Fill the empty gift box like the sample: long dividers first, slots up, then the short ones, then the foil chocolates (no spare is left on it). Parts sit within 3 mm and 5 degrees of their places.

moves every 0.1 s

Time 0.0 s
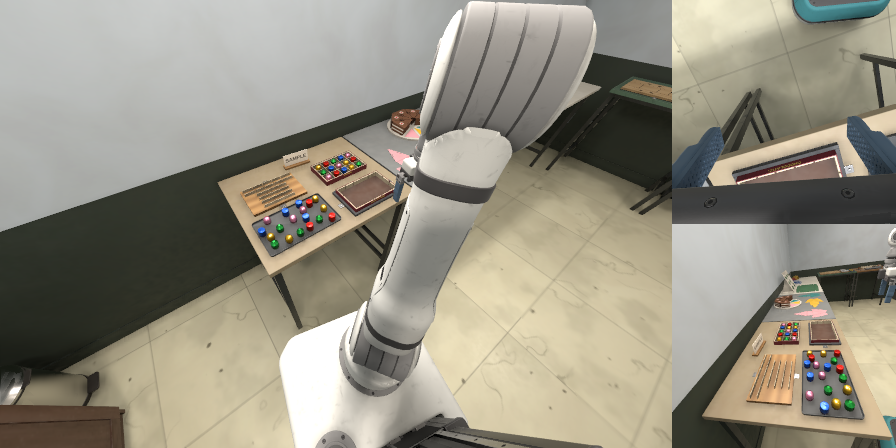C550 R561619380500600500407499464110e532516304

hold
B504500501
B513500502
B525500505
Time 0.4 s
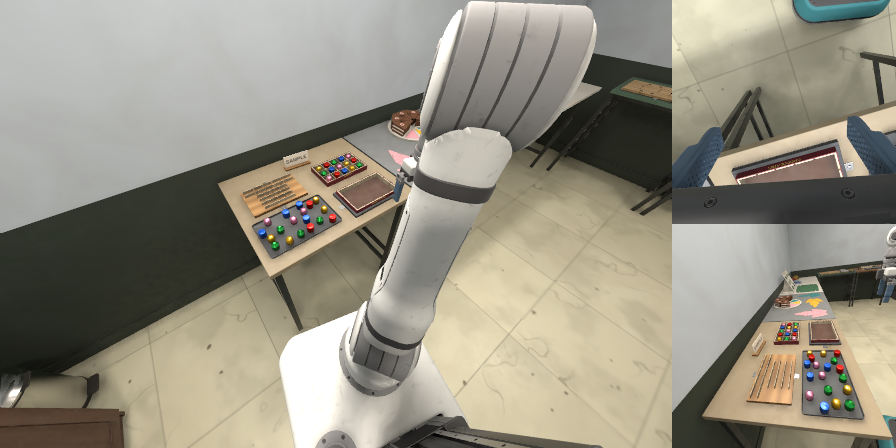C550 R561619380500600500407499464110e533516303

B535500508
B541501511
B543501513
B540501512
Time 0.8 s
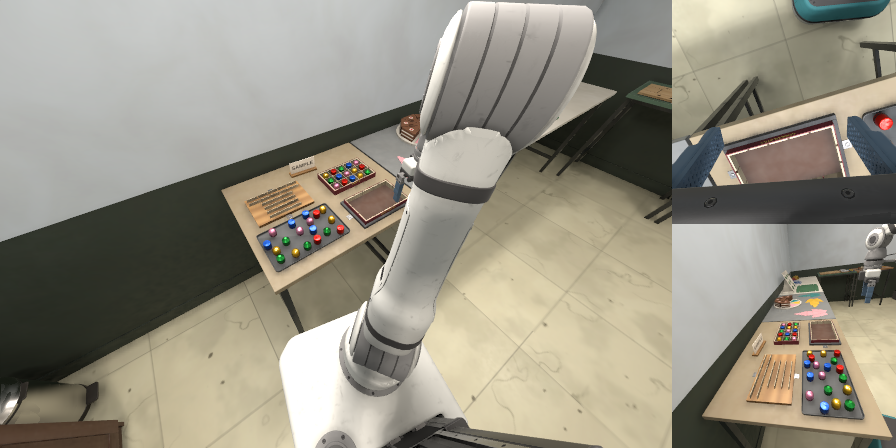C550 R561619380500600500407499464110e533516302

B532501509
B520501507
hold
hold
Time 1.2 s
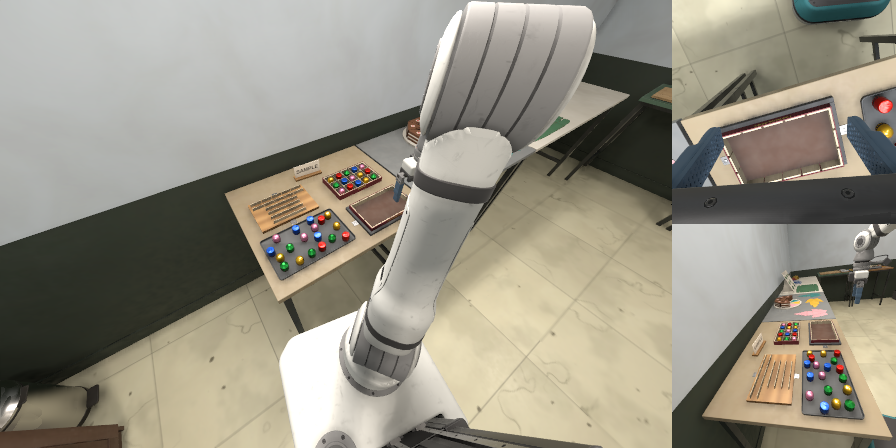C550 R561619380500600499407499464110e532516304

hold
hold
hold
hold
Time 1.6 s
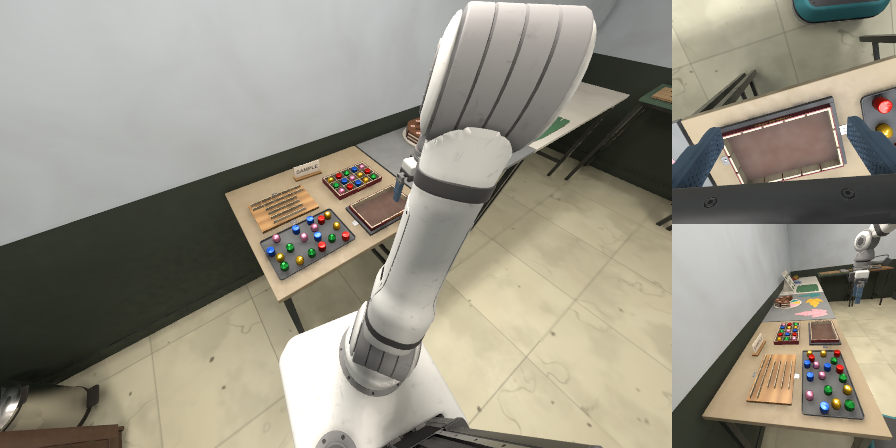C550 R561619380500600500407499464110e532516304

hold
hold
R489502505500495500460 B500500500
R476505510500490500460
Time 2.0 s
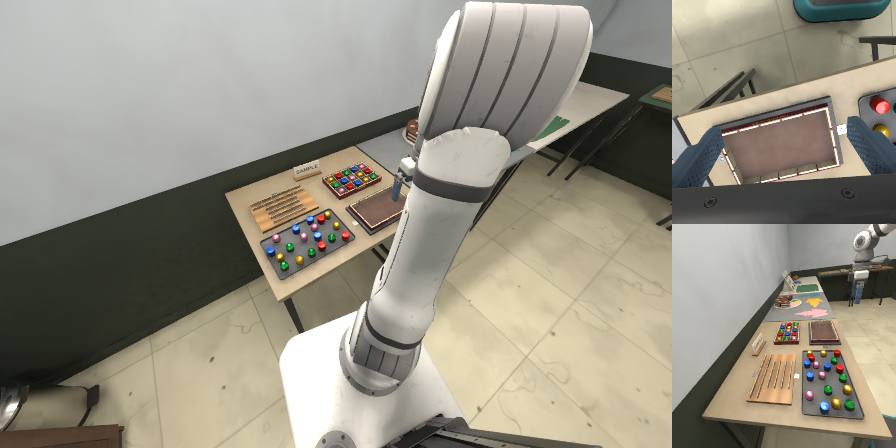C550 R558620382500600500408499460110e532516304

R462509515500485500460
R456510517500483500500
R452511519500481500460
R451511520500480500460
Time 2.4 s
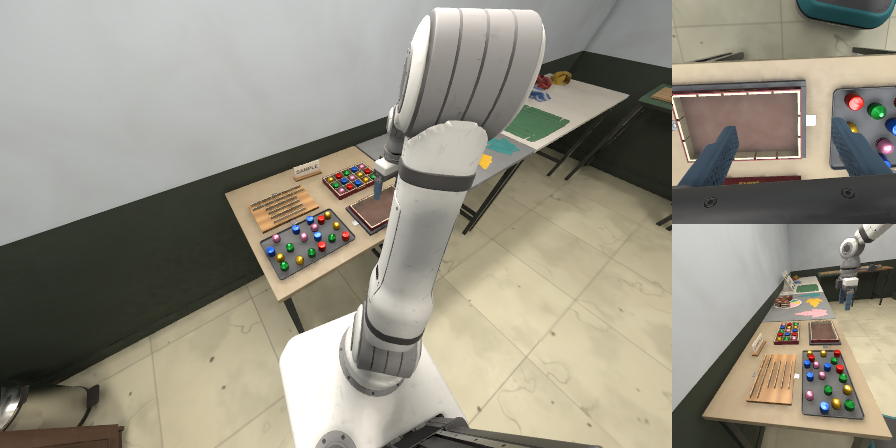C550 R540624389500600499421500439078e528517309

R451511520500480501460
R452510519501480501460
R452510519501481501460
R452510519501481500460
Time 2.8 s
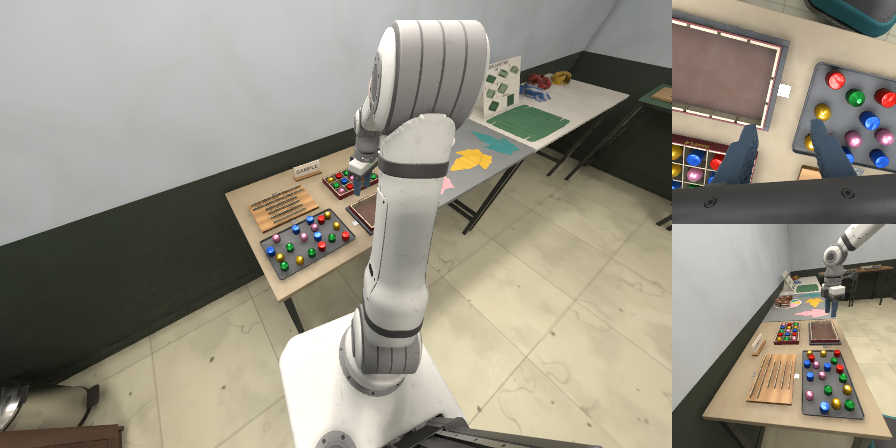C550 R520628397500600500440500420042e523520317

R452511519500481500466
R452511519500480501500
R452511519500480501500
R452511520500481501500
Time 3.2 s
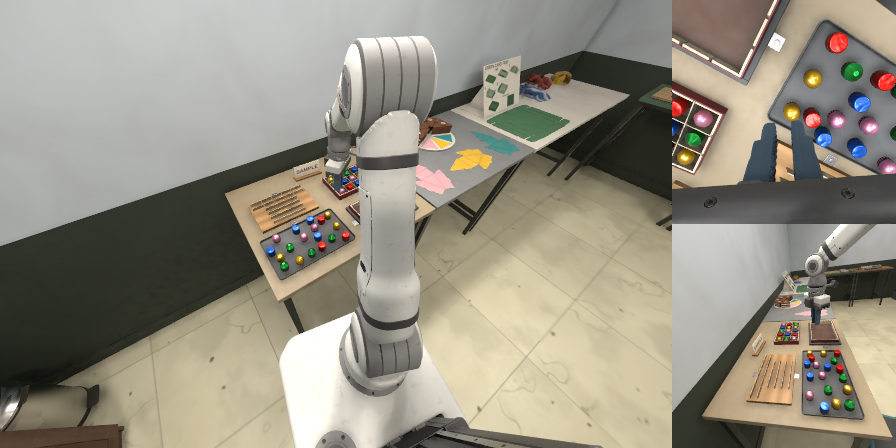C550 R501633404500600499465499406012e515524326

R451510520500481500500
R451510519501480500500
R452510518501480500500
R452511519500481501500
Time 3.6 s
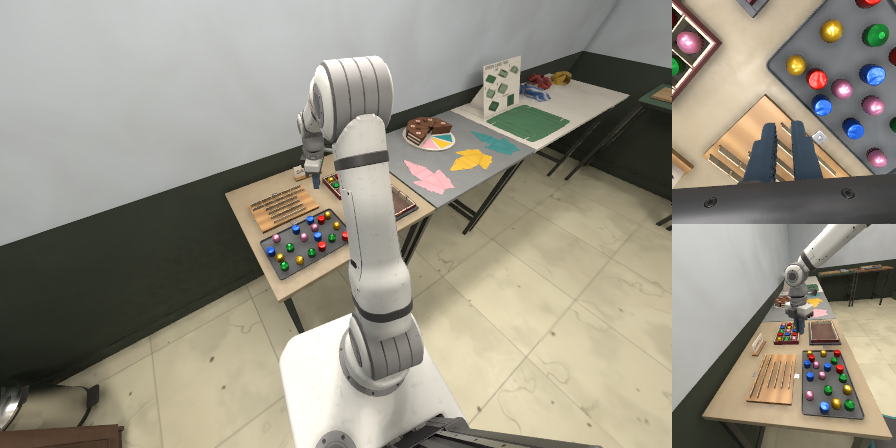C550 R481637413501600500492500400012e506531334

R452511520500481501500
R452511520500481501500
R452510518501480500500
R452512518501480500500
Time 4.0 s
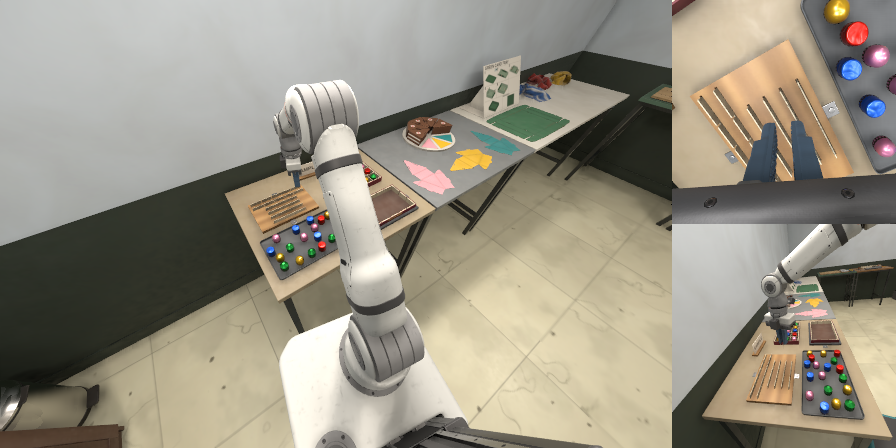C550 R464641420500600500516499401012e496541343

R453515519500481500500
R455519518500481501500
R461525516501481501500
R468529512501482500500
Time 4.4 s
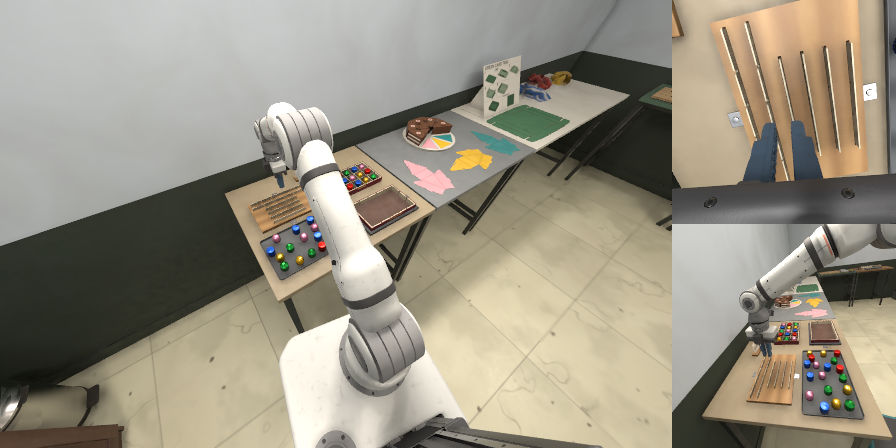C550 R444650428500600500546500411012e485554351

R481527508500487500500
R491522504500491501500
R498511501
R500503500
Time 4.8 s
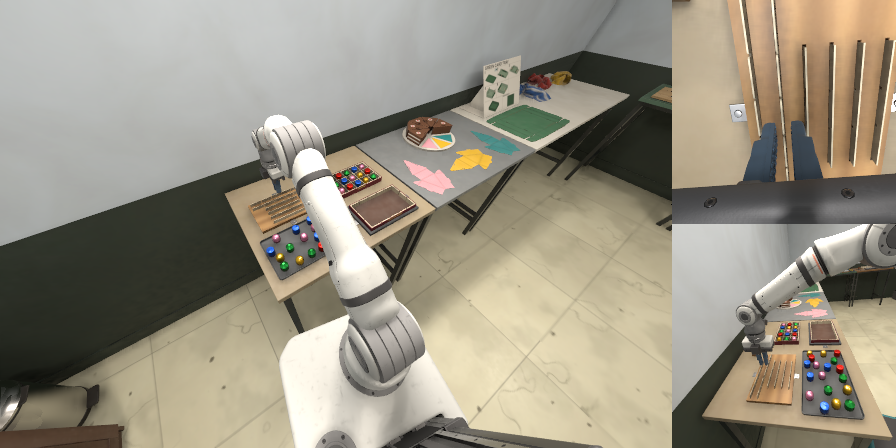C550 R440658429500600500555500417012e481562354

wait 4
R500500500
hold
hold
R498509499
R496519499500500499500
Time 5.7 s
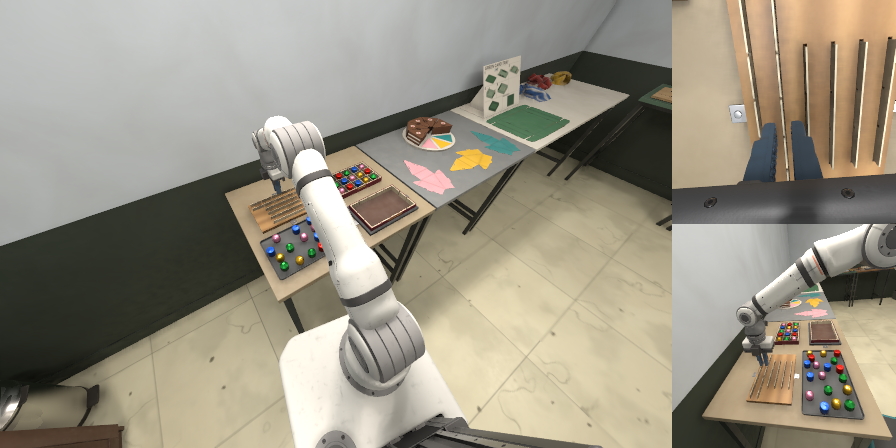C550 R440660429500600500555500417012e481562354

R495527499
R497527500
R500522499501501500500
R500515500
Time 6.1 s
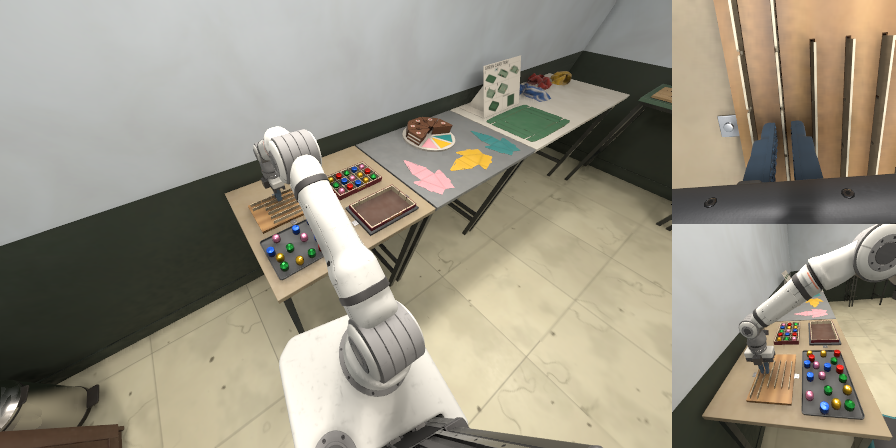C550 R439670429501600500554500416012e479568356

hold
R500502500
hold
R500499500500500500496
hold
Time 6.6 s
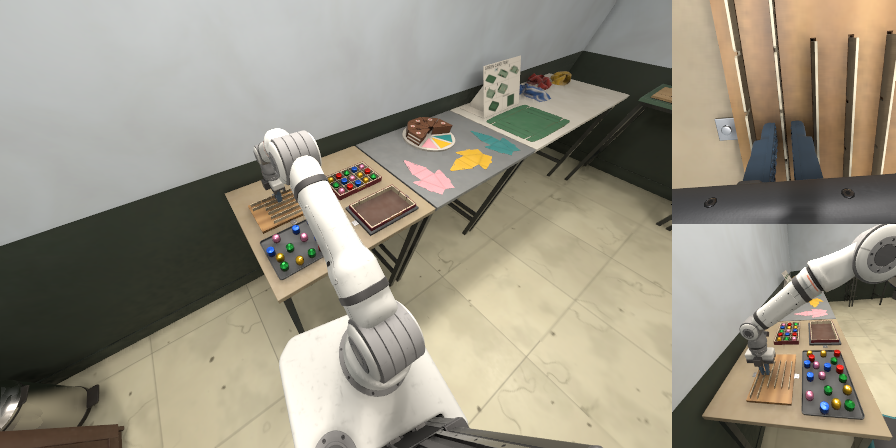C550 R439671429501600501554500416012e479569357

R500500500
R500500499500500500497
hold
R500500500500500500497
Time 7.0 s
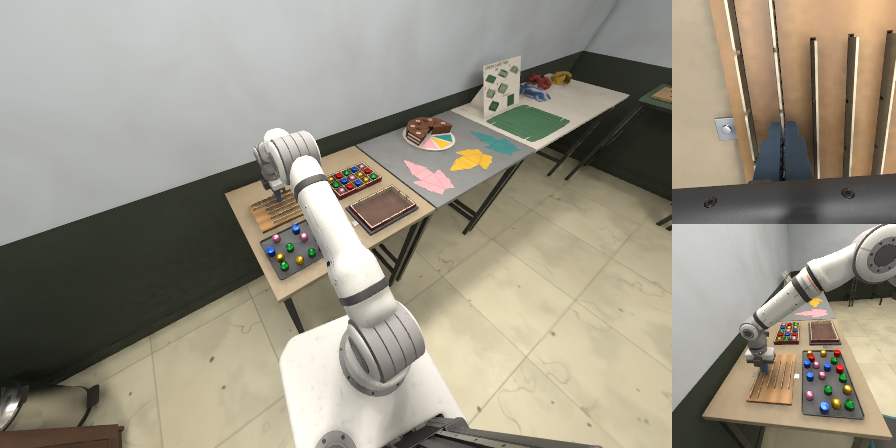C550 R439671429501600500554500416002e478569357

hold
hold
R500500500500500500504
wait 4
R500487500
R503474499
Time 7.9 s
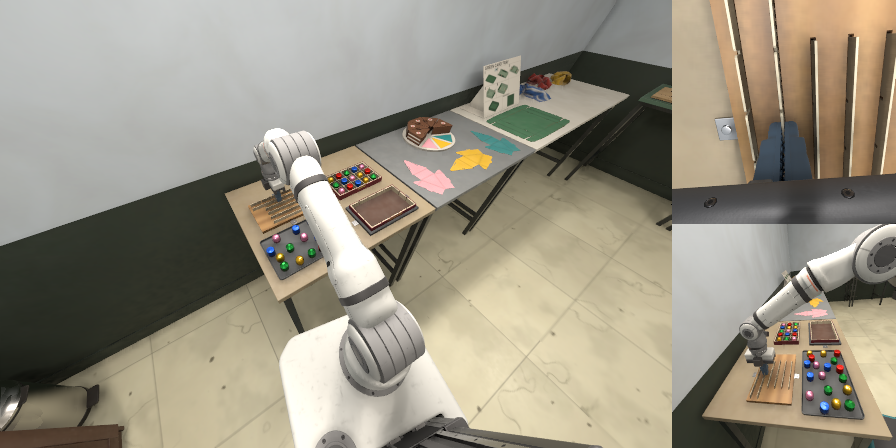C550 R439671429501600500554500416001e479568356

R516465497
R532467495
R547477494
R554488493500500499500
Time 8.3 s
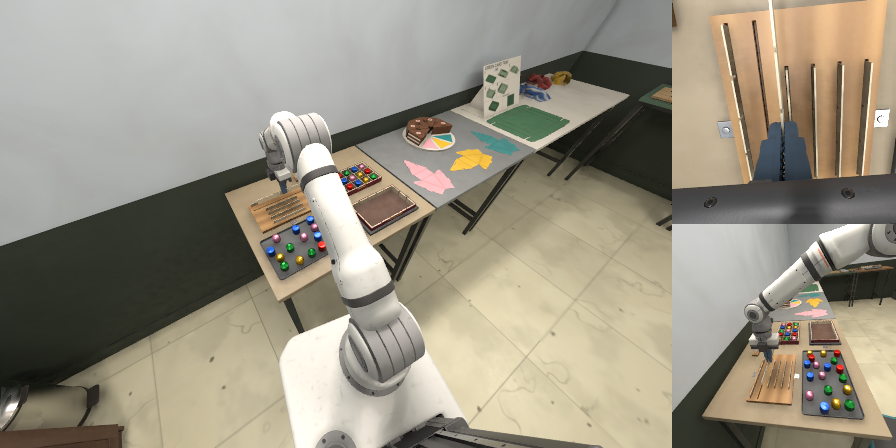C550 R450658427500600501554500416001e486556353

R557497492
R558499492
R558500492501500499500
R558500492
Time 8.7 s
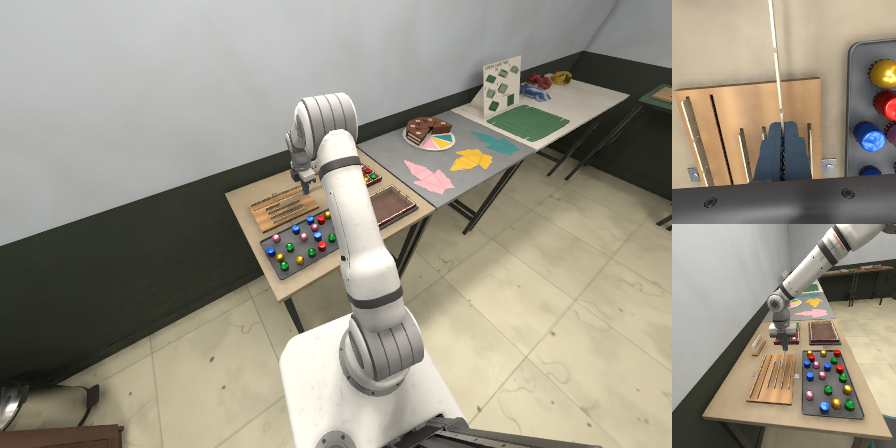C550 R473657424501600501554500416001e498547350

R557500492
R558499492500500499500
R558499492
R558500492
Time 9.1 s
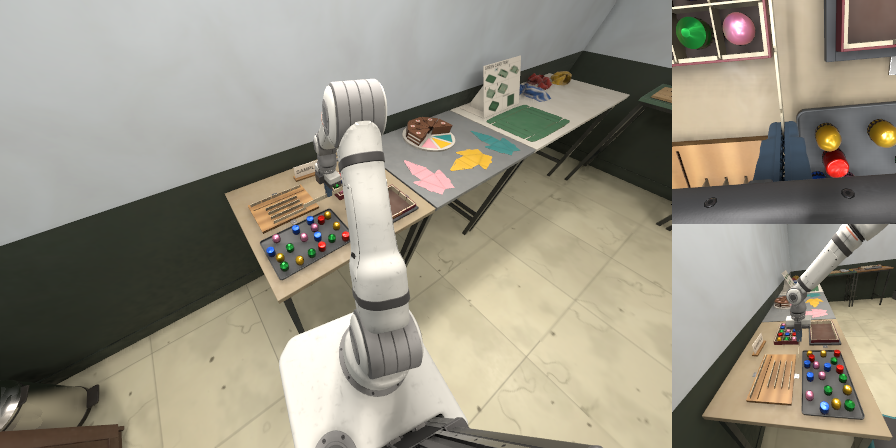C550 R497657420502600502554501416001e509541347

R558500492500500499500
R558500492
R557499492501500498500
R557500492
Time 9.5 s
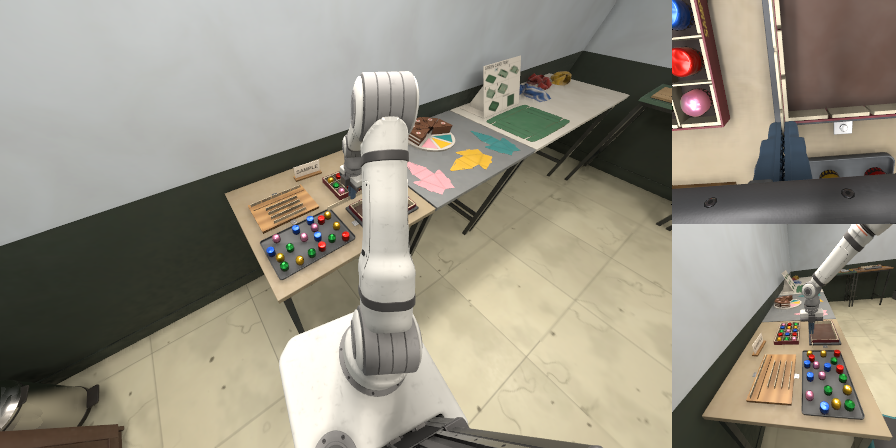C550 R520657417503600502554501416001e521538345

R557500492
R558500492
R555502492500500499500
R549504493
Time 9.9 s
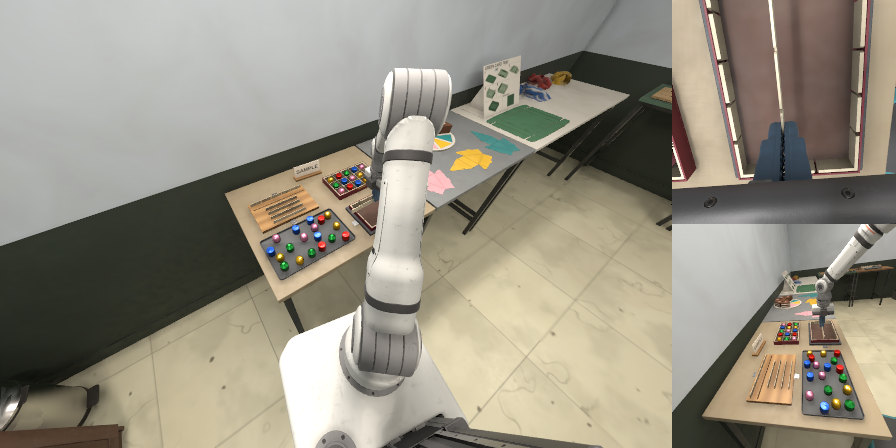C550 R543657414503600503554501416001e532536343

R535508495
R521509497
R509507499500500499500
hold
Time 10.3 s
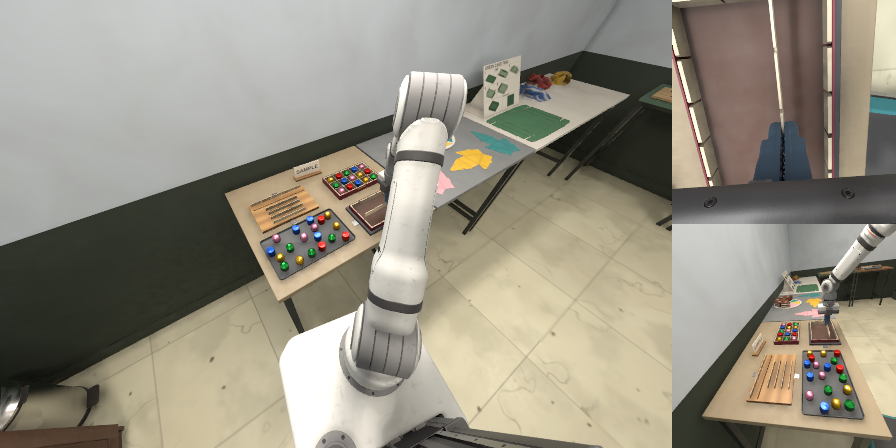C550 R554660412504600503554500416001e537538344

R500500500
hold
hold
hold
R499504500
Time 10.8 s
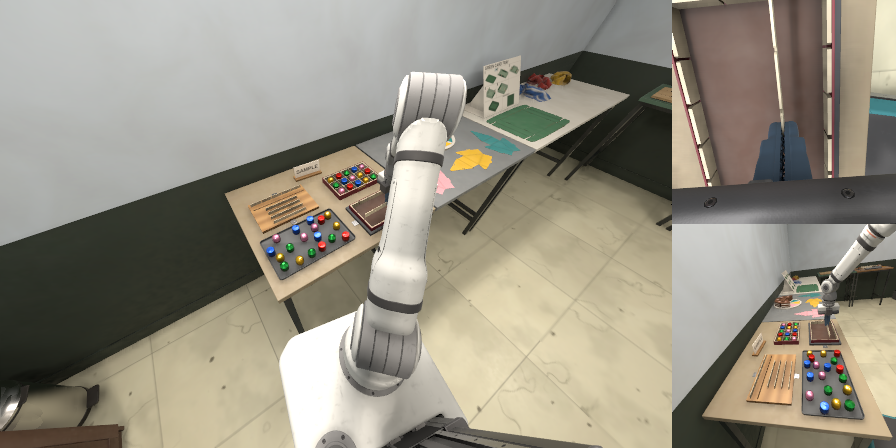C550 R554660412504600503554500416001e537538344

R499509500
R499513501
R500512501
R499508500
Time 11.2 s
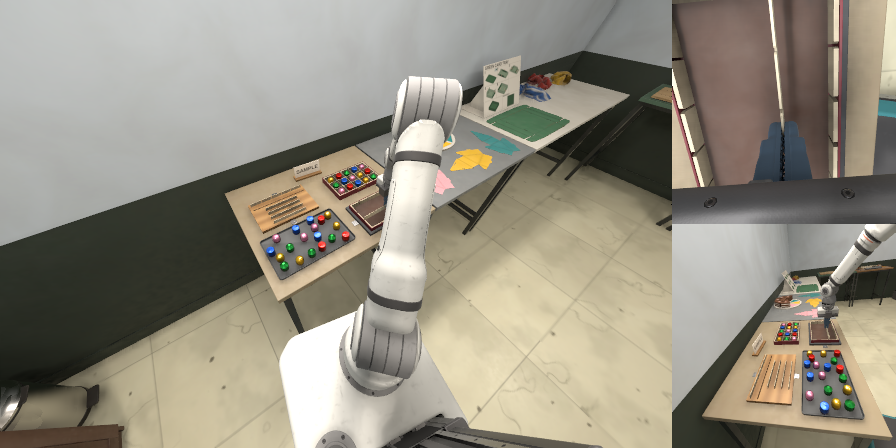C550 R553665412504600503554500416001e537540346

R499504498
R499503499500500501500
R500504500499500503500
R500505501498500503500
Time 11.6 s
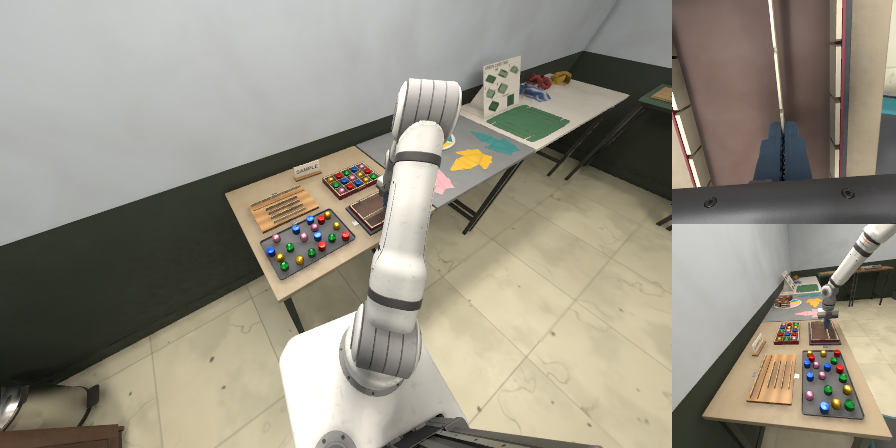C550 R553667412502600502554501416001e538541347

R501506501498500503500
R501507500
R501508500
R500507500
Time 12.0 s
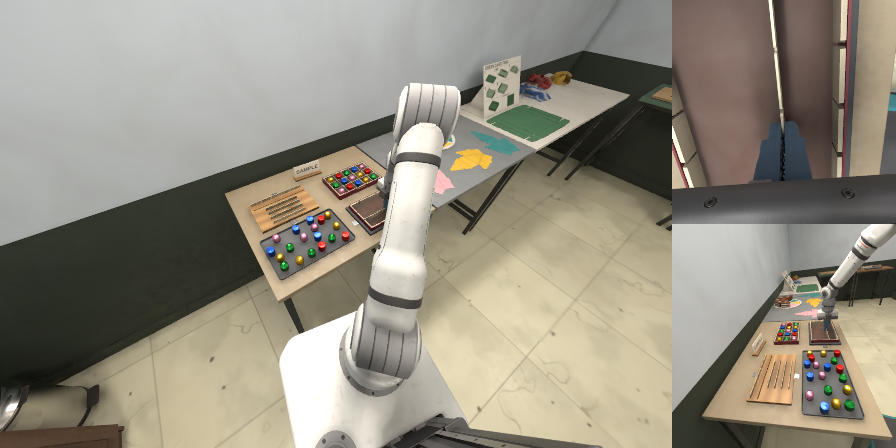C550 R553670412500600501554500416001e539543349

R500506500
hold
hold
R500501500500500500511
hold
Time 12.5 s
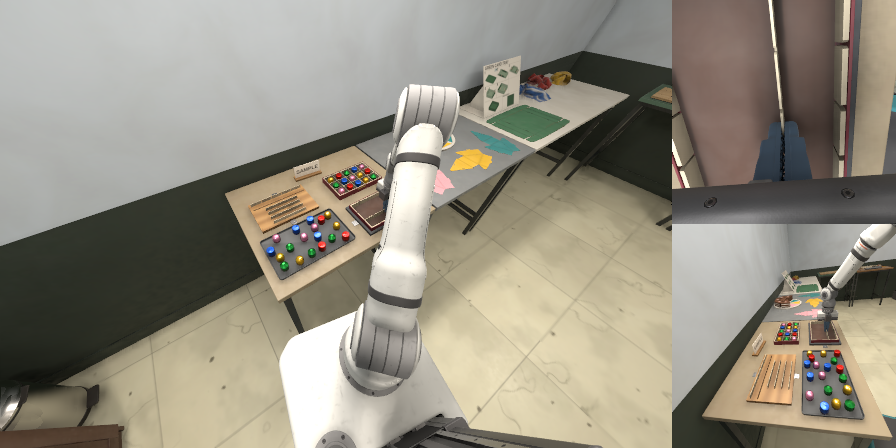C550 R553671412500600501554501416001e539544350

hold
hold
hold
hold
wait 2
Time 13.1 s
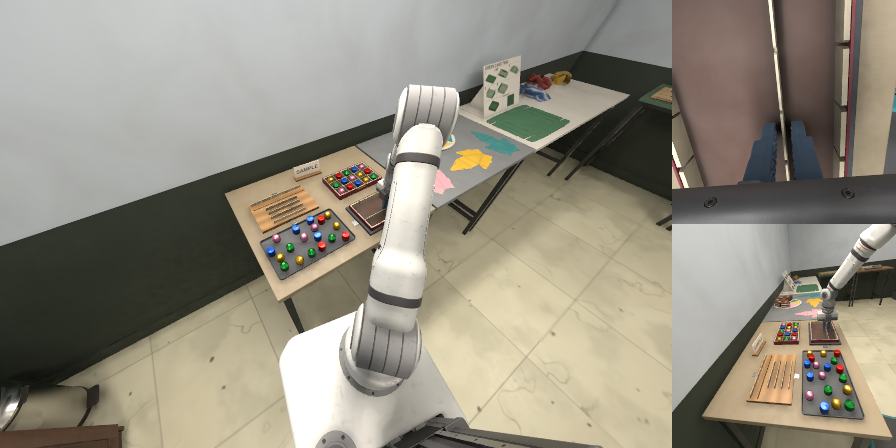C550 R553671412500600501554500416012e539544350

R499487500
R496474500
R480468503
R462472506
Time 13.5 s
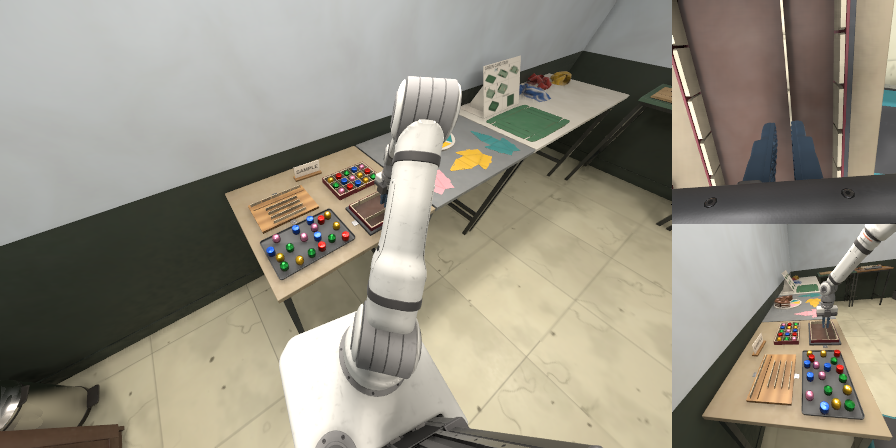C550 R548662413500600501554501416012e536540346

R449482510
R444492510
R442498510
R442500510
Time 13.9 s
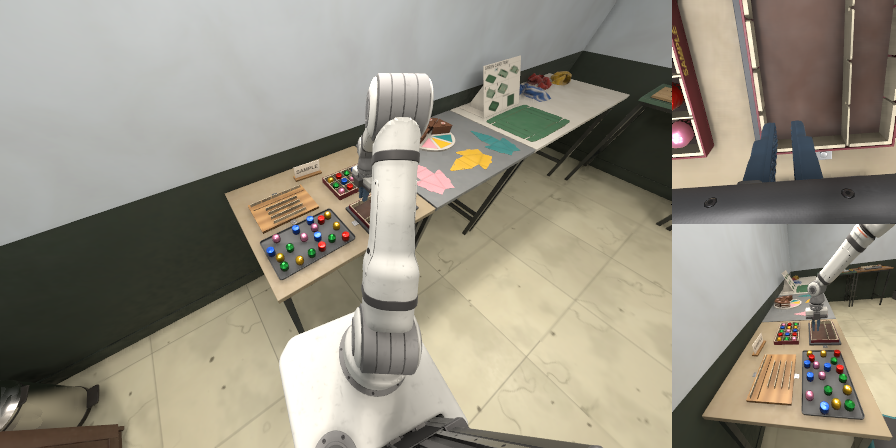C550 R526658417500600500554500416012e525539346

R442500511
R442500511
R442500510
R442500510
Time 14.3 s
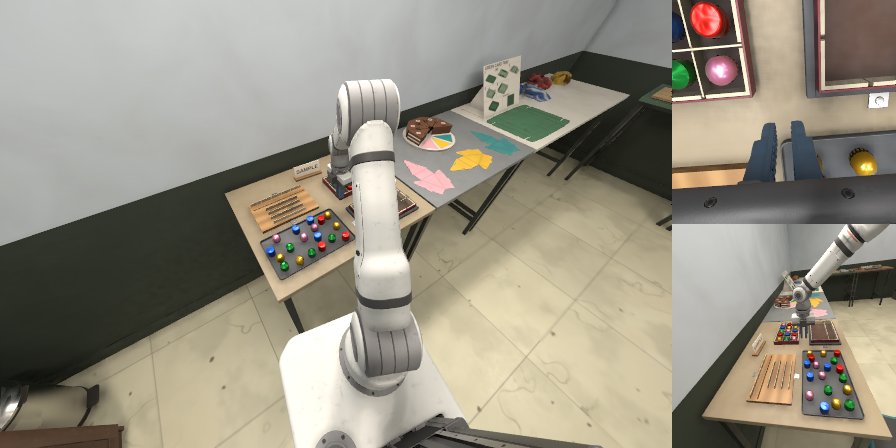C550 R502658422501600500554500416012e514542349

R442499510
R442500510
R442500510
R443500510
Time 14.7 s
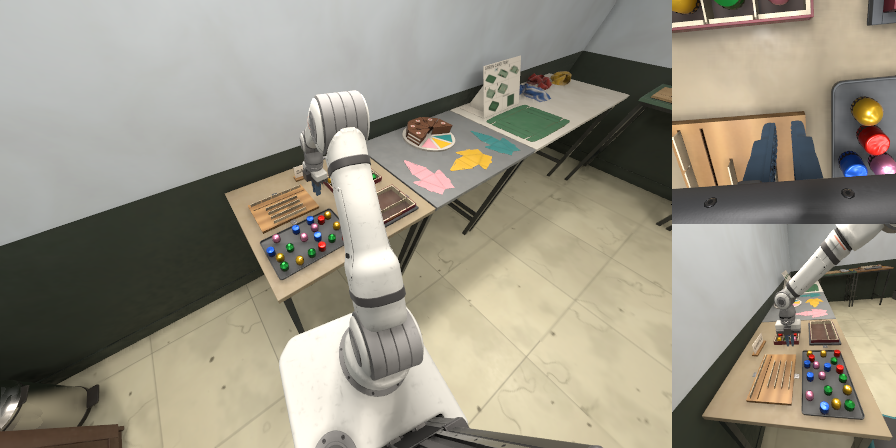C550 R481658426501600500554500416012e502547351

R442500511
R442500511
R442500510
R443500510
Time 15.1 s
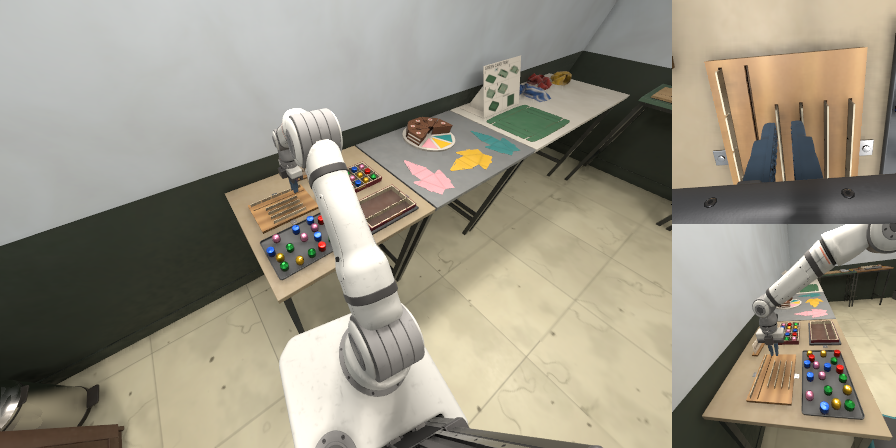C550 R455658431501600500554500416012e490556354

R446500510
R450501509
R463503506
R476504504
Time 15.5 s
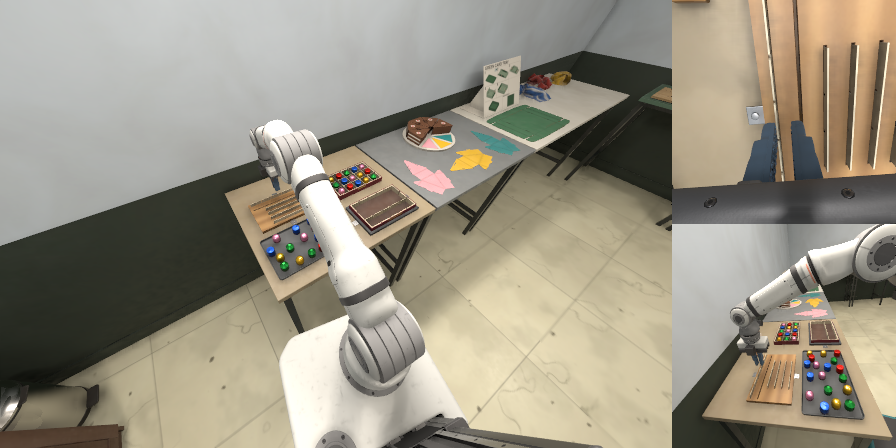C550 R437659434501600500555500416012e480568357

R489503502
hold
R500500500
hold
R500501500
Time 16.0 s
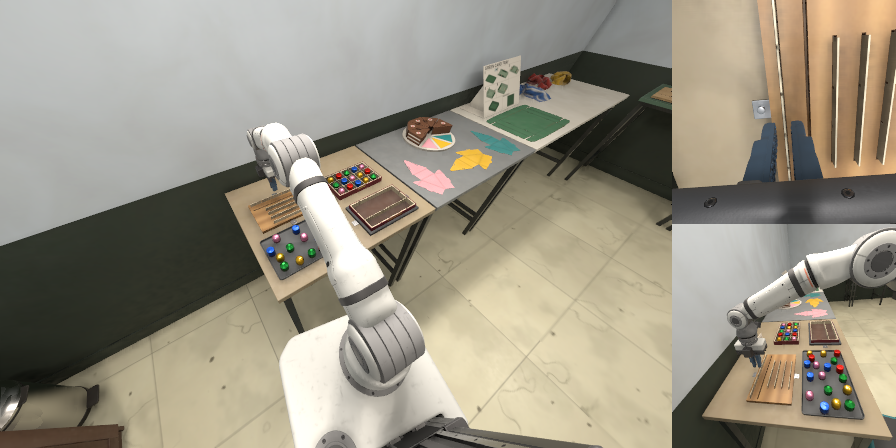C550 R435660435500600500554500416012e478571357

R500508500
R501516501
R501522501
R500523500500500501500
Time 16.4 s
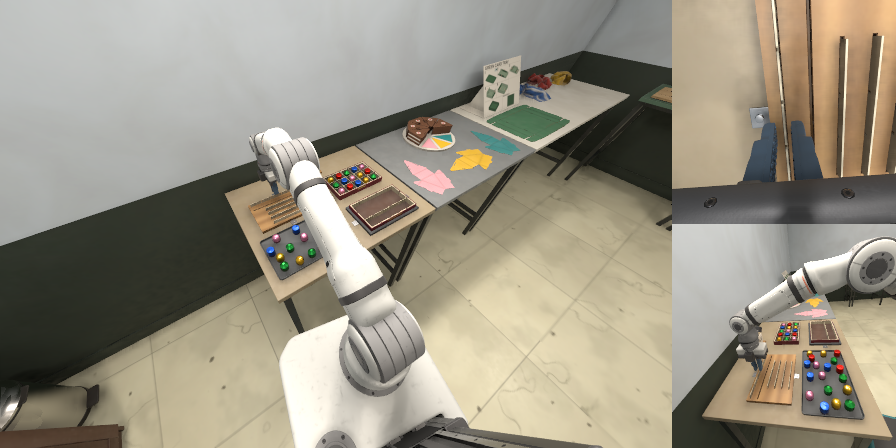C550 R435667435500600500554500416012e477574358

R500519500
R500512500
R500505500
hold
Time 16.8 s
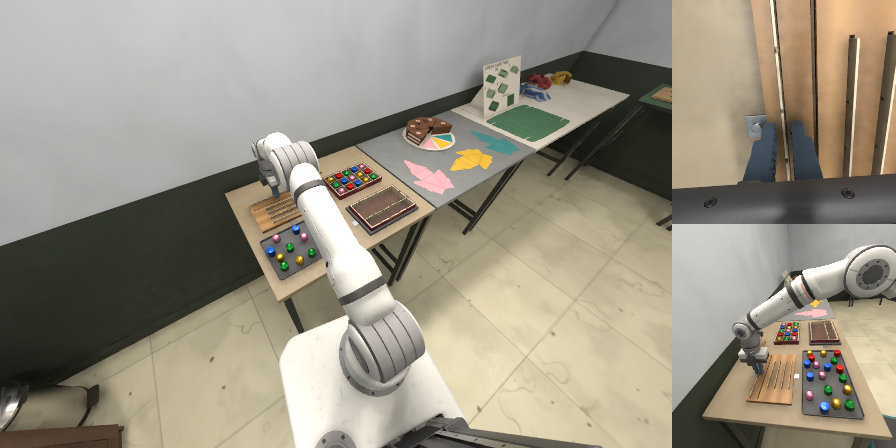C550 R435671435500600500554501416012e477576360

hold
R500499500500500500496
hold
R500499500500500500496
R500500500500500500497
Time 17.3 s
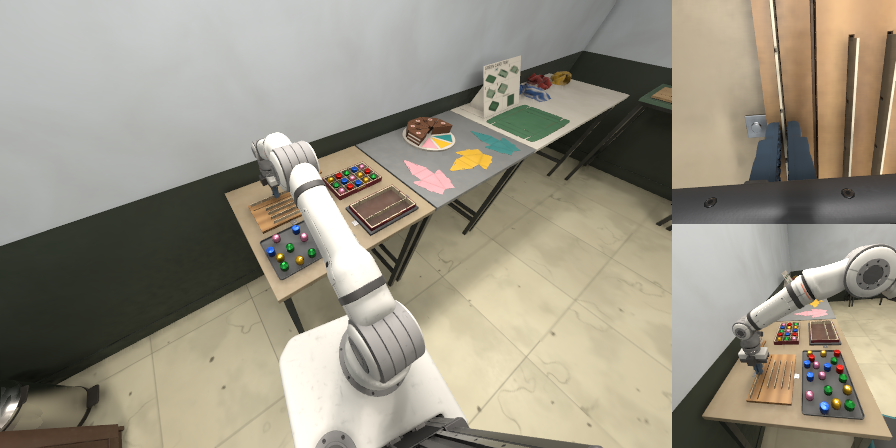C550 R435671435500600500554501416006e477576360

hold
hold
hold
R500500500500500500497
hold
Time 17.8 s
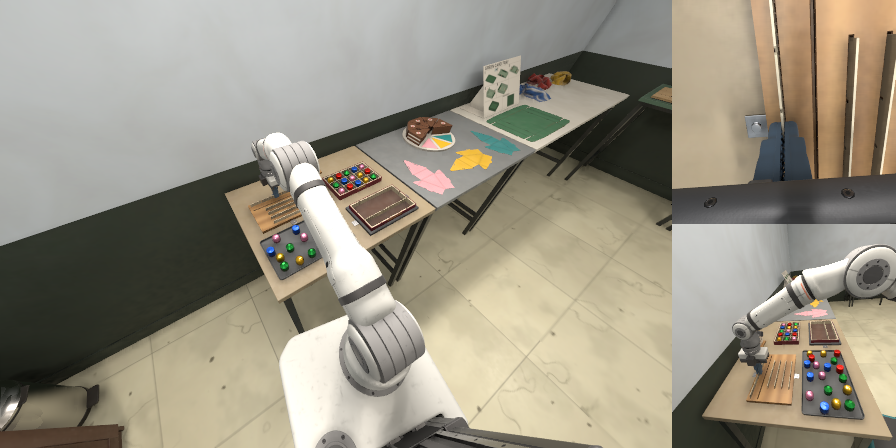C550 R435671435500600500554500416001e477576360

hold
R501488500
R503476500
R515465498
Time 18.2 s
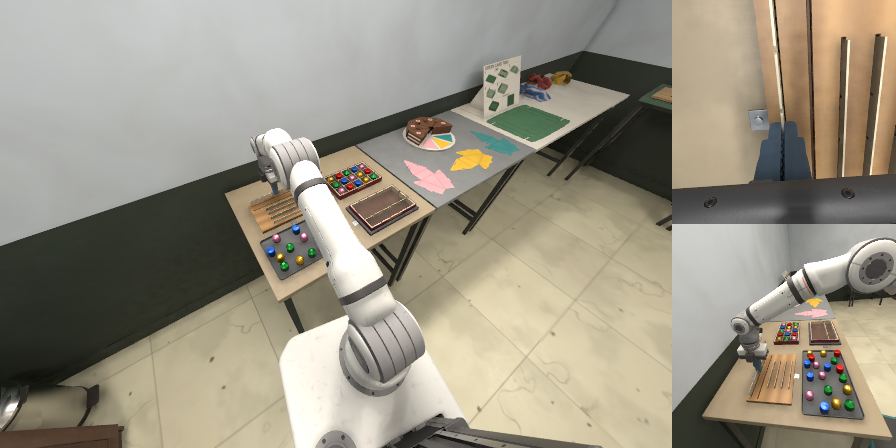C550 R436665435500600500554501416001e478574359

R530466496500500499500
R544475495
R552488494500500499500
R556496494
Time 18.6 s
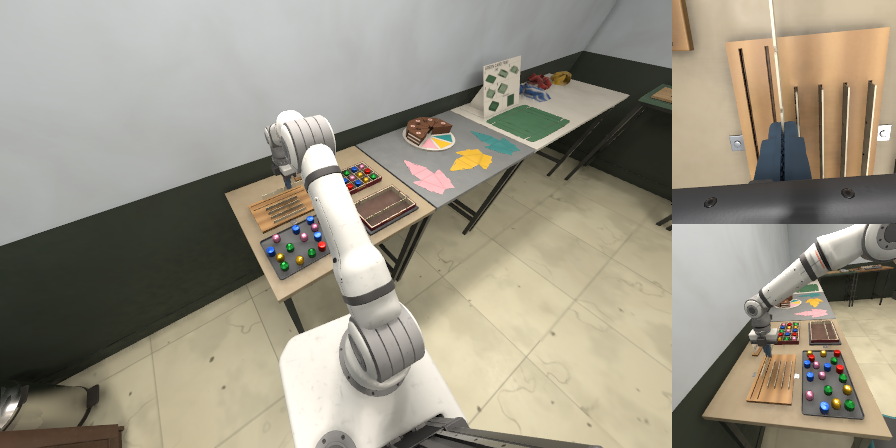C550 R454657433500600501554500416001e487560355

R557499494501500499500
R557500494
R557500494
R557499495500500499500
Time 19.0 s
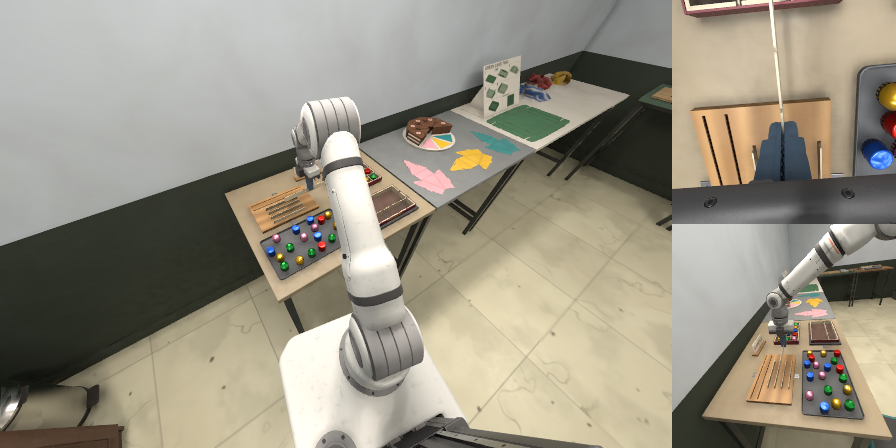C550 R474657430501600502554501416001e498550353

R557499494
R557500494500500499500
R557500494
R557500494500500499500
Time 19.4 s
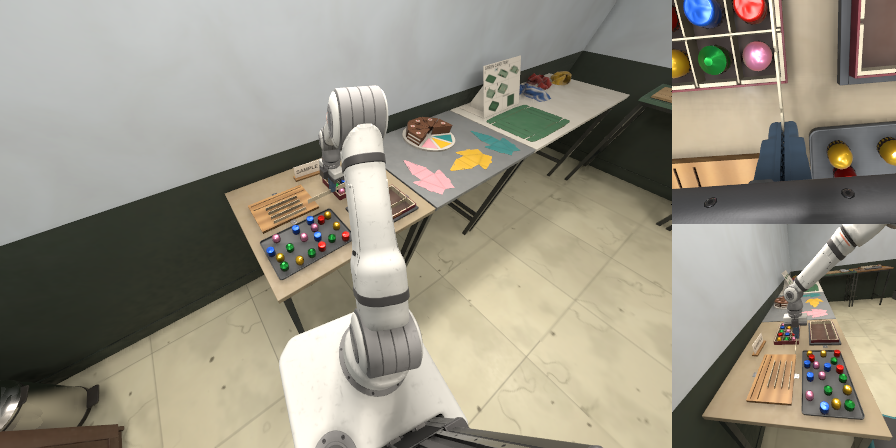C550 R498657428501600502554501416001e510545351

R556500494501500498500
R556500493
R556499494
R557500494
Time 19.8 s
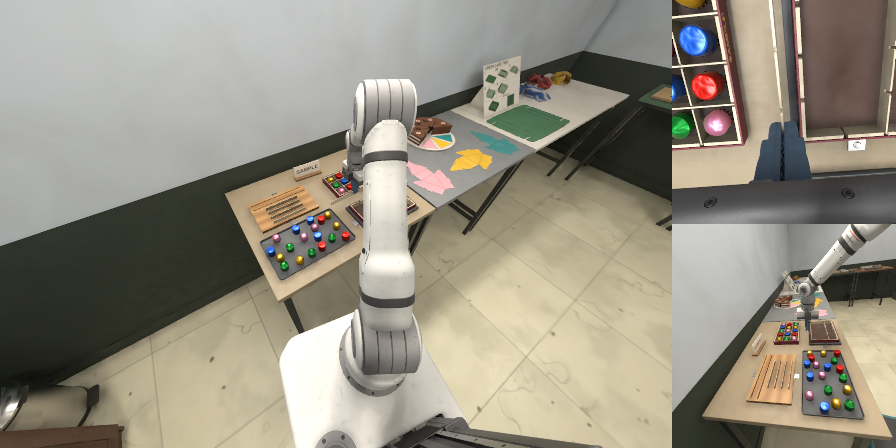C550 R523657425503600503554501416001e521542349

R557501494500501499500
R553502495
R548504495
R534508496500500499500
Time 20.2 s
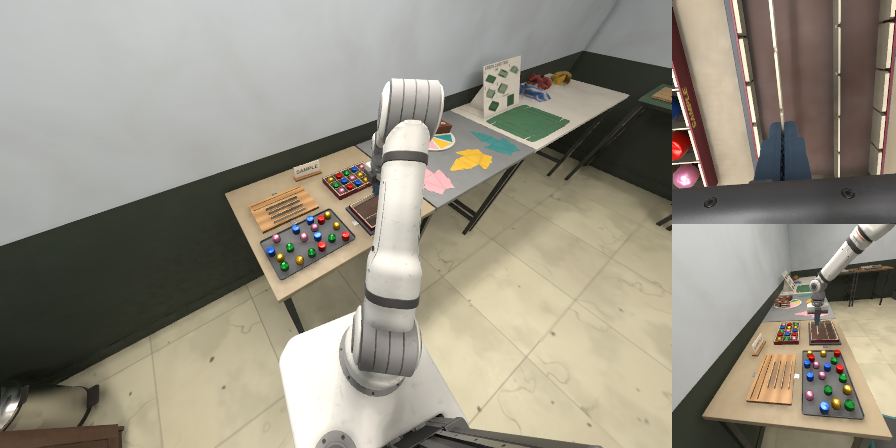C550 R542658423503600503554501416001e531541348

R520509497
R508506499
hold
hold
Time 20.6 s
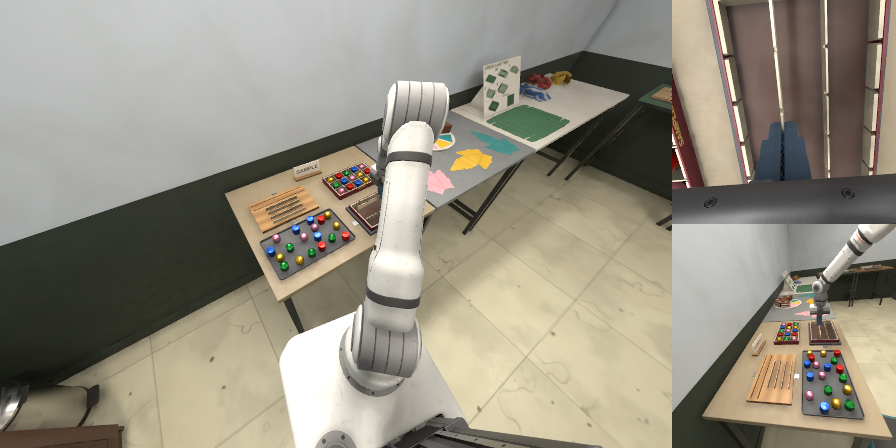C550 R548660422504600503554500416001e534542349

hold
R499505500501499499500
R499510500
R499512500
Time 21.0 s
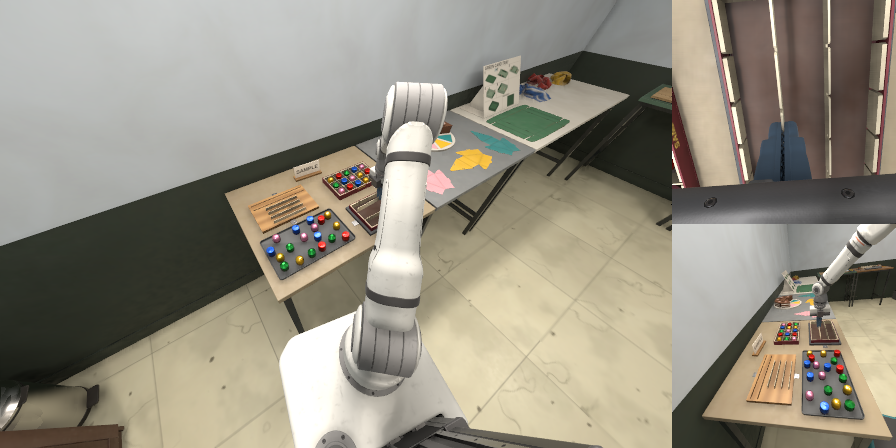C550 R547663422505600504554500416001e534543350

R500511500
R499508499
R499505499
R499503500499500501500
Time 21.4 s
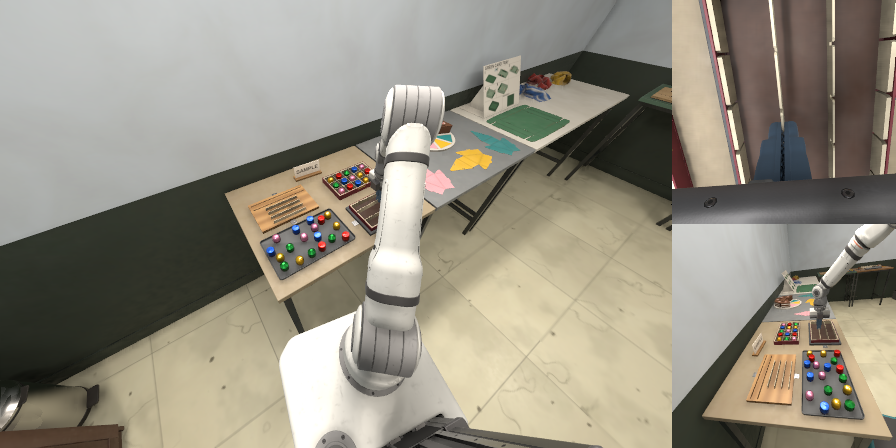C550 R547666422505600504554500416001e534545351

R500504500498500503500
R500505500498500503500
R501506500498500503500
R501507500
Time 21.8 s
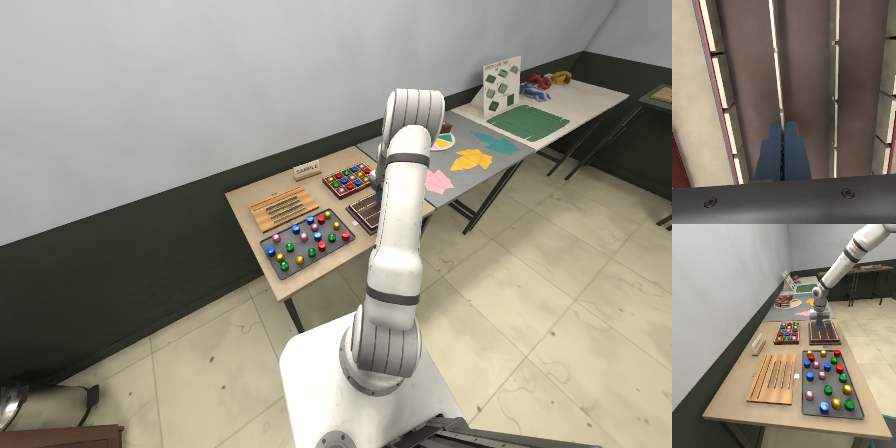C550 R547668422501600501554500416001e535547353

R501508501
R500507500
R500505500
R500503500
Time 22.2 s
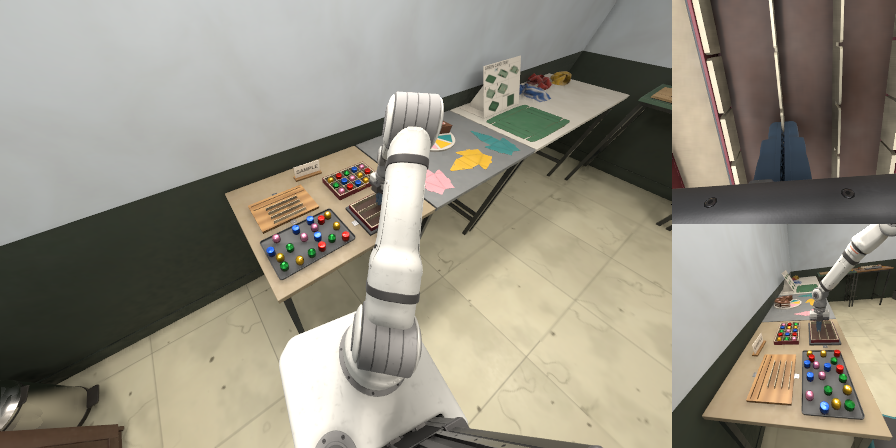C550 R547670422500600500554500416001e536548354

hold
hold
R500501500500500499511
hold
hold
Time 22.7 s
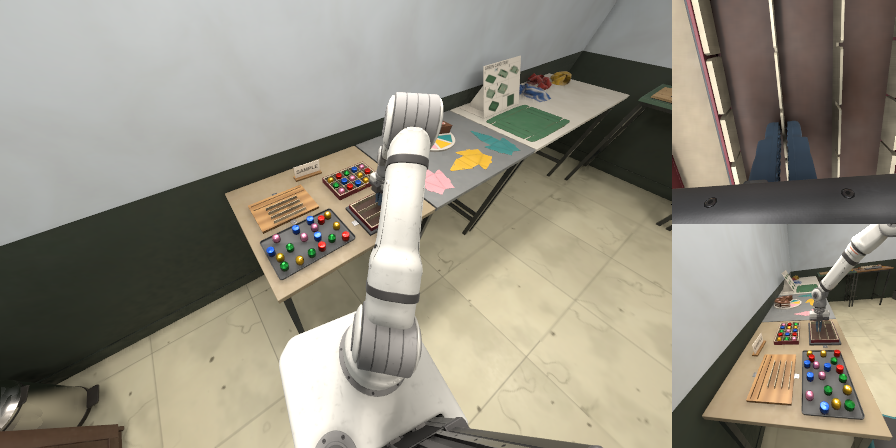C550 R547671422500600500554500416010e536549354

hold
hold
hold
R500488500
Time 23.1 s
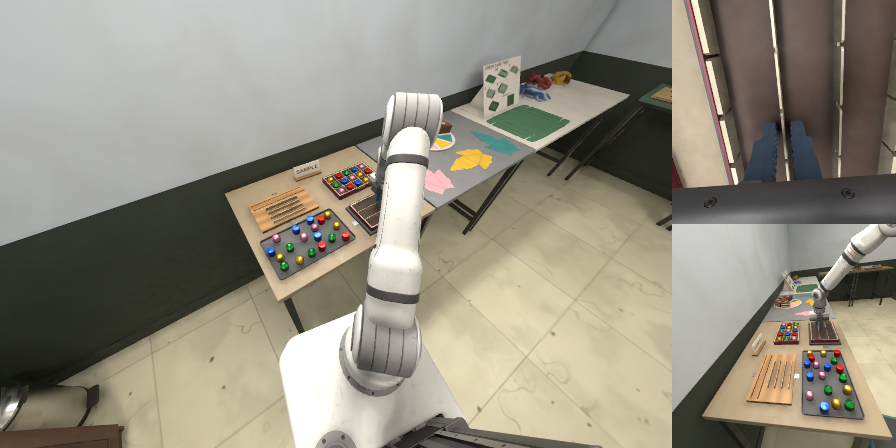C550 R547671422501600500554500416012e535549354

R496476499
R481469496
R463472492
R450481491
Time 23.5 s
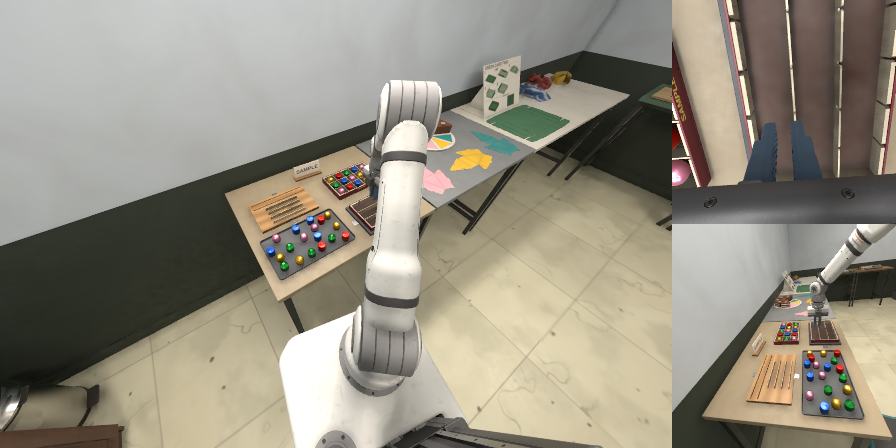C550 R537659420501600501554500416012e531542349

R445491490
R443498489500500501500
R443500489
R443500489
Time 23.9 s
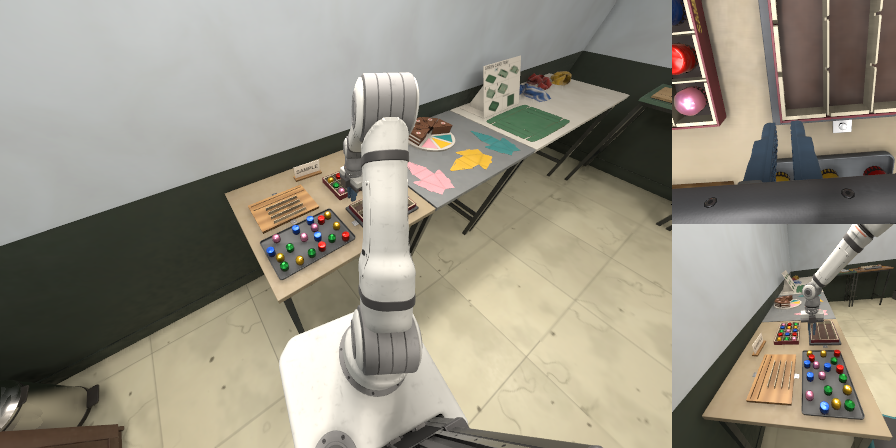C550 R514658416500600501554500416012e520538346

R443500490
R443501489
R443500489
R443500489
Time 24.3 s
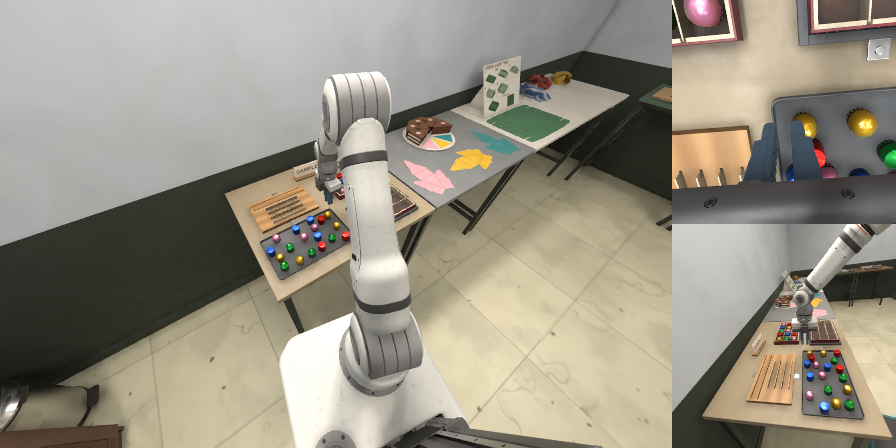C550 R491658412501600501554500416012e508538344

R443500490
R443500489
R443500489
R446500490
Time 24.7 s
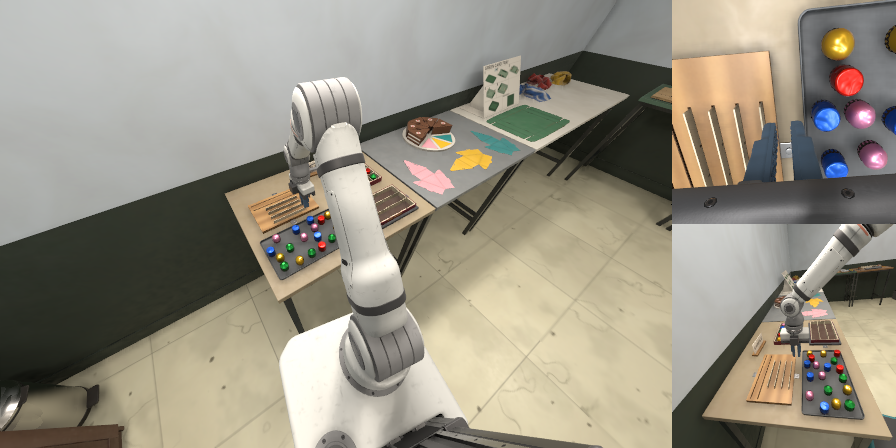C550 R468658408501600501554500416012e497539342

R452502491
R464503493
R477504495
R489502498
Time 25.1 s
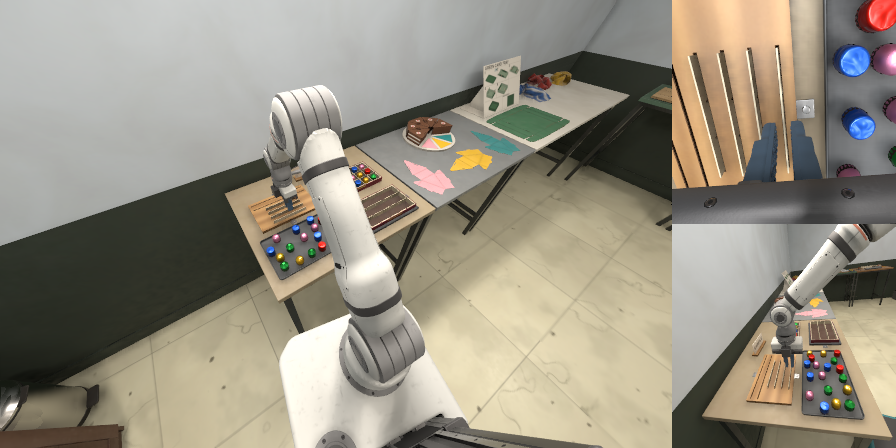C550 R455660405501600501554500416012e489542341

hold
hold
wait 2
R500508500
R500517500
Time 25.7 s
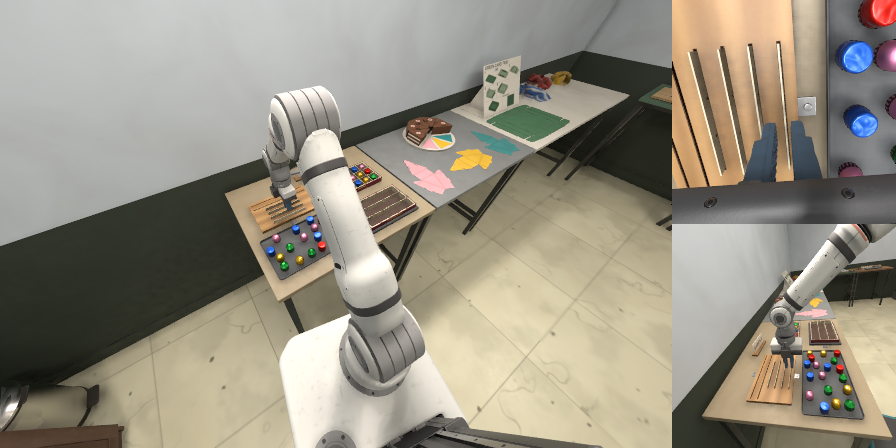C550 R454661406500600501554500416012e488543342

R500525500
R500525500500500501500
R501520499
R500512500
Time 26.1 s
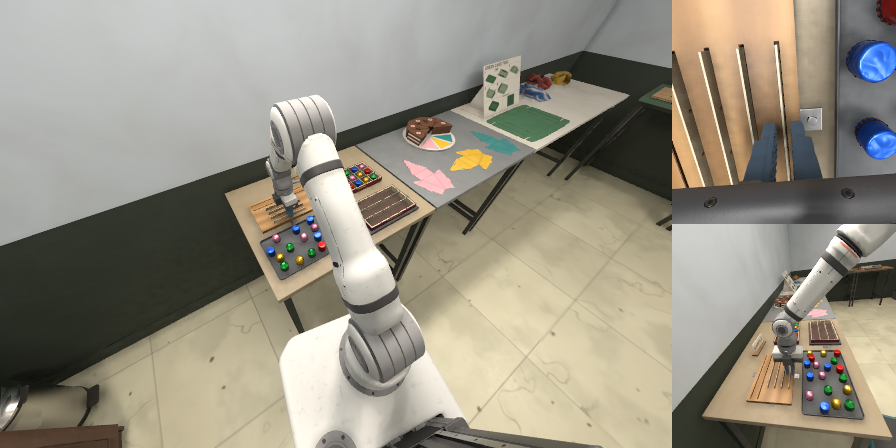C550 R454670405500600500554500416012e486547345

R500505500
hold
R500500500500500500496
hold
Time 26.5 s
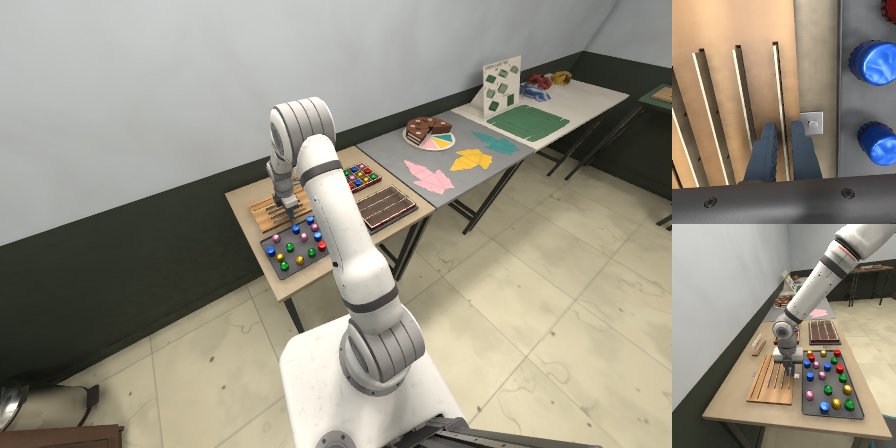C550 R454671405500600500554500416012e486548346

hold
hold
R500500500500500500497
hold
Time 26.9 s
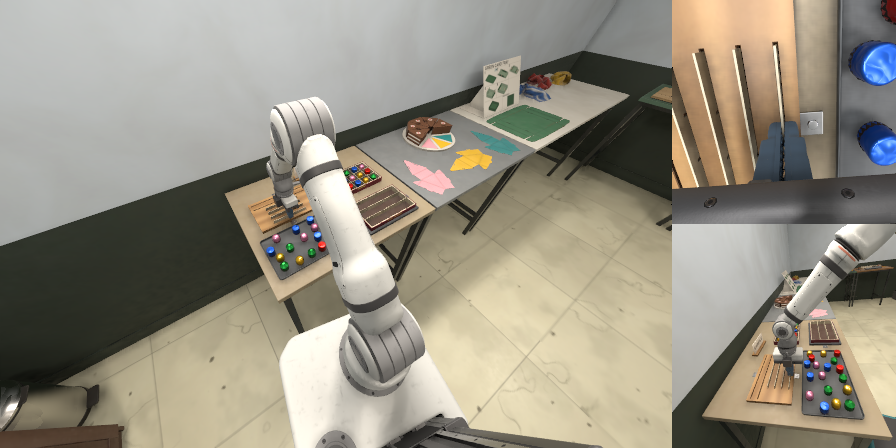C550 R454671405500600500554500416002e486548346

hold
hold
R500488500
R502475501500501500500
R512465502500508500500
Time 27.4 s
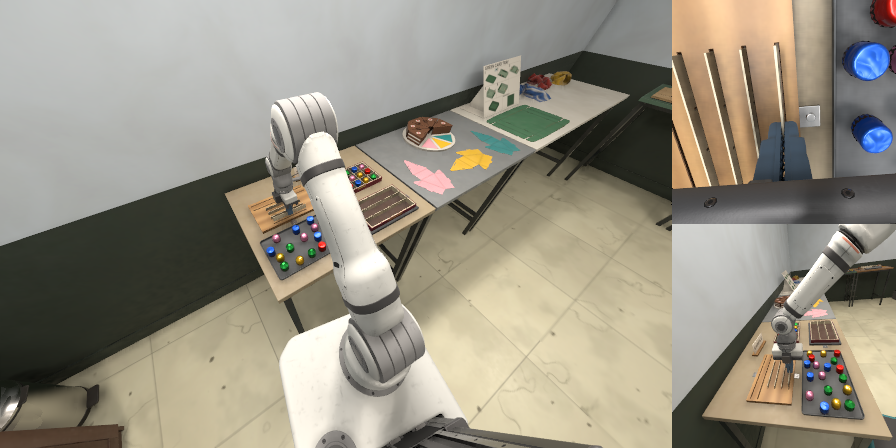C550 R455665406500600500553500415001e487546344

R525467504500515499500
R538476507500519499500
R546487509500520499500
R551496510499520499500
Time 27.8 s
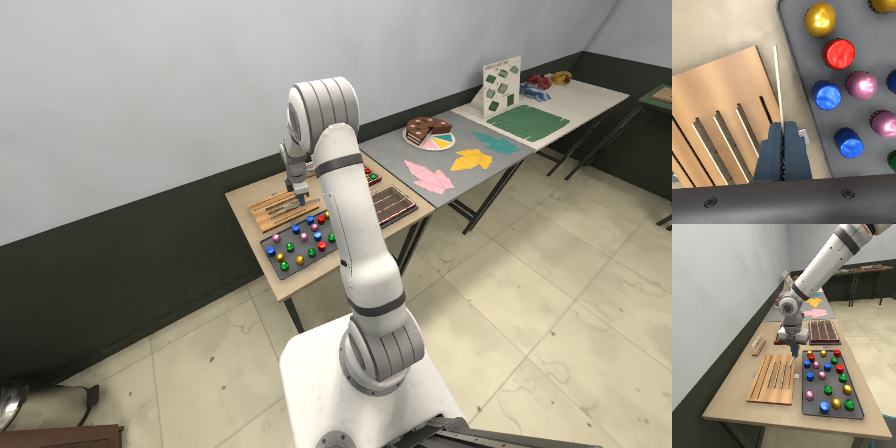C550 R470657408501600500529500404001e496539341

R551499511499519498500
R551500510499519498500
R550500510500519498500
R551500510500520499500
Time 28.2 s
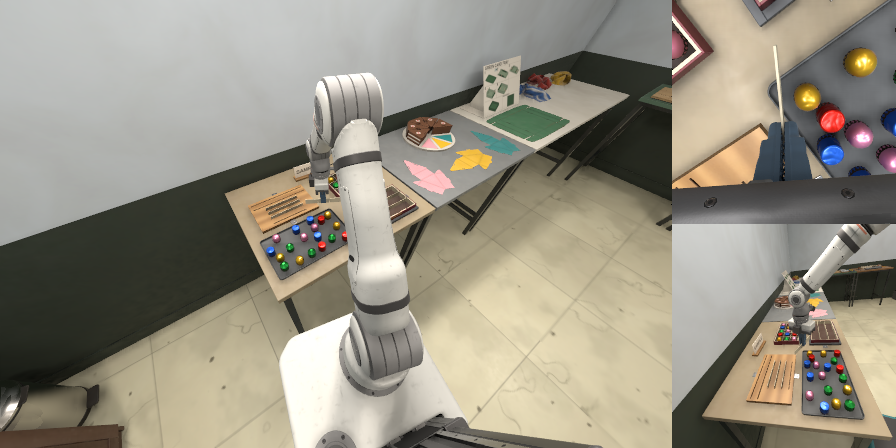C550 R491657413503600499502499400001e505538343

R550499510500520499500
R550499509500519499500
R550500510500519498500
R551500510500519498500
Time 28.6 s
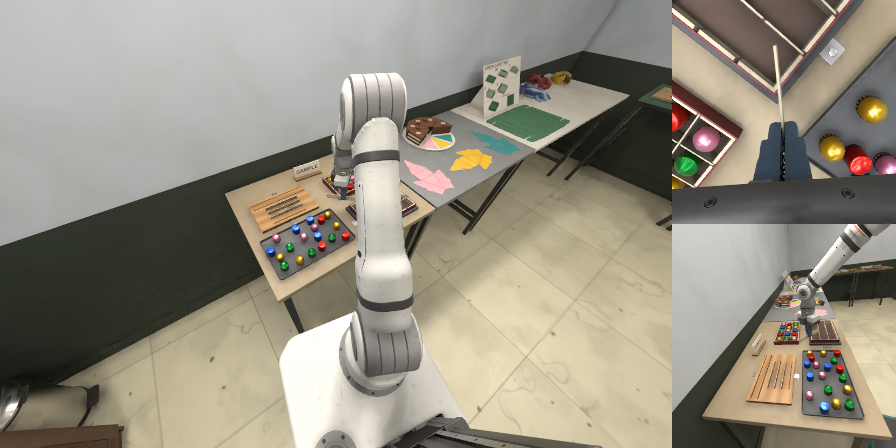C550 R512657417504600498474499403001e515539346

R551500510500519498500
R550499509500520499500
R550500510500520499500
R550500510499519499500
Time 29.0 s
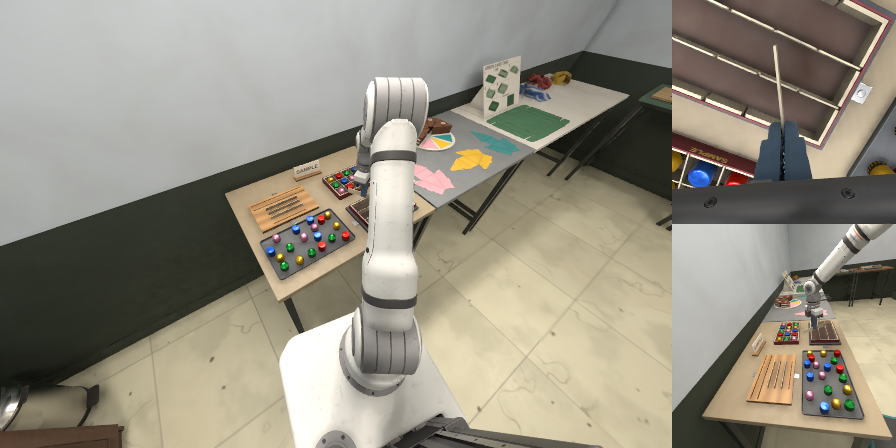C550 R532657420504600496449499414001e525541348

R550500510499519498500
R550500510500519498500
R550501509500519498500
R549502509500519499500
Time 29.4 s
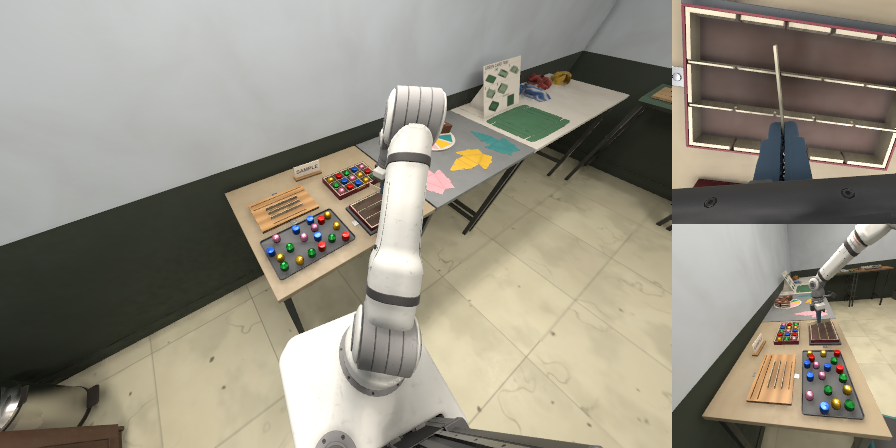C550 R550657424505600494430499429001e535545351

R545504508500518499500
R533507507500514499500
R520509504500509499500
R509507502500505499500
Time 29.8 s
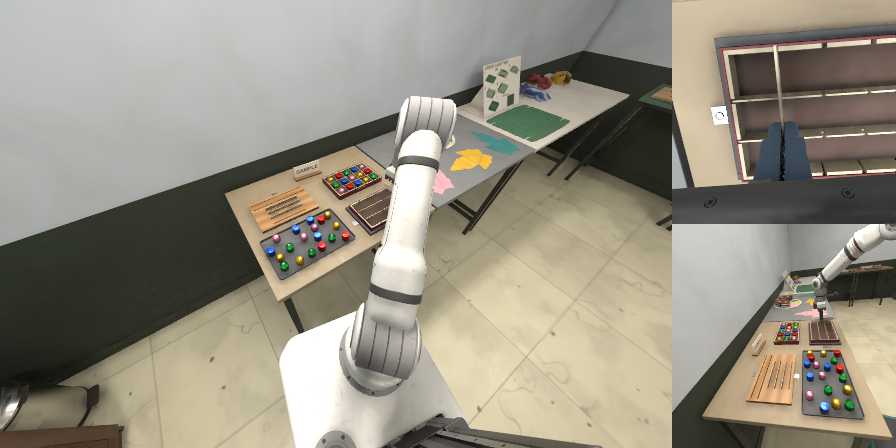C550 R565660426504600493416500445001e542551354

hold
hold
hold
R499504500
R499508500
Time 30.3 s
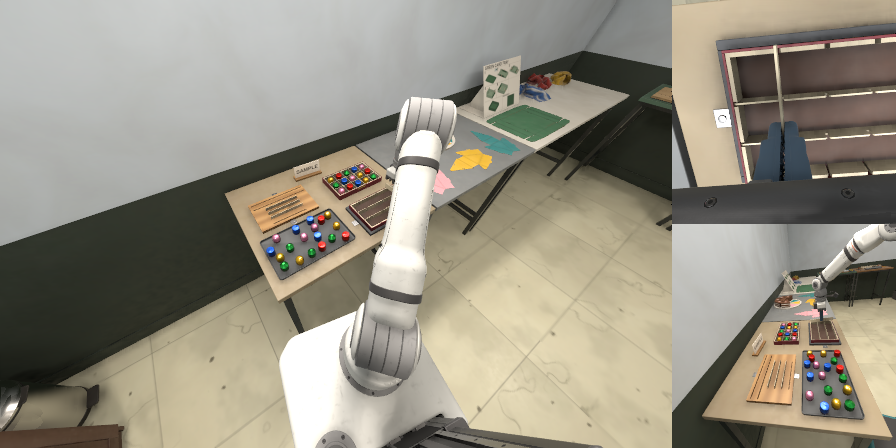C550 R565661427505600493416500446001e543551355

R499512500
R500512500
R500508501
R499504502
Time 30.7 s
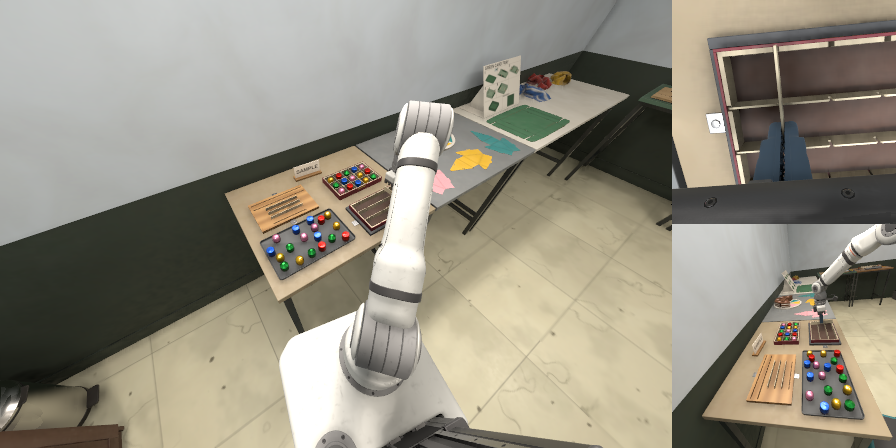C550 R565665427505600493416500446001e543553357

R499503501503500501500
R500504500505500503500
R501505499505500504500
R501506499504500503500
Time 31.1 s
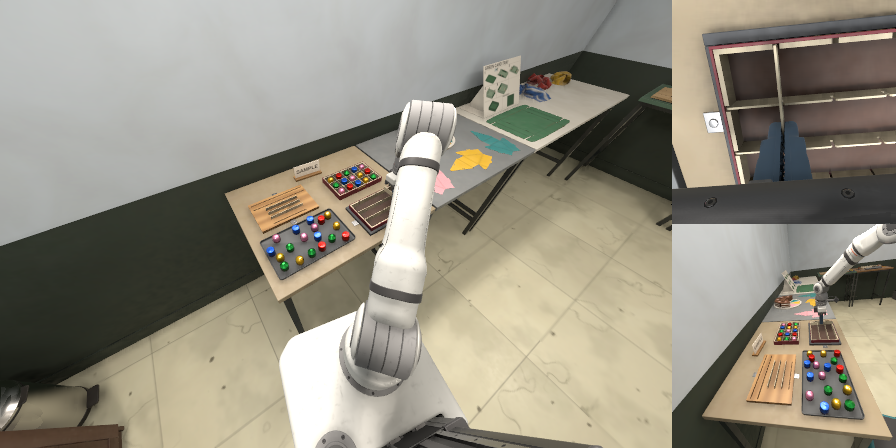C550 R565667427502600498416500446001e544553356

R500507499503500502500
R500507500
R500507500
R500506500
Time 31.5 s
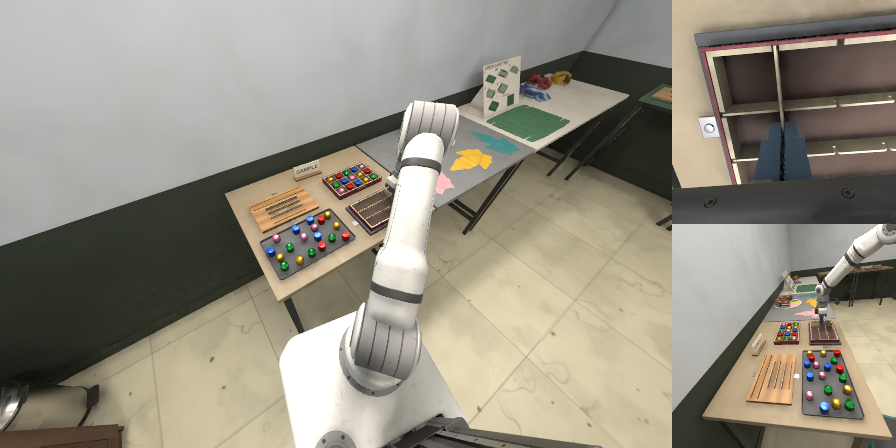C550 R565670427500600500416500446001e545553356

hold
R500501499
hold
R500500500
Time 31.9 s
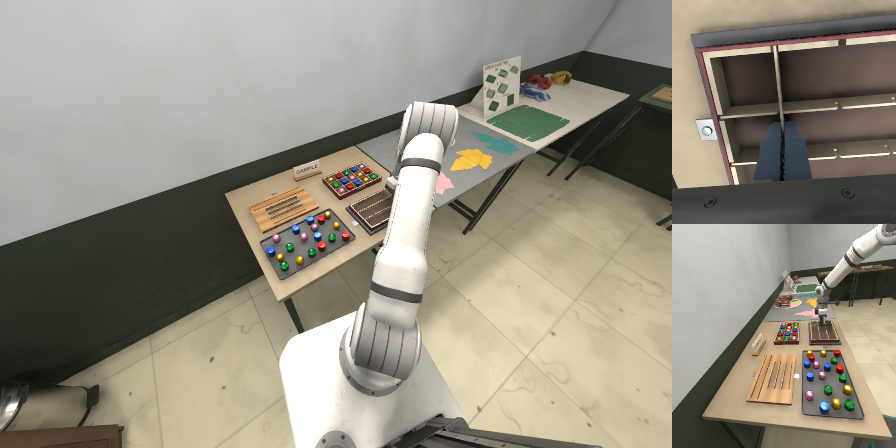C550 R565671427500600500416500446001e545554356

R500500500500499500511
hold
R500500500500500500500
hold
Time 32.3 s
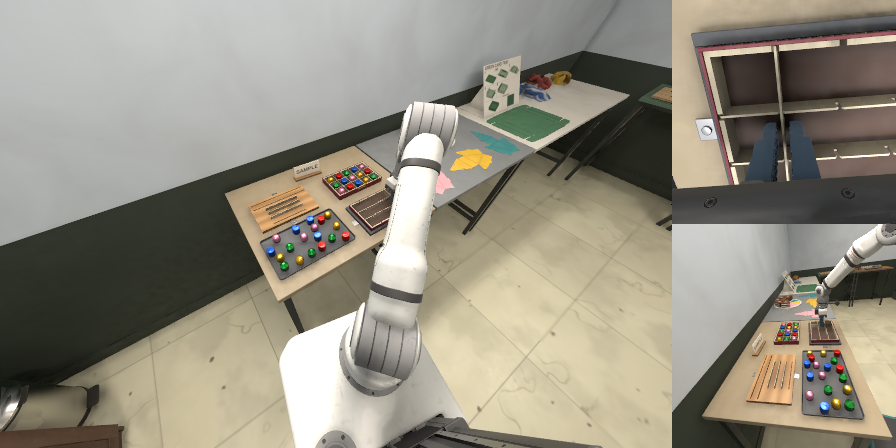C550 R565671427500600500416500445012e545554356

hold
hold
R500488499500499500500
R496476499500496500500
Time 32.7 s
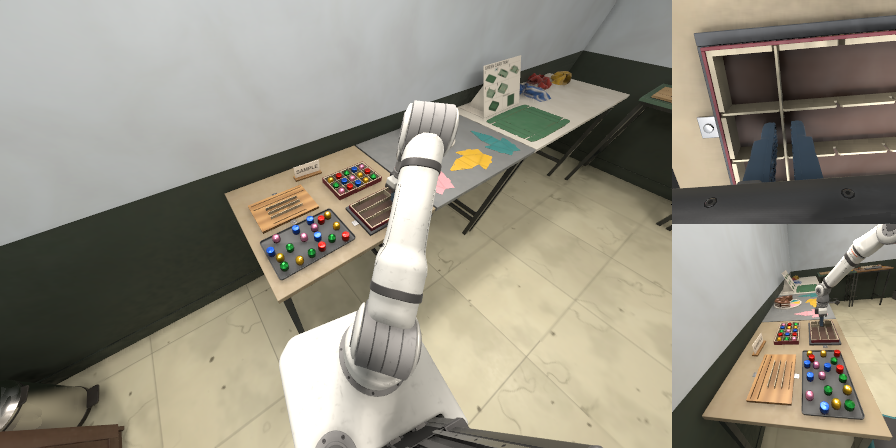C550 R565668426500600500417500445012e545553356

R483470497500490500500
R467474495500485500500
R456483494500482500500
R451491493500481500500
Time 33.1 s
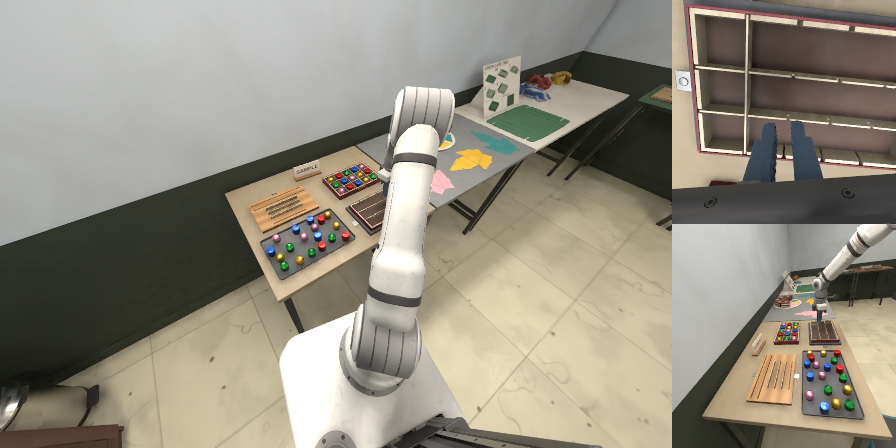C550 R551659425500600501430500428012e538545351

R450498493500480500500
R449500493500480500500
R449500493500481500500
R449499493500481500500
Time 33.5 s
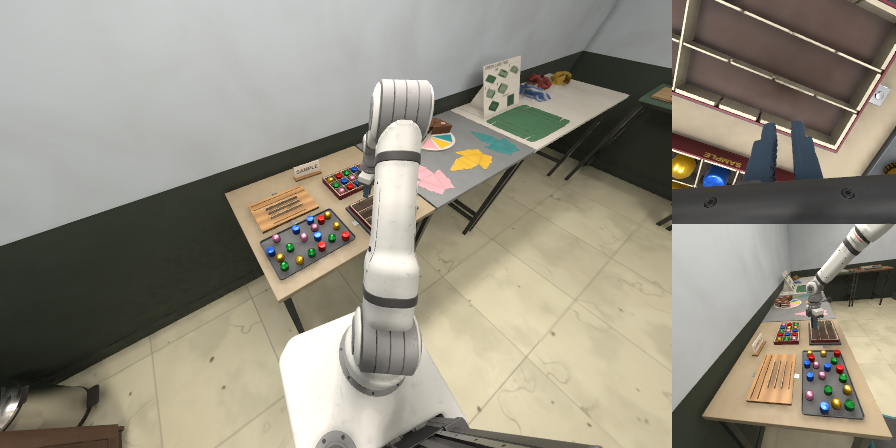C550 R533659422500600501450501414012e528542349

R450500493499481500500
R450500493499481500500
R449500493500481500500
R449499492500481500500
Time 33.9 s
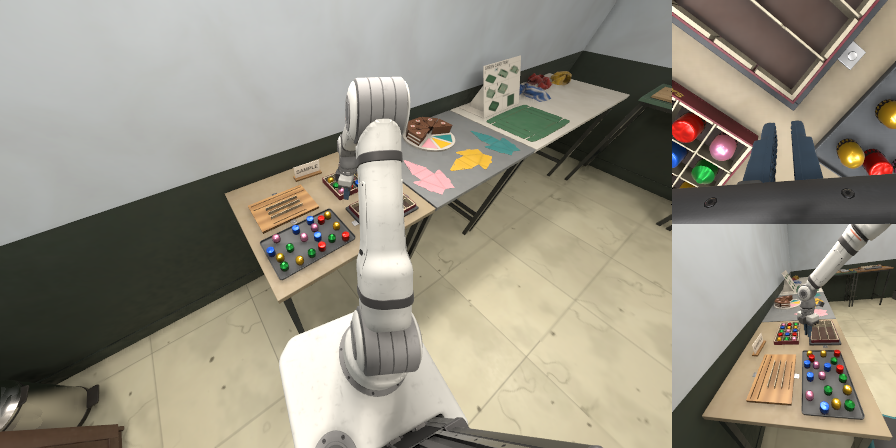C550 R510659419501600500478501402012e517540348

R449499492500481501500
R450500493500481501500
R450500493500481500500
R449500493500481500500
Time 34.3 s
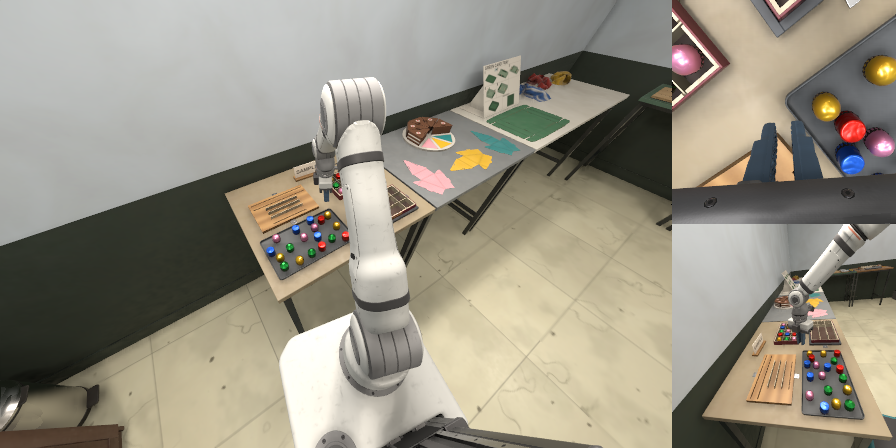C550 R492658417500600500502500400012e507540346

R449500493500481500500
R450500493500481500500
R450499493500481500500
R450500492500481501500
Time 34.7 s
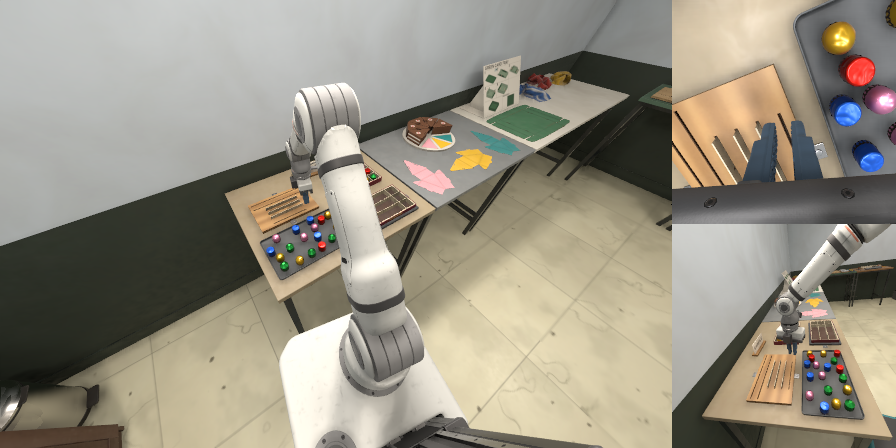C550 R468658414501600500532500405012e497542345

R451501493500481501500
R455502493500482500500
R465503495500487500500
R477504497500491500500
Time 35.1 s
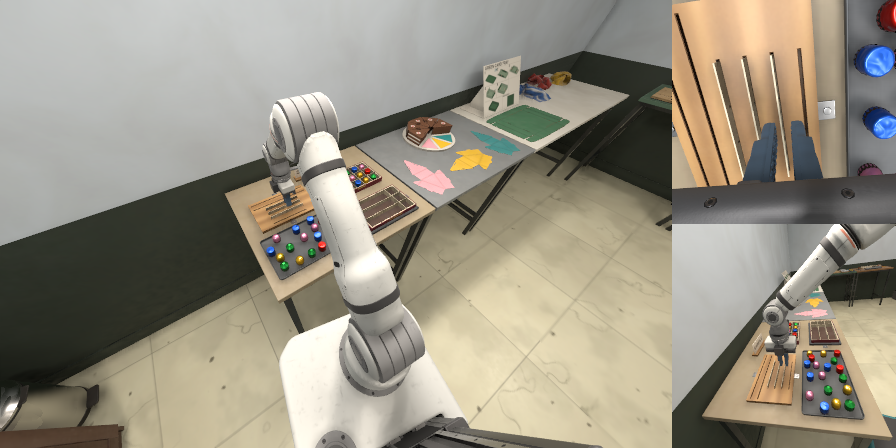C550 R452660411501600500552500414012e488546344

R490502499
hold
R500500499500500501500
hold
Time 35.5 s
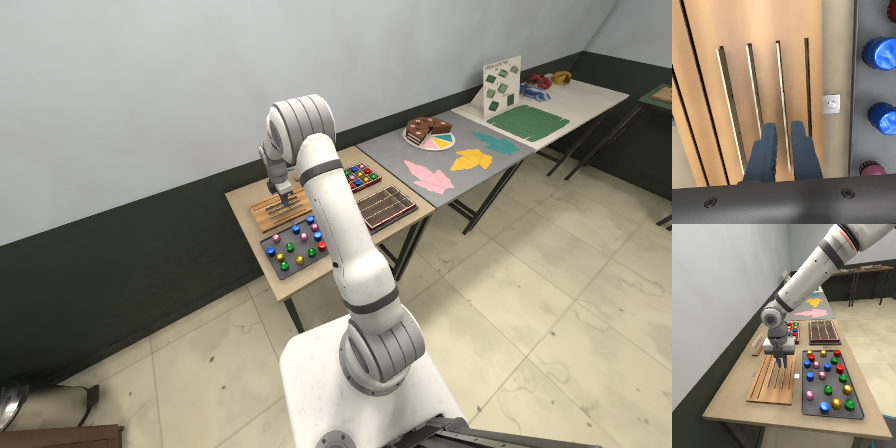C550 R450660411500600500554500416012e486547344

R500500500
R500501500
R500508500
R500516500
R500523500
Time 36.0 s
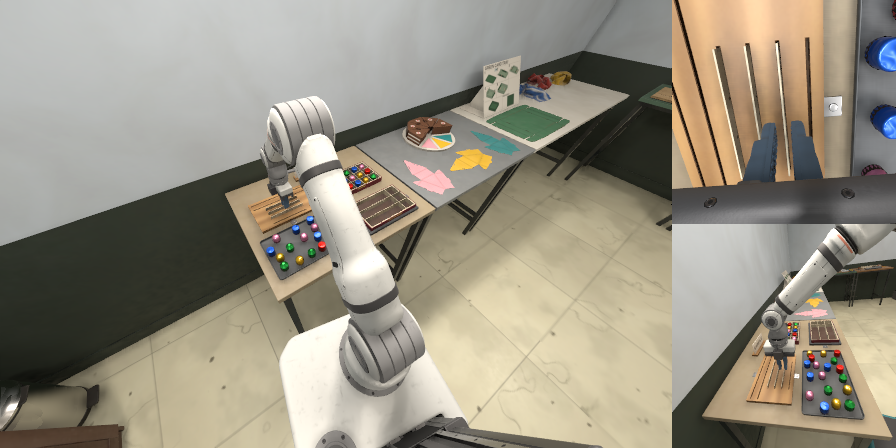C550 R450663411500600500554500416012e486548346

R500524500
R500519500
R500512500
R500505500
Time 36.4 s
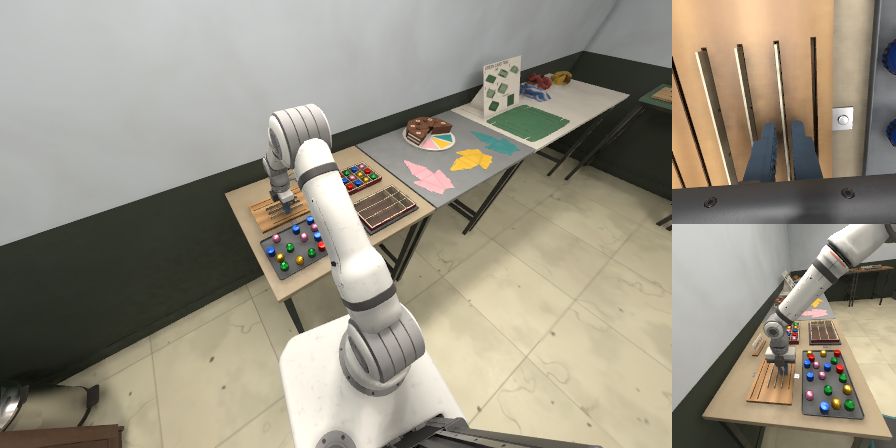C550 R450671411500600500554500416012e484552348

hold
R500500500500500500496
hold
hold
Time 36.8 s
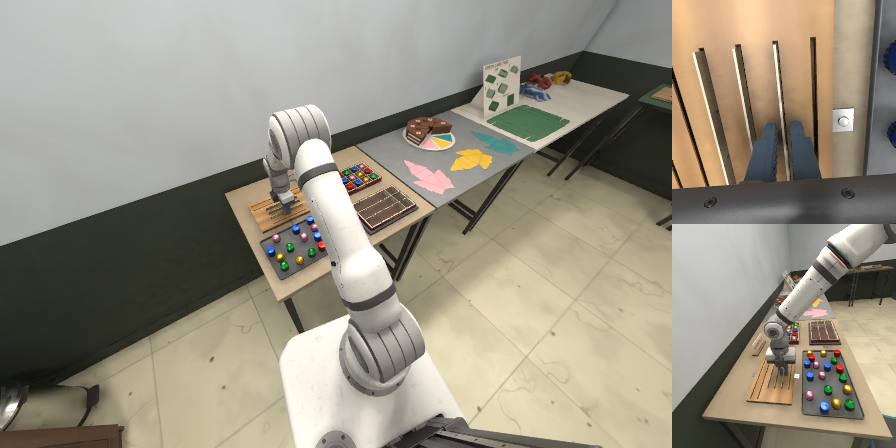C550 R450671411500600500554500416007e484552349

hold
R500500500500500500497
hold
hold
hold
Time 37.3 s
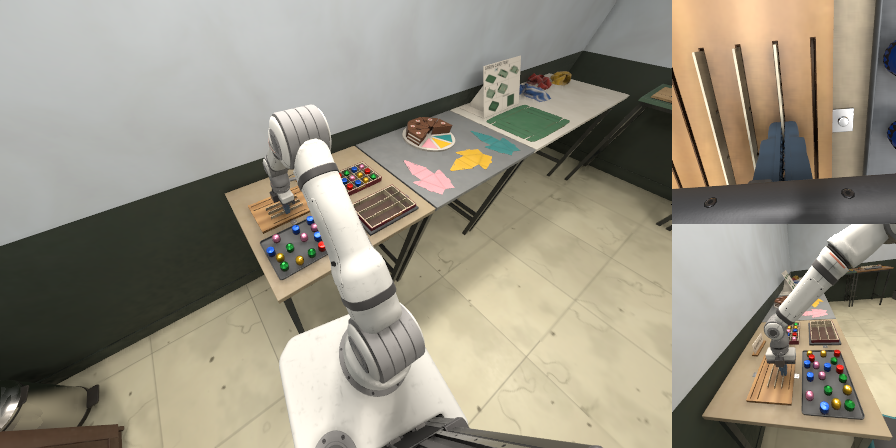C550 R450671411500600500554500416002e484552349

R500488500500500500497
R502475500500501500500
R511466501500508499500
R523467502500515499504
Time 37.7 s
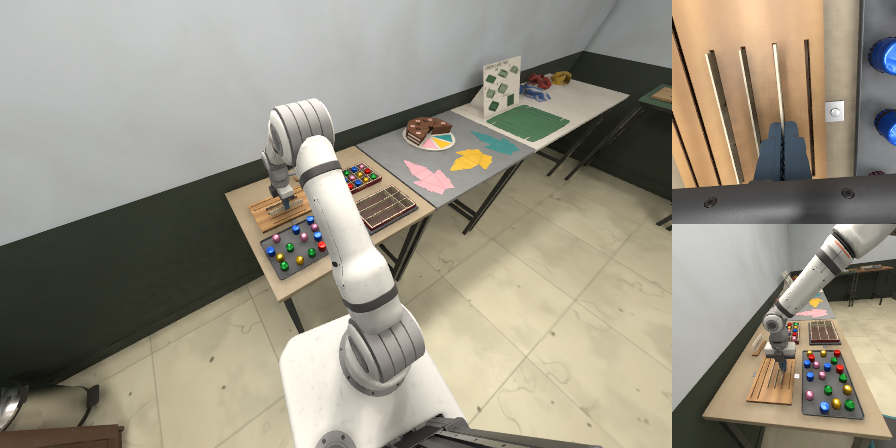C550 R452663411500600500551500414001e486548346

R535476503500518499500
R543486504500519499500
R547494504499520499500
R548498505499520499500
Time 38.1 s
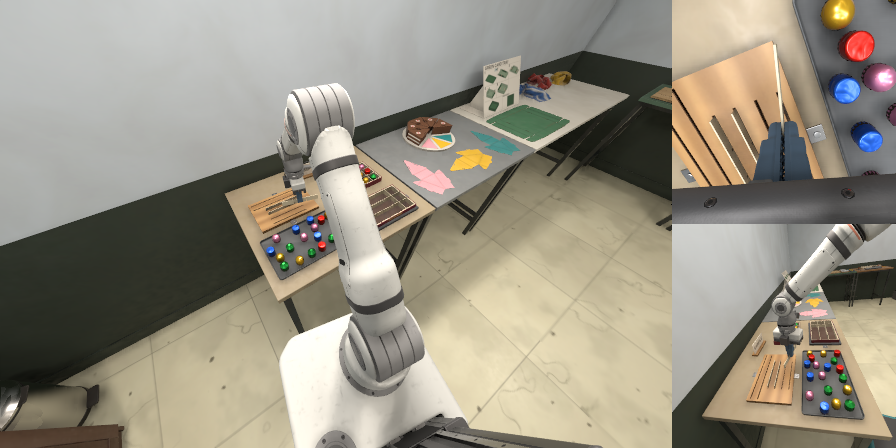C550 R468656413501600500526499403001e495542344

R548500504500519498500
R548500505500519498500
R548500504500519499500
R548500505500519499500
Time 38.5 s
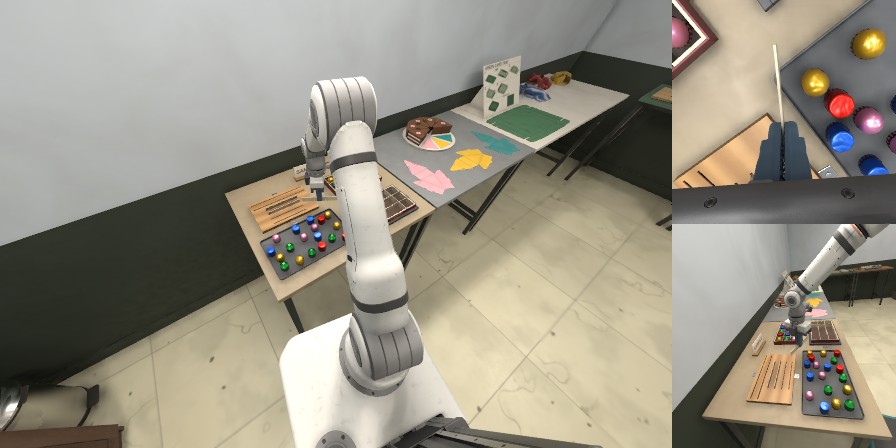C550 R487656415503600499499499400001e505540345

R548499504500519499500
R547499504499520498500
R548500505499520498500
R548500505500519499500
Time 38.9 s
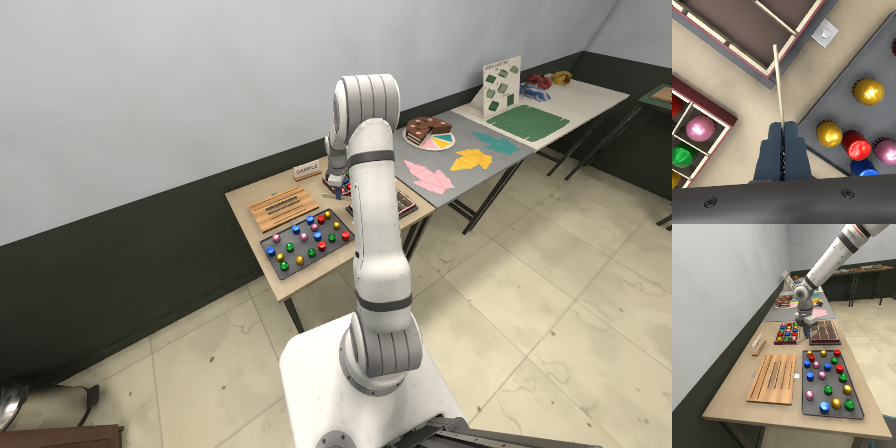C550 R507656416504600497471498404001e514539346

R548500504500519499500
R548499504500519499500
R547500505500519498500
R547500504500520498500
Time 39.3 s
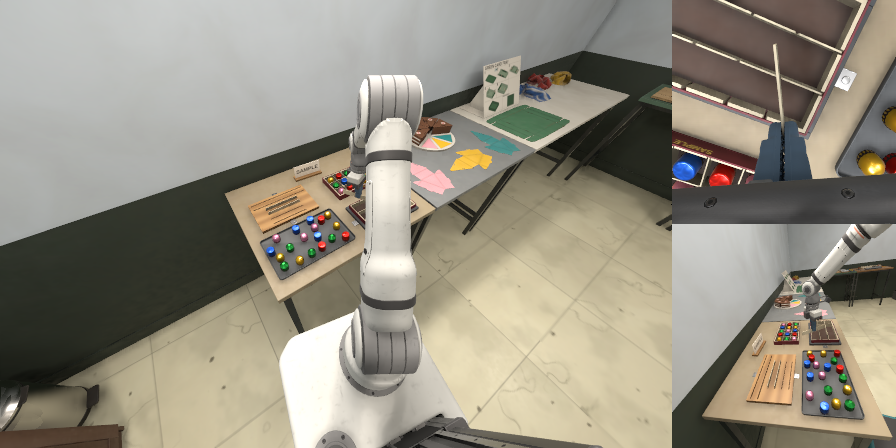C550 R526656418504600496446499416001e523540347

R547500504500520498500
R548500504500519499500
R547503504499519499500
R544504504500518499500
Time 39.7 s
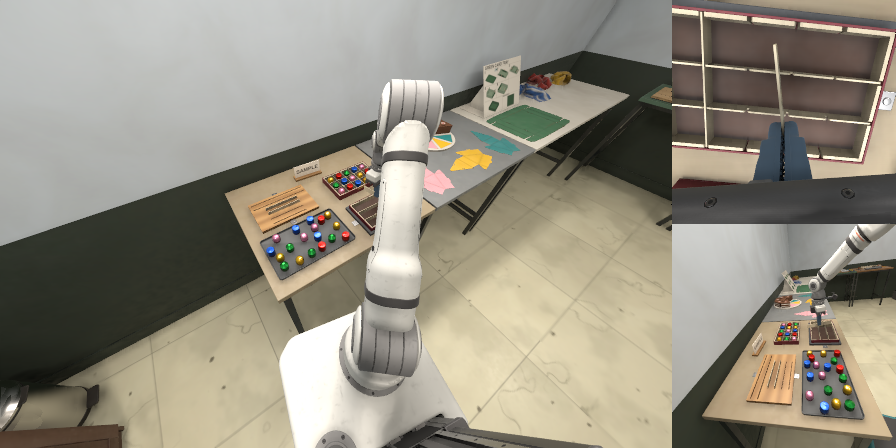C550 R546657420504600494425499434001e533542349

R532508503500514499500
R520508502500510499500
R509506501
hold
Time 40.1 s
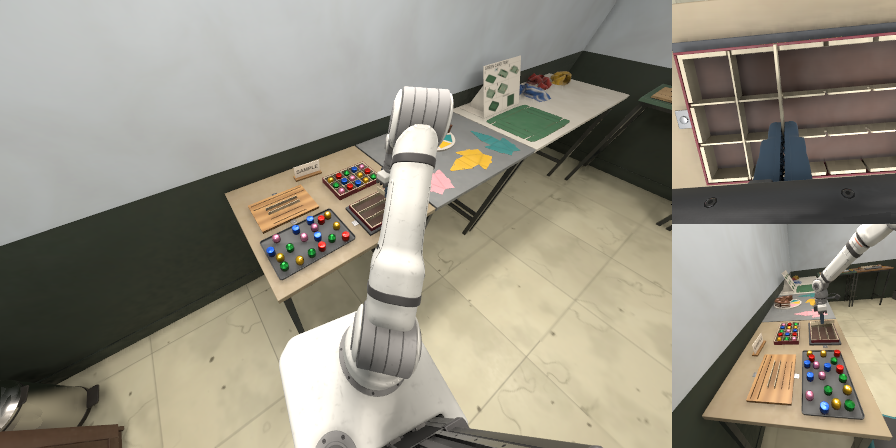C550 R555660420504600493416500446001e538546351

R500500500
hold
R499501500
R499505499
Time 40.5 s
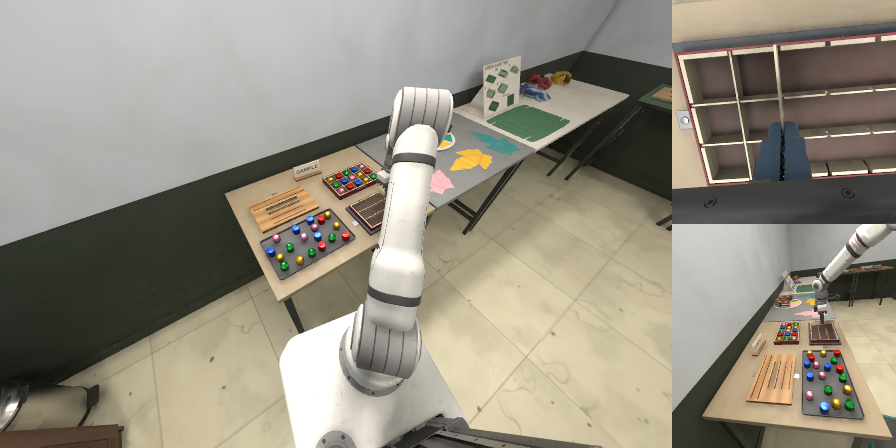C550 R555660420505600493416500446001e538546351

R499509499
R500512499
R500512500
R500509500
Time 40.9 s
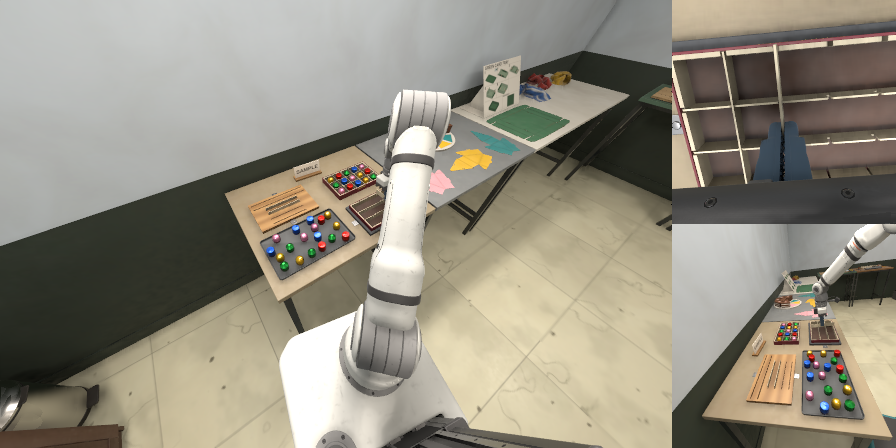C550 R555664420505600493416500446001e538548353

R499505502
R499503501502500501500
R500503500504500502500
R501504499505500503500
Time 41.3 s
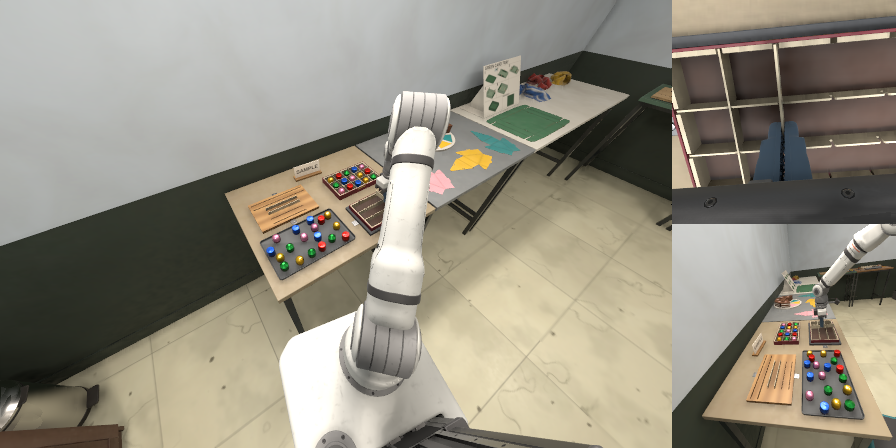C550 R555666421503600495416500446001e538548353

R501506499505500503500
R501507499503500502500
R500508499
R500508499
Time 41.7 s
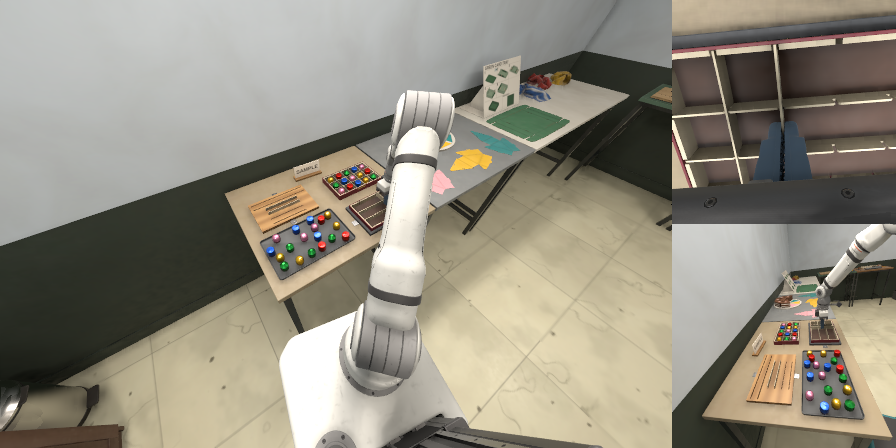C550 R555669420501600500416500446001e539548353

R500507500
hold
hold
hold
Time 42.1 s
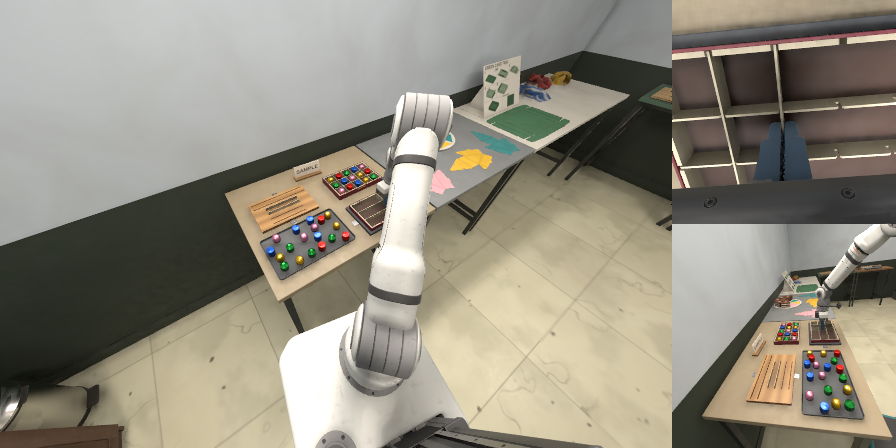C550 R555671420501600500416500446001e540549354

R500500500500500501511
hold
hold
hold
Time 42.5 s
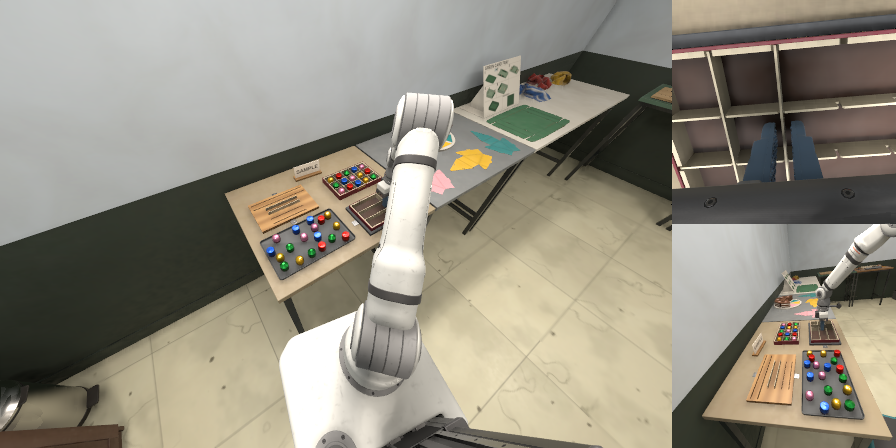C550 R555671420500600500416500446012e540549354

hold
hold
R500488499500499500500
R497476499500497499500
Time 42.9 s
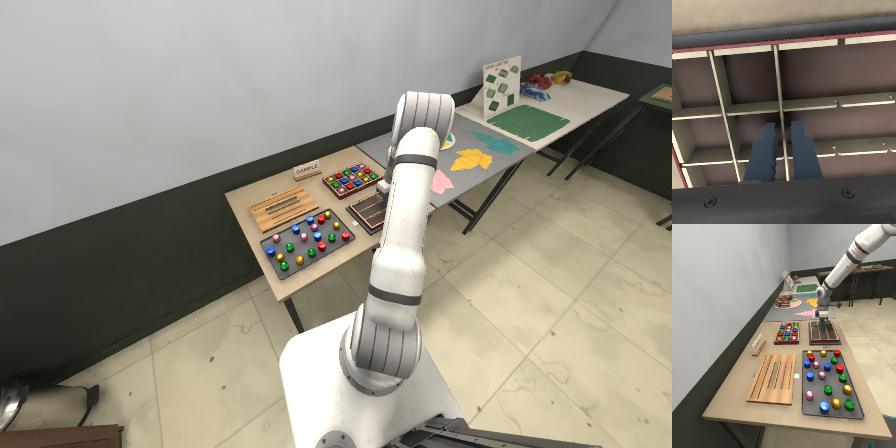C550 R555668420500600500416500445012e540548353

R484470499501491499500
R470474499500484500500
R459483499500481500500
R454491498500481500500
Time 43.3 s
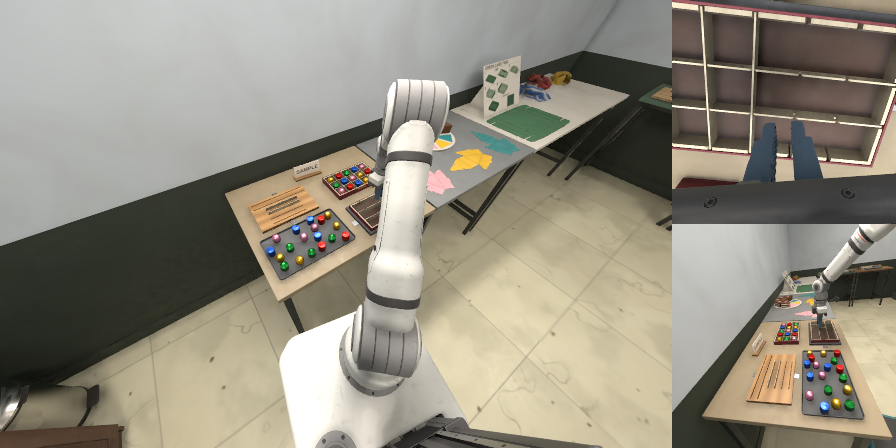C550 R542659420500600501430501428012e533542348

R452497498500481500500
R452499498500480500500
R452500498499480500500
R452500498499481500500
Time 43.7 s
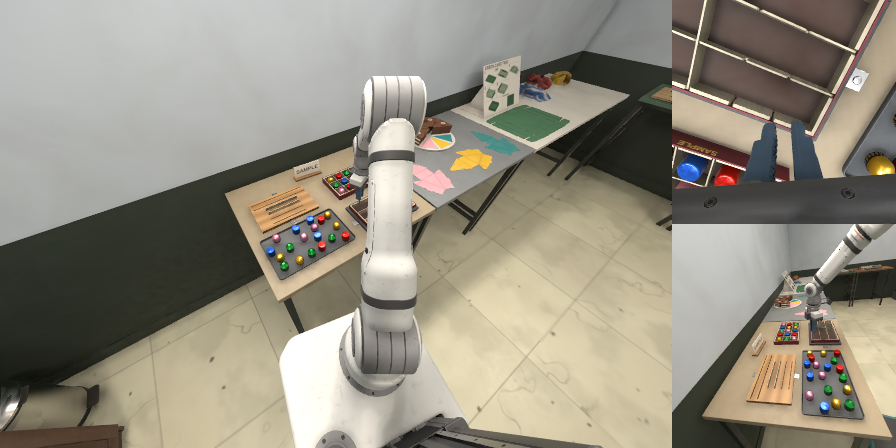C550 R523658419501600500452500412012e524540348

R452500499500481501500
R452500498500481501500
R452499498500481500500
R452500498500481500500
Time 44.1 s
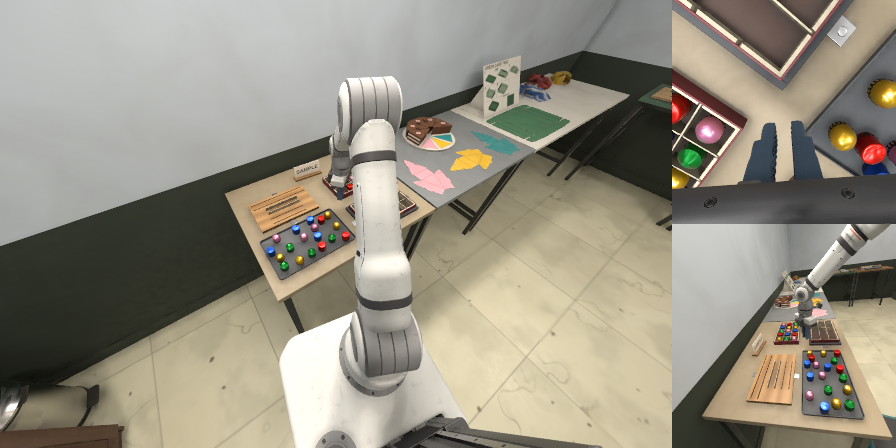C550 R503658419501600500478500402012e514540347

R452500498500481500500
R452500498500481501500
R452499498500481501500
R452500498500481500500
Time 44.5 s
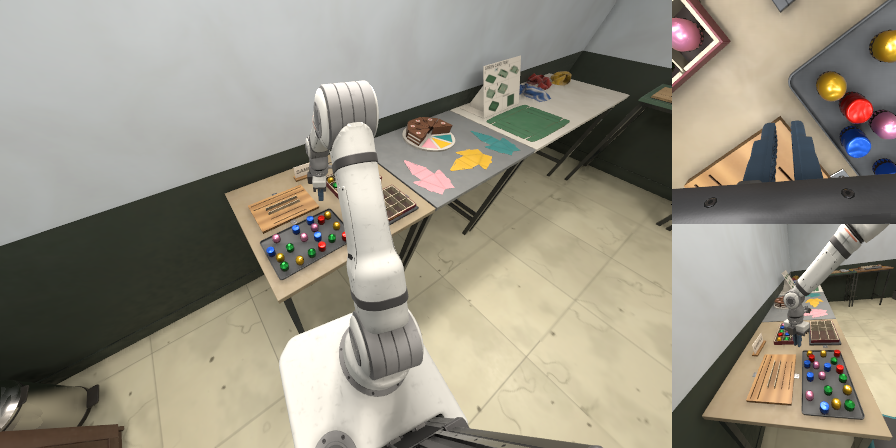C550 R484658418500600500505500400012e504542347

R452500498500481500500
R452500498500481500500
R452499499500481501500
R453500498500481500500
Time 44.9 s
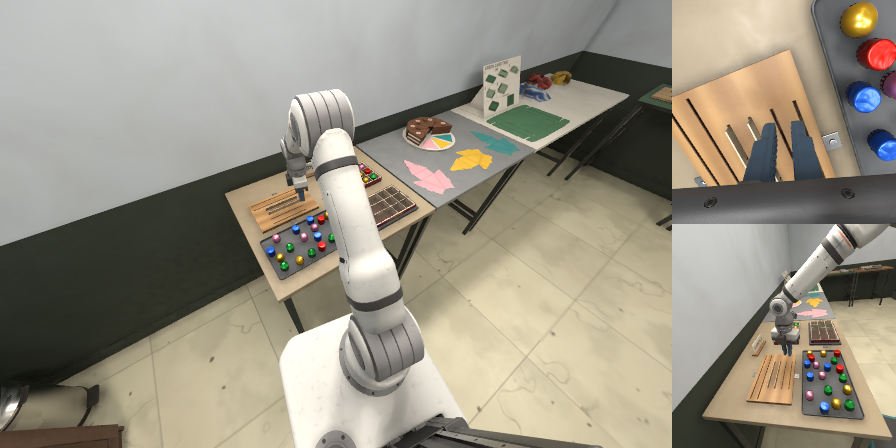C550 R464659418500600500532500405012e494545347

R454501498500481500500
R456502498500482500500
R466503499500486501500
R477504499500491501500
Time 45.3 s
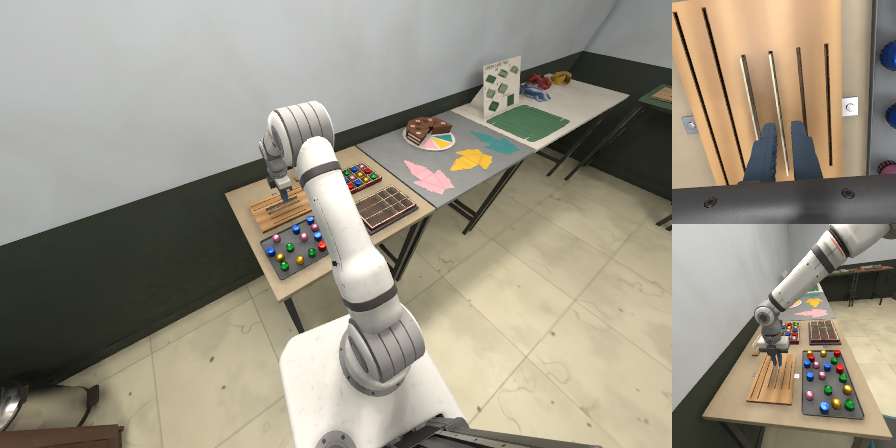C550 R448660417500600500552500415012e486550348

R490502499
hold
R500500500500500500500
hold
R500501500
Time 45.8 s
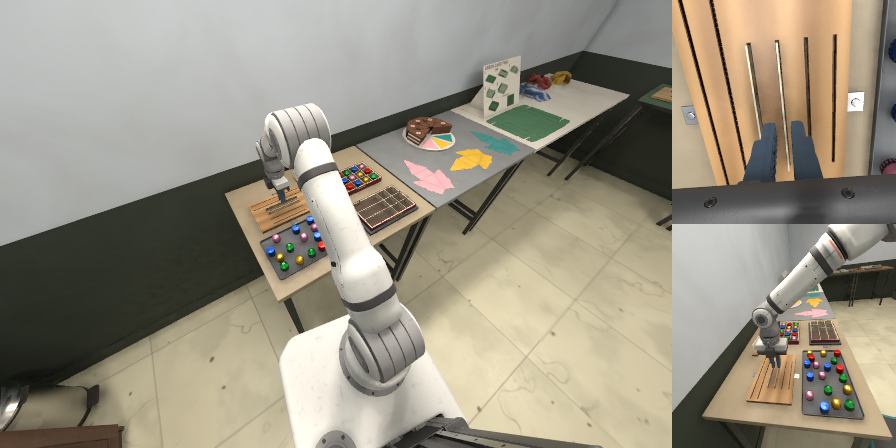C550 R446660417500600500554500416012e484552348

R500508500
R500516500
R500523500
R499523500501500500500
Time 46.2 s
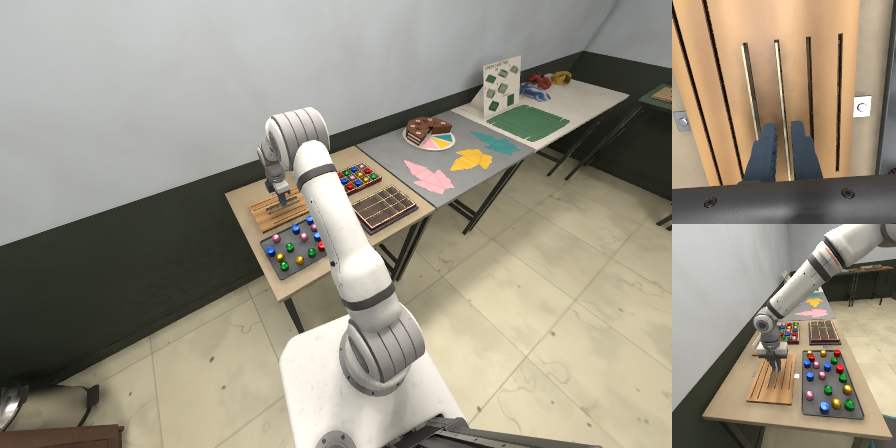C550 R446666417500600500554500416012e483554349

R500519499
R500512500
R500506500
hold
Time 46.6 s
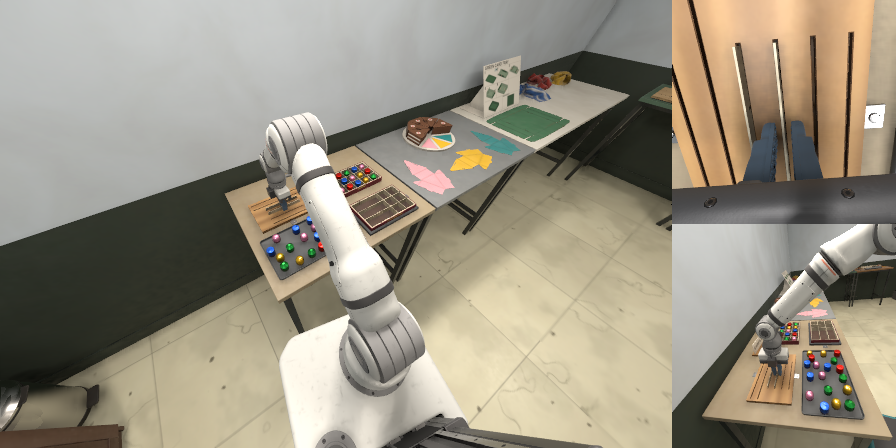C550 R446671417500600501554500416012e482557351

R500500500
R500500500500500500496
hold
hold
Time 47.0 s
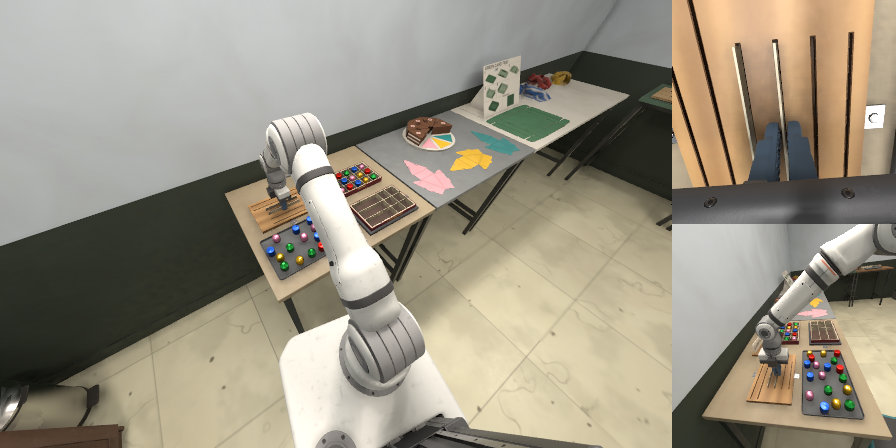C550 R446671417500600500554500416007e482557351

R500500500500500500497
hold
hold
hold
R500500500500500500497
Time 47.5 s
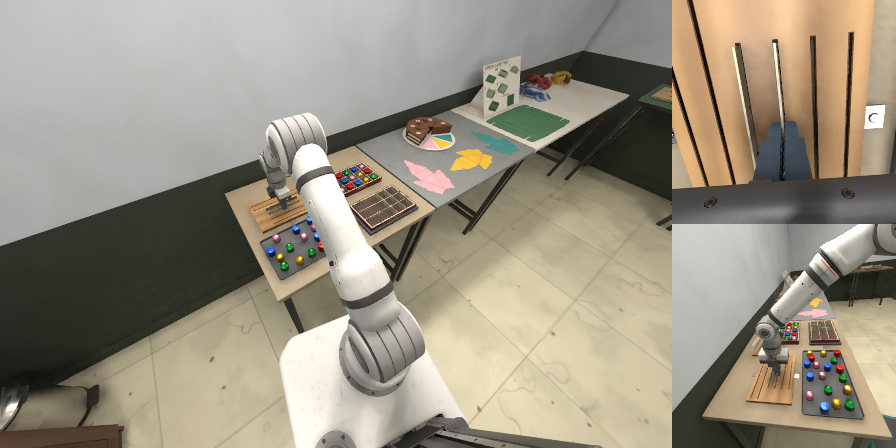C550 R446671417500600500554500416001e482557351

hold
hold
R500488500500500500504
R502476500500501500500
R510467500500507500500
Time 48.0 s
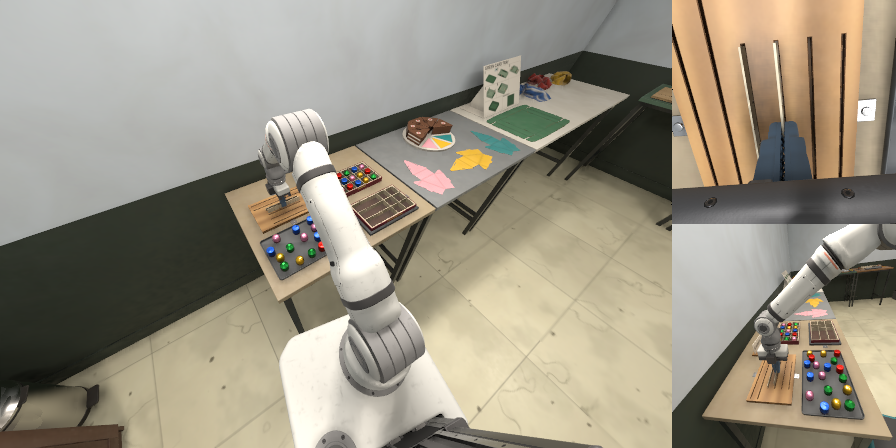C550 R447665417500600500553500415001e483555350

R521468499500514499500
R532476499500519499500
R540485499500519499500
R545494499499519499500
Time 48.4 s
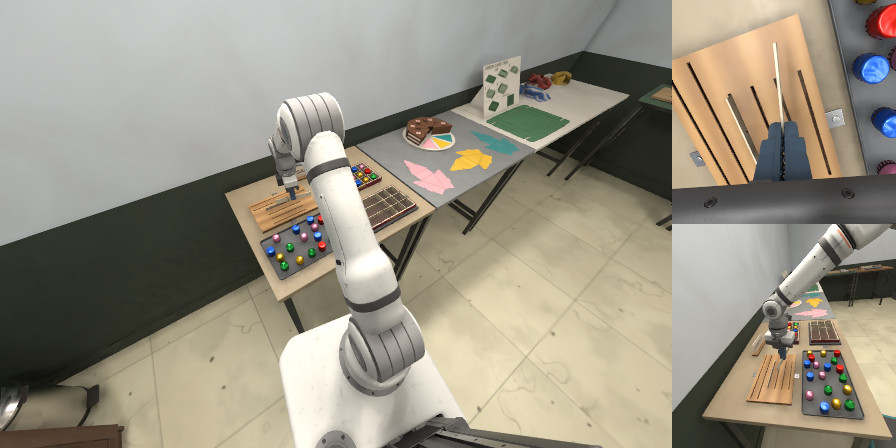C550 R460657417502600500530500405001e490547346

R546498499499520499500
R545500499499520499500
R545500499500519499500
R545500499500519498500
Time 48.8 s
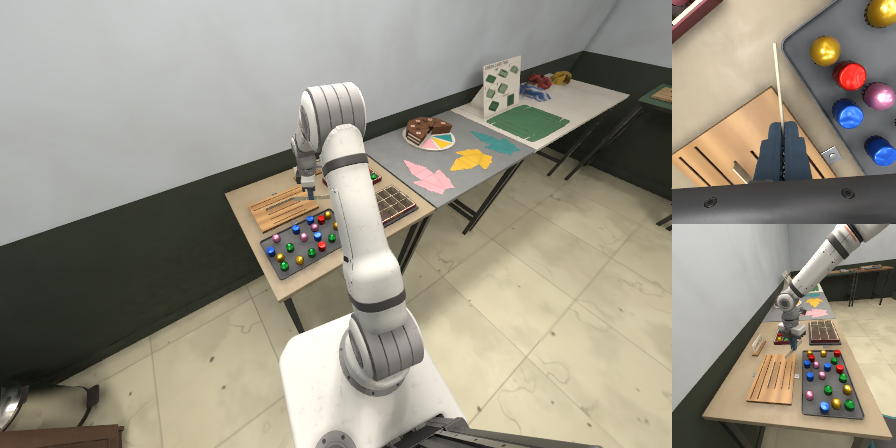C550 R479657416502600499503499400001e499542346

R545499498500519498500
R545499498499519499500
R546499499500520499500
R546500500500520499500
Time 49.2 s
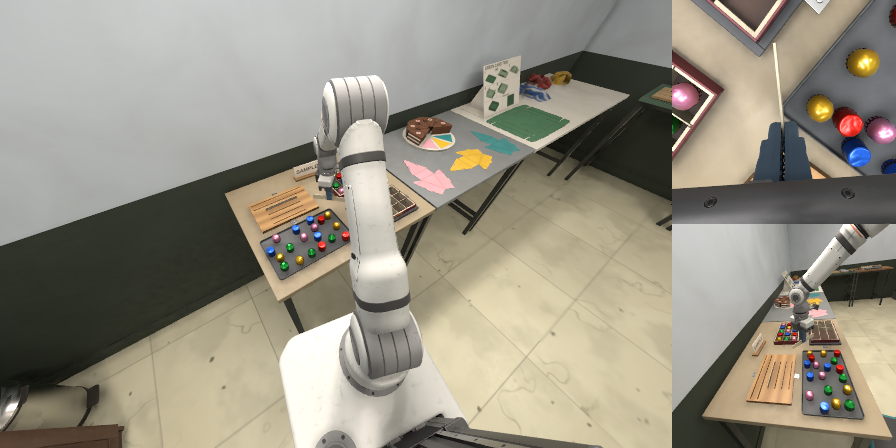C550 R497657415504600498475499403001e508540346

R545500499500519498500
R545500499499519498500
R545500499499519499500
R545500499500519499500
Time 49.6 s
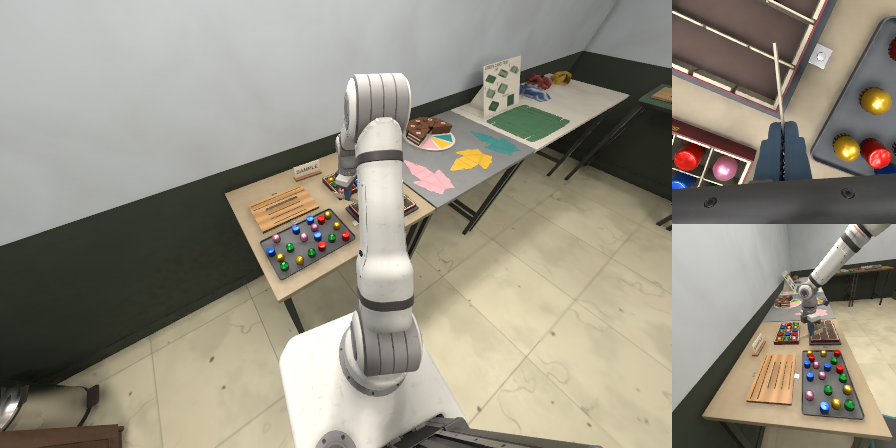C550 R516657415504600495450498414001e517539346

R545500499500520498500
R545499498500520498500
R545500499500519499500
R545502499500519499500
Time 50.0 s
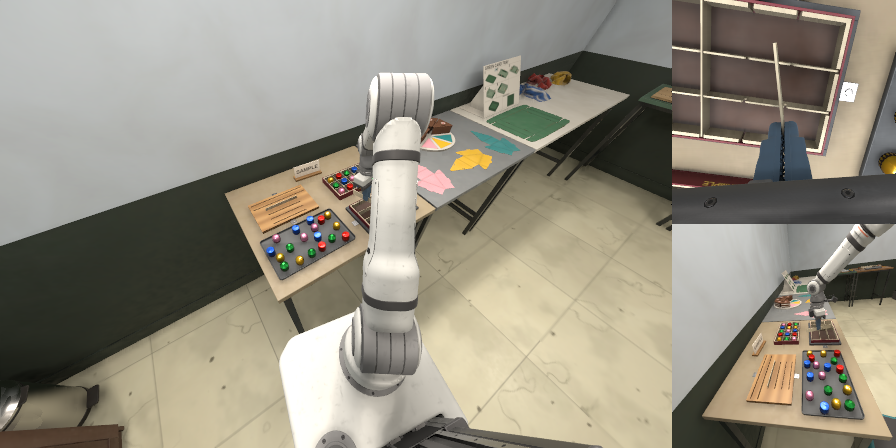C550 R534657414505600494428499431001e526538346

R542505499499518499500
R531508499499514499500
R520509499500510499500
R509506499
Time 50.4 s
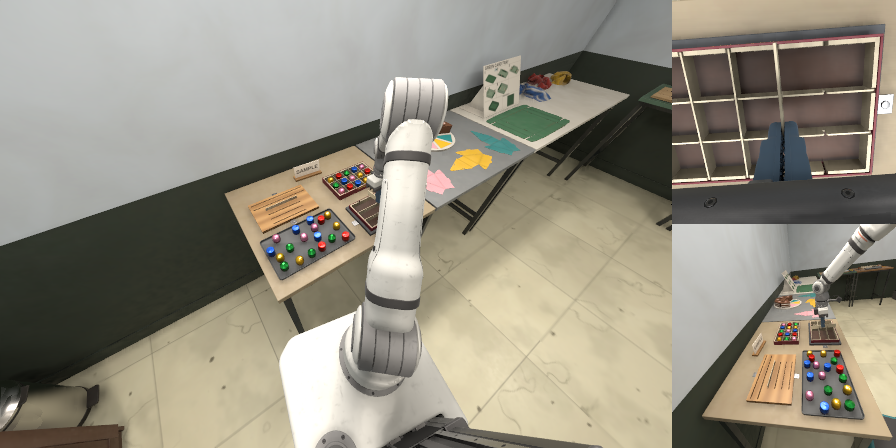C550 R545660414504600493417500444001e532541348

R503502500500502499500
hold
hold
R499505500
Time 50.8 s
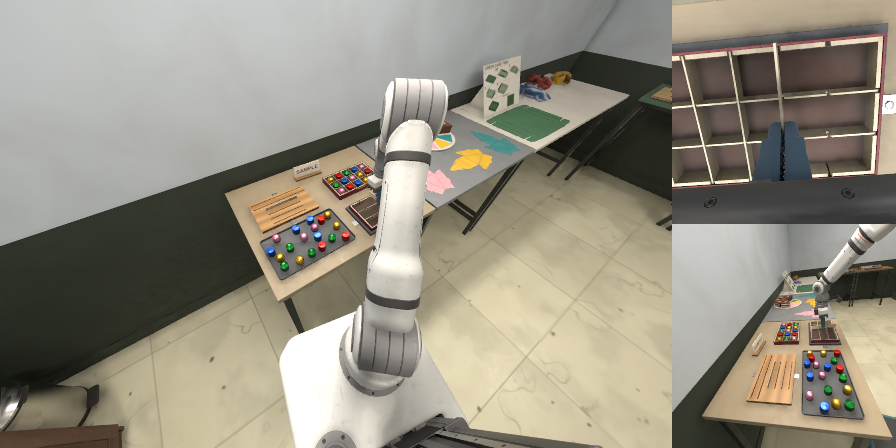C550 R546660414505600493416500446001e533541348

R499510499
R499513499
R500512500
R500508501
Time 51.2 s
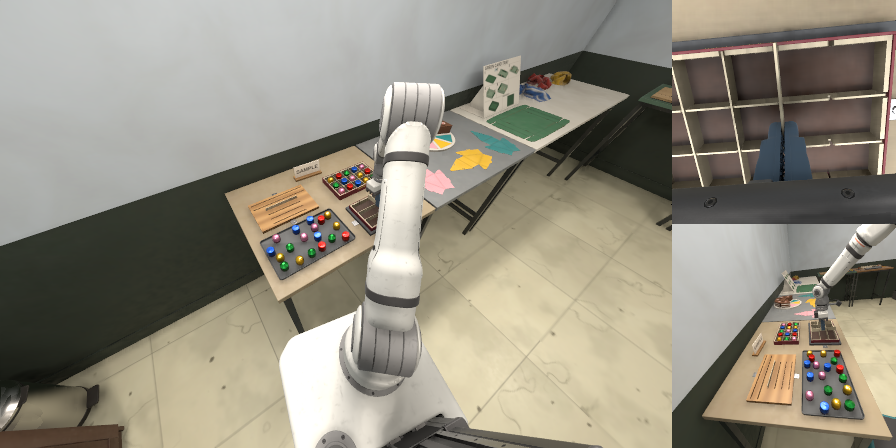C550 R545665414505600493416500446001e533543350

R499504502501500501500
R499503501503500502500
R500504500504500503500
R501505499505500503500
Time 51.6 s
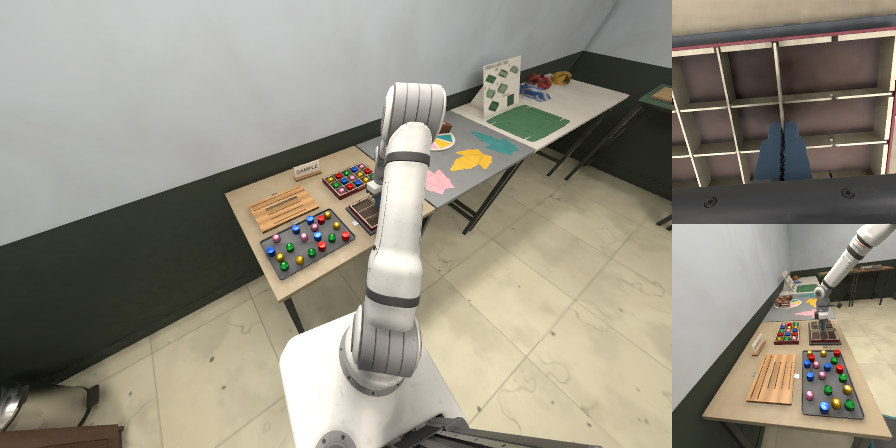C550 R545667414502600497416500446001e533543350

R501506498505500503500
R501507499
R501508499
R500508499
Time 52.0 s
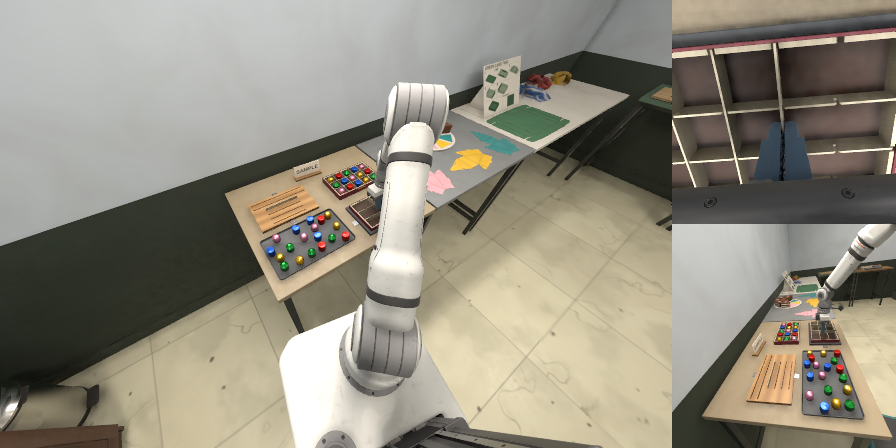C550 R545670414500600500416500446001e535543350

R500506499
hold
R500502499
hold
hold
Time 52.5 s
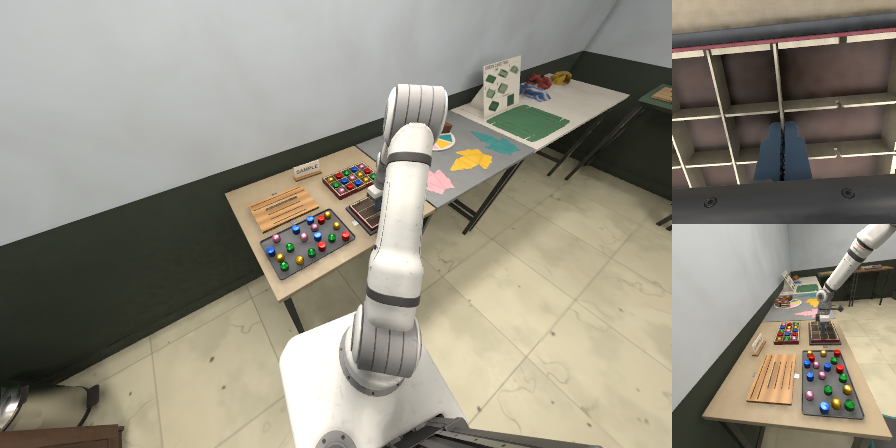C550 R545671414500600500416500446001e535544351

R500501499500500500511
hold
hold
hold
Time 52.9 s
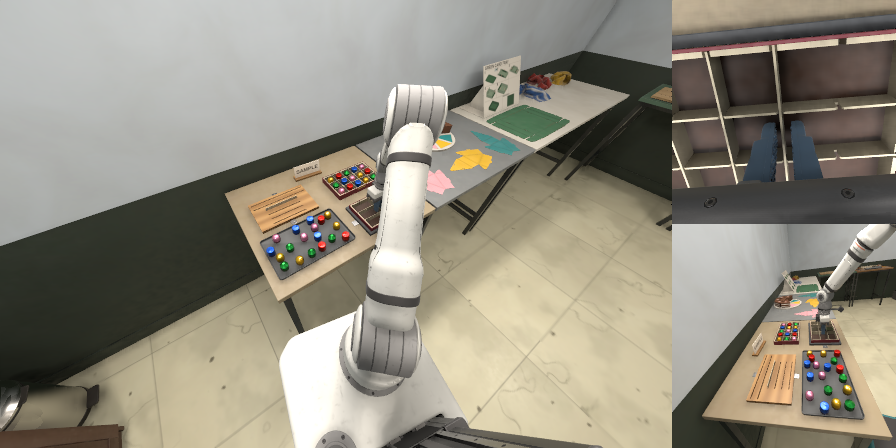C550 R545671414500600500416500446012e535544351

hold
hold
R500488500500499500500
R498476500500497500500
R486470501500491500500
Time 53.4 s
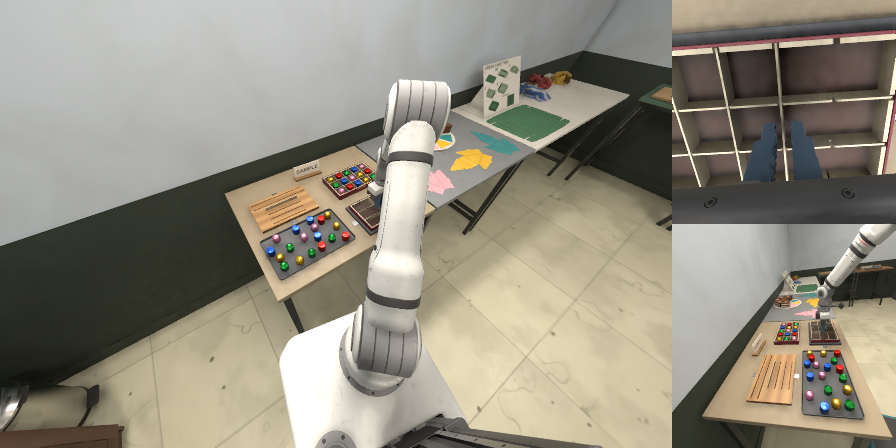C550 R545665414500600501418500443012e534542349

R473474502500484500500
R462482503500481500500
R457490503500481500500
R454496503500481500500
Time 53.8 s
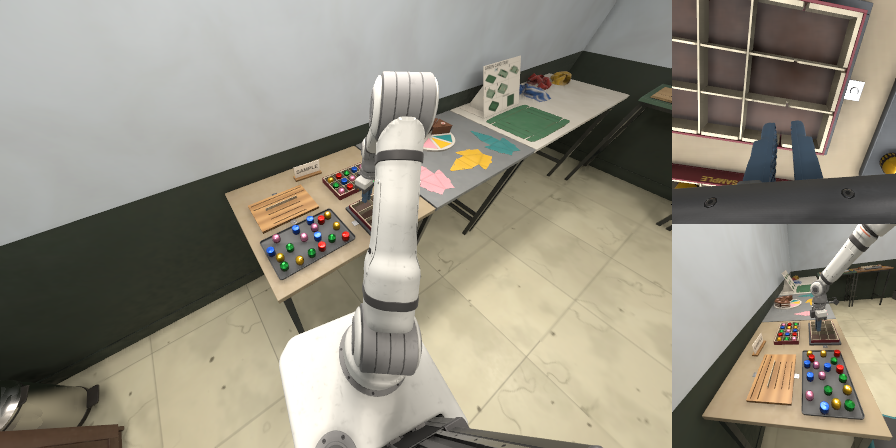C550 R529658415500600501435501424012e527538345

R454499504500481500500
R454500503499481500500
R454500503499481500500
R454500503500480500500
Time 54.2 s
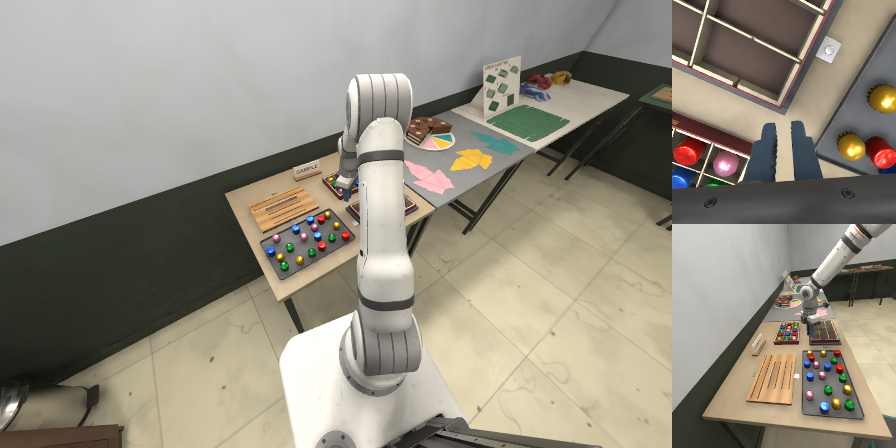C550 R513659417501600500455500411012e517539346

R455500504501481501500
R455500504500481501500
R455500504500481500500
R454500503500481500500
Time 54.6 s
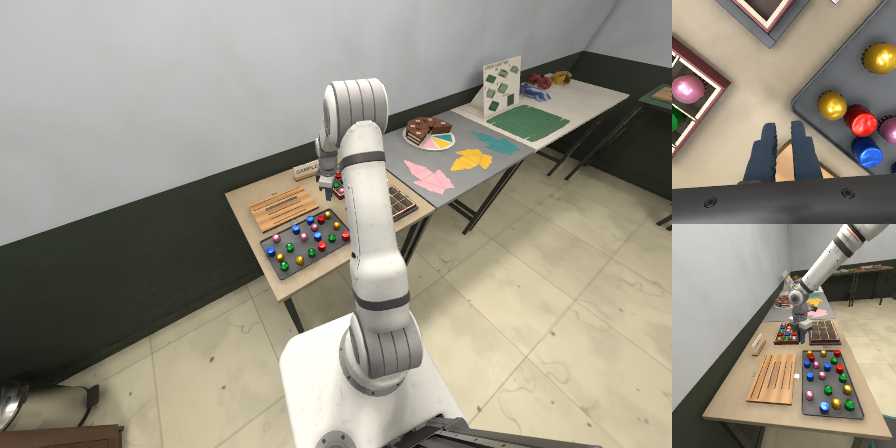C550 R492659418501600500484500401012e508541347

R454499503500481500500
R455500503500481500500
R455500504500481500500
R455499504500481501500
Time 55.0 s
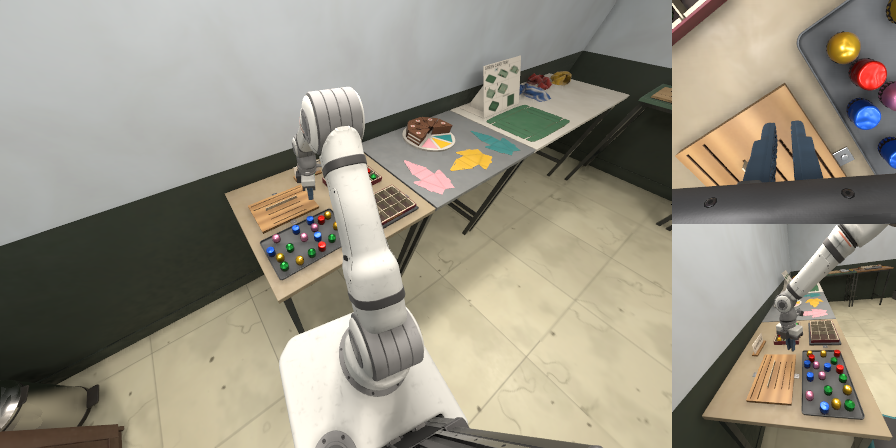C550 R473658420501600500511500401012e499545348

R454499503500481501500
R454500503500481500500
R454501503500481500500
R456501504500481500500
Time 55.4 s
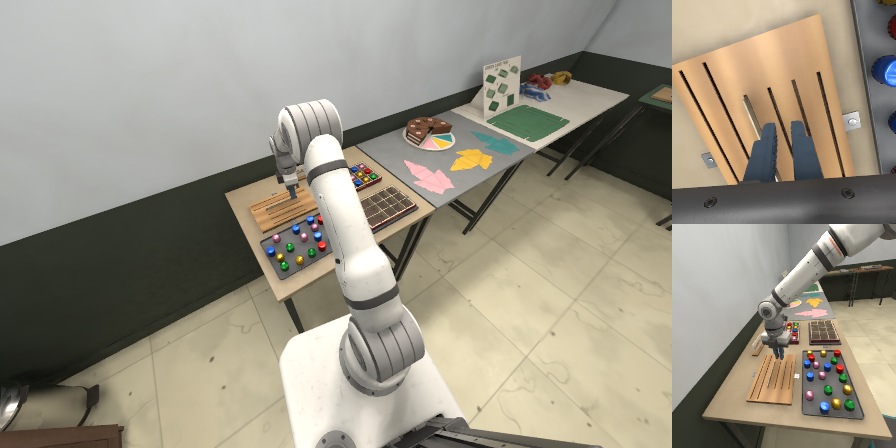C550 R455659422500600500538500407012e490550350

R459501503500482501500
R467503502500486501500
R478504502501491500500
R489503501500495500500
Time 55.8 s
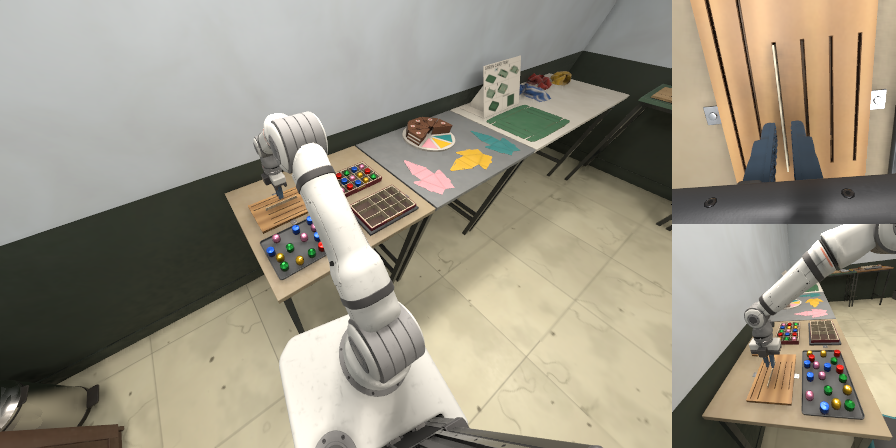C550 R443660423500600500553500415012e482556351

hold
hold
hold
R501508500
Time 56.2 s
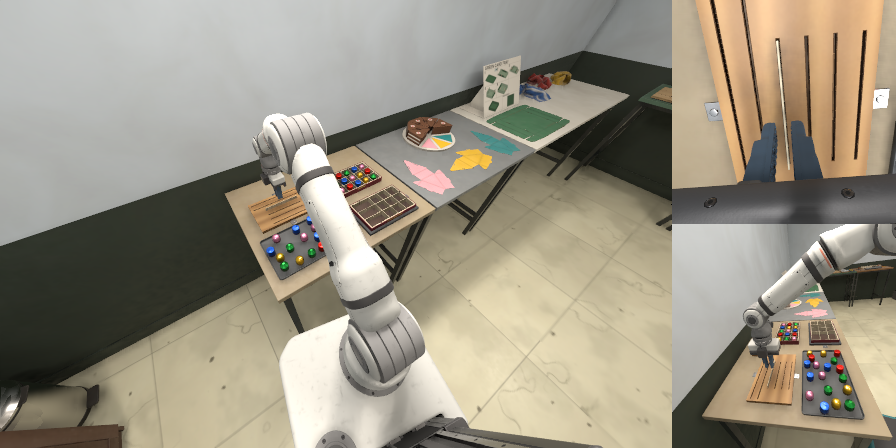C550 R442660423500600500554500416012e482557351

R502517500501501500500
R502524500
R500523500
R500518500
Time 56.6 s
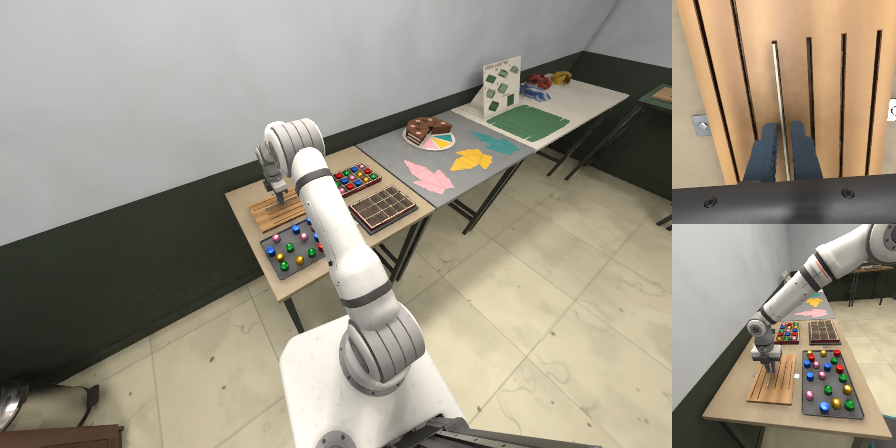C550 R443669423500600500554500416012e481560353

R500512500
R500505500
R500502500
hold
R500500500500500500496
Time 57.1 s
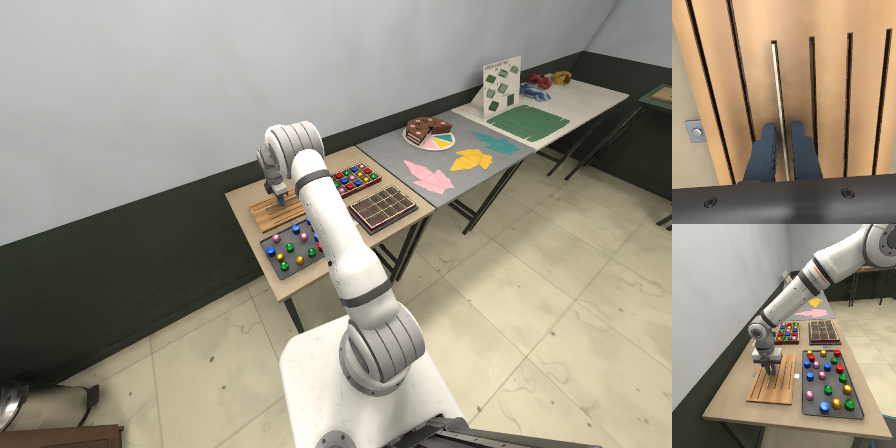C550 R443671423500600501554500416012e480562354

hold
hold
R500500500500500500497
hold
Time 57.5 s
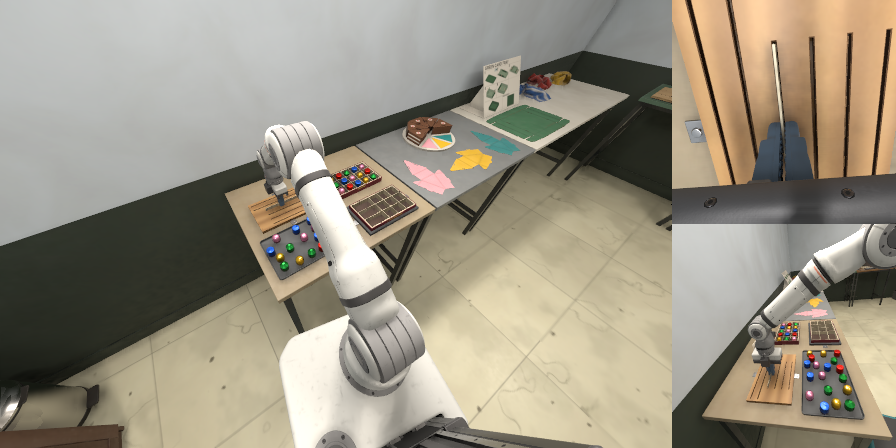C550 R443672423500600500554500416002e480562354

hold
hold
R500500500500500500497
hold
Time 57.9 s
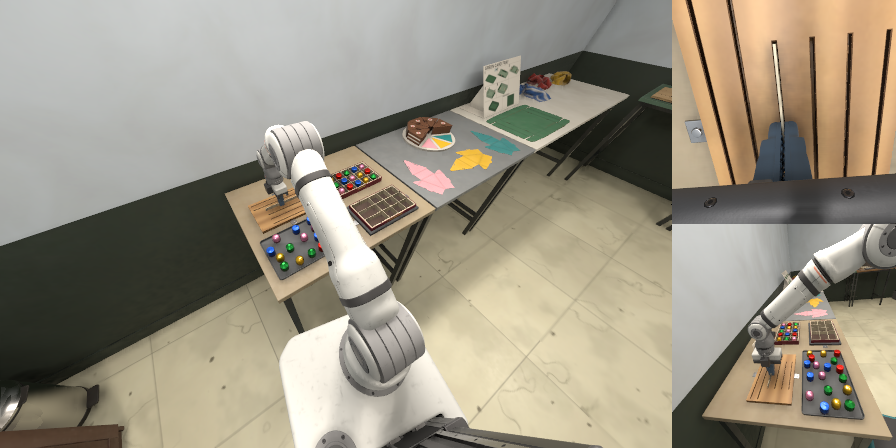C550 R443672423500600500554500416001e480562354

hold
R500488500500500500504
R502476500500501500500
R510467498500507500500
R519468497500514500500
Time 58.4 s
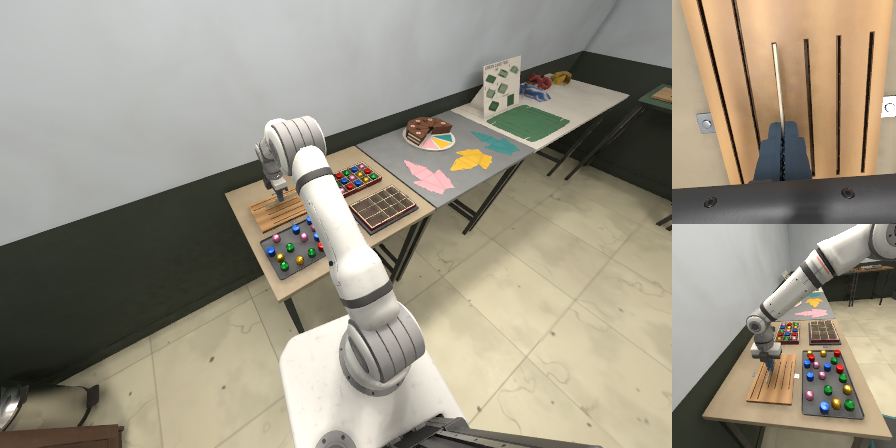C550 R444664423500600500551500414001e482558352

R530476495500519499500
R537486494500520499500
R541494493499520499500
R542497494499519499500
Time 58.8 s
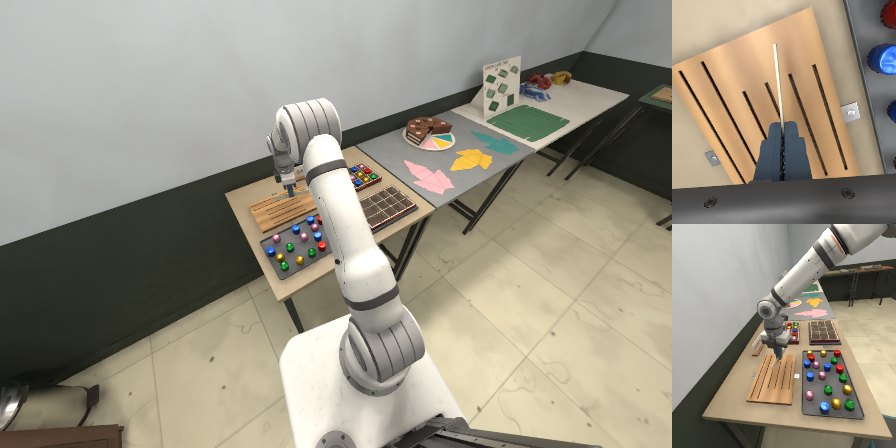C550 R458657420501600500526500403001e490549348

R543499494499519498500
R543500493500519498500
R543500493500519499500
R542500493500519499500
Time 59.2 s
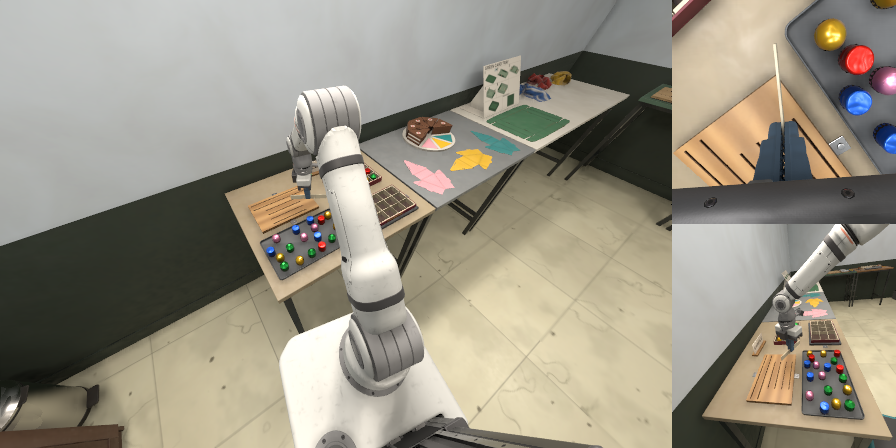C550 R475657418503600499499499400001e498543347

R542500494499520499500
R542500494499520498500
R543499493499519498500
R543499493500519499500
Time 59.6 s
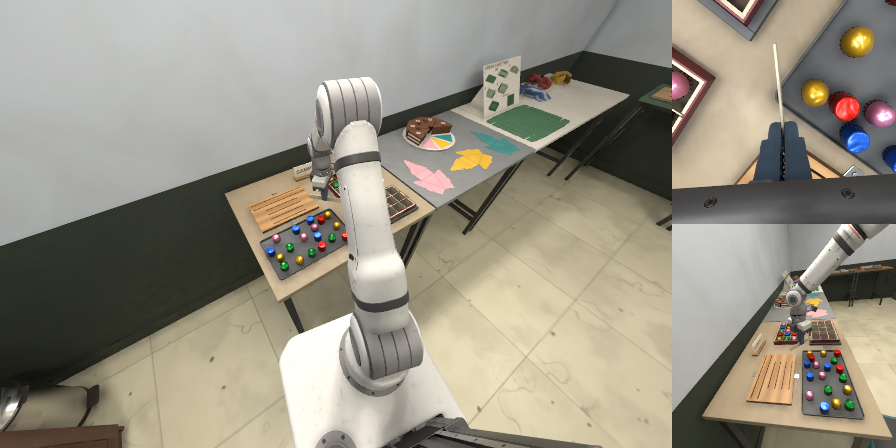C550 R492657415504600497471498404001e507540345

R542500493500519499500
R542500494500519499500
R542500493499519498500
R543500493499519498500
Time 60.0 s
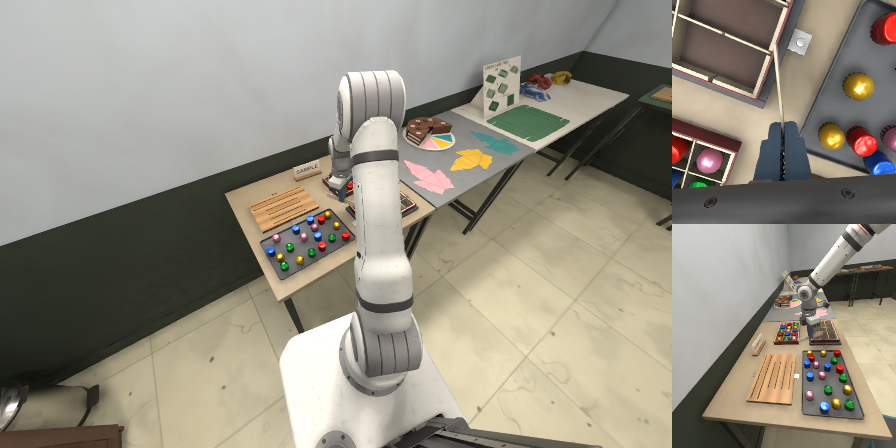C550 R510657412504600496447499415001e515537344

R542500493500519499500
R542500494500519499500
R542502494500519499500
R539505494499519499500
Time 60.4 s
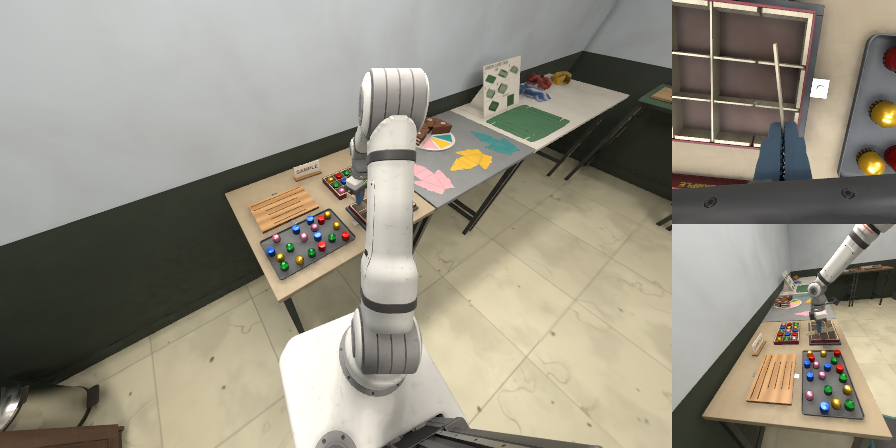C550 R527657409504600494426499433001e523536344

R530508495500515499500
R519509497500511499500
R509506499
hold
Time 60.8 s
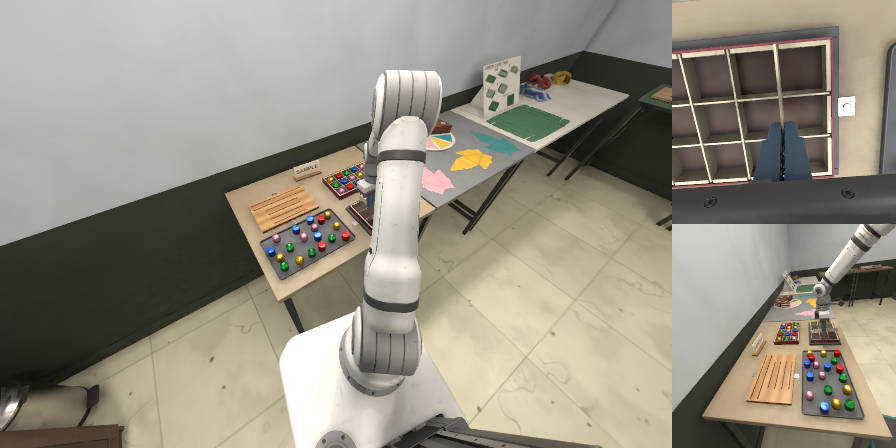C550 R535660408504600493416500446001e528537345

hold
hold
hold
R500505499
R500510499
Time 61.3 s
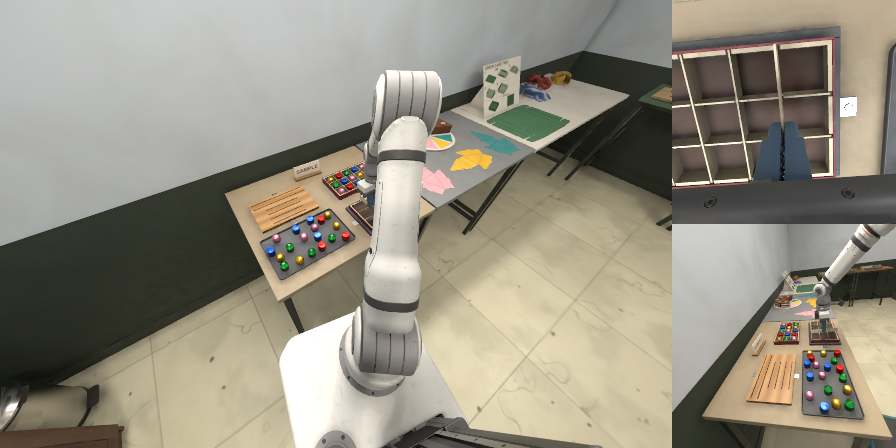C550 R536660408504600493416500446001e528538345

R500513499
R500512500
R500508501500500499500
R499504502500500500500
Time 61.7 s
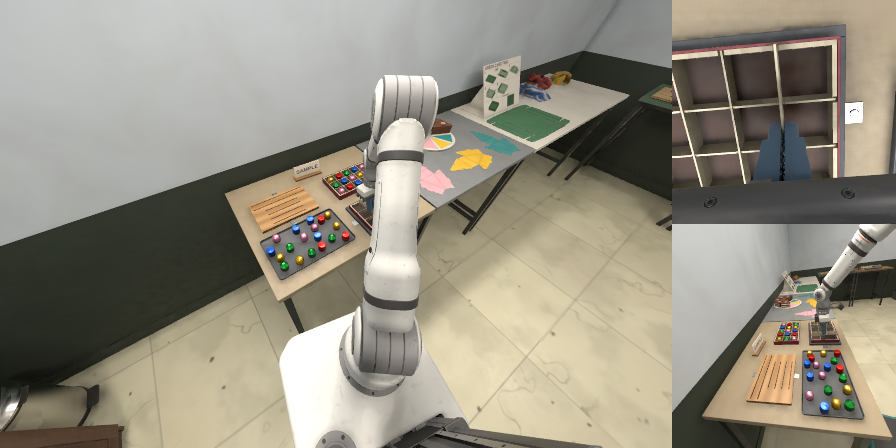C550 R536665408505600493416500446001e528540347

R499503501502500501500
R500504500504500503500
R501505499505500503500
R501506499505500503500
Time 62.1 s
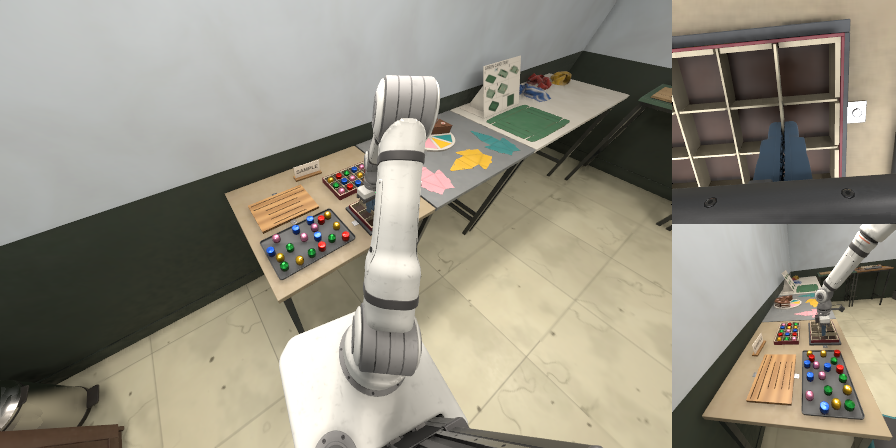C550 R536667408502600497416500446001e529540347

R501507499
R500507499501500501500
R500507499
R500506499
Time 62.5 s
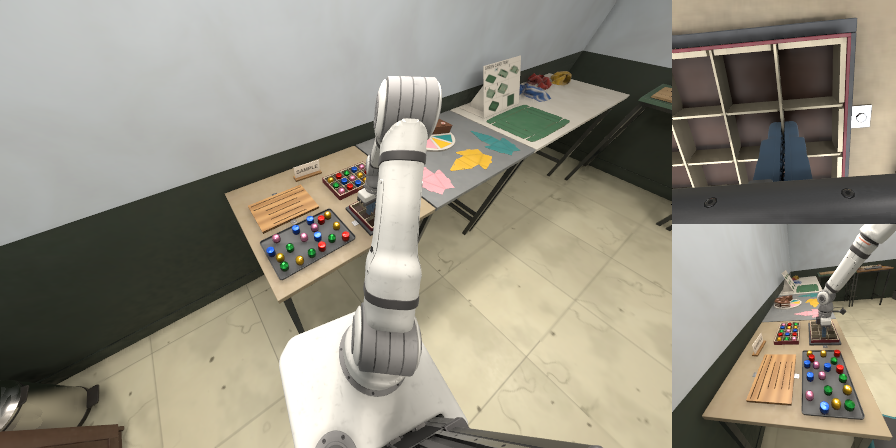C550 R536670408500600500416500446001e529540347

R500504500
hold
hold
R500500500500500500511
hold
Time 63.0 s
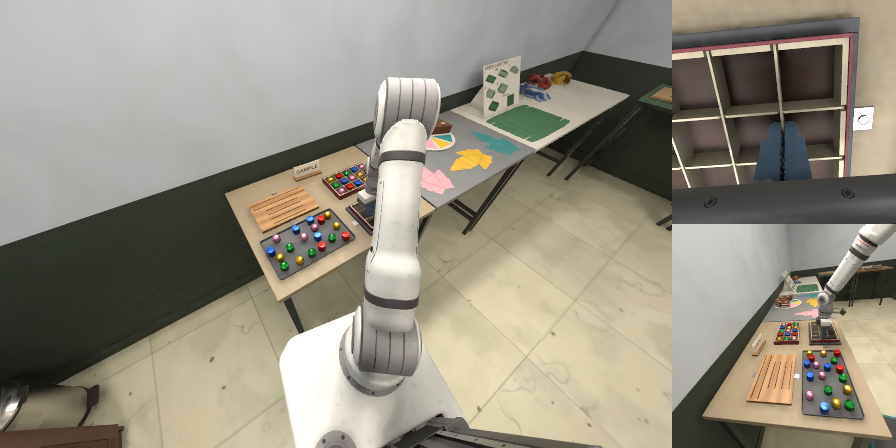C550 R536671408500600500416500446001e530541348

hold
hold
R500500500
hold
hold
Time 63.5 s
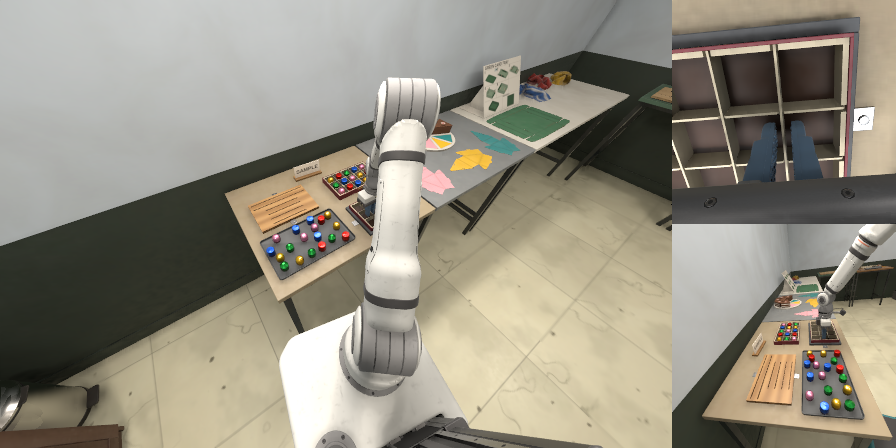C550 R536671408500600500416500446012e530541348

R499487499
R495475497500500500525
R479470492
R462475485
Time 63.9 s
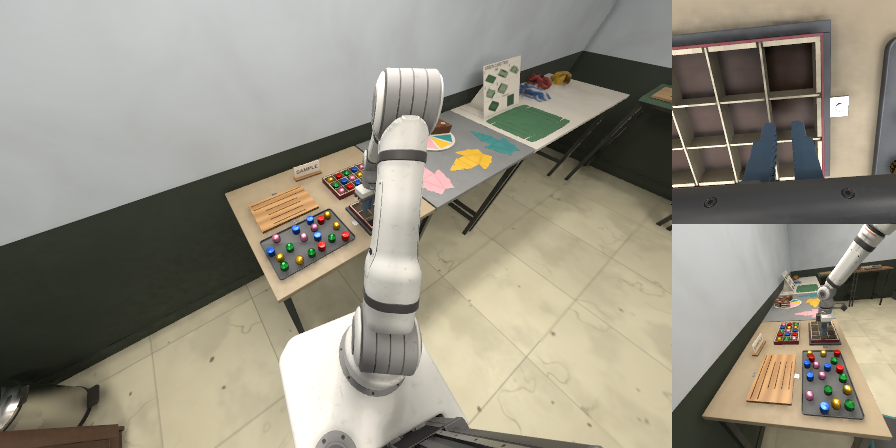C550 R530662406500600500416500446017e527536343

R449485482
R445493479
R445499479
R445500480500500501500
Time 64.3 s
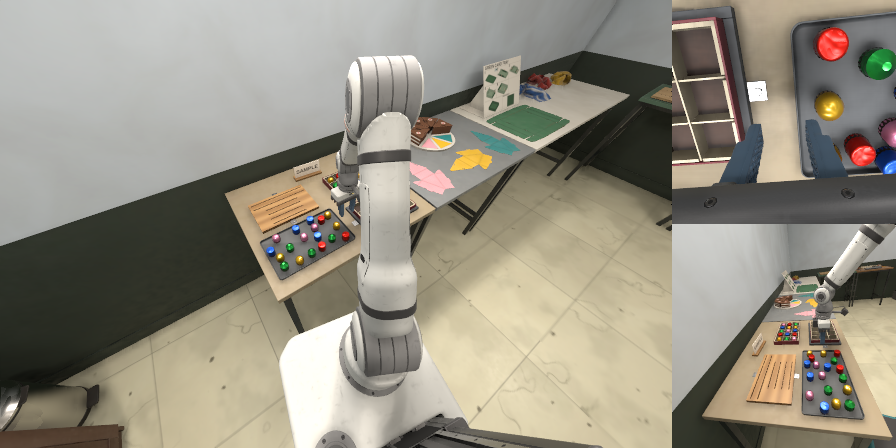C550 R509659398501600500416501446037e517531337

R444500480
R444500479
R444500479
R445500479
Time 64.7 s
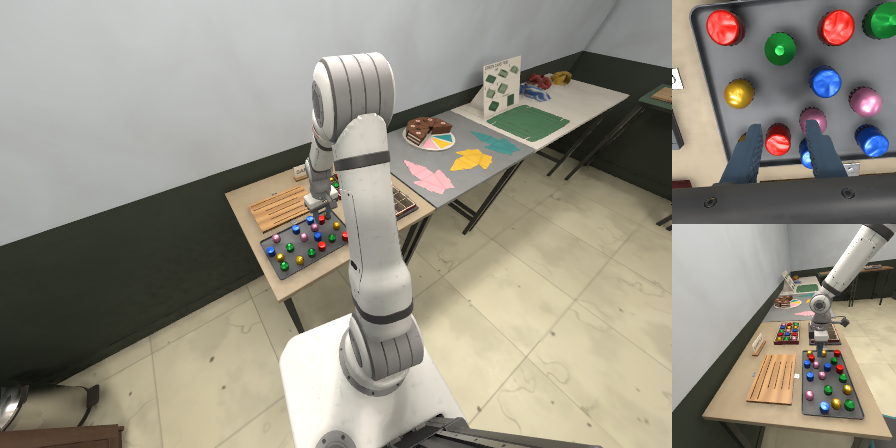C550 R486659389501600500416501446037e506530332

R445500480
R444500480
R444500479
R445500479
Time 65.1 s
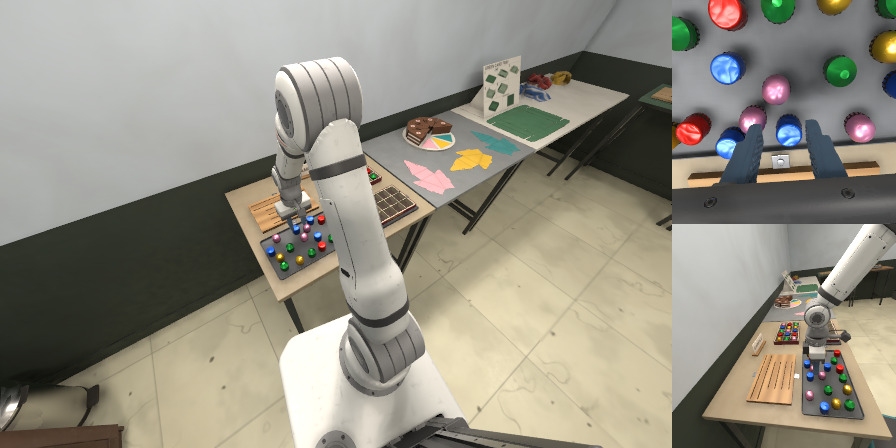C550 R463659381501600500416501446037e495530329

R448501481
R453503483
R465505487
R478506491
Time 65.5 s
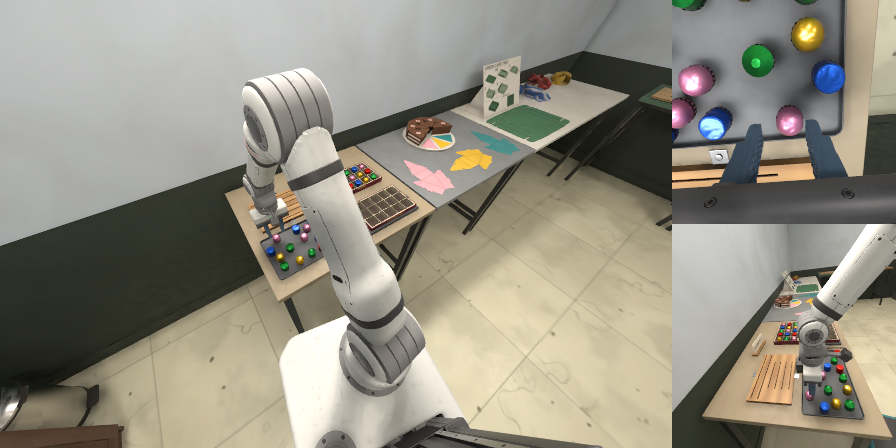C550 R446661375501600500416501446037e485533326

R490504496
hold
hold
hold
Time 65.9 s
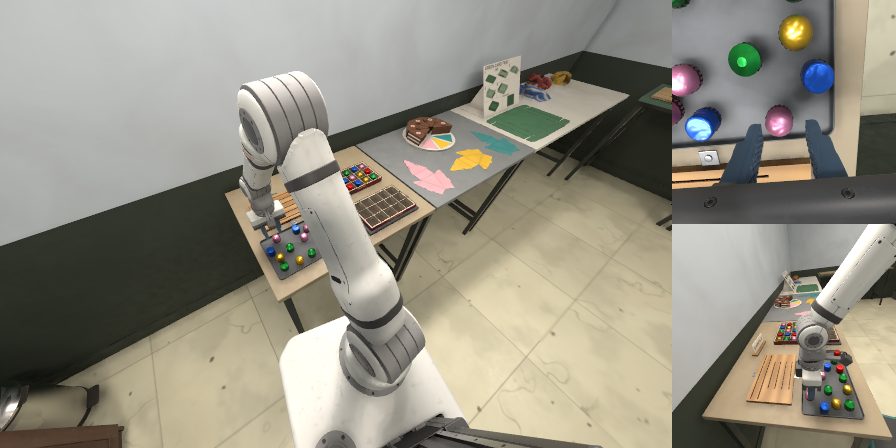C550 R444662374500600500416500446037e483533326

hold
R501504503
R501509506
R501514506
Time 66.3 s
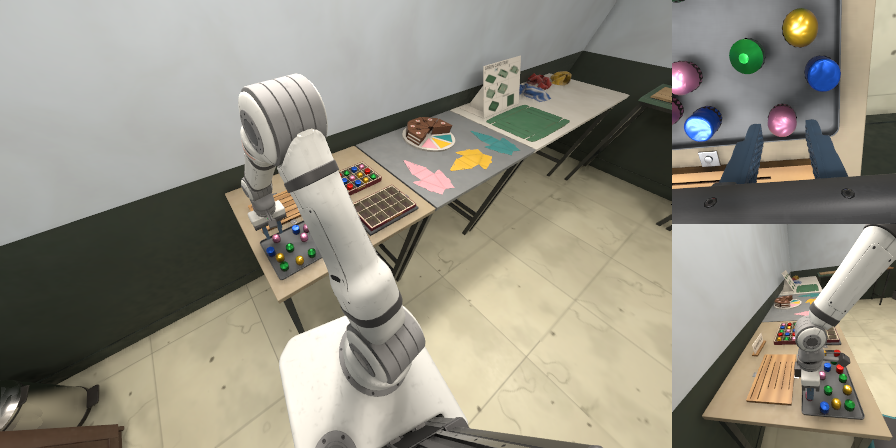C550 R445664376500600500416500446037e483535327

R500516503
R500513501
R500508500
R501503500
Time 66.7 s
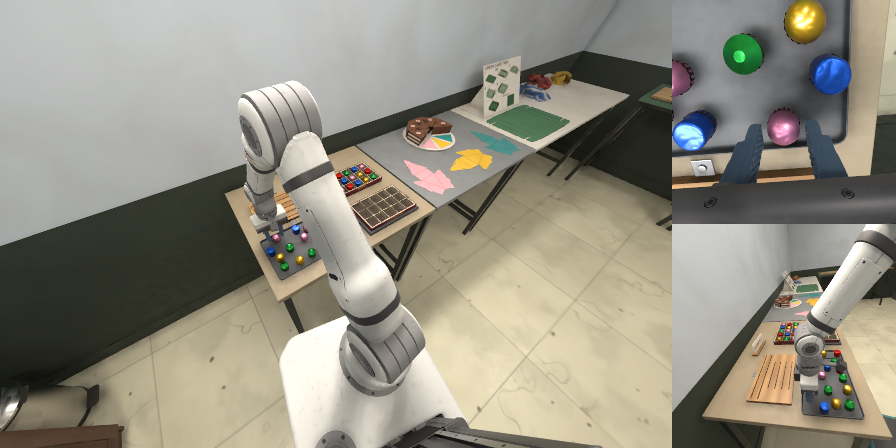C550 R445669376500600500416500446037e481537330

hold
hold
R500500500500500501497
R500500500500500501496
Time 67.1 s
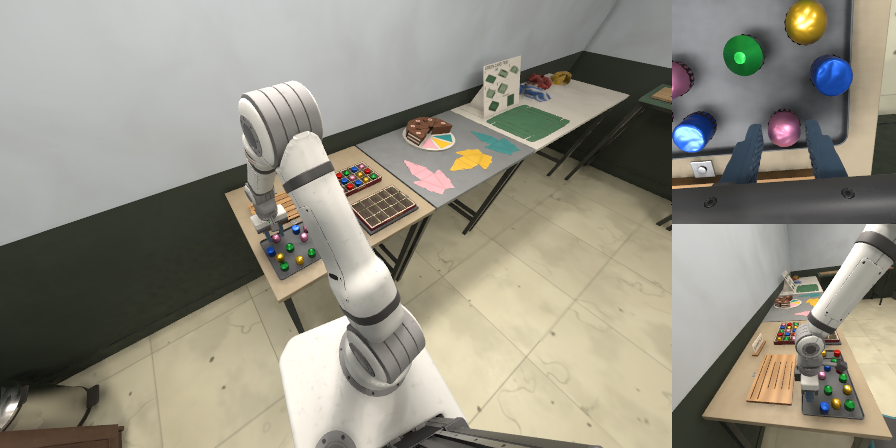C550 R445669376500600500416500446037e481537330

R500500500500500500500
hold
R500500500500500500497
hold
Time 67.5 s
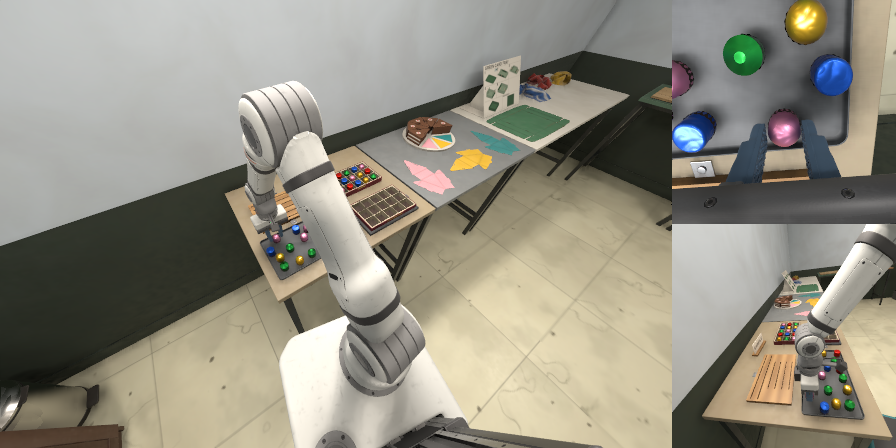C550 R445669376500600500416500446030e481538330

R500500500500500500497
hold
R500499499500500500497
hold
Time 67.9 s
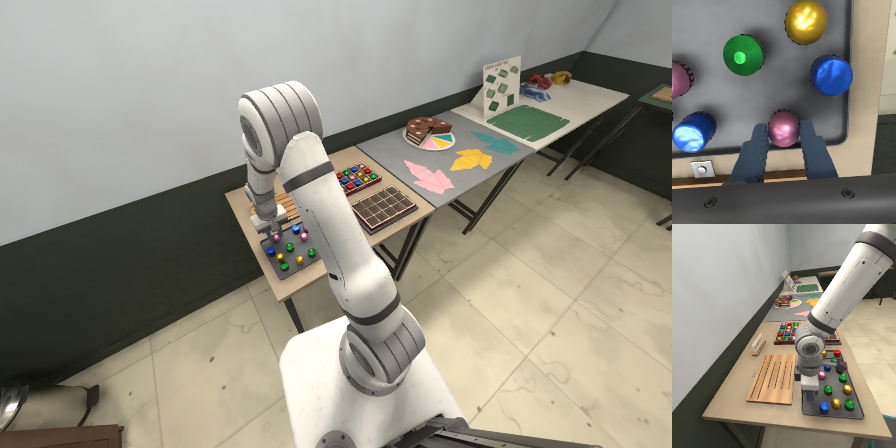C550 R445669376500600500416500446027e481537330

R500500500
hold
hold
hold
R500487500
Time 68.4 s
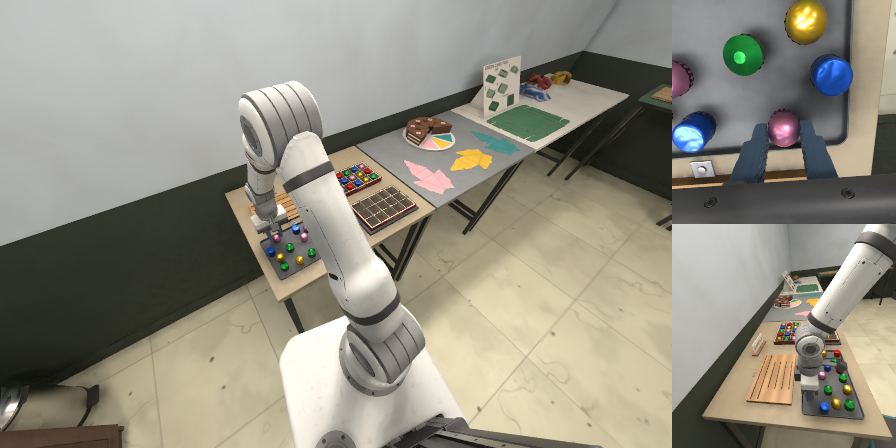C550 R445669376500600500416500446027e481538330

R502475501
R514466507
R528467514
R540476521
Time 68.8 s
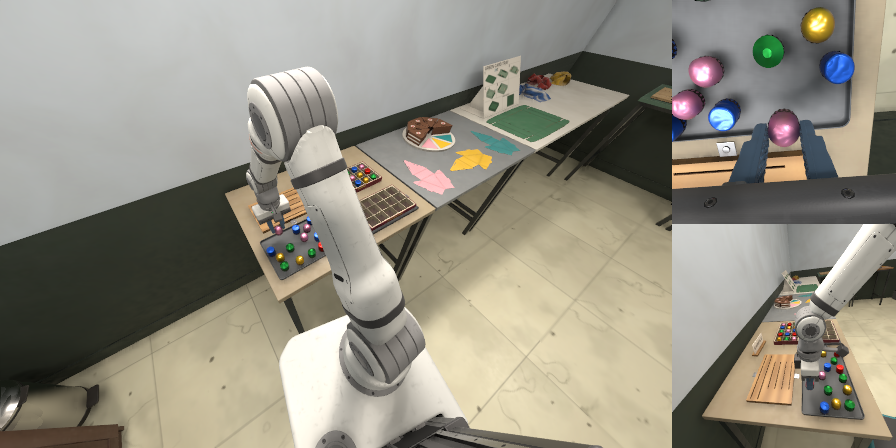C550 R448659378500600500416500446027e488532327

R547488525
R550496527
R551499527
R550500527
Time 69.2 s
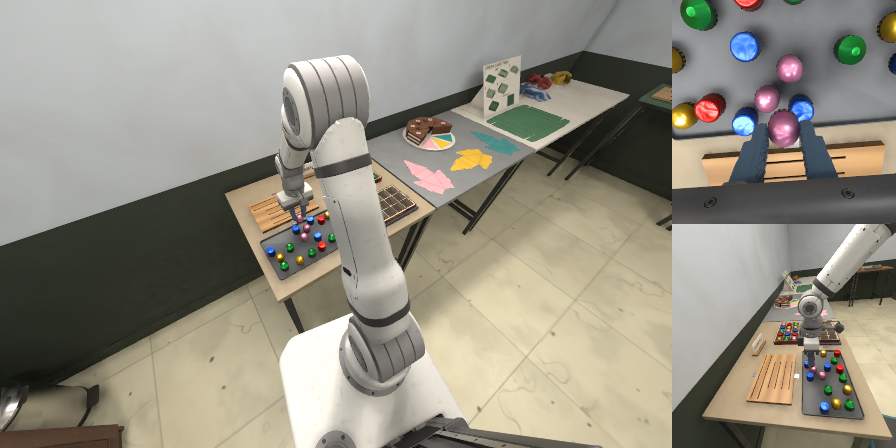C550 R467654388499600500416499446027e498530330

R550500527
R550500527
R551500526
R550499527501500499500
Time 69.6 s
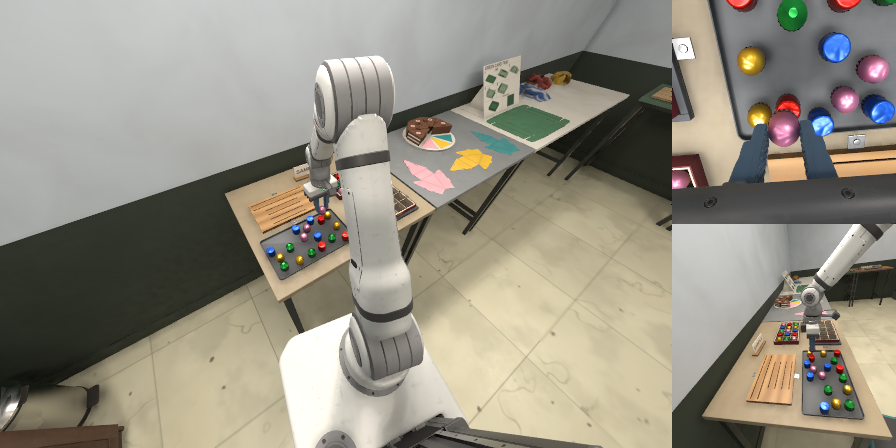C550 R490654400499600500416499446027e508531335

R550499527
R550500527
R550500527
R550500527
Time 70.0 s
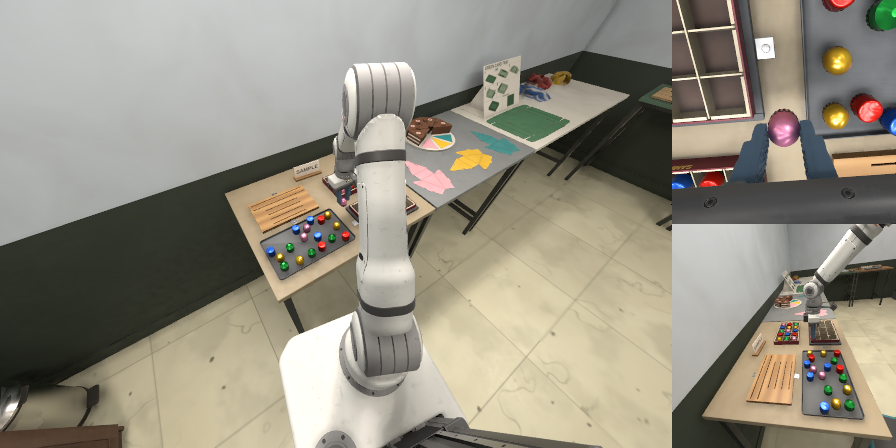C550 R511654411499600500416500446027e517534341

R550500526
R550500526
R550499527
R550499527500500499500
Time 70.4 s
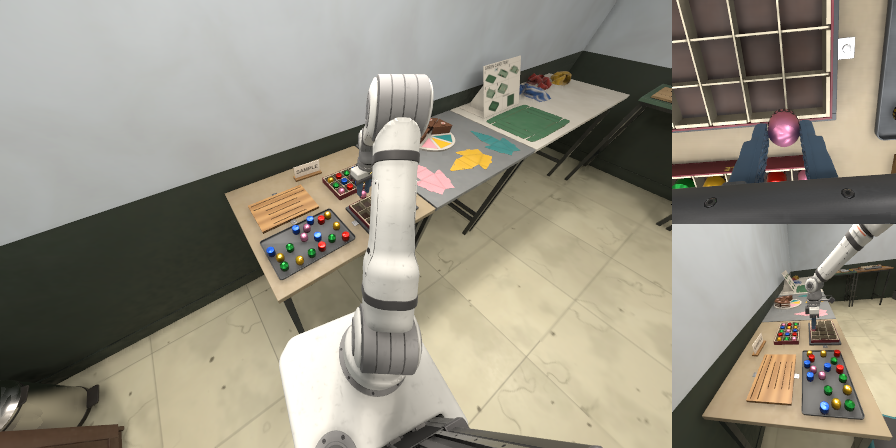C550 R528654421499600500416500446027e527540347

R550499527
R550500527
R549502526
R547508524
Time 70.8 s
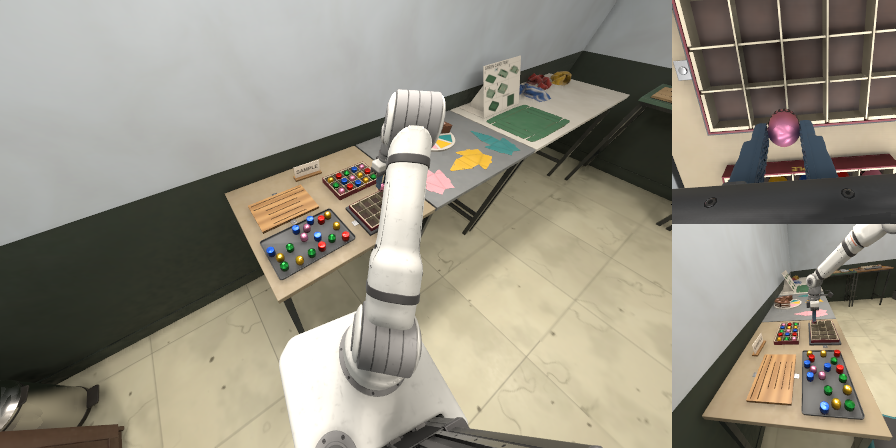C550 R549654432500600500416500446027e537548354

R541514522
R527522515
R512527507
R502523501
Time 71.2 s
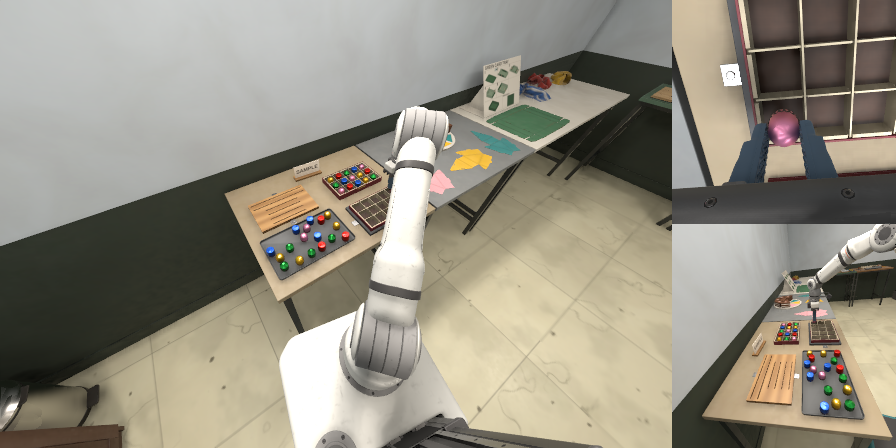C550 R563663439500600500416500446027e543559360

R500516500
hold
hold
hold
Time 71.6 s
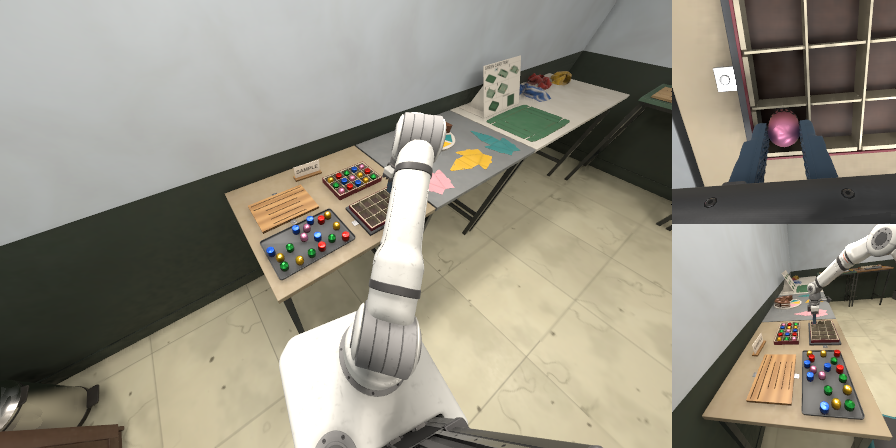C550 R564667439500600500416500446027e544561361

R500500499
R500500500500500500505
R500500500
hold
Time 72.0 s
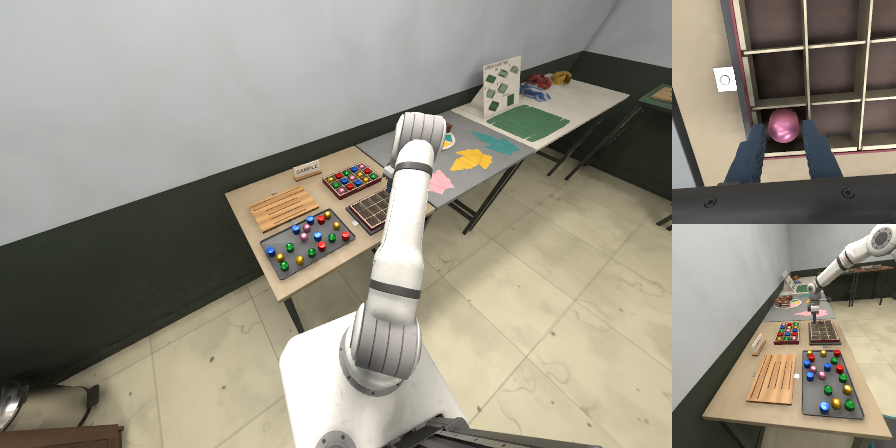C550 R564667439500600500416500446032e544561361

hold
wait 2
R498489498
R495480494500500500505
R484478480
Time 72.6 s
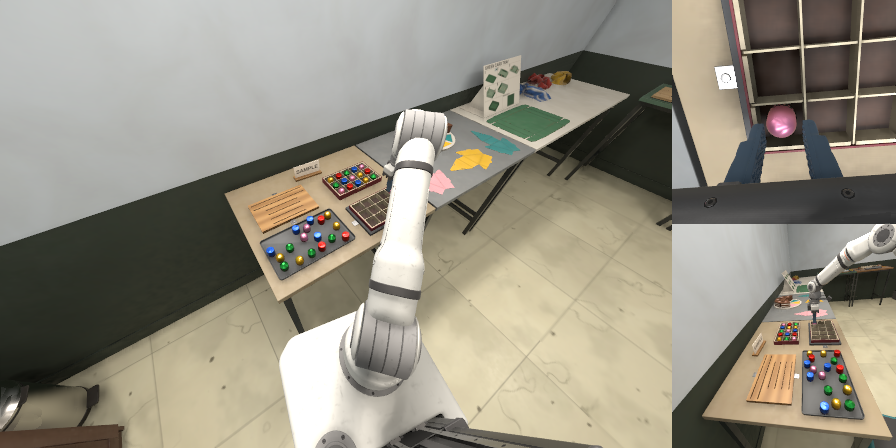C550 R563663438500600500416500446032e543558360

R472486467
R464492459
R463497457
R464500457
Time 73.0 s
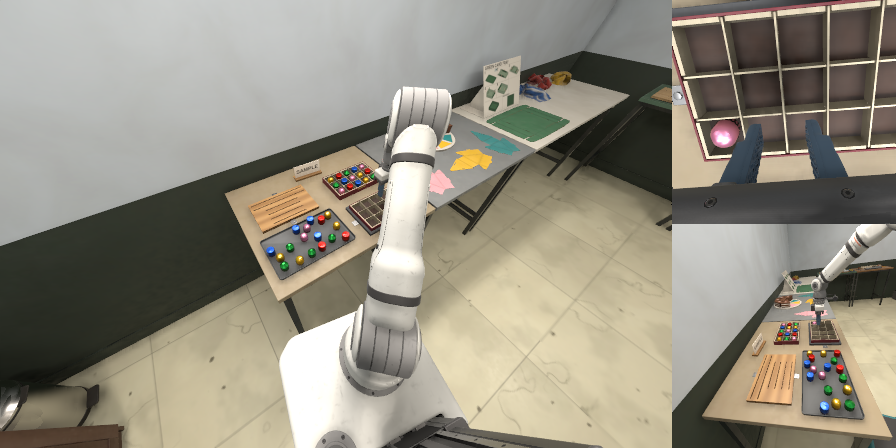C550 R550659423500600501416501446037e536544350

R464500457
R463499457
R464500457
R464500458
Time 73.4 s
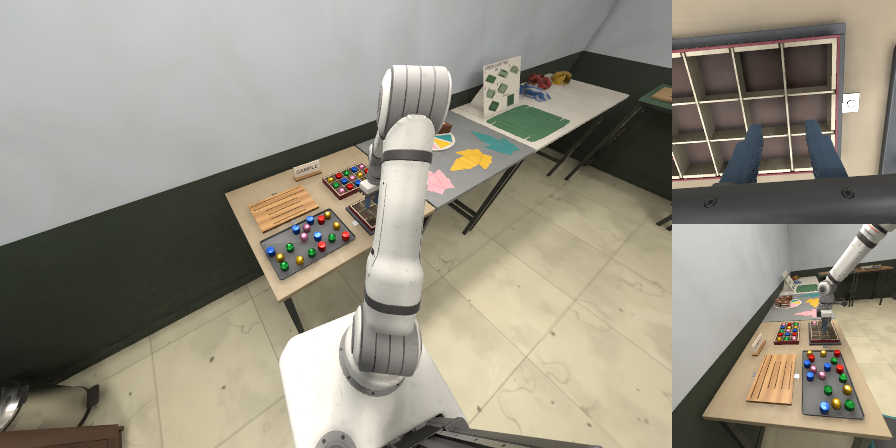C550 R535659406500600501416501446037e528534341

R464500458
R463500458
R464501458
R466502460
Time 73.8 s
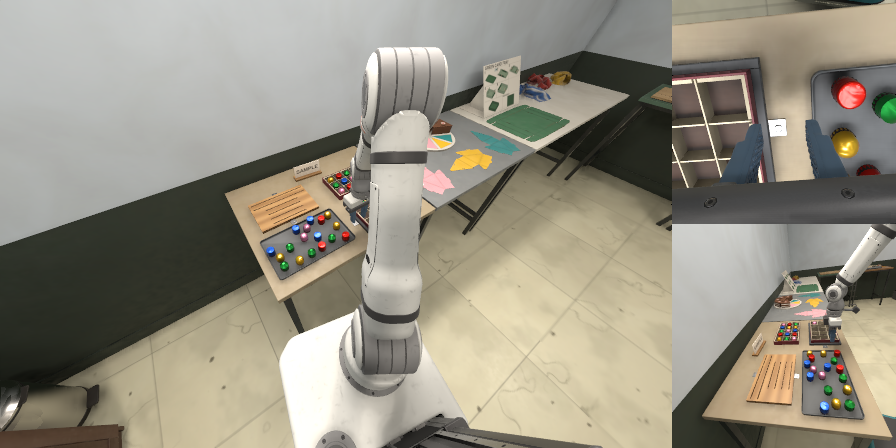C550 R520660389501600501416501446037e521527331

R470503464
R478504474
R486505484
R494504493
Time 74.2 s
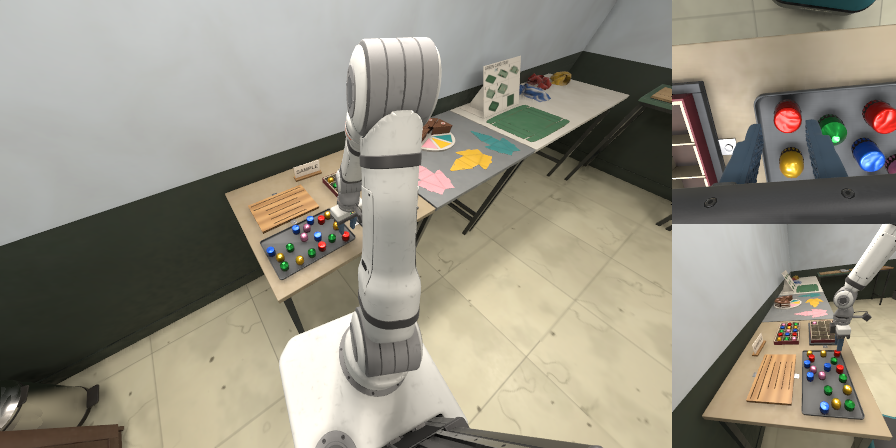C550 R511661378501600500416501446037e517525327

R498502498
hold
hold
R501508502500501501500
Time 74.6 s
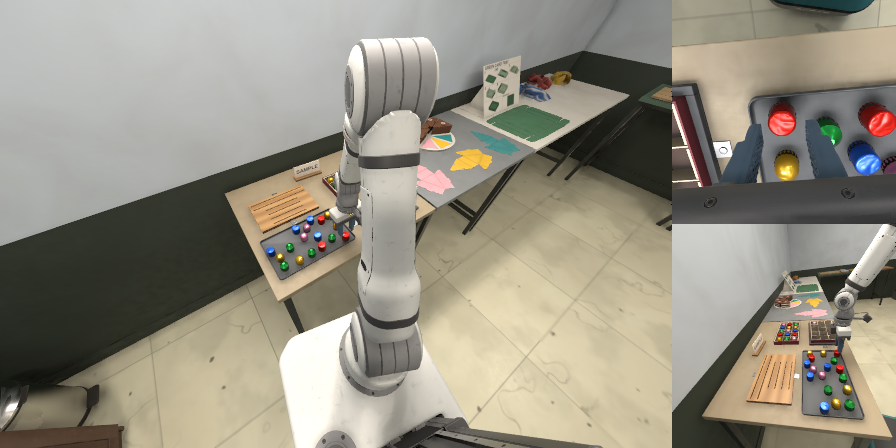C550 R510662377500600500416500446037e516525327

R501516503
R500518503
R500513501
R500507500
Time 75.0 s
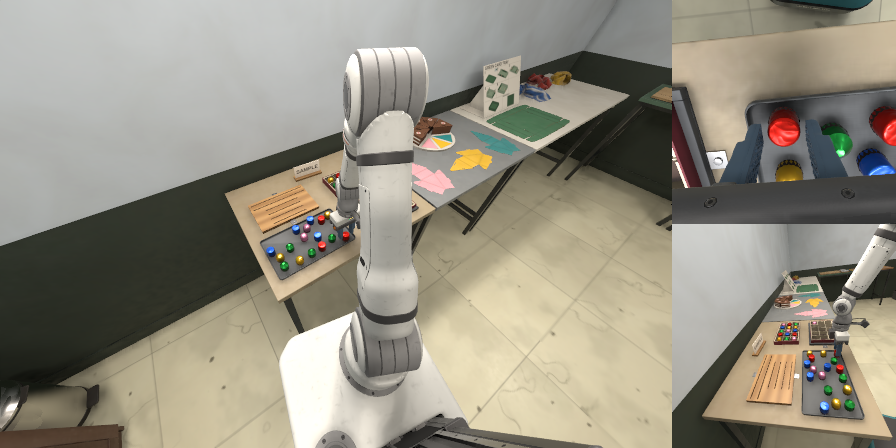C550 R510668378500600500415500447037e516528332

hold
R500500500
R500499499500500500497
hold
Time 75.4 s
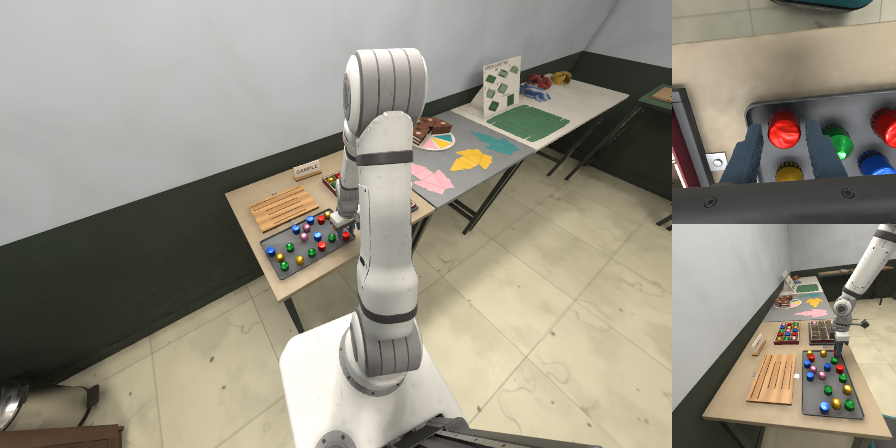C550 R510668378500600500415500447035e516528333

R500500500500500500496
R500500500500500500497
hold
R500500500500500500497
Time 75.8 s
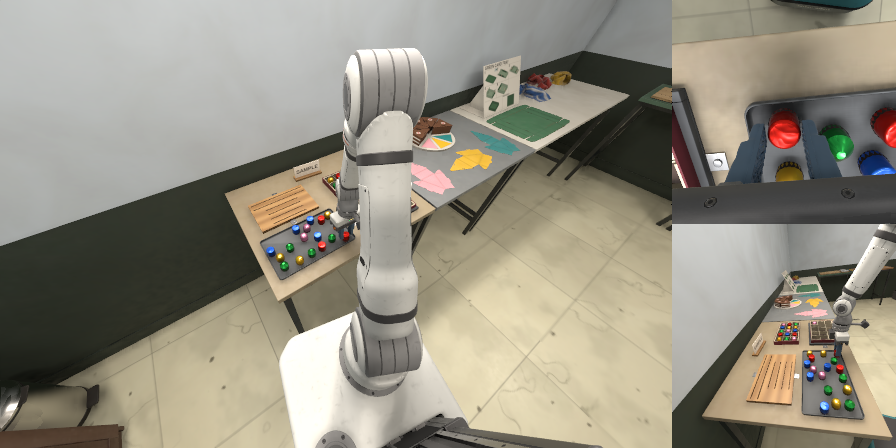C550 R510668378500600500415500447028e516528333

hold
R500500500500500500497
hold
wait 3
R500487500
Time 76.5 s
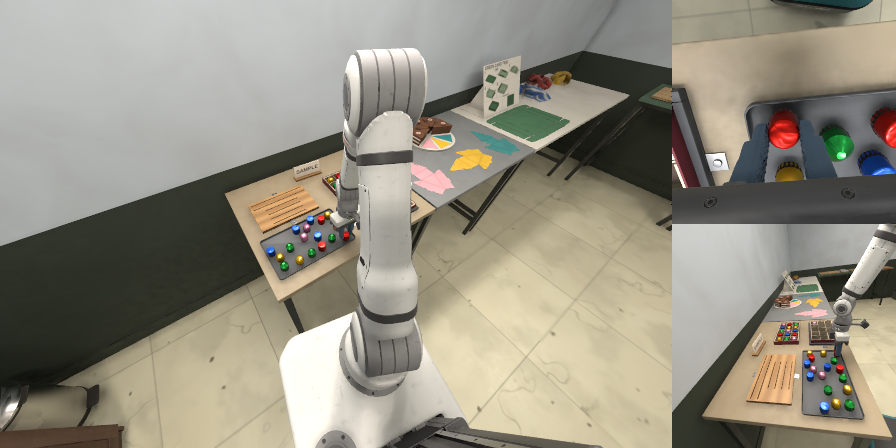C550 R510668378500600500415500447027e516528333

R502474502
R512465510
R525467520
R535477531
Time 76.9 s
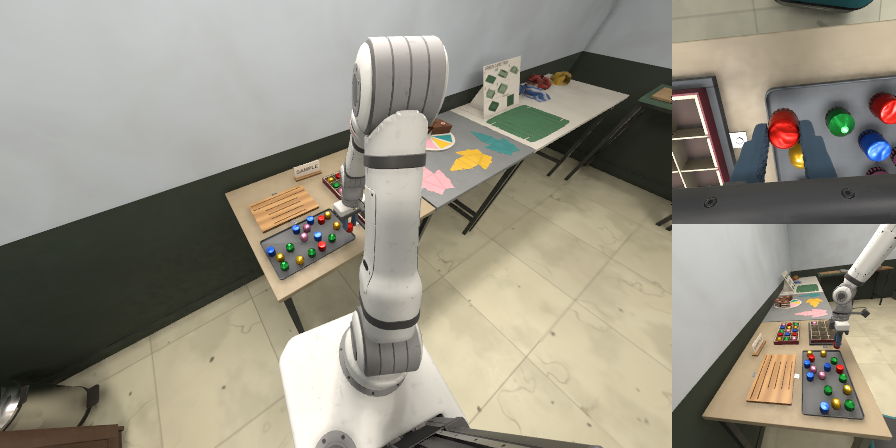C550 R515657382499600500415500447027e519524326

R541488536
R544496539500500499500
R545499539
R544500539
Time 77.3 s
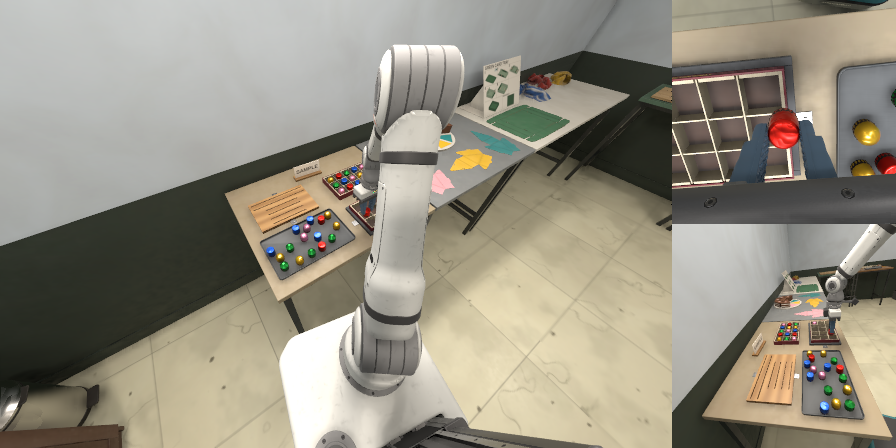C550 R532654397500600500416500447027e527528332

R544500538
R544500538
R544500538
R544500539
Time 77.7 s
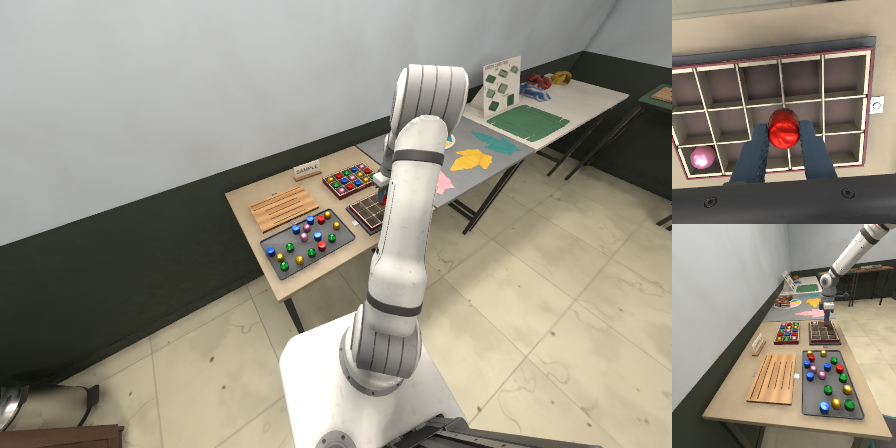C550 R550654413499600500416500446027e536536342

R543502538
R541508536
R536515531
R524523521
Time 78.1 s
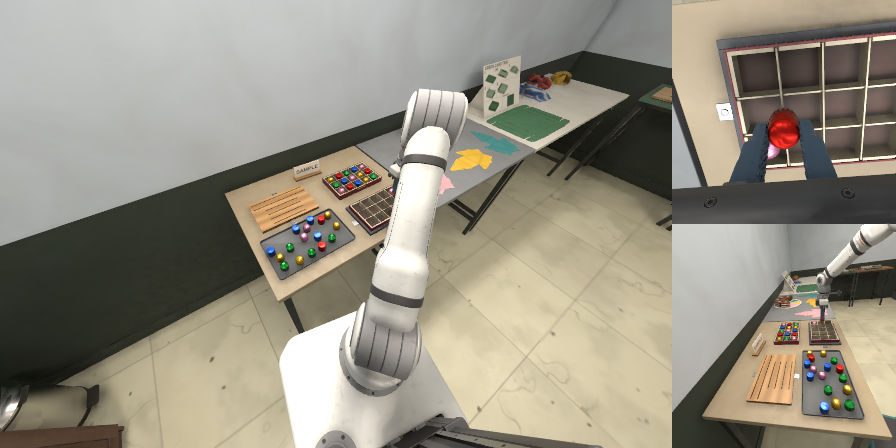C550 R565656426499600500415499447027e545548352

R511527510
R502524502
R500516500
R500508500
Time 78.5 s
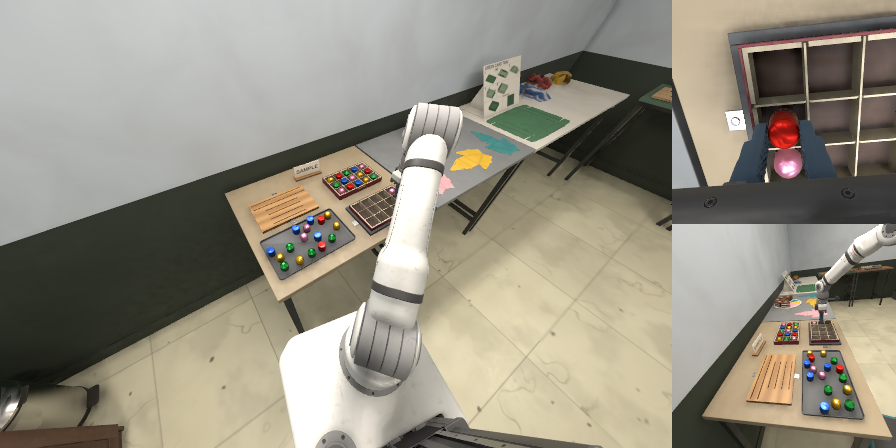C550 R570666429500600500415500447027e547554356

hold
R499500500
hold
hold
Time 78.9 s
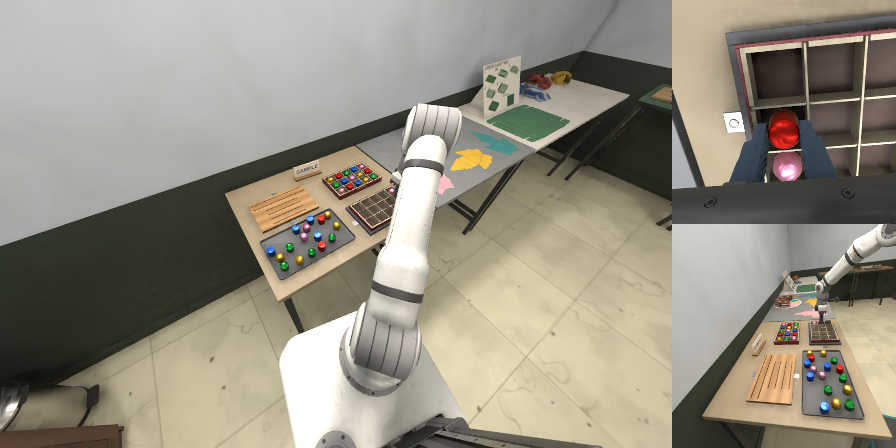C550 R570667430500600500415500447027e547555356

hold
R500500500500500500506
hold
hold
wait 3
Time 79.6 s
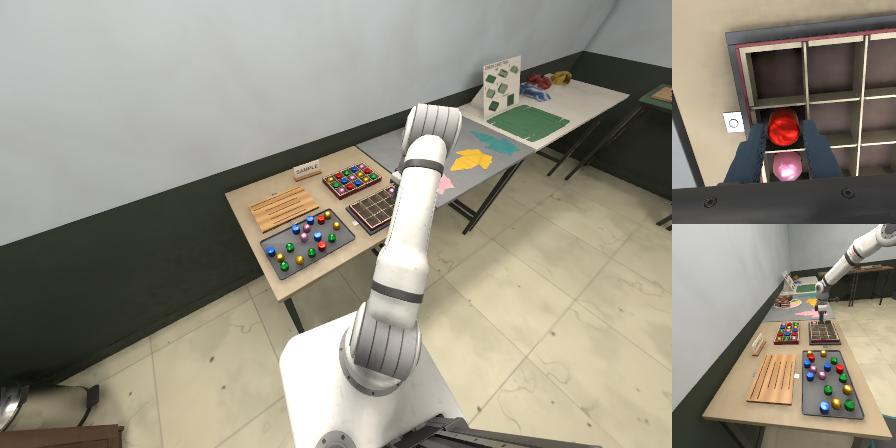C550 R570667430500600500415500447033e547555356

R498489498
R493479495500500500504
R477478486
R462486477
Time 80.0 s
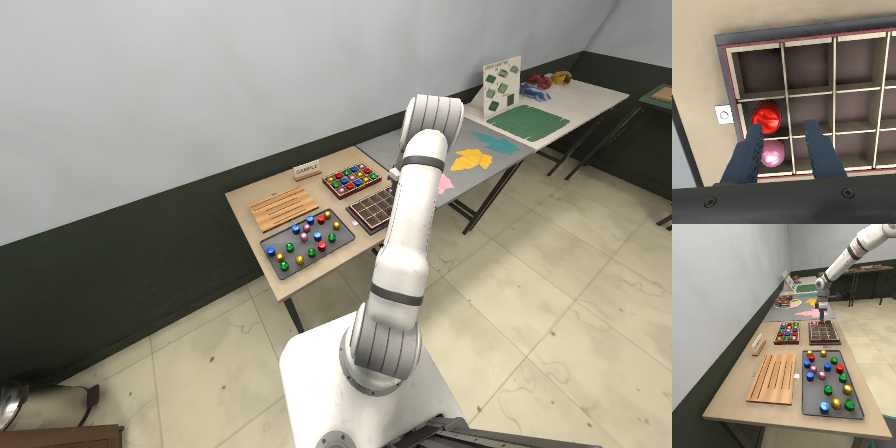C550 R566661427500600501415500447037e544549353

R453494472
R451497471
R451500471
R452500471
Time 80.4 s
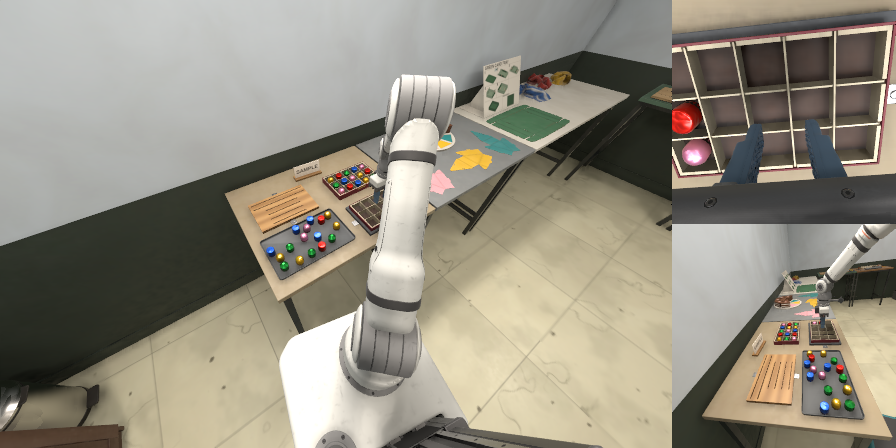C550 R544659414500600501415501447037e534539346

R452500471
R452500471
R451500471
R451500471
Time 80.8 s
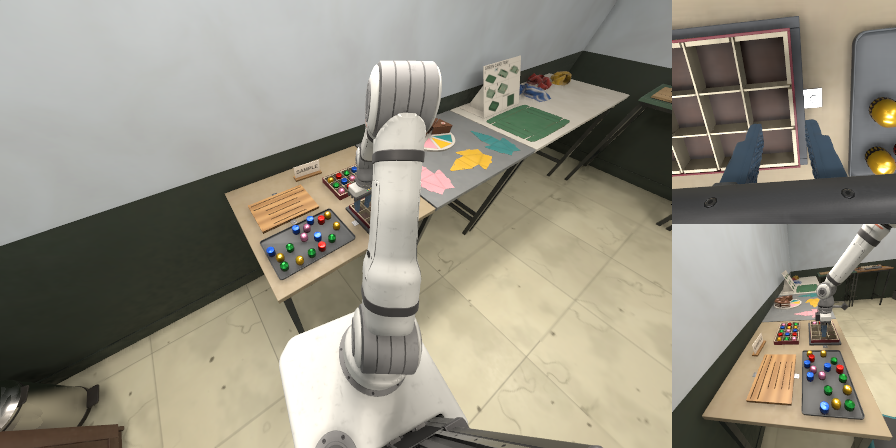C550 R524659403500600501415501447037e524533340

R452500471
R452500472
R452500472
R452500471
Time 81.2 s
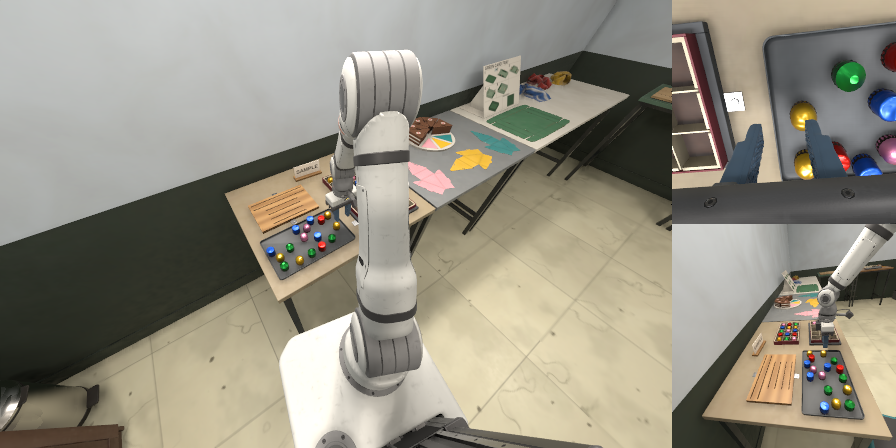C550 R504659391501600501415501447037e515529333

R452499471
R451499471500499501500
R451500471
R452500471
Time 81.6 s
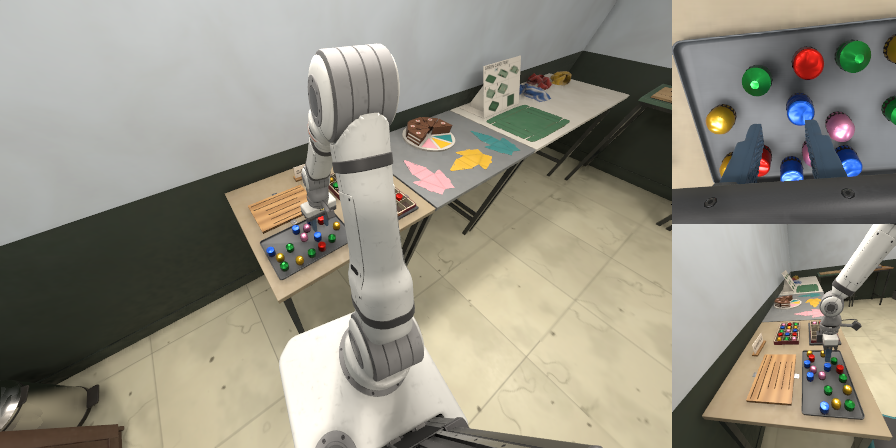C550 R484659379500600501416501446037e505526327

R452500471
R452501471
R454502473
R459503476
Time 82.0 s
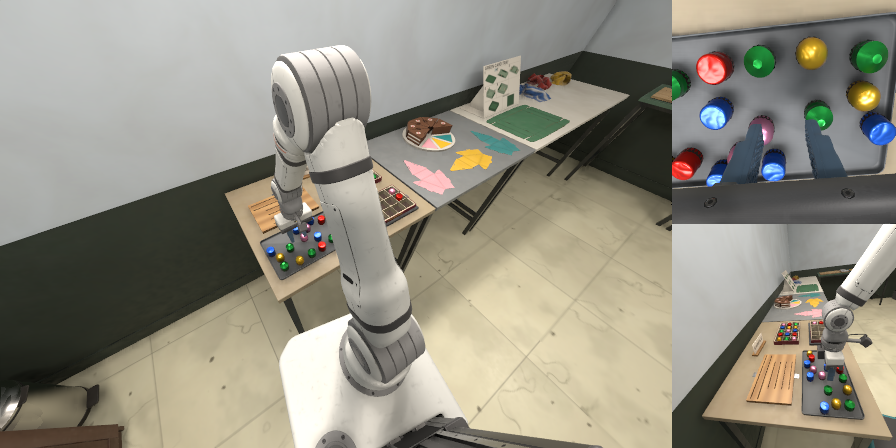C550 R468660369501600501416501446037e496526322

R470504482
R481505489
R491504495
R497502499
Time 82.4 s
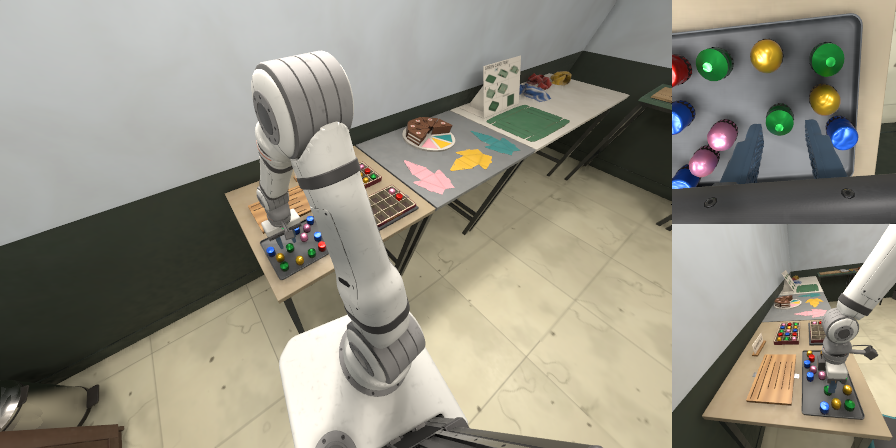C550 R459662364500600501416501446037e491527320

hold
hold
hold
R501504503
R502509505
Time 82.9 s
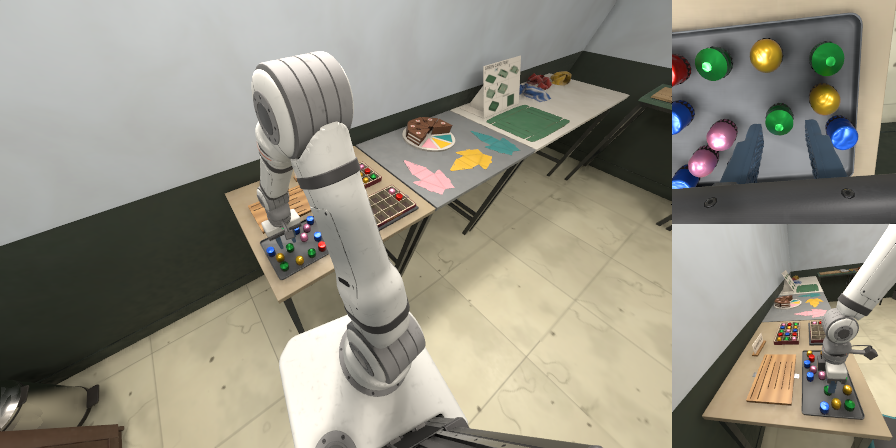C550 R459662365500600501416500446037e490527321

R502514505499500500500
R501516502
R501513500
R500508500
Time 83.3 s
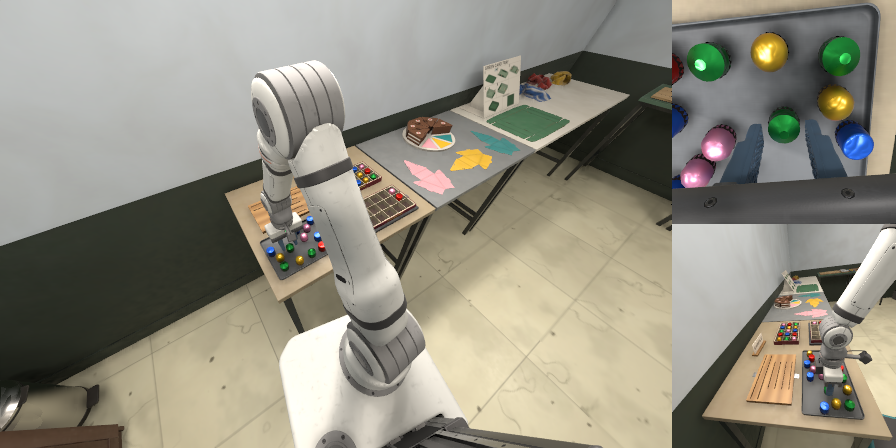C550 R459667366500600500416500446037e488531325

R500503500
R500501500
hold
R500500500500500500497
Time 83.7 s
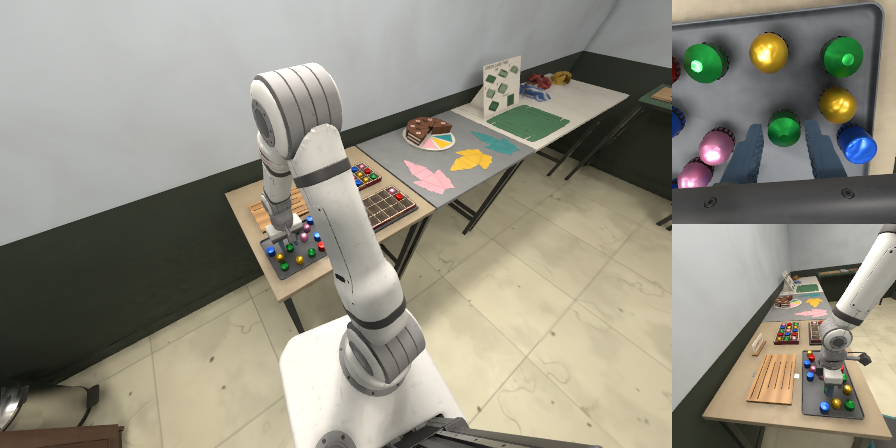C550 R459669366500600500416500446037e488531326

R500500500500500500496
hold
R500500499500500500497
hold
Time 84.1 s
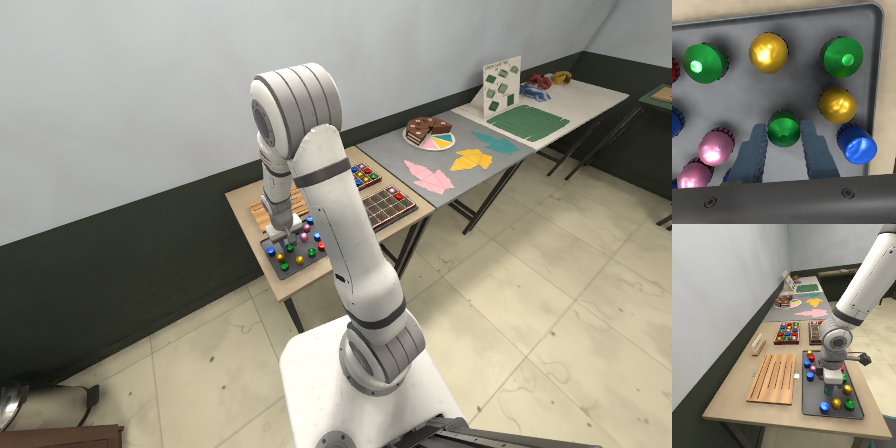C550 R459669366500600500416500446030e488531326

R500499500500500500497
hold
hold
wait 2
R501487500
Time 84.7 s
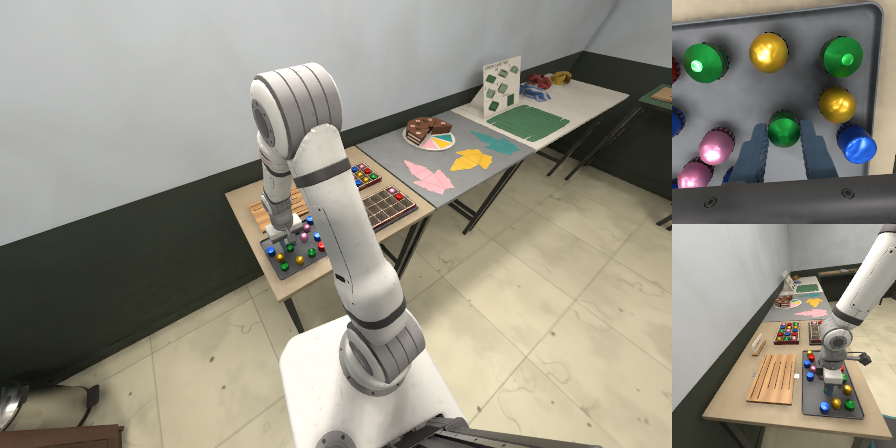C550 R459669366500600500416500446028e488531326

R503474501
R516465506
R530467513
R544477521
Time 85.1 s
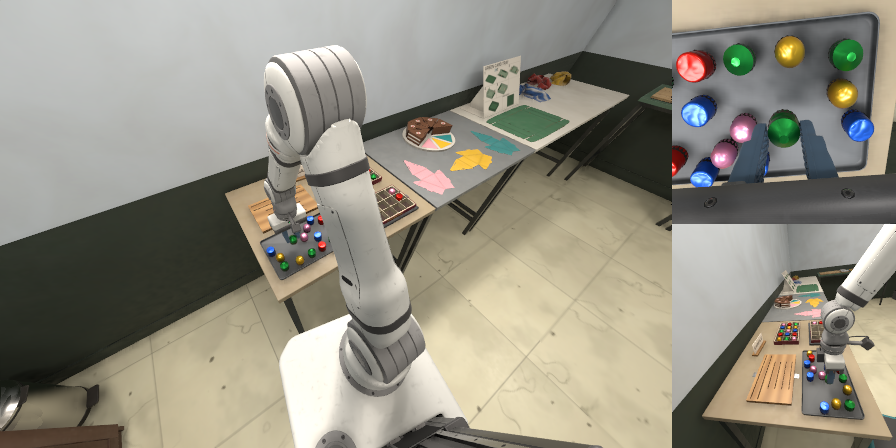C550 R465657368500600500416500446028e496525320

R550488524
R553497525
R554499525
R554500525
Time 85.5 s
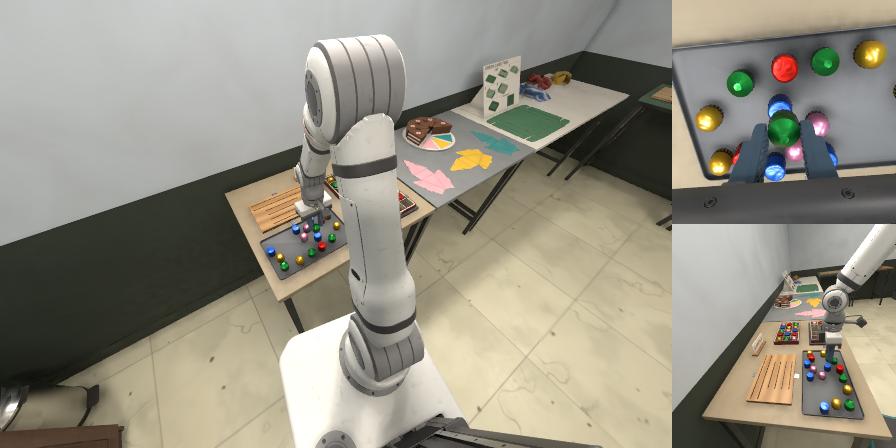C550 R486654378499600499416499446028e507524322

R554500526501500499500
R554501526
R554500526
R554500525
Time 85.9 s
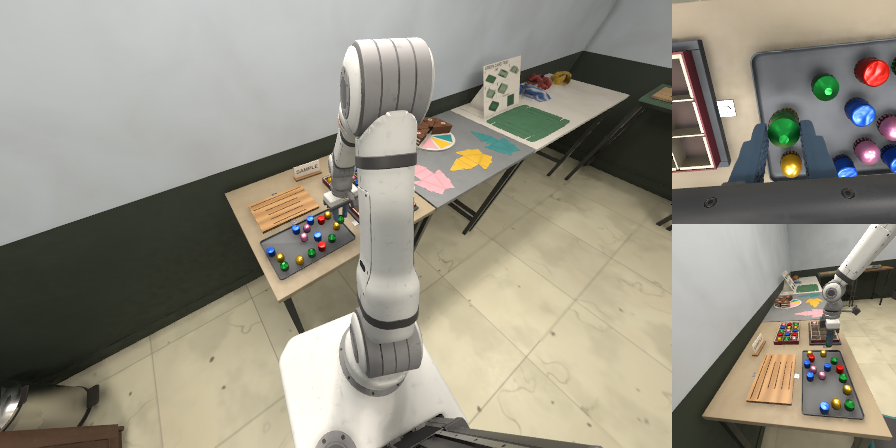C550 R508654388499600500416500446028e516525327

R554500525
R554500525
R554500526
R554500526
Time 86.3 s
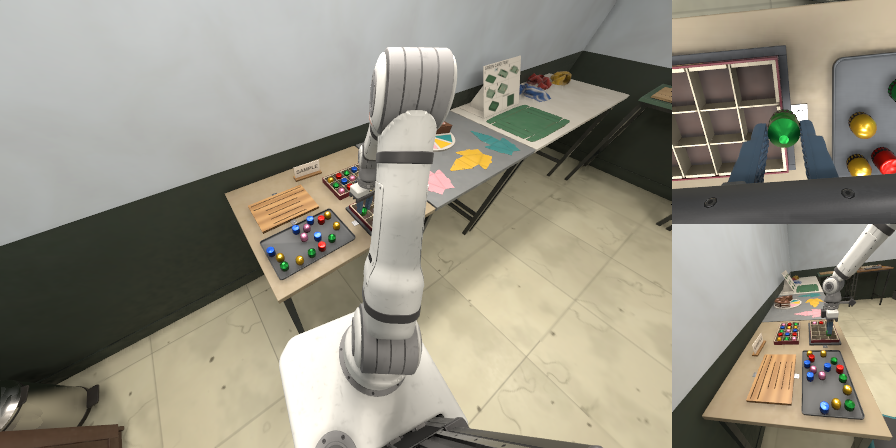C550 R530654398499600500416499446028e526528333

R553500525
R553500525
R553500525
R554501525
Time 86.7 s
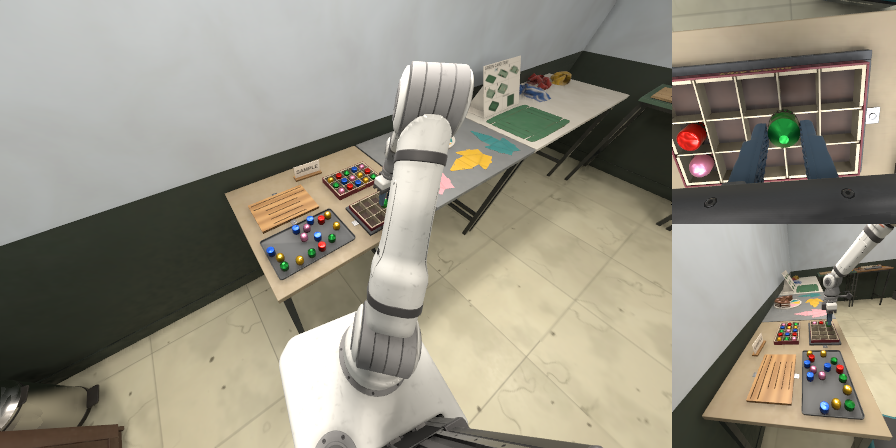C550 R551654408499600500416500446028e536534340

R553501525
R551506524
R545513521
R530523514
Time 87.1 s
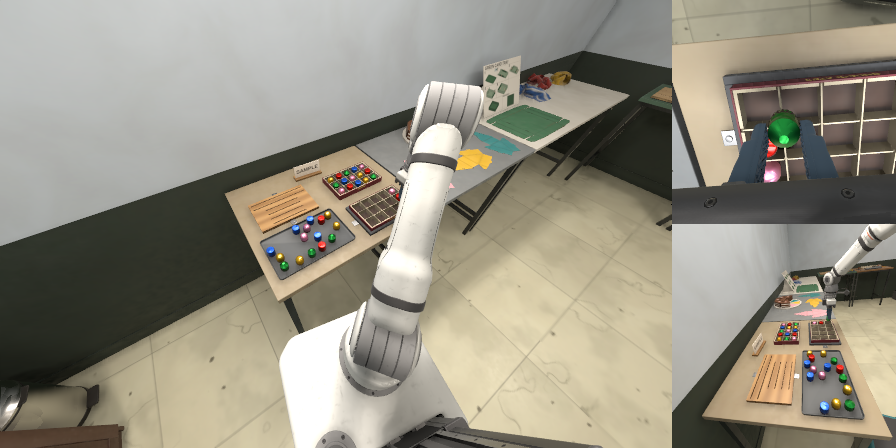C550 R570656417499600500416499446028e547543347

R514527507
R504524502
R501517501
R500508500
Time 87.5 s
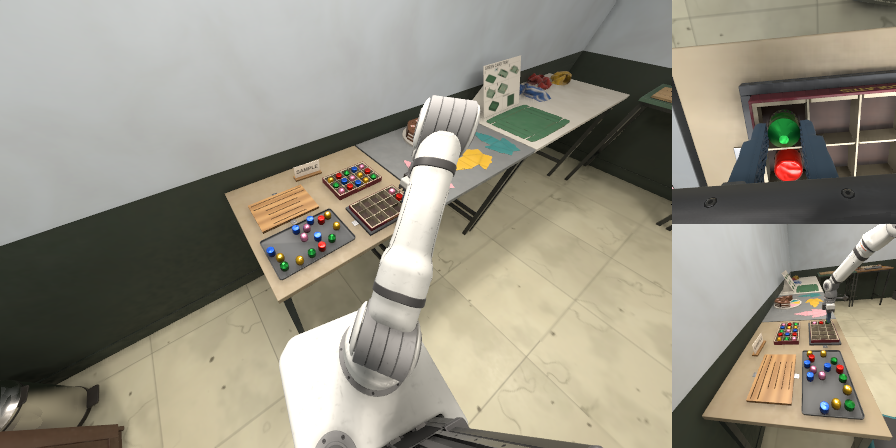C550 R576666420500600500416500446028e550550351

hold
hold
hold
R499500500500500500505
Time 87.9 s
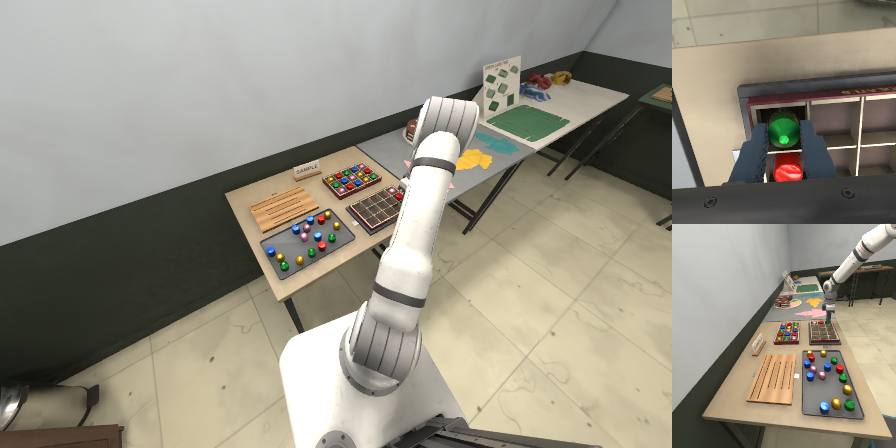C550 R576667420500600500416500446028e550550351

hold
R500500500
hold
hold
hold
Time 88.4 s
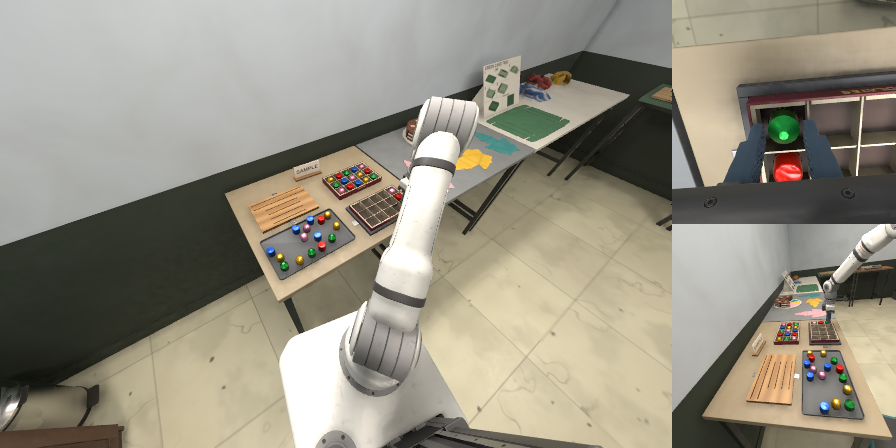C550 R576667420500600500416500446033e550550351

R497489499
R491479497500499500504
R475478492500497500500
R458486486500495500500
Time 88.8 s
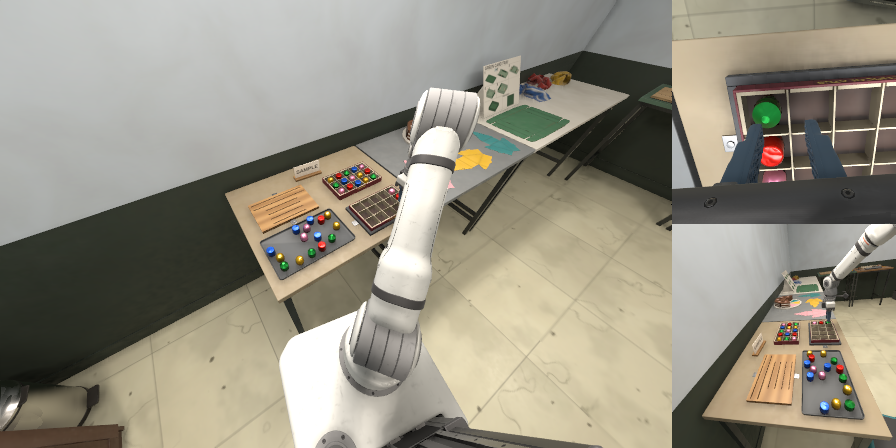C550 R569660418500600500417500444037e547545349

R447494484500494500500
R445497483500494500500
R446499484500494500500
R446500484499494500500
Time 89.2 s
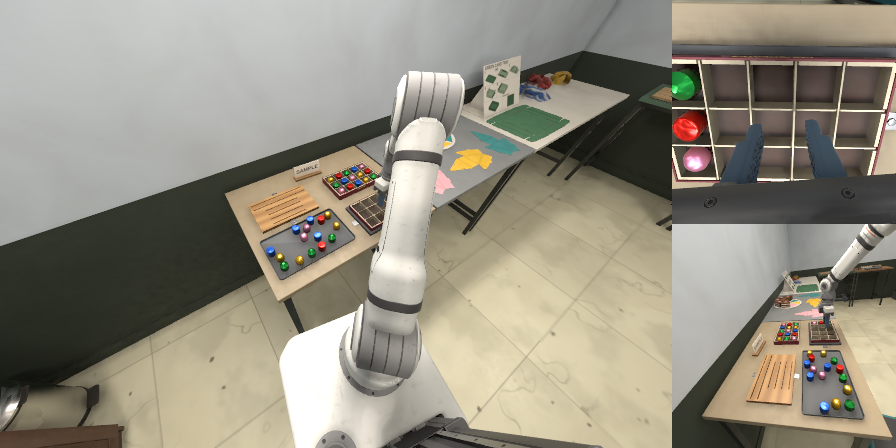C550 R547659411500600501423501437037e536538344

R445500484500494500500
R445500483500494501500
R446500483500494501500
R446500483500494500500
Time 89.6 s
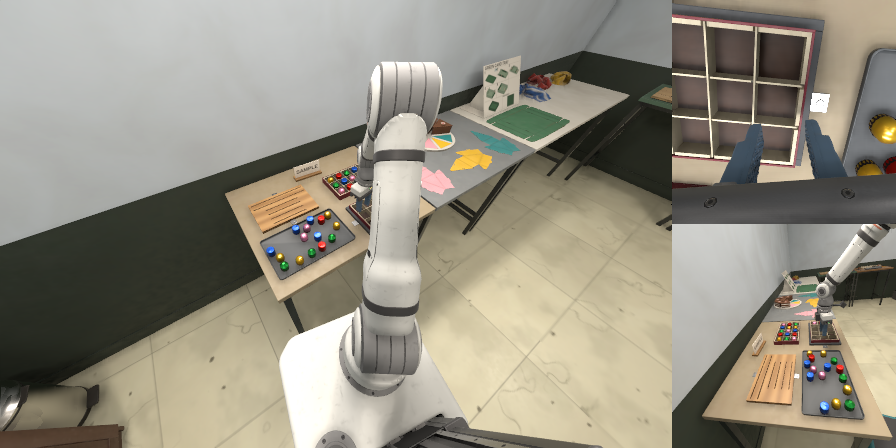C550 R525659405500600501428501430037e525533340

R446500484500494500500
R446500484500494501500
R446500484499494501500
R445500483499494501500
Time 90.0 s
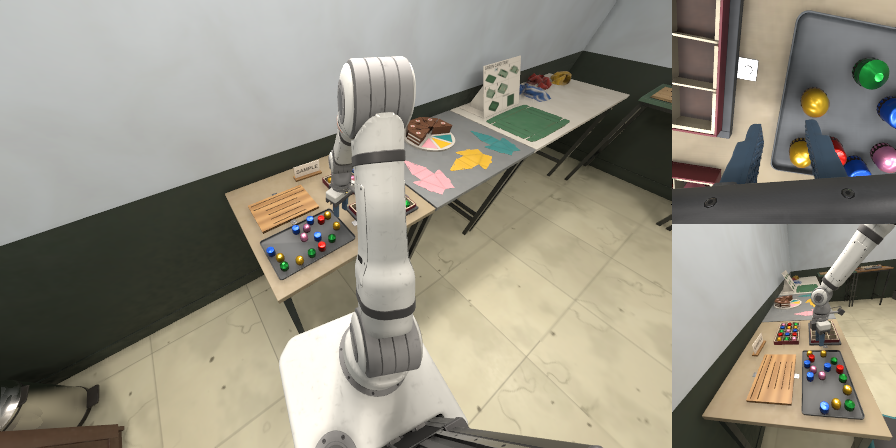C550 R503659398500600500434500425037e514531337

R445500483500495500500
R446499483500495500500
R446499483500494501500
R446500484500494501500
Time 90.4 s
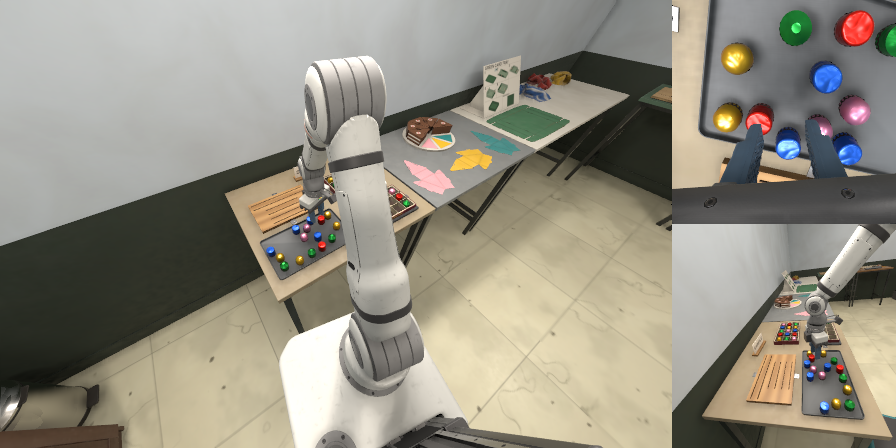C550 R480659391500600501441501420037e503531333

R449502485500494501500
R454503486500495500500
R467505490500496500500
R479506493
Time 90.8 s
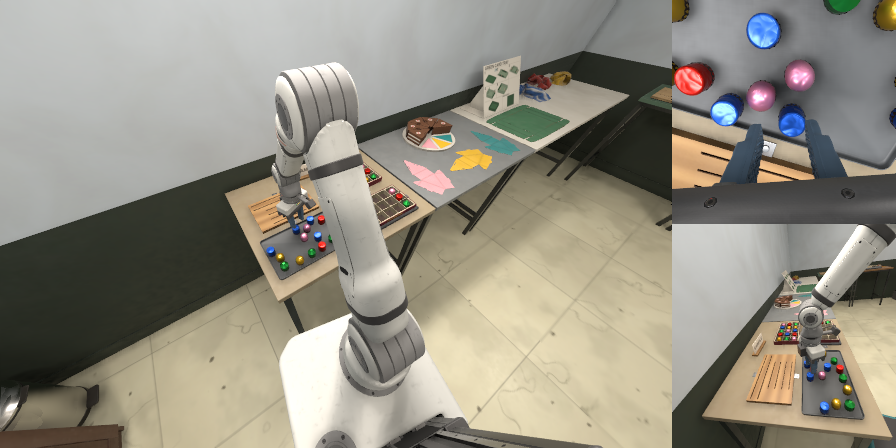C550 R464661387501600501446501416037e494532331

R491504497499499501500
R497501499
hold
hold
R500508500
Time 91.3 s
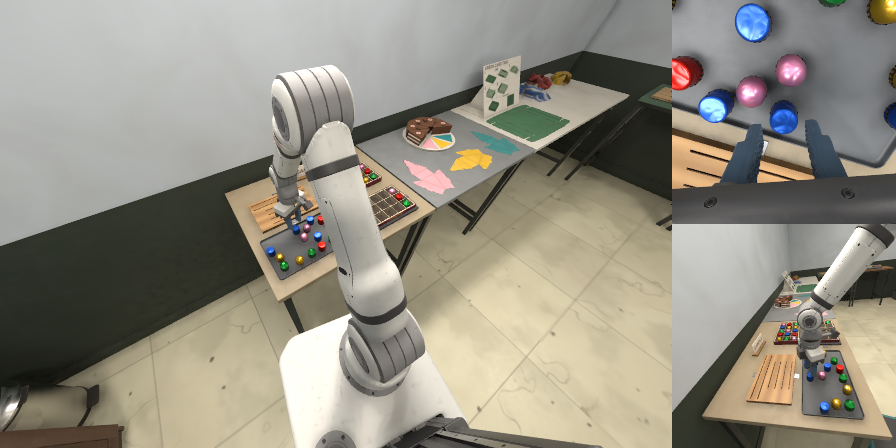C550 R462661386500600500446500416037e492533332

R500516500
R500518500
R500513501
R501507500
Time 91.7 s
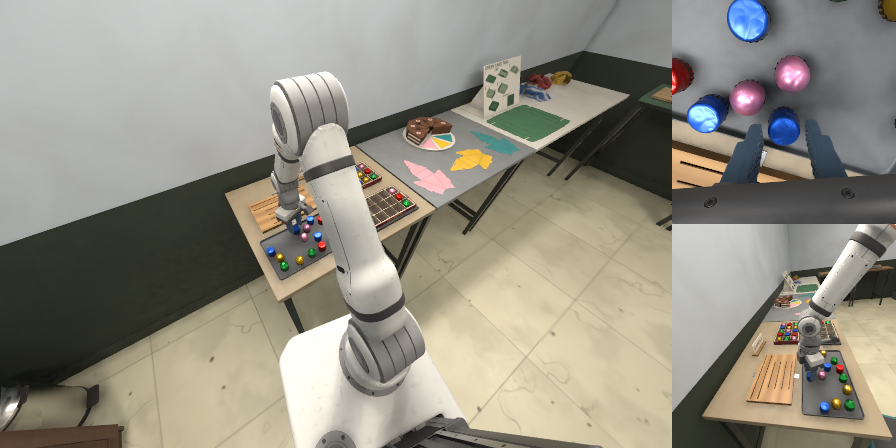C550 R462667386500600500446500416037e491536335

hold
R500500500
R500499500501500500497
hold
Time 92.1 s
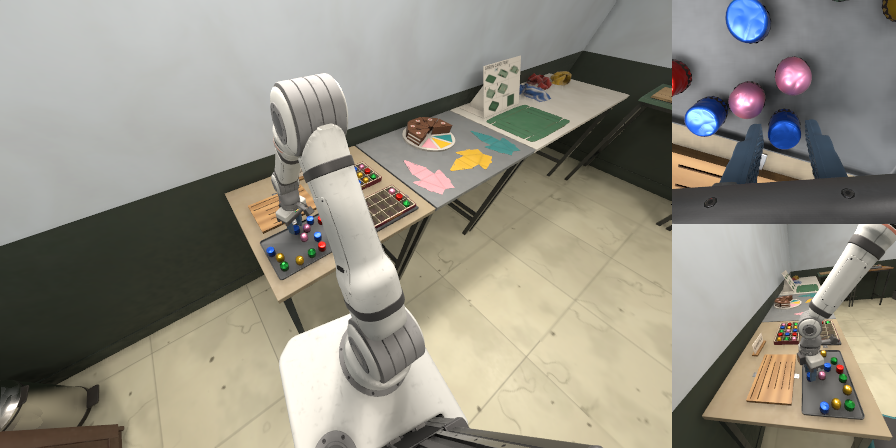C550 R462668386500600500446500416037e491536335

hold
R500500499500500500497
hold
R500500500500500500497
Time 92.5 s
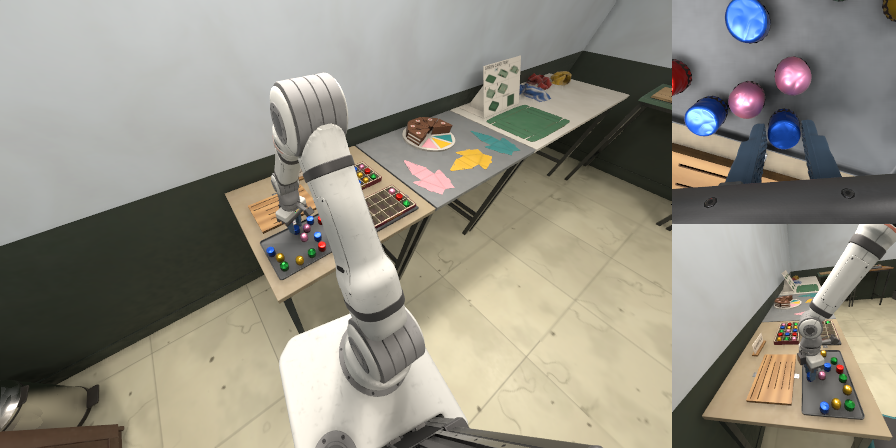C550 R462668386500600501446501416031e491536335

hold
R500500500499500500497
hold
hold
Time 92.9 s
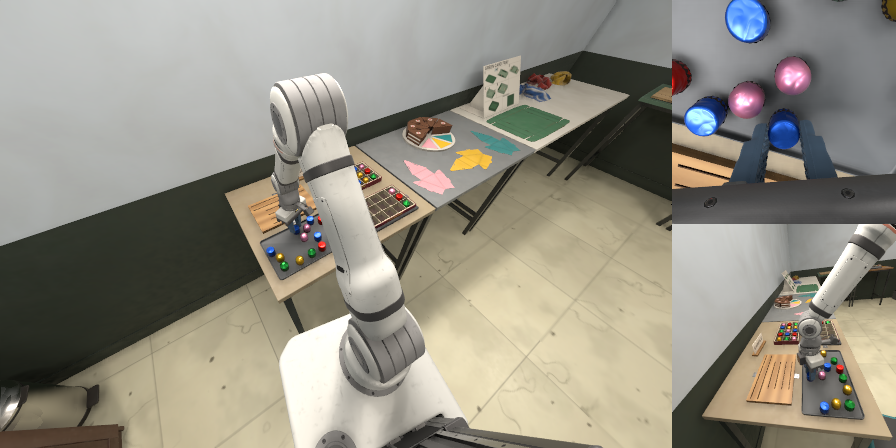C550 R462668386500600500446500416027e490536335

hold
hold
R500487500
R503474501
R515465507501503500500
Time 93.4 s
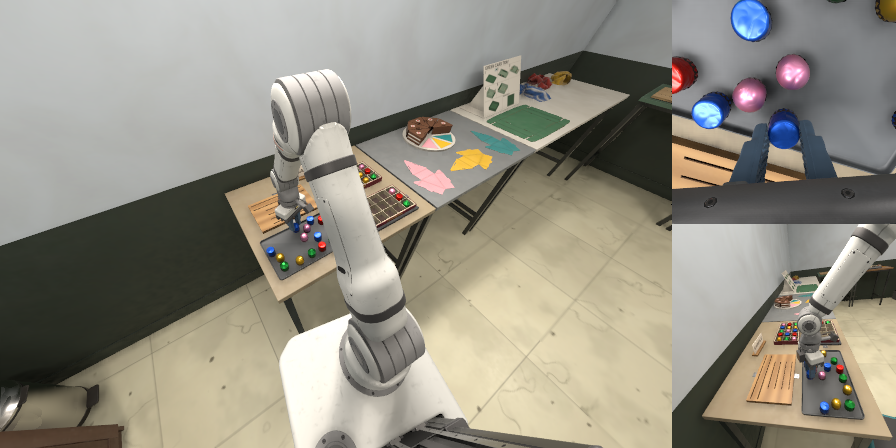C550 R463663386500600500446500416026e492534333

R529466515500505500500
R542477522500507500500
R549489526500507500500
R552497526500507500500
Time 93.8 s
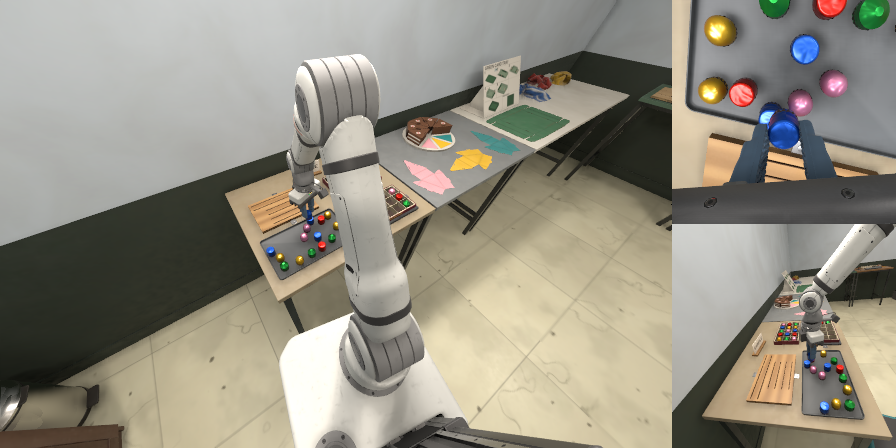C550 R478654394500600500439500421026e502530332

R552499527500507499500
R552500527500506499500
R552500527500506499500
R553500527500507500500
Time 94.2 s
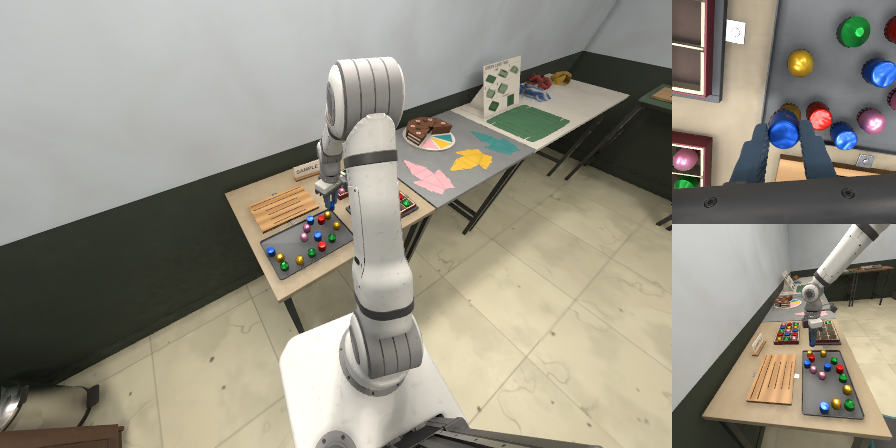C550 R496653404500600500433500426026e512532337

R552500527500507500500
R552499527501507500500
R552499527501506499500
R552499527500507499500
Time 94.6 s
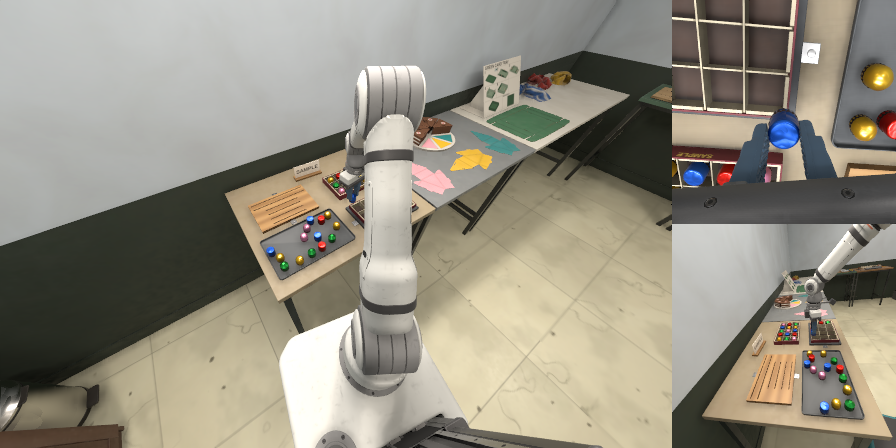C550 R520653416500600500425500433026e522536343

R552500527500507499500
R552501527500507500500
R552502526501506500500
R548509524500506500500
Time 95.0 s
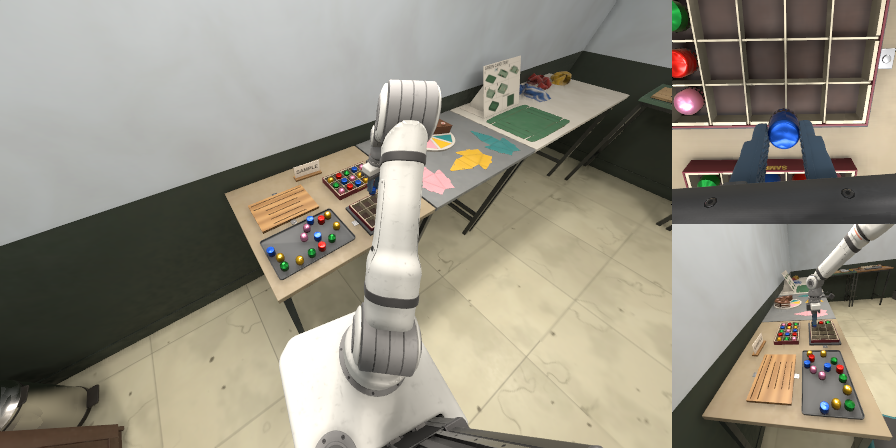C550 R542654427499600500420500441026e532543350

R542517522500506499500
R527525515500505499500
R512528507
R503524501
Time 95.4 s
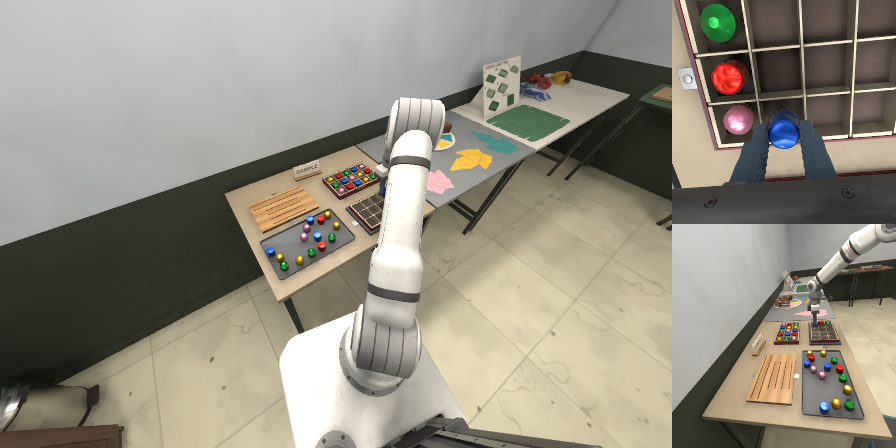C550 R553661433500600500416500446026e538553357

R500517500
R500508499
hold
hold
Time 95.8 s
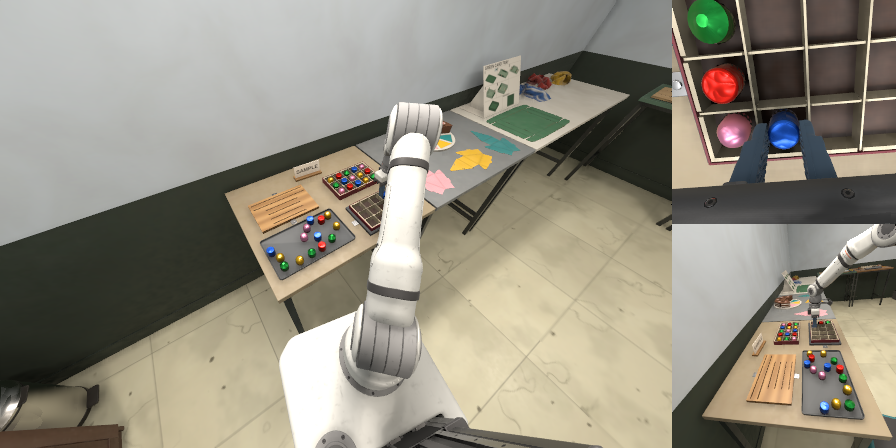C550 R554667433500600500416500446026e539555358

hold
R500500500500500500506
hold
hold
hold
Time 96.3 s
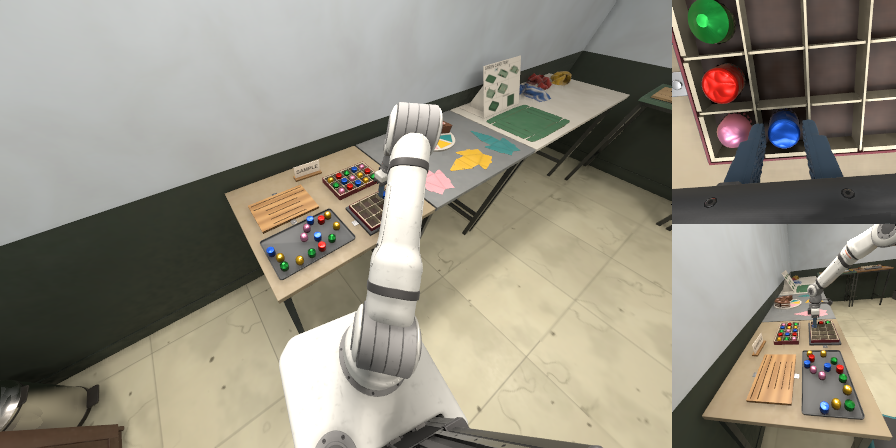C550 R554667433500600500416500446032e539555358

hold
hold
R499489499
R495480496500500500504
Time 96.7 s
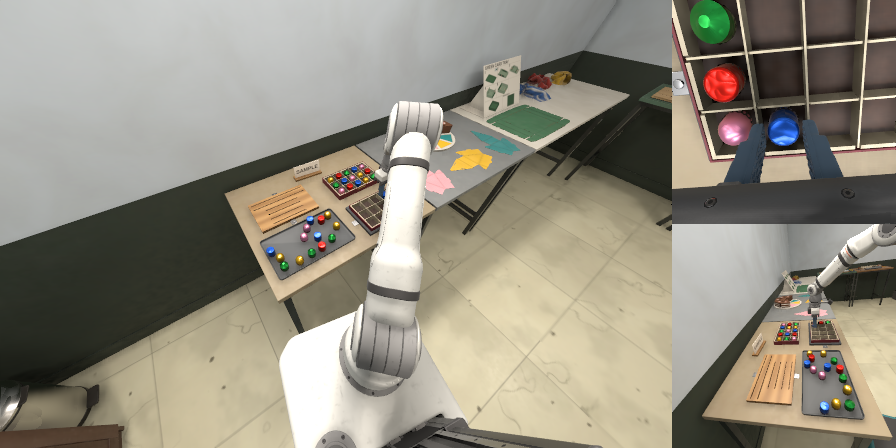C550 R554665433500600500416500446032e539554358

R482478486
R469484474
R460491467
R458496465
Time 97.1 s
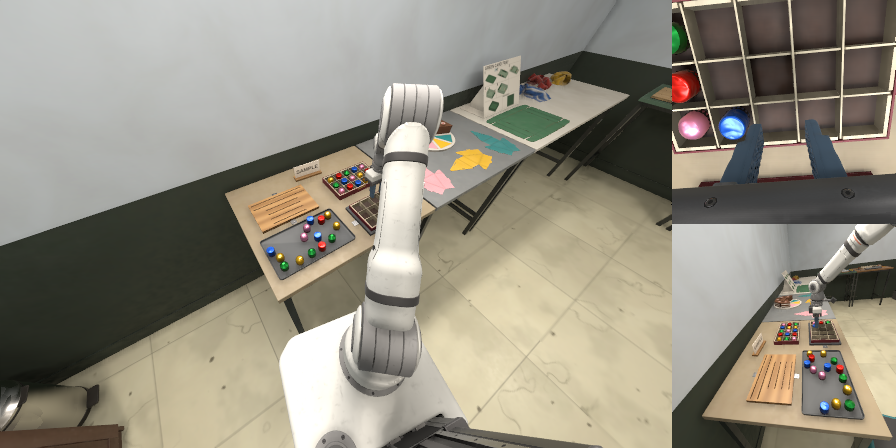C550 R541659422501600500416501446036e533544351

R458499466
R459500466
R459500466500500501500
R458500466
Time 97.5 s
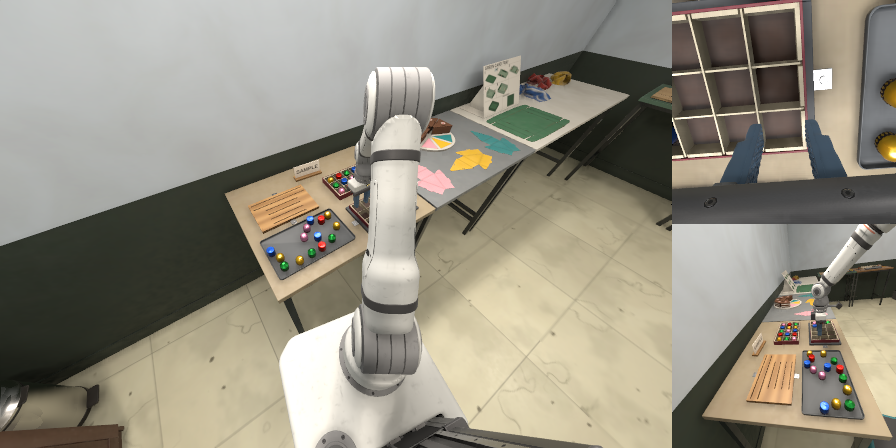C550 R526659410500600500416501446036e524536343

R458500466
R459500466
R462501468
R466503472
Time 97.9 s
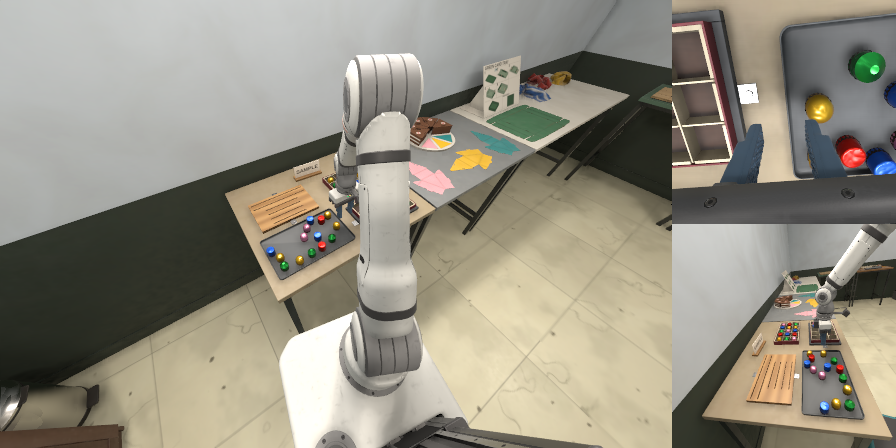C550 R508660395500600501416501446036e516530336

R475505480
R485506487
R494504494
hold
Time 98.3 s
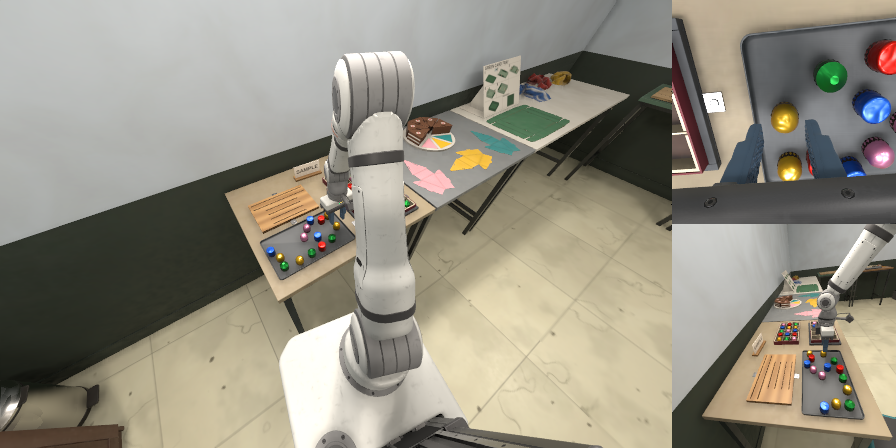C550 R502661391500600500416500446036e512529334

hold
hold
R499509502
R498517502
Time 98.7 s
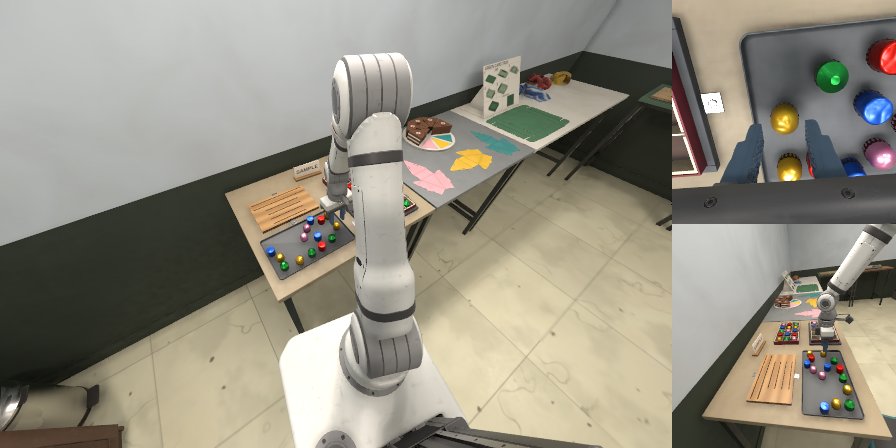C550 R502664391500600500416500446036e512530335

R499519502
R500514501
hold
R500502500
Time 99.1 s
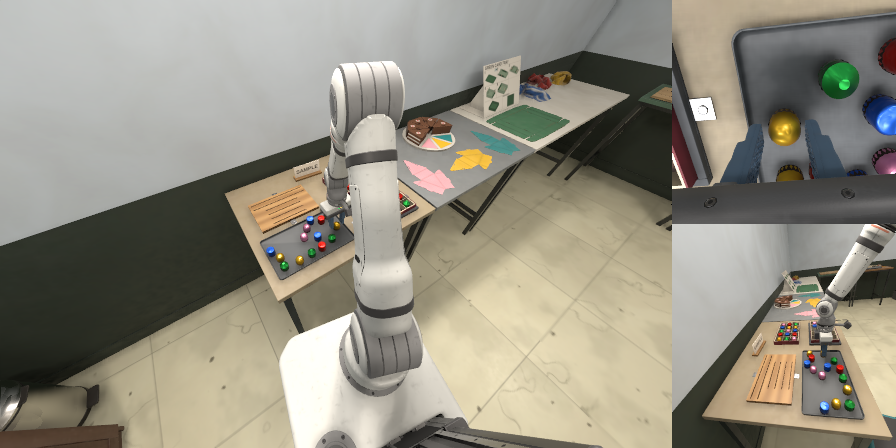C550 R502669391500600500416500446036e511533339

hold
R500500499500500500497
R500500500500500500496
R500500500
hold
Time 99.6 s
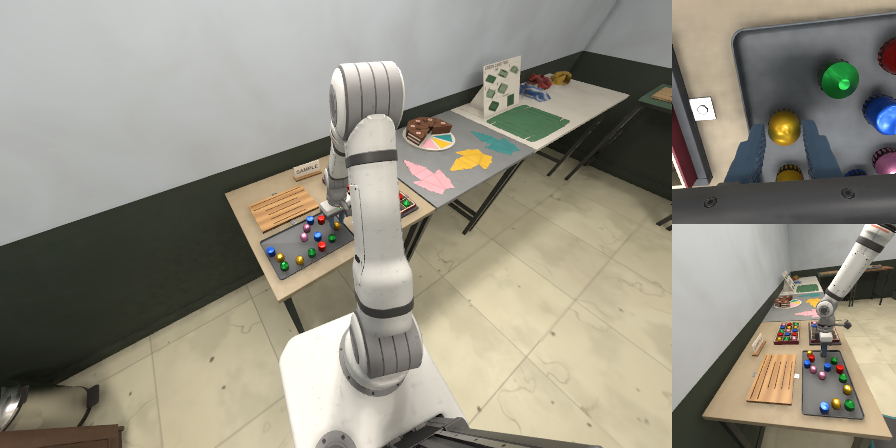C550 R502669391500600500416500446032e511533339

R500500500500500500497
hold
R500500500500500500497
hold
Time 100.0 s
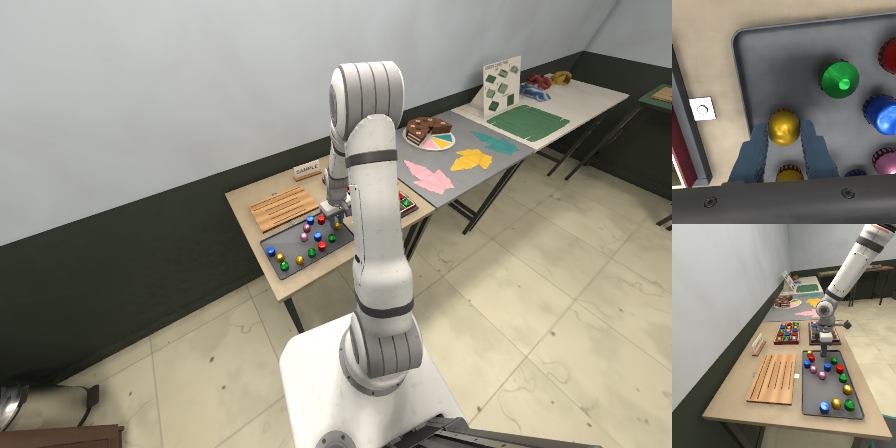C550 R502669391500600500416500446028e511533339

hold
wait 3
R500487500
R502475501
R514465507
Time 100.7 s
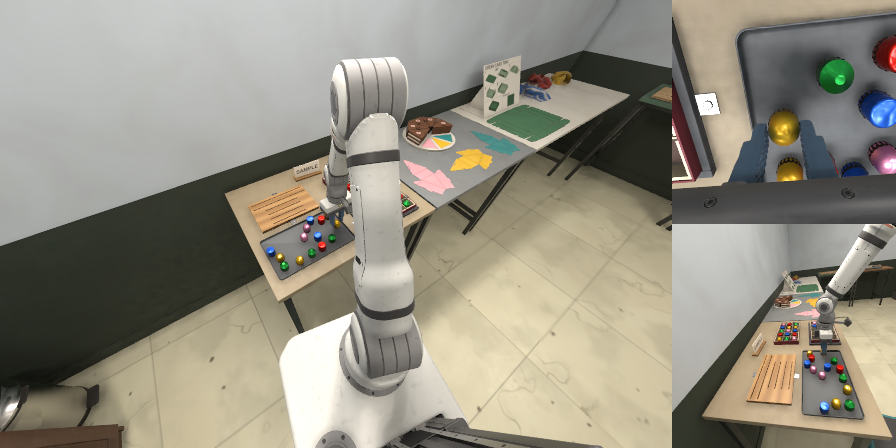C550 R502664391500600500416500446028e512531336

R529466515
R541476523
R548488527
R551497528
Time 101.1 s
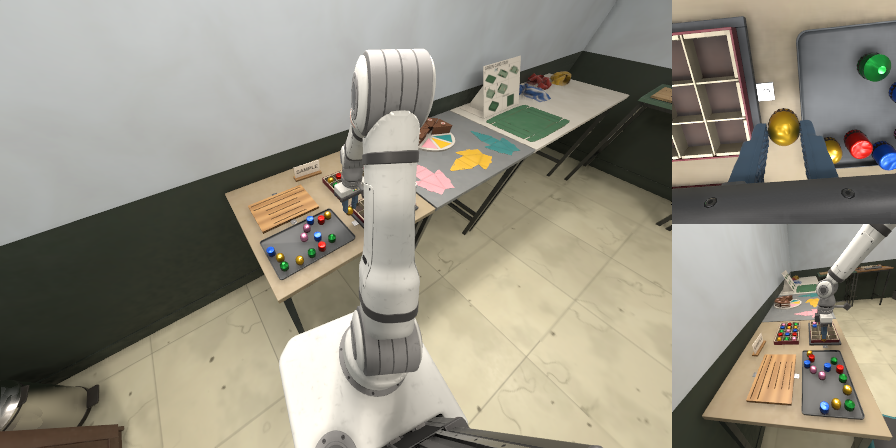C550 R516654399500600500416500446028e520529334

R552499529
R551500528
R551500528
R551501529
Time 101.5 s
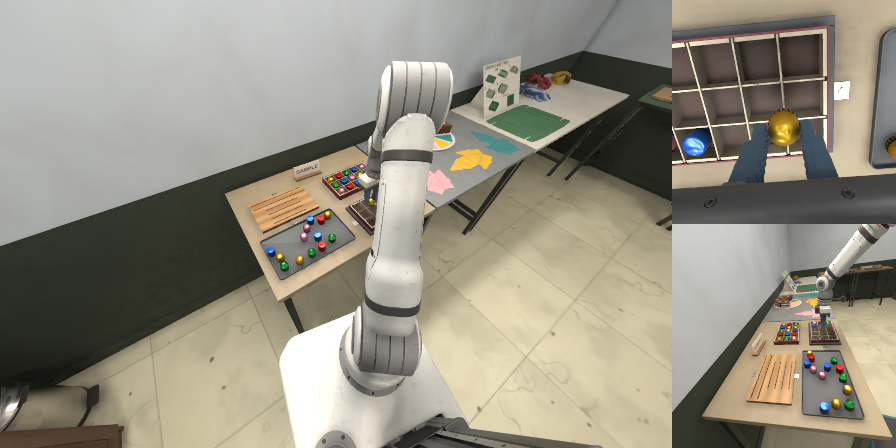C550 R537654411499600500416499446028e530534341

R550502528
R547508526500500499500
R542516523
R527525516
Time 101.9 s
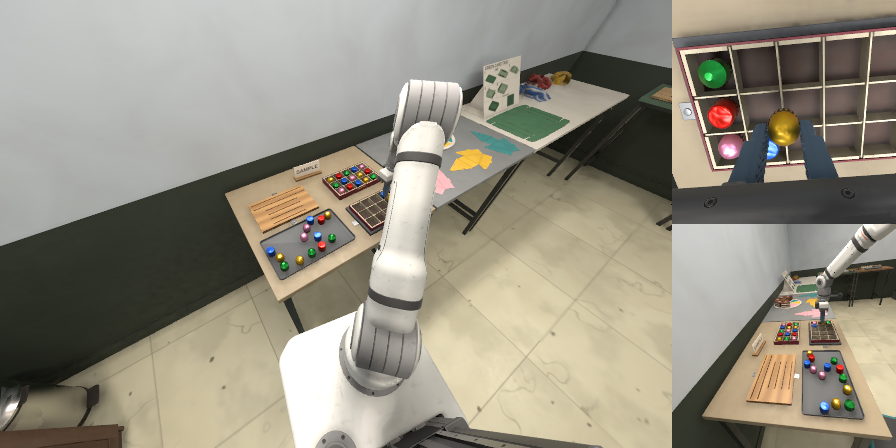C550 R557657422500600500416500446028e539543349

R512528507
R502524501
R500516500
R500508500
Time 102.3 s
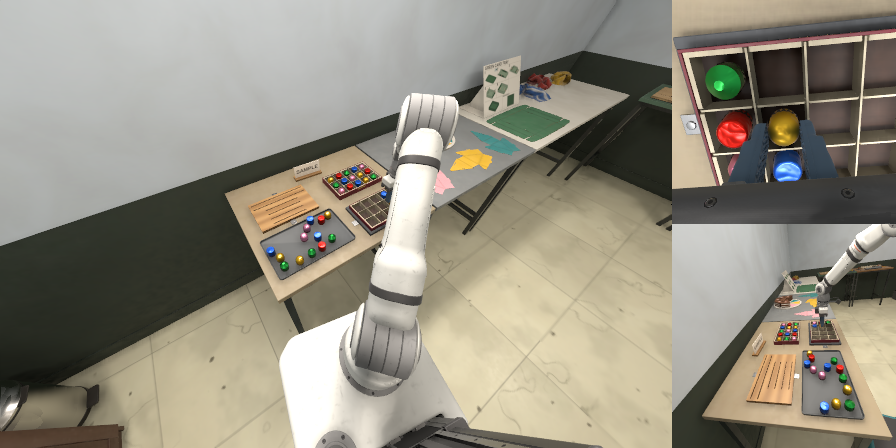C550 R560666423500600500416500446028e542549353

hold
hold
hold
R500500500500500500505
hold
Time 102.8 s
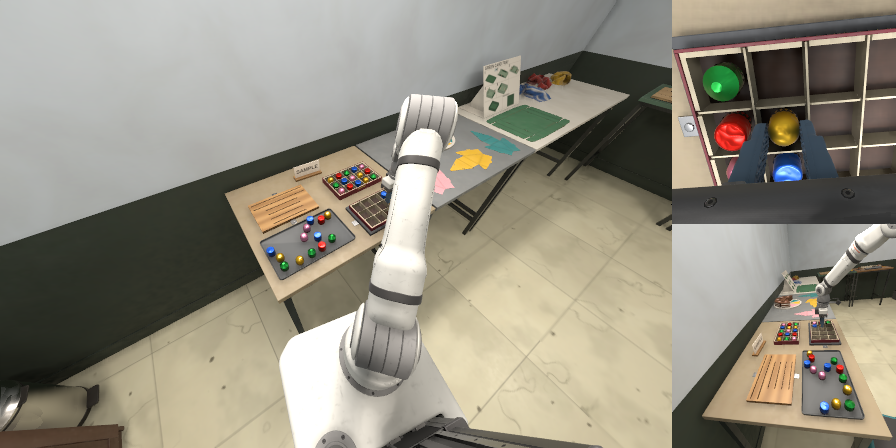C550 R560667423500600500416500446028e542549354

hold
hold
hold
hold
R498489498
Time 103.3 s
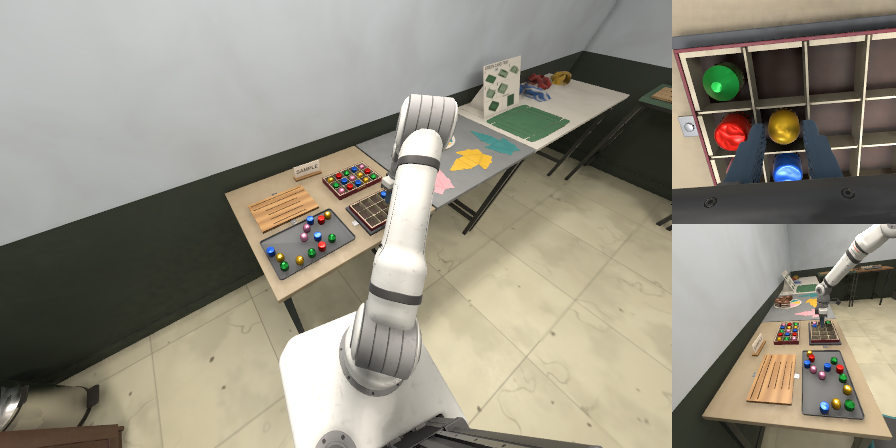C550 R560667423500600500416500446033e542549354

R494479495500500500504
R481477484
R467484473
R458492467
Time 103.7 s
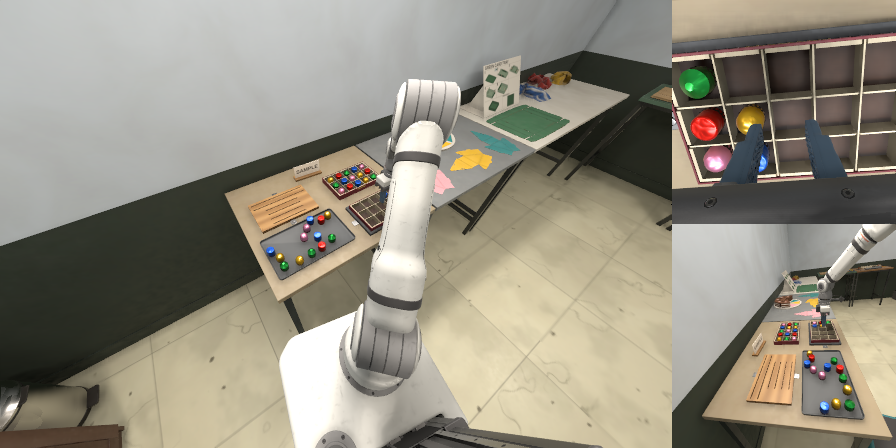C550 R550660416500600500416500446037e538541347

R456496465
R456499465
R456500464
R456500464
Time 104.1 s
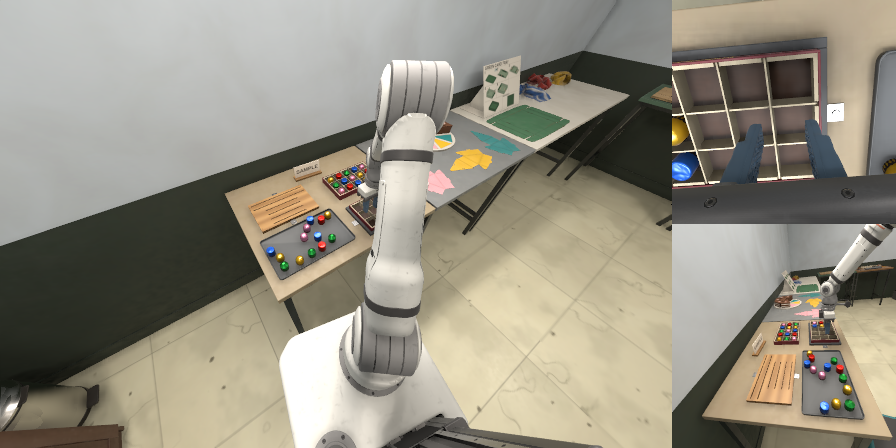C550 R532659401501600500416501446037e528533339

R456500465
R456500465
R456500465
R457500464
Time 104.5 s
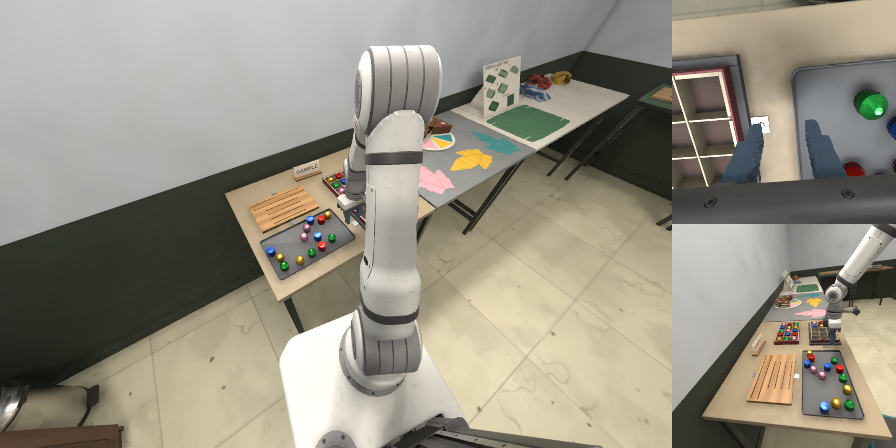C550 R514659387501600500416501446037e519527331

R457500465
R456500465500500501500
R456500465
R456500465
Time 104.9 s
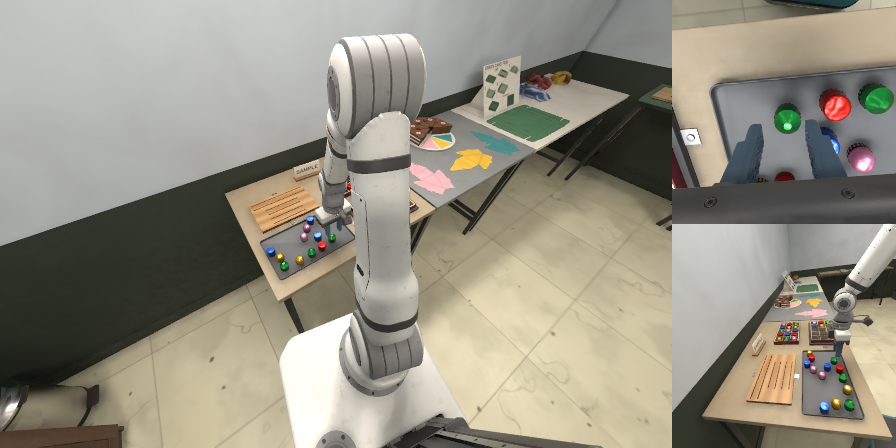C550 R499659375500600501416501446037e511523324

R456500465
R456500465
R456500465
R458501467
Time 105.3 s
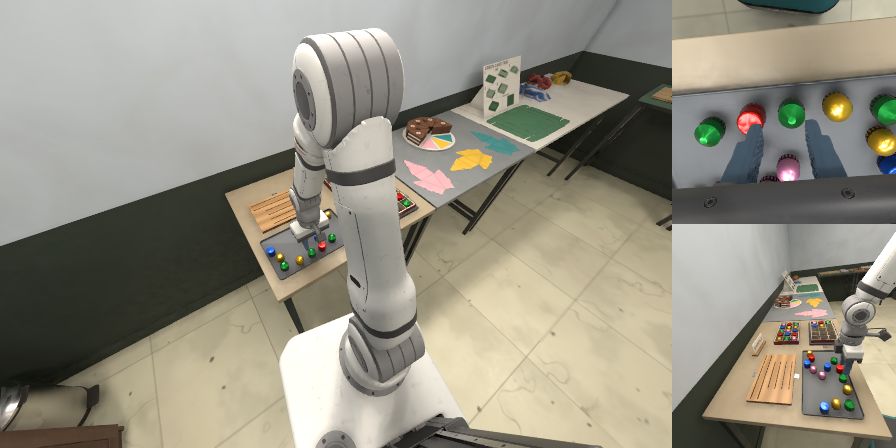C550 R479659359501600501416501446037e503521316

R463503470
R473505478
R483506487
R491504494
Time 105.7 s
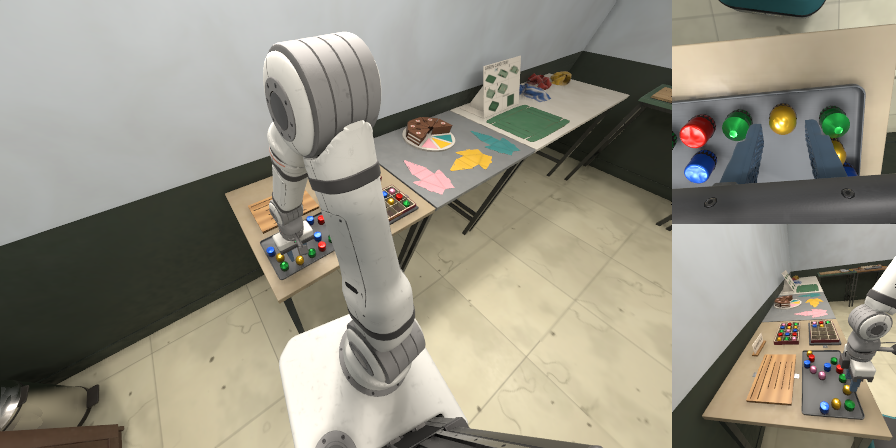C550 R469661351501600501416501446037e497522313

hold
R500500500
hold
hold
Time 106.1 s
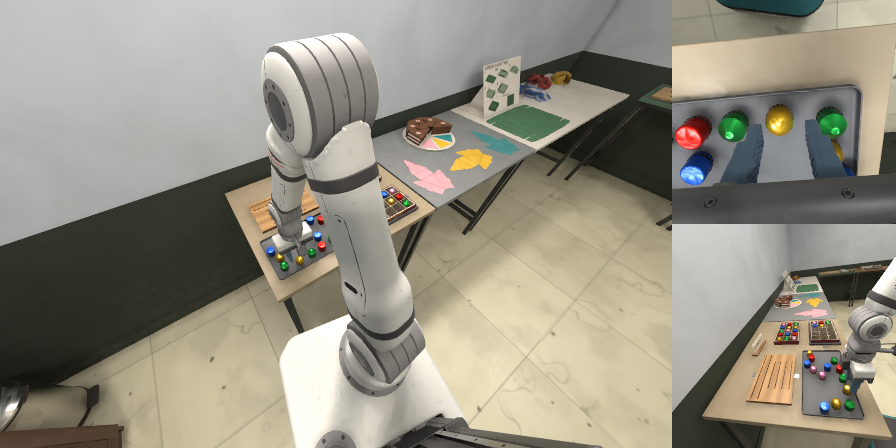C550 R469662351500600500416500446037e496522313

hold
R501504503
R501510506
R501514506
R501515503
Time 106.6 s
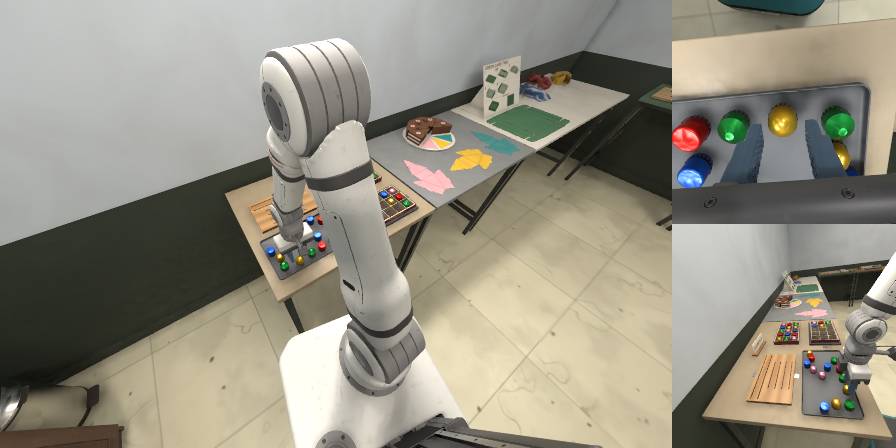C550 R469665352500600500416500446037e495524316

R501512501
R500508500
R500504500
hold
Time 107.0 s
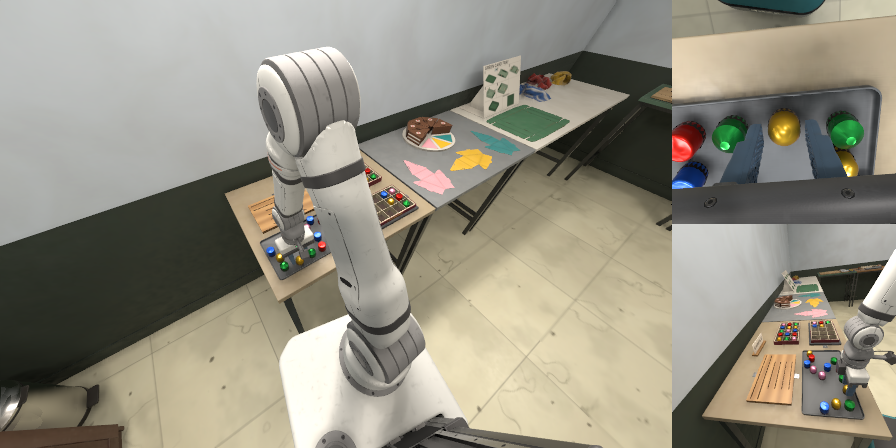C550 R469669353500600500416500446037e493526320

hold
R500500500500500500497
R500500500500500500496
hold
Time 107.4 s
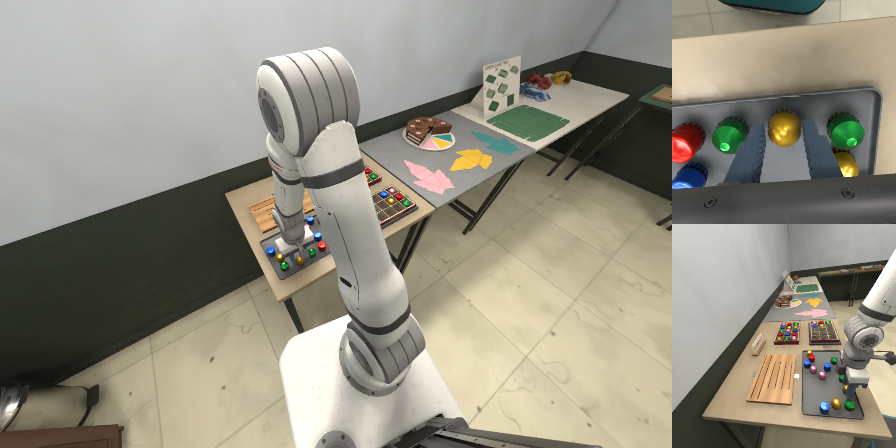C550 R469669353500600500416500446033e492526320

R500499500500500500497
hold
R500500500500500500497
R500500500
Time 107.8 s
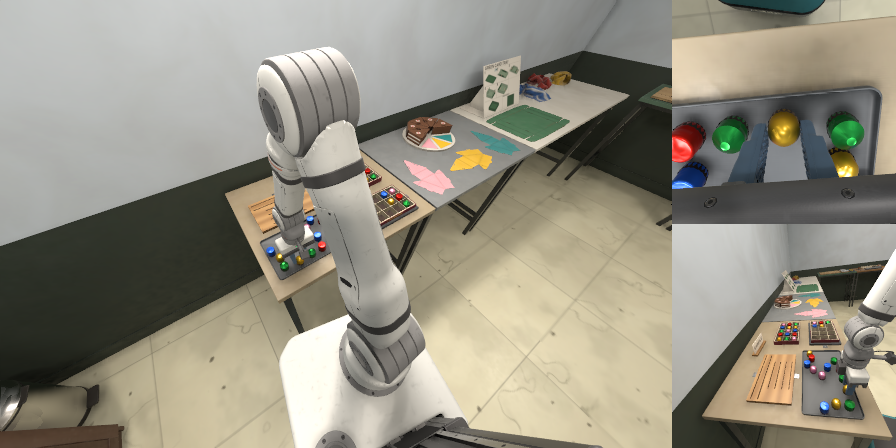C550 R469669353500600500416500446028e493526320

hold
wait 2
R500487500
R502474501
R514465508
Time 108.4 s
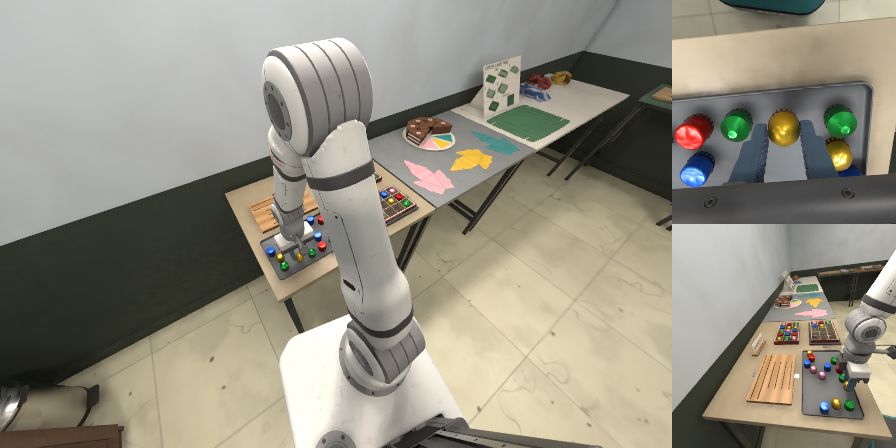C550 R470662353500600500416500446028e495523316

R528467517
R540477526
R546489530
R549497531
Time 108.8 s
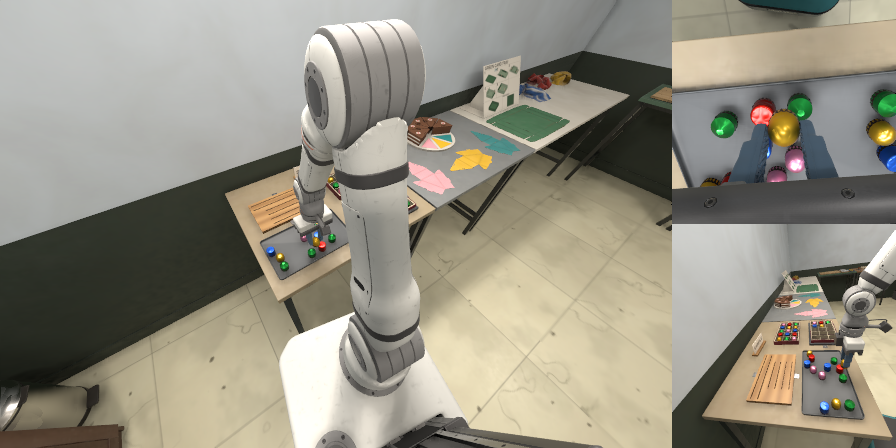C550 R484654362500600500416500446028e506519313

R550499532
R550500532
R550501531
R550501532
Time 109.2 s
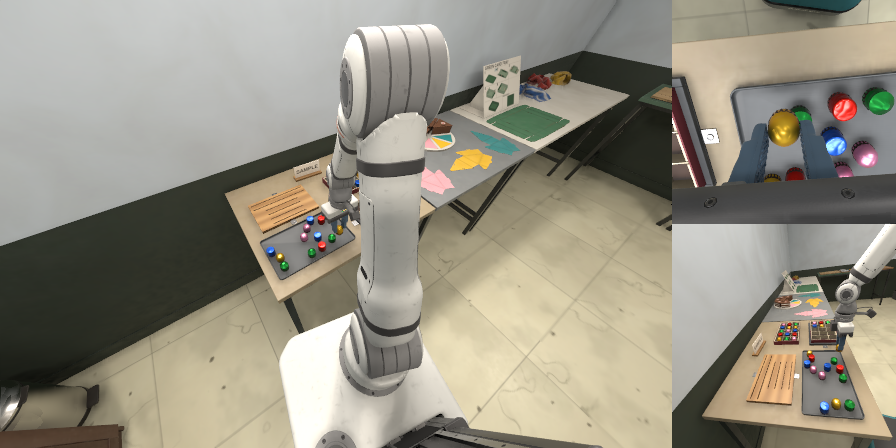C550 R506654376499600500416499446028e515521319

R550500532
R550500532
R550501532
R550501532
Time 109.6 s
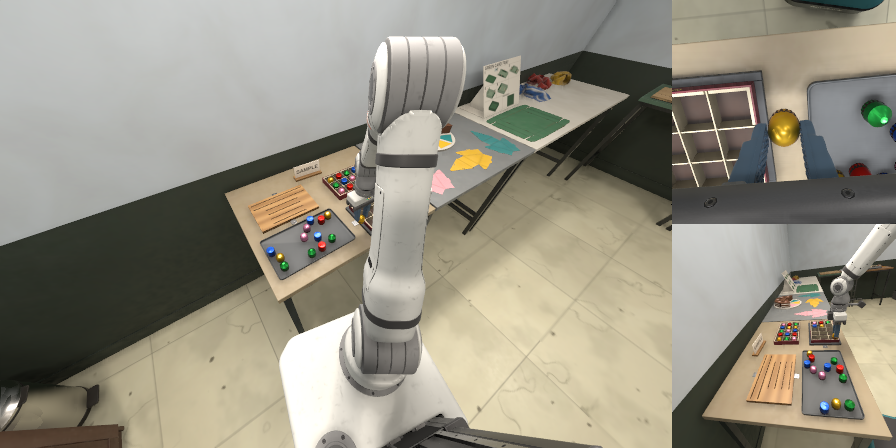C550 R526654389499600500416499446028e523524326

R550500532
R550500531
R550501531
R550501532
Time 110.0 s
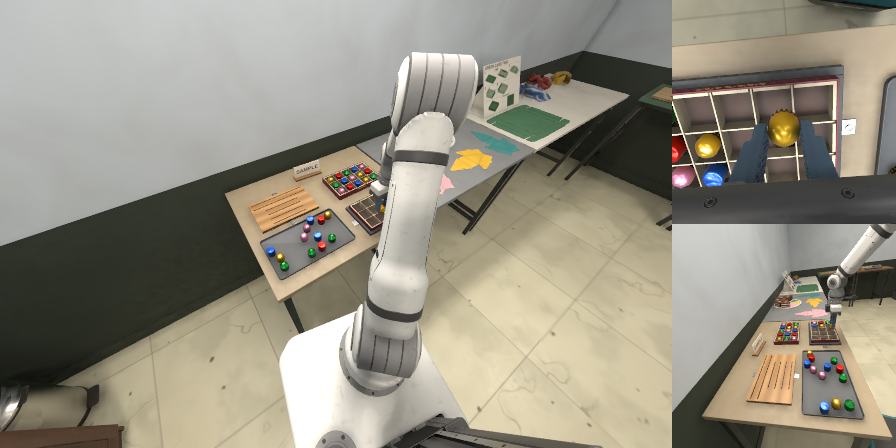C550 R547654401499600500416499446028e533530334

R549502531
R546508529
R540516526
R526524517
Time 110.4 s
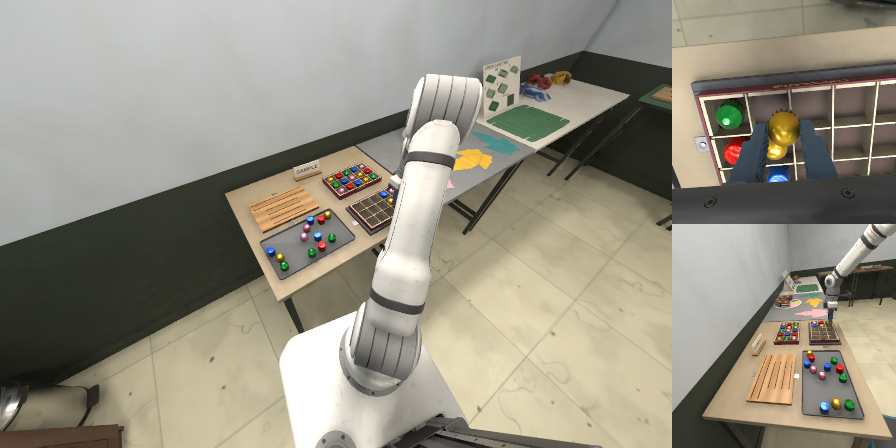C550 R565658413499600500416499446028e542539343

R512528508
R503524502
R500517500
R500508500
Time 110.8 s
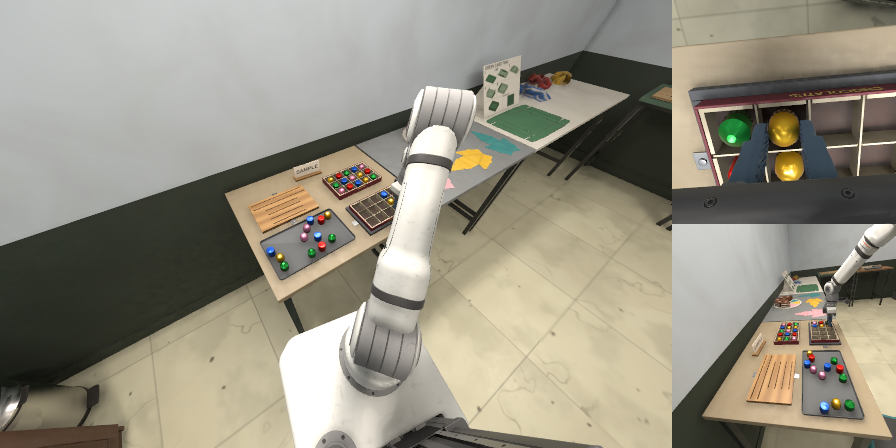C550 R566667414500600500416500446028e545545348

hold
hold
hold
R499500499500500500505
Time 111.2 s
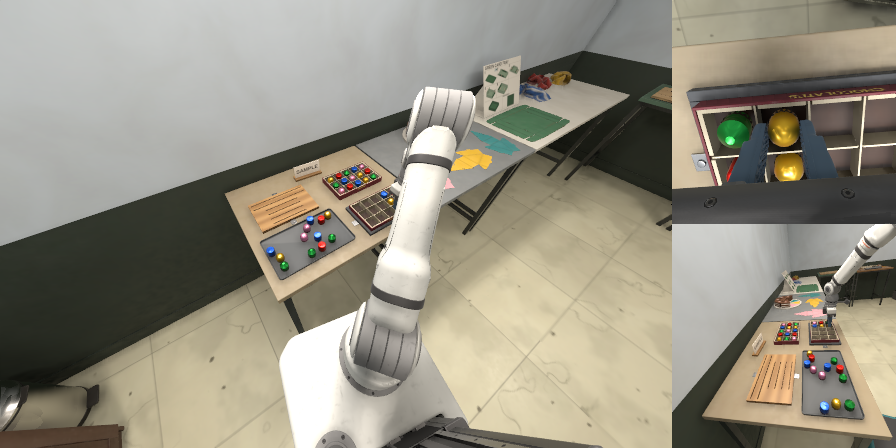C550 R566667414500600500416500446028e545545349

hold
R500500500
hold
hold
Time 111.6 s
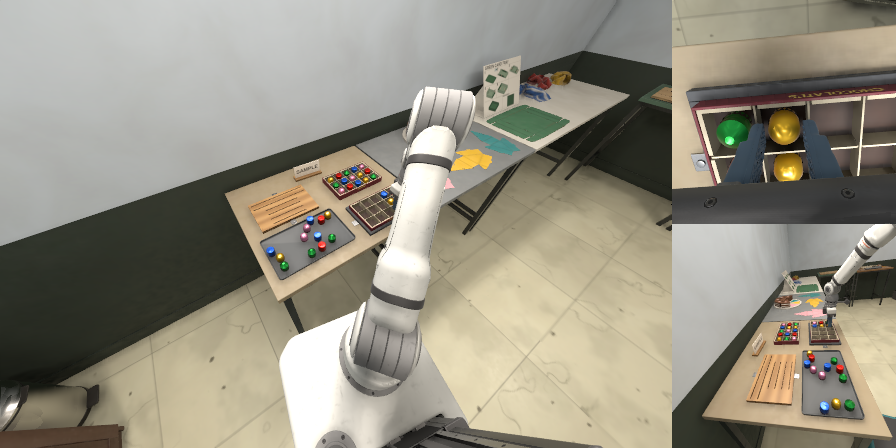C550 R566667414500600500416500446033e545545349

hold
R499490499
R495480497500500500504
R480477489
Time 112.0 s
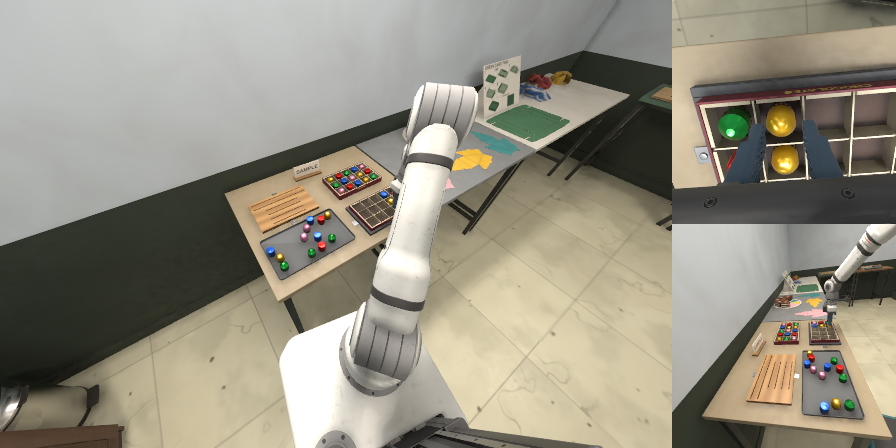C550 R565662413500600500416500446033e544543347

R464483480
R454491475
R453496473
R453499473
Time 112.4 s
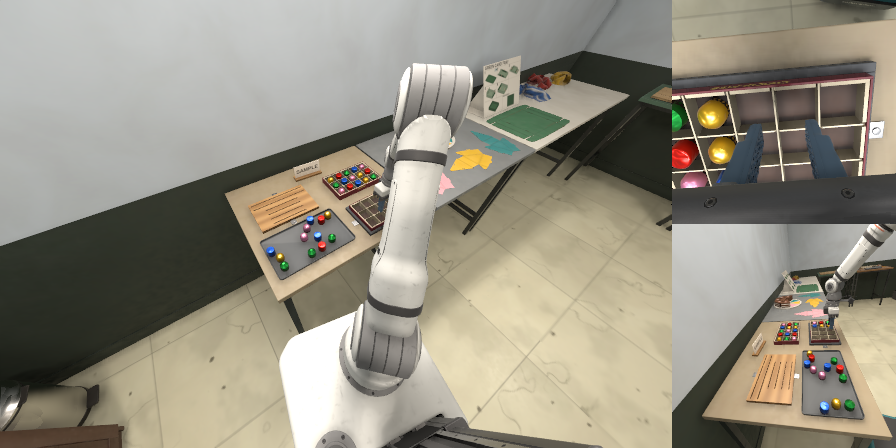C550 R547659403500600500416500446037e536534340

R453500473
R452500474
R452500474
R452500474
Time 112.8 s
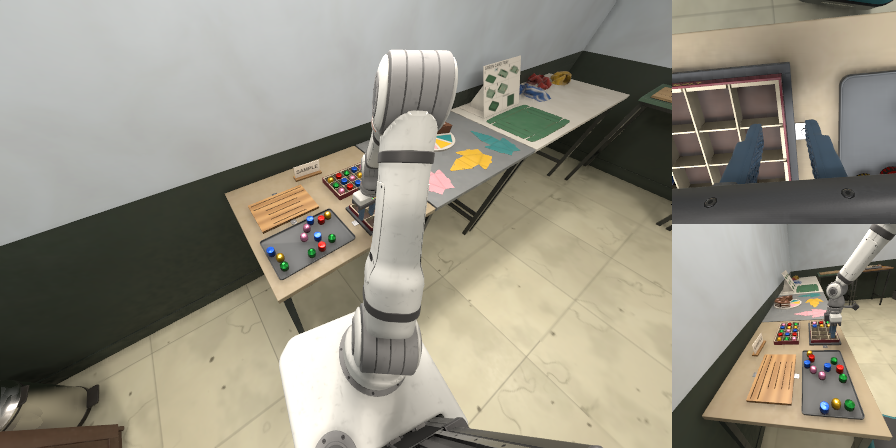C550 R527659392500600500416500446037e526529334

R453500473
R453500473
R453500474
R456501475
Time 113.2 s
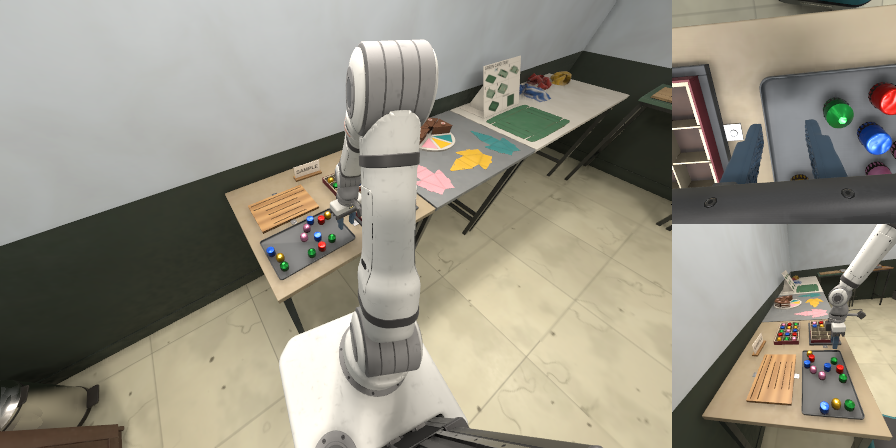C550 R508659382500600501416501446037e517525328

R461503478
R472505484
R483506491
R493504496
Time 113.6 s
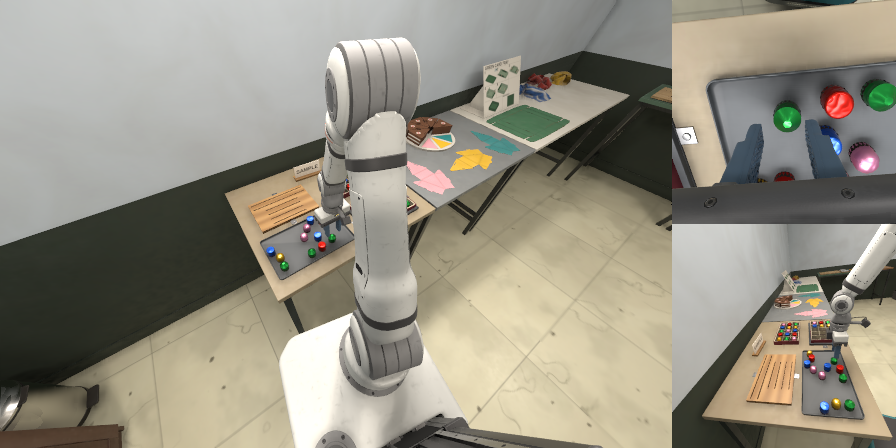C550 R498661376500600500416500446037e511525326

hold
hold
hold
R499509501
R498518502
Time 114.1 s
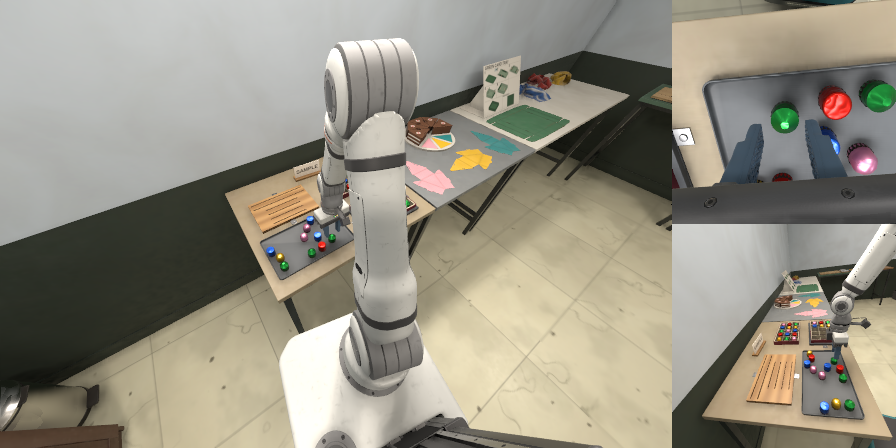C550 R498661376500600500416500446037e510525327

R499520501
R500514501
R500507499
hold
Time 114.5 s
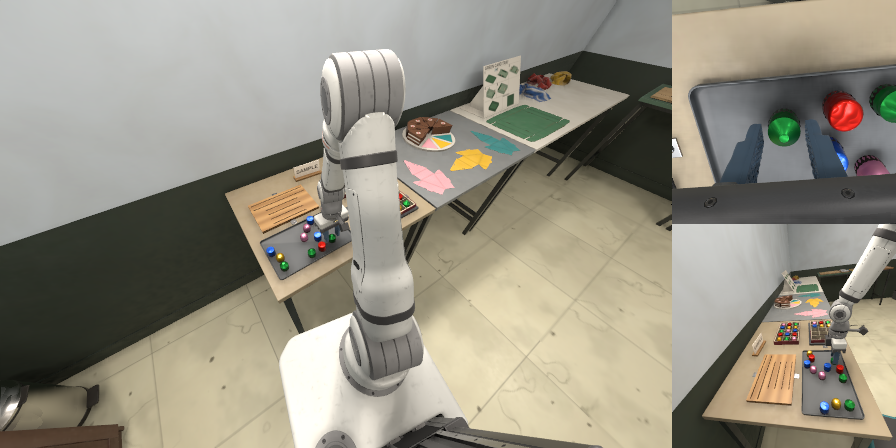C550 R497669376500600500416500446037e508529332

R500500500
R501499500500500500497
hold
R500500500
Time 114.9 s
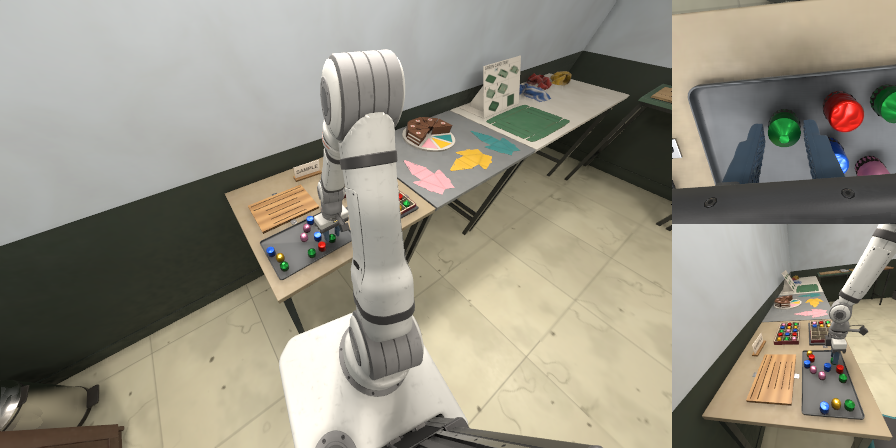C550 R497669376500600500416500446034e509529332

R500500500500500500497
hold
R500500500500500500497
hold
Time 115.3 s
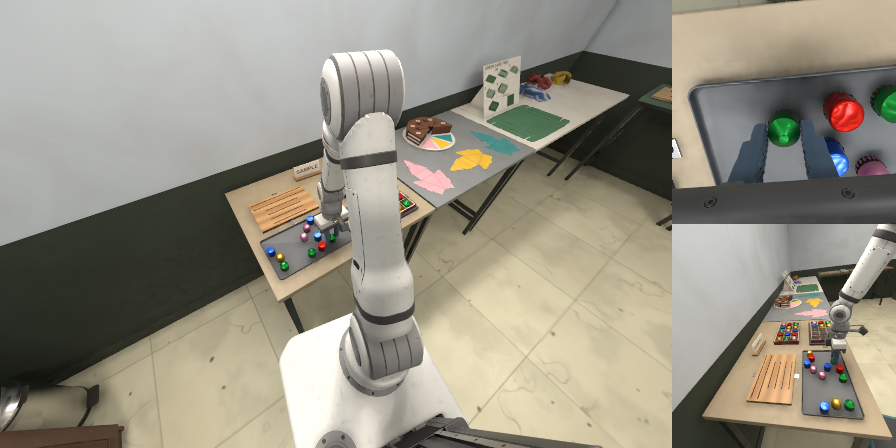C550 R497669376500600500416500446028e509529332

R500500500500500500497
hold
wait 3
R500487500
R502474502
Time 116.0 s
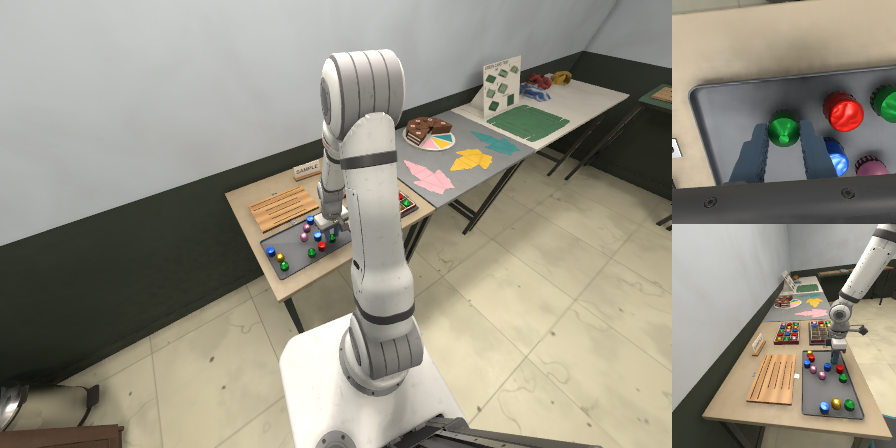C550 R497667376500600500416500446027e509528330

R511465512
R523466525
R533477537
R538489541
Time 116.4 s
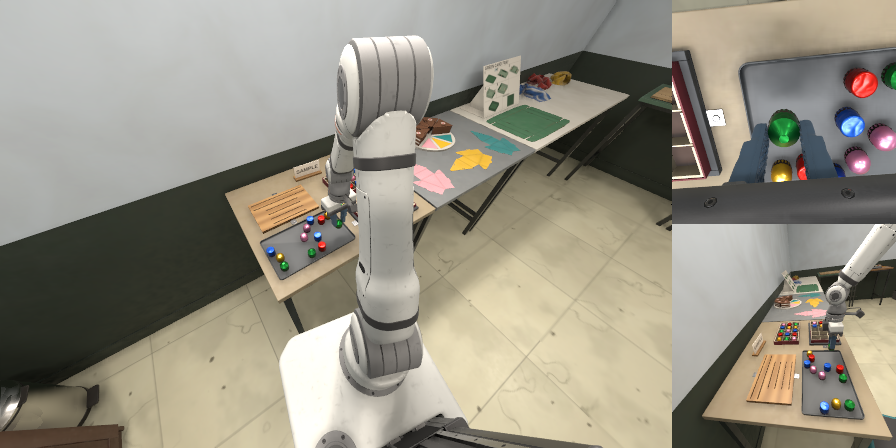C550 R505655385500600500416500446027e515524326

R540497543
R541499544
R541500544
R540500544
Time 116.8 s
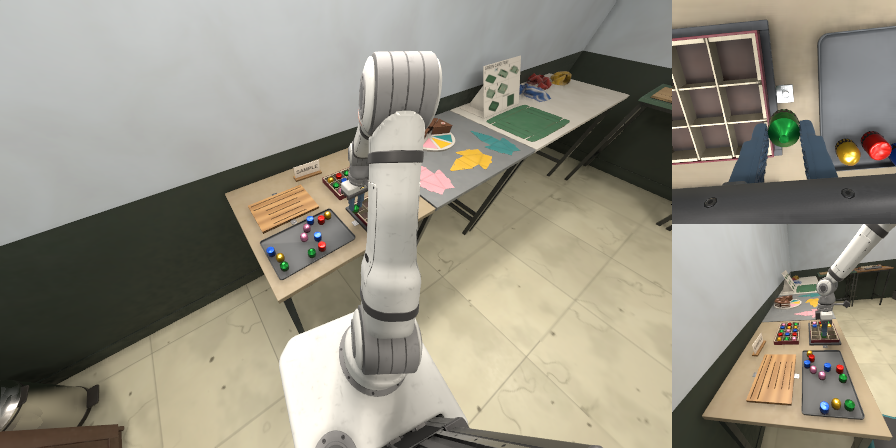C550 R522654403499600500416499446027e522530336

R540501544
R540502543
R538508541
R534514537
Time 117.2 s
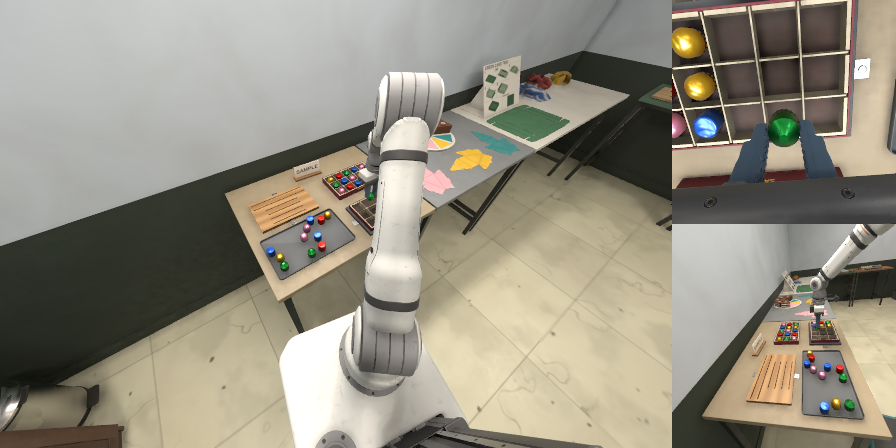C550 R538655420499600500416499446027e530540347

R522523524
R511528512
R502525503
R500517500
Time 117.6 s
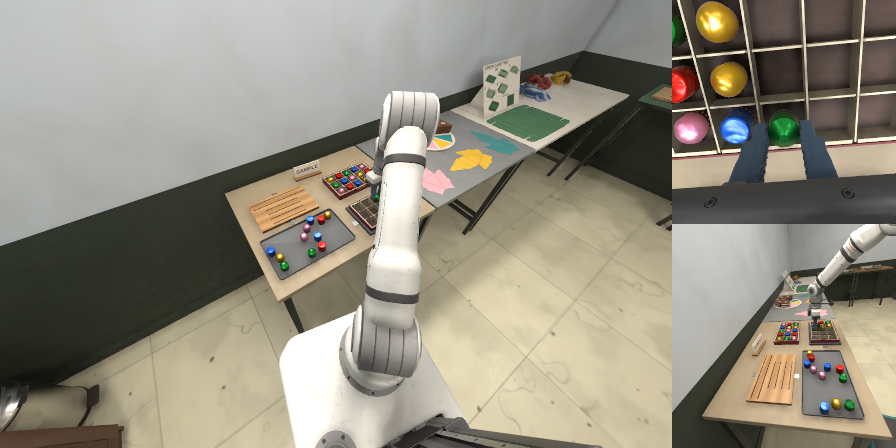C550 R544664427499600500416499446027e534549355

R499508499
hold
hold
R500500500
R500500500500500500506
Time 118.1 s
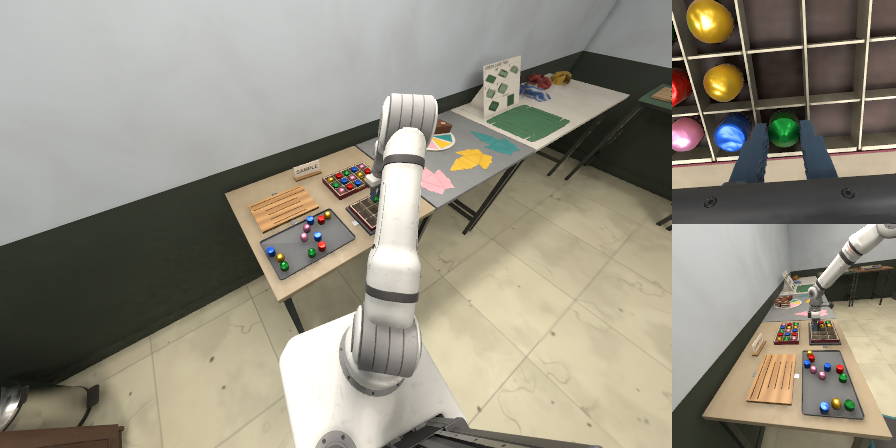C550 R544667427500600500416500446027e534549355

hold
hold
hold
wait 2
R499489499
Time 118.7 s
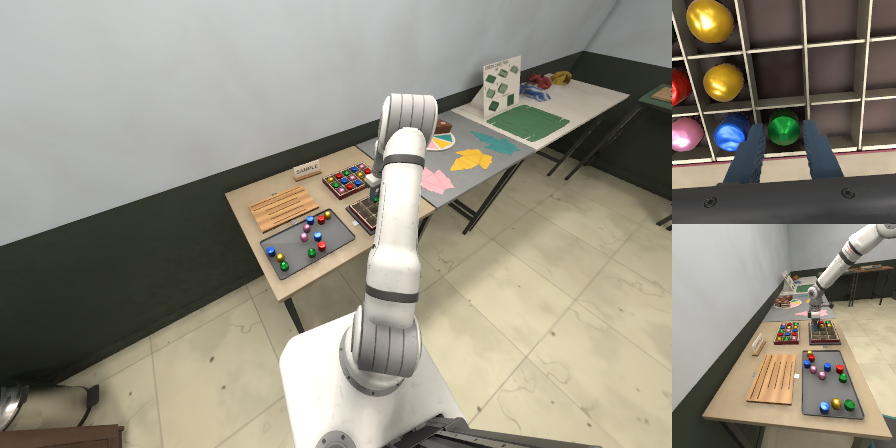C550 R544667427500600500416500446033e534549355

R494479496500501500504
R479477488500502500500
R463484480500503500500
R453491475500503500500
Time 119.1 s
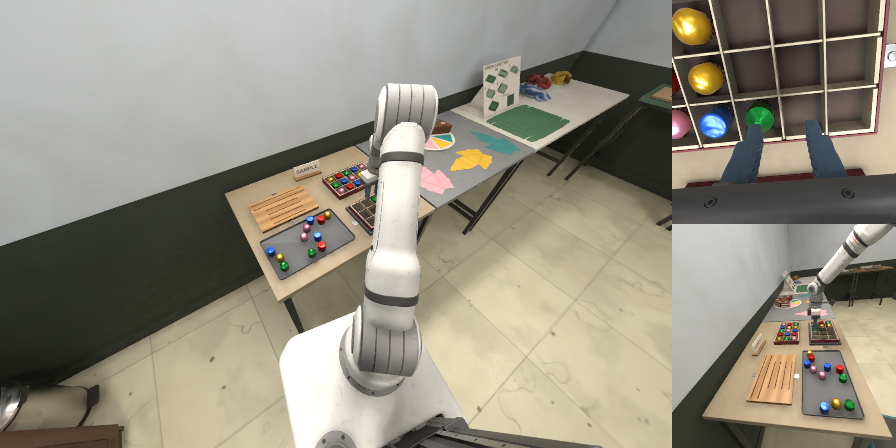C550 R536660422500600500414500448037e529543350

R451496473500503500500
R451499473500503500500
R451500473500503500500
R451500473500504500500
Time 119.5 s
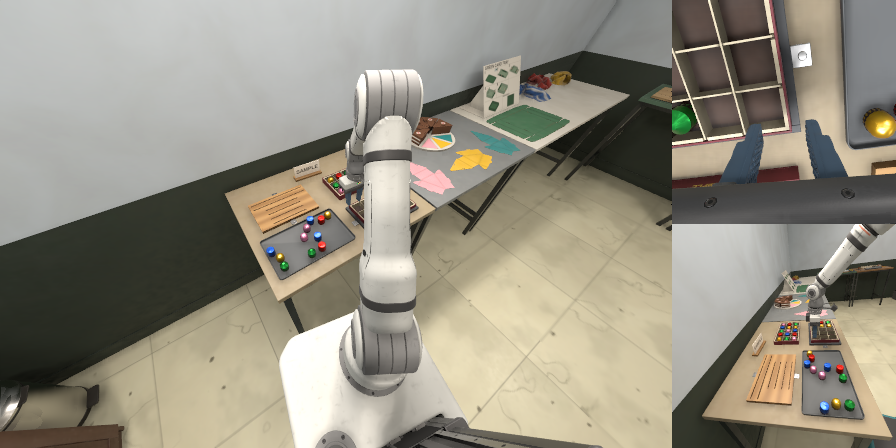C550 R516659412500600501412501452037e519536344

R451500473500504501500
R451500473499503501500
R451499474499503501500
R451500473500503500500
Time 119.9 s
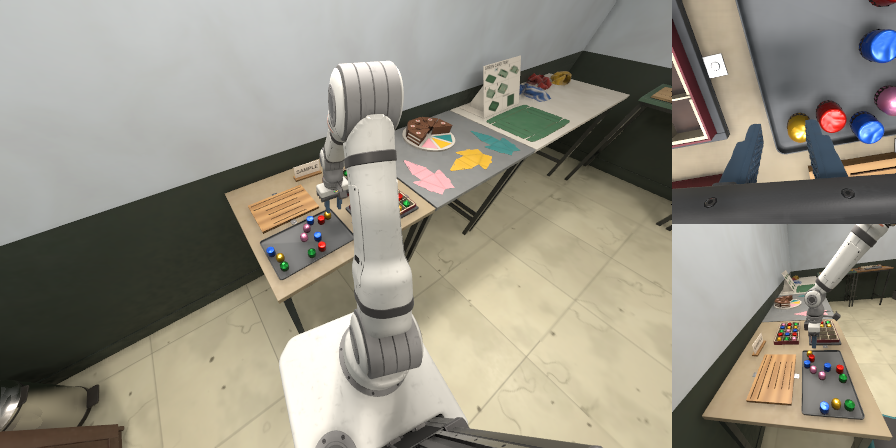C550 R496659401500600500410500457037e509533338

R452500473500503500500
R455501475500503501500
R459503478500503501500
R470505484
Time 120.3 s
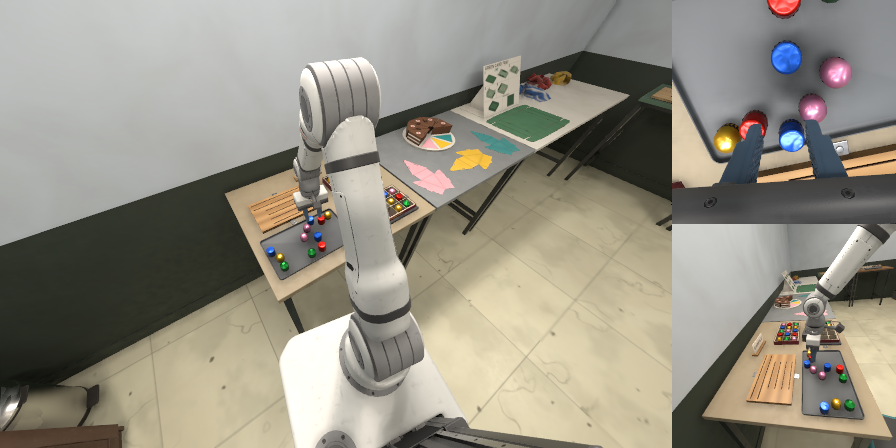C550 R480659392500600501408500460037e500531333

R481506490499501500500
R492504496
hold
hold
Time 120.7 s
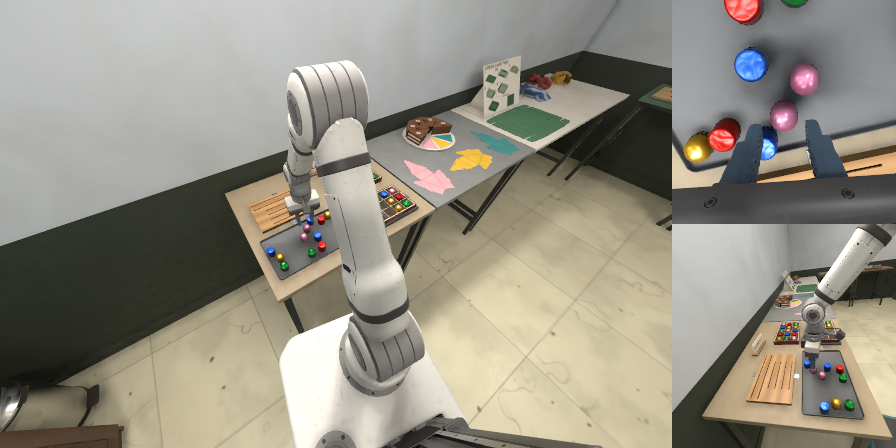C550 R473661388500600500408500462037e497532333

R501500500
hold
hold
R500509500
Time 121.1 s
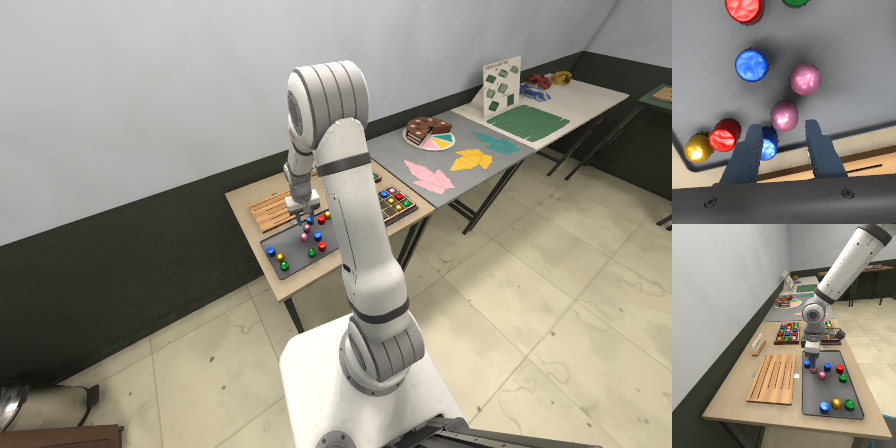C550 R473661388500600500408500461037e498532333

R500517500
R500519500
R500514500
R500507500501500501500
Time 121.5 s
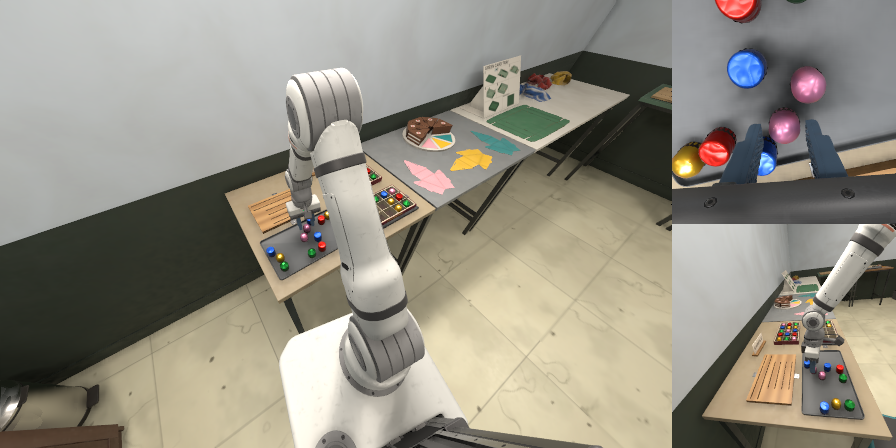C550 R473668388500600500408500461037e496535337

hold
R500500500
R500500500500500500497
R500500500500500500496
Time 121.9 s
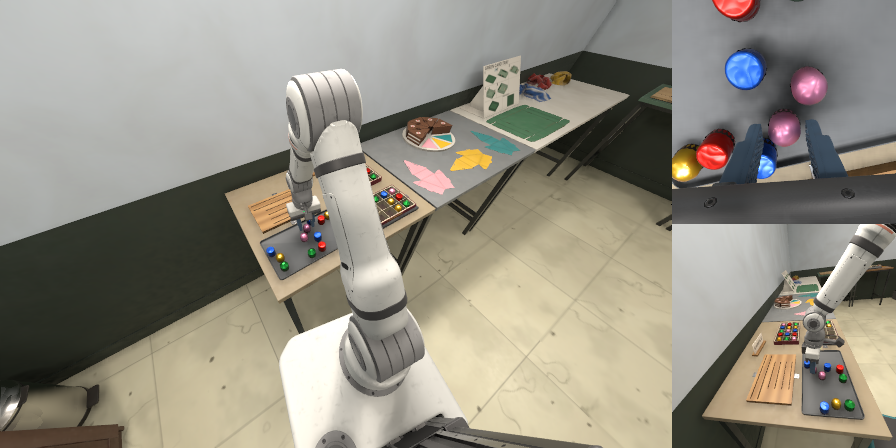C550 R473669388500600501408500461037e496535337

hold
hold
R500500499500500500497
hold
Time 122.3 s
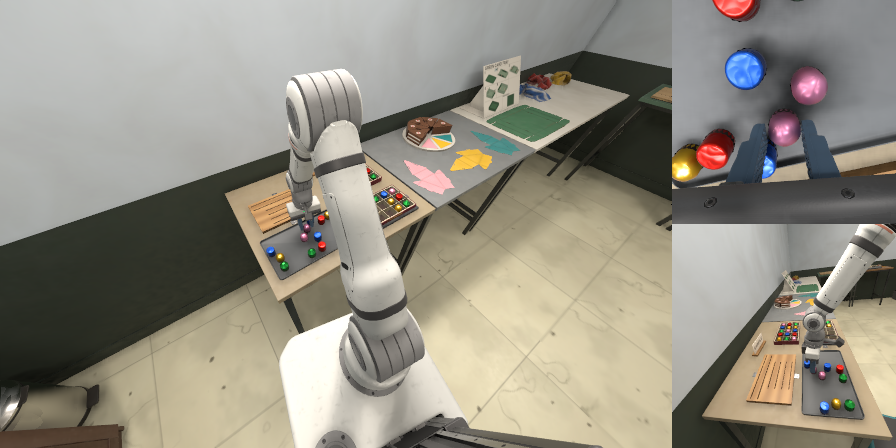C550 R473669388500600501408500461030e496535337

R500500500500500500497
hold
hold
R500500500500500500497
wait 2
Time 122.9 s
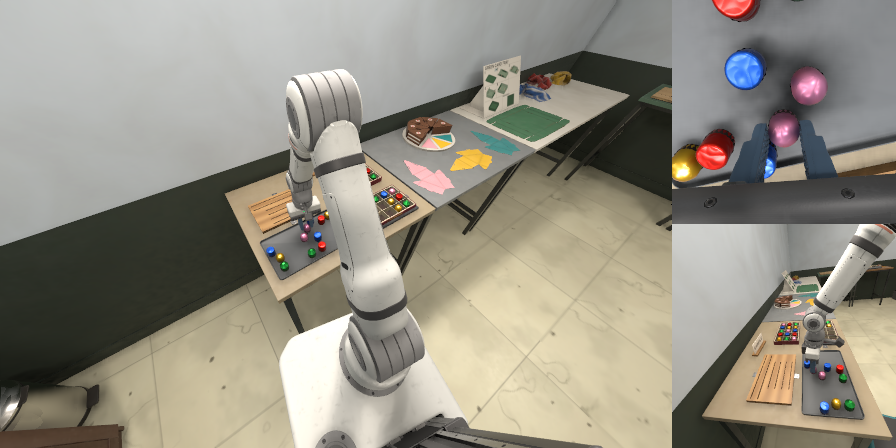C550 R473669388500600501408500461027e496536337

R500489500
R502477500
R513467504500499500500
R527466509500498500500
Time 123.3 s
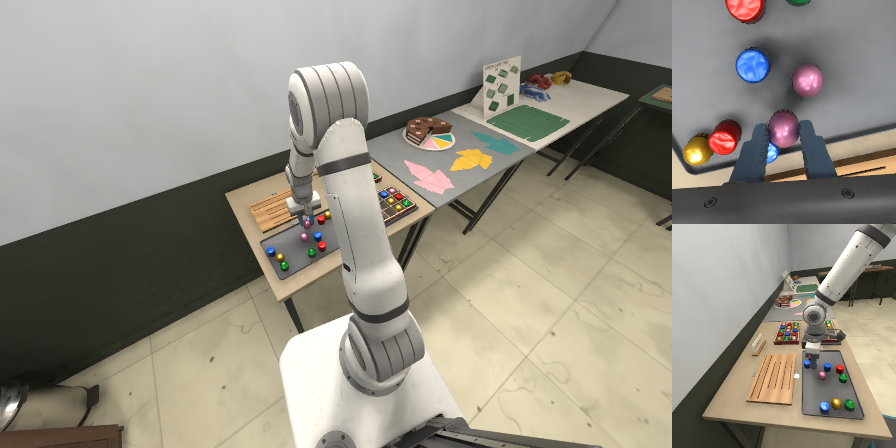C550 R474661389500600501408500461027e499532333

R540475515500497500500
R547486518500497499500
R551496519499497499500
R552499520500497499500
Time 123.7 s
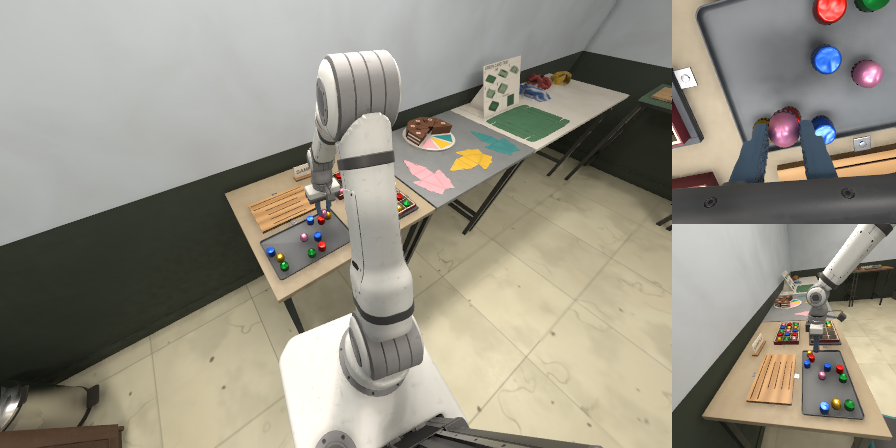C550 R492654396500600500410500457027e509529332

R552500519500497500500
R551500519500497500500
R551500519500497499500
R552500519500497499500
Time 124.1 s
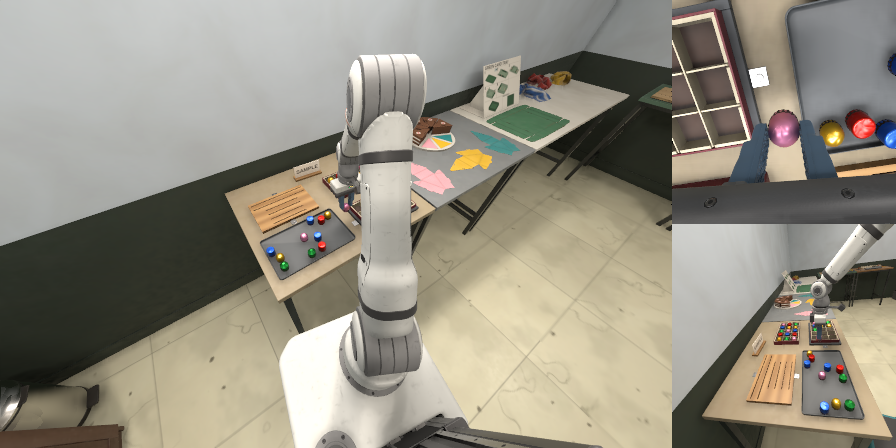C550 R511654402499600500411499454027e518531336

R552499520501497499500
R552500519500497500500
R551501519500497500500
R550503519500497499500
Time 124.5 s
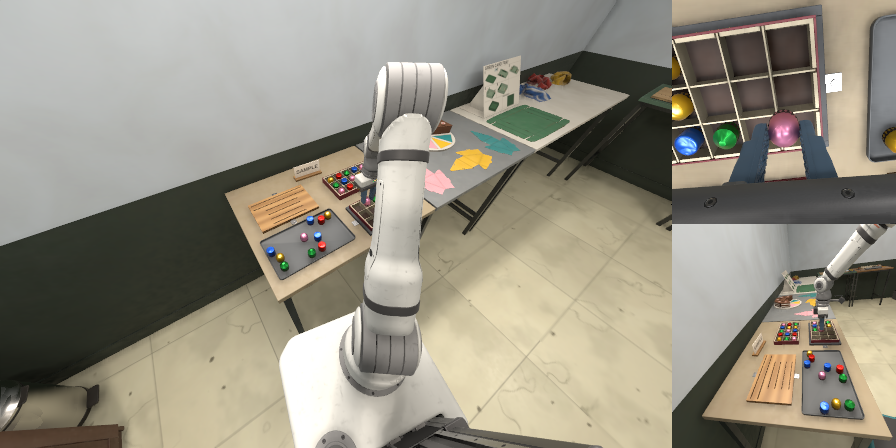C550 R534654411499600500414499449027e528534341

R546510517500497499500
R539518514500498499500
R524525509
R509527504501499500500
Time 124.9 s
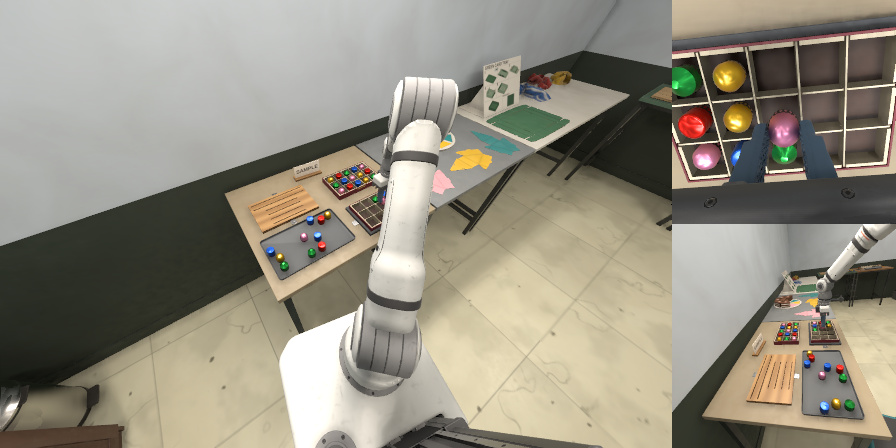C550 R549659416500600500415500447027e536541347

R501522501
R500514499
R500506500
hold
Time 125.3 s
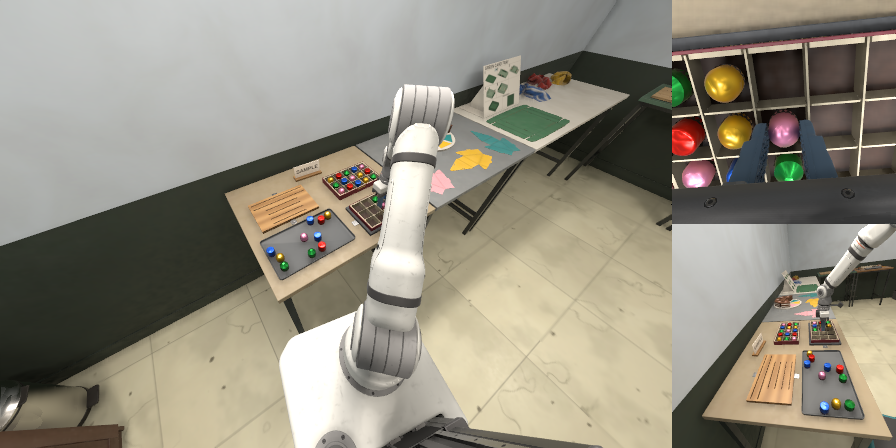C550 R550667417500600500416500446027e537544350

hold
hold
R500500500500500500506
hold
hold
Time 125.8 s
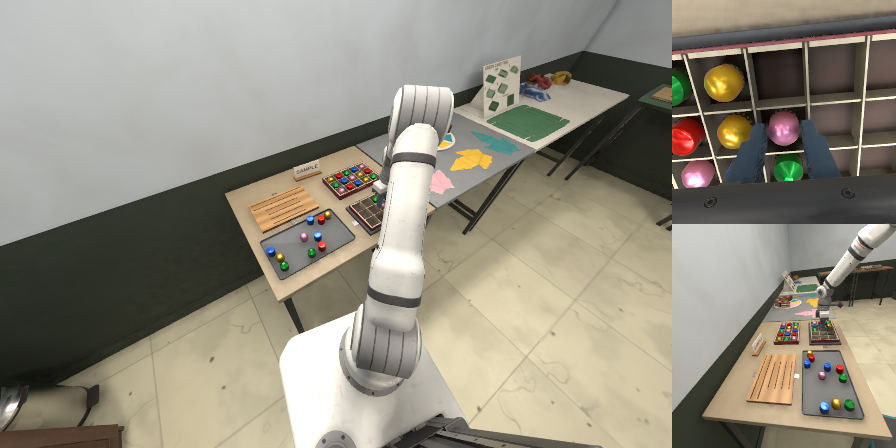C550 R550667417500600500416500446033e537545351

hold
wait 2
R497489498
R491478495500500500504
R475476485
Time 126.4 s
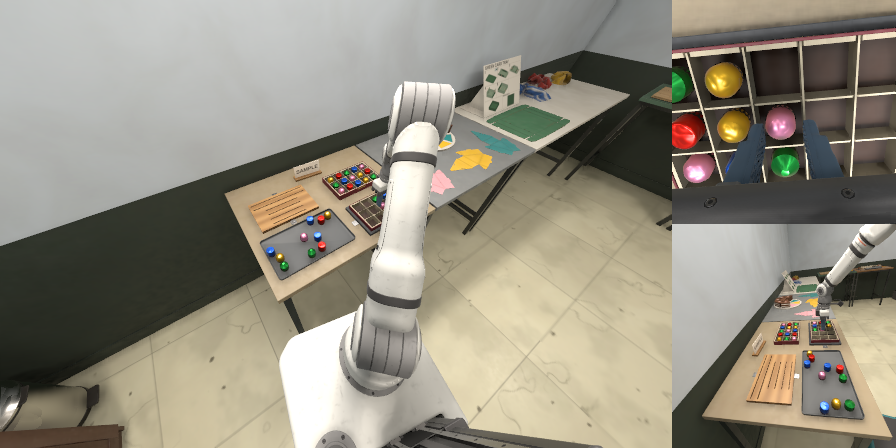C550 R549663416500600500416500446033e536542348

R460484475
R450493471
R448497470
R448500469
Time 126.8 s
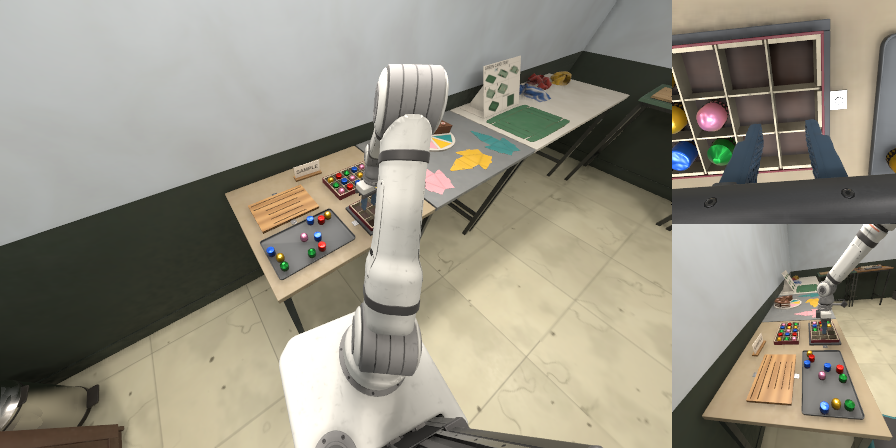C550 R533659407500600501416500446037e527534340

R448500469
R448500469
R448500469
R448500470
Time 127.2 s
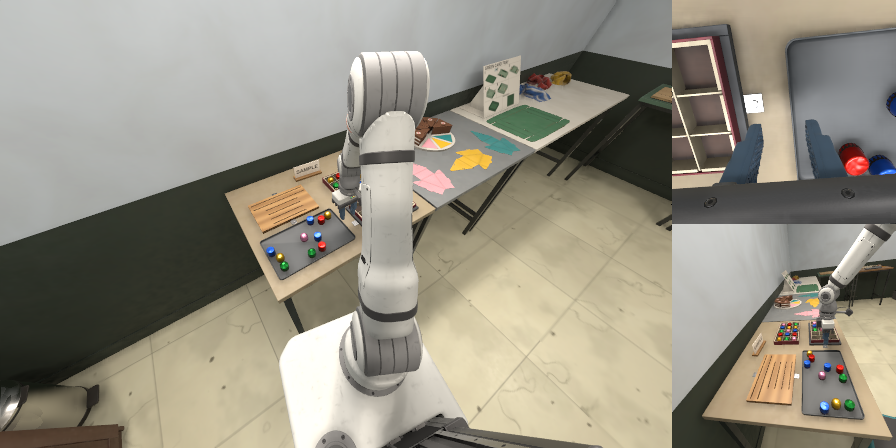C550 R512659395500600501416501446037e516529333

R448500470
R451501471
R455503473
R467505480
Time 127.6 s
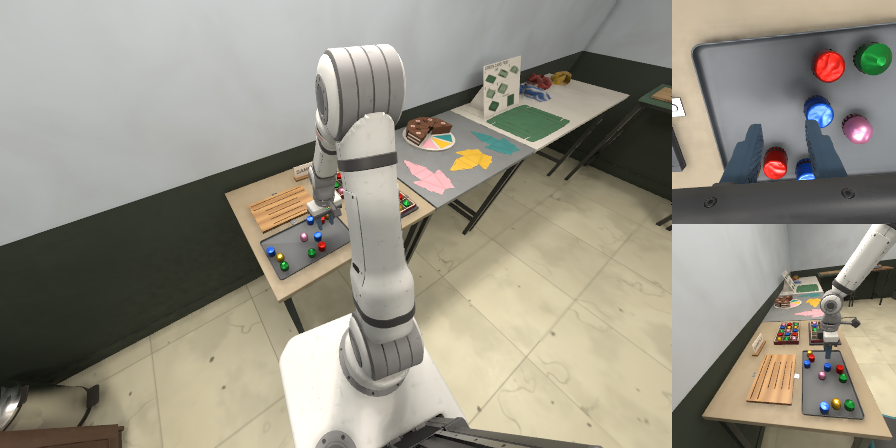C550 R489660381500600501416501446037e506527328

R479506488
R491504495
hold
R500500500
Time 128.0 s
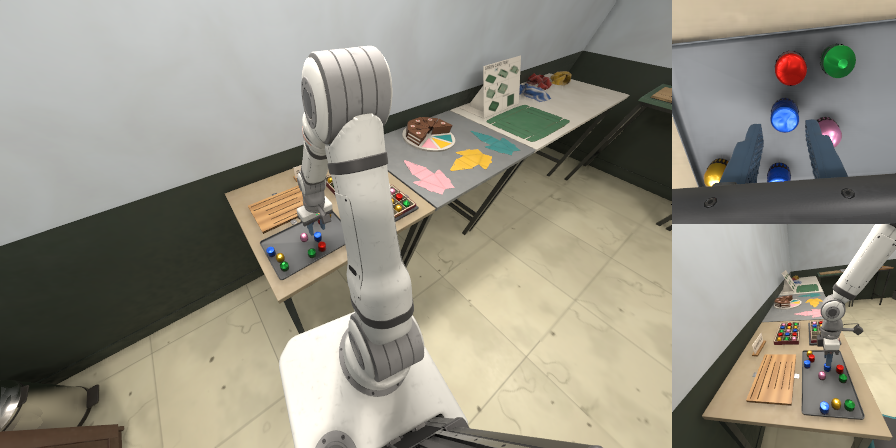C550 R484661378500600500416500446037e503527327

R500500500
R500501500
R500508499
R500515498
R500517499
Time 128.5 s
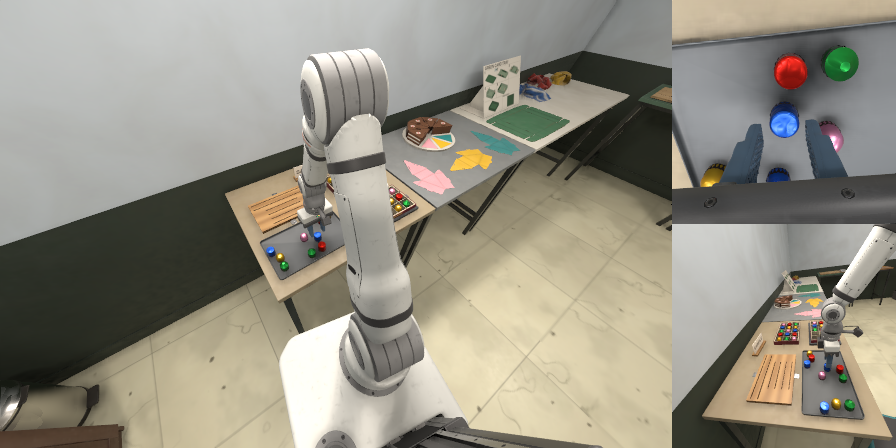C550 R484665378500600500416500446037e502528329

R500513500500499500500
R500507500
hold
hold
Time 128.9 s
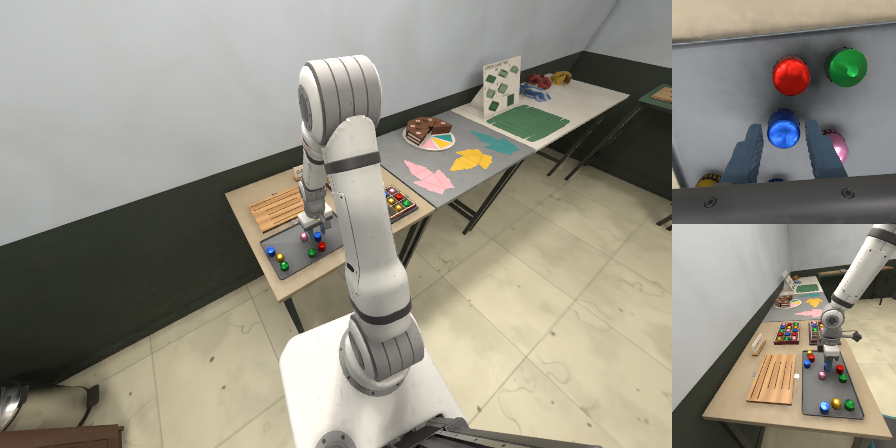C550 R484668378500600500416500445037e501530332

R500500500500500500497
R500500500500500500496
hold
hold
R501499500500500500497
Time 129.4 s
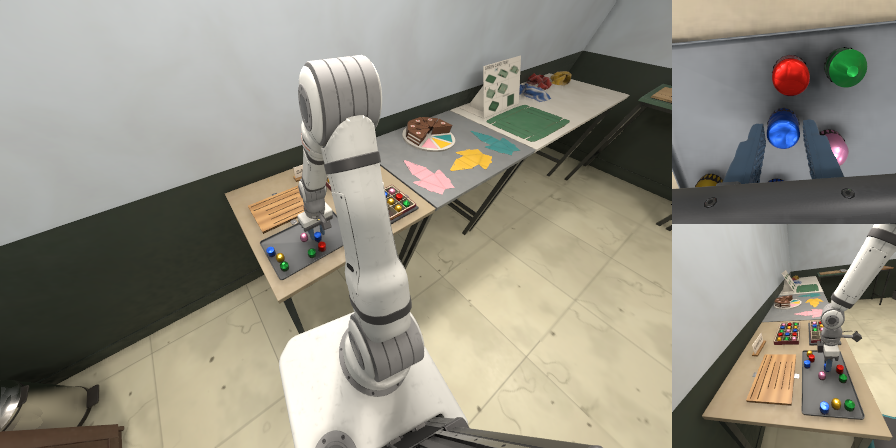C550 R484668378500600500416500445033e501530332

hold
R500500500500500500497
hold
R500500500500500500497
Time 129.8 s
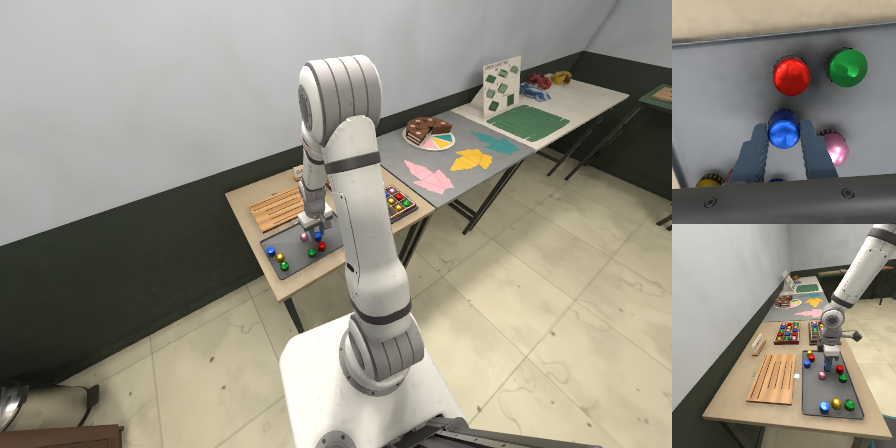C550 R484668378500600500416500445028e501530332

hold
hold
hold
R500487500
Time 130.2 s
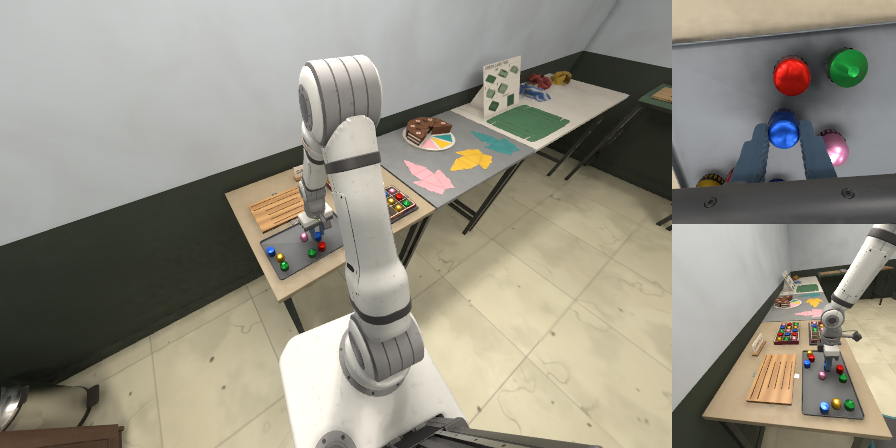C550 R484668378500600500416500446026e502530332

R502475501
R515466506
R531467512
R544477518
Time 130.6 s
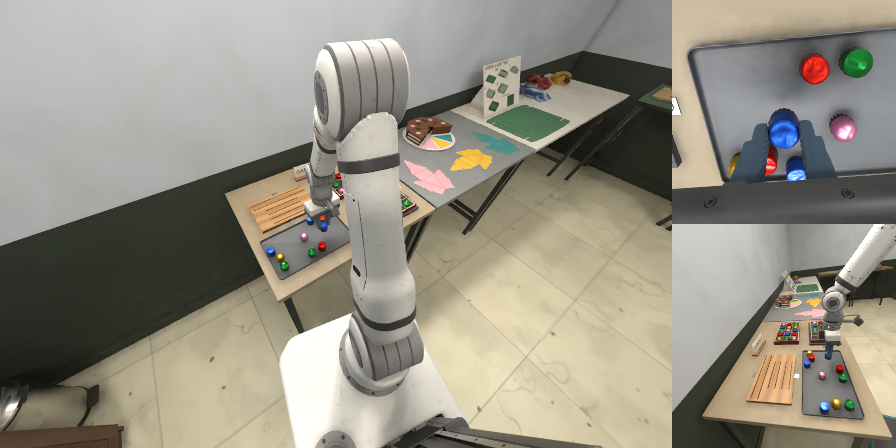C550 R492655381500600500416500445026e507525325

R551489520
R554497522
R555499523
R554500523
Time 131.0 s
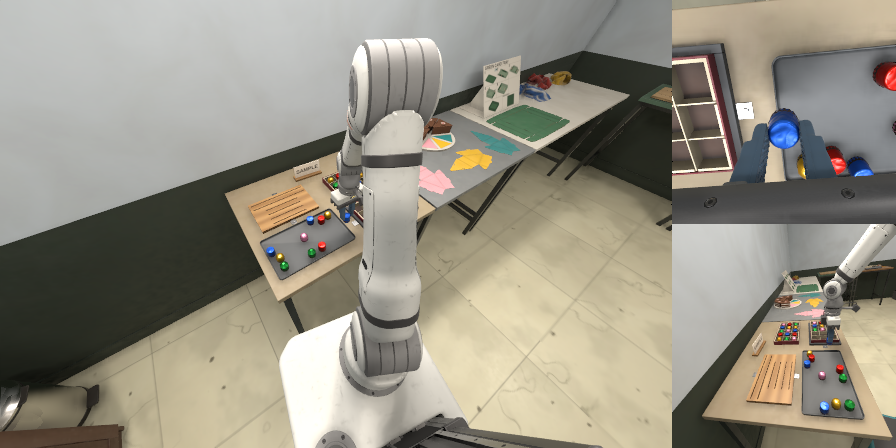C550 R513654390499600500416499446026e517525327

R554500523
R554500523
R555501522
R554501522500501499500
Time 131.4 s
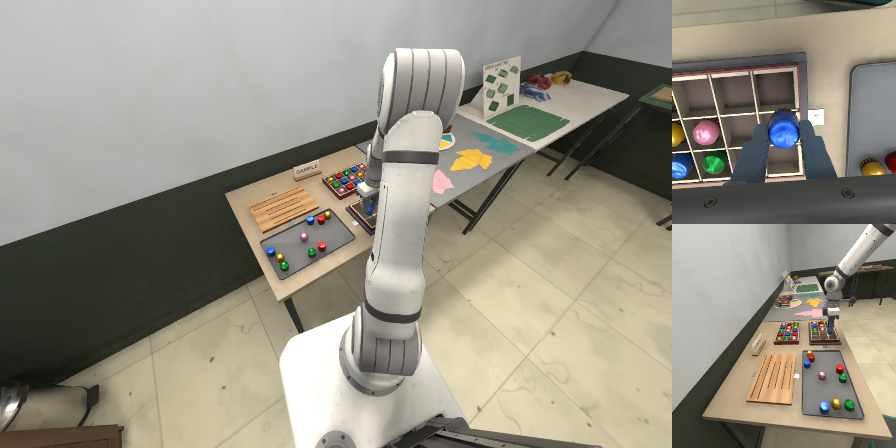C550 R536654399499600500416499446026e527528333

R553503522
R550509521
R544517518
R528525511
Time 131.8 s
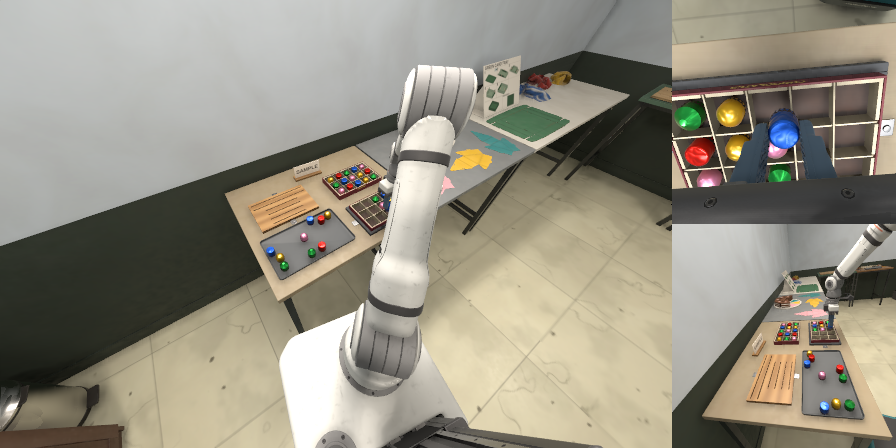C550 R555659407499600500416499446026e537535340

R512529505
R502524501
R500516500
R500508500
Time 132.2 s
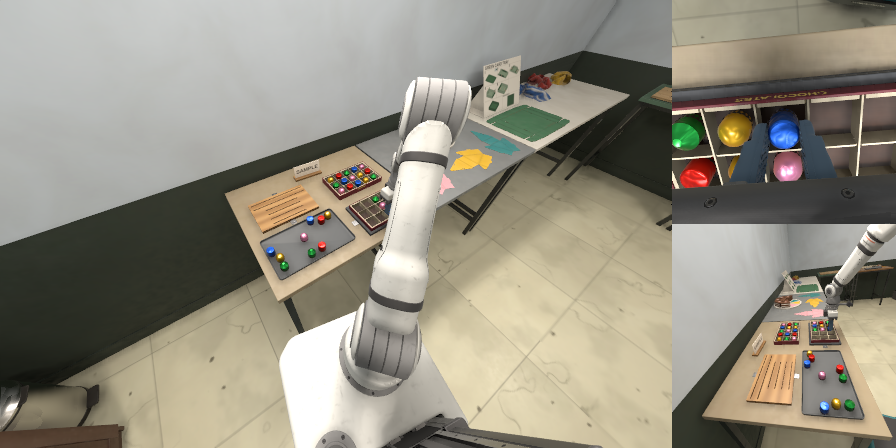C550 R556667407500600500416500446026e540540346

hold
hold
R500501500500500500506
hold
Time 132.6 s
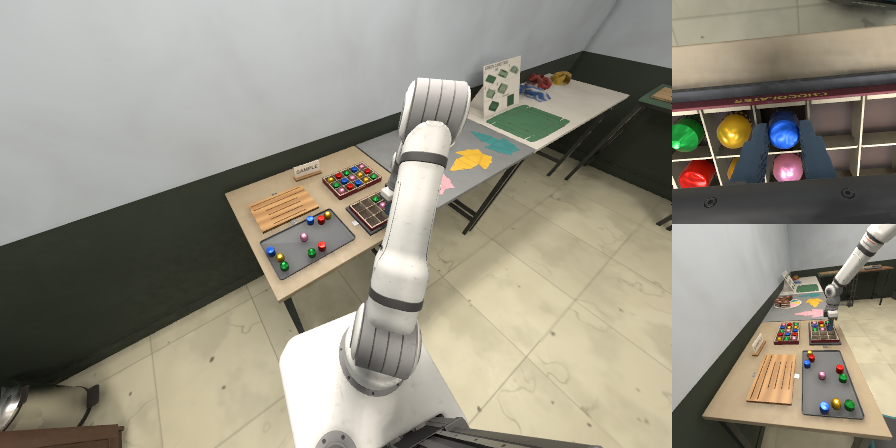C550 R556667408500600500416500446027e540541346

hold
hold
hold
hold
R497490499500498500500
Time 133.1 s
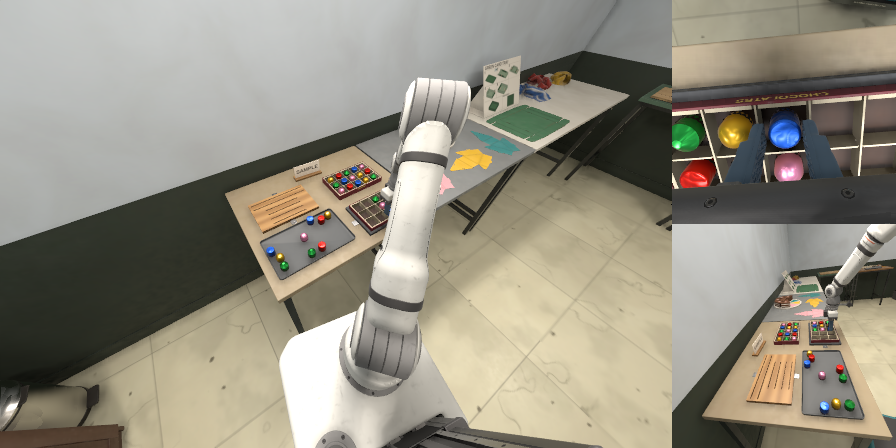C550 R556667408500600500416500446032e540541346

R493480498500495500505
R481478497500489500500
R470484495500483500500
R461491495500480500500
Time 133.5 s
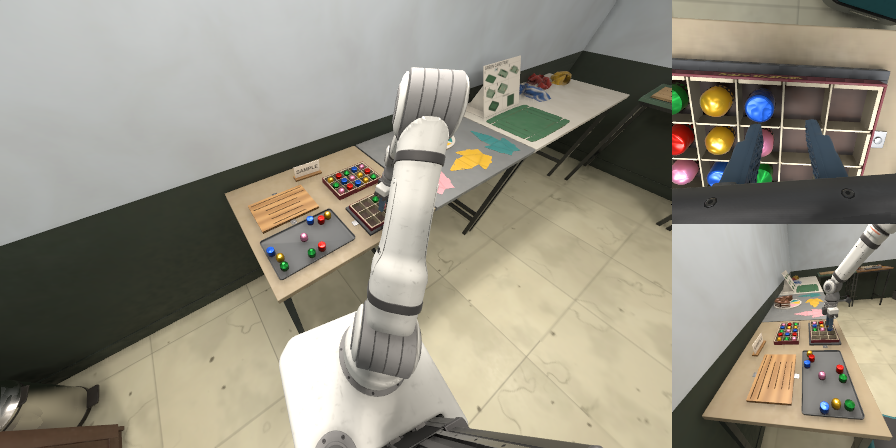C550 R548660406500600500427500432037e536536342

R459495494500480500500
R459498494500481500500
R460500494500481500500
R460500494500480500500
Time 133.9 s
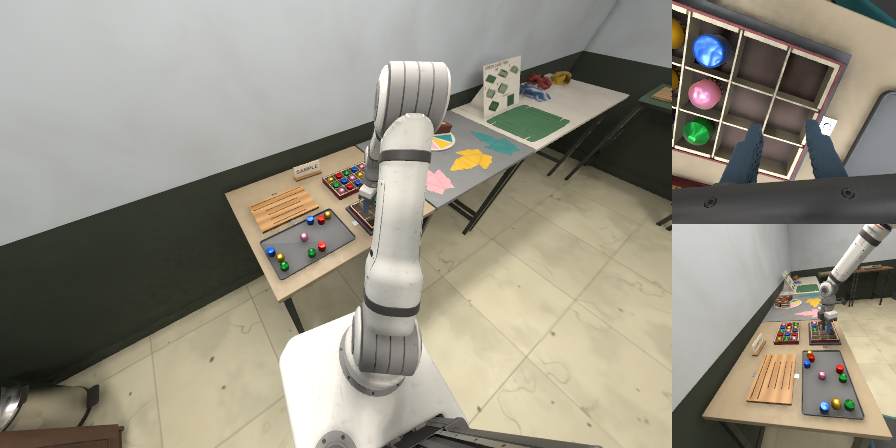C550 R531659404500600500448500414037e528533340

R459500494500480500500
R459500494500480500500
R459500494500481500500
R460500494500481501500
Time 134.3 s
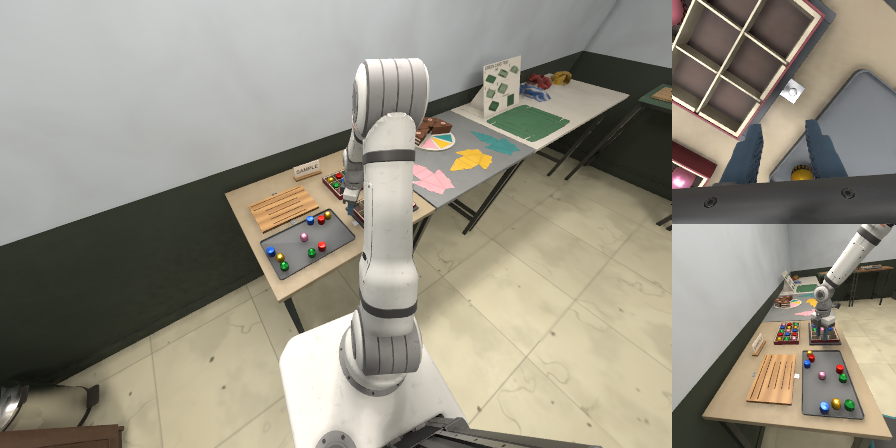C550 R514659402501600500474500403037e519532338

R460499494500480501500
R460500494500480500500
R459500494500481500500
R459502494500481500500
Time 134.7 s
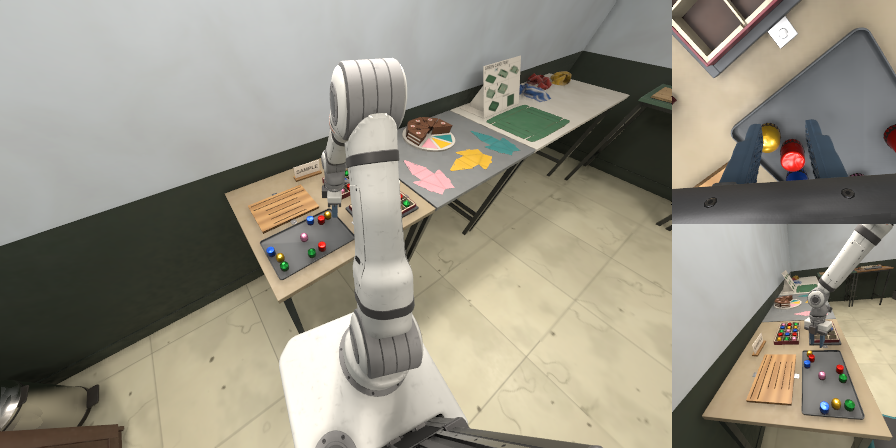C550 R500659400500600500498500400037e511532337

R461503494500481500500
R470505495500485500500
R479505497500489501500
R490504499500494501500
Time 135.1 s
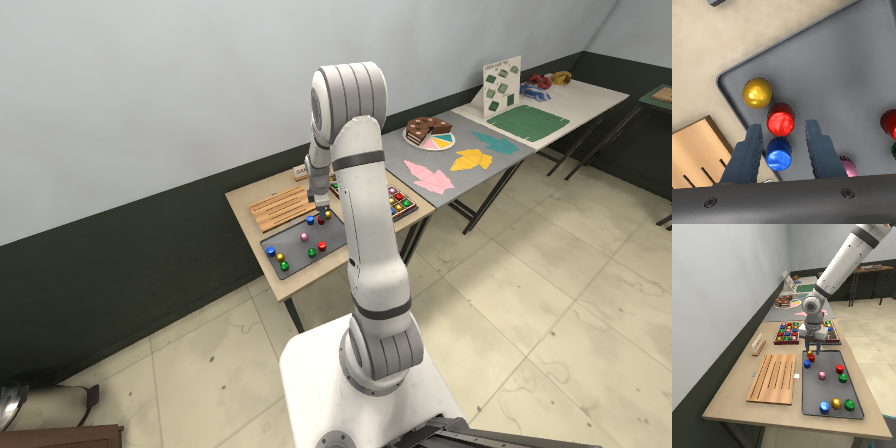C550 R487661398500600500521500402037e505533337

hold
hold
hold
R500507501
R500515502
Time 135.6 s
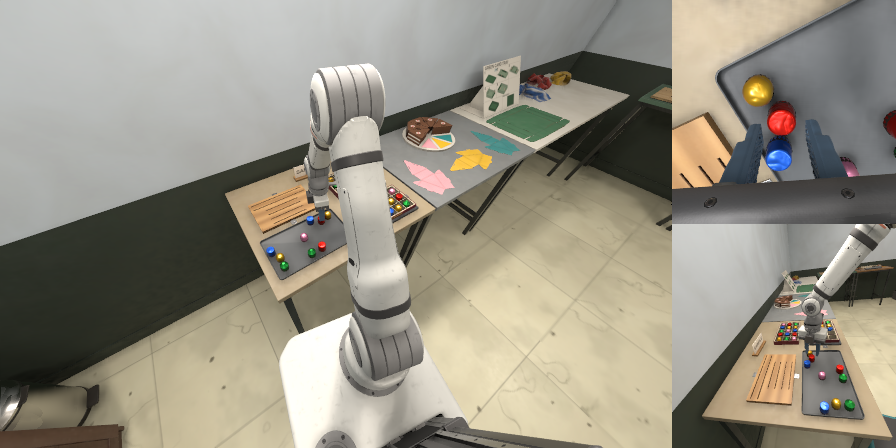C550 R486663398500600500522500402037e504534338

R500518502
R500513501
R500506500
R500502500
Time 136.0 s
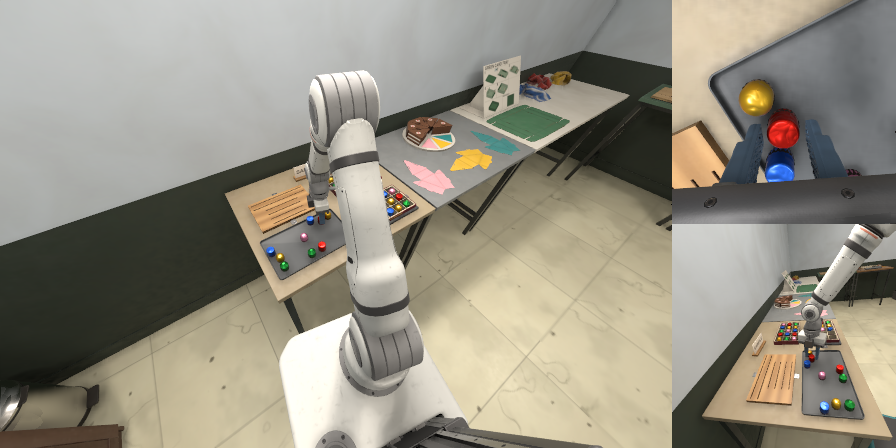C550 R486668398500600500522500402037e503537342

hold
R500500500500500500497
R500499500500500500496
hold
R500500500500500500497
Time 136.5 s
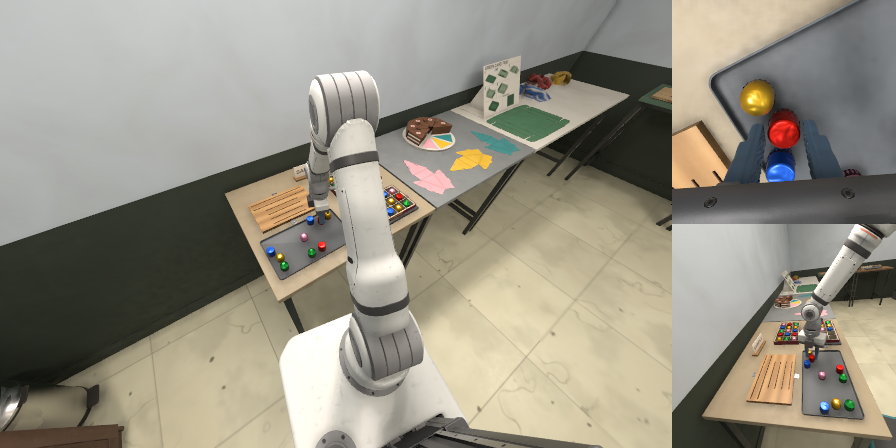C550 R486668398500600500522500402033e503537342

hold
R500500500500500500497
hold
R500499500500500500497
hold
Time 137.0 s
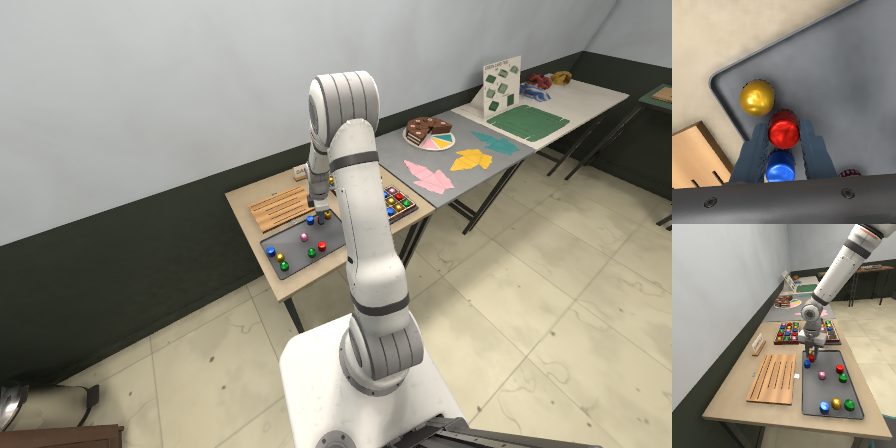C550 R486668398500600500522500402027e503537342

hold
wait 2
R500490499
R501479500500501500500
R505472502500507500500
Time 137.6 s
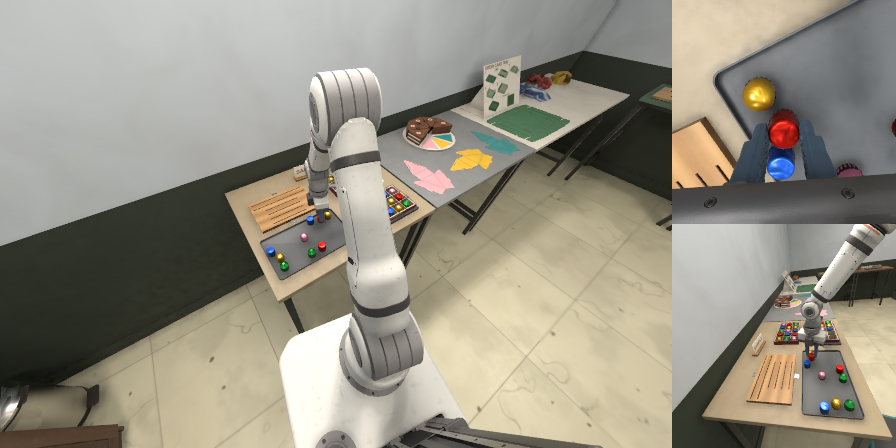C550 R486664398500600500522500402026e504535339

R510473504500514500500
R517478508500518500500
R524483511500519500500
R528490513500519500500
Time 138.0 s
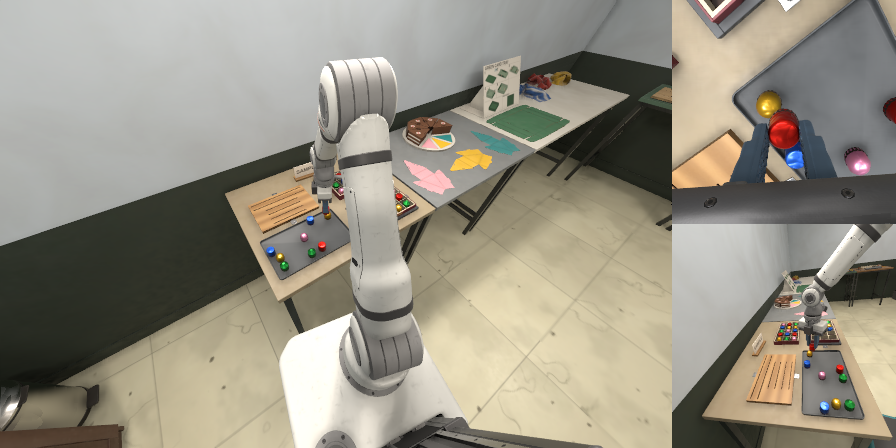C550 R493655401500600500499500400026e508531336

R529495513500519500500
R529498513500518500500
R529499513500518500500
R530500513500519500500
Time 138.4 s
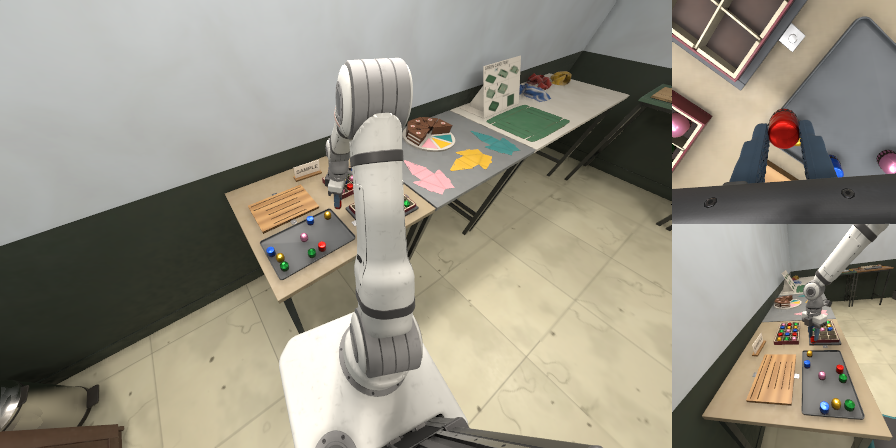C550 R503653406500600500476500403026e514532338

R529500514500519500500
R529499514500518500500
R529500513500518500500
R530500513500519500500
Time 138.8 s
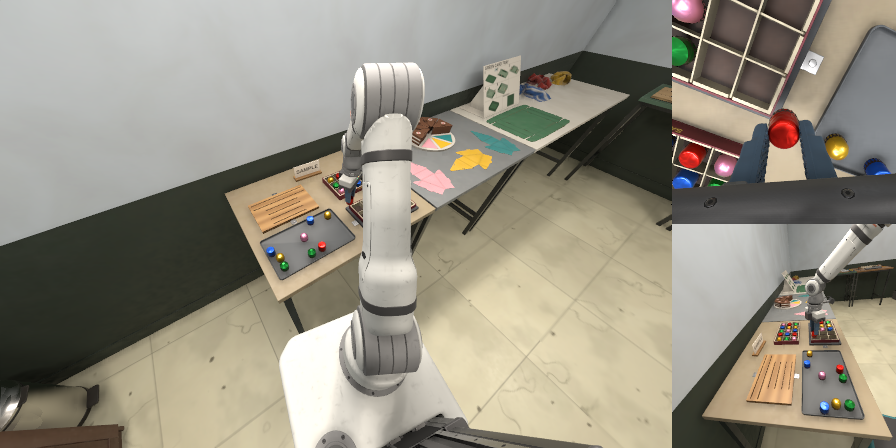C550 R516653412500600500449500414026e520534341

R529501513500519500500
R529503514500518500500
R528506513500518500500
R526512512500518499500
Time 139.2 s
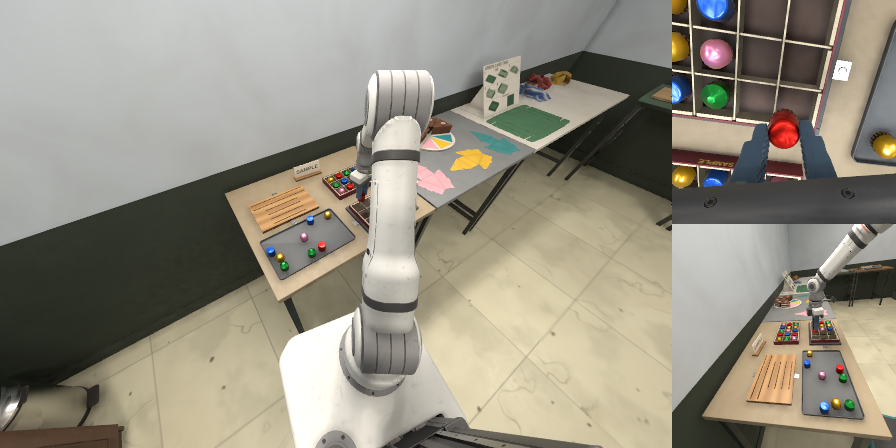C550 R528655418499600500428500430026e525538345

R522518510500518499500
R513523506500513500500
R505525502501508500500
R500521500
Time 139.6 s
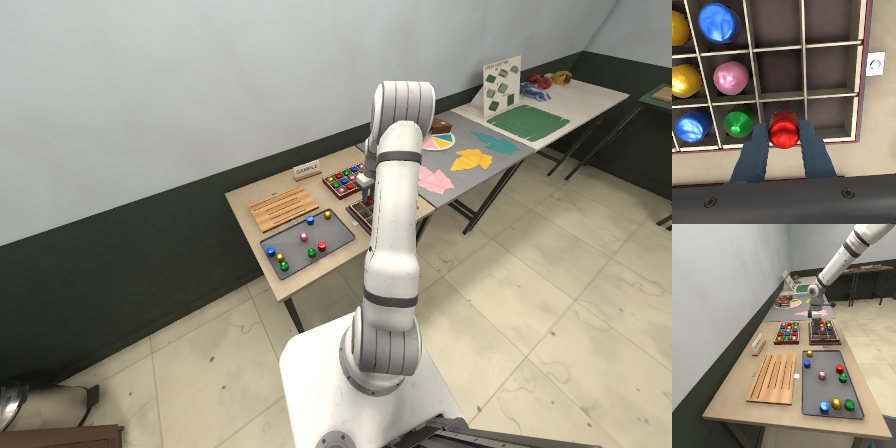C550 R534663420500600500416500445026e528543350

R500515500
R500507500500500500500
hold
hold
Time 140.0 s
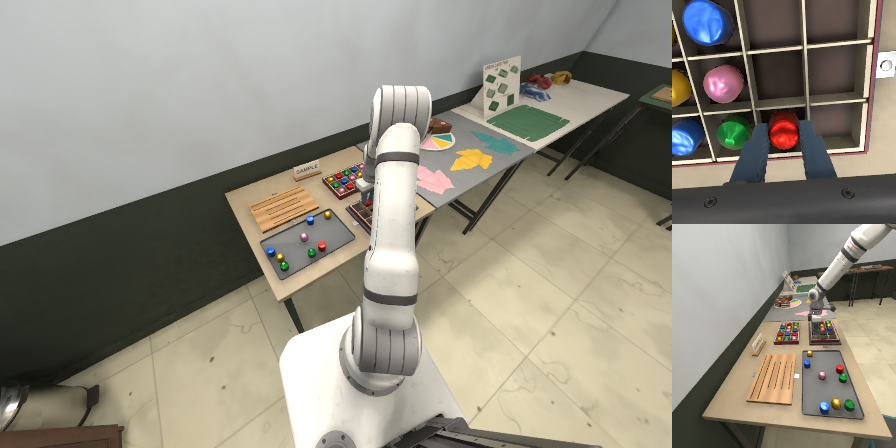C550 R534667420500600500416500446026e529545352

hold
R500500500500500500506
hold
hold
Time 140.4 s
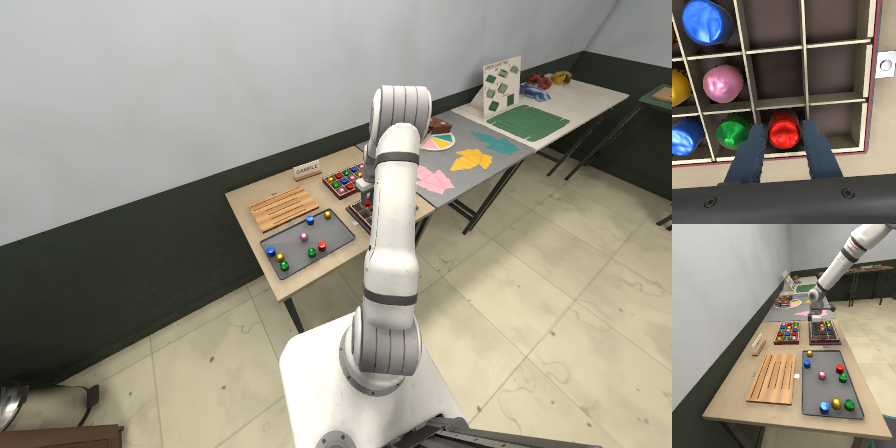C550 R534667420500600500416500446032e529545352

hold
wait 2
R498488499
R492478496500500500504
R474477490
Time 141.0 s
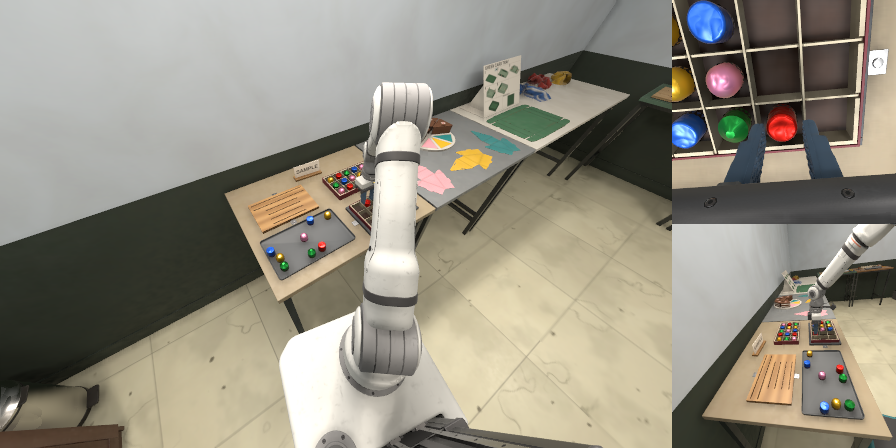C550 R533663420500600500416500446032e528543350

R457485483
R446493480
R445497478
R445499479
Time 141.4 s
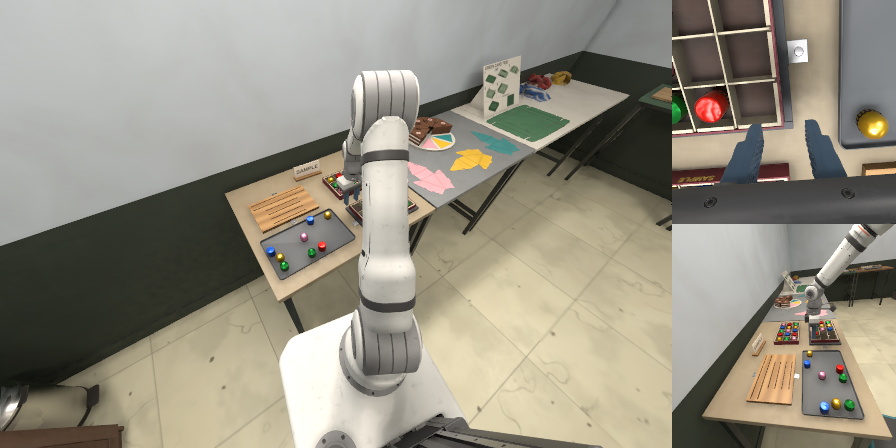C550 R514659412501600501416501446036e518537344

R445500479
R444500479
R445500478
R448501479
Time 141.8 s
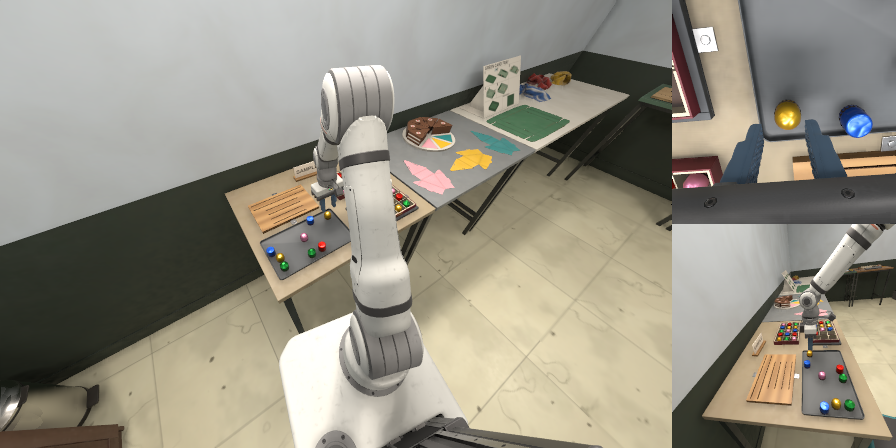C550 R491659404501600501416501446036e507535340

R453502481
R465505487
R478506492
R491504497
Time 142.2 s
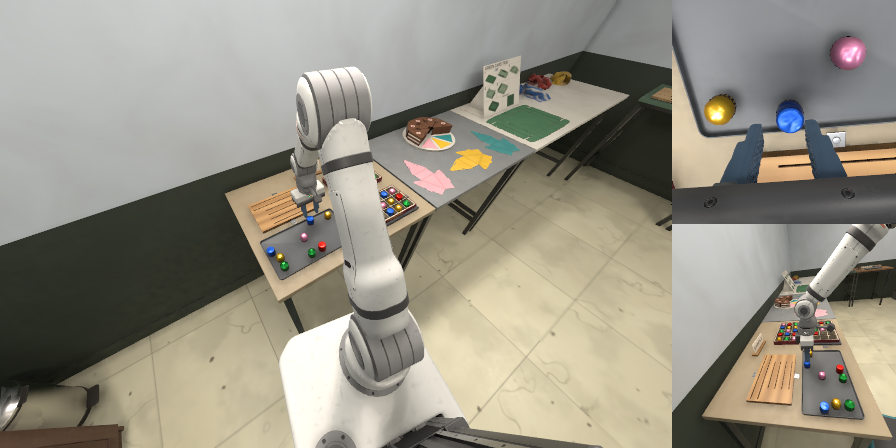C550 R476661398501600500416501446036e499535338

hold
R500500500
hold
R500501500
R501508499
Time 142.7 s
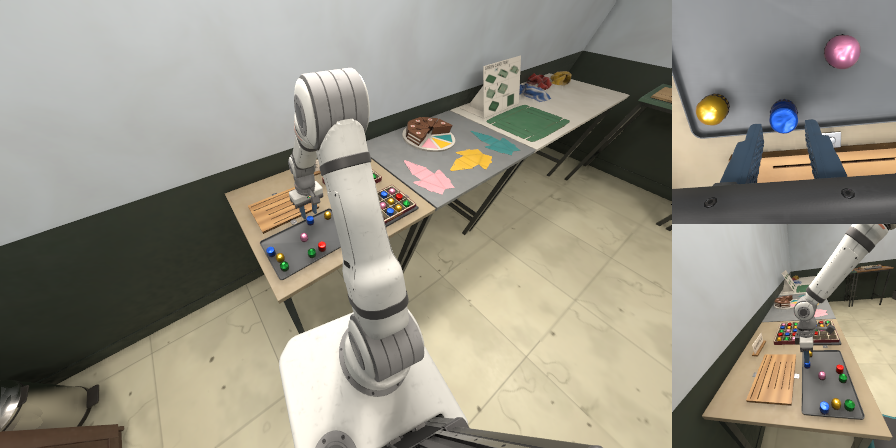C550 R475662398500600500416501446036e499535338

R501515499500500501500
R500517500
R500513500
R500507500
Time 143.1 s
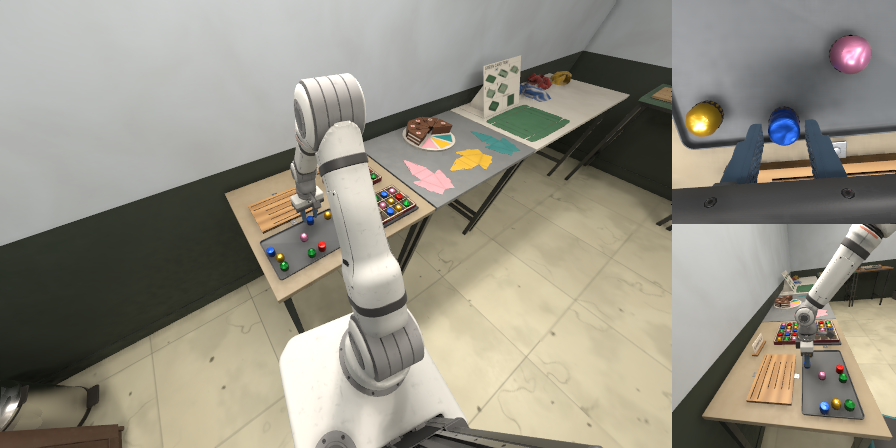C550 R475667398500600500416500446036e498538341

hold
hold
R500499500500500500497
R500500500500500500496
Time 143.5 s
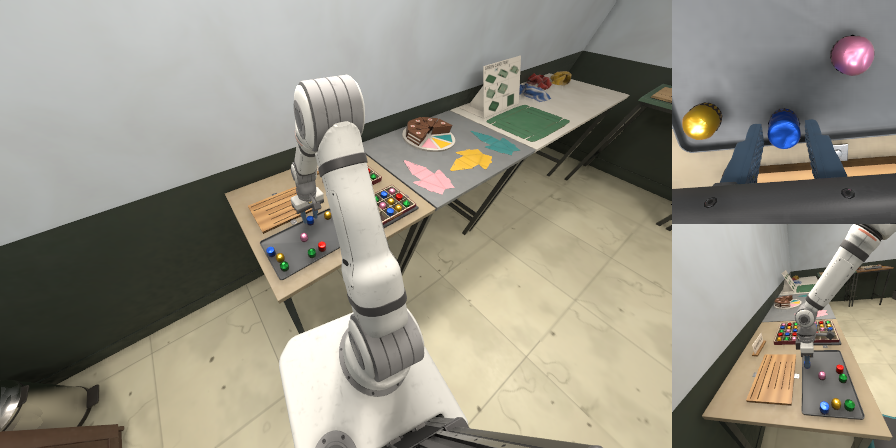C550 R475668398500600500416500446035e498538341

R500500500
R500500499500500500497
hold
R500499500500500500497
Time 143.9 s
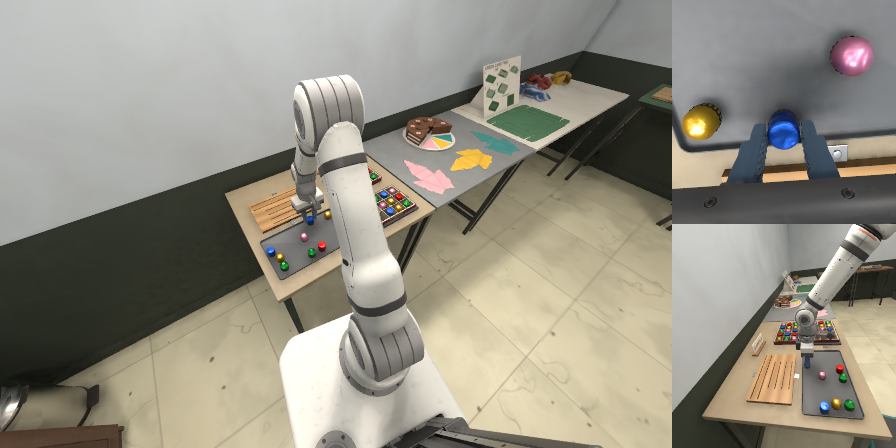C550 R475668398500600500416500446029e498538341

hold
R500500500500500500497
hold
hold
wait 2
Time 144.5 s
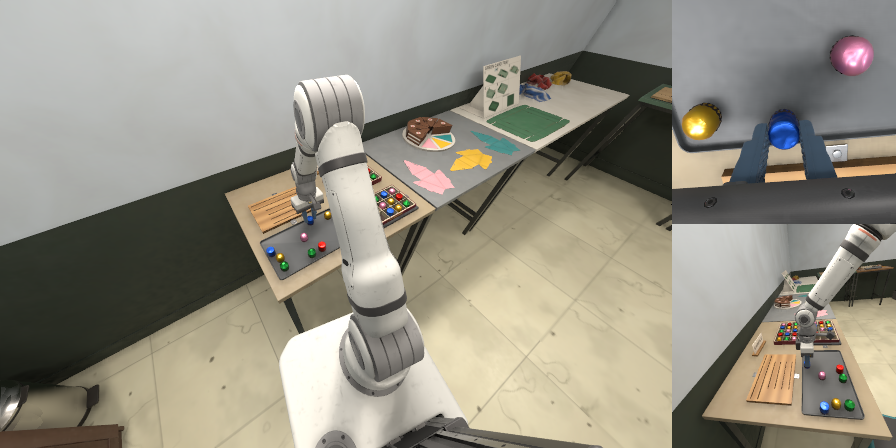C550 R475668398500600500416500446026e498538341

R500487500
R503475501
R517466503
R533467506
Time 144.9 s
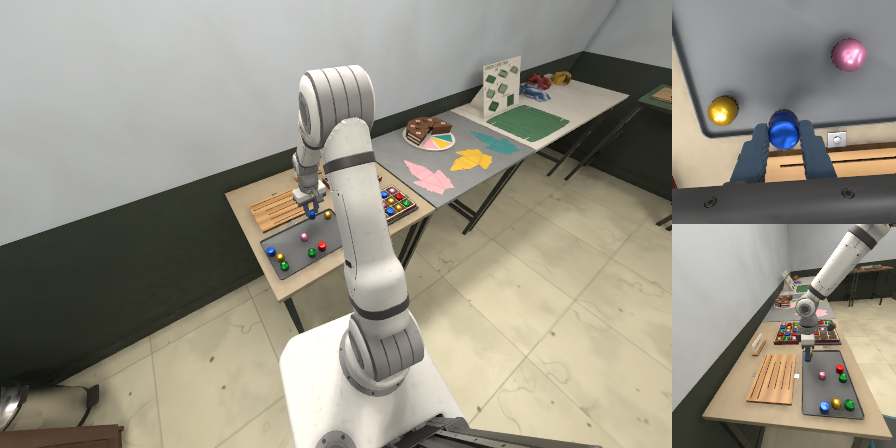C550 R480658399500600500416500446026e501534337

R547477510
R554489511
R557497511
R558499512
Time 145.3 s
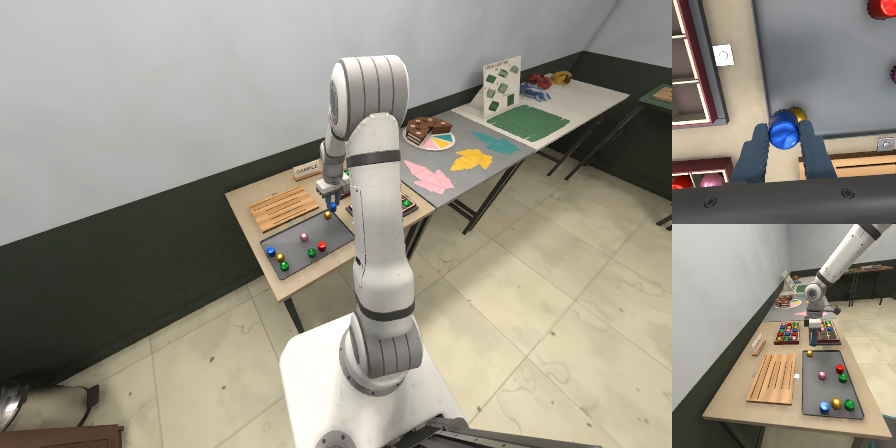C550 R501654403499600500416499446026e511531336

R558500511
R557500512500500499500
R557500512
R557502512
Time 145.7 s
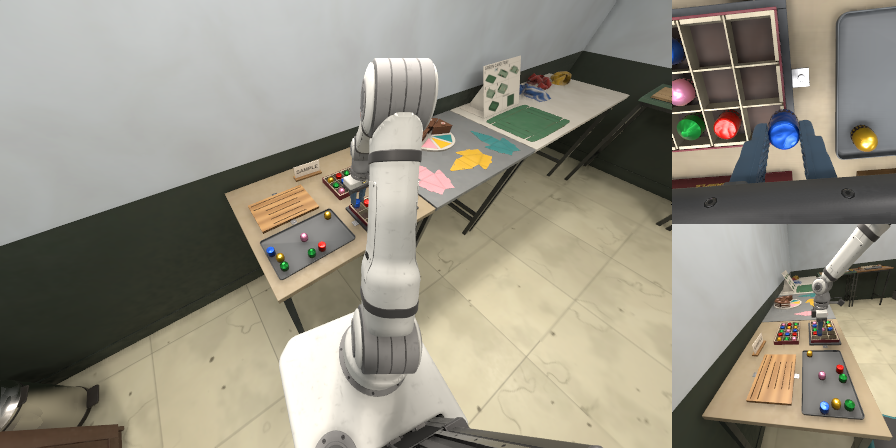C550 R522654407499600500416499446026e522532338

R553510510
R546517509
R529525506
R513528503
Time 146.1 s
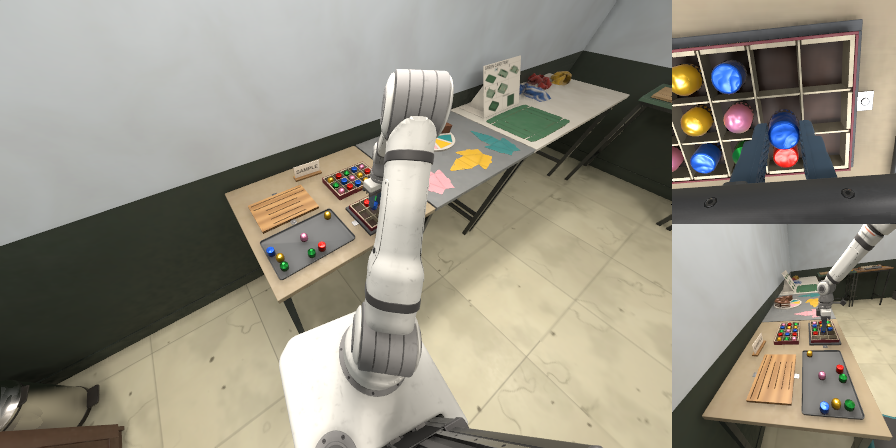C550 R540662411499600500416499446026e531537344

R503525501
R500517500
R500508500
hold
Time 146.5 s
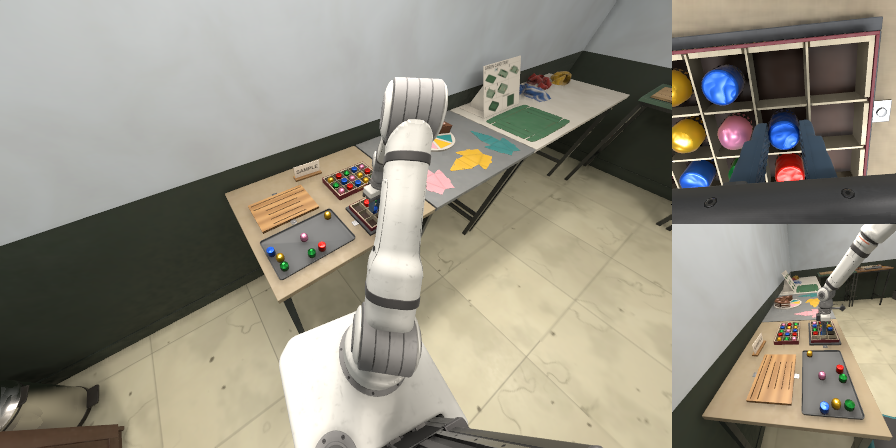C550 R541667411500600500416500446026e532541348

hold
R500501499500500500506
hold
hold
hold
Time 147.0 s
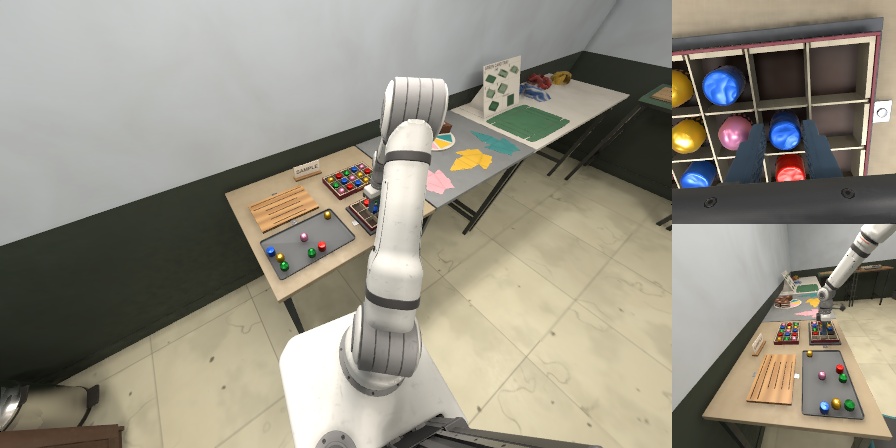C550 R541667411500600500416500446032e532541347

hold
hold
R497490498500501500500
R494480495500503500505
R482477485500508500500
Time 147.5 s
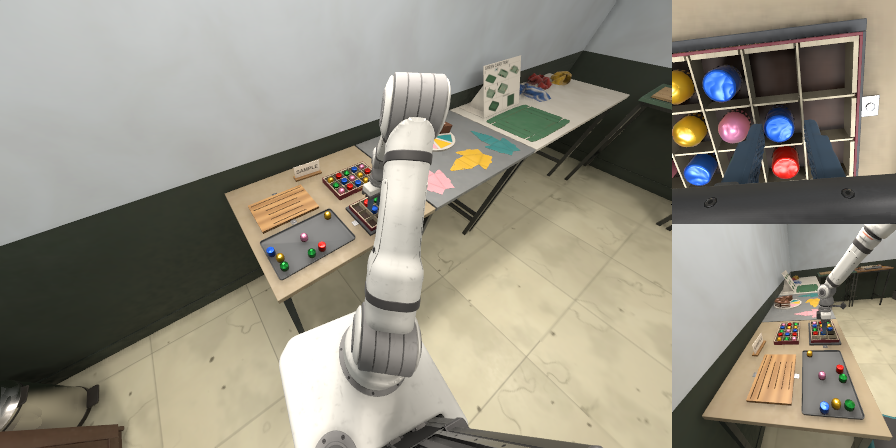C550 R539662409500600501414500449037e531538345

R469483474500512500500
R459491466500515500500
R457496464500516500500
R458499464500516500500
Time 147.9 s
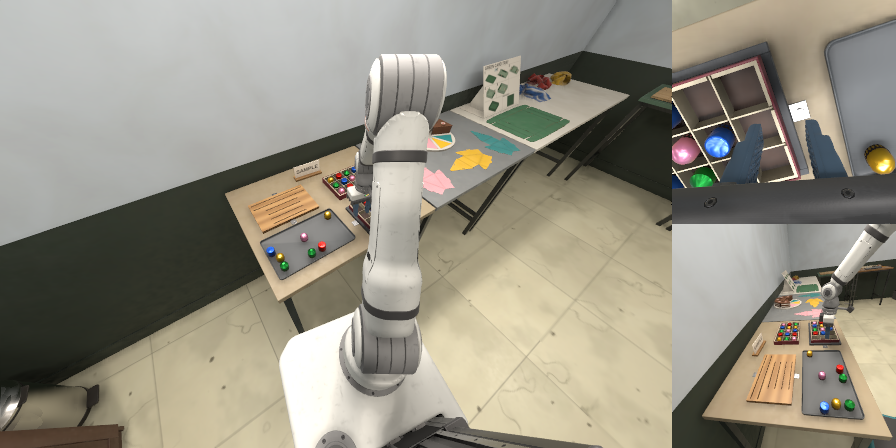C550 R523659396500600501405501468037e524530336

R458500465499515501500
R458500464499515501500
R458500464500516501500
R458500464500516500500
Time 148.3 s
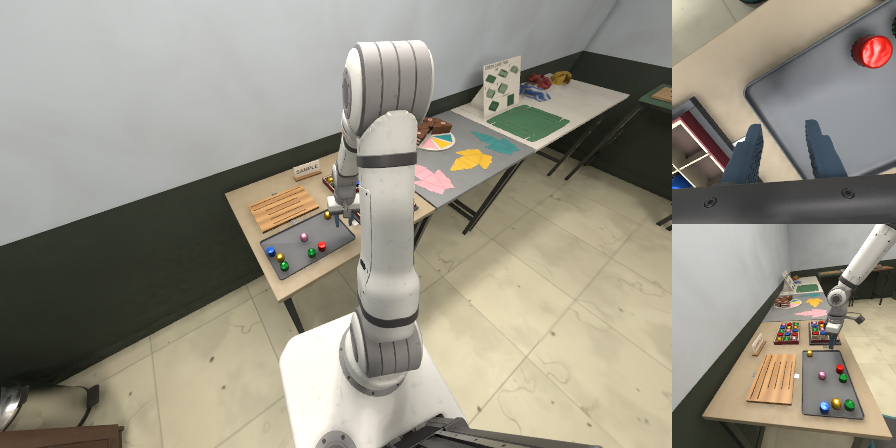C550 R506659382500600501401500490037e516526328

R458501465500515501500
R461502467500514501500
R466503471499513501500
R475504479499510501500
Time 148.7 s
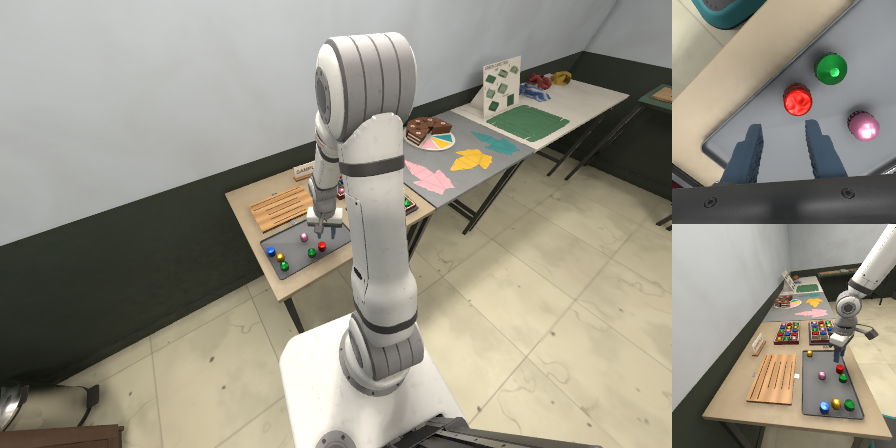C550 R491660369500600500400500509037e508523322

R484506487499506501500
R493504494500503500500
hold
R500500500
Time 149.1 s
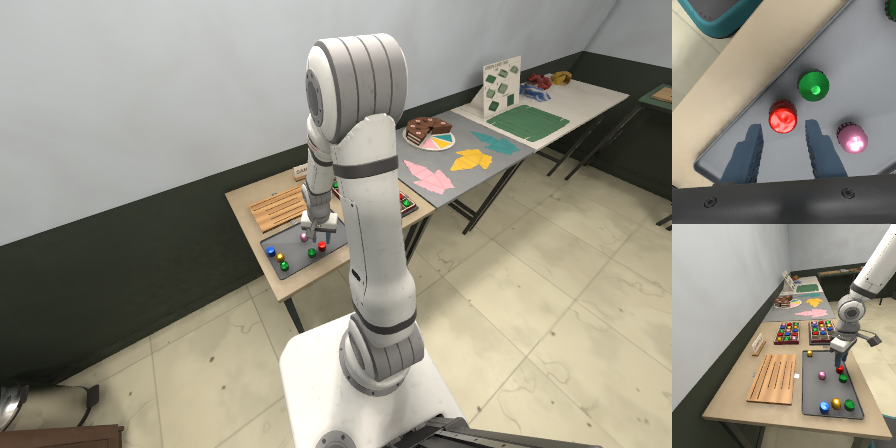C550 R488661367500600500401500513037e506523321

hold
R500501500
R501508500
R501515499
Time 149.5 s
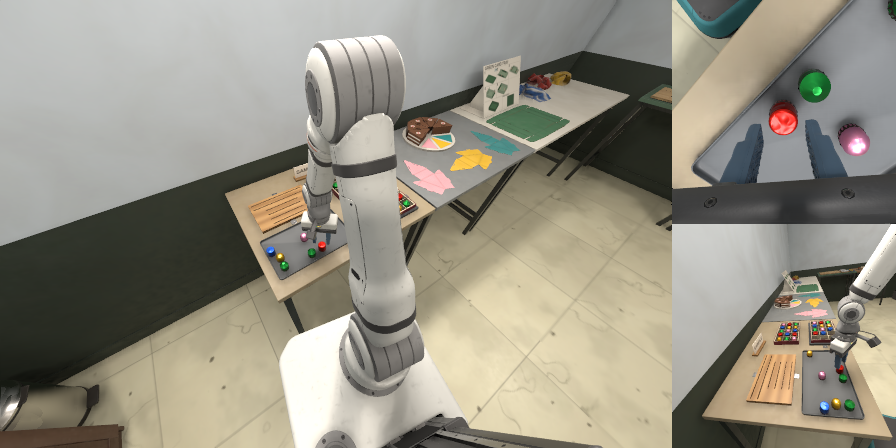C550 R488663367500600500401500513037e505524322

R501517499
R500513500500500501500
R500507500
hold
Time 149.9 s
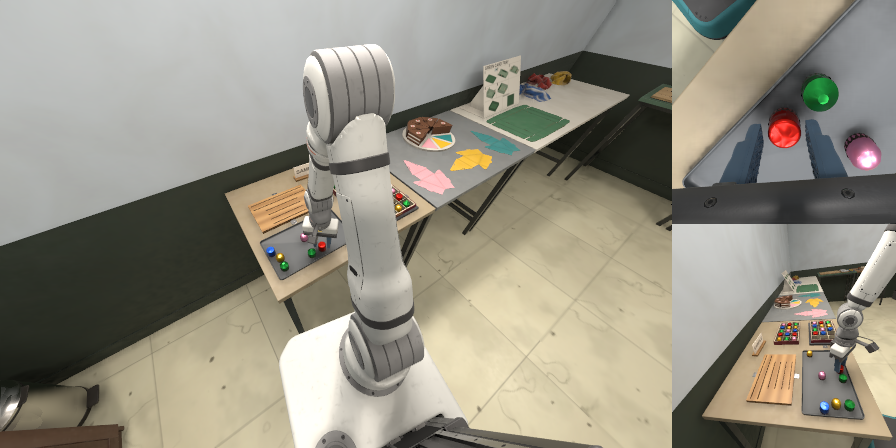C550 R488668366499600500401499513037e504526326

hold
R500500500500500500497
R500500500500500500496
hold
hold
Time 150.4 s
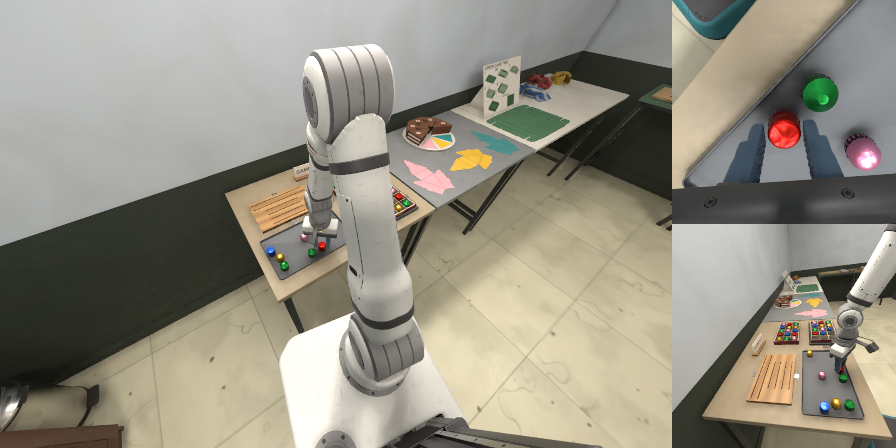C550 R488668366499600500401499513033e504526327

R500500500500500500497
hold
R500500500500500500497
hold
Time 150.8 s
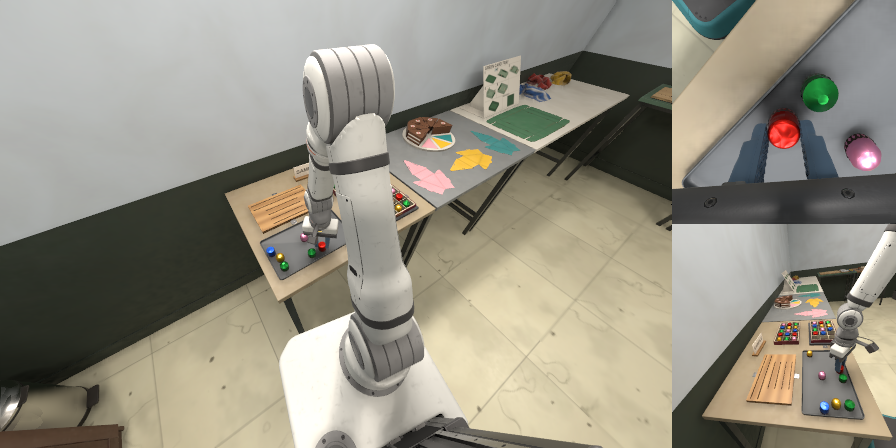C550 R488668366499600500401499513027e504527327

R500499500500500500497
hold
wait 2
R500488500
R503474501500498500500
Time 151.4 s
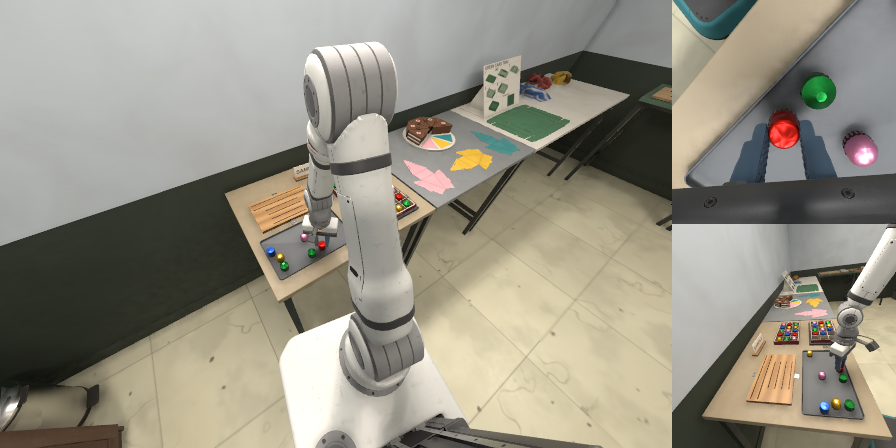C550 R488665366500600500401500513026e504526325

R515465508500493500500
R529467517500488499500
R542477526500485499500
R548489529500484500500
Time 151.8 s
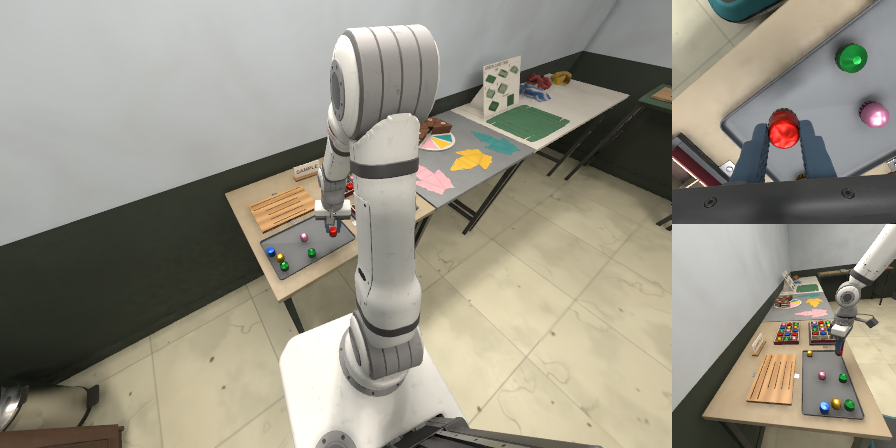C550 R501654374500600500400500495026e512521318

R551497530500484500500
R552500531500484499500
R552500531500484499500
R551500531500485499500
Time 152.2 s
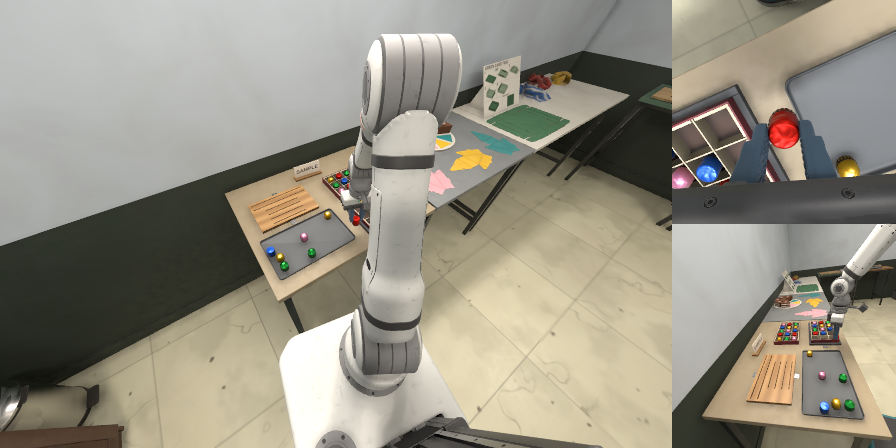C550 R522653386499600500404499473026e521523325

R551501531500485499500
R551503530501484499500
R548510528501484499500
R542517525500486499500
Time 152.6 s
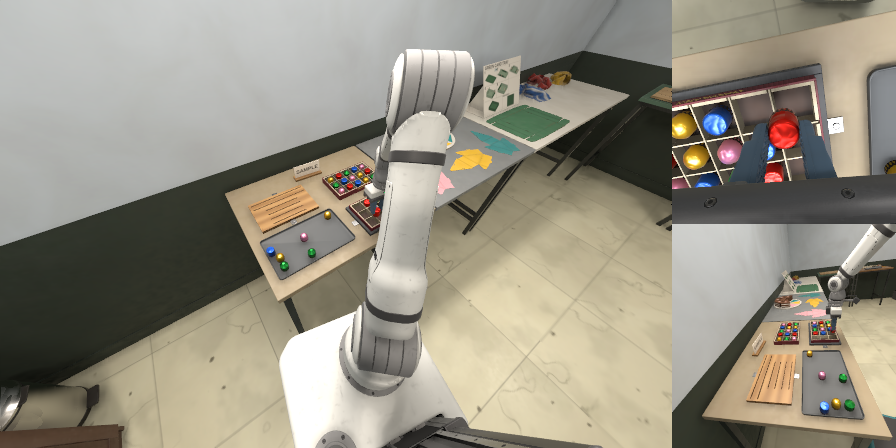C550 R542656398499600500412500453026e530529333

R527525517500490499500
R512529508500494499500
R503525501
R500517500501499500500
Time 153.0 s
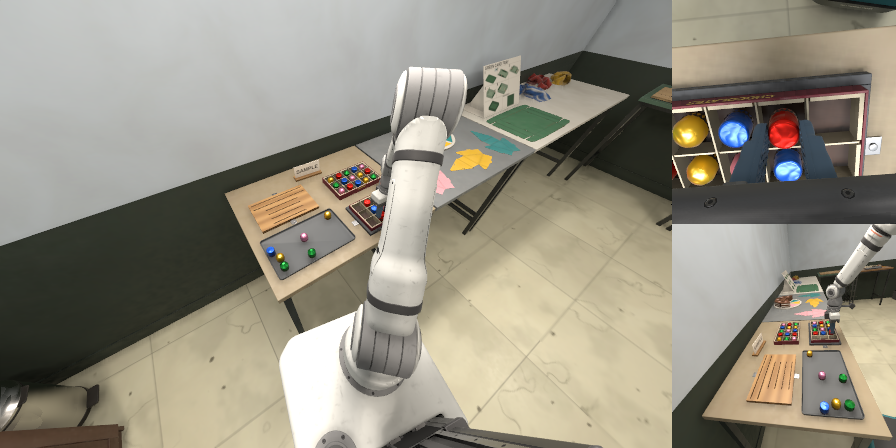C550 R547666401500600500416500446026e535536342

R500508500
hold
hold
R499500500500500500506
hold
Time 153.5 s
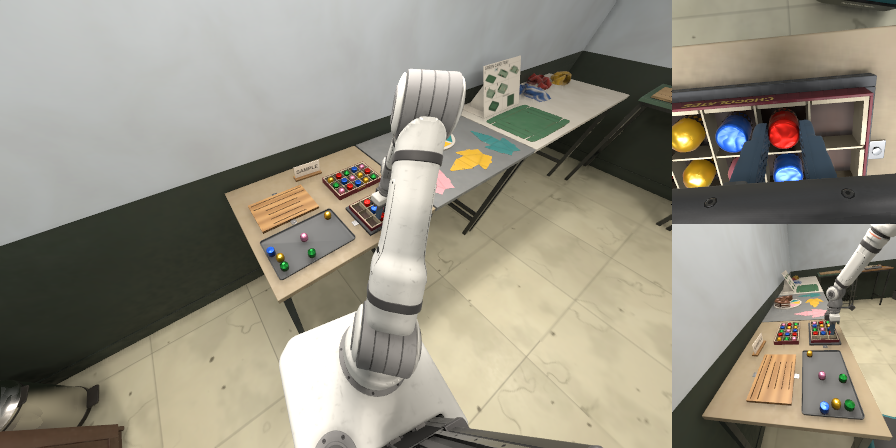C550 R547667401500600500416500446026e535537343

hold
hold
hold
hold
R500491500
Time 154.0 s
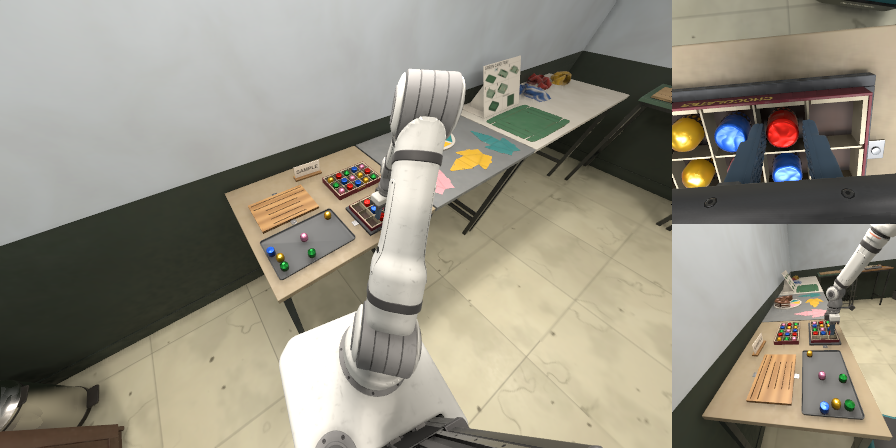C550 R547667401500600500416500446032e535537343

R495481500500500500504
R479478501
R461483502
R450491503
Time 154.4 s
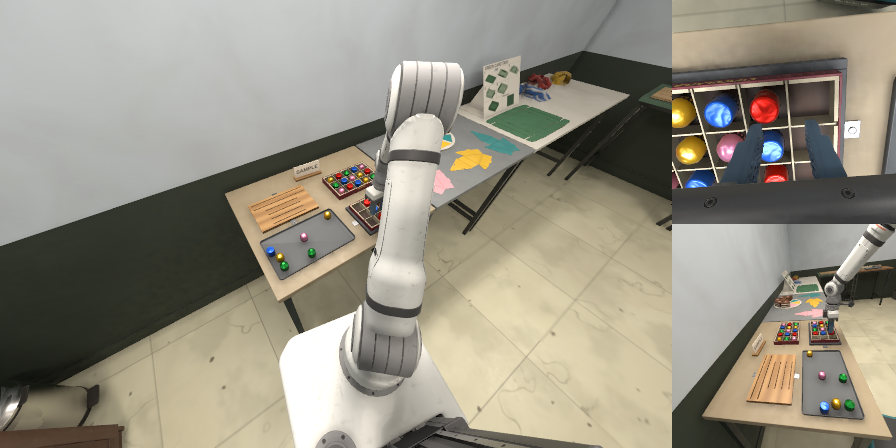C550 R539660402500600500416500446036e531533339

R447496503
R447499503
R446500503
R446500503
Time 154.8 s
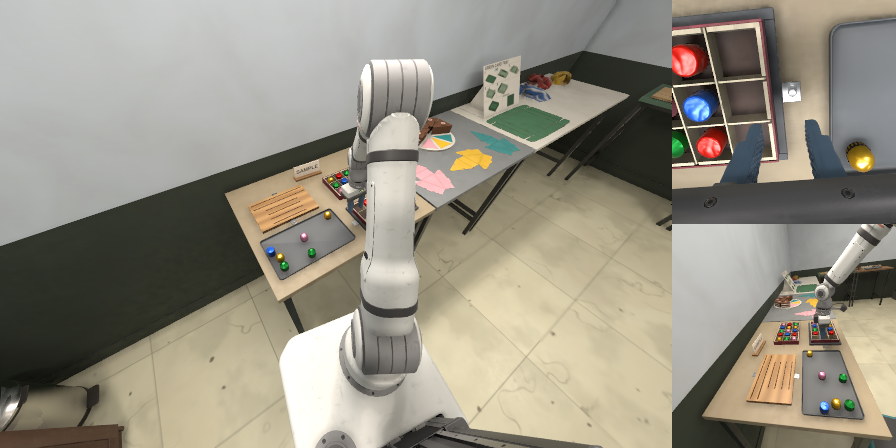C550 R517659403500600500416500446036e520533339

R448500503
R452501503
R458503502
R469505502
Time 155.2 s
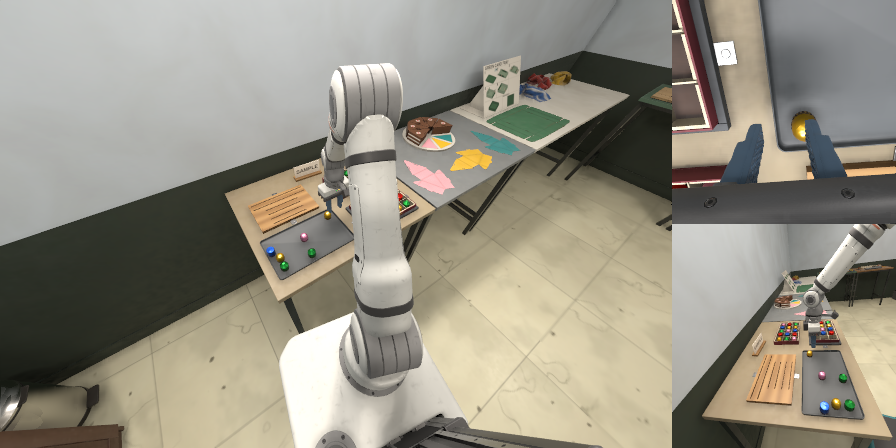C550 R498660404501600500416500446036e510535340

R481505501
R492504500
hold
hold
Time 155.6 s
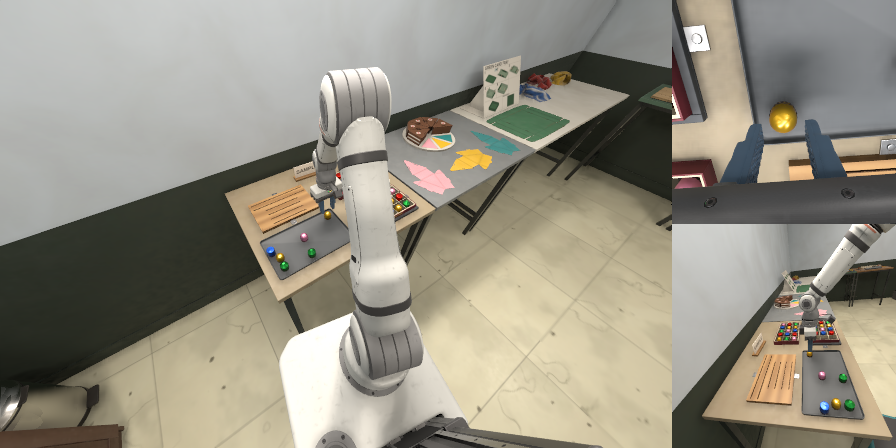C550 R493661405500600500416500446036e507536341

hold
R500509501
R500517502
R500519502
R500514501
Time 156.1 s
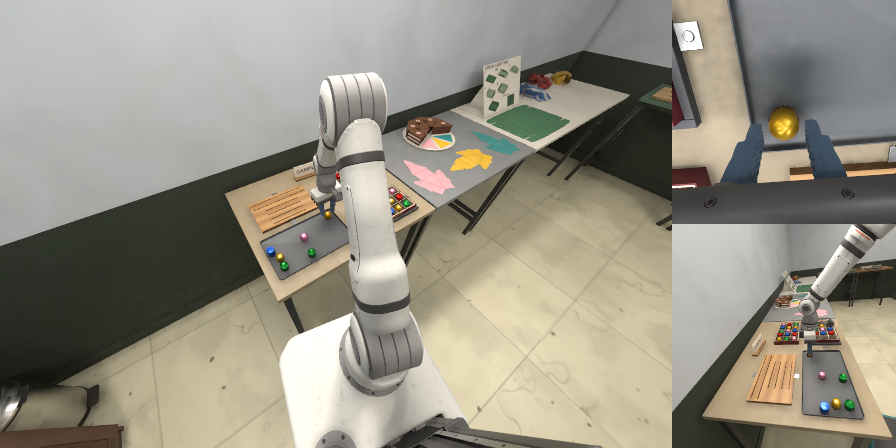C550 R493667405500600500416500446036e507539344

R500507500
hold
hold
R500500499500501500497
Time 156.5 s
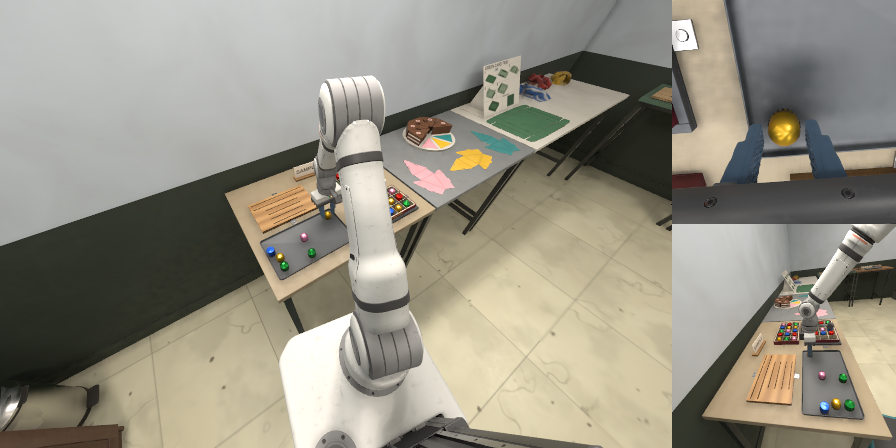C550 R493669405500600500416500446036e507540345

hold
R500500500500500500500
hold
R500499500500500500497
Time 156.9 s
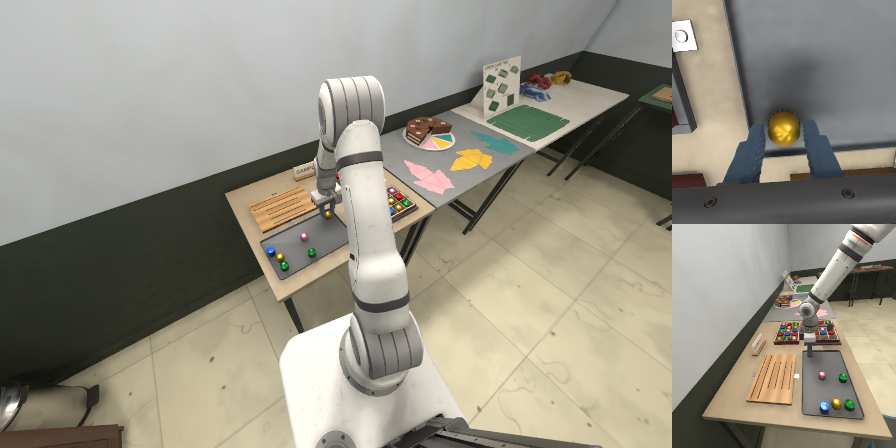C550 R493669405500600500416500446030e507540345

hold
R500500500500500500497
hold
R500500500500500500497
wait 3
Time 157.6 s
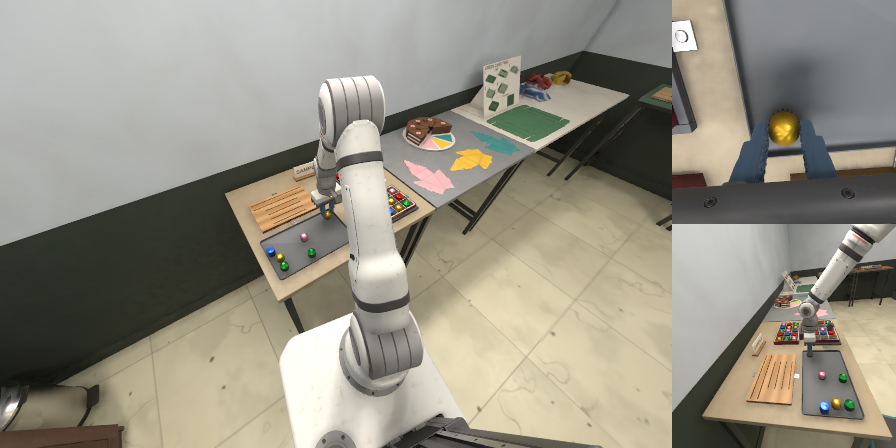C550 R493669405500600500416500446027e507540345

R500490500
R502480500
R511469503
R523466506
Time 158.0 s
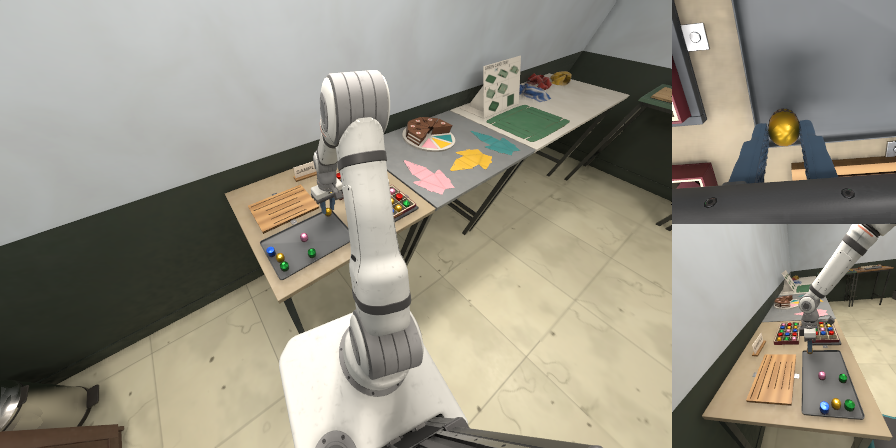C550 R494662406500600500416500446027e508536342

R536473511
R544485512
R549497514
R549503514
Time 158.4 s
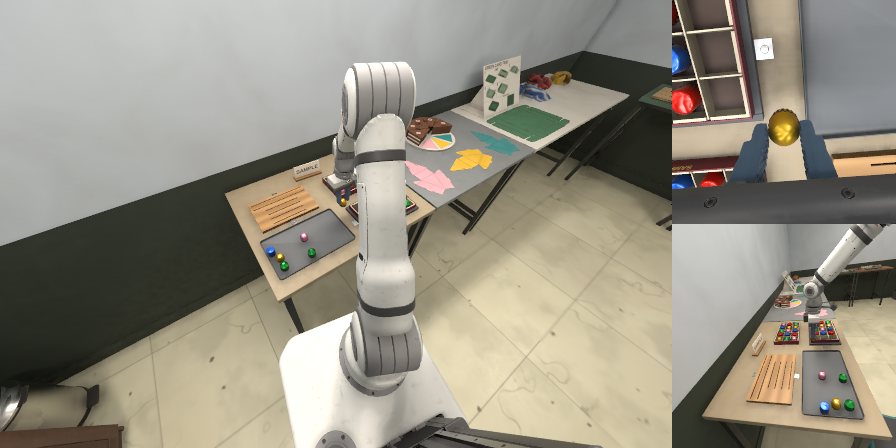C550 R510654410500600500416500446027e517534340

R543511512
R534519510
R519524506
R507525502
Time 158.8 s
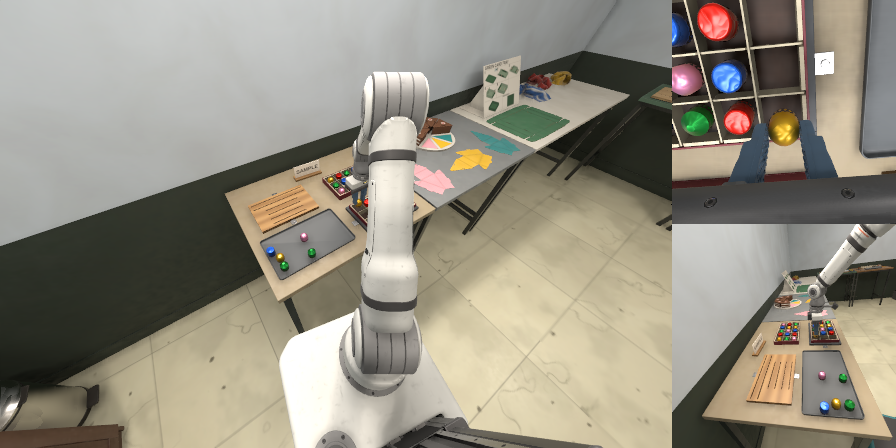C550 R525661414500600500416500446027e524539346

R500519500
R500512500
R500506500
hold
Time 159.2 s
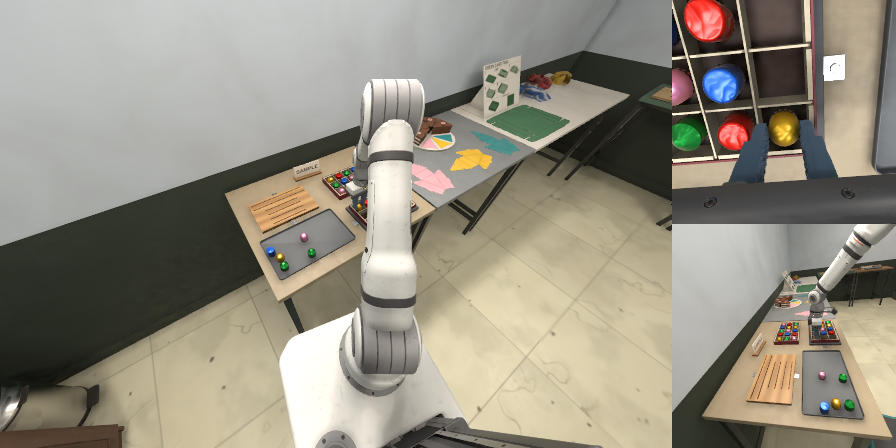C550 R525667414500600500416500446027e524542349

hold
hold
R500499500500500500505
hold
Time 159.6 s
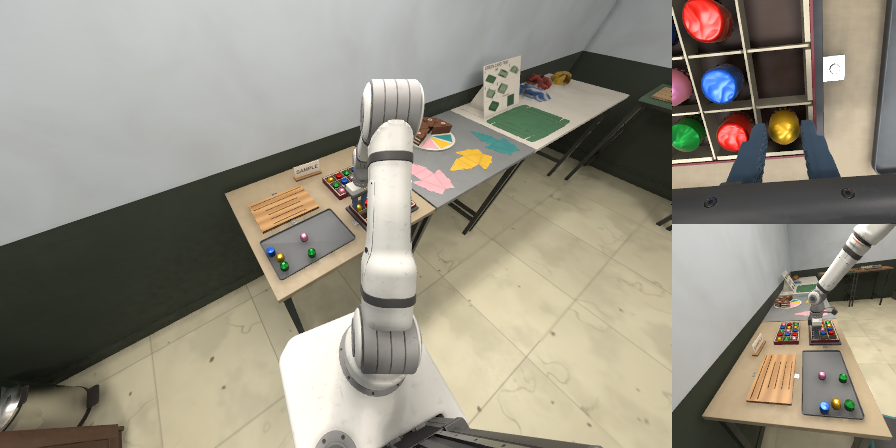C550 R525667414500600500416500446032e524542349

hold
hold
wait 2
R499489498
R495480494500500500505
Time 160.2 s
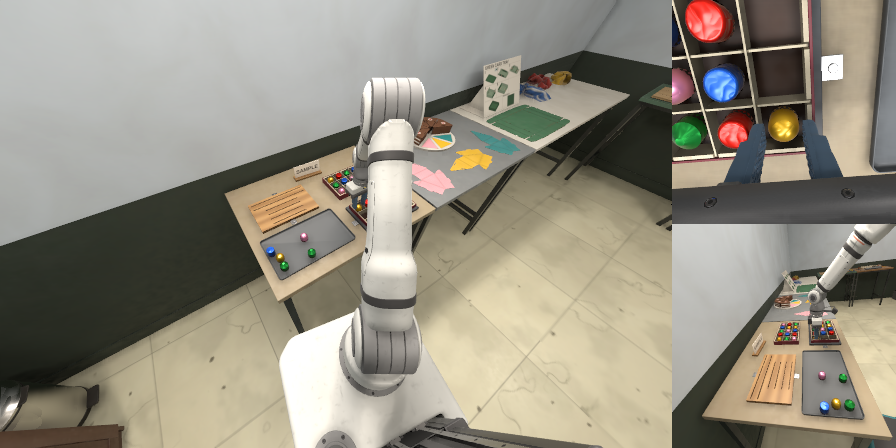C550 R524665414500600500416500446032e524541348

R484478480
R472486466
R465493458
R464497456
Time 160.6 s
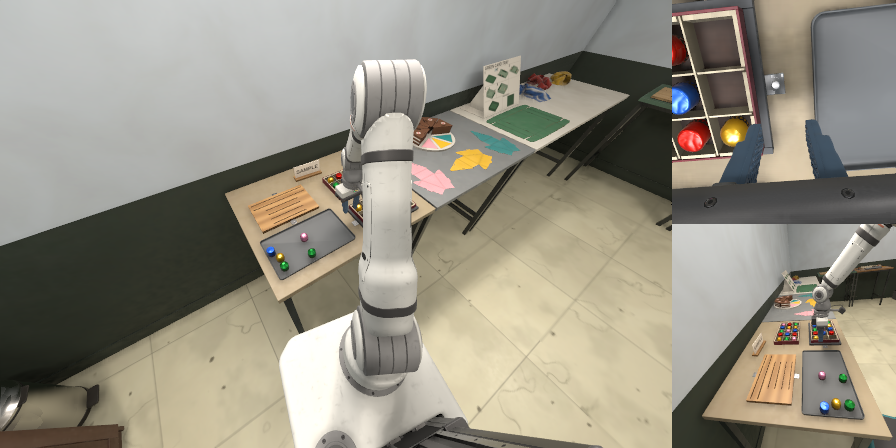C550 R513659401500600500416500446037e519533339

R464499456
R464500456
R464500457
R464500457
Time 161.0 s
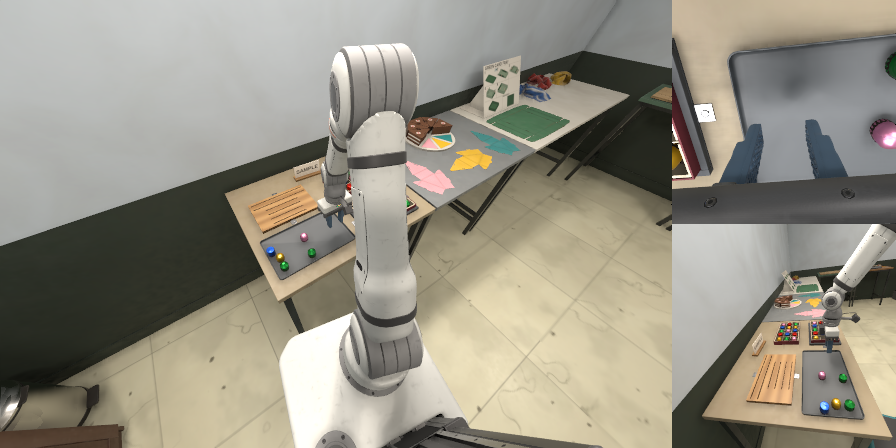C550 R500659385500600501416501446037e512527329

R464500457
R464500457
R467502459
R470503463
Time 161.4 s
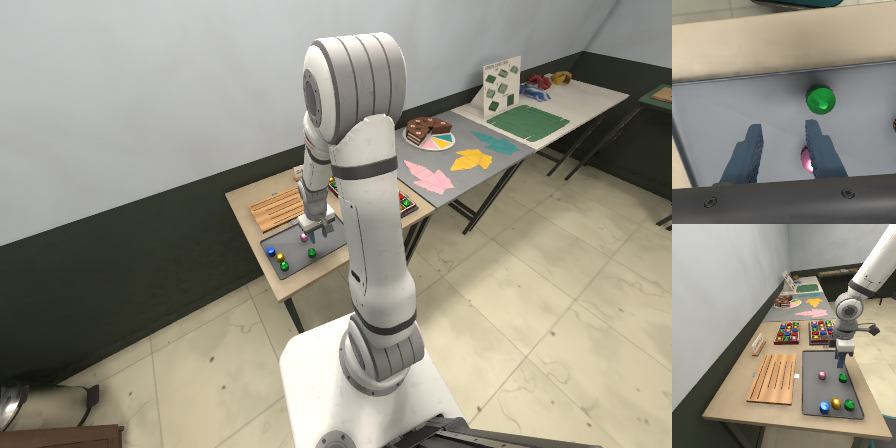C550 R484660366501600501416501446037e505523320

R478505474
R486506484
R494504493
hold
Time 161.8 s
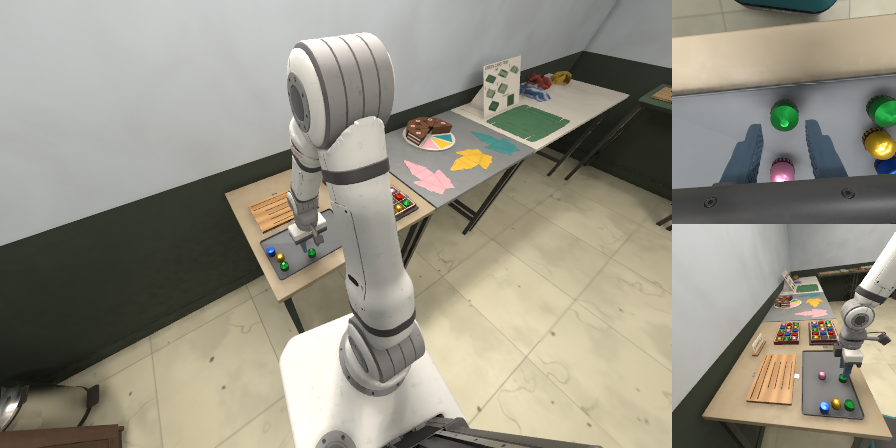C550 R479662360501600500416501446037e501523318

hold
R500500500
R500502500
R500509500
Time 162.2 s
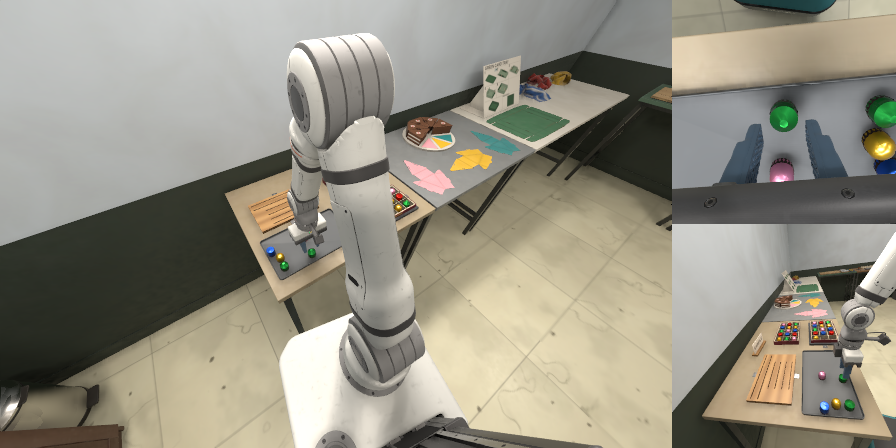C550 R479662360500600500416500446037e501523318

R500517500
R500519500
R500515500500499501500
hold
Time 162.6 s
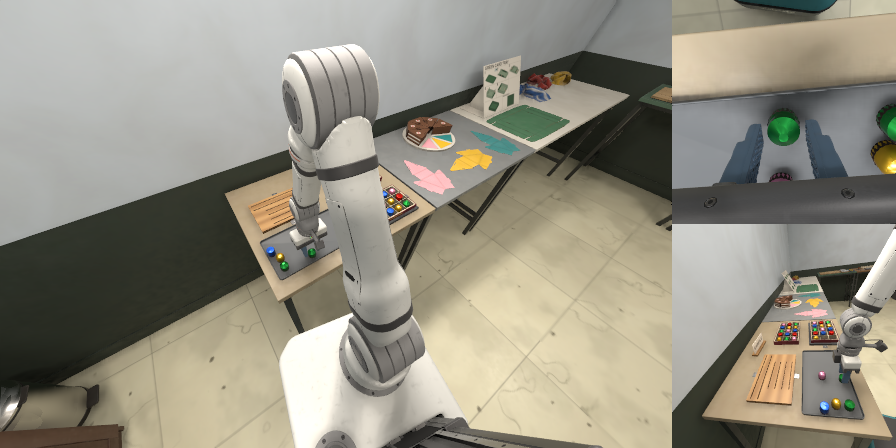C550 R479669360500600500416500446037e498526323

R500502500500500500500
hold
R500500500500500500497
R500500500500500500496
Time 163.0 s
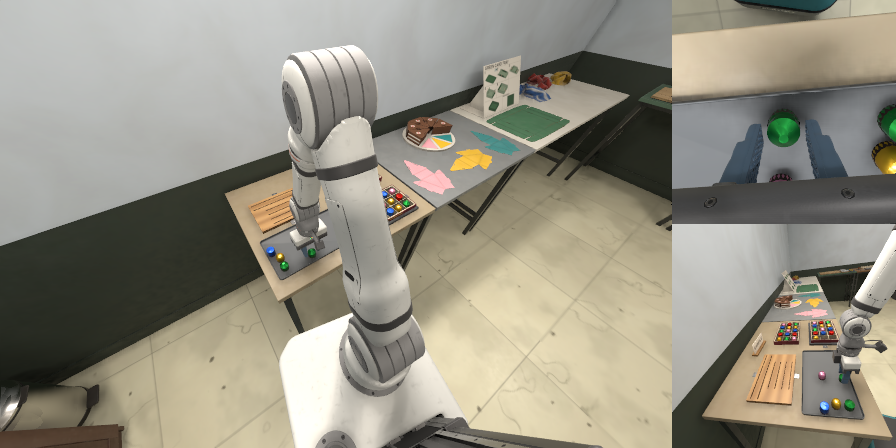C550 R479669360500600500416500446035e498526324

hold
R500500499500500500497
hold
R500500500500500500497
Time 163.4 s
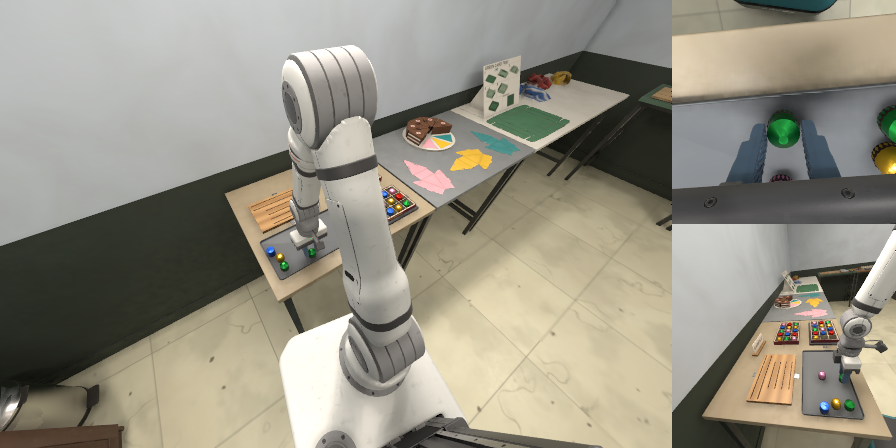C550 R479669360500600500416500446028e498526324

hold
R500500500500500500497
hold
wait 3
R500487500
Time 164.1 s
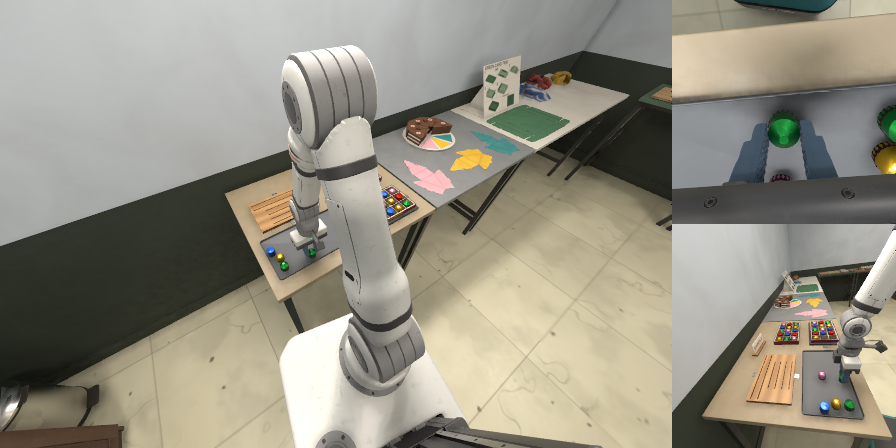C550 R479669360500600500416500446027e498526324

R502474502
R513465511
R526467522
R537477532
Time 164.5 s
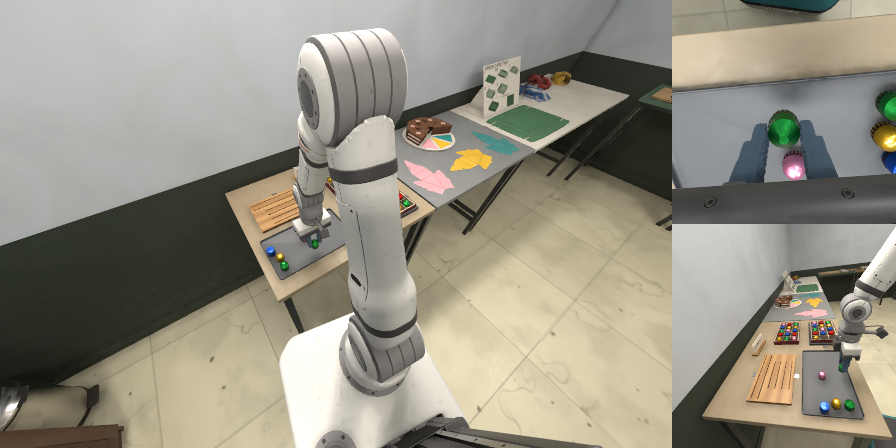C550 R484657364500600500416500446027e505521317

R542489537
R545497539
R545500539
R545500539
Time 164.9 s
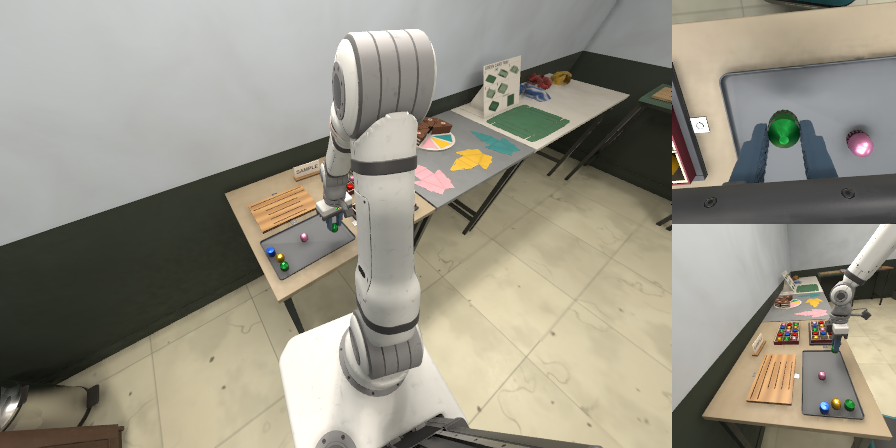C550 R502654379499600500416499446027e514523322

R545500539
R546501539
R545502539
R542507537
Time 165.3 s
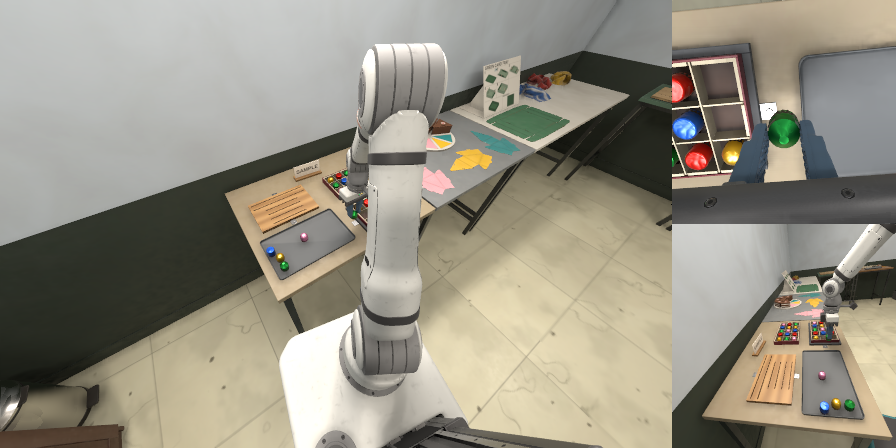C550 R520654395499600500416499446027e522527332

R538514533
R525523522
R512527511501500499500
R503524503
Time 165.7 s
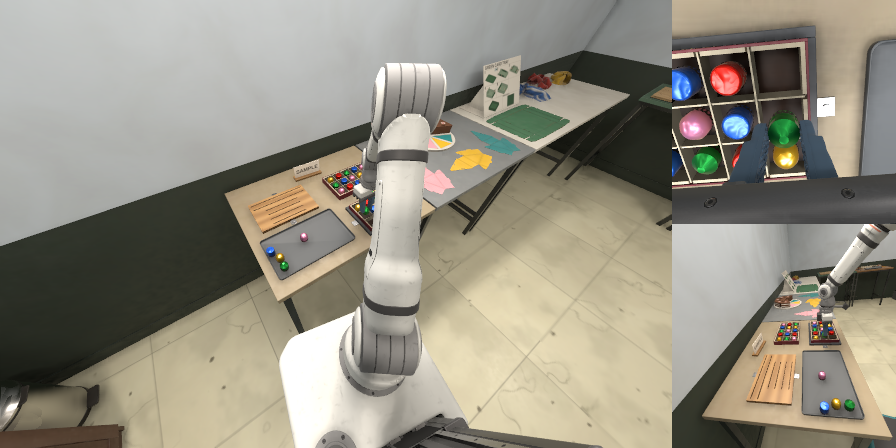C550 R531663404499600500416499446027e527535342

R500516500
R500508499
hold
hold
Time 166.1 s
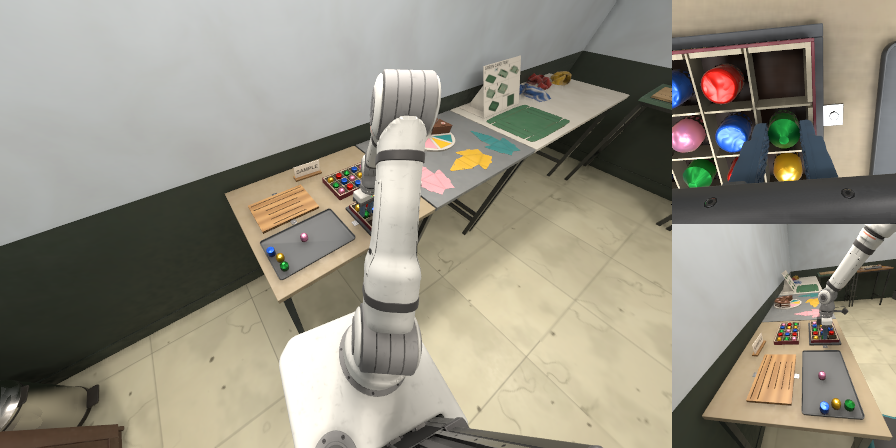C550 R531667404500600500416500446027e527537344

hold
R500500500500500500505
hold
hold
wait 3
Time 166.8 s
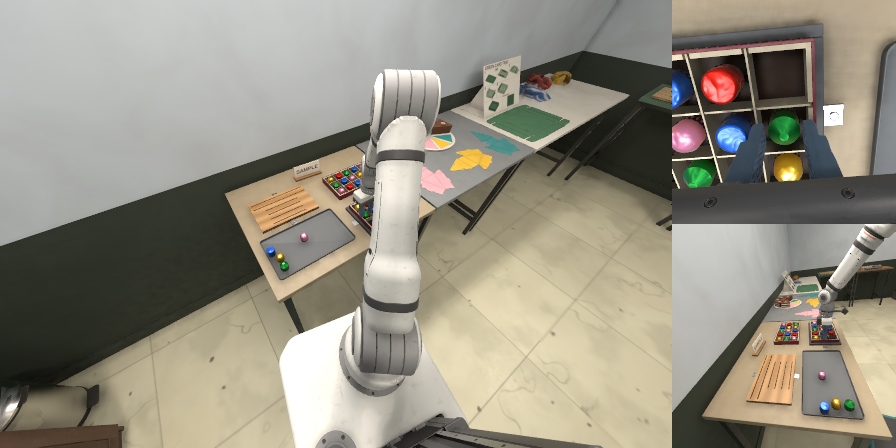C550 R531667404500600500416500446032e527537344

R498490499
R494481497500500500505
R480478490
R465485482
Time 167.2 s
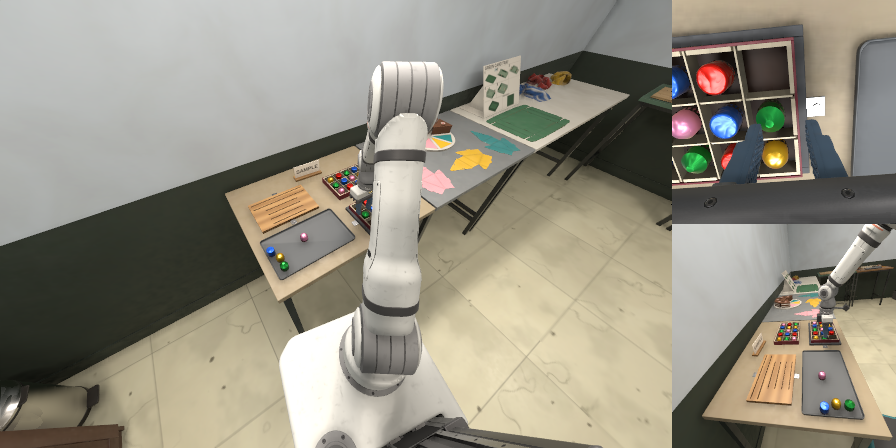C550 R526661402500600501416500446037e525533340

R454492477
R452497476
R452499476
R452500476
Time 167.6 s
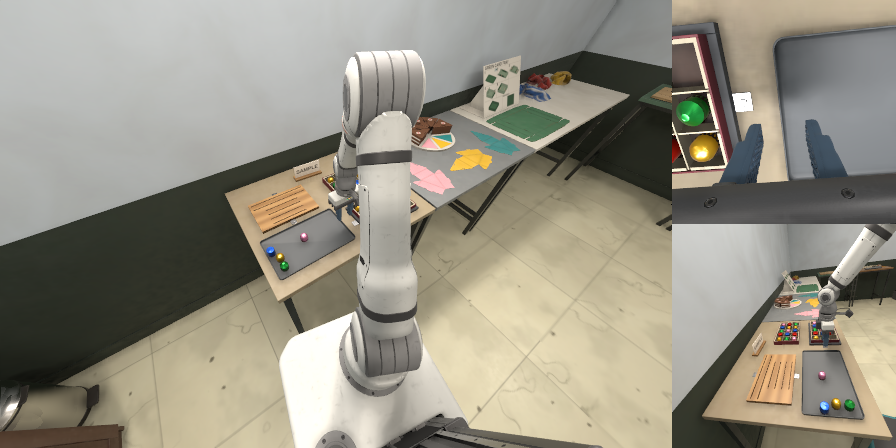C550 R506659392500600501416501446037e516529334

R452500476
R453500476
R453500476
R453500476
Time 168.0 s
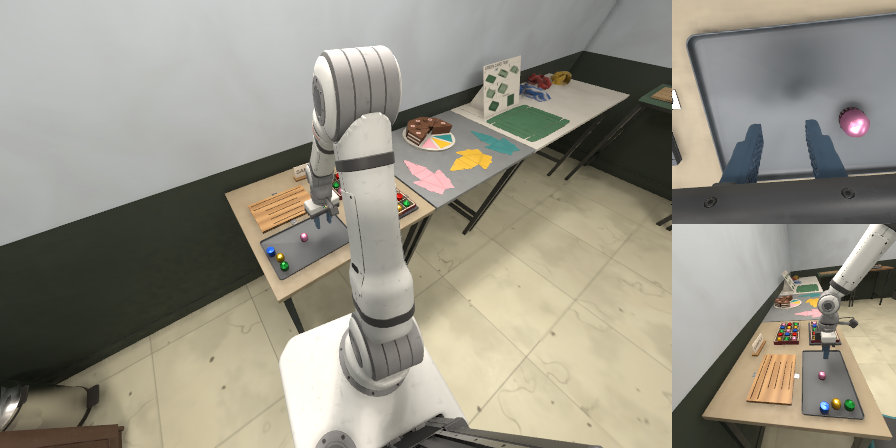C550 R487659383501600501416501446037e506527329

R456501478
R462503480
R472505486
R483506491
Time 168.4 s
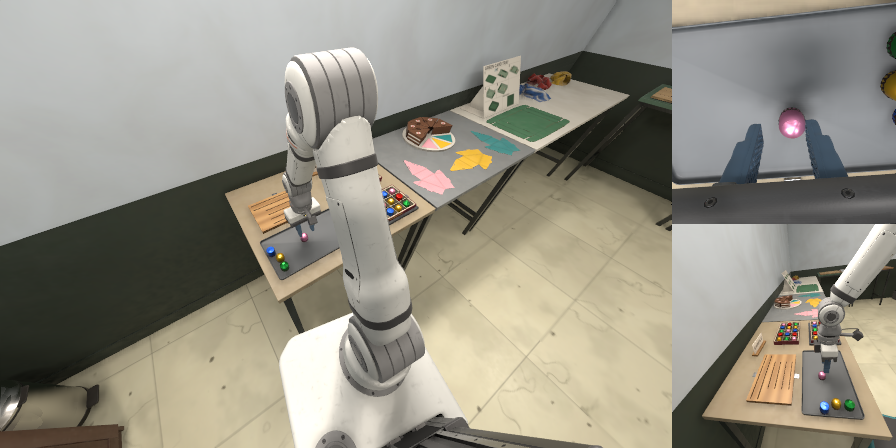C550 R473661376501600501416501446037e499527326

R492504497
hold
hold
hold
R499504503
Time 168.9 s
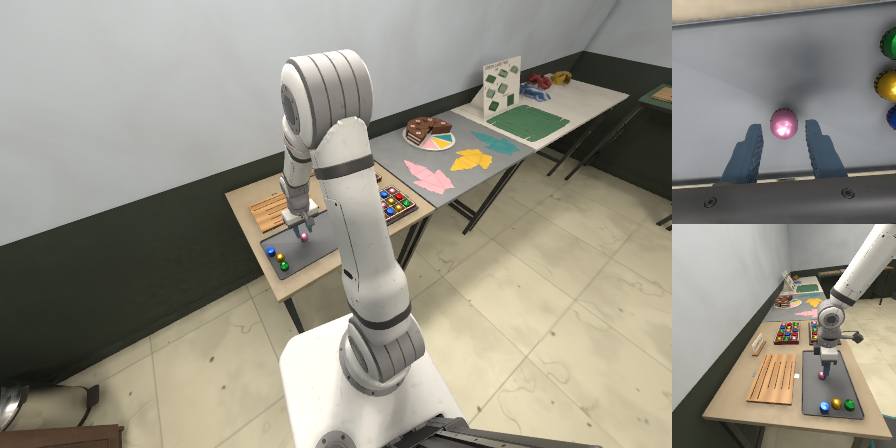C550 R472661375500600500416500446037e497528326

R497509506
R497514506
R498515503
R499513501
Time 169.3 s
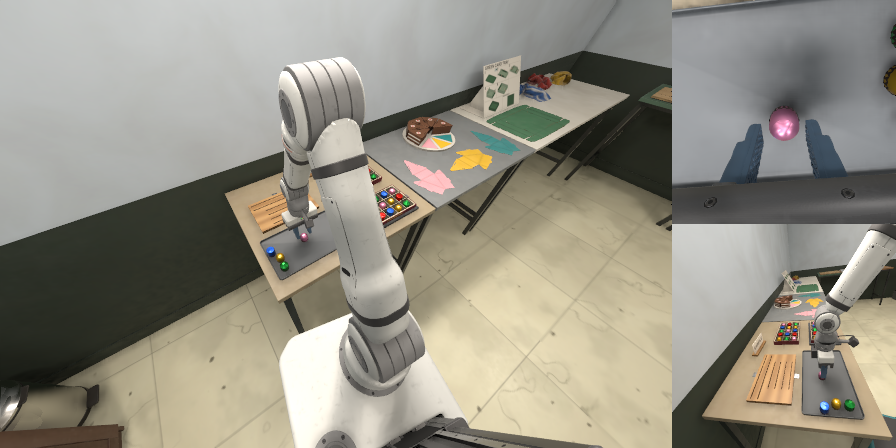C550 R471666377500600500416500446037e495531330

R500509501500500501500
hold
hold
hold
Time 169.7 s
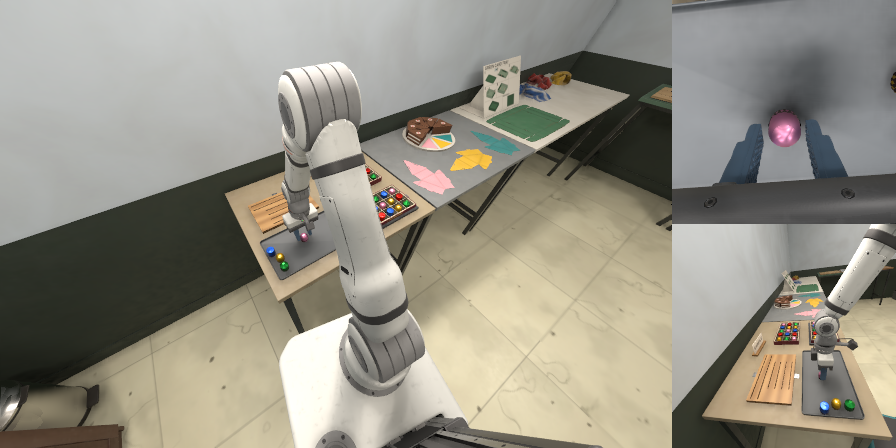C550 R471669377500600500416500446037e495532332

R500500499500500500497
R500500500500500500496
hold
R500500500500500500497
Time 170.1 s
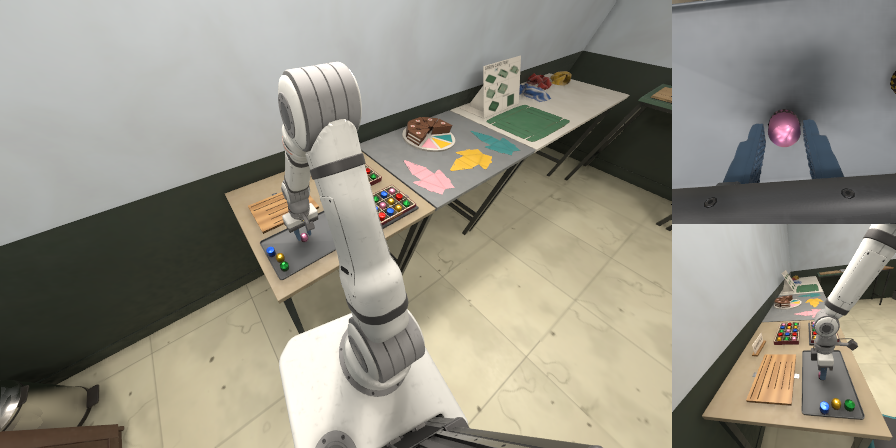C550 R471669377500600500416500446030e495532332

hold
R500500500500500500497
R500499500
hold
R500499500500500500497
hold
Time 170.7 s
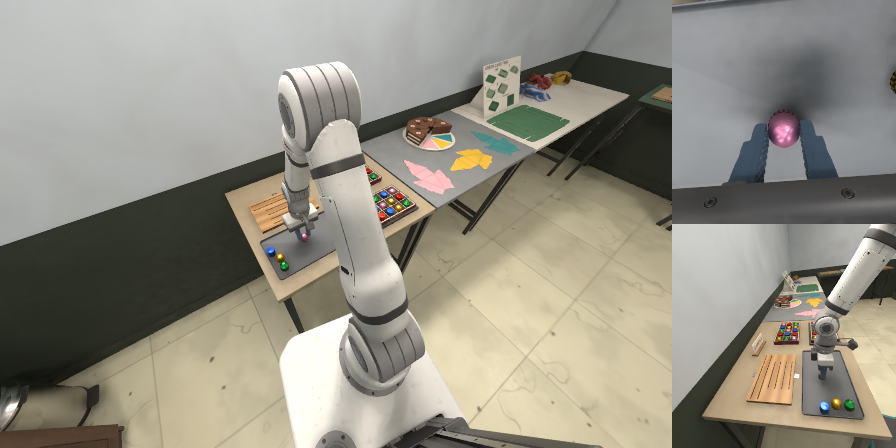C550 R471669377500600500416500446027e495532332

R500500500
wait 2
R500487500
R503474500
R517465504
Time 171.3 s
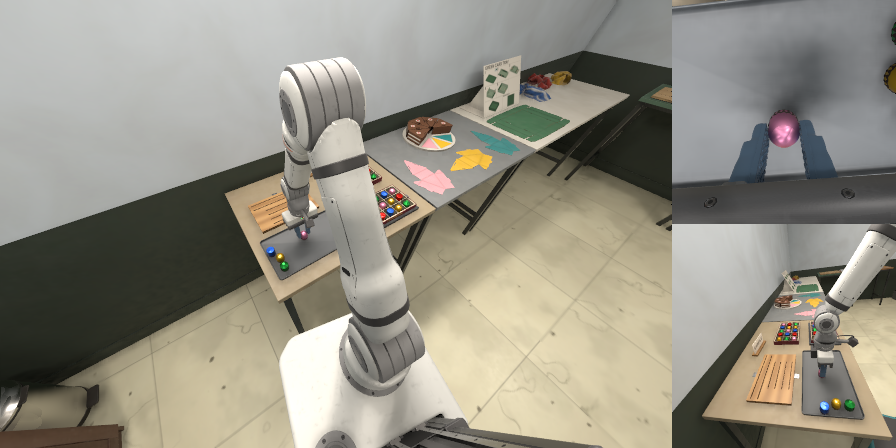C550 R471664377500600500416500446027e497530328

R533467508
R547477513
R554489514
R557497515
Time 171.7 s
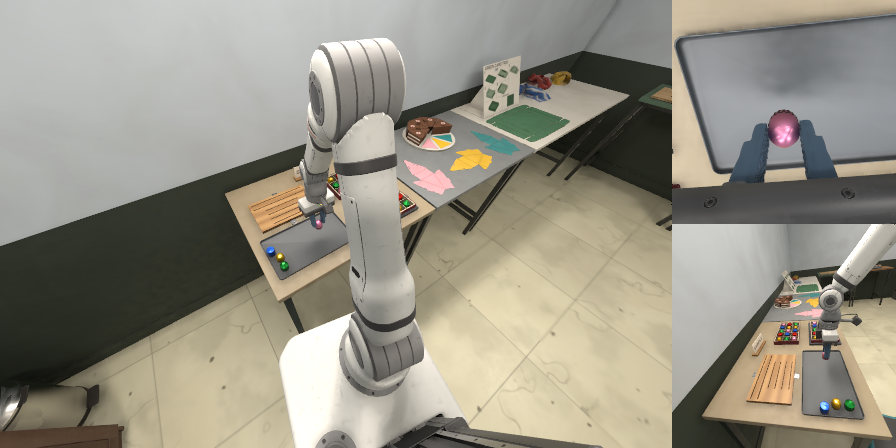C550 R488654382499600500416499446027e507524324

R558499516500500499500
R558500516
R558500515
R558501515
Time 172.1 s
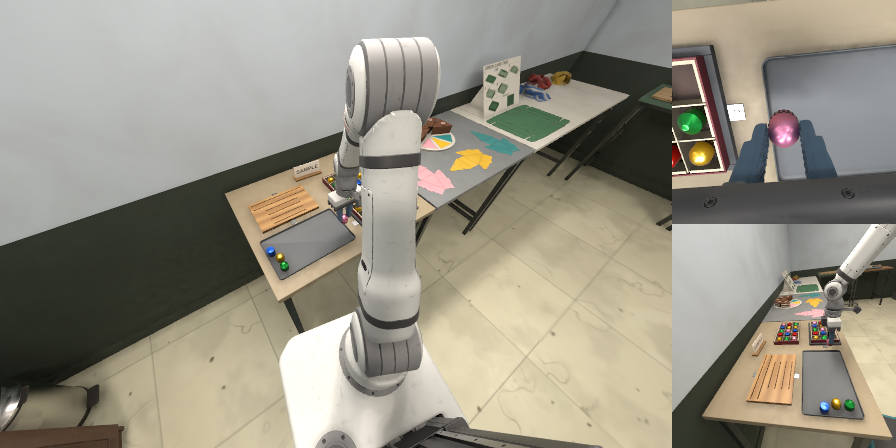C550 R511654388499600500416499446027e518525327

R557502516
R555508515
R549514513
R532523509
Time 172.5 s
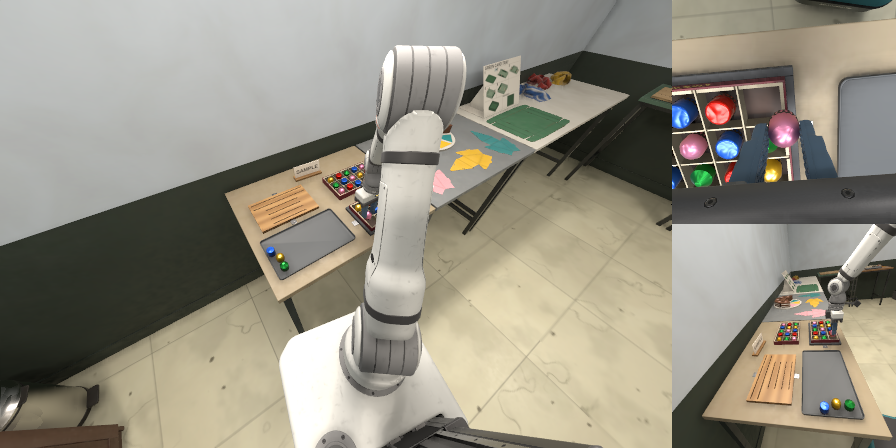C550 R533657393499600500416499446027e528528332

R515528505
R504525502
R501517500
R500508499
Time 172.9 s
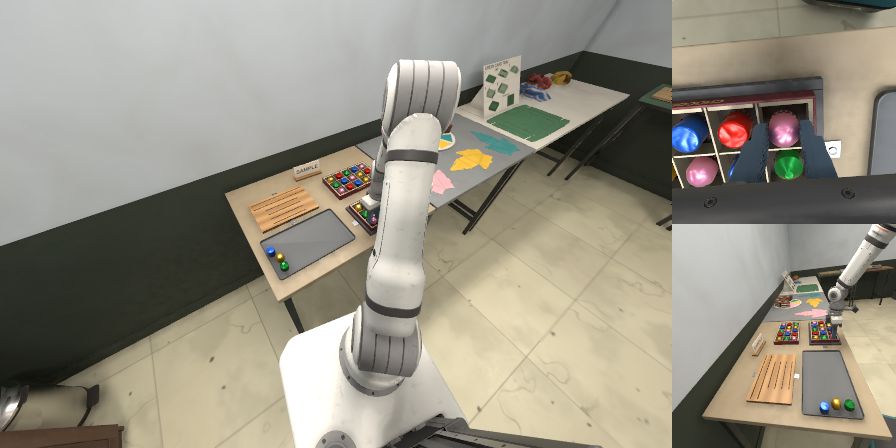C550 R537666395499600500416499446027e531533339

hold
hold
hold
R500500500500500500506
hold
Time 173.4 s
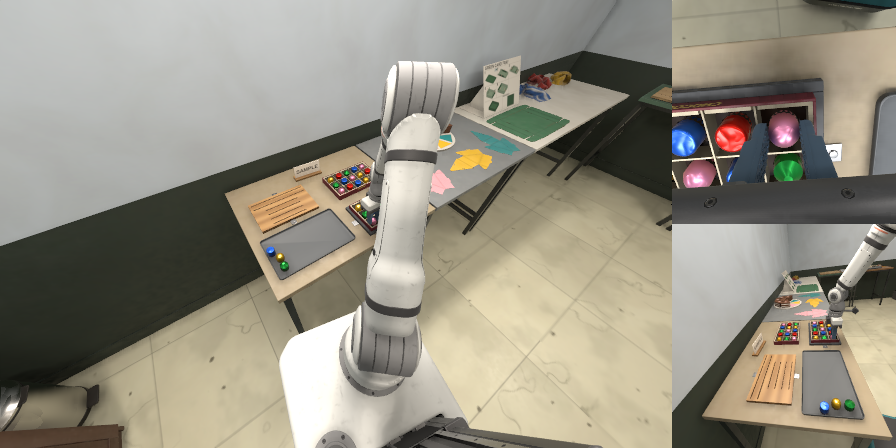C550 R537667395500600500416500446027e531533339

hold
hold
hold
hold
R500487500
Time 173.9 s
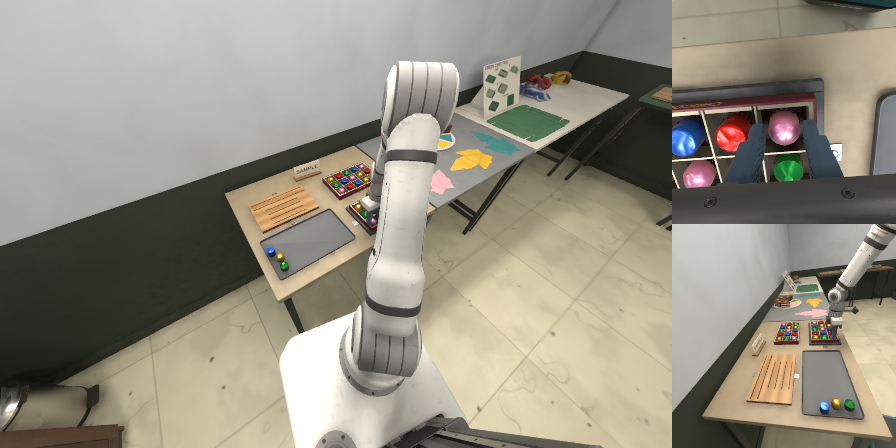C550 R537667395500600500416500446033e530533339

R501473501500500500540
R505458506500500500540
R512452513500500500540
R520452523500500500540
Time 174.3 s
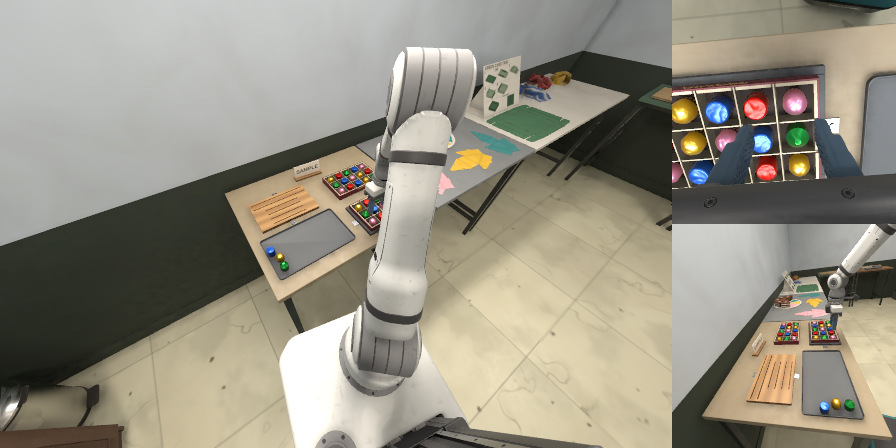C550 R540653397500600500416500446053e530528332

R525456528500500500540
R527462530500500500540
R525467529500500500539
R519476522
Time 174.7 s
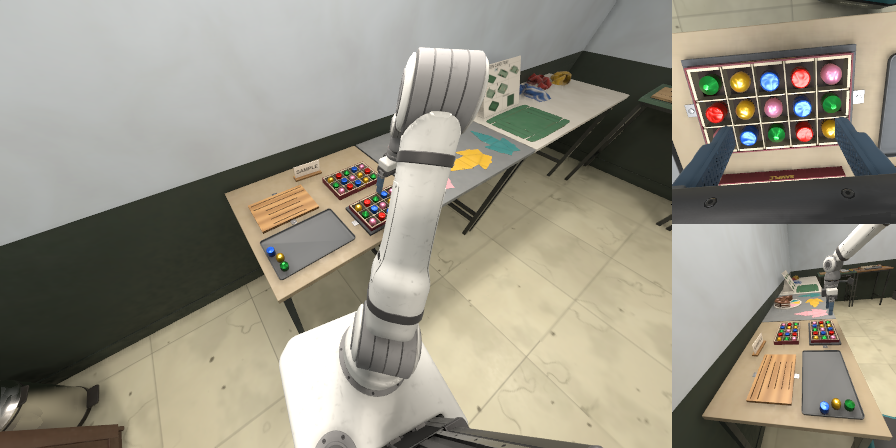C550 R551635410499600500416500446093e534528331

R512485515
R506493507
hold
hold
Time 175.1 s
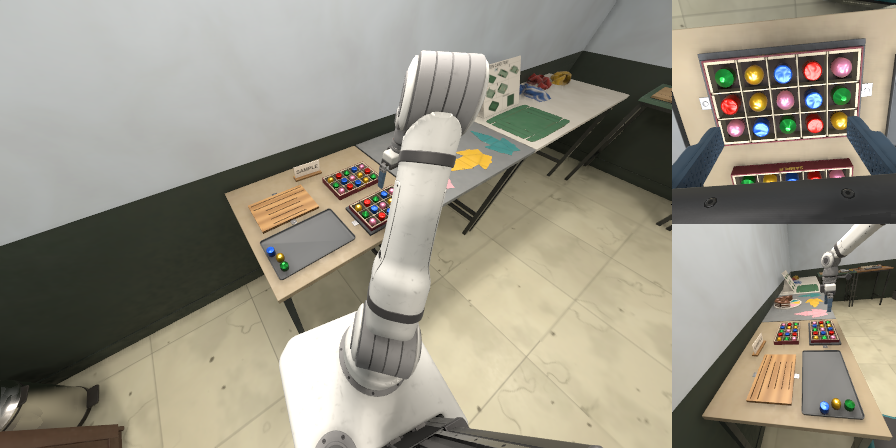C550 R553632413499600500416500446110e535529333

hold
hold
hold
hold
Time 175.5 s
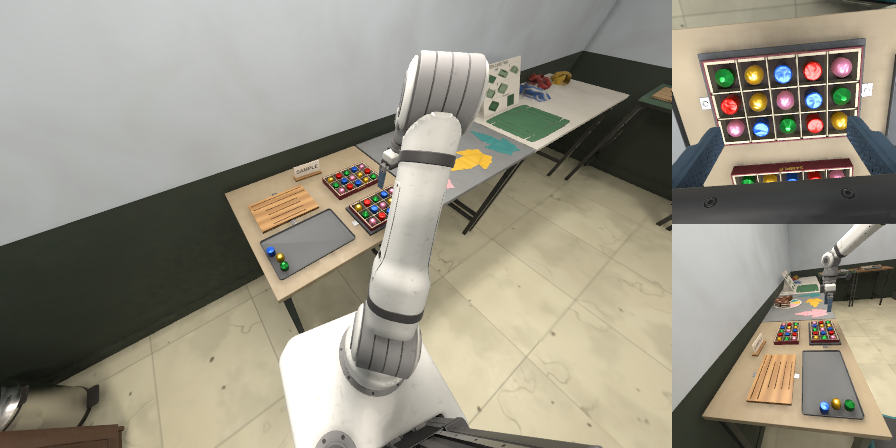C550 R553632413500600500416500446110e535529333

hold
hold
hold
hold
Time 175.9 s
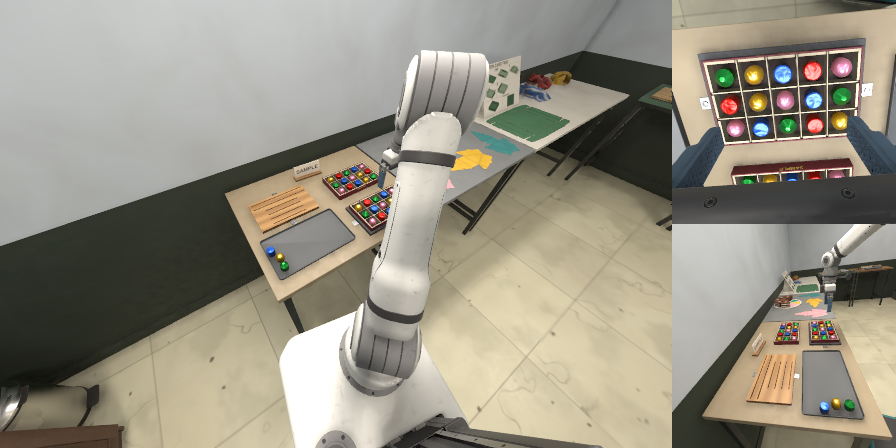C550 R553632413500600500416500446110e535529333

done
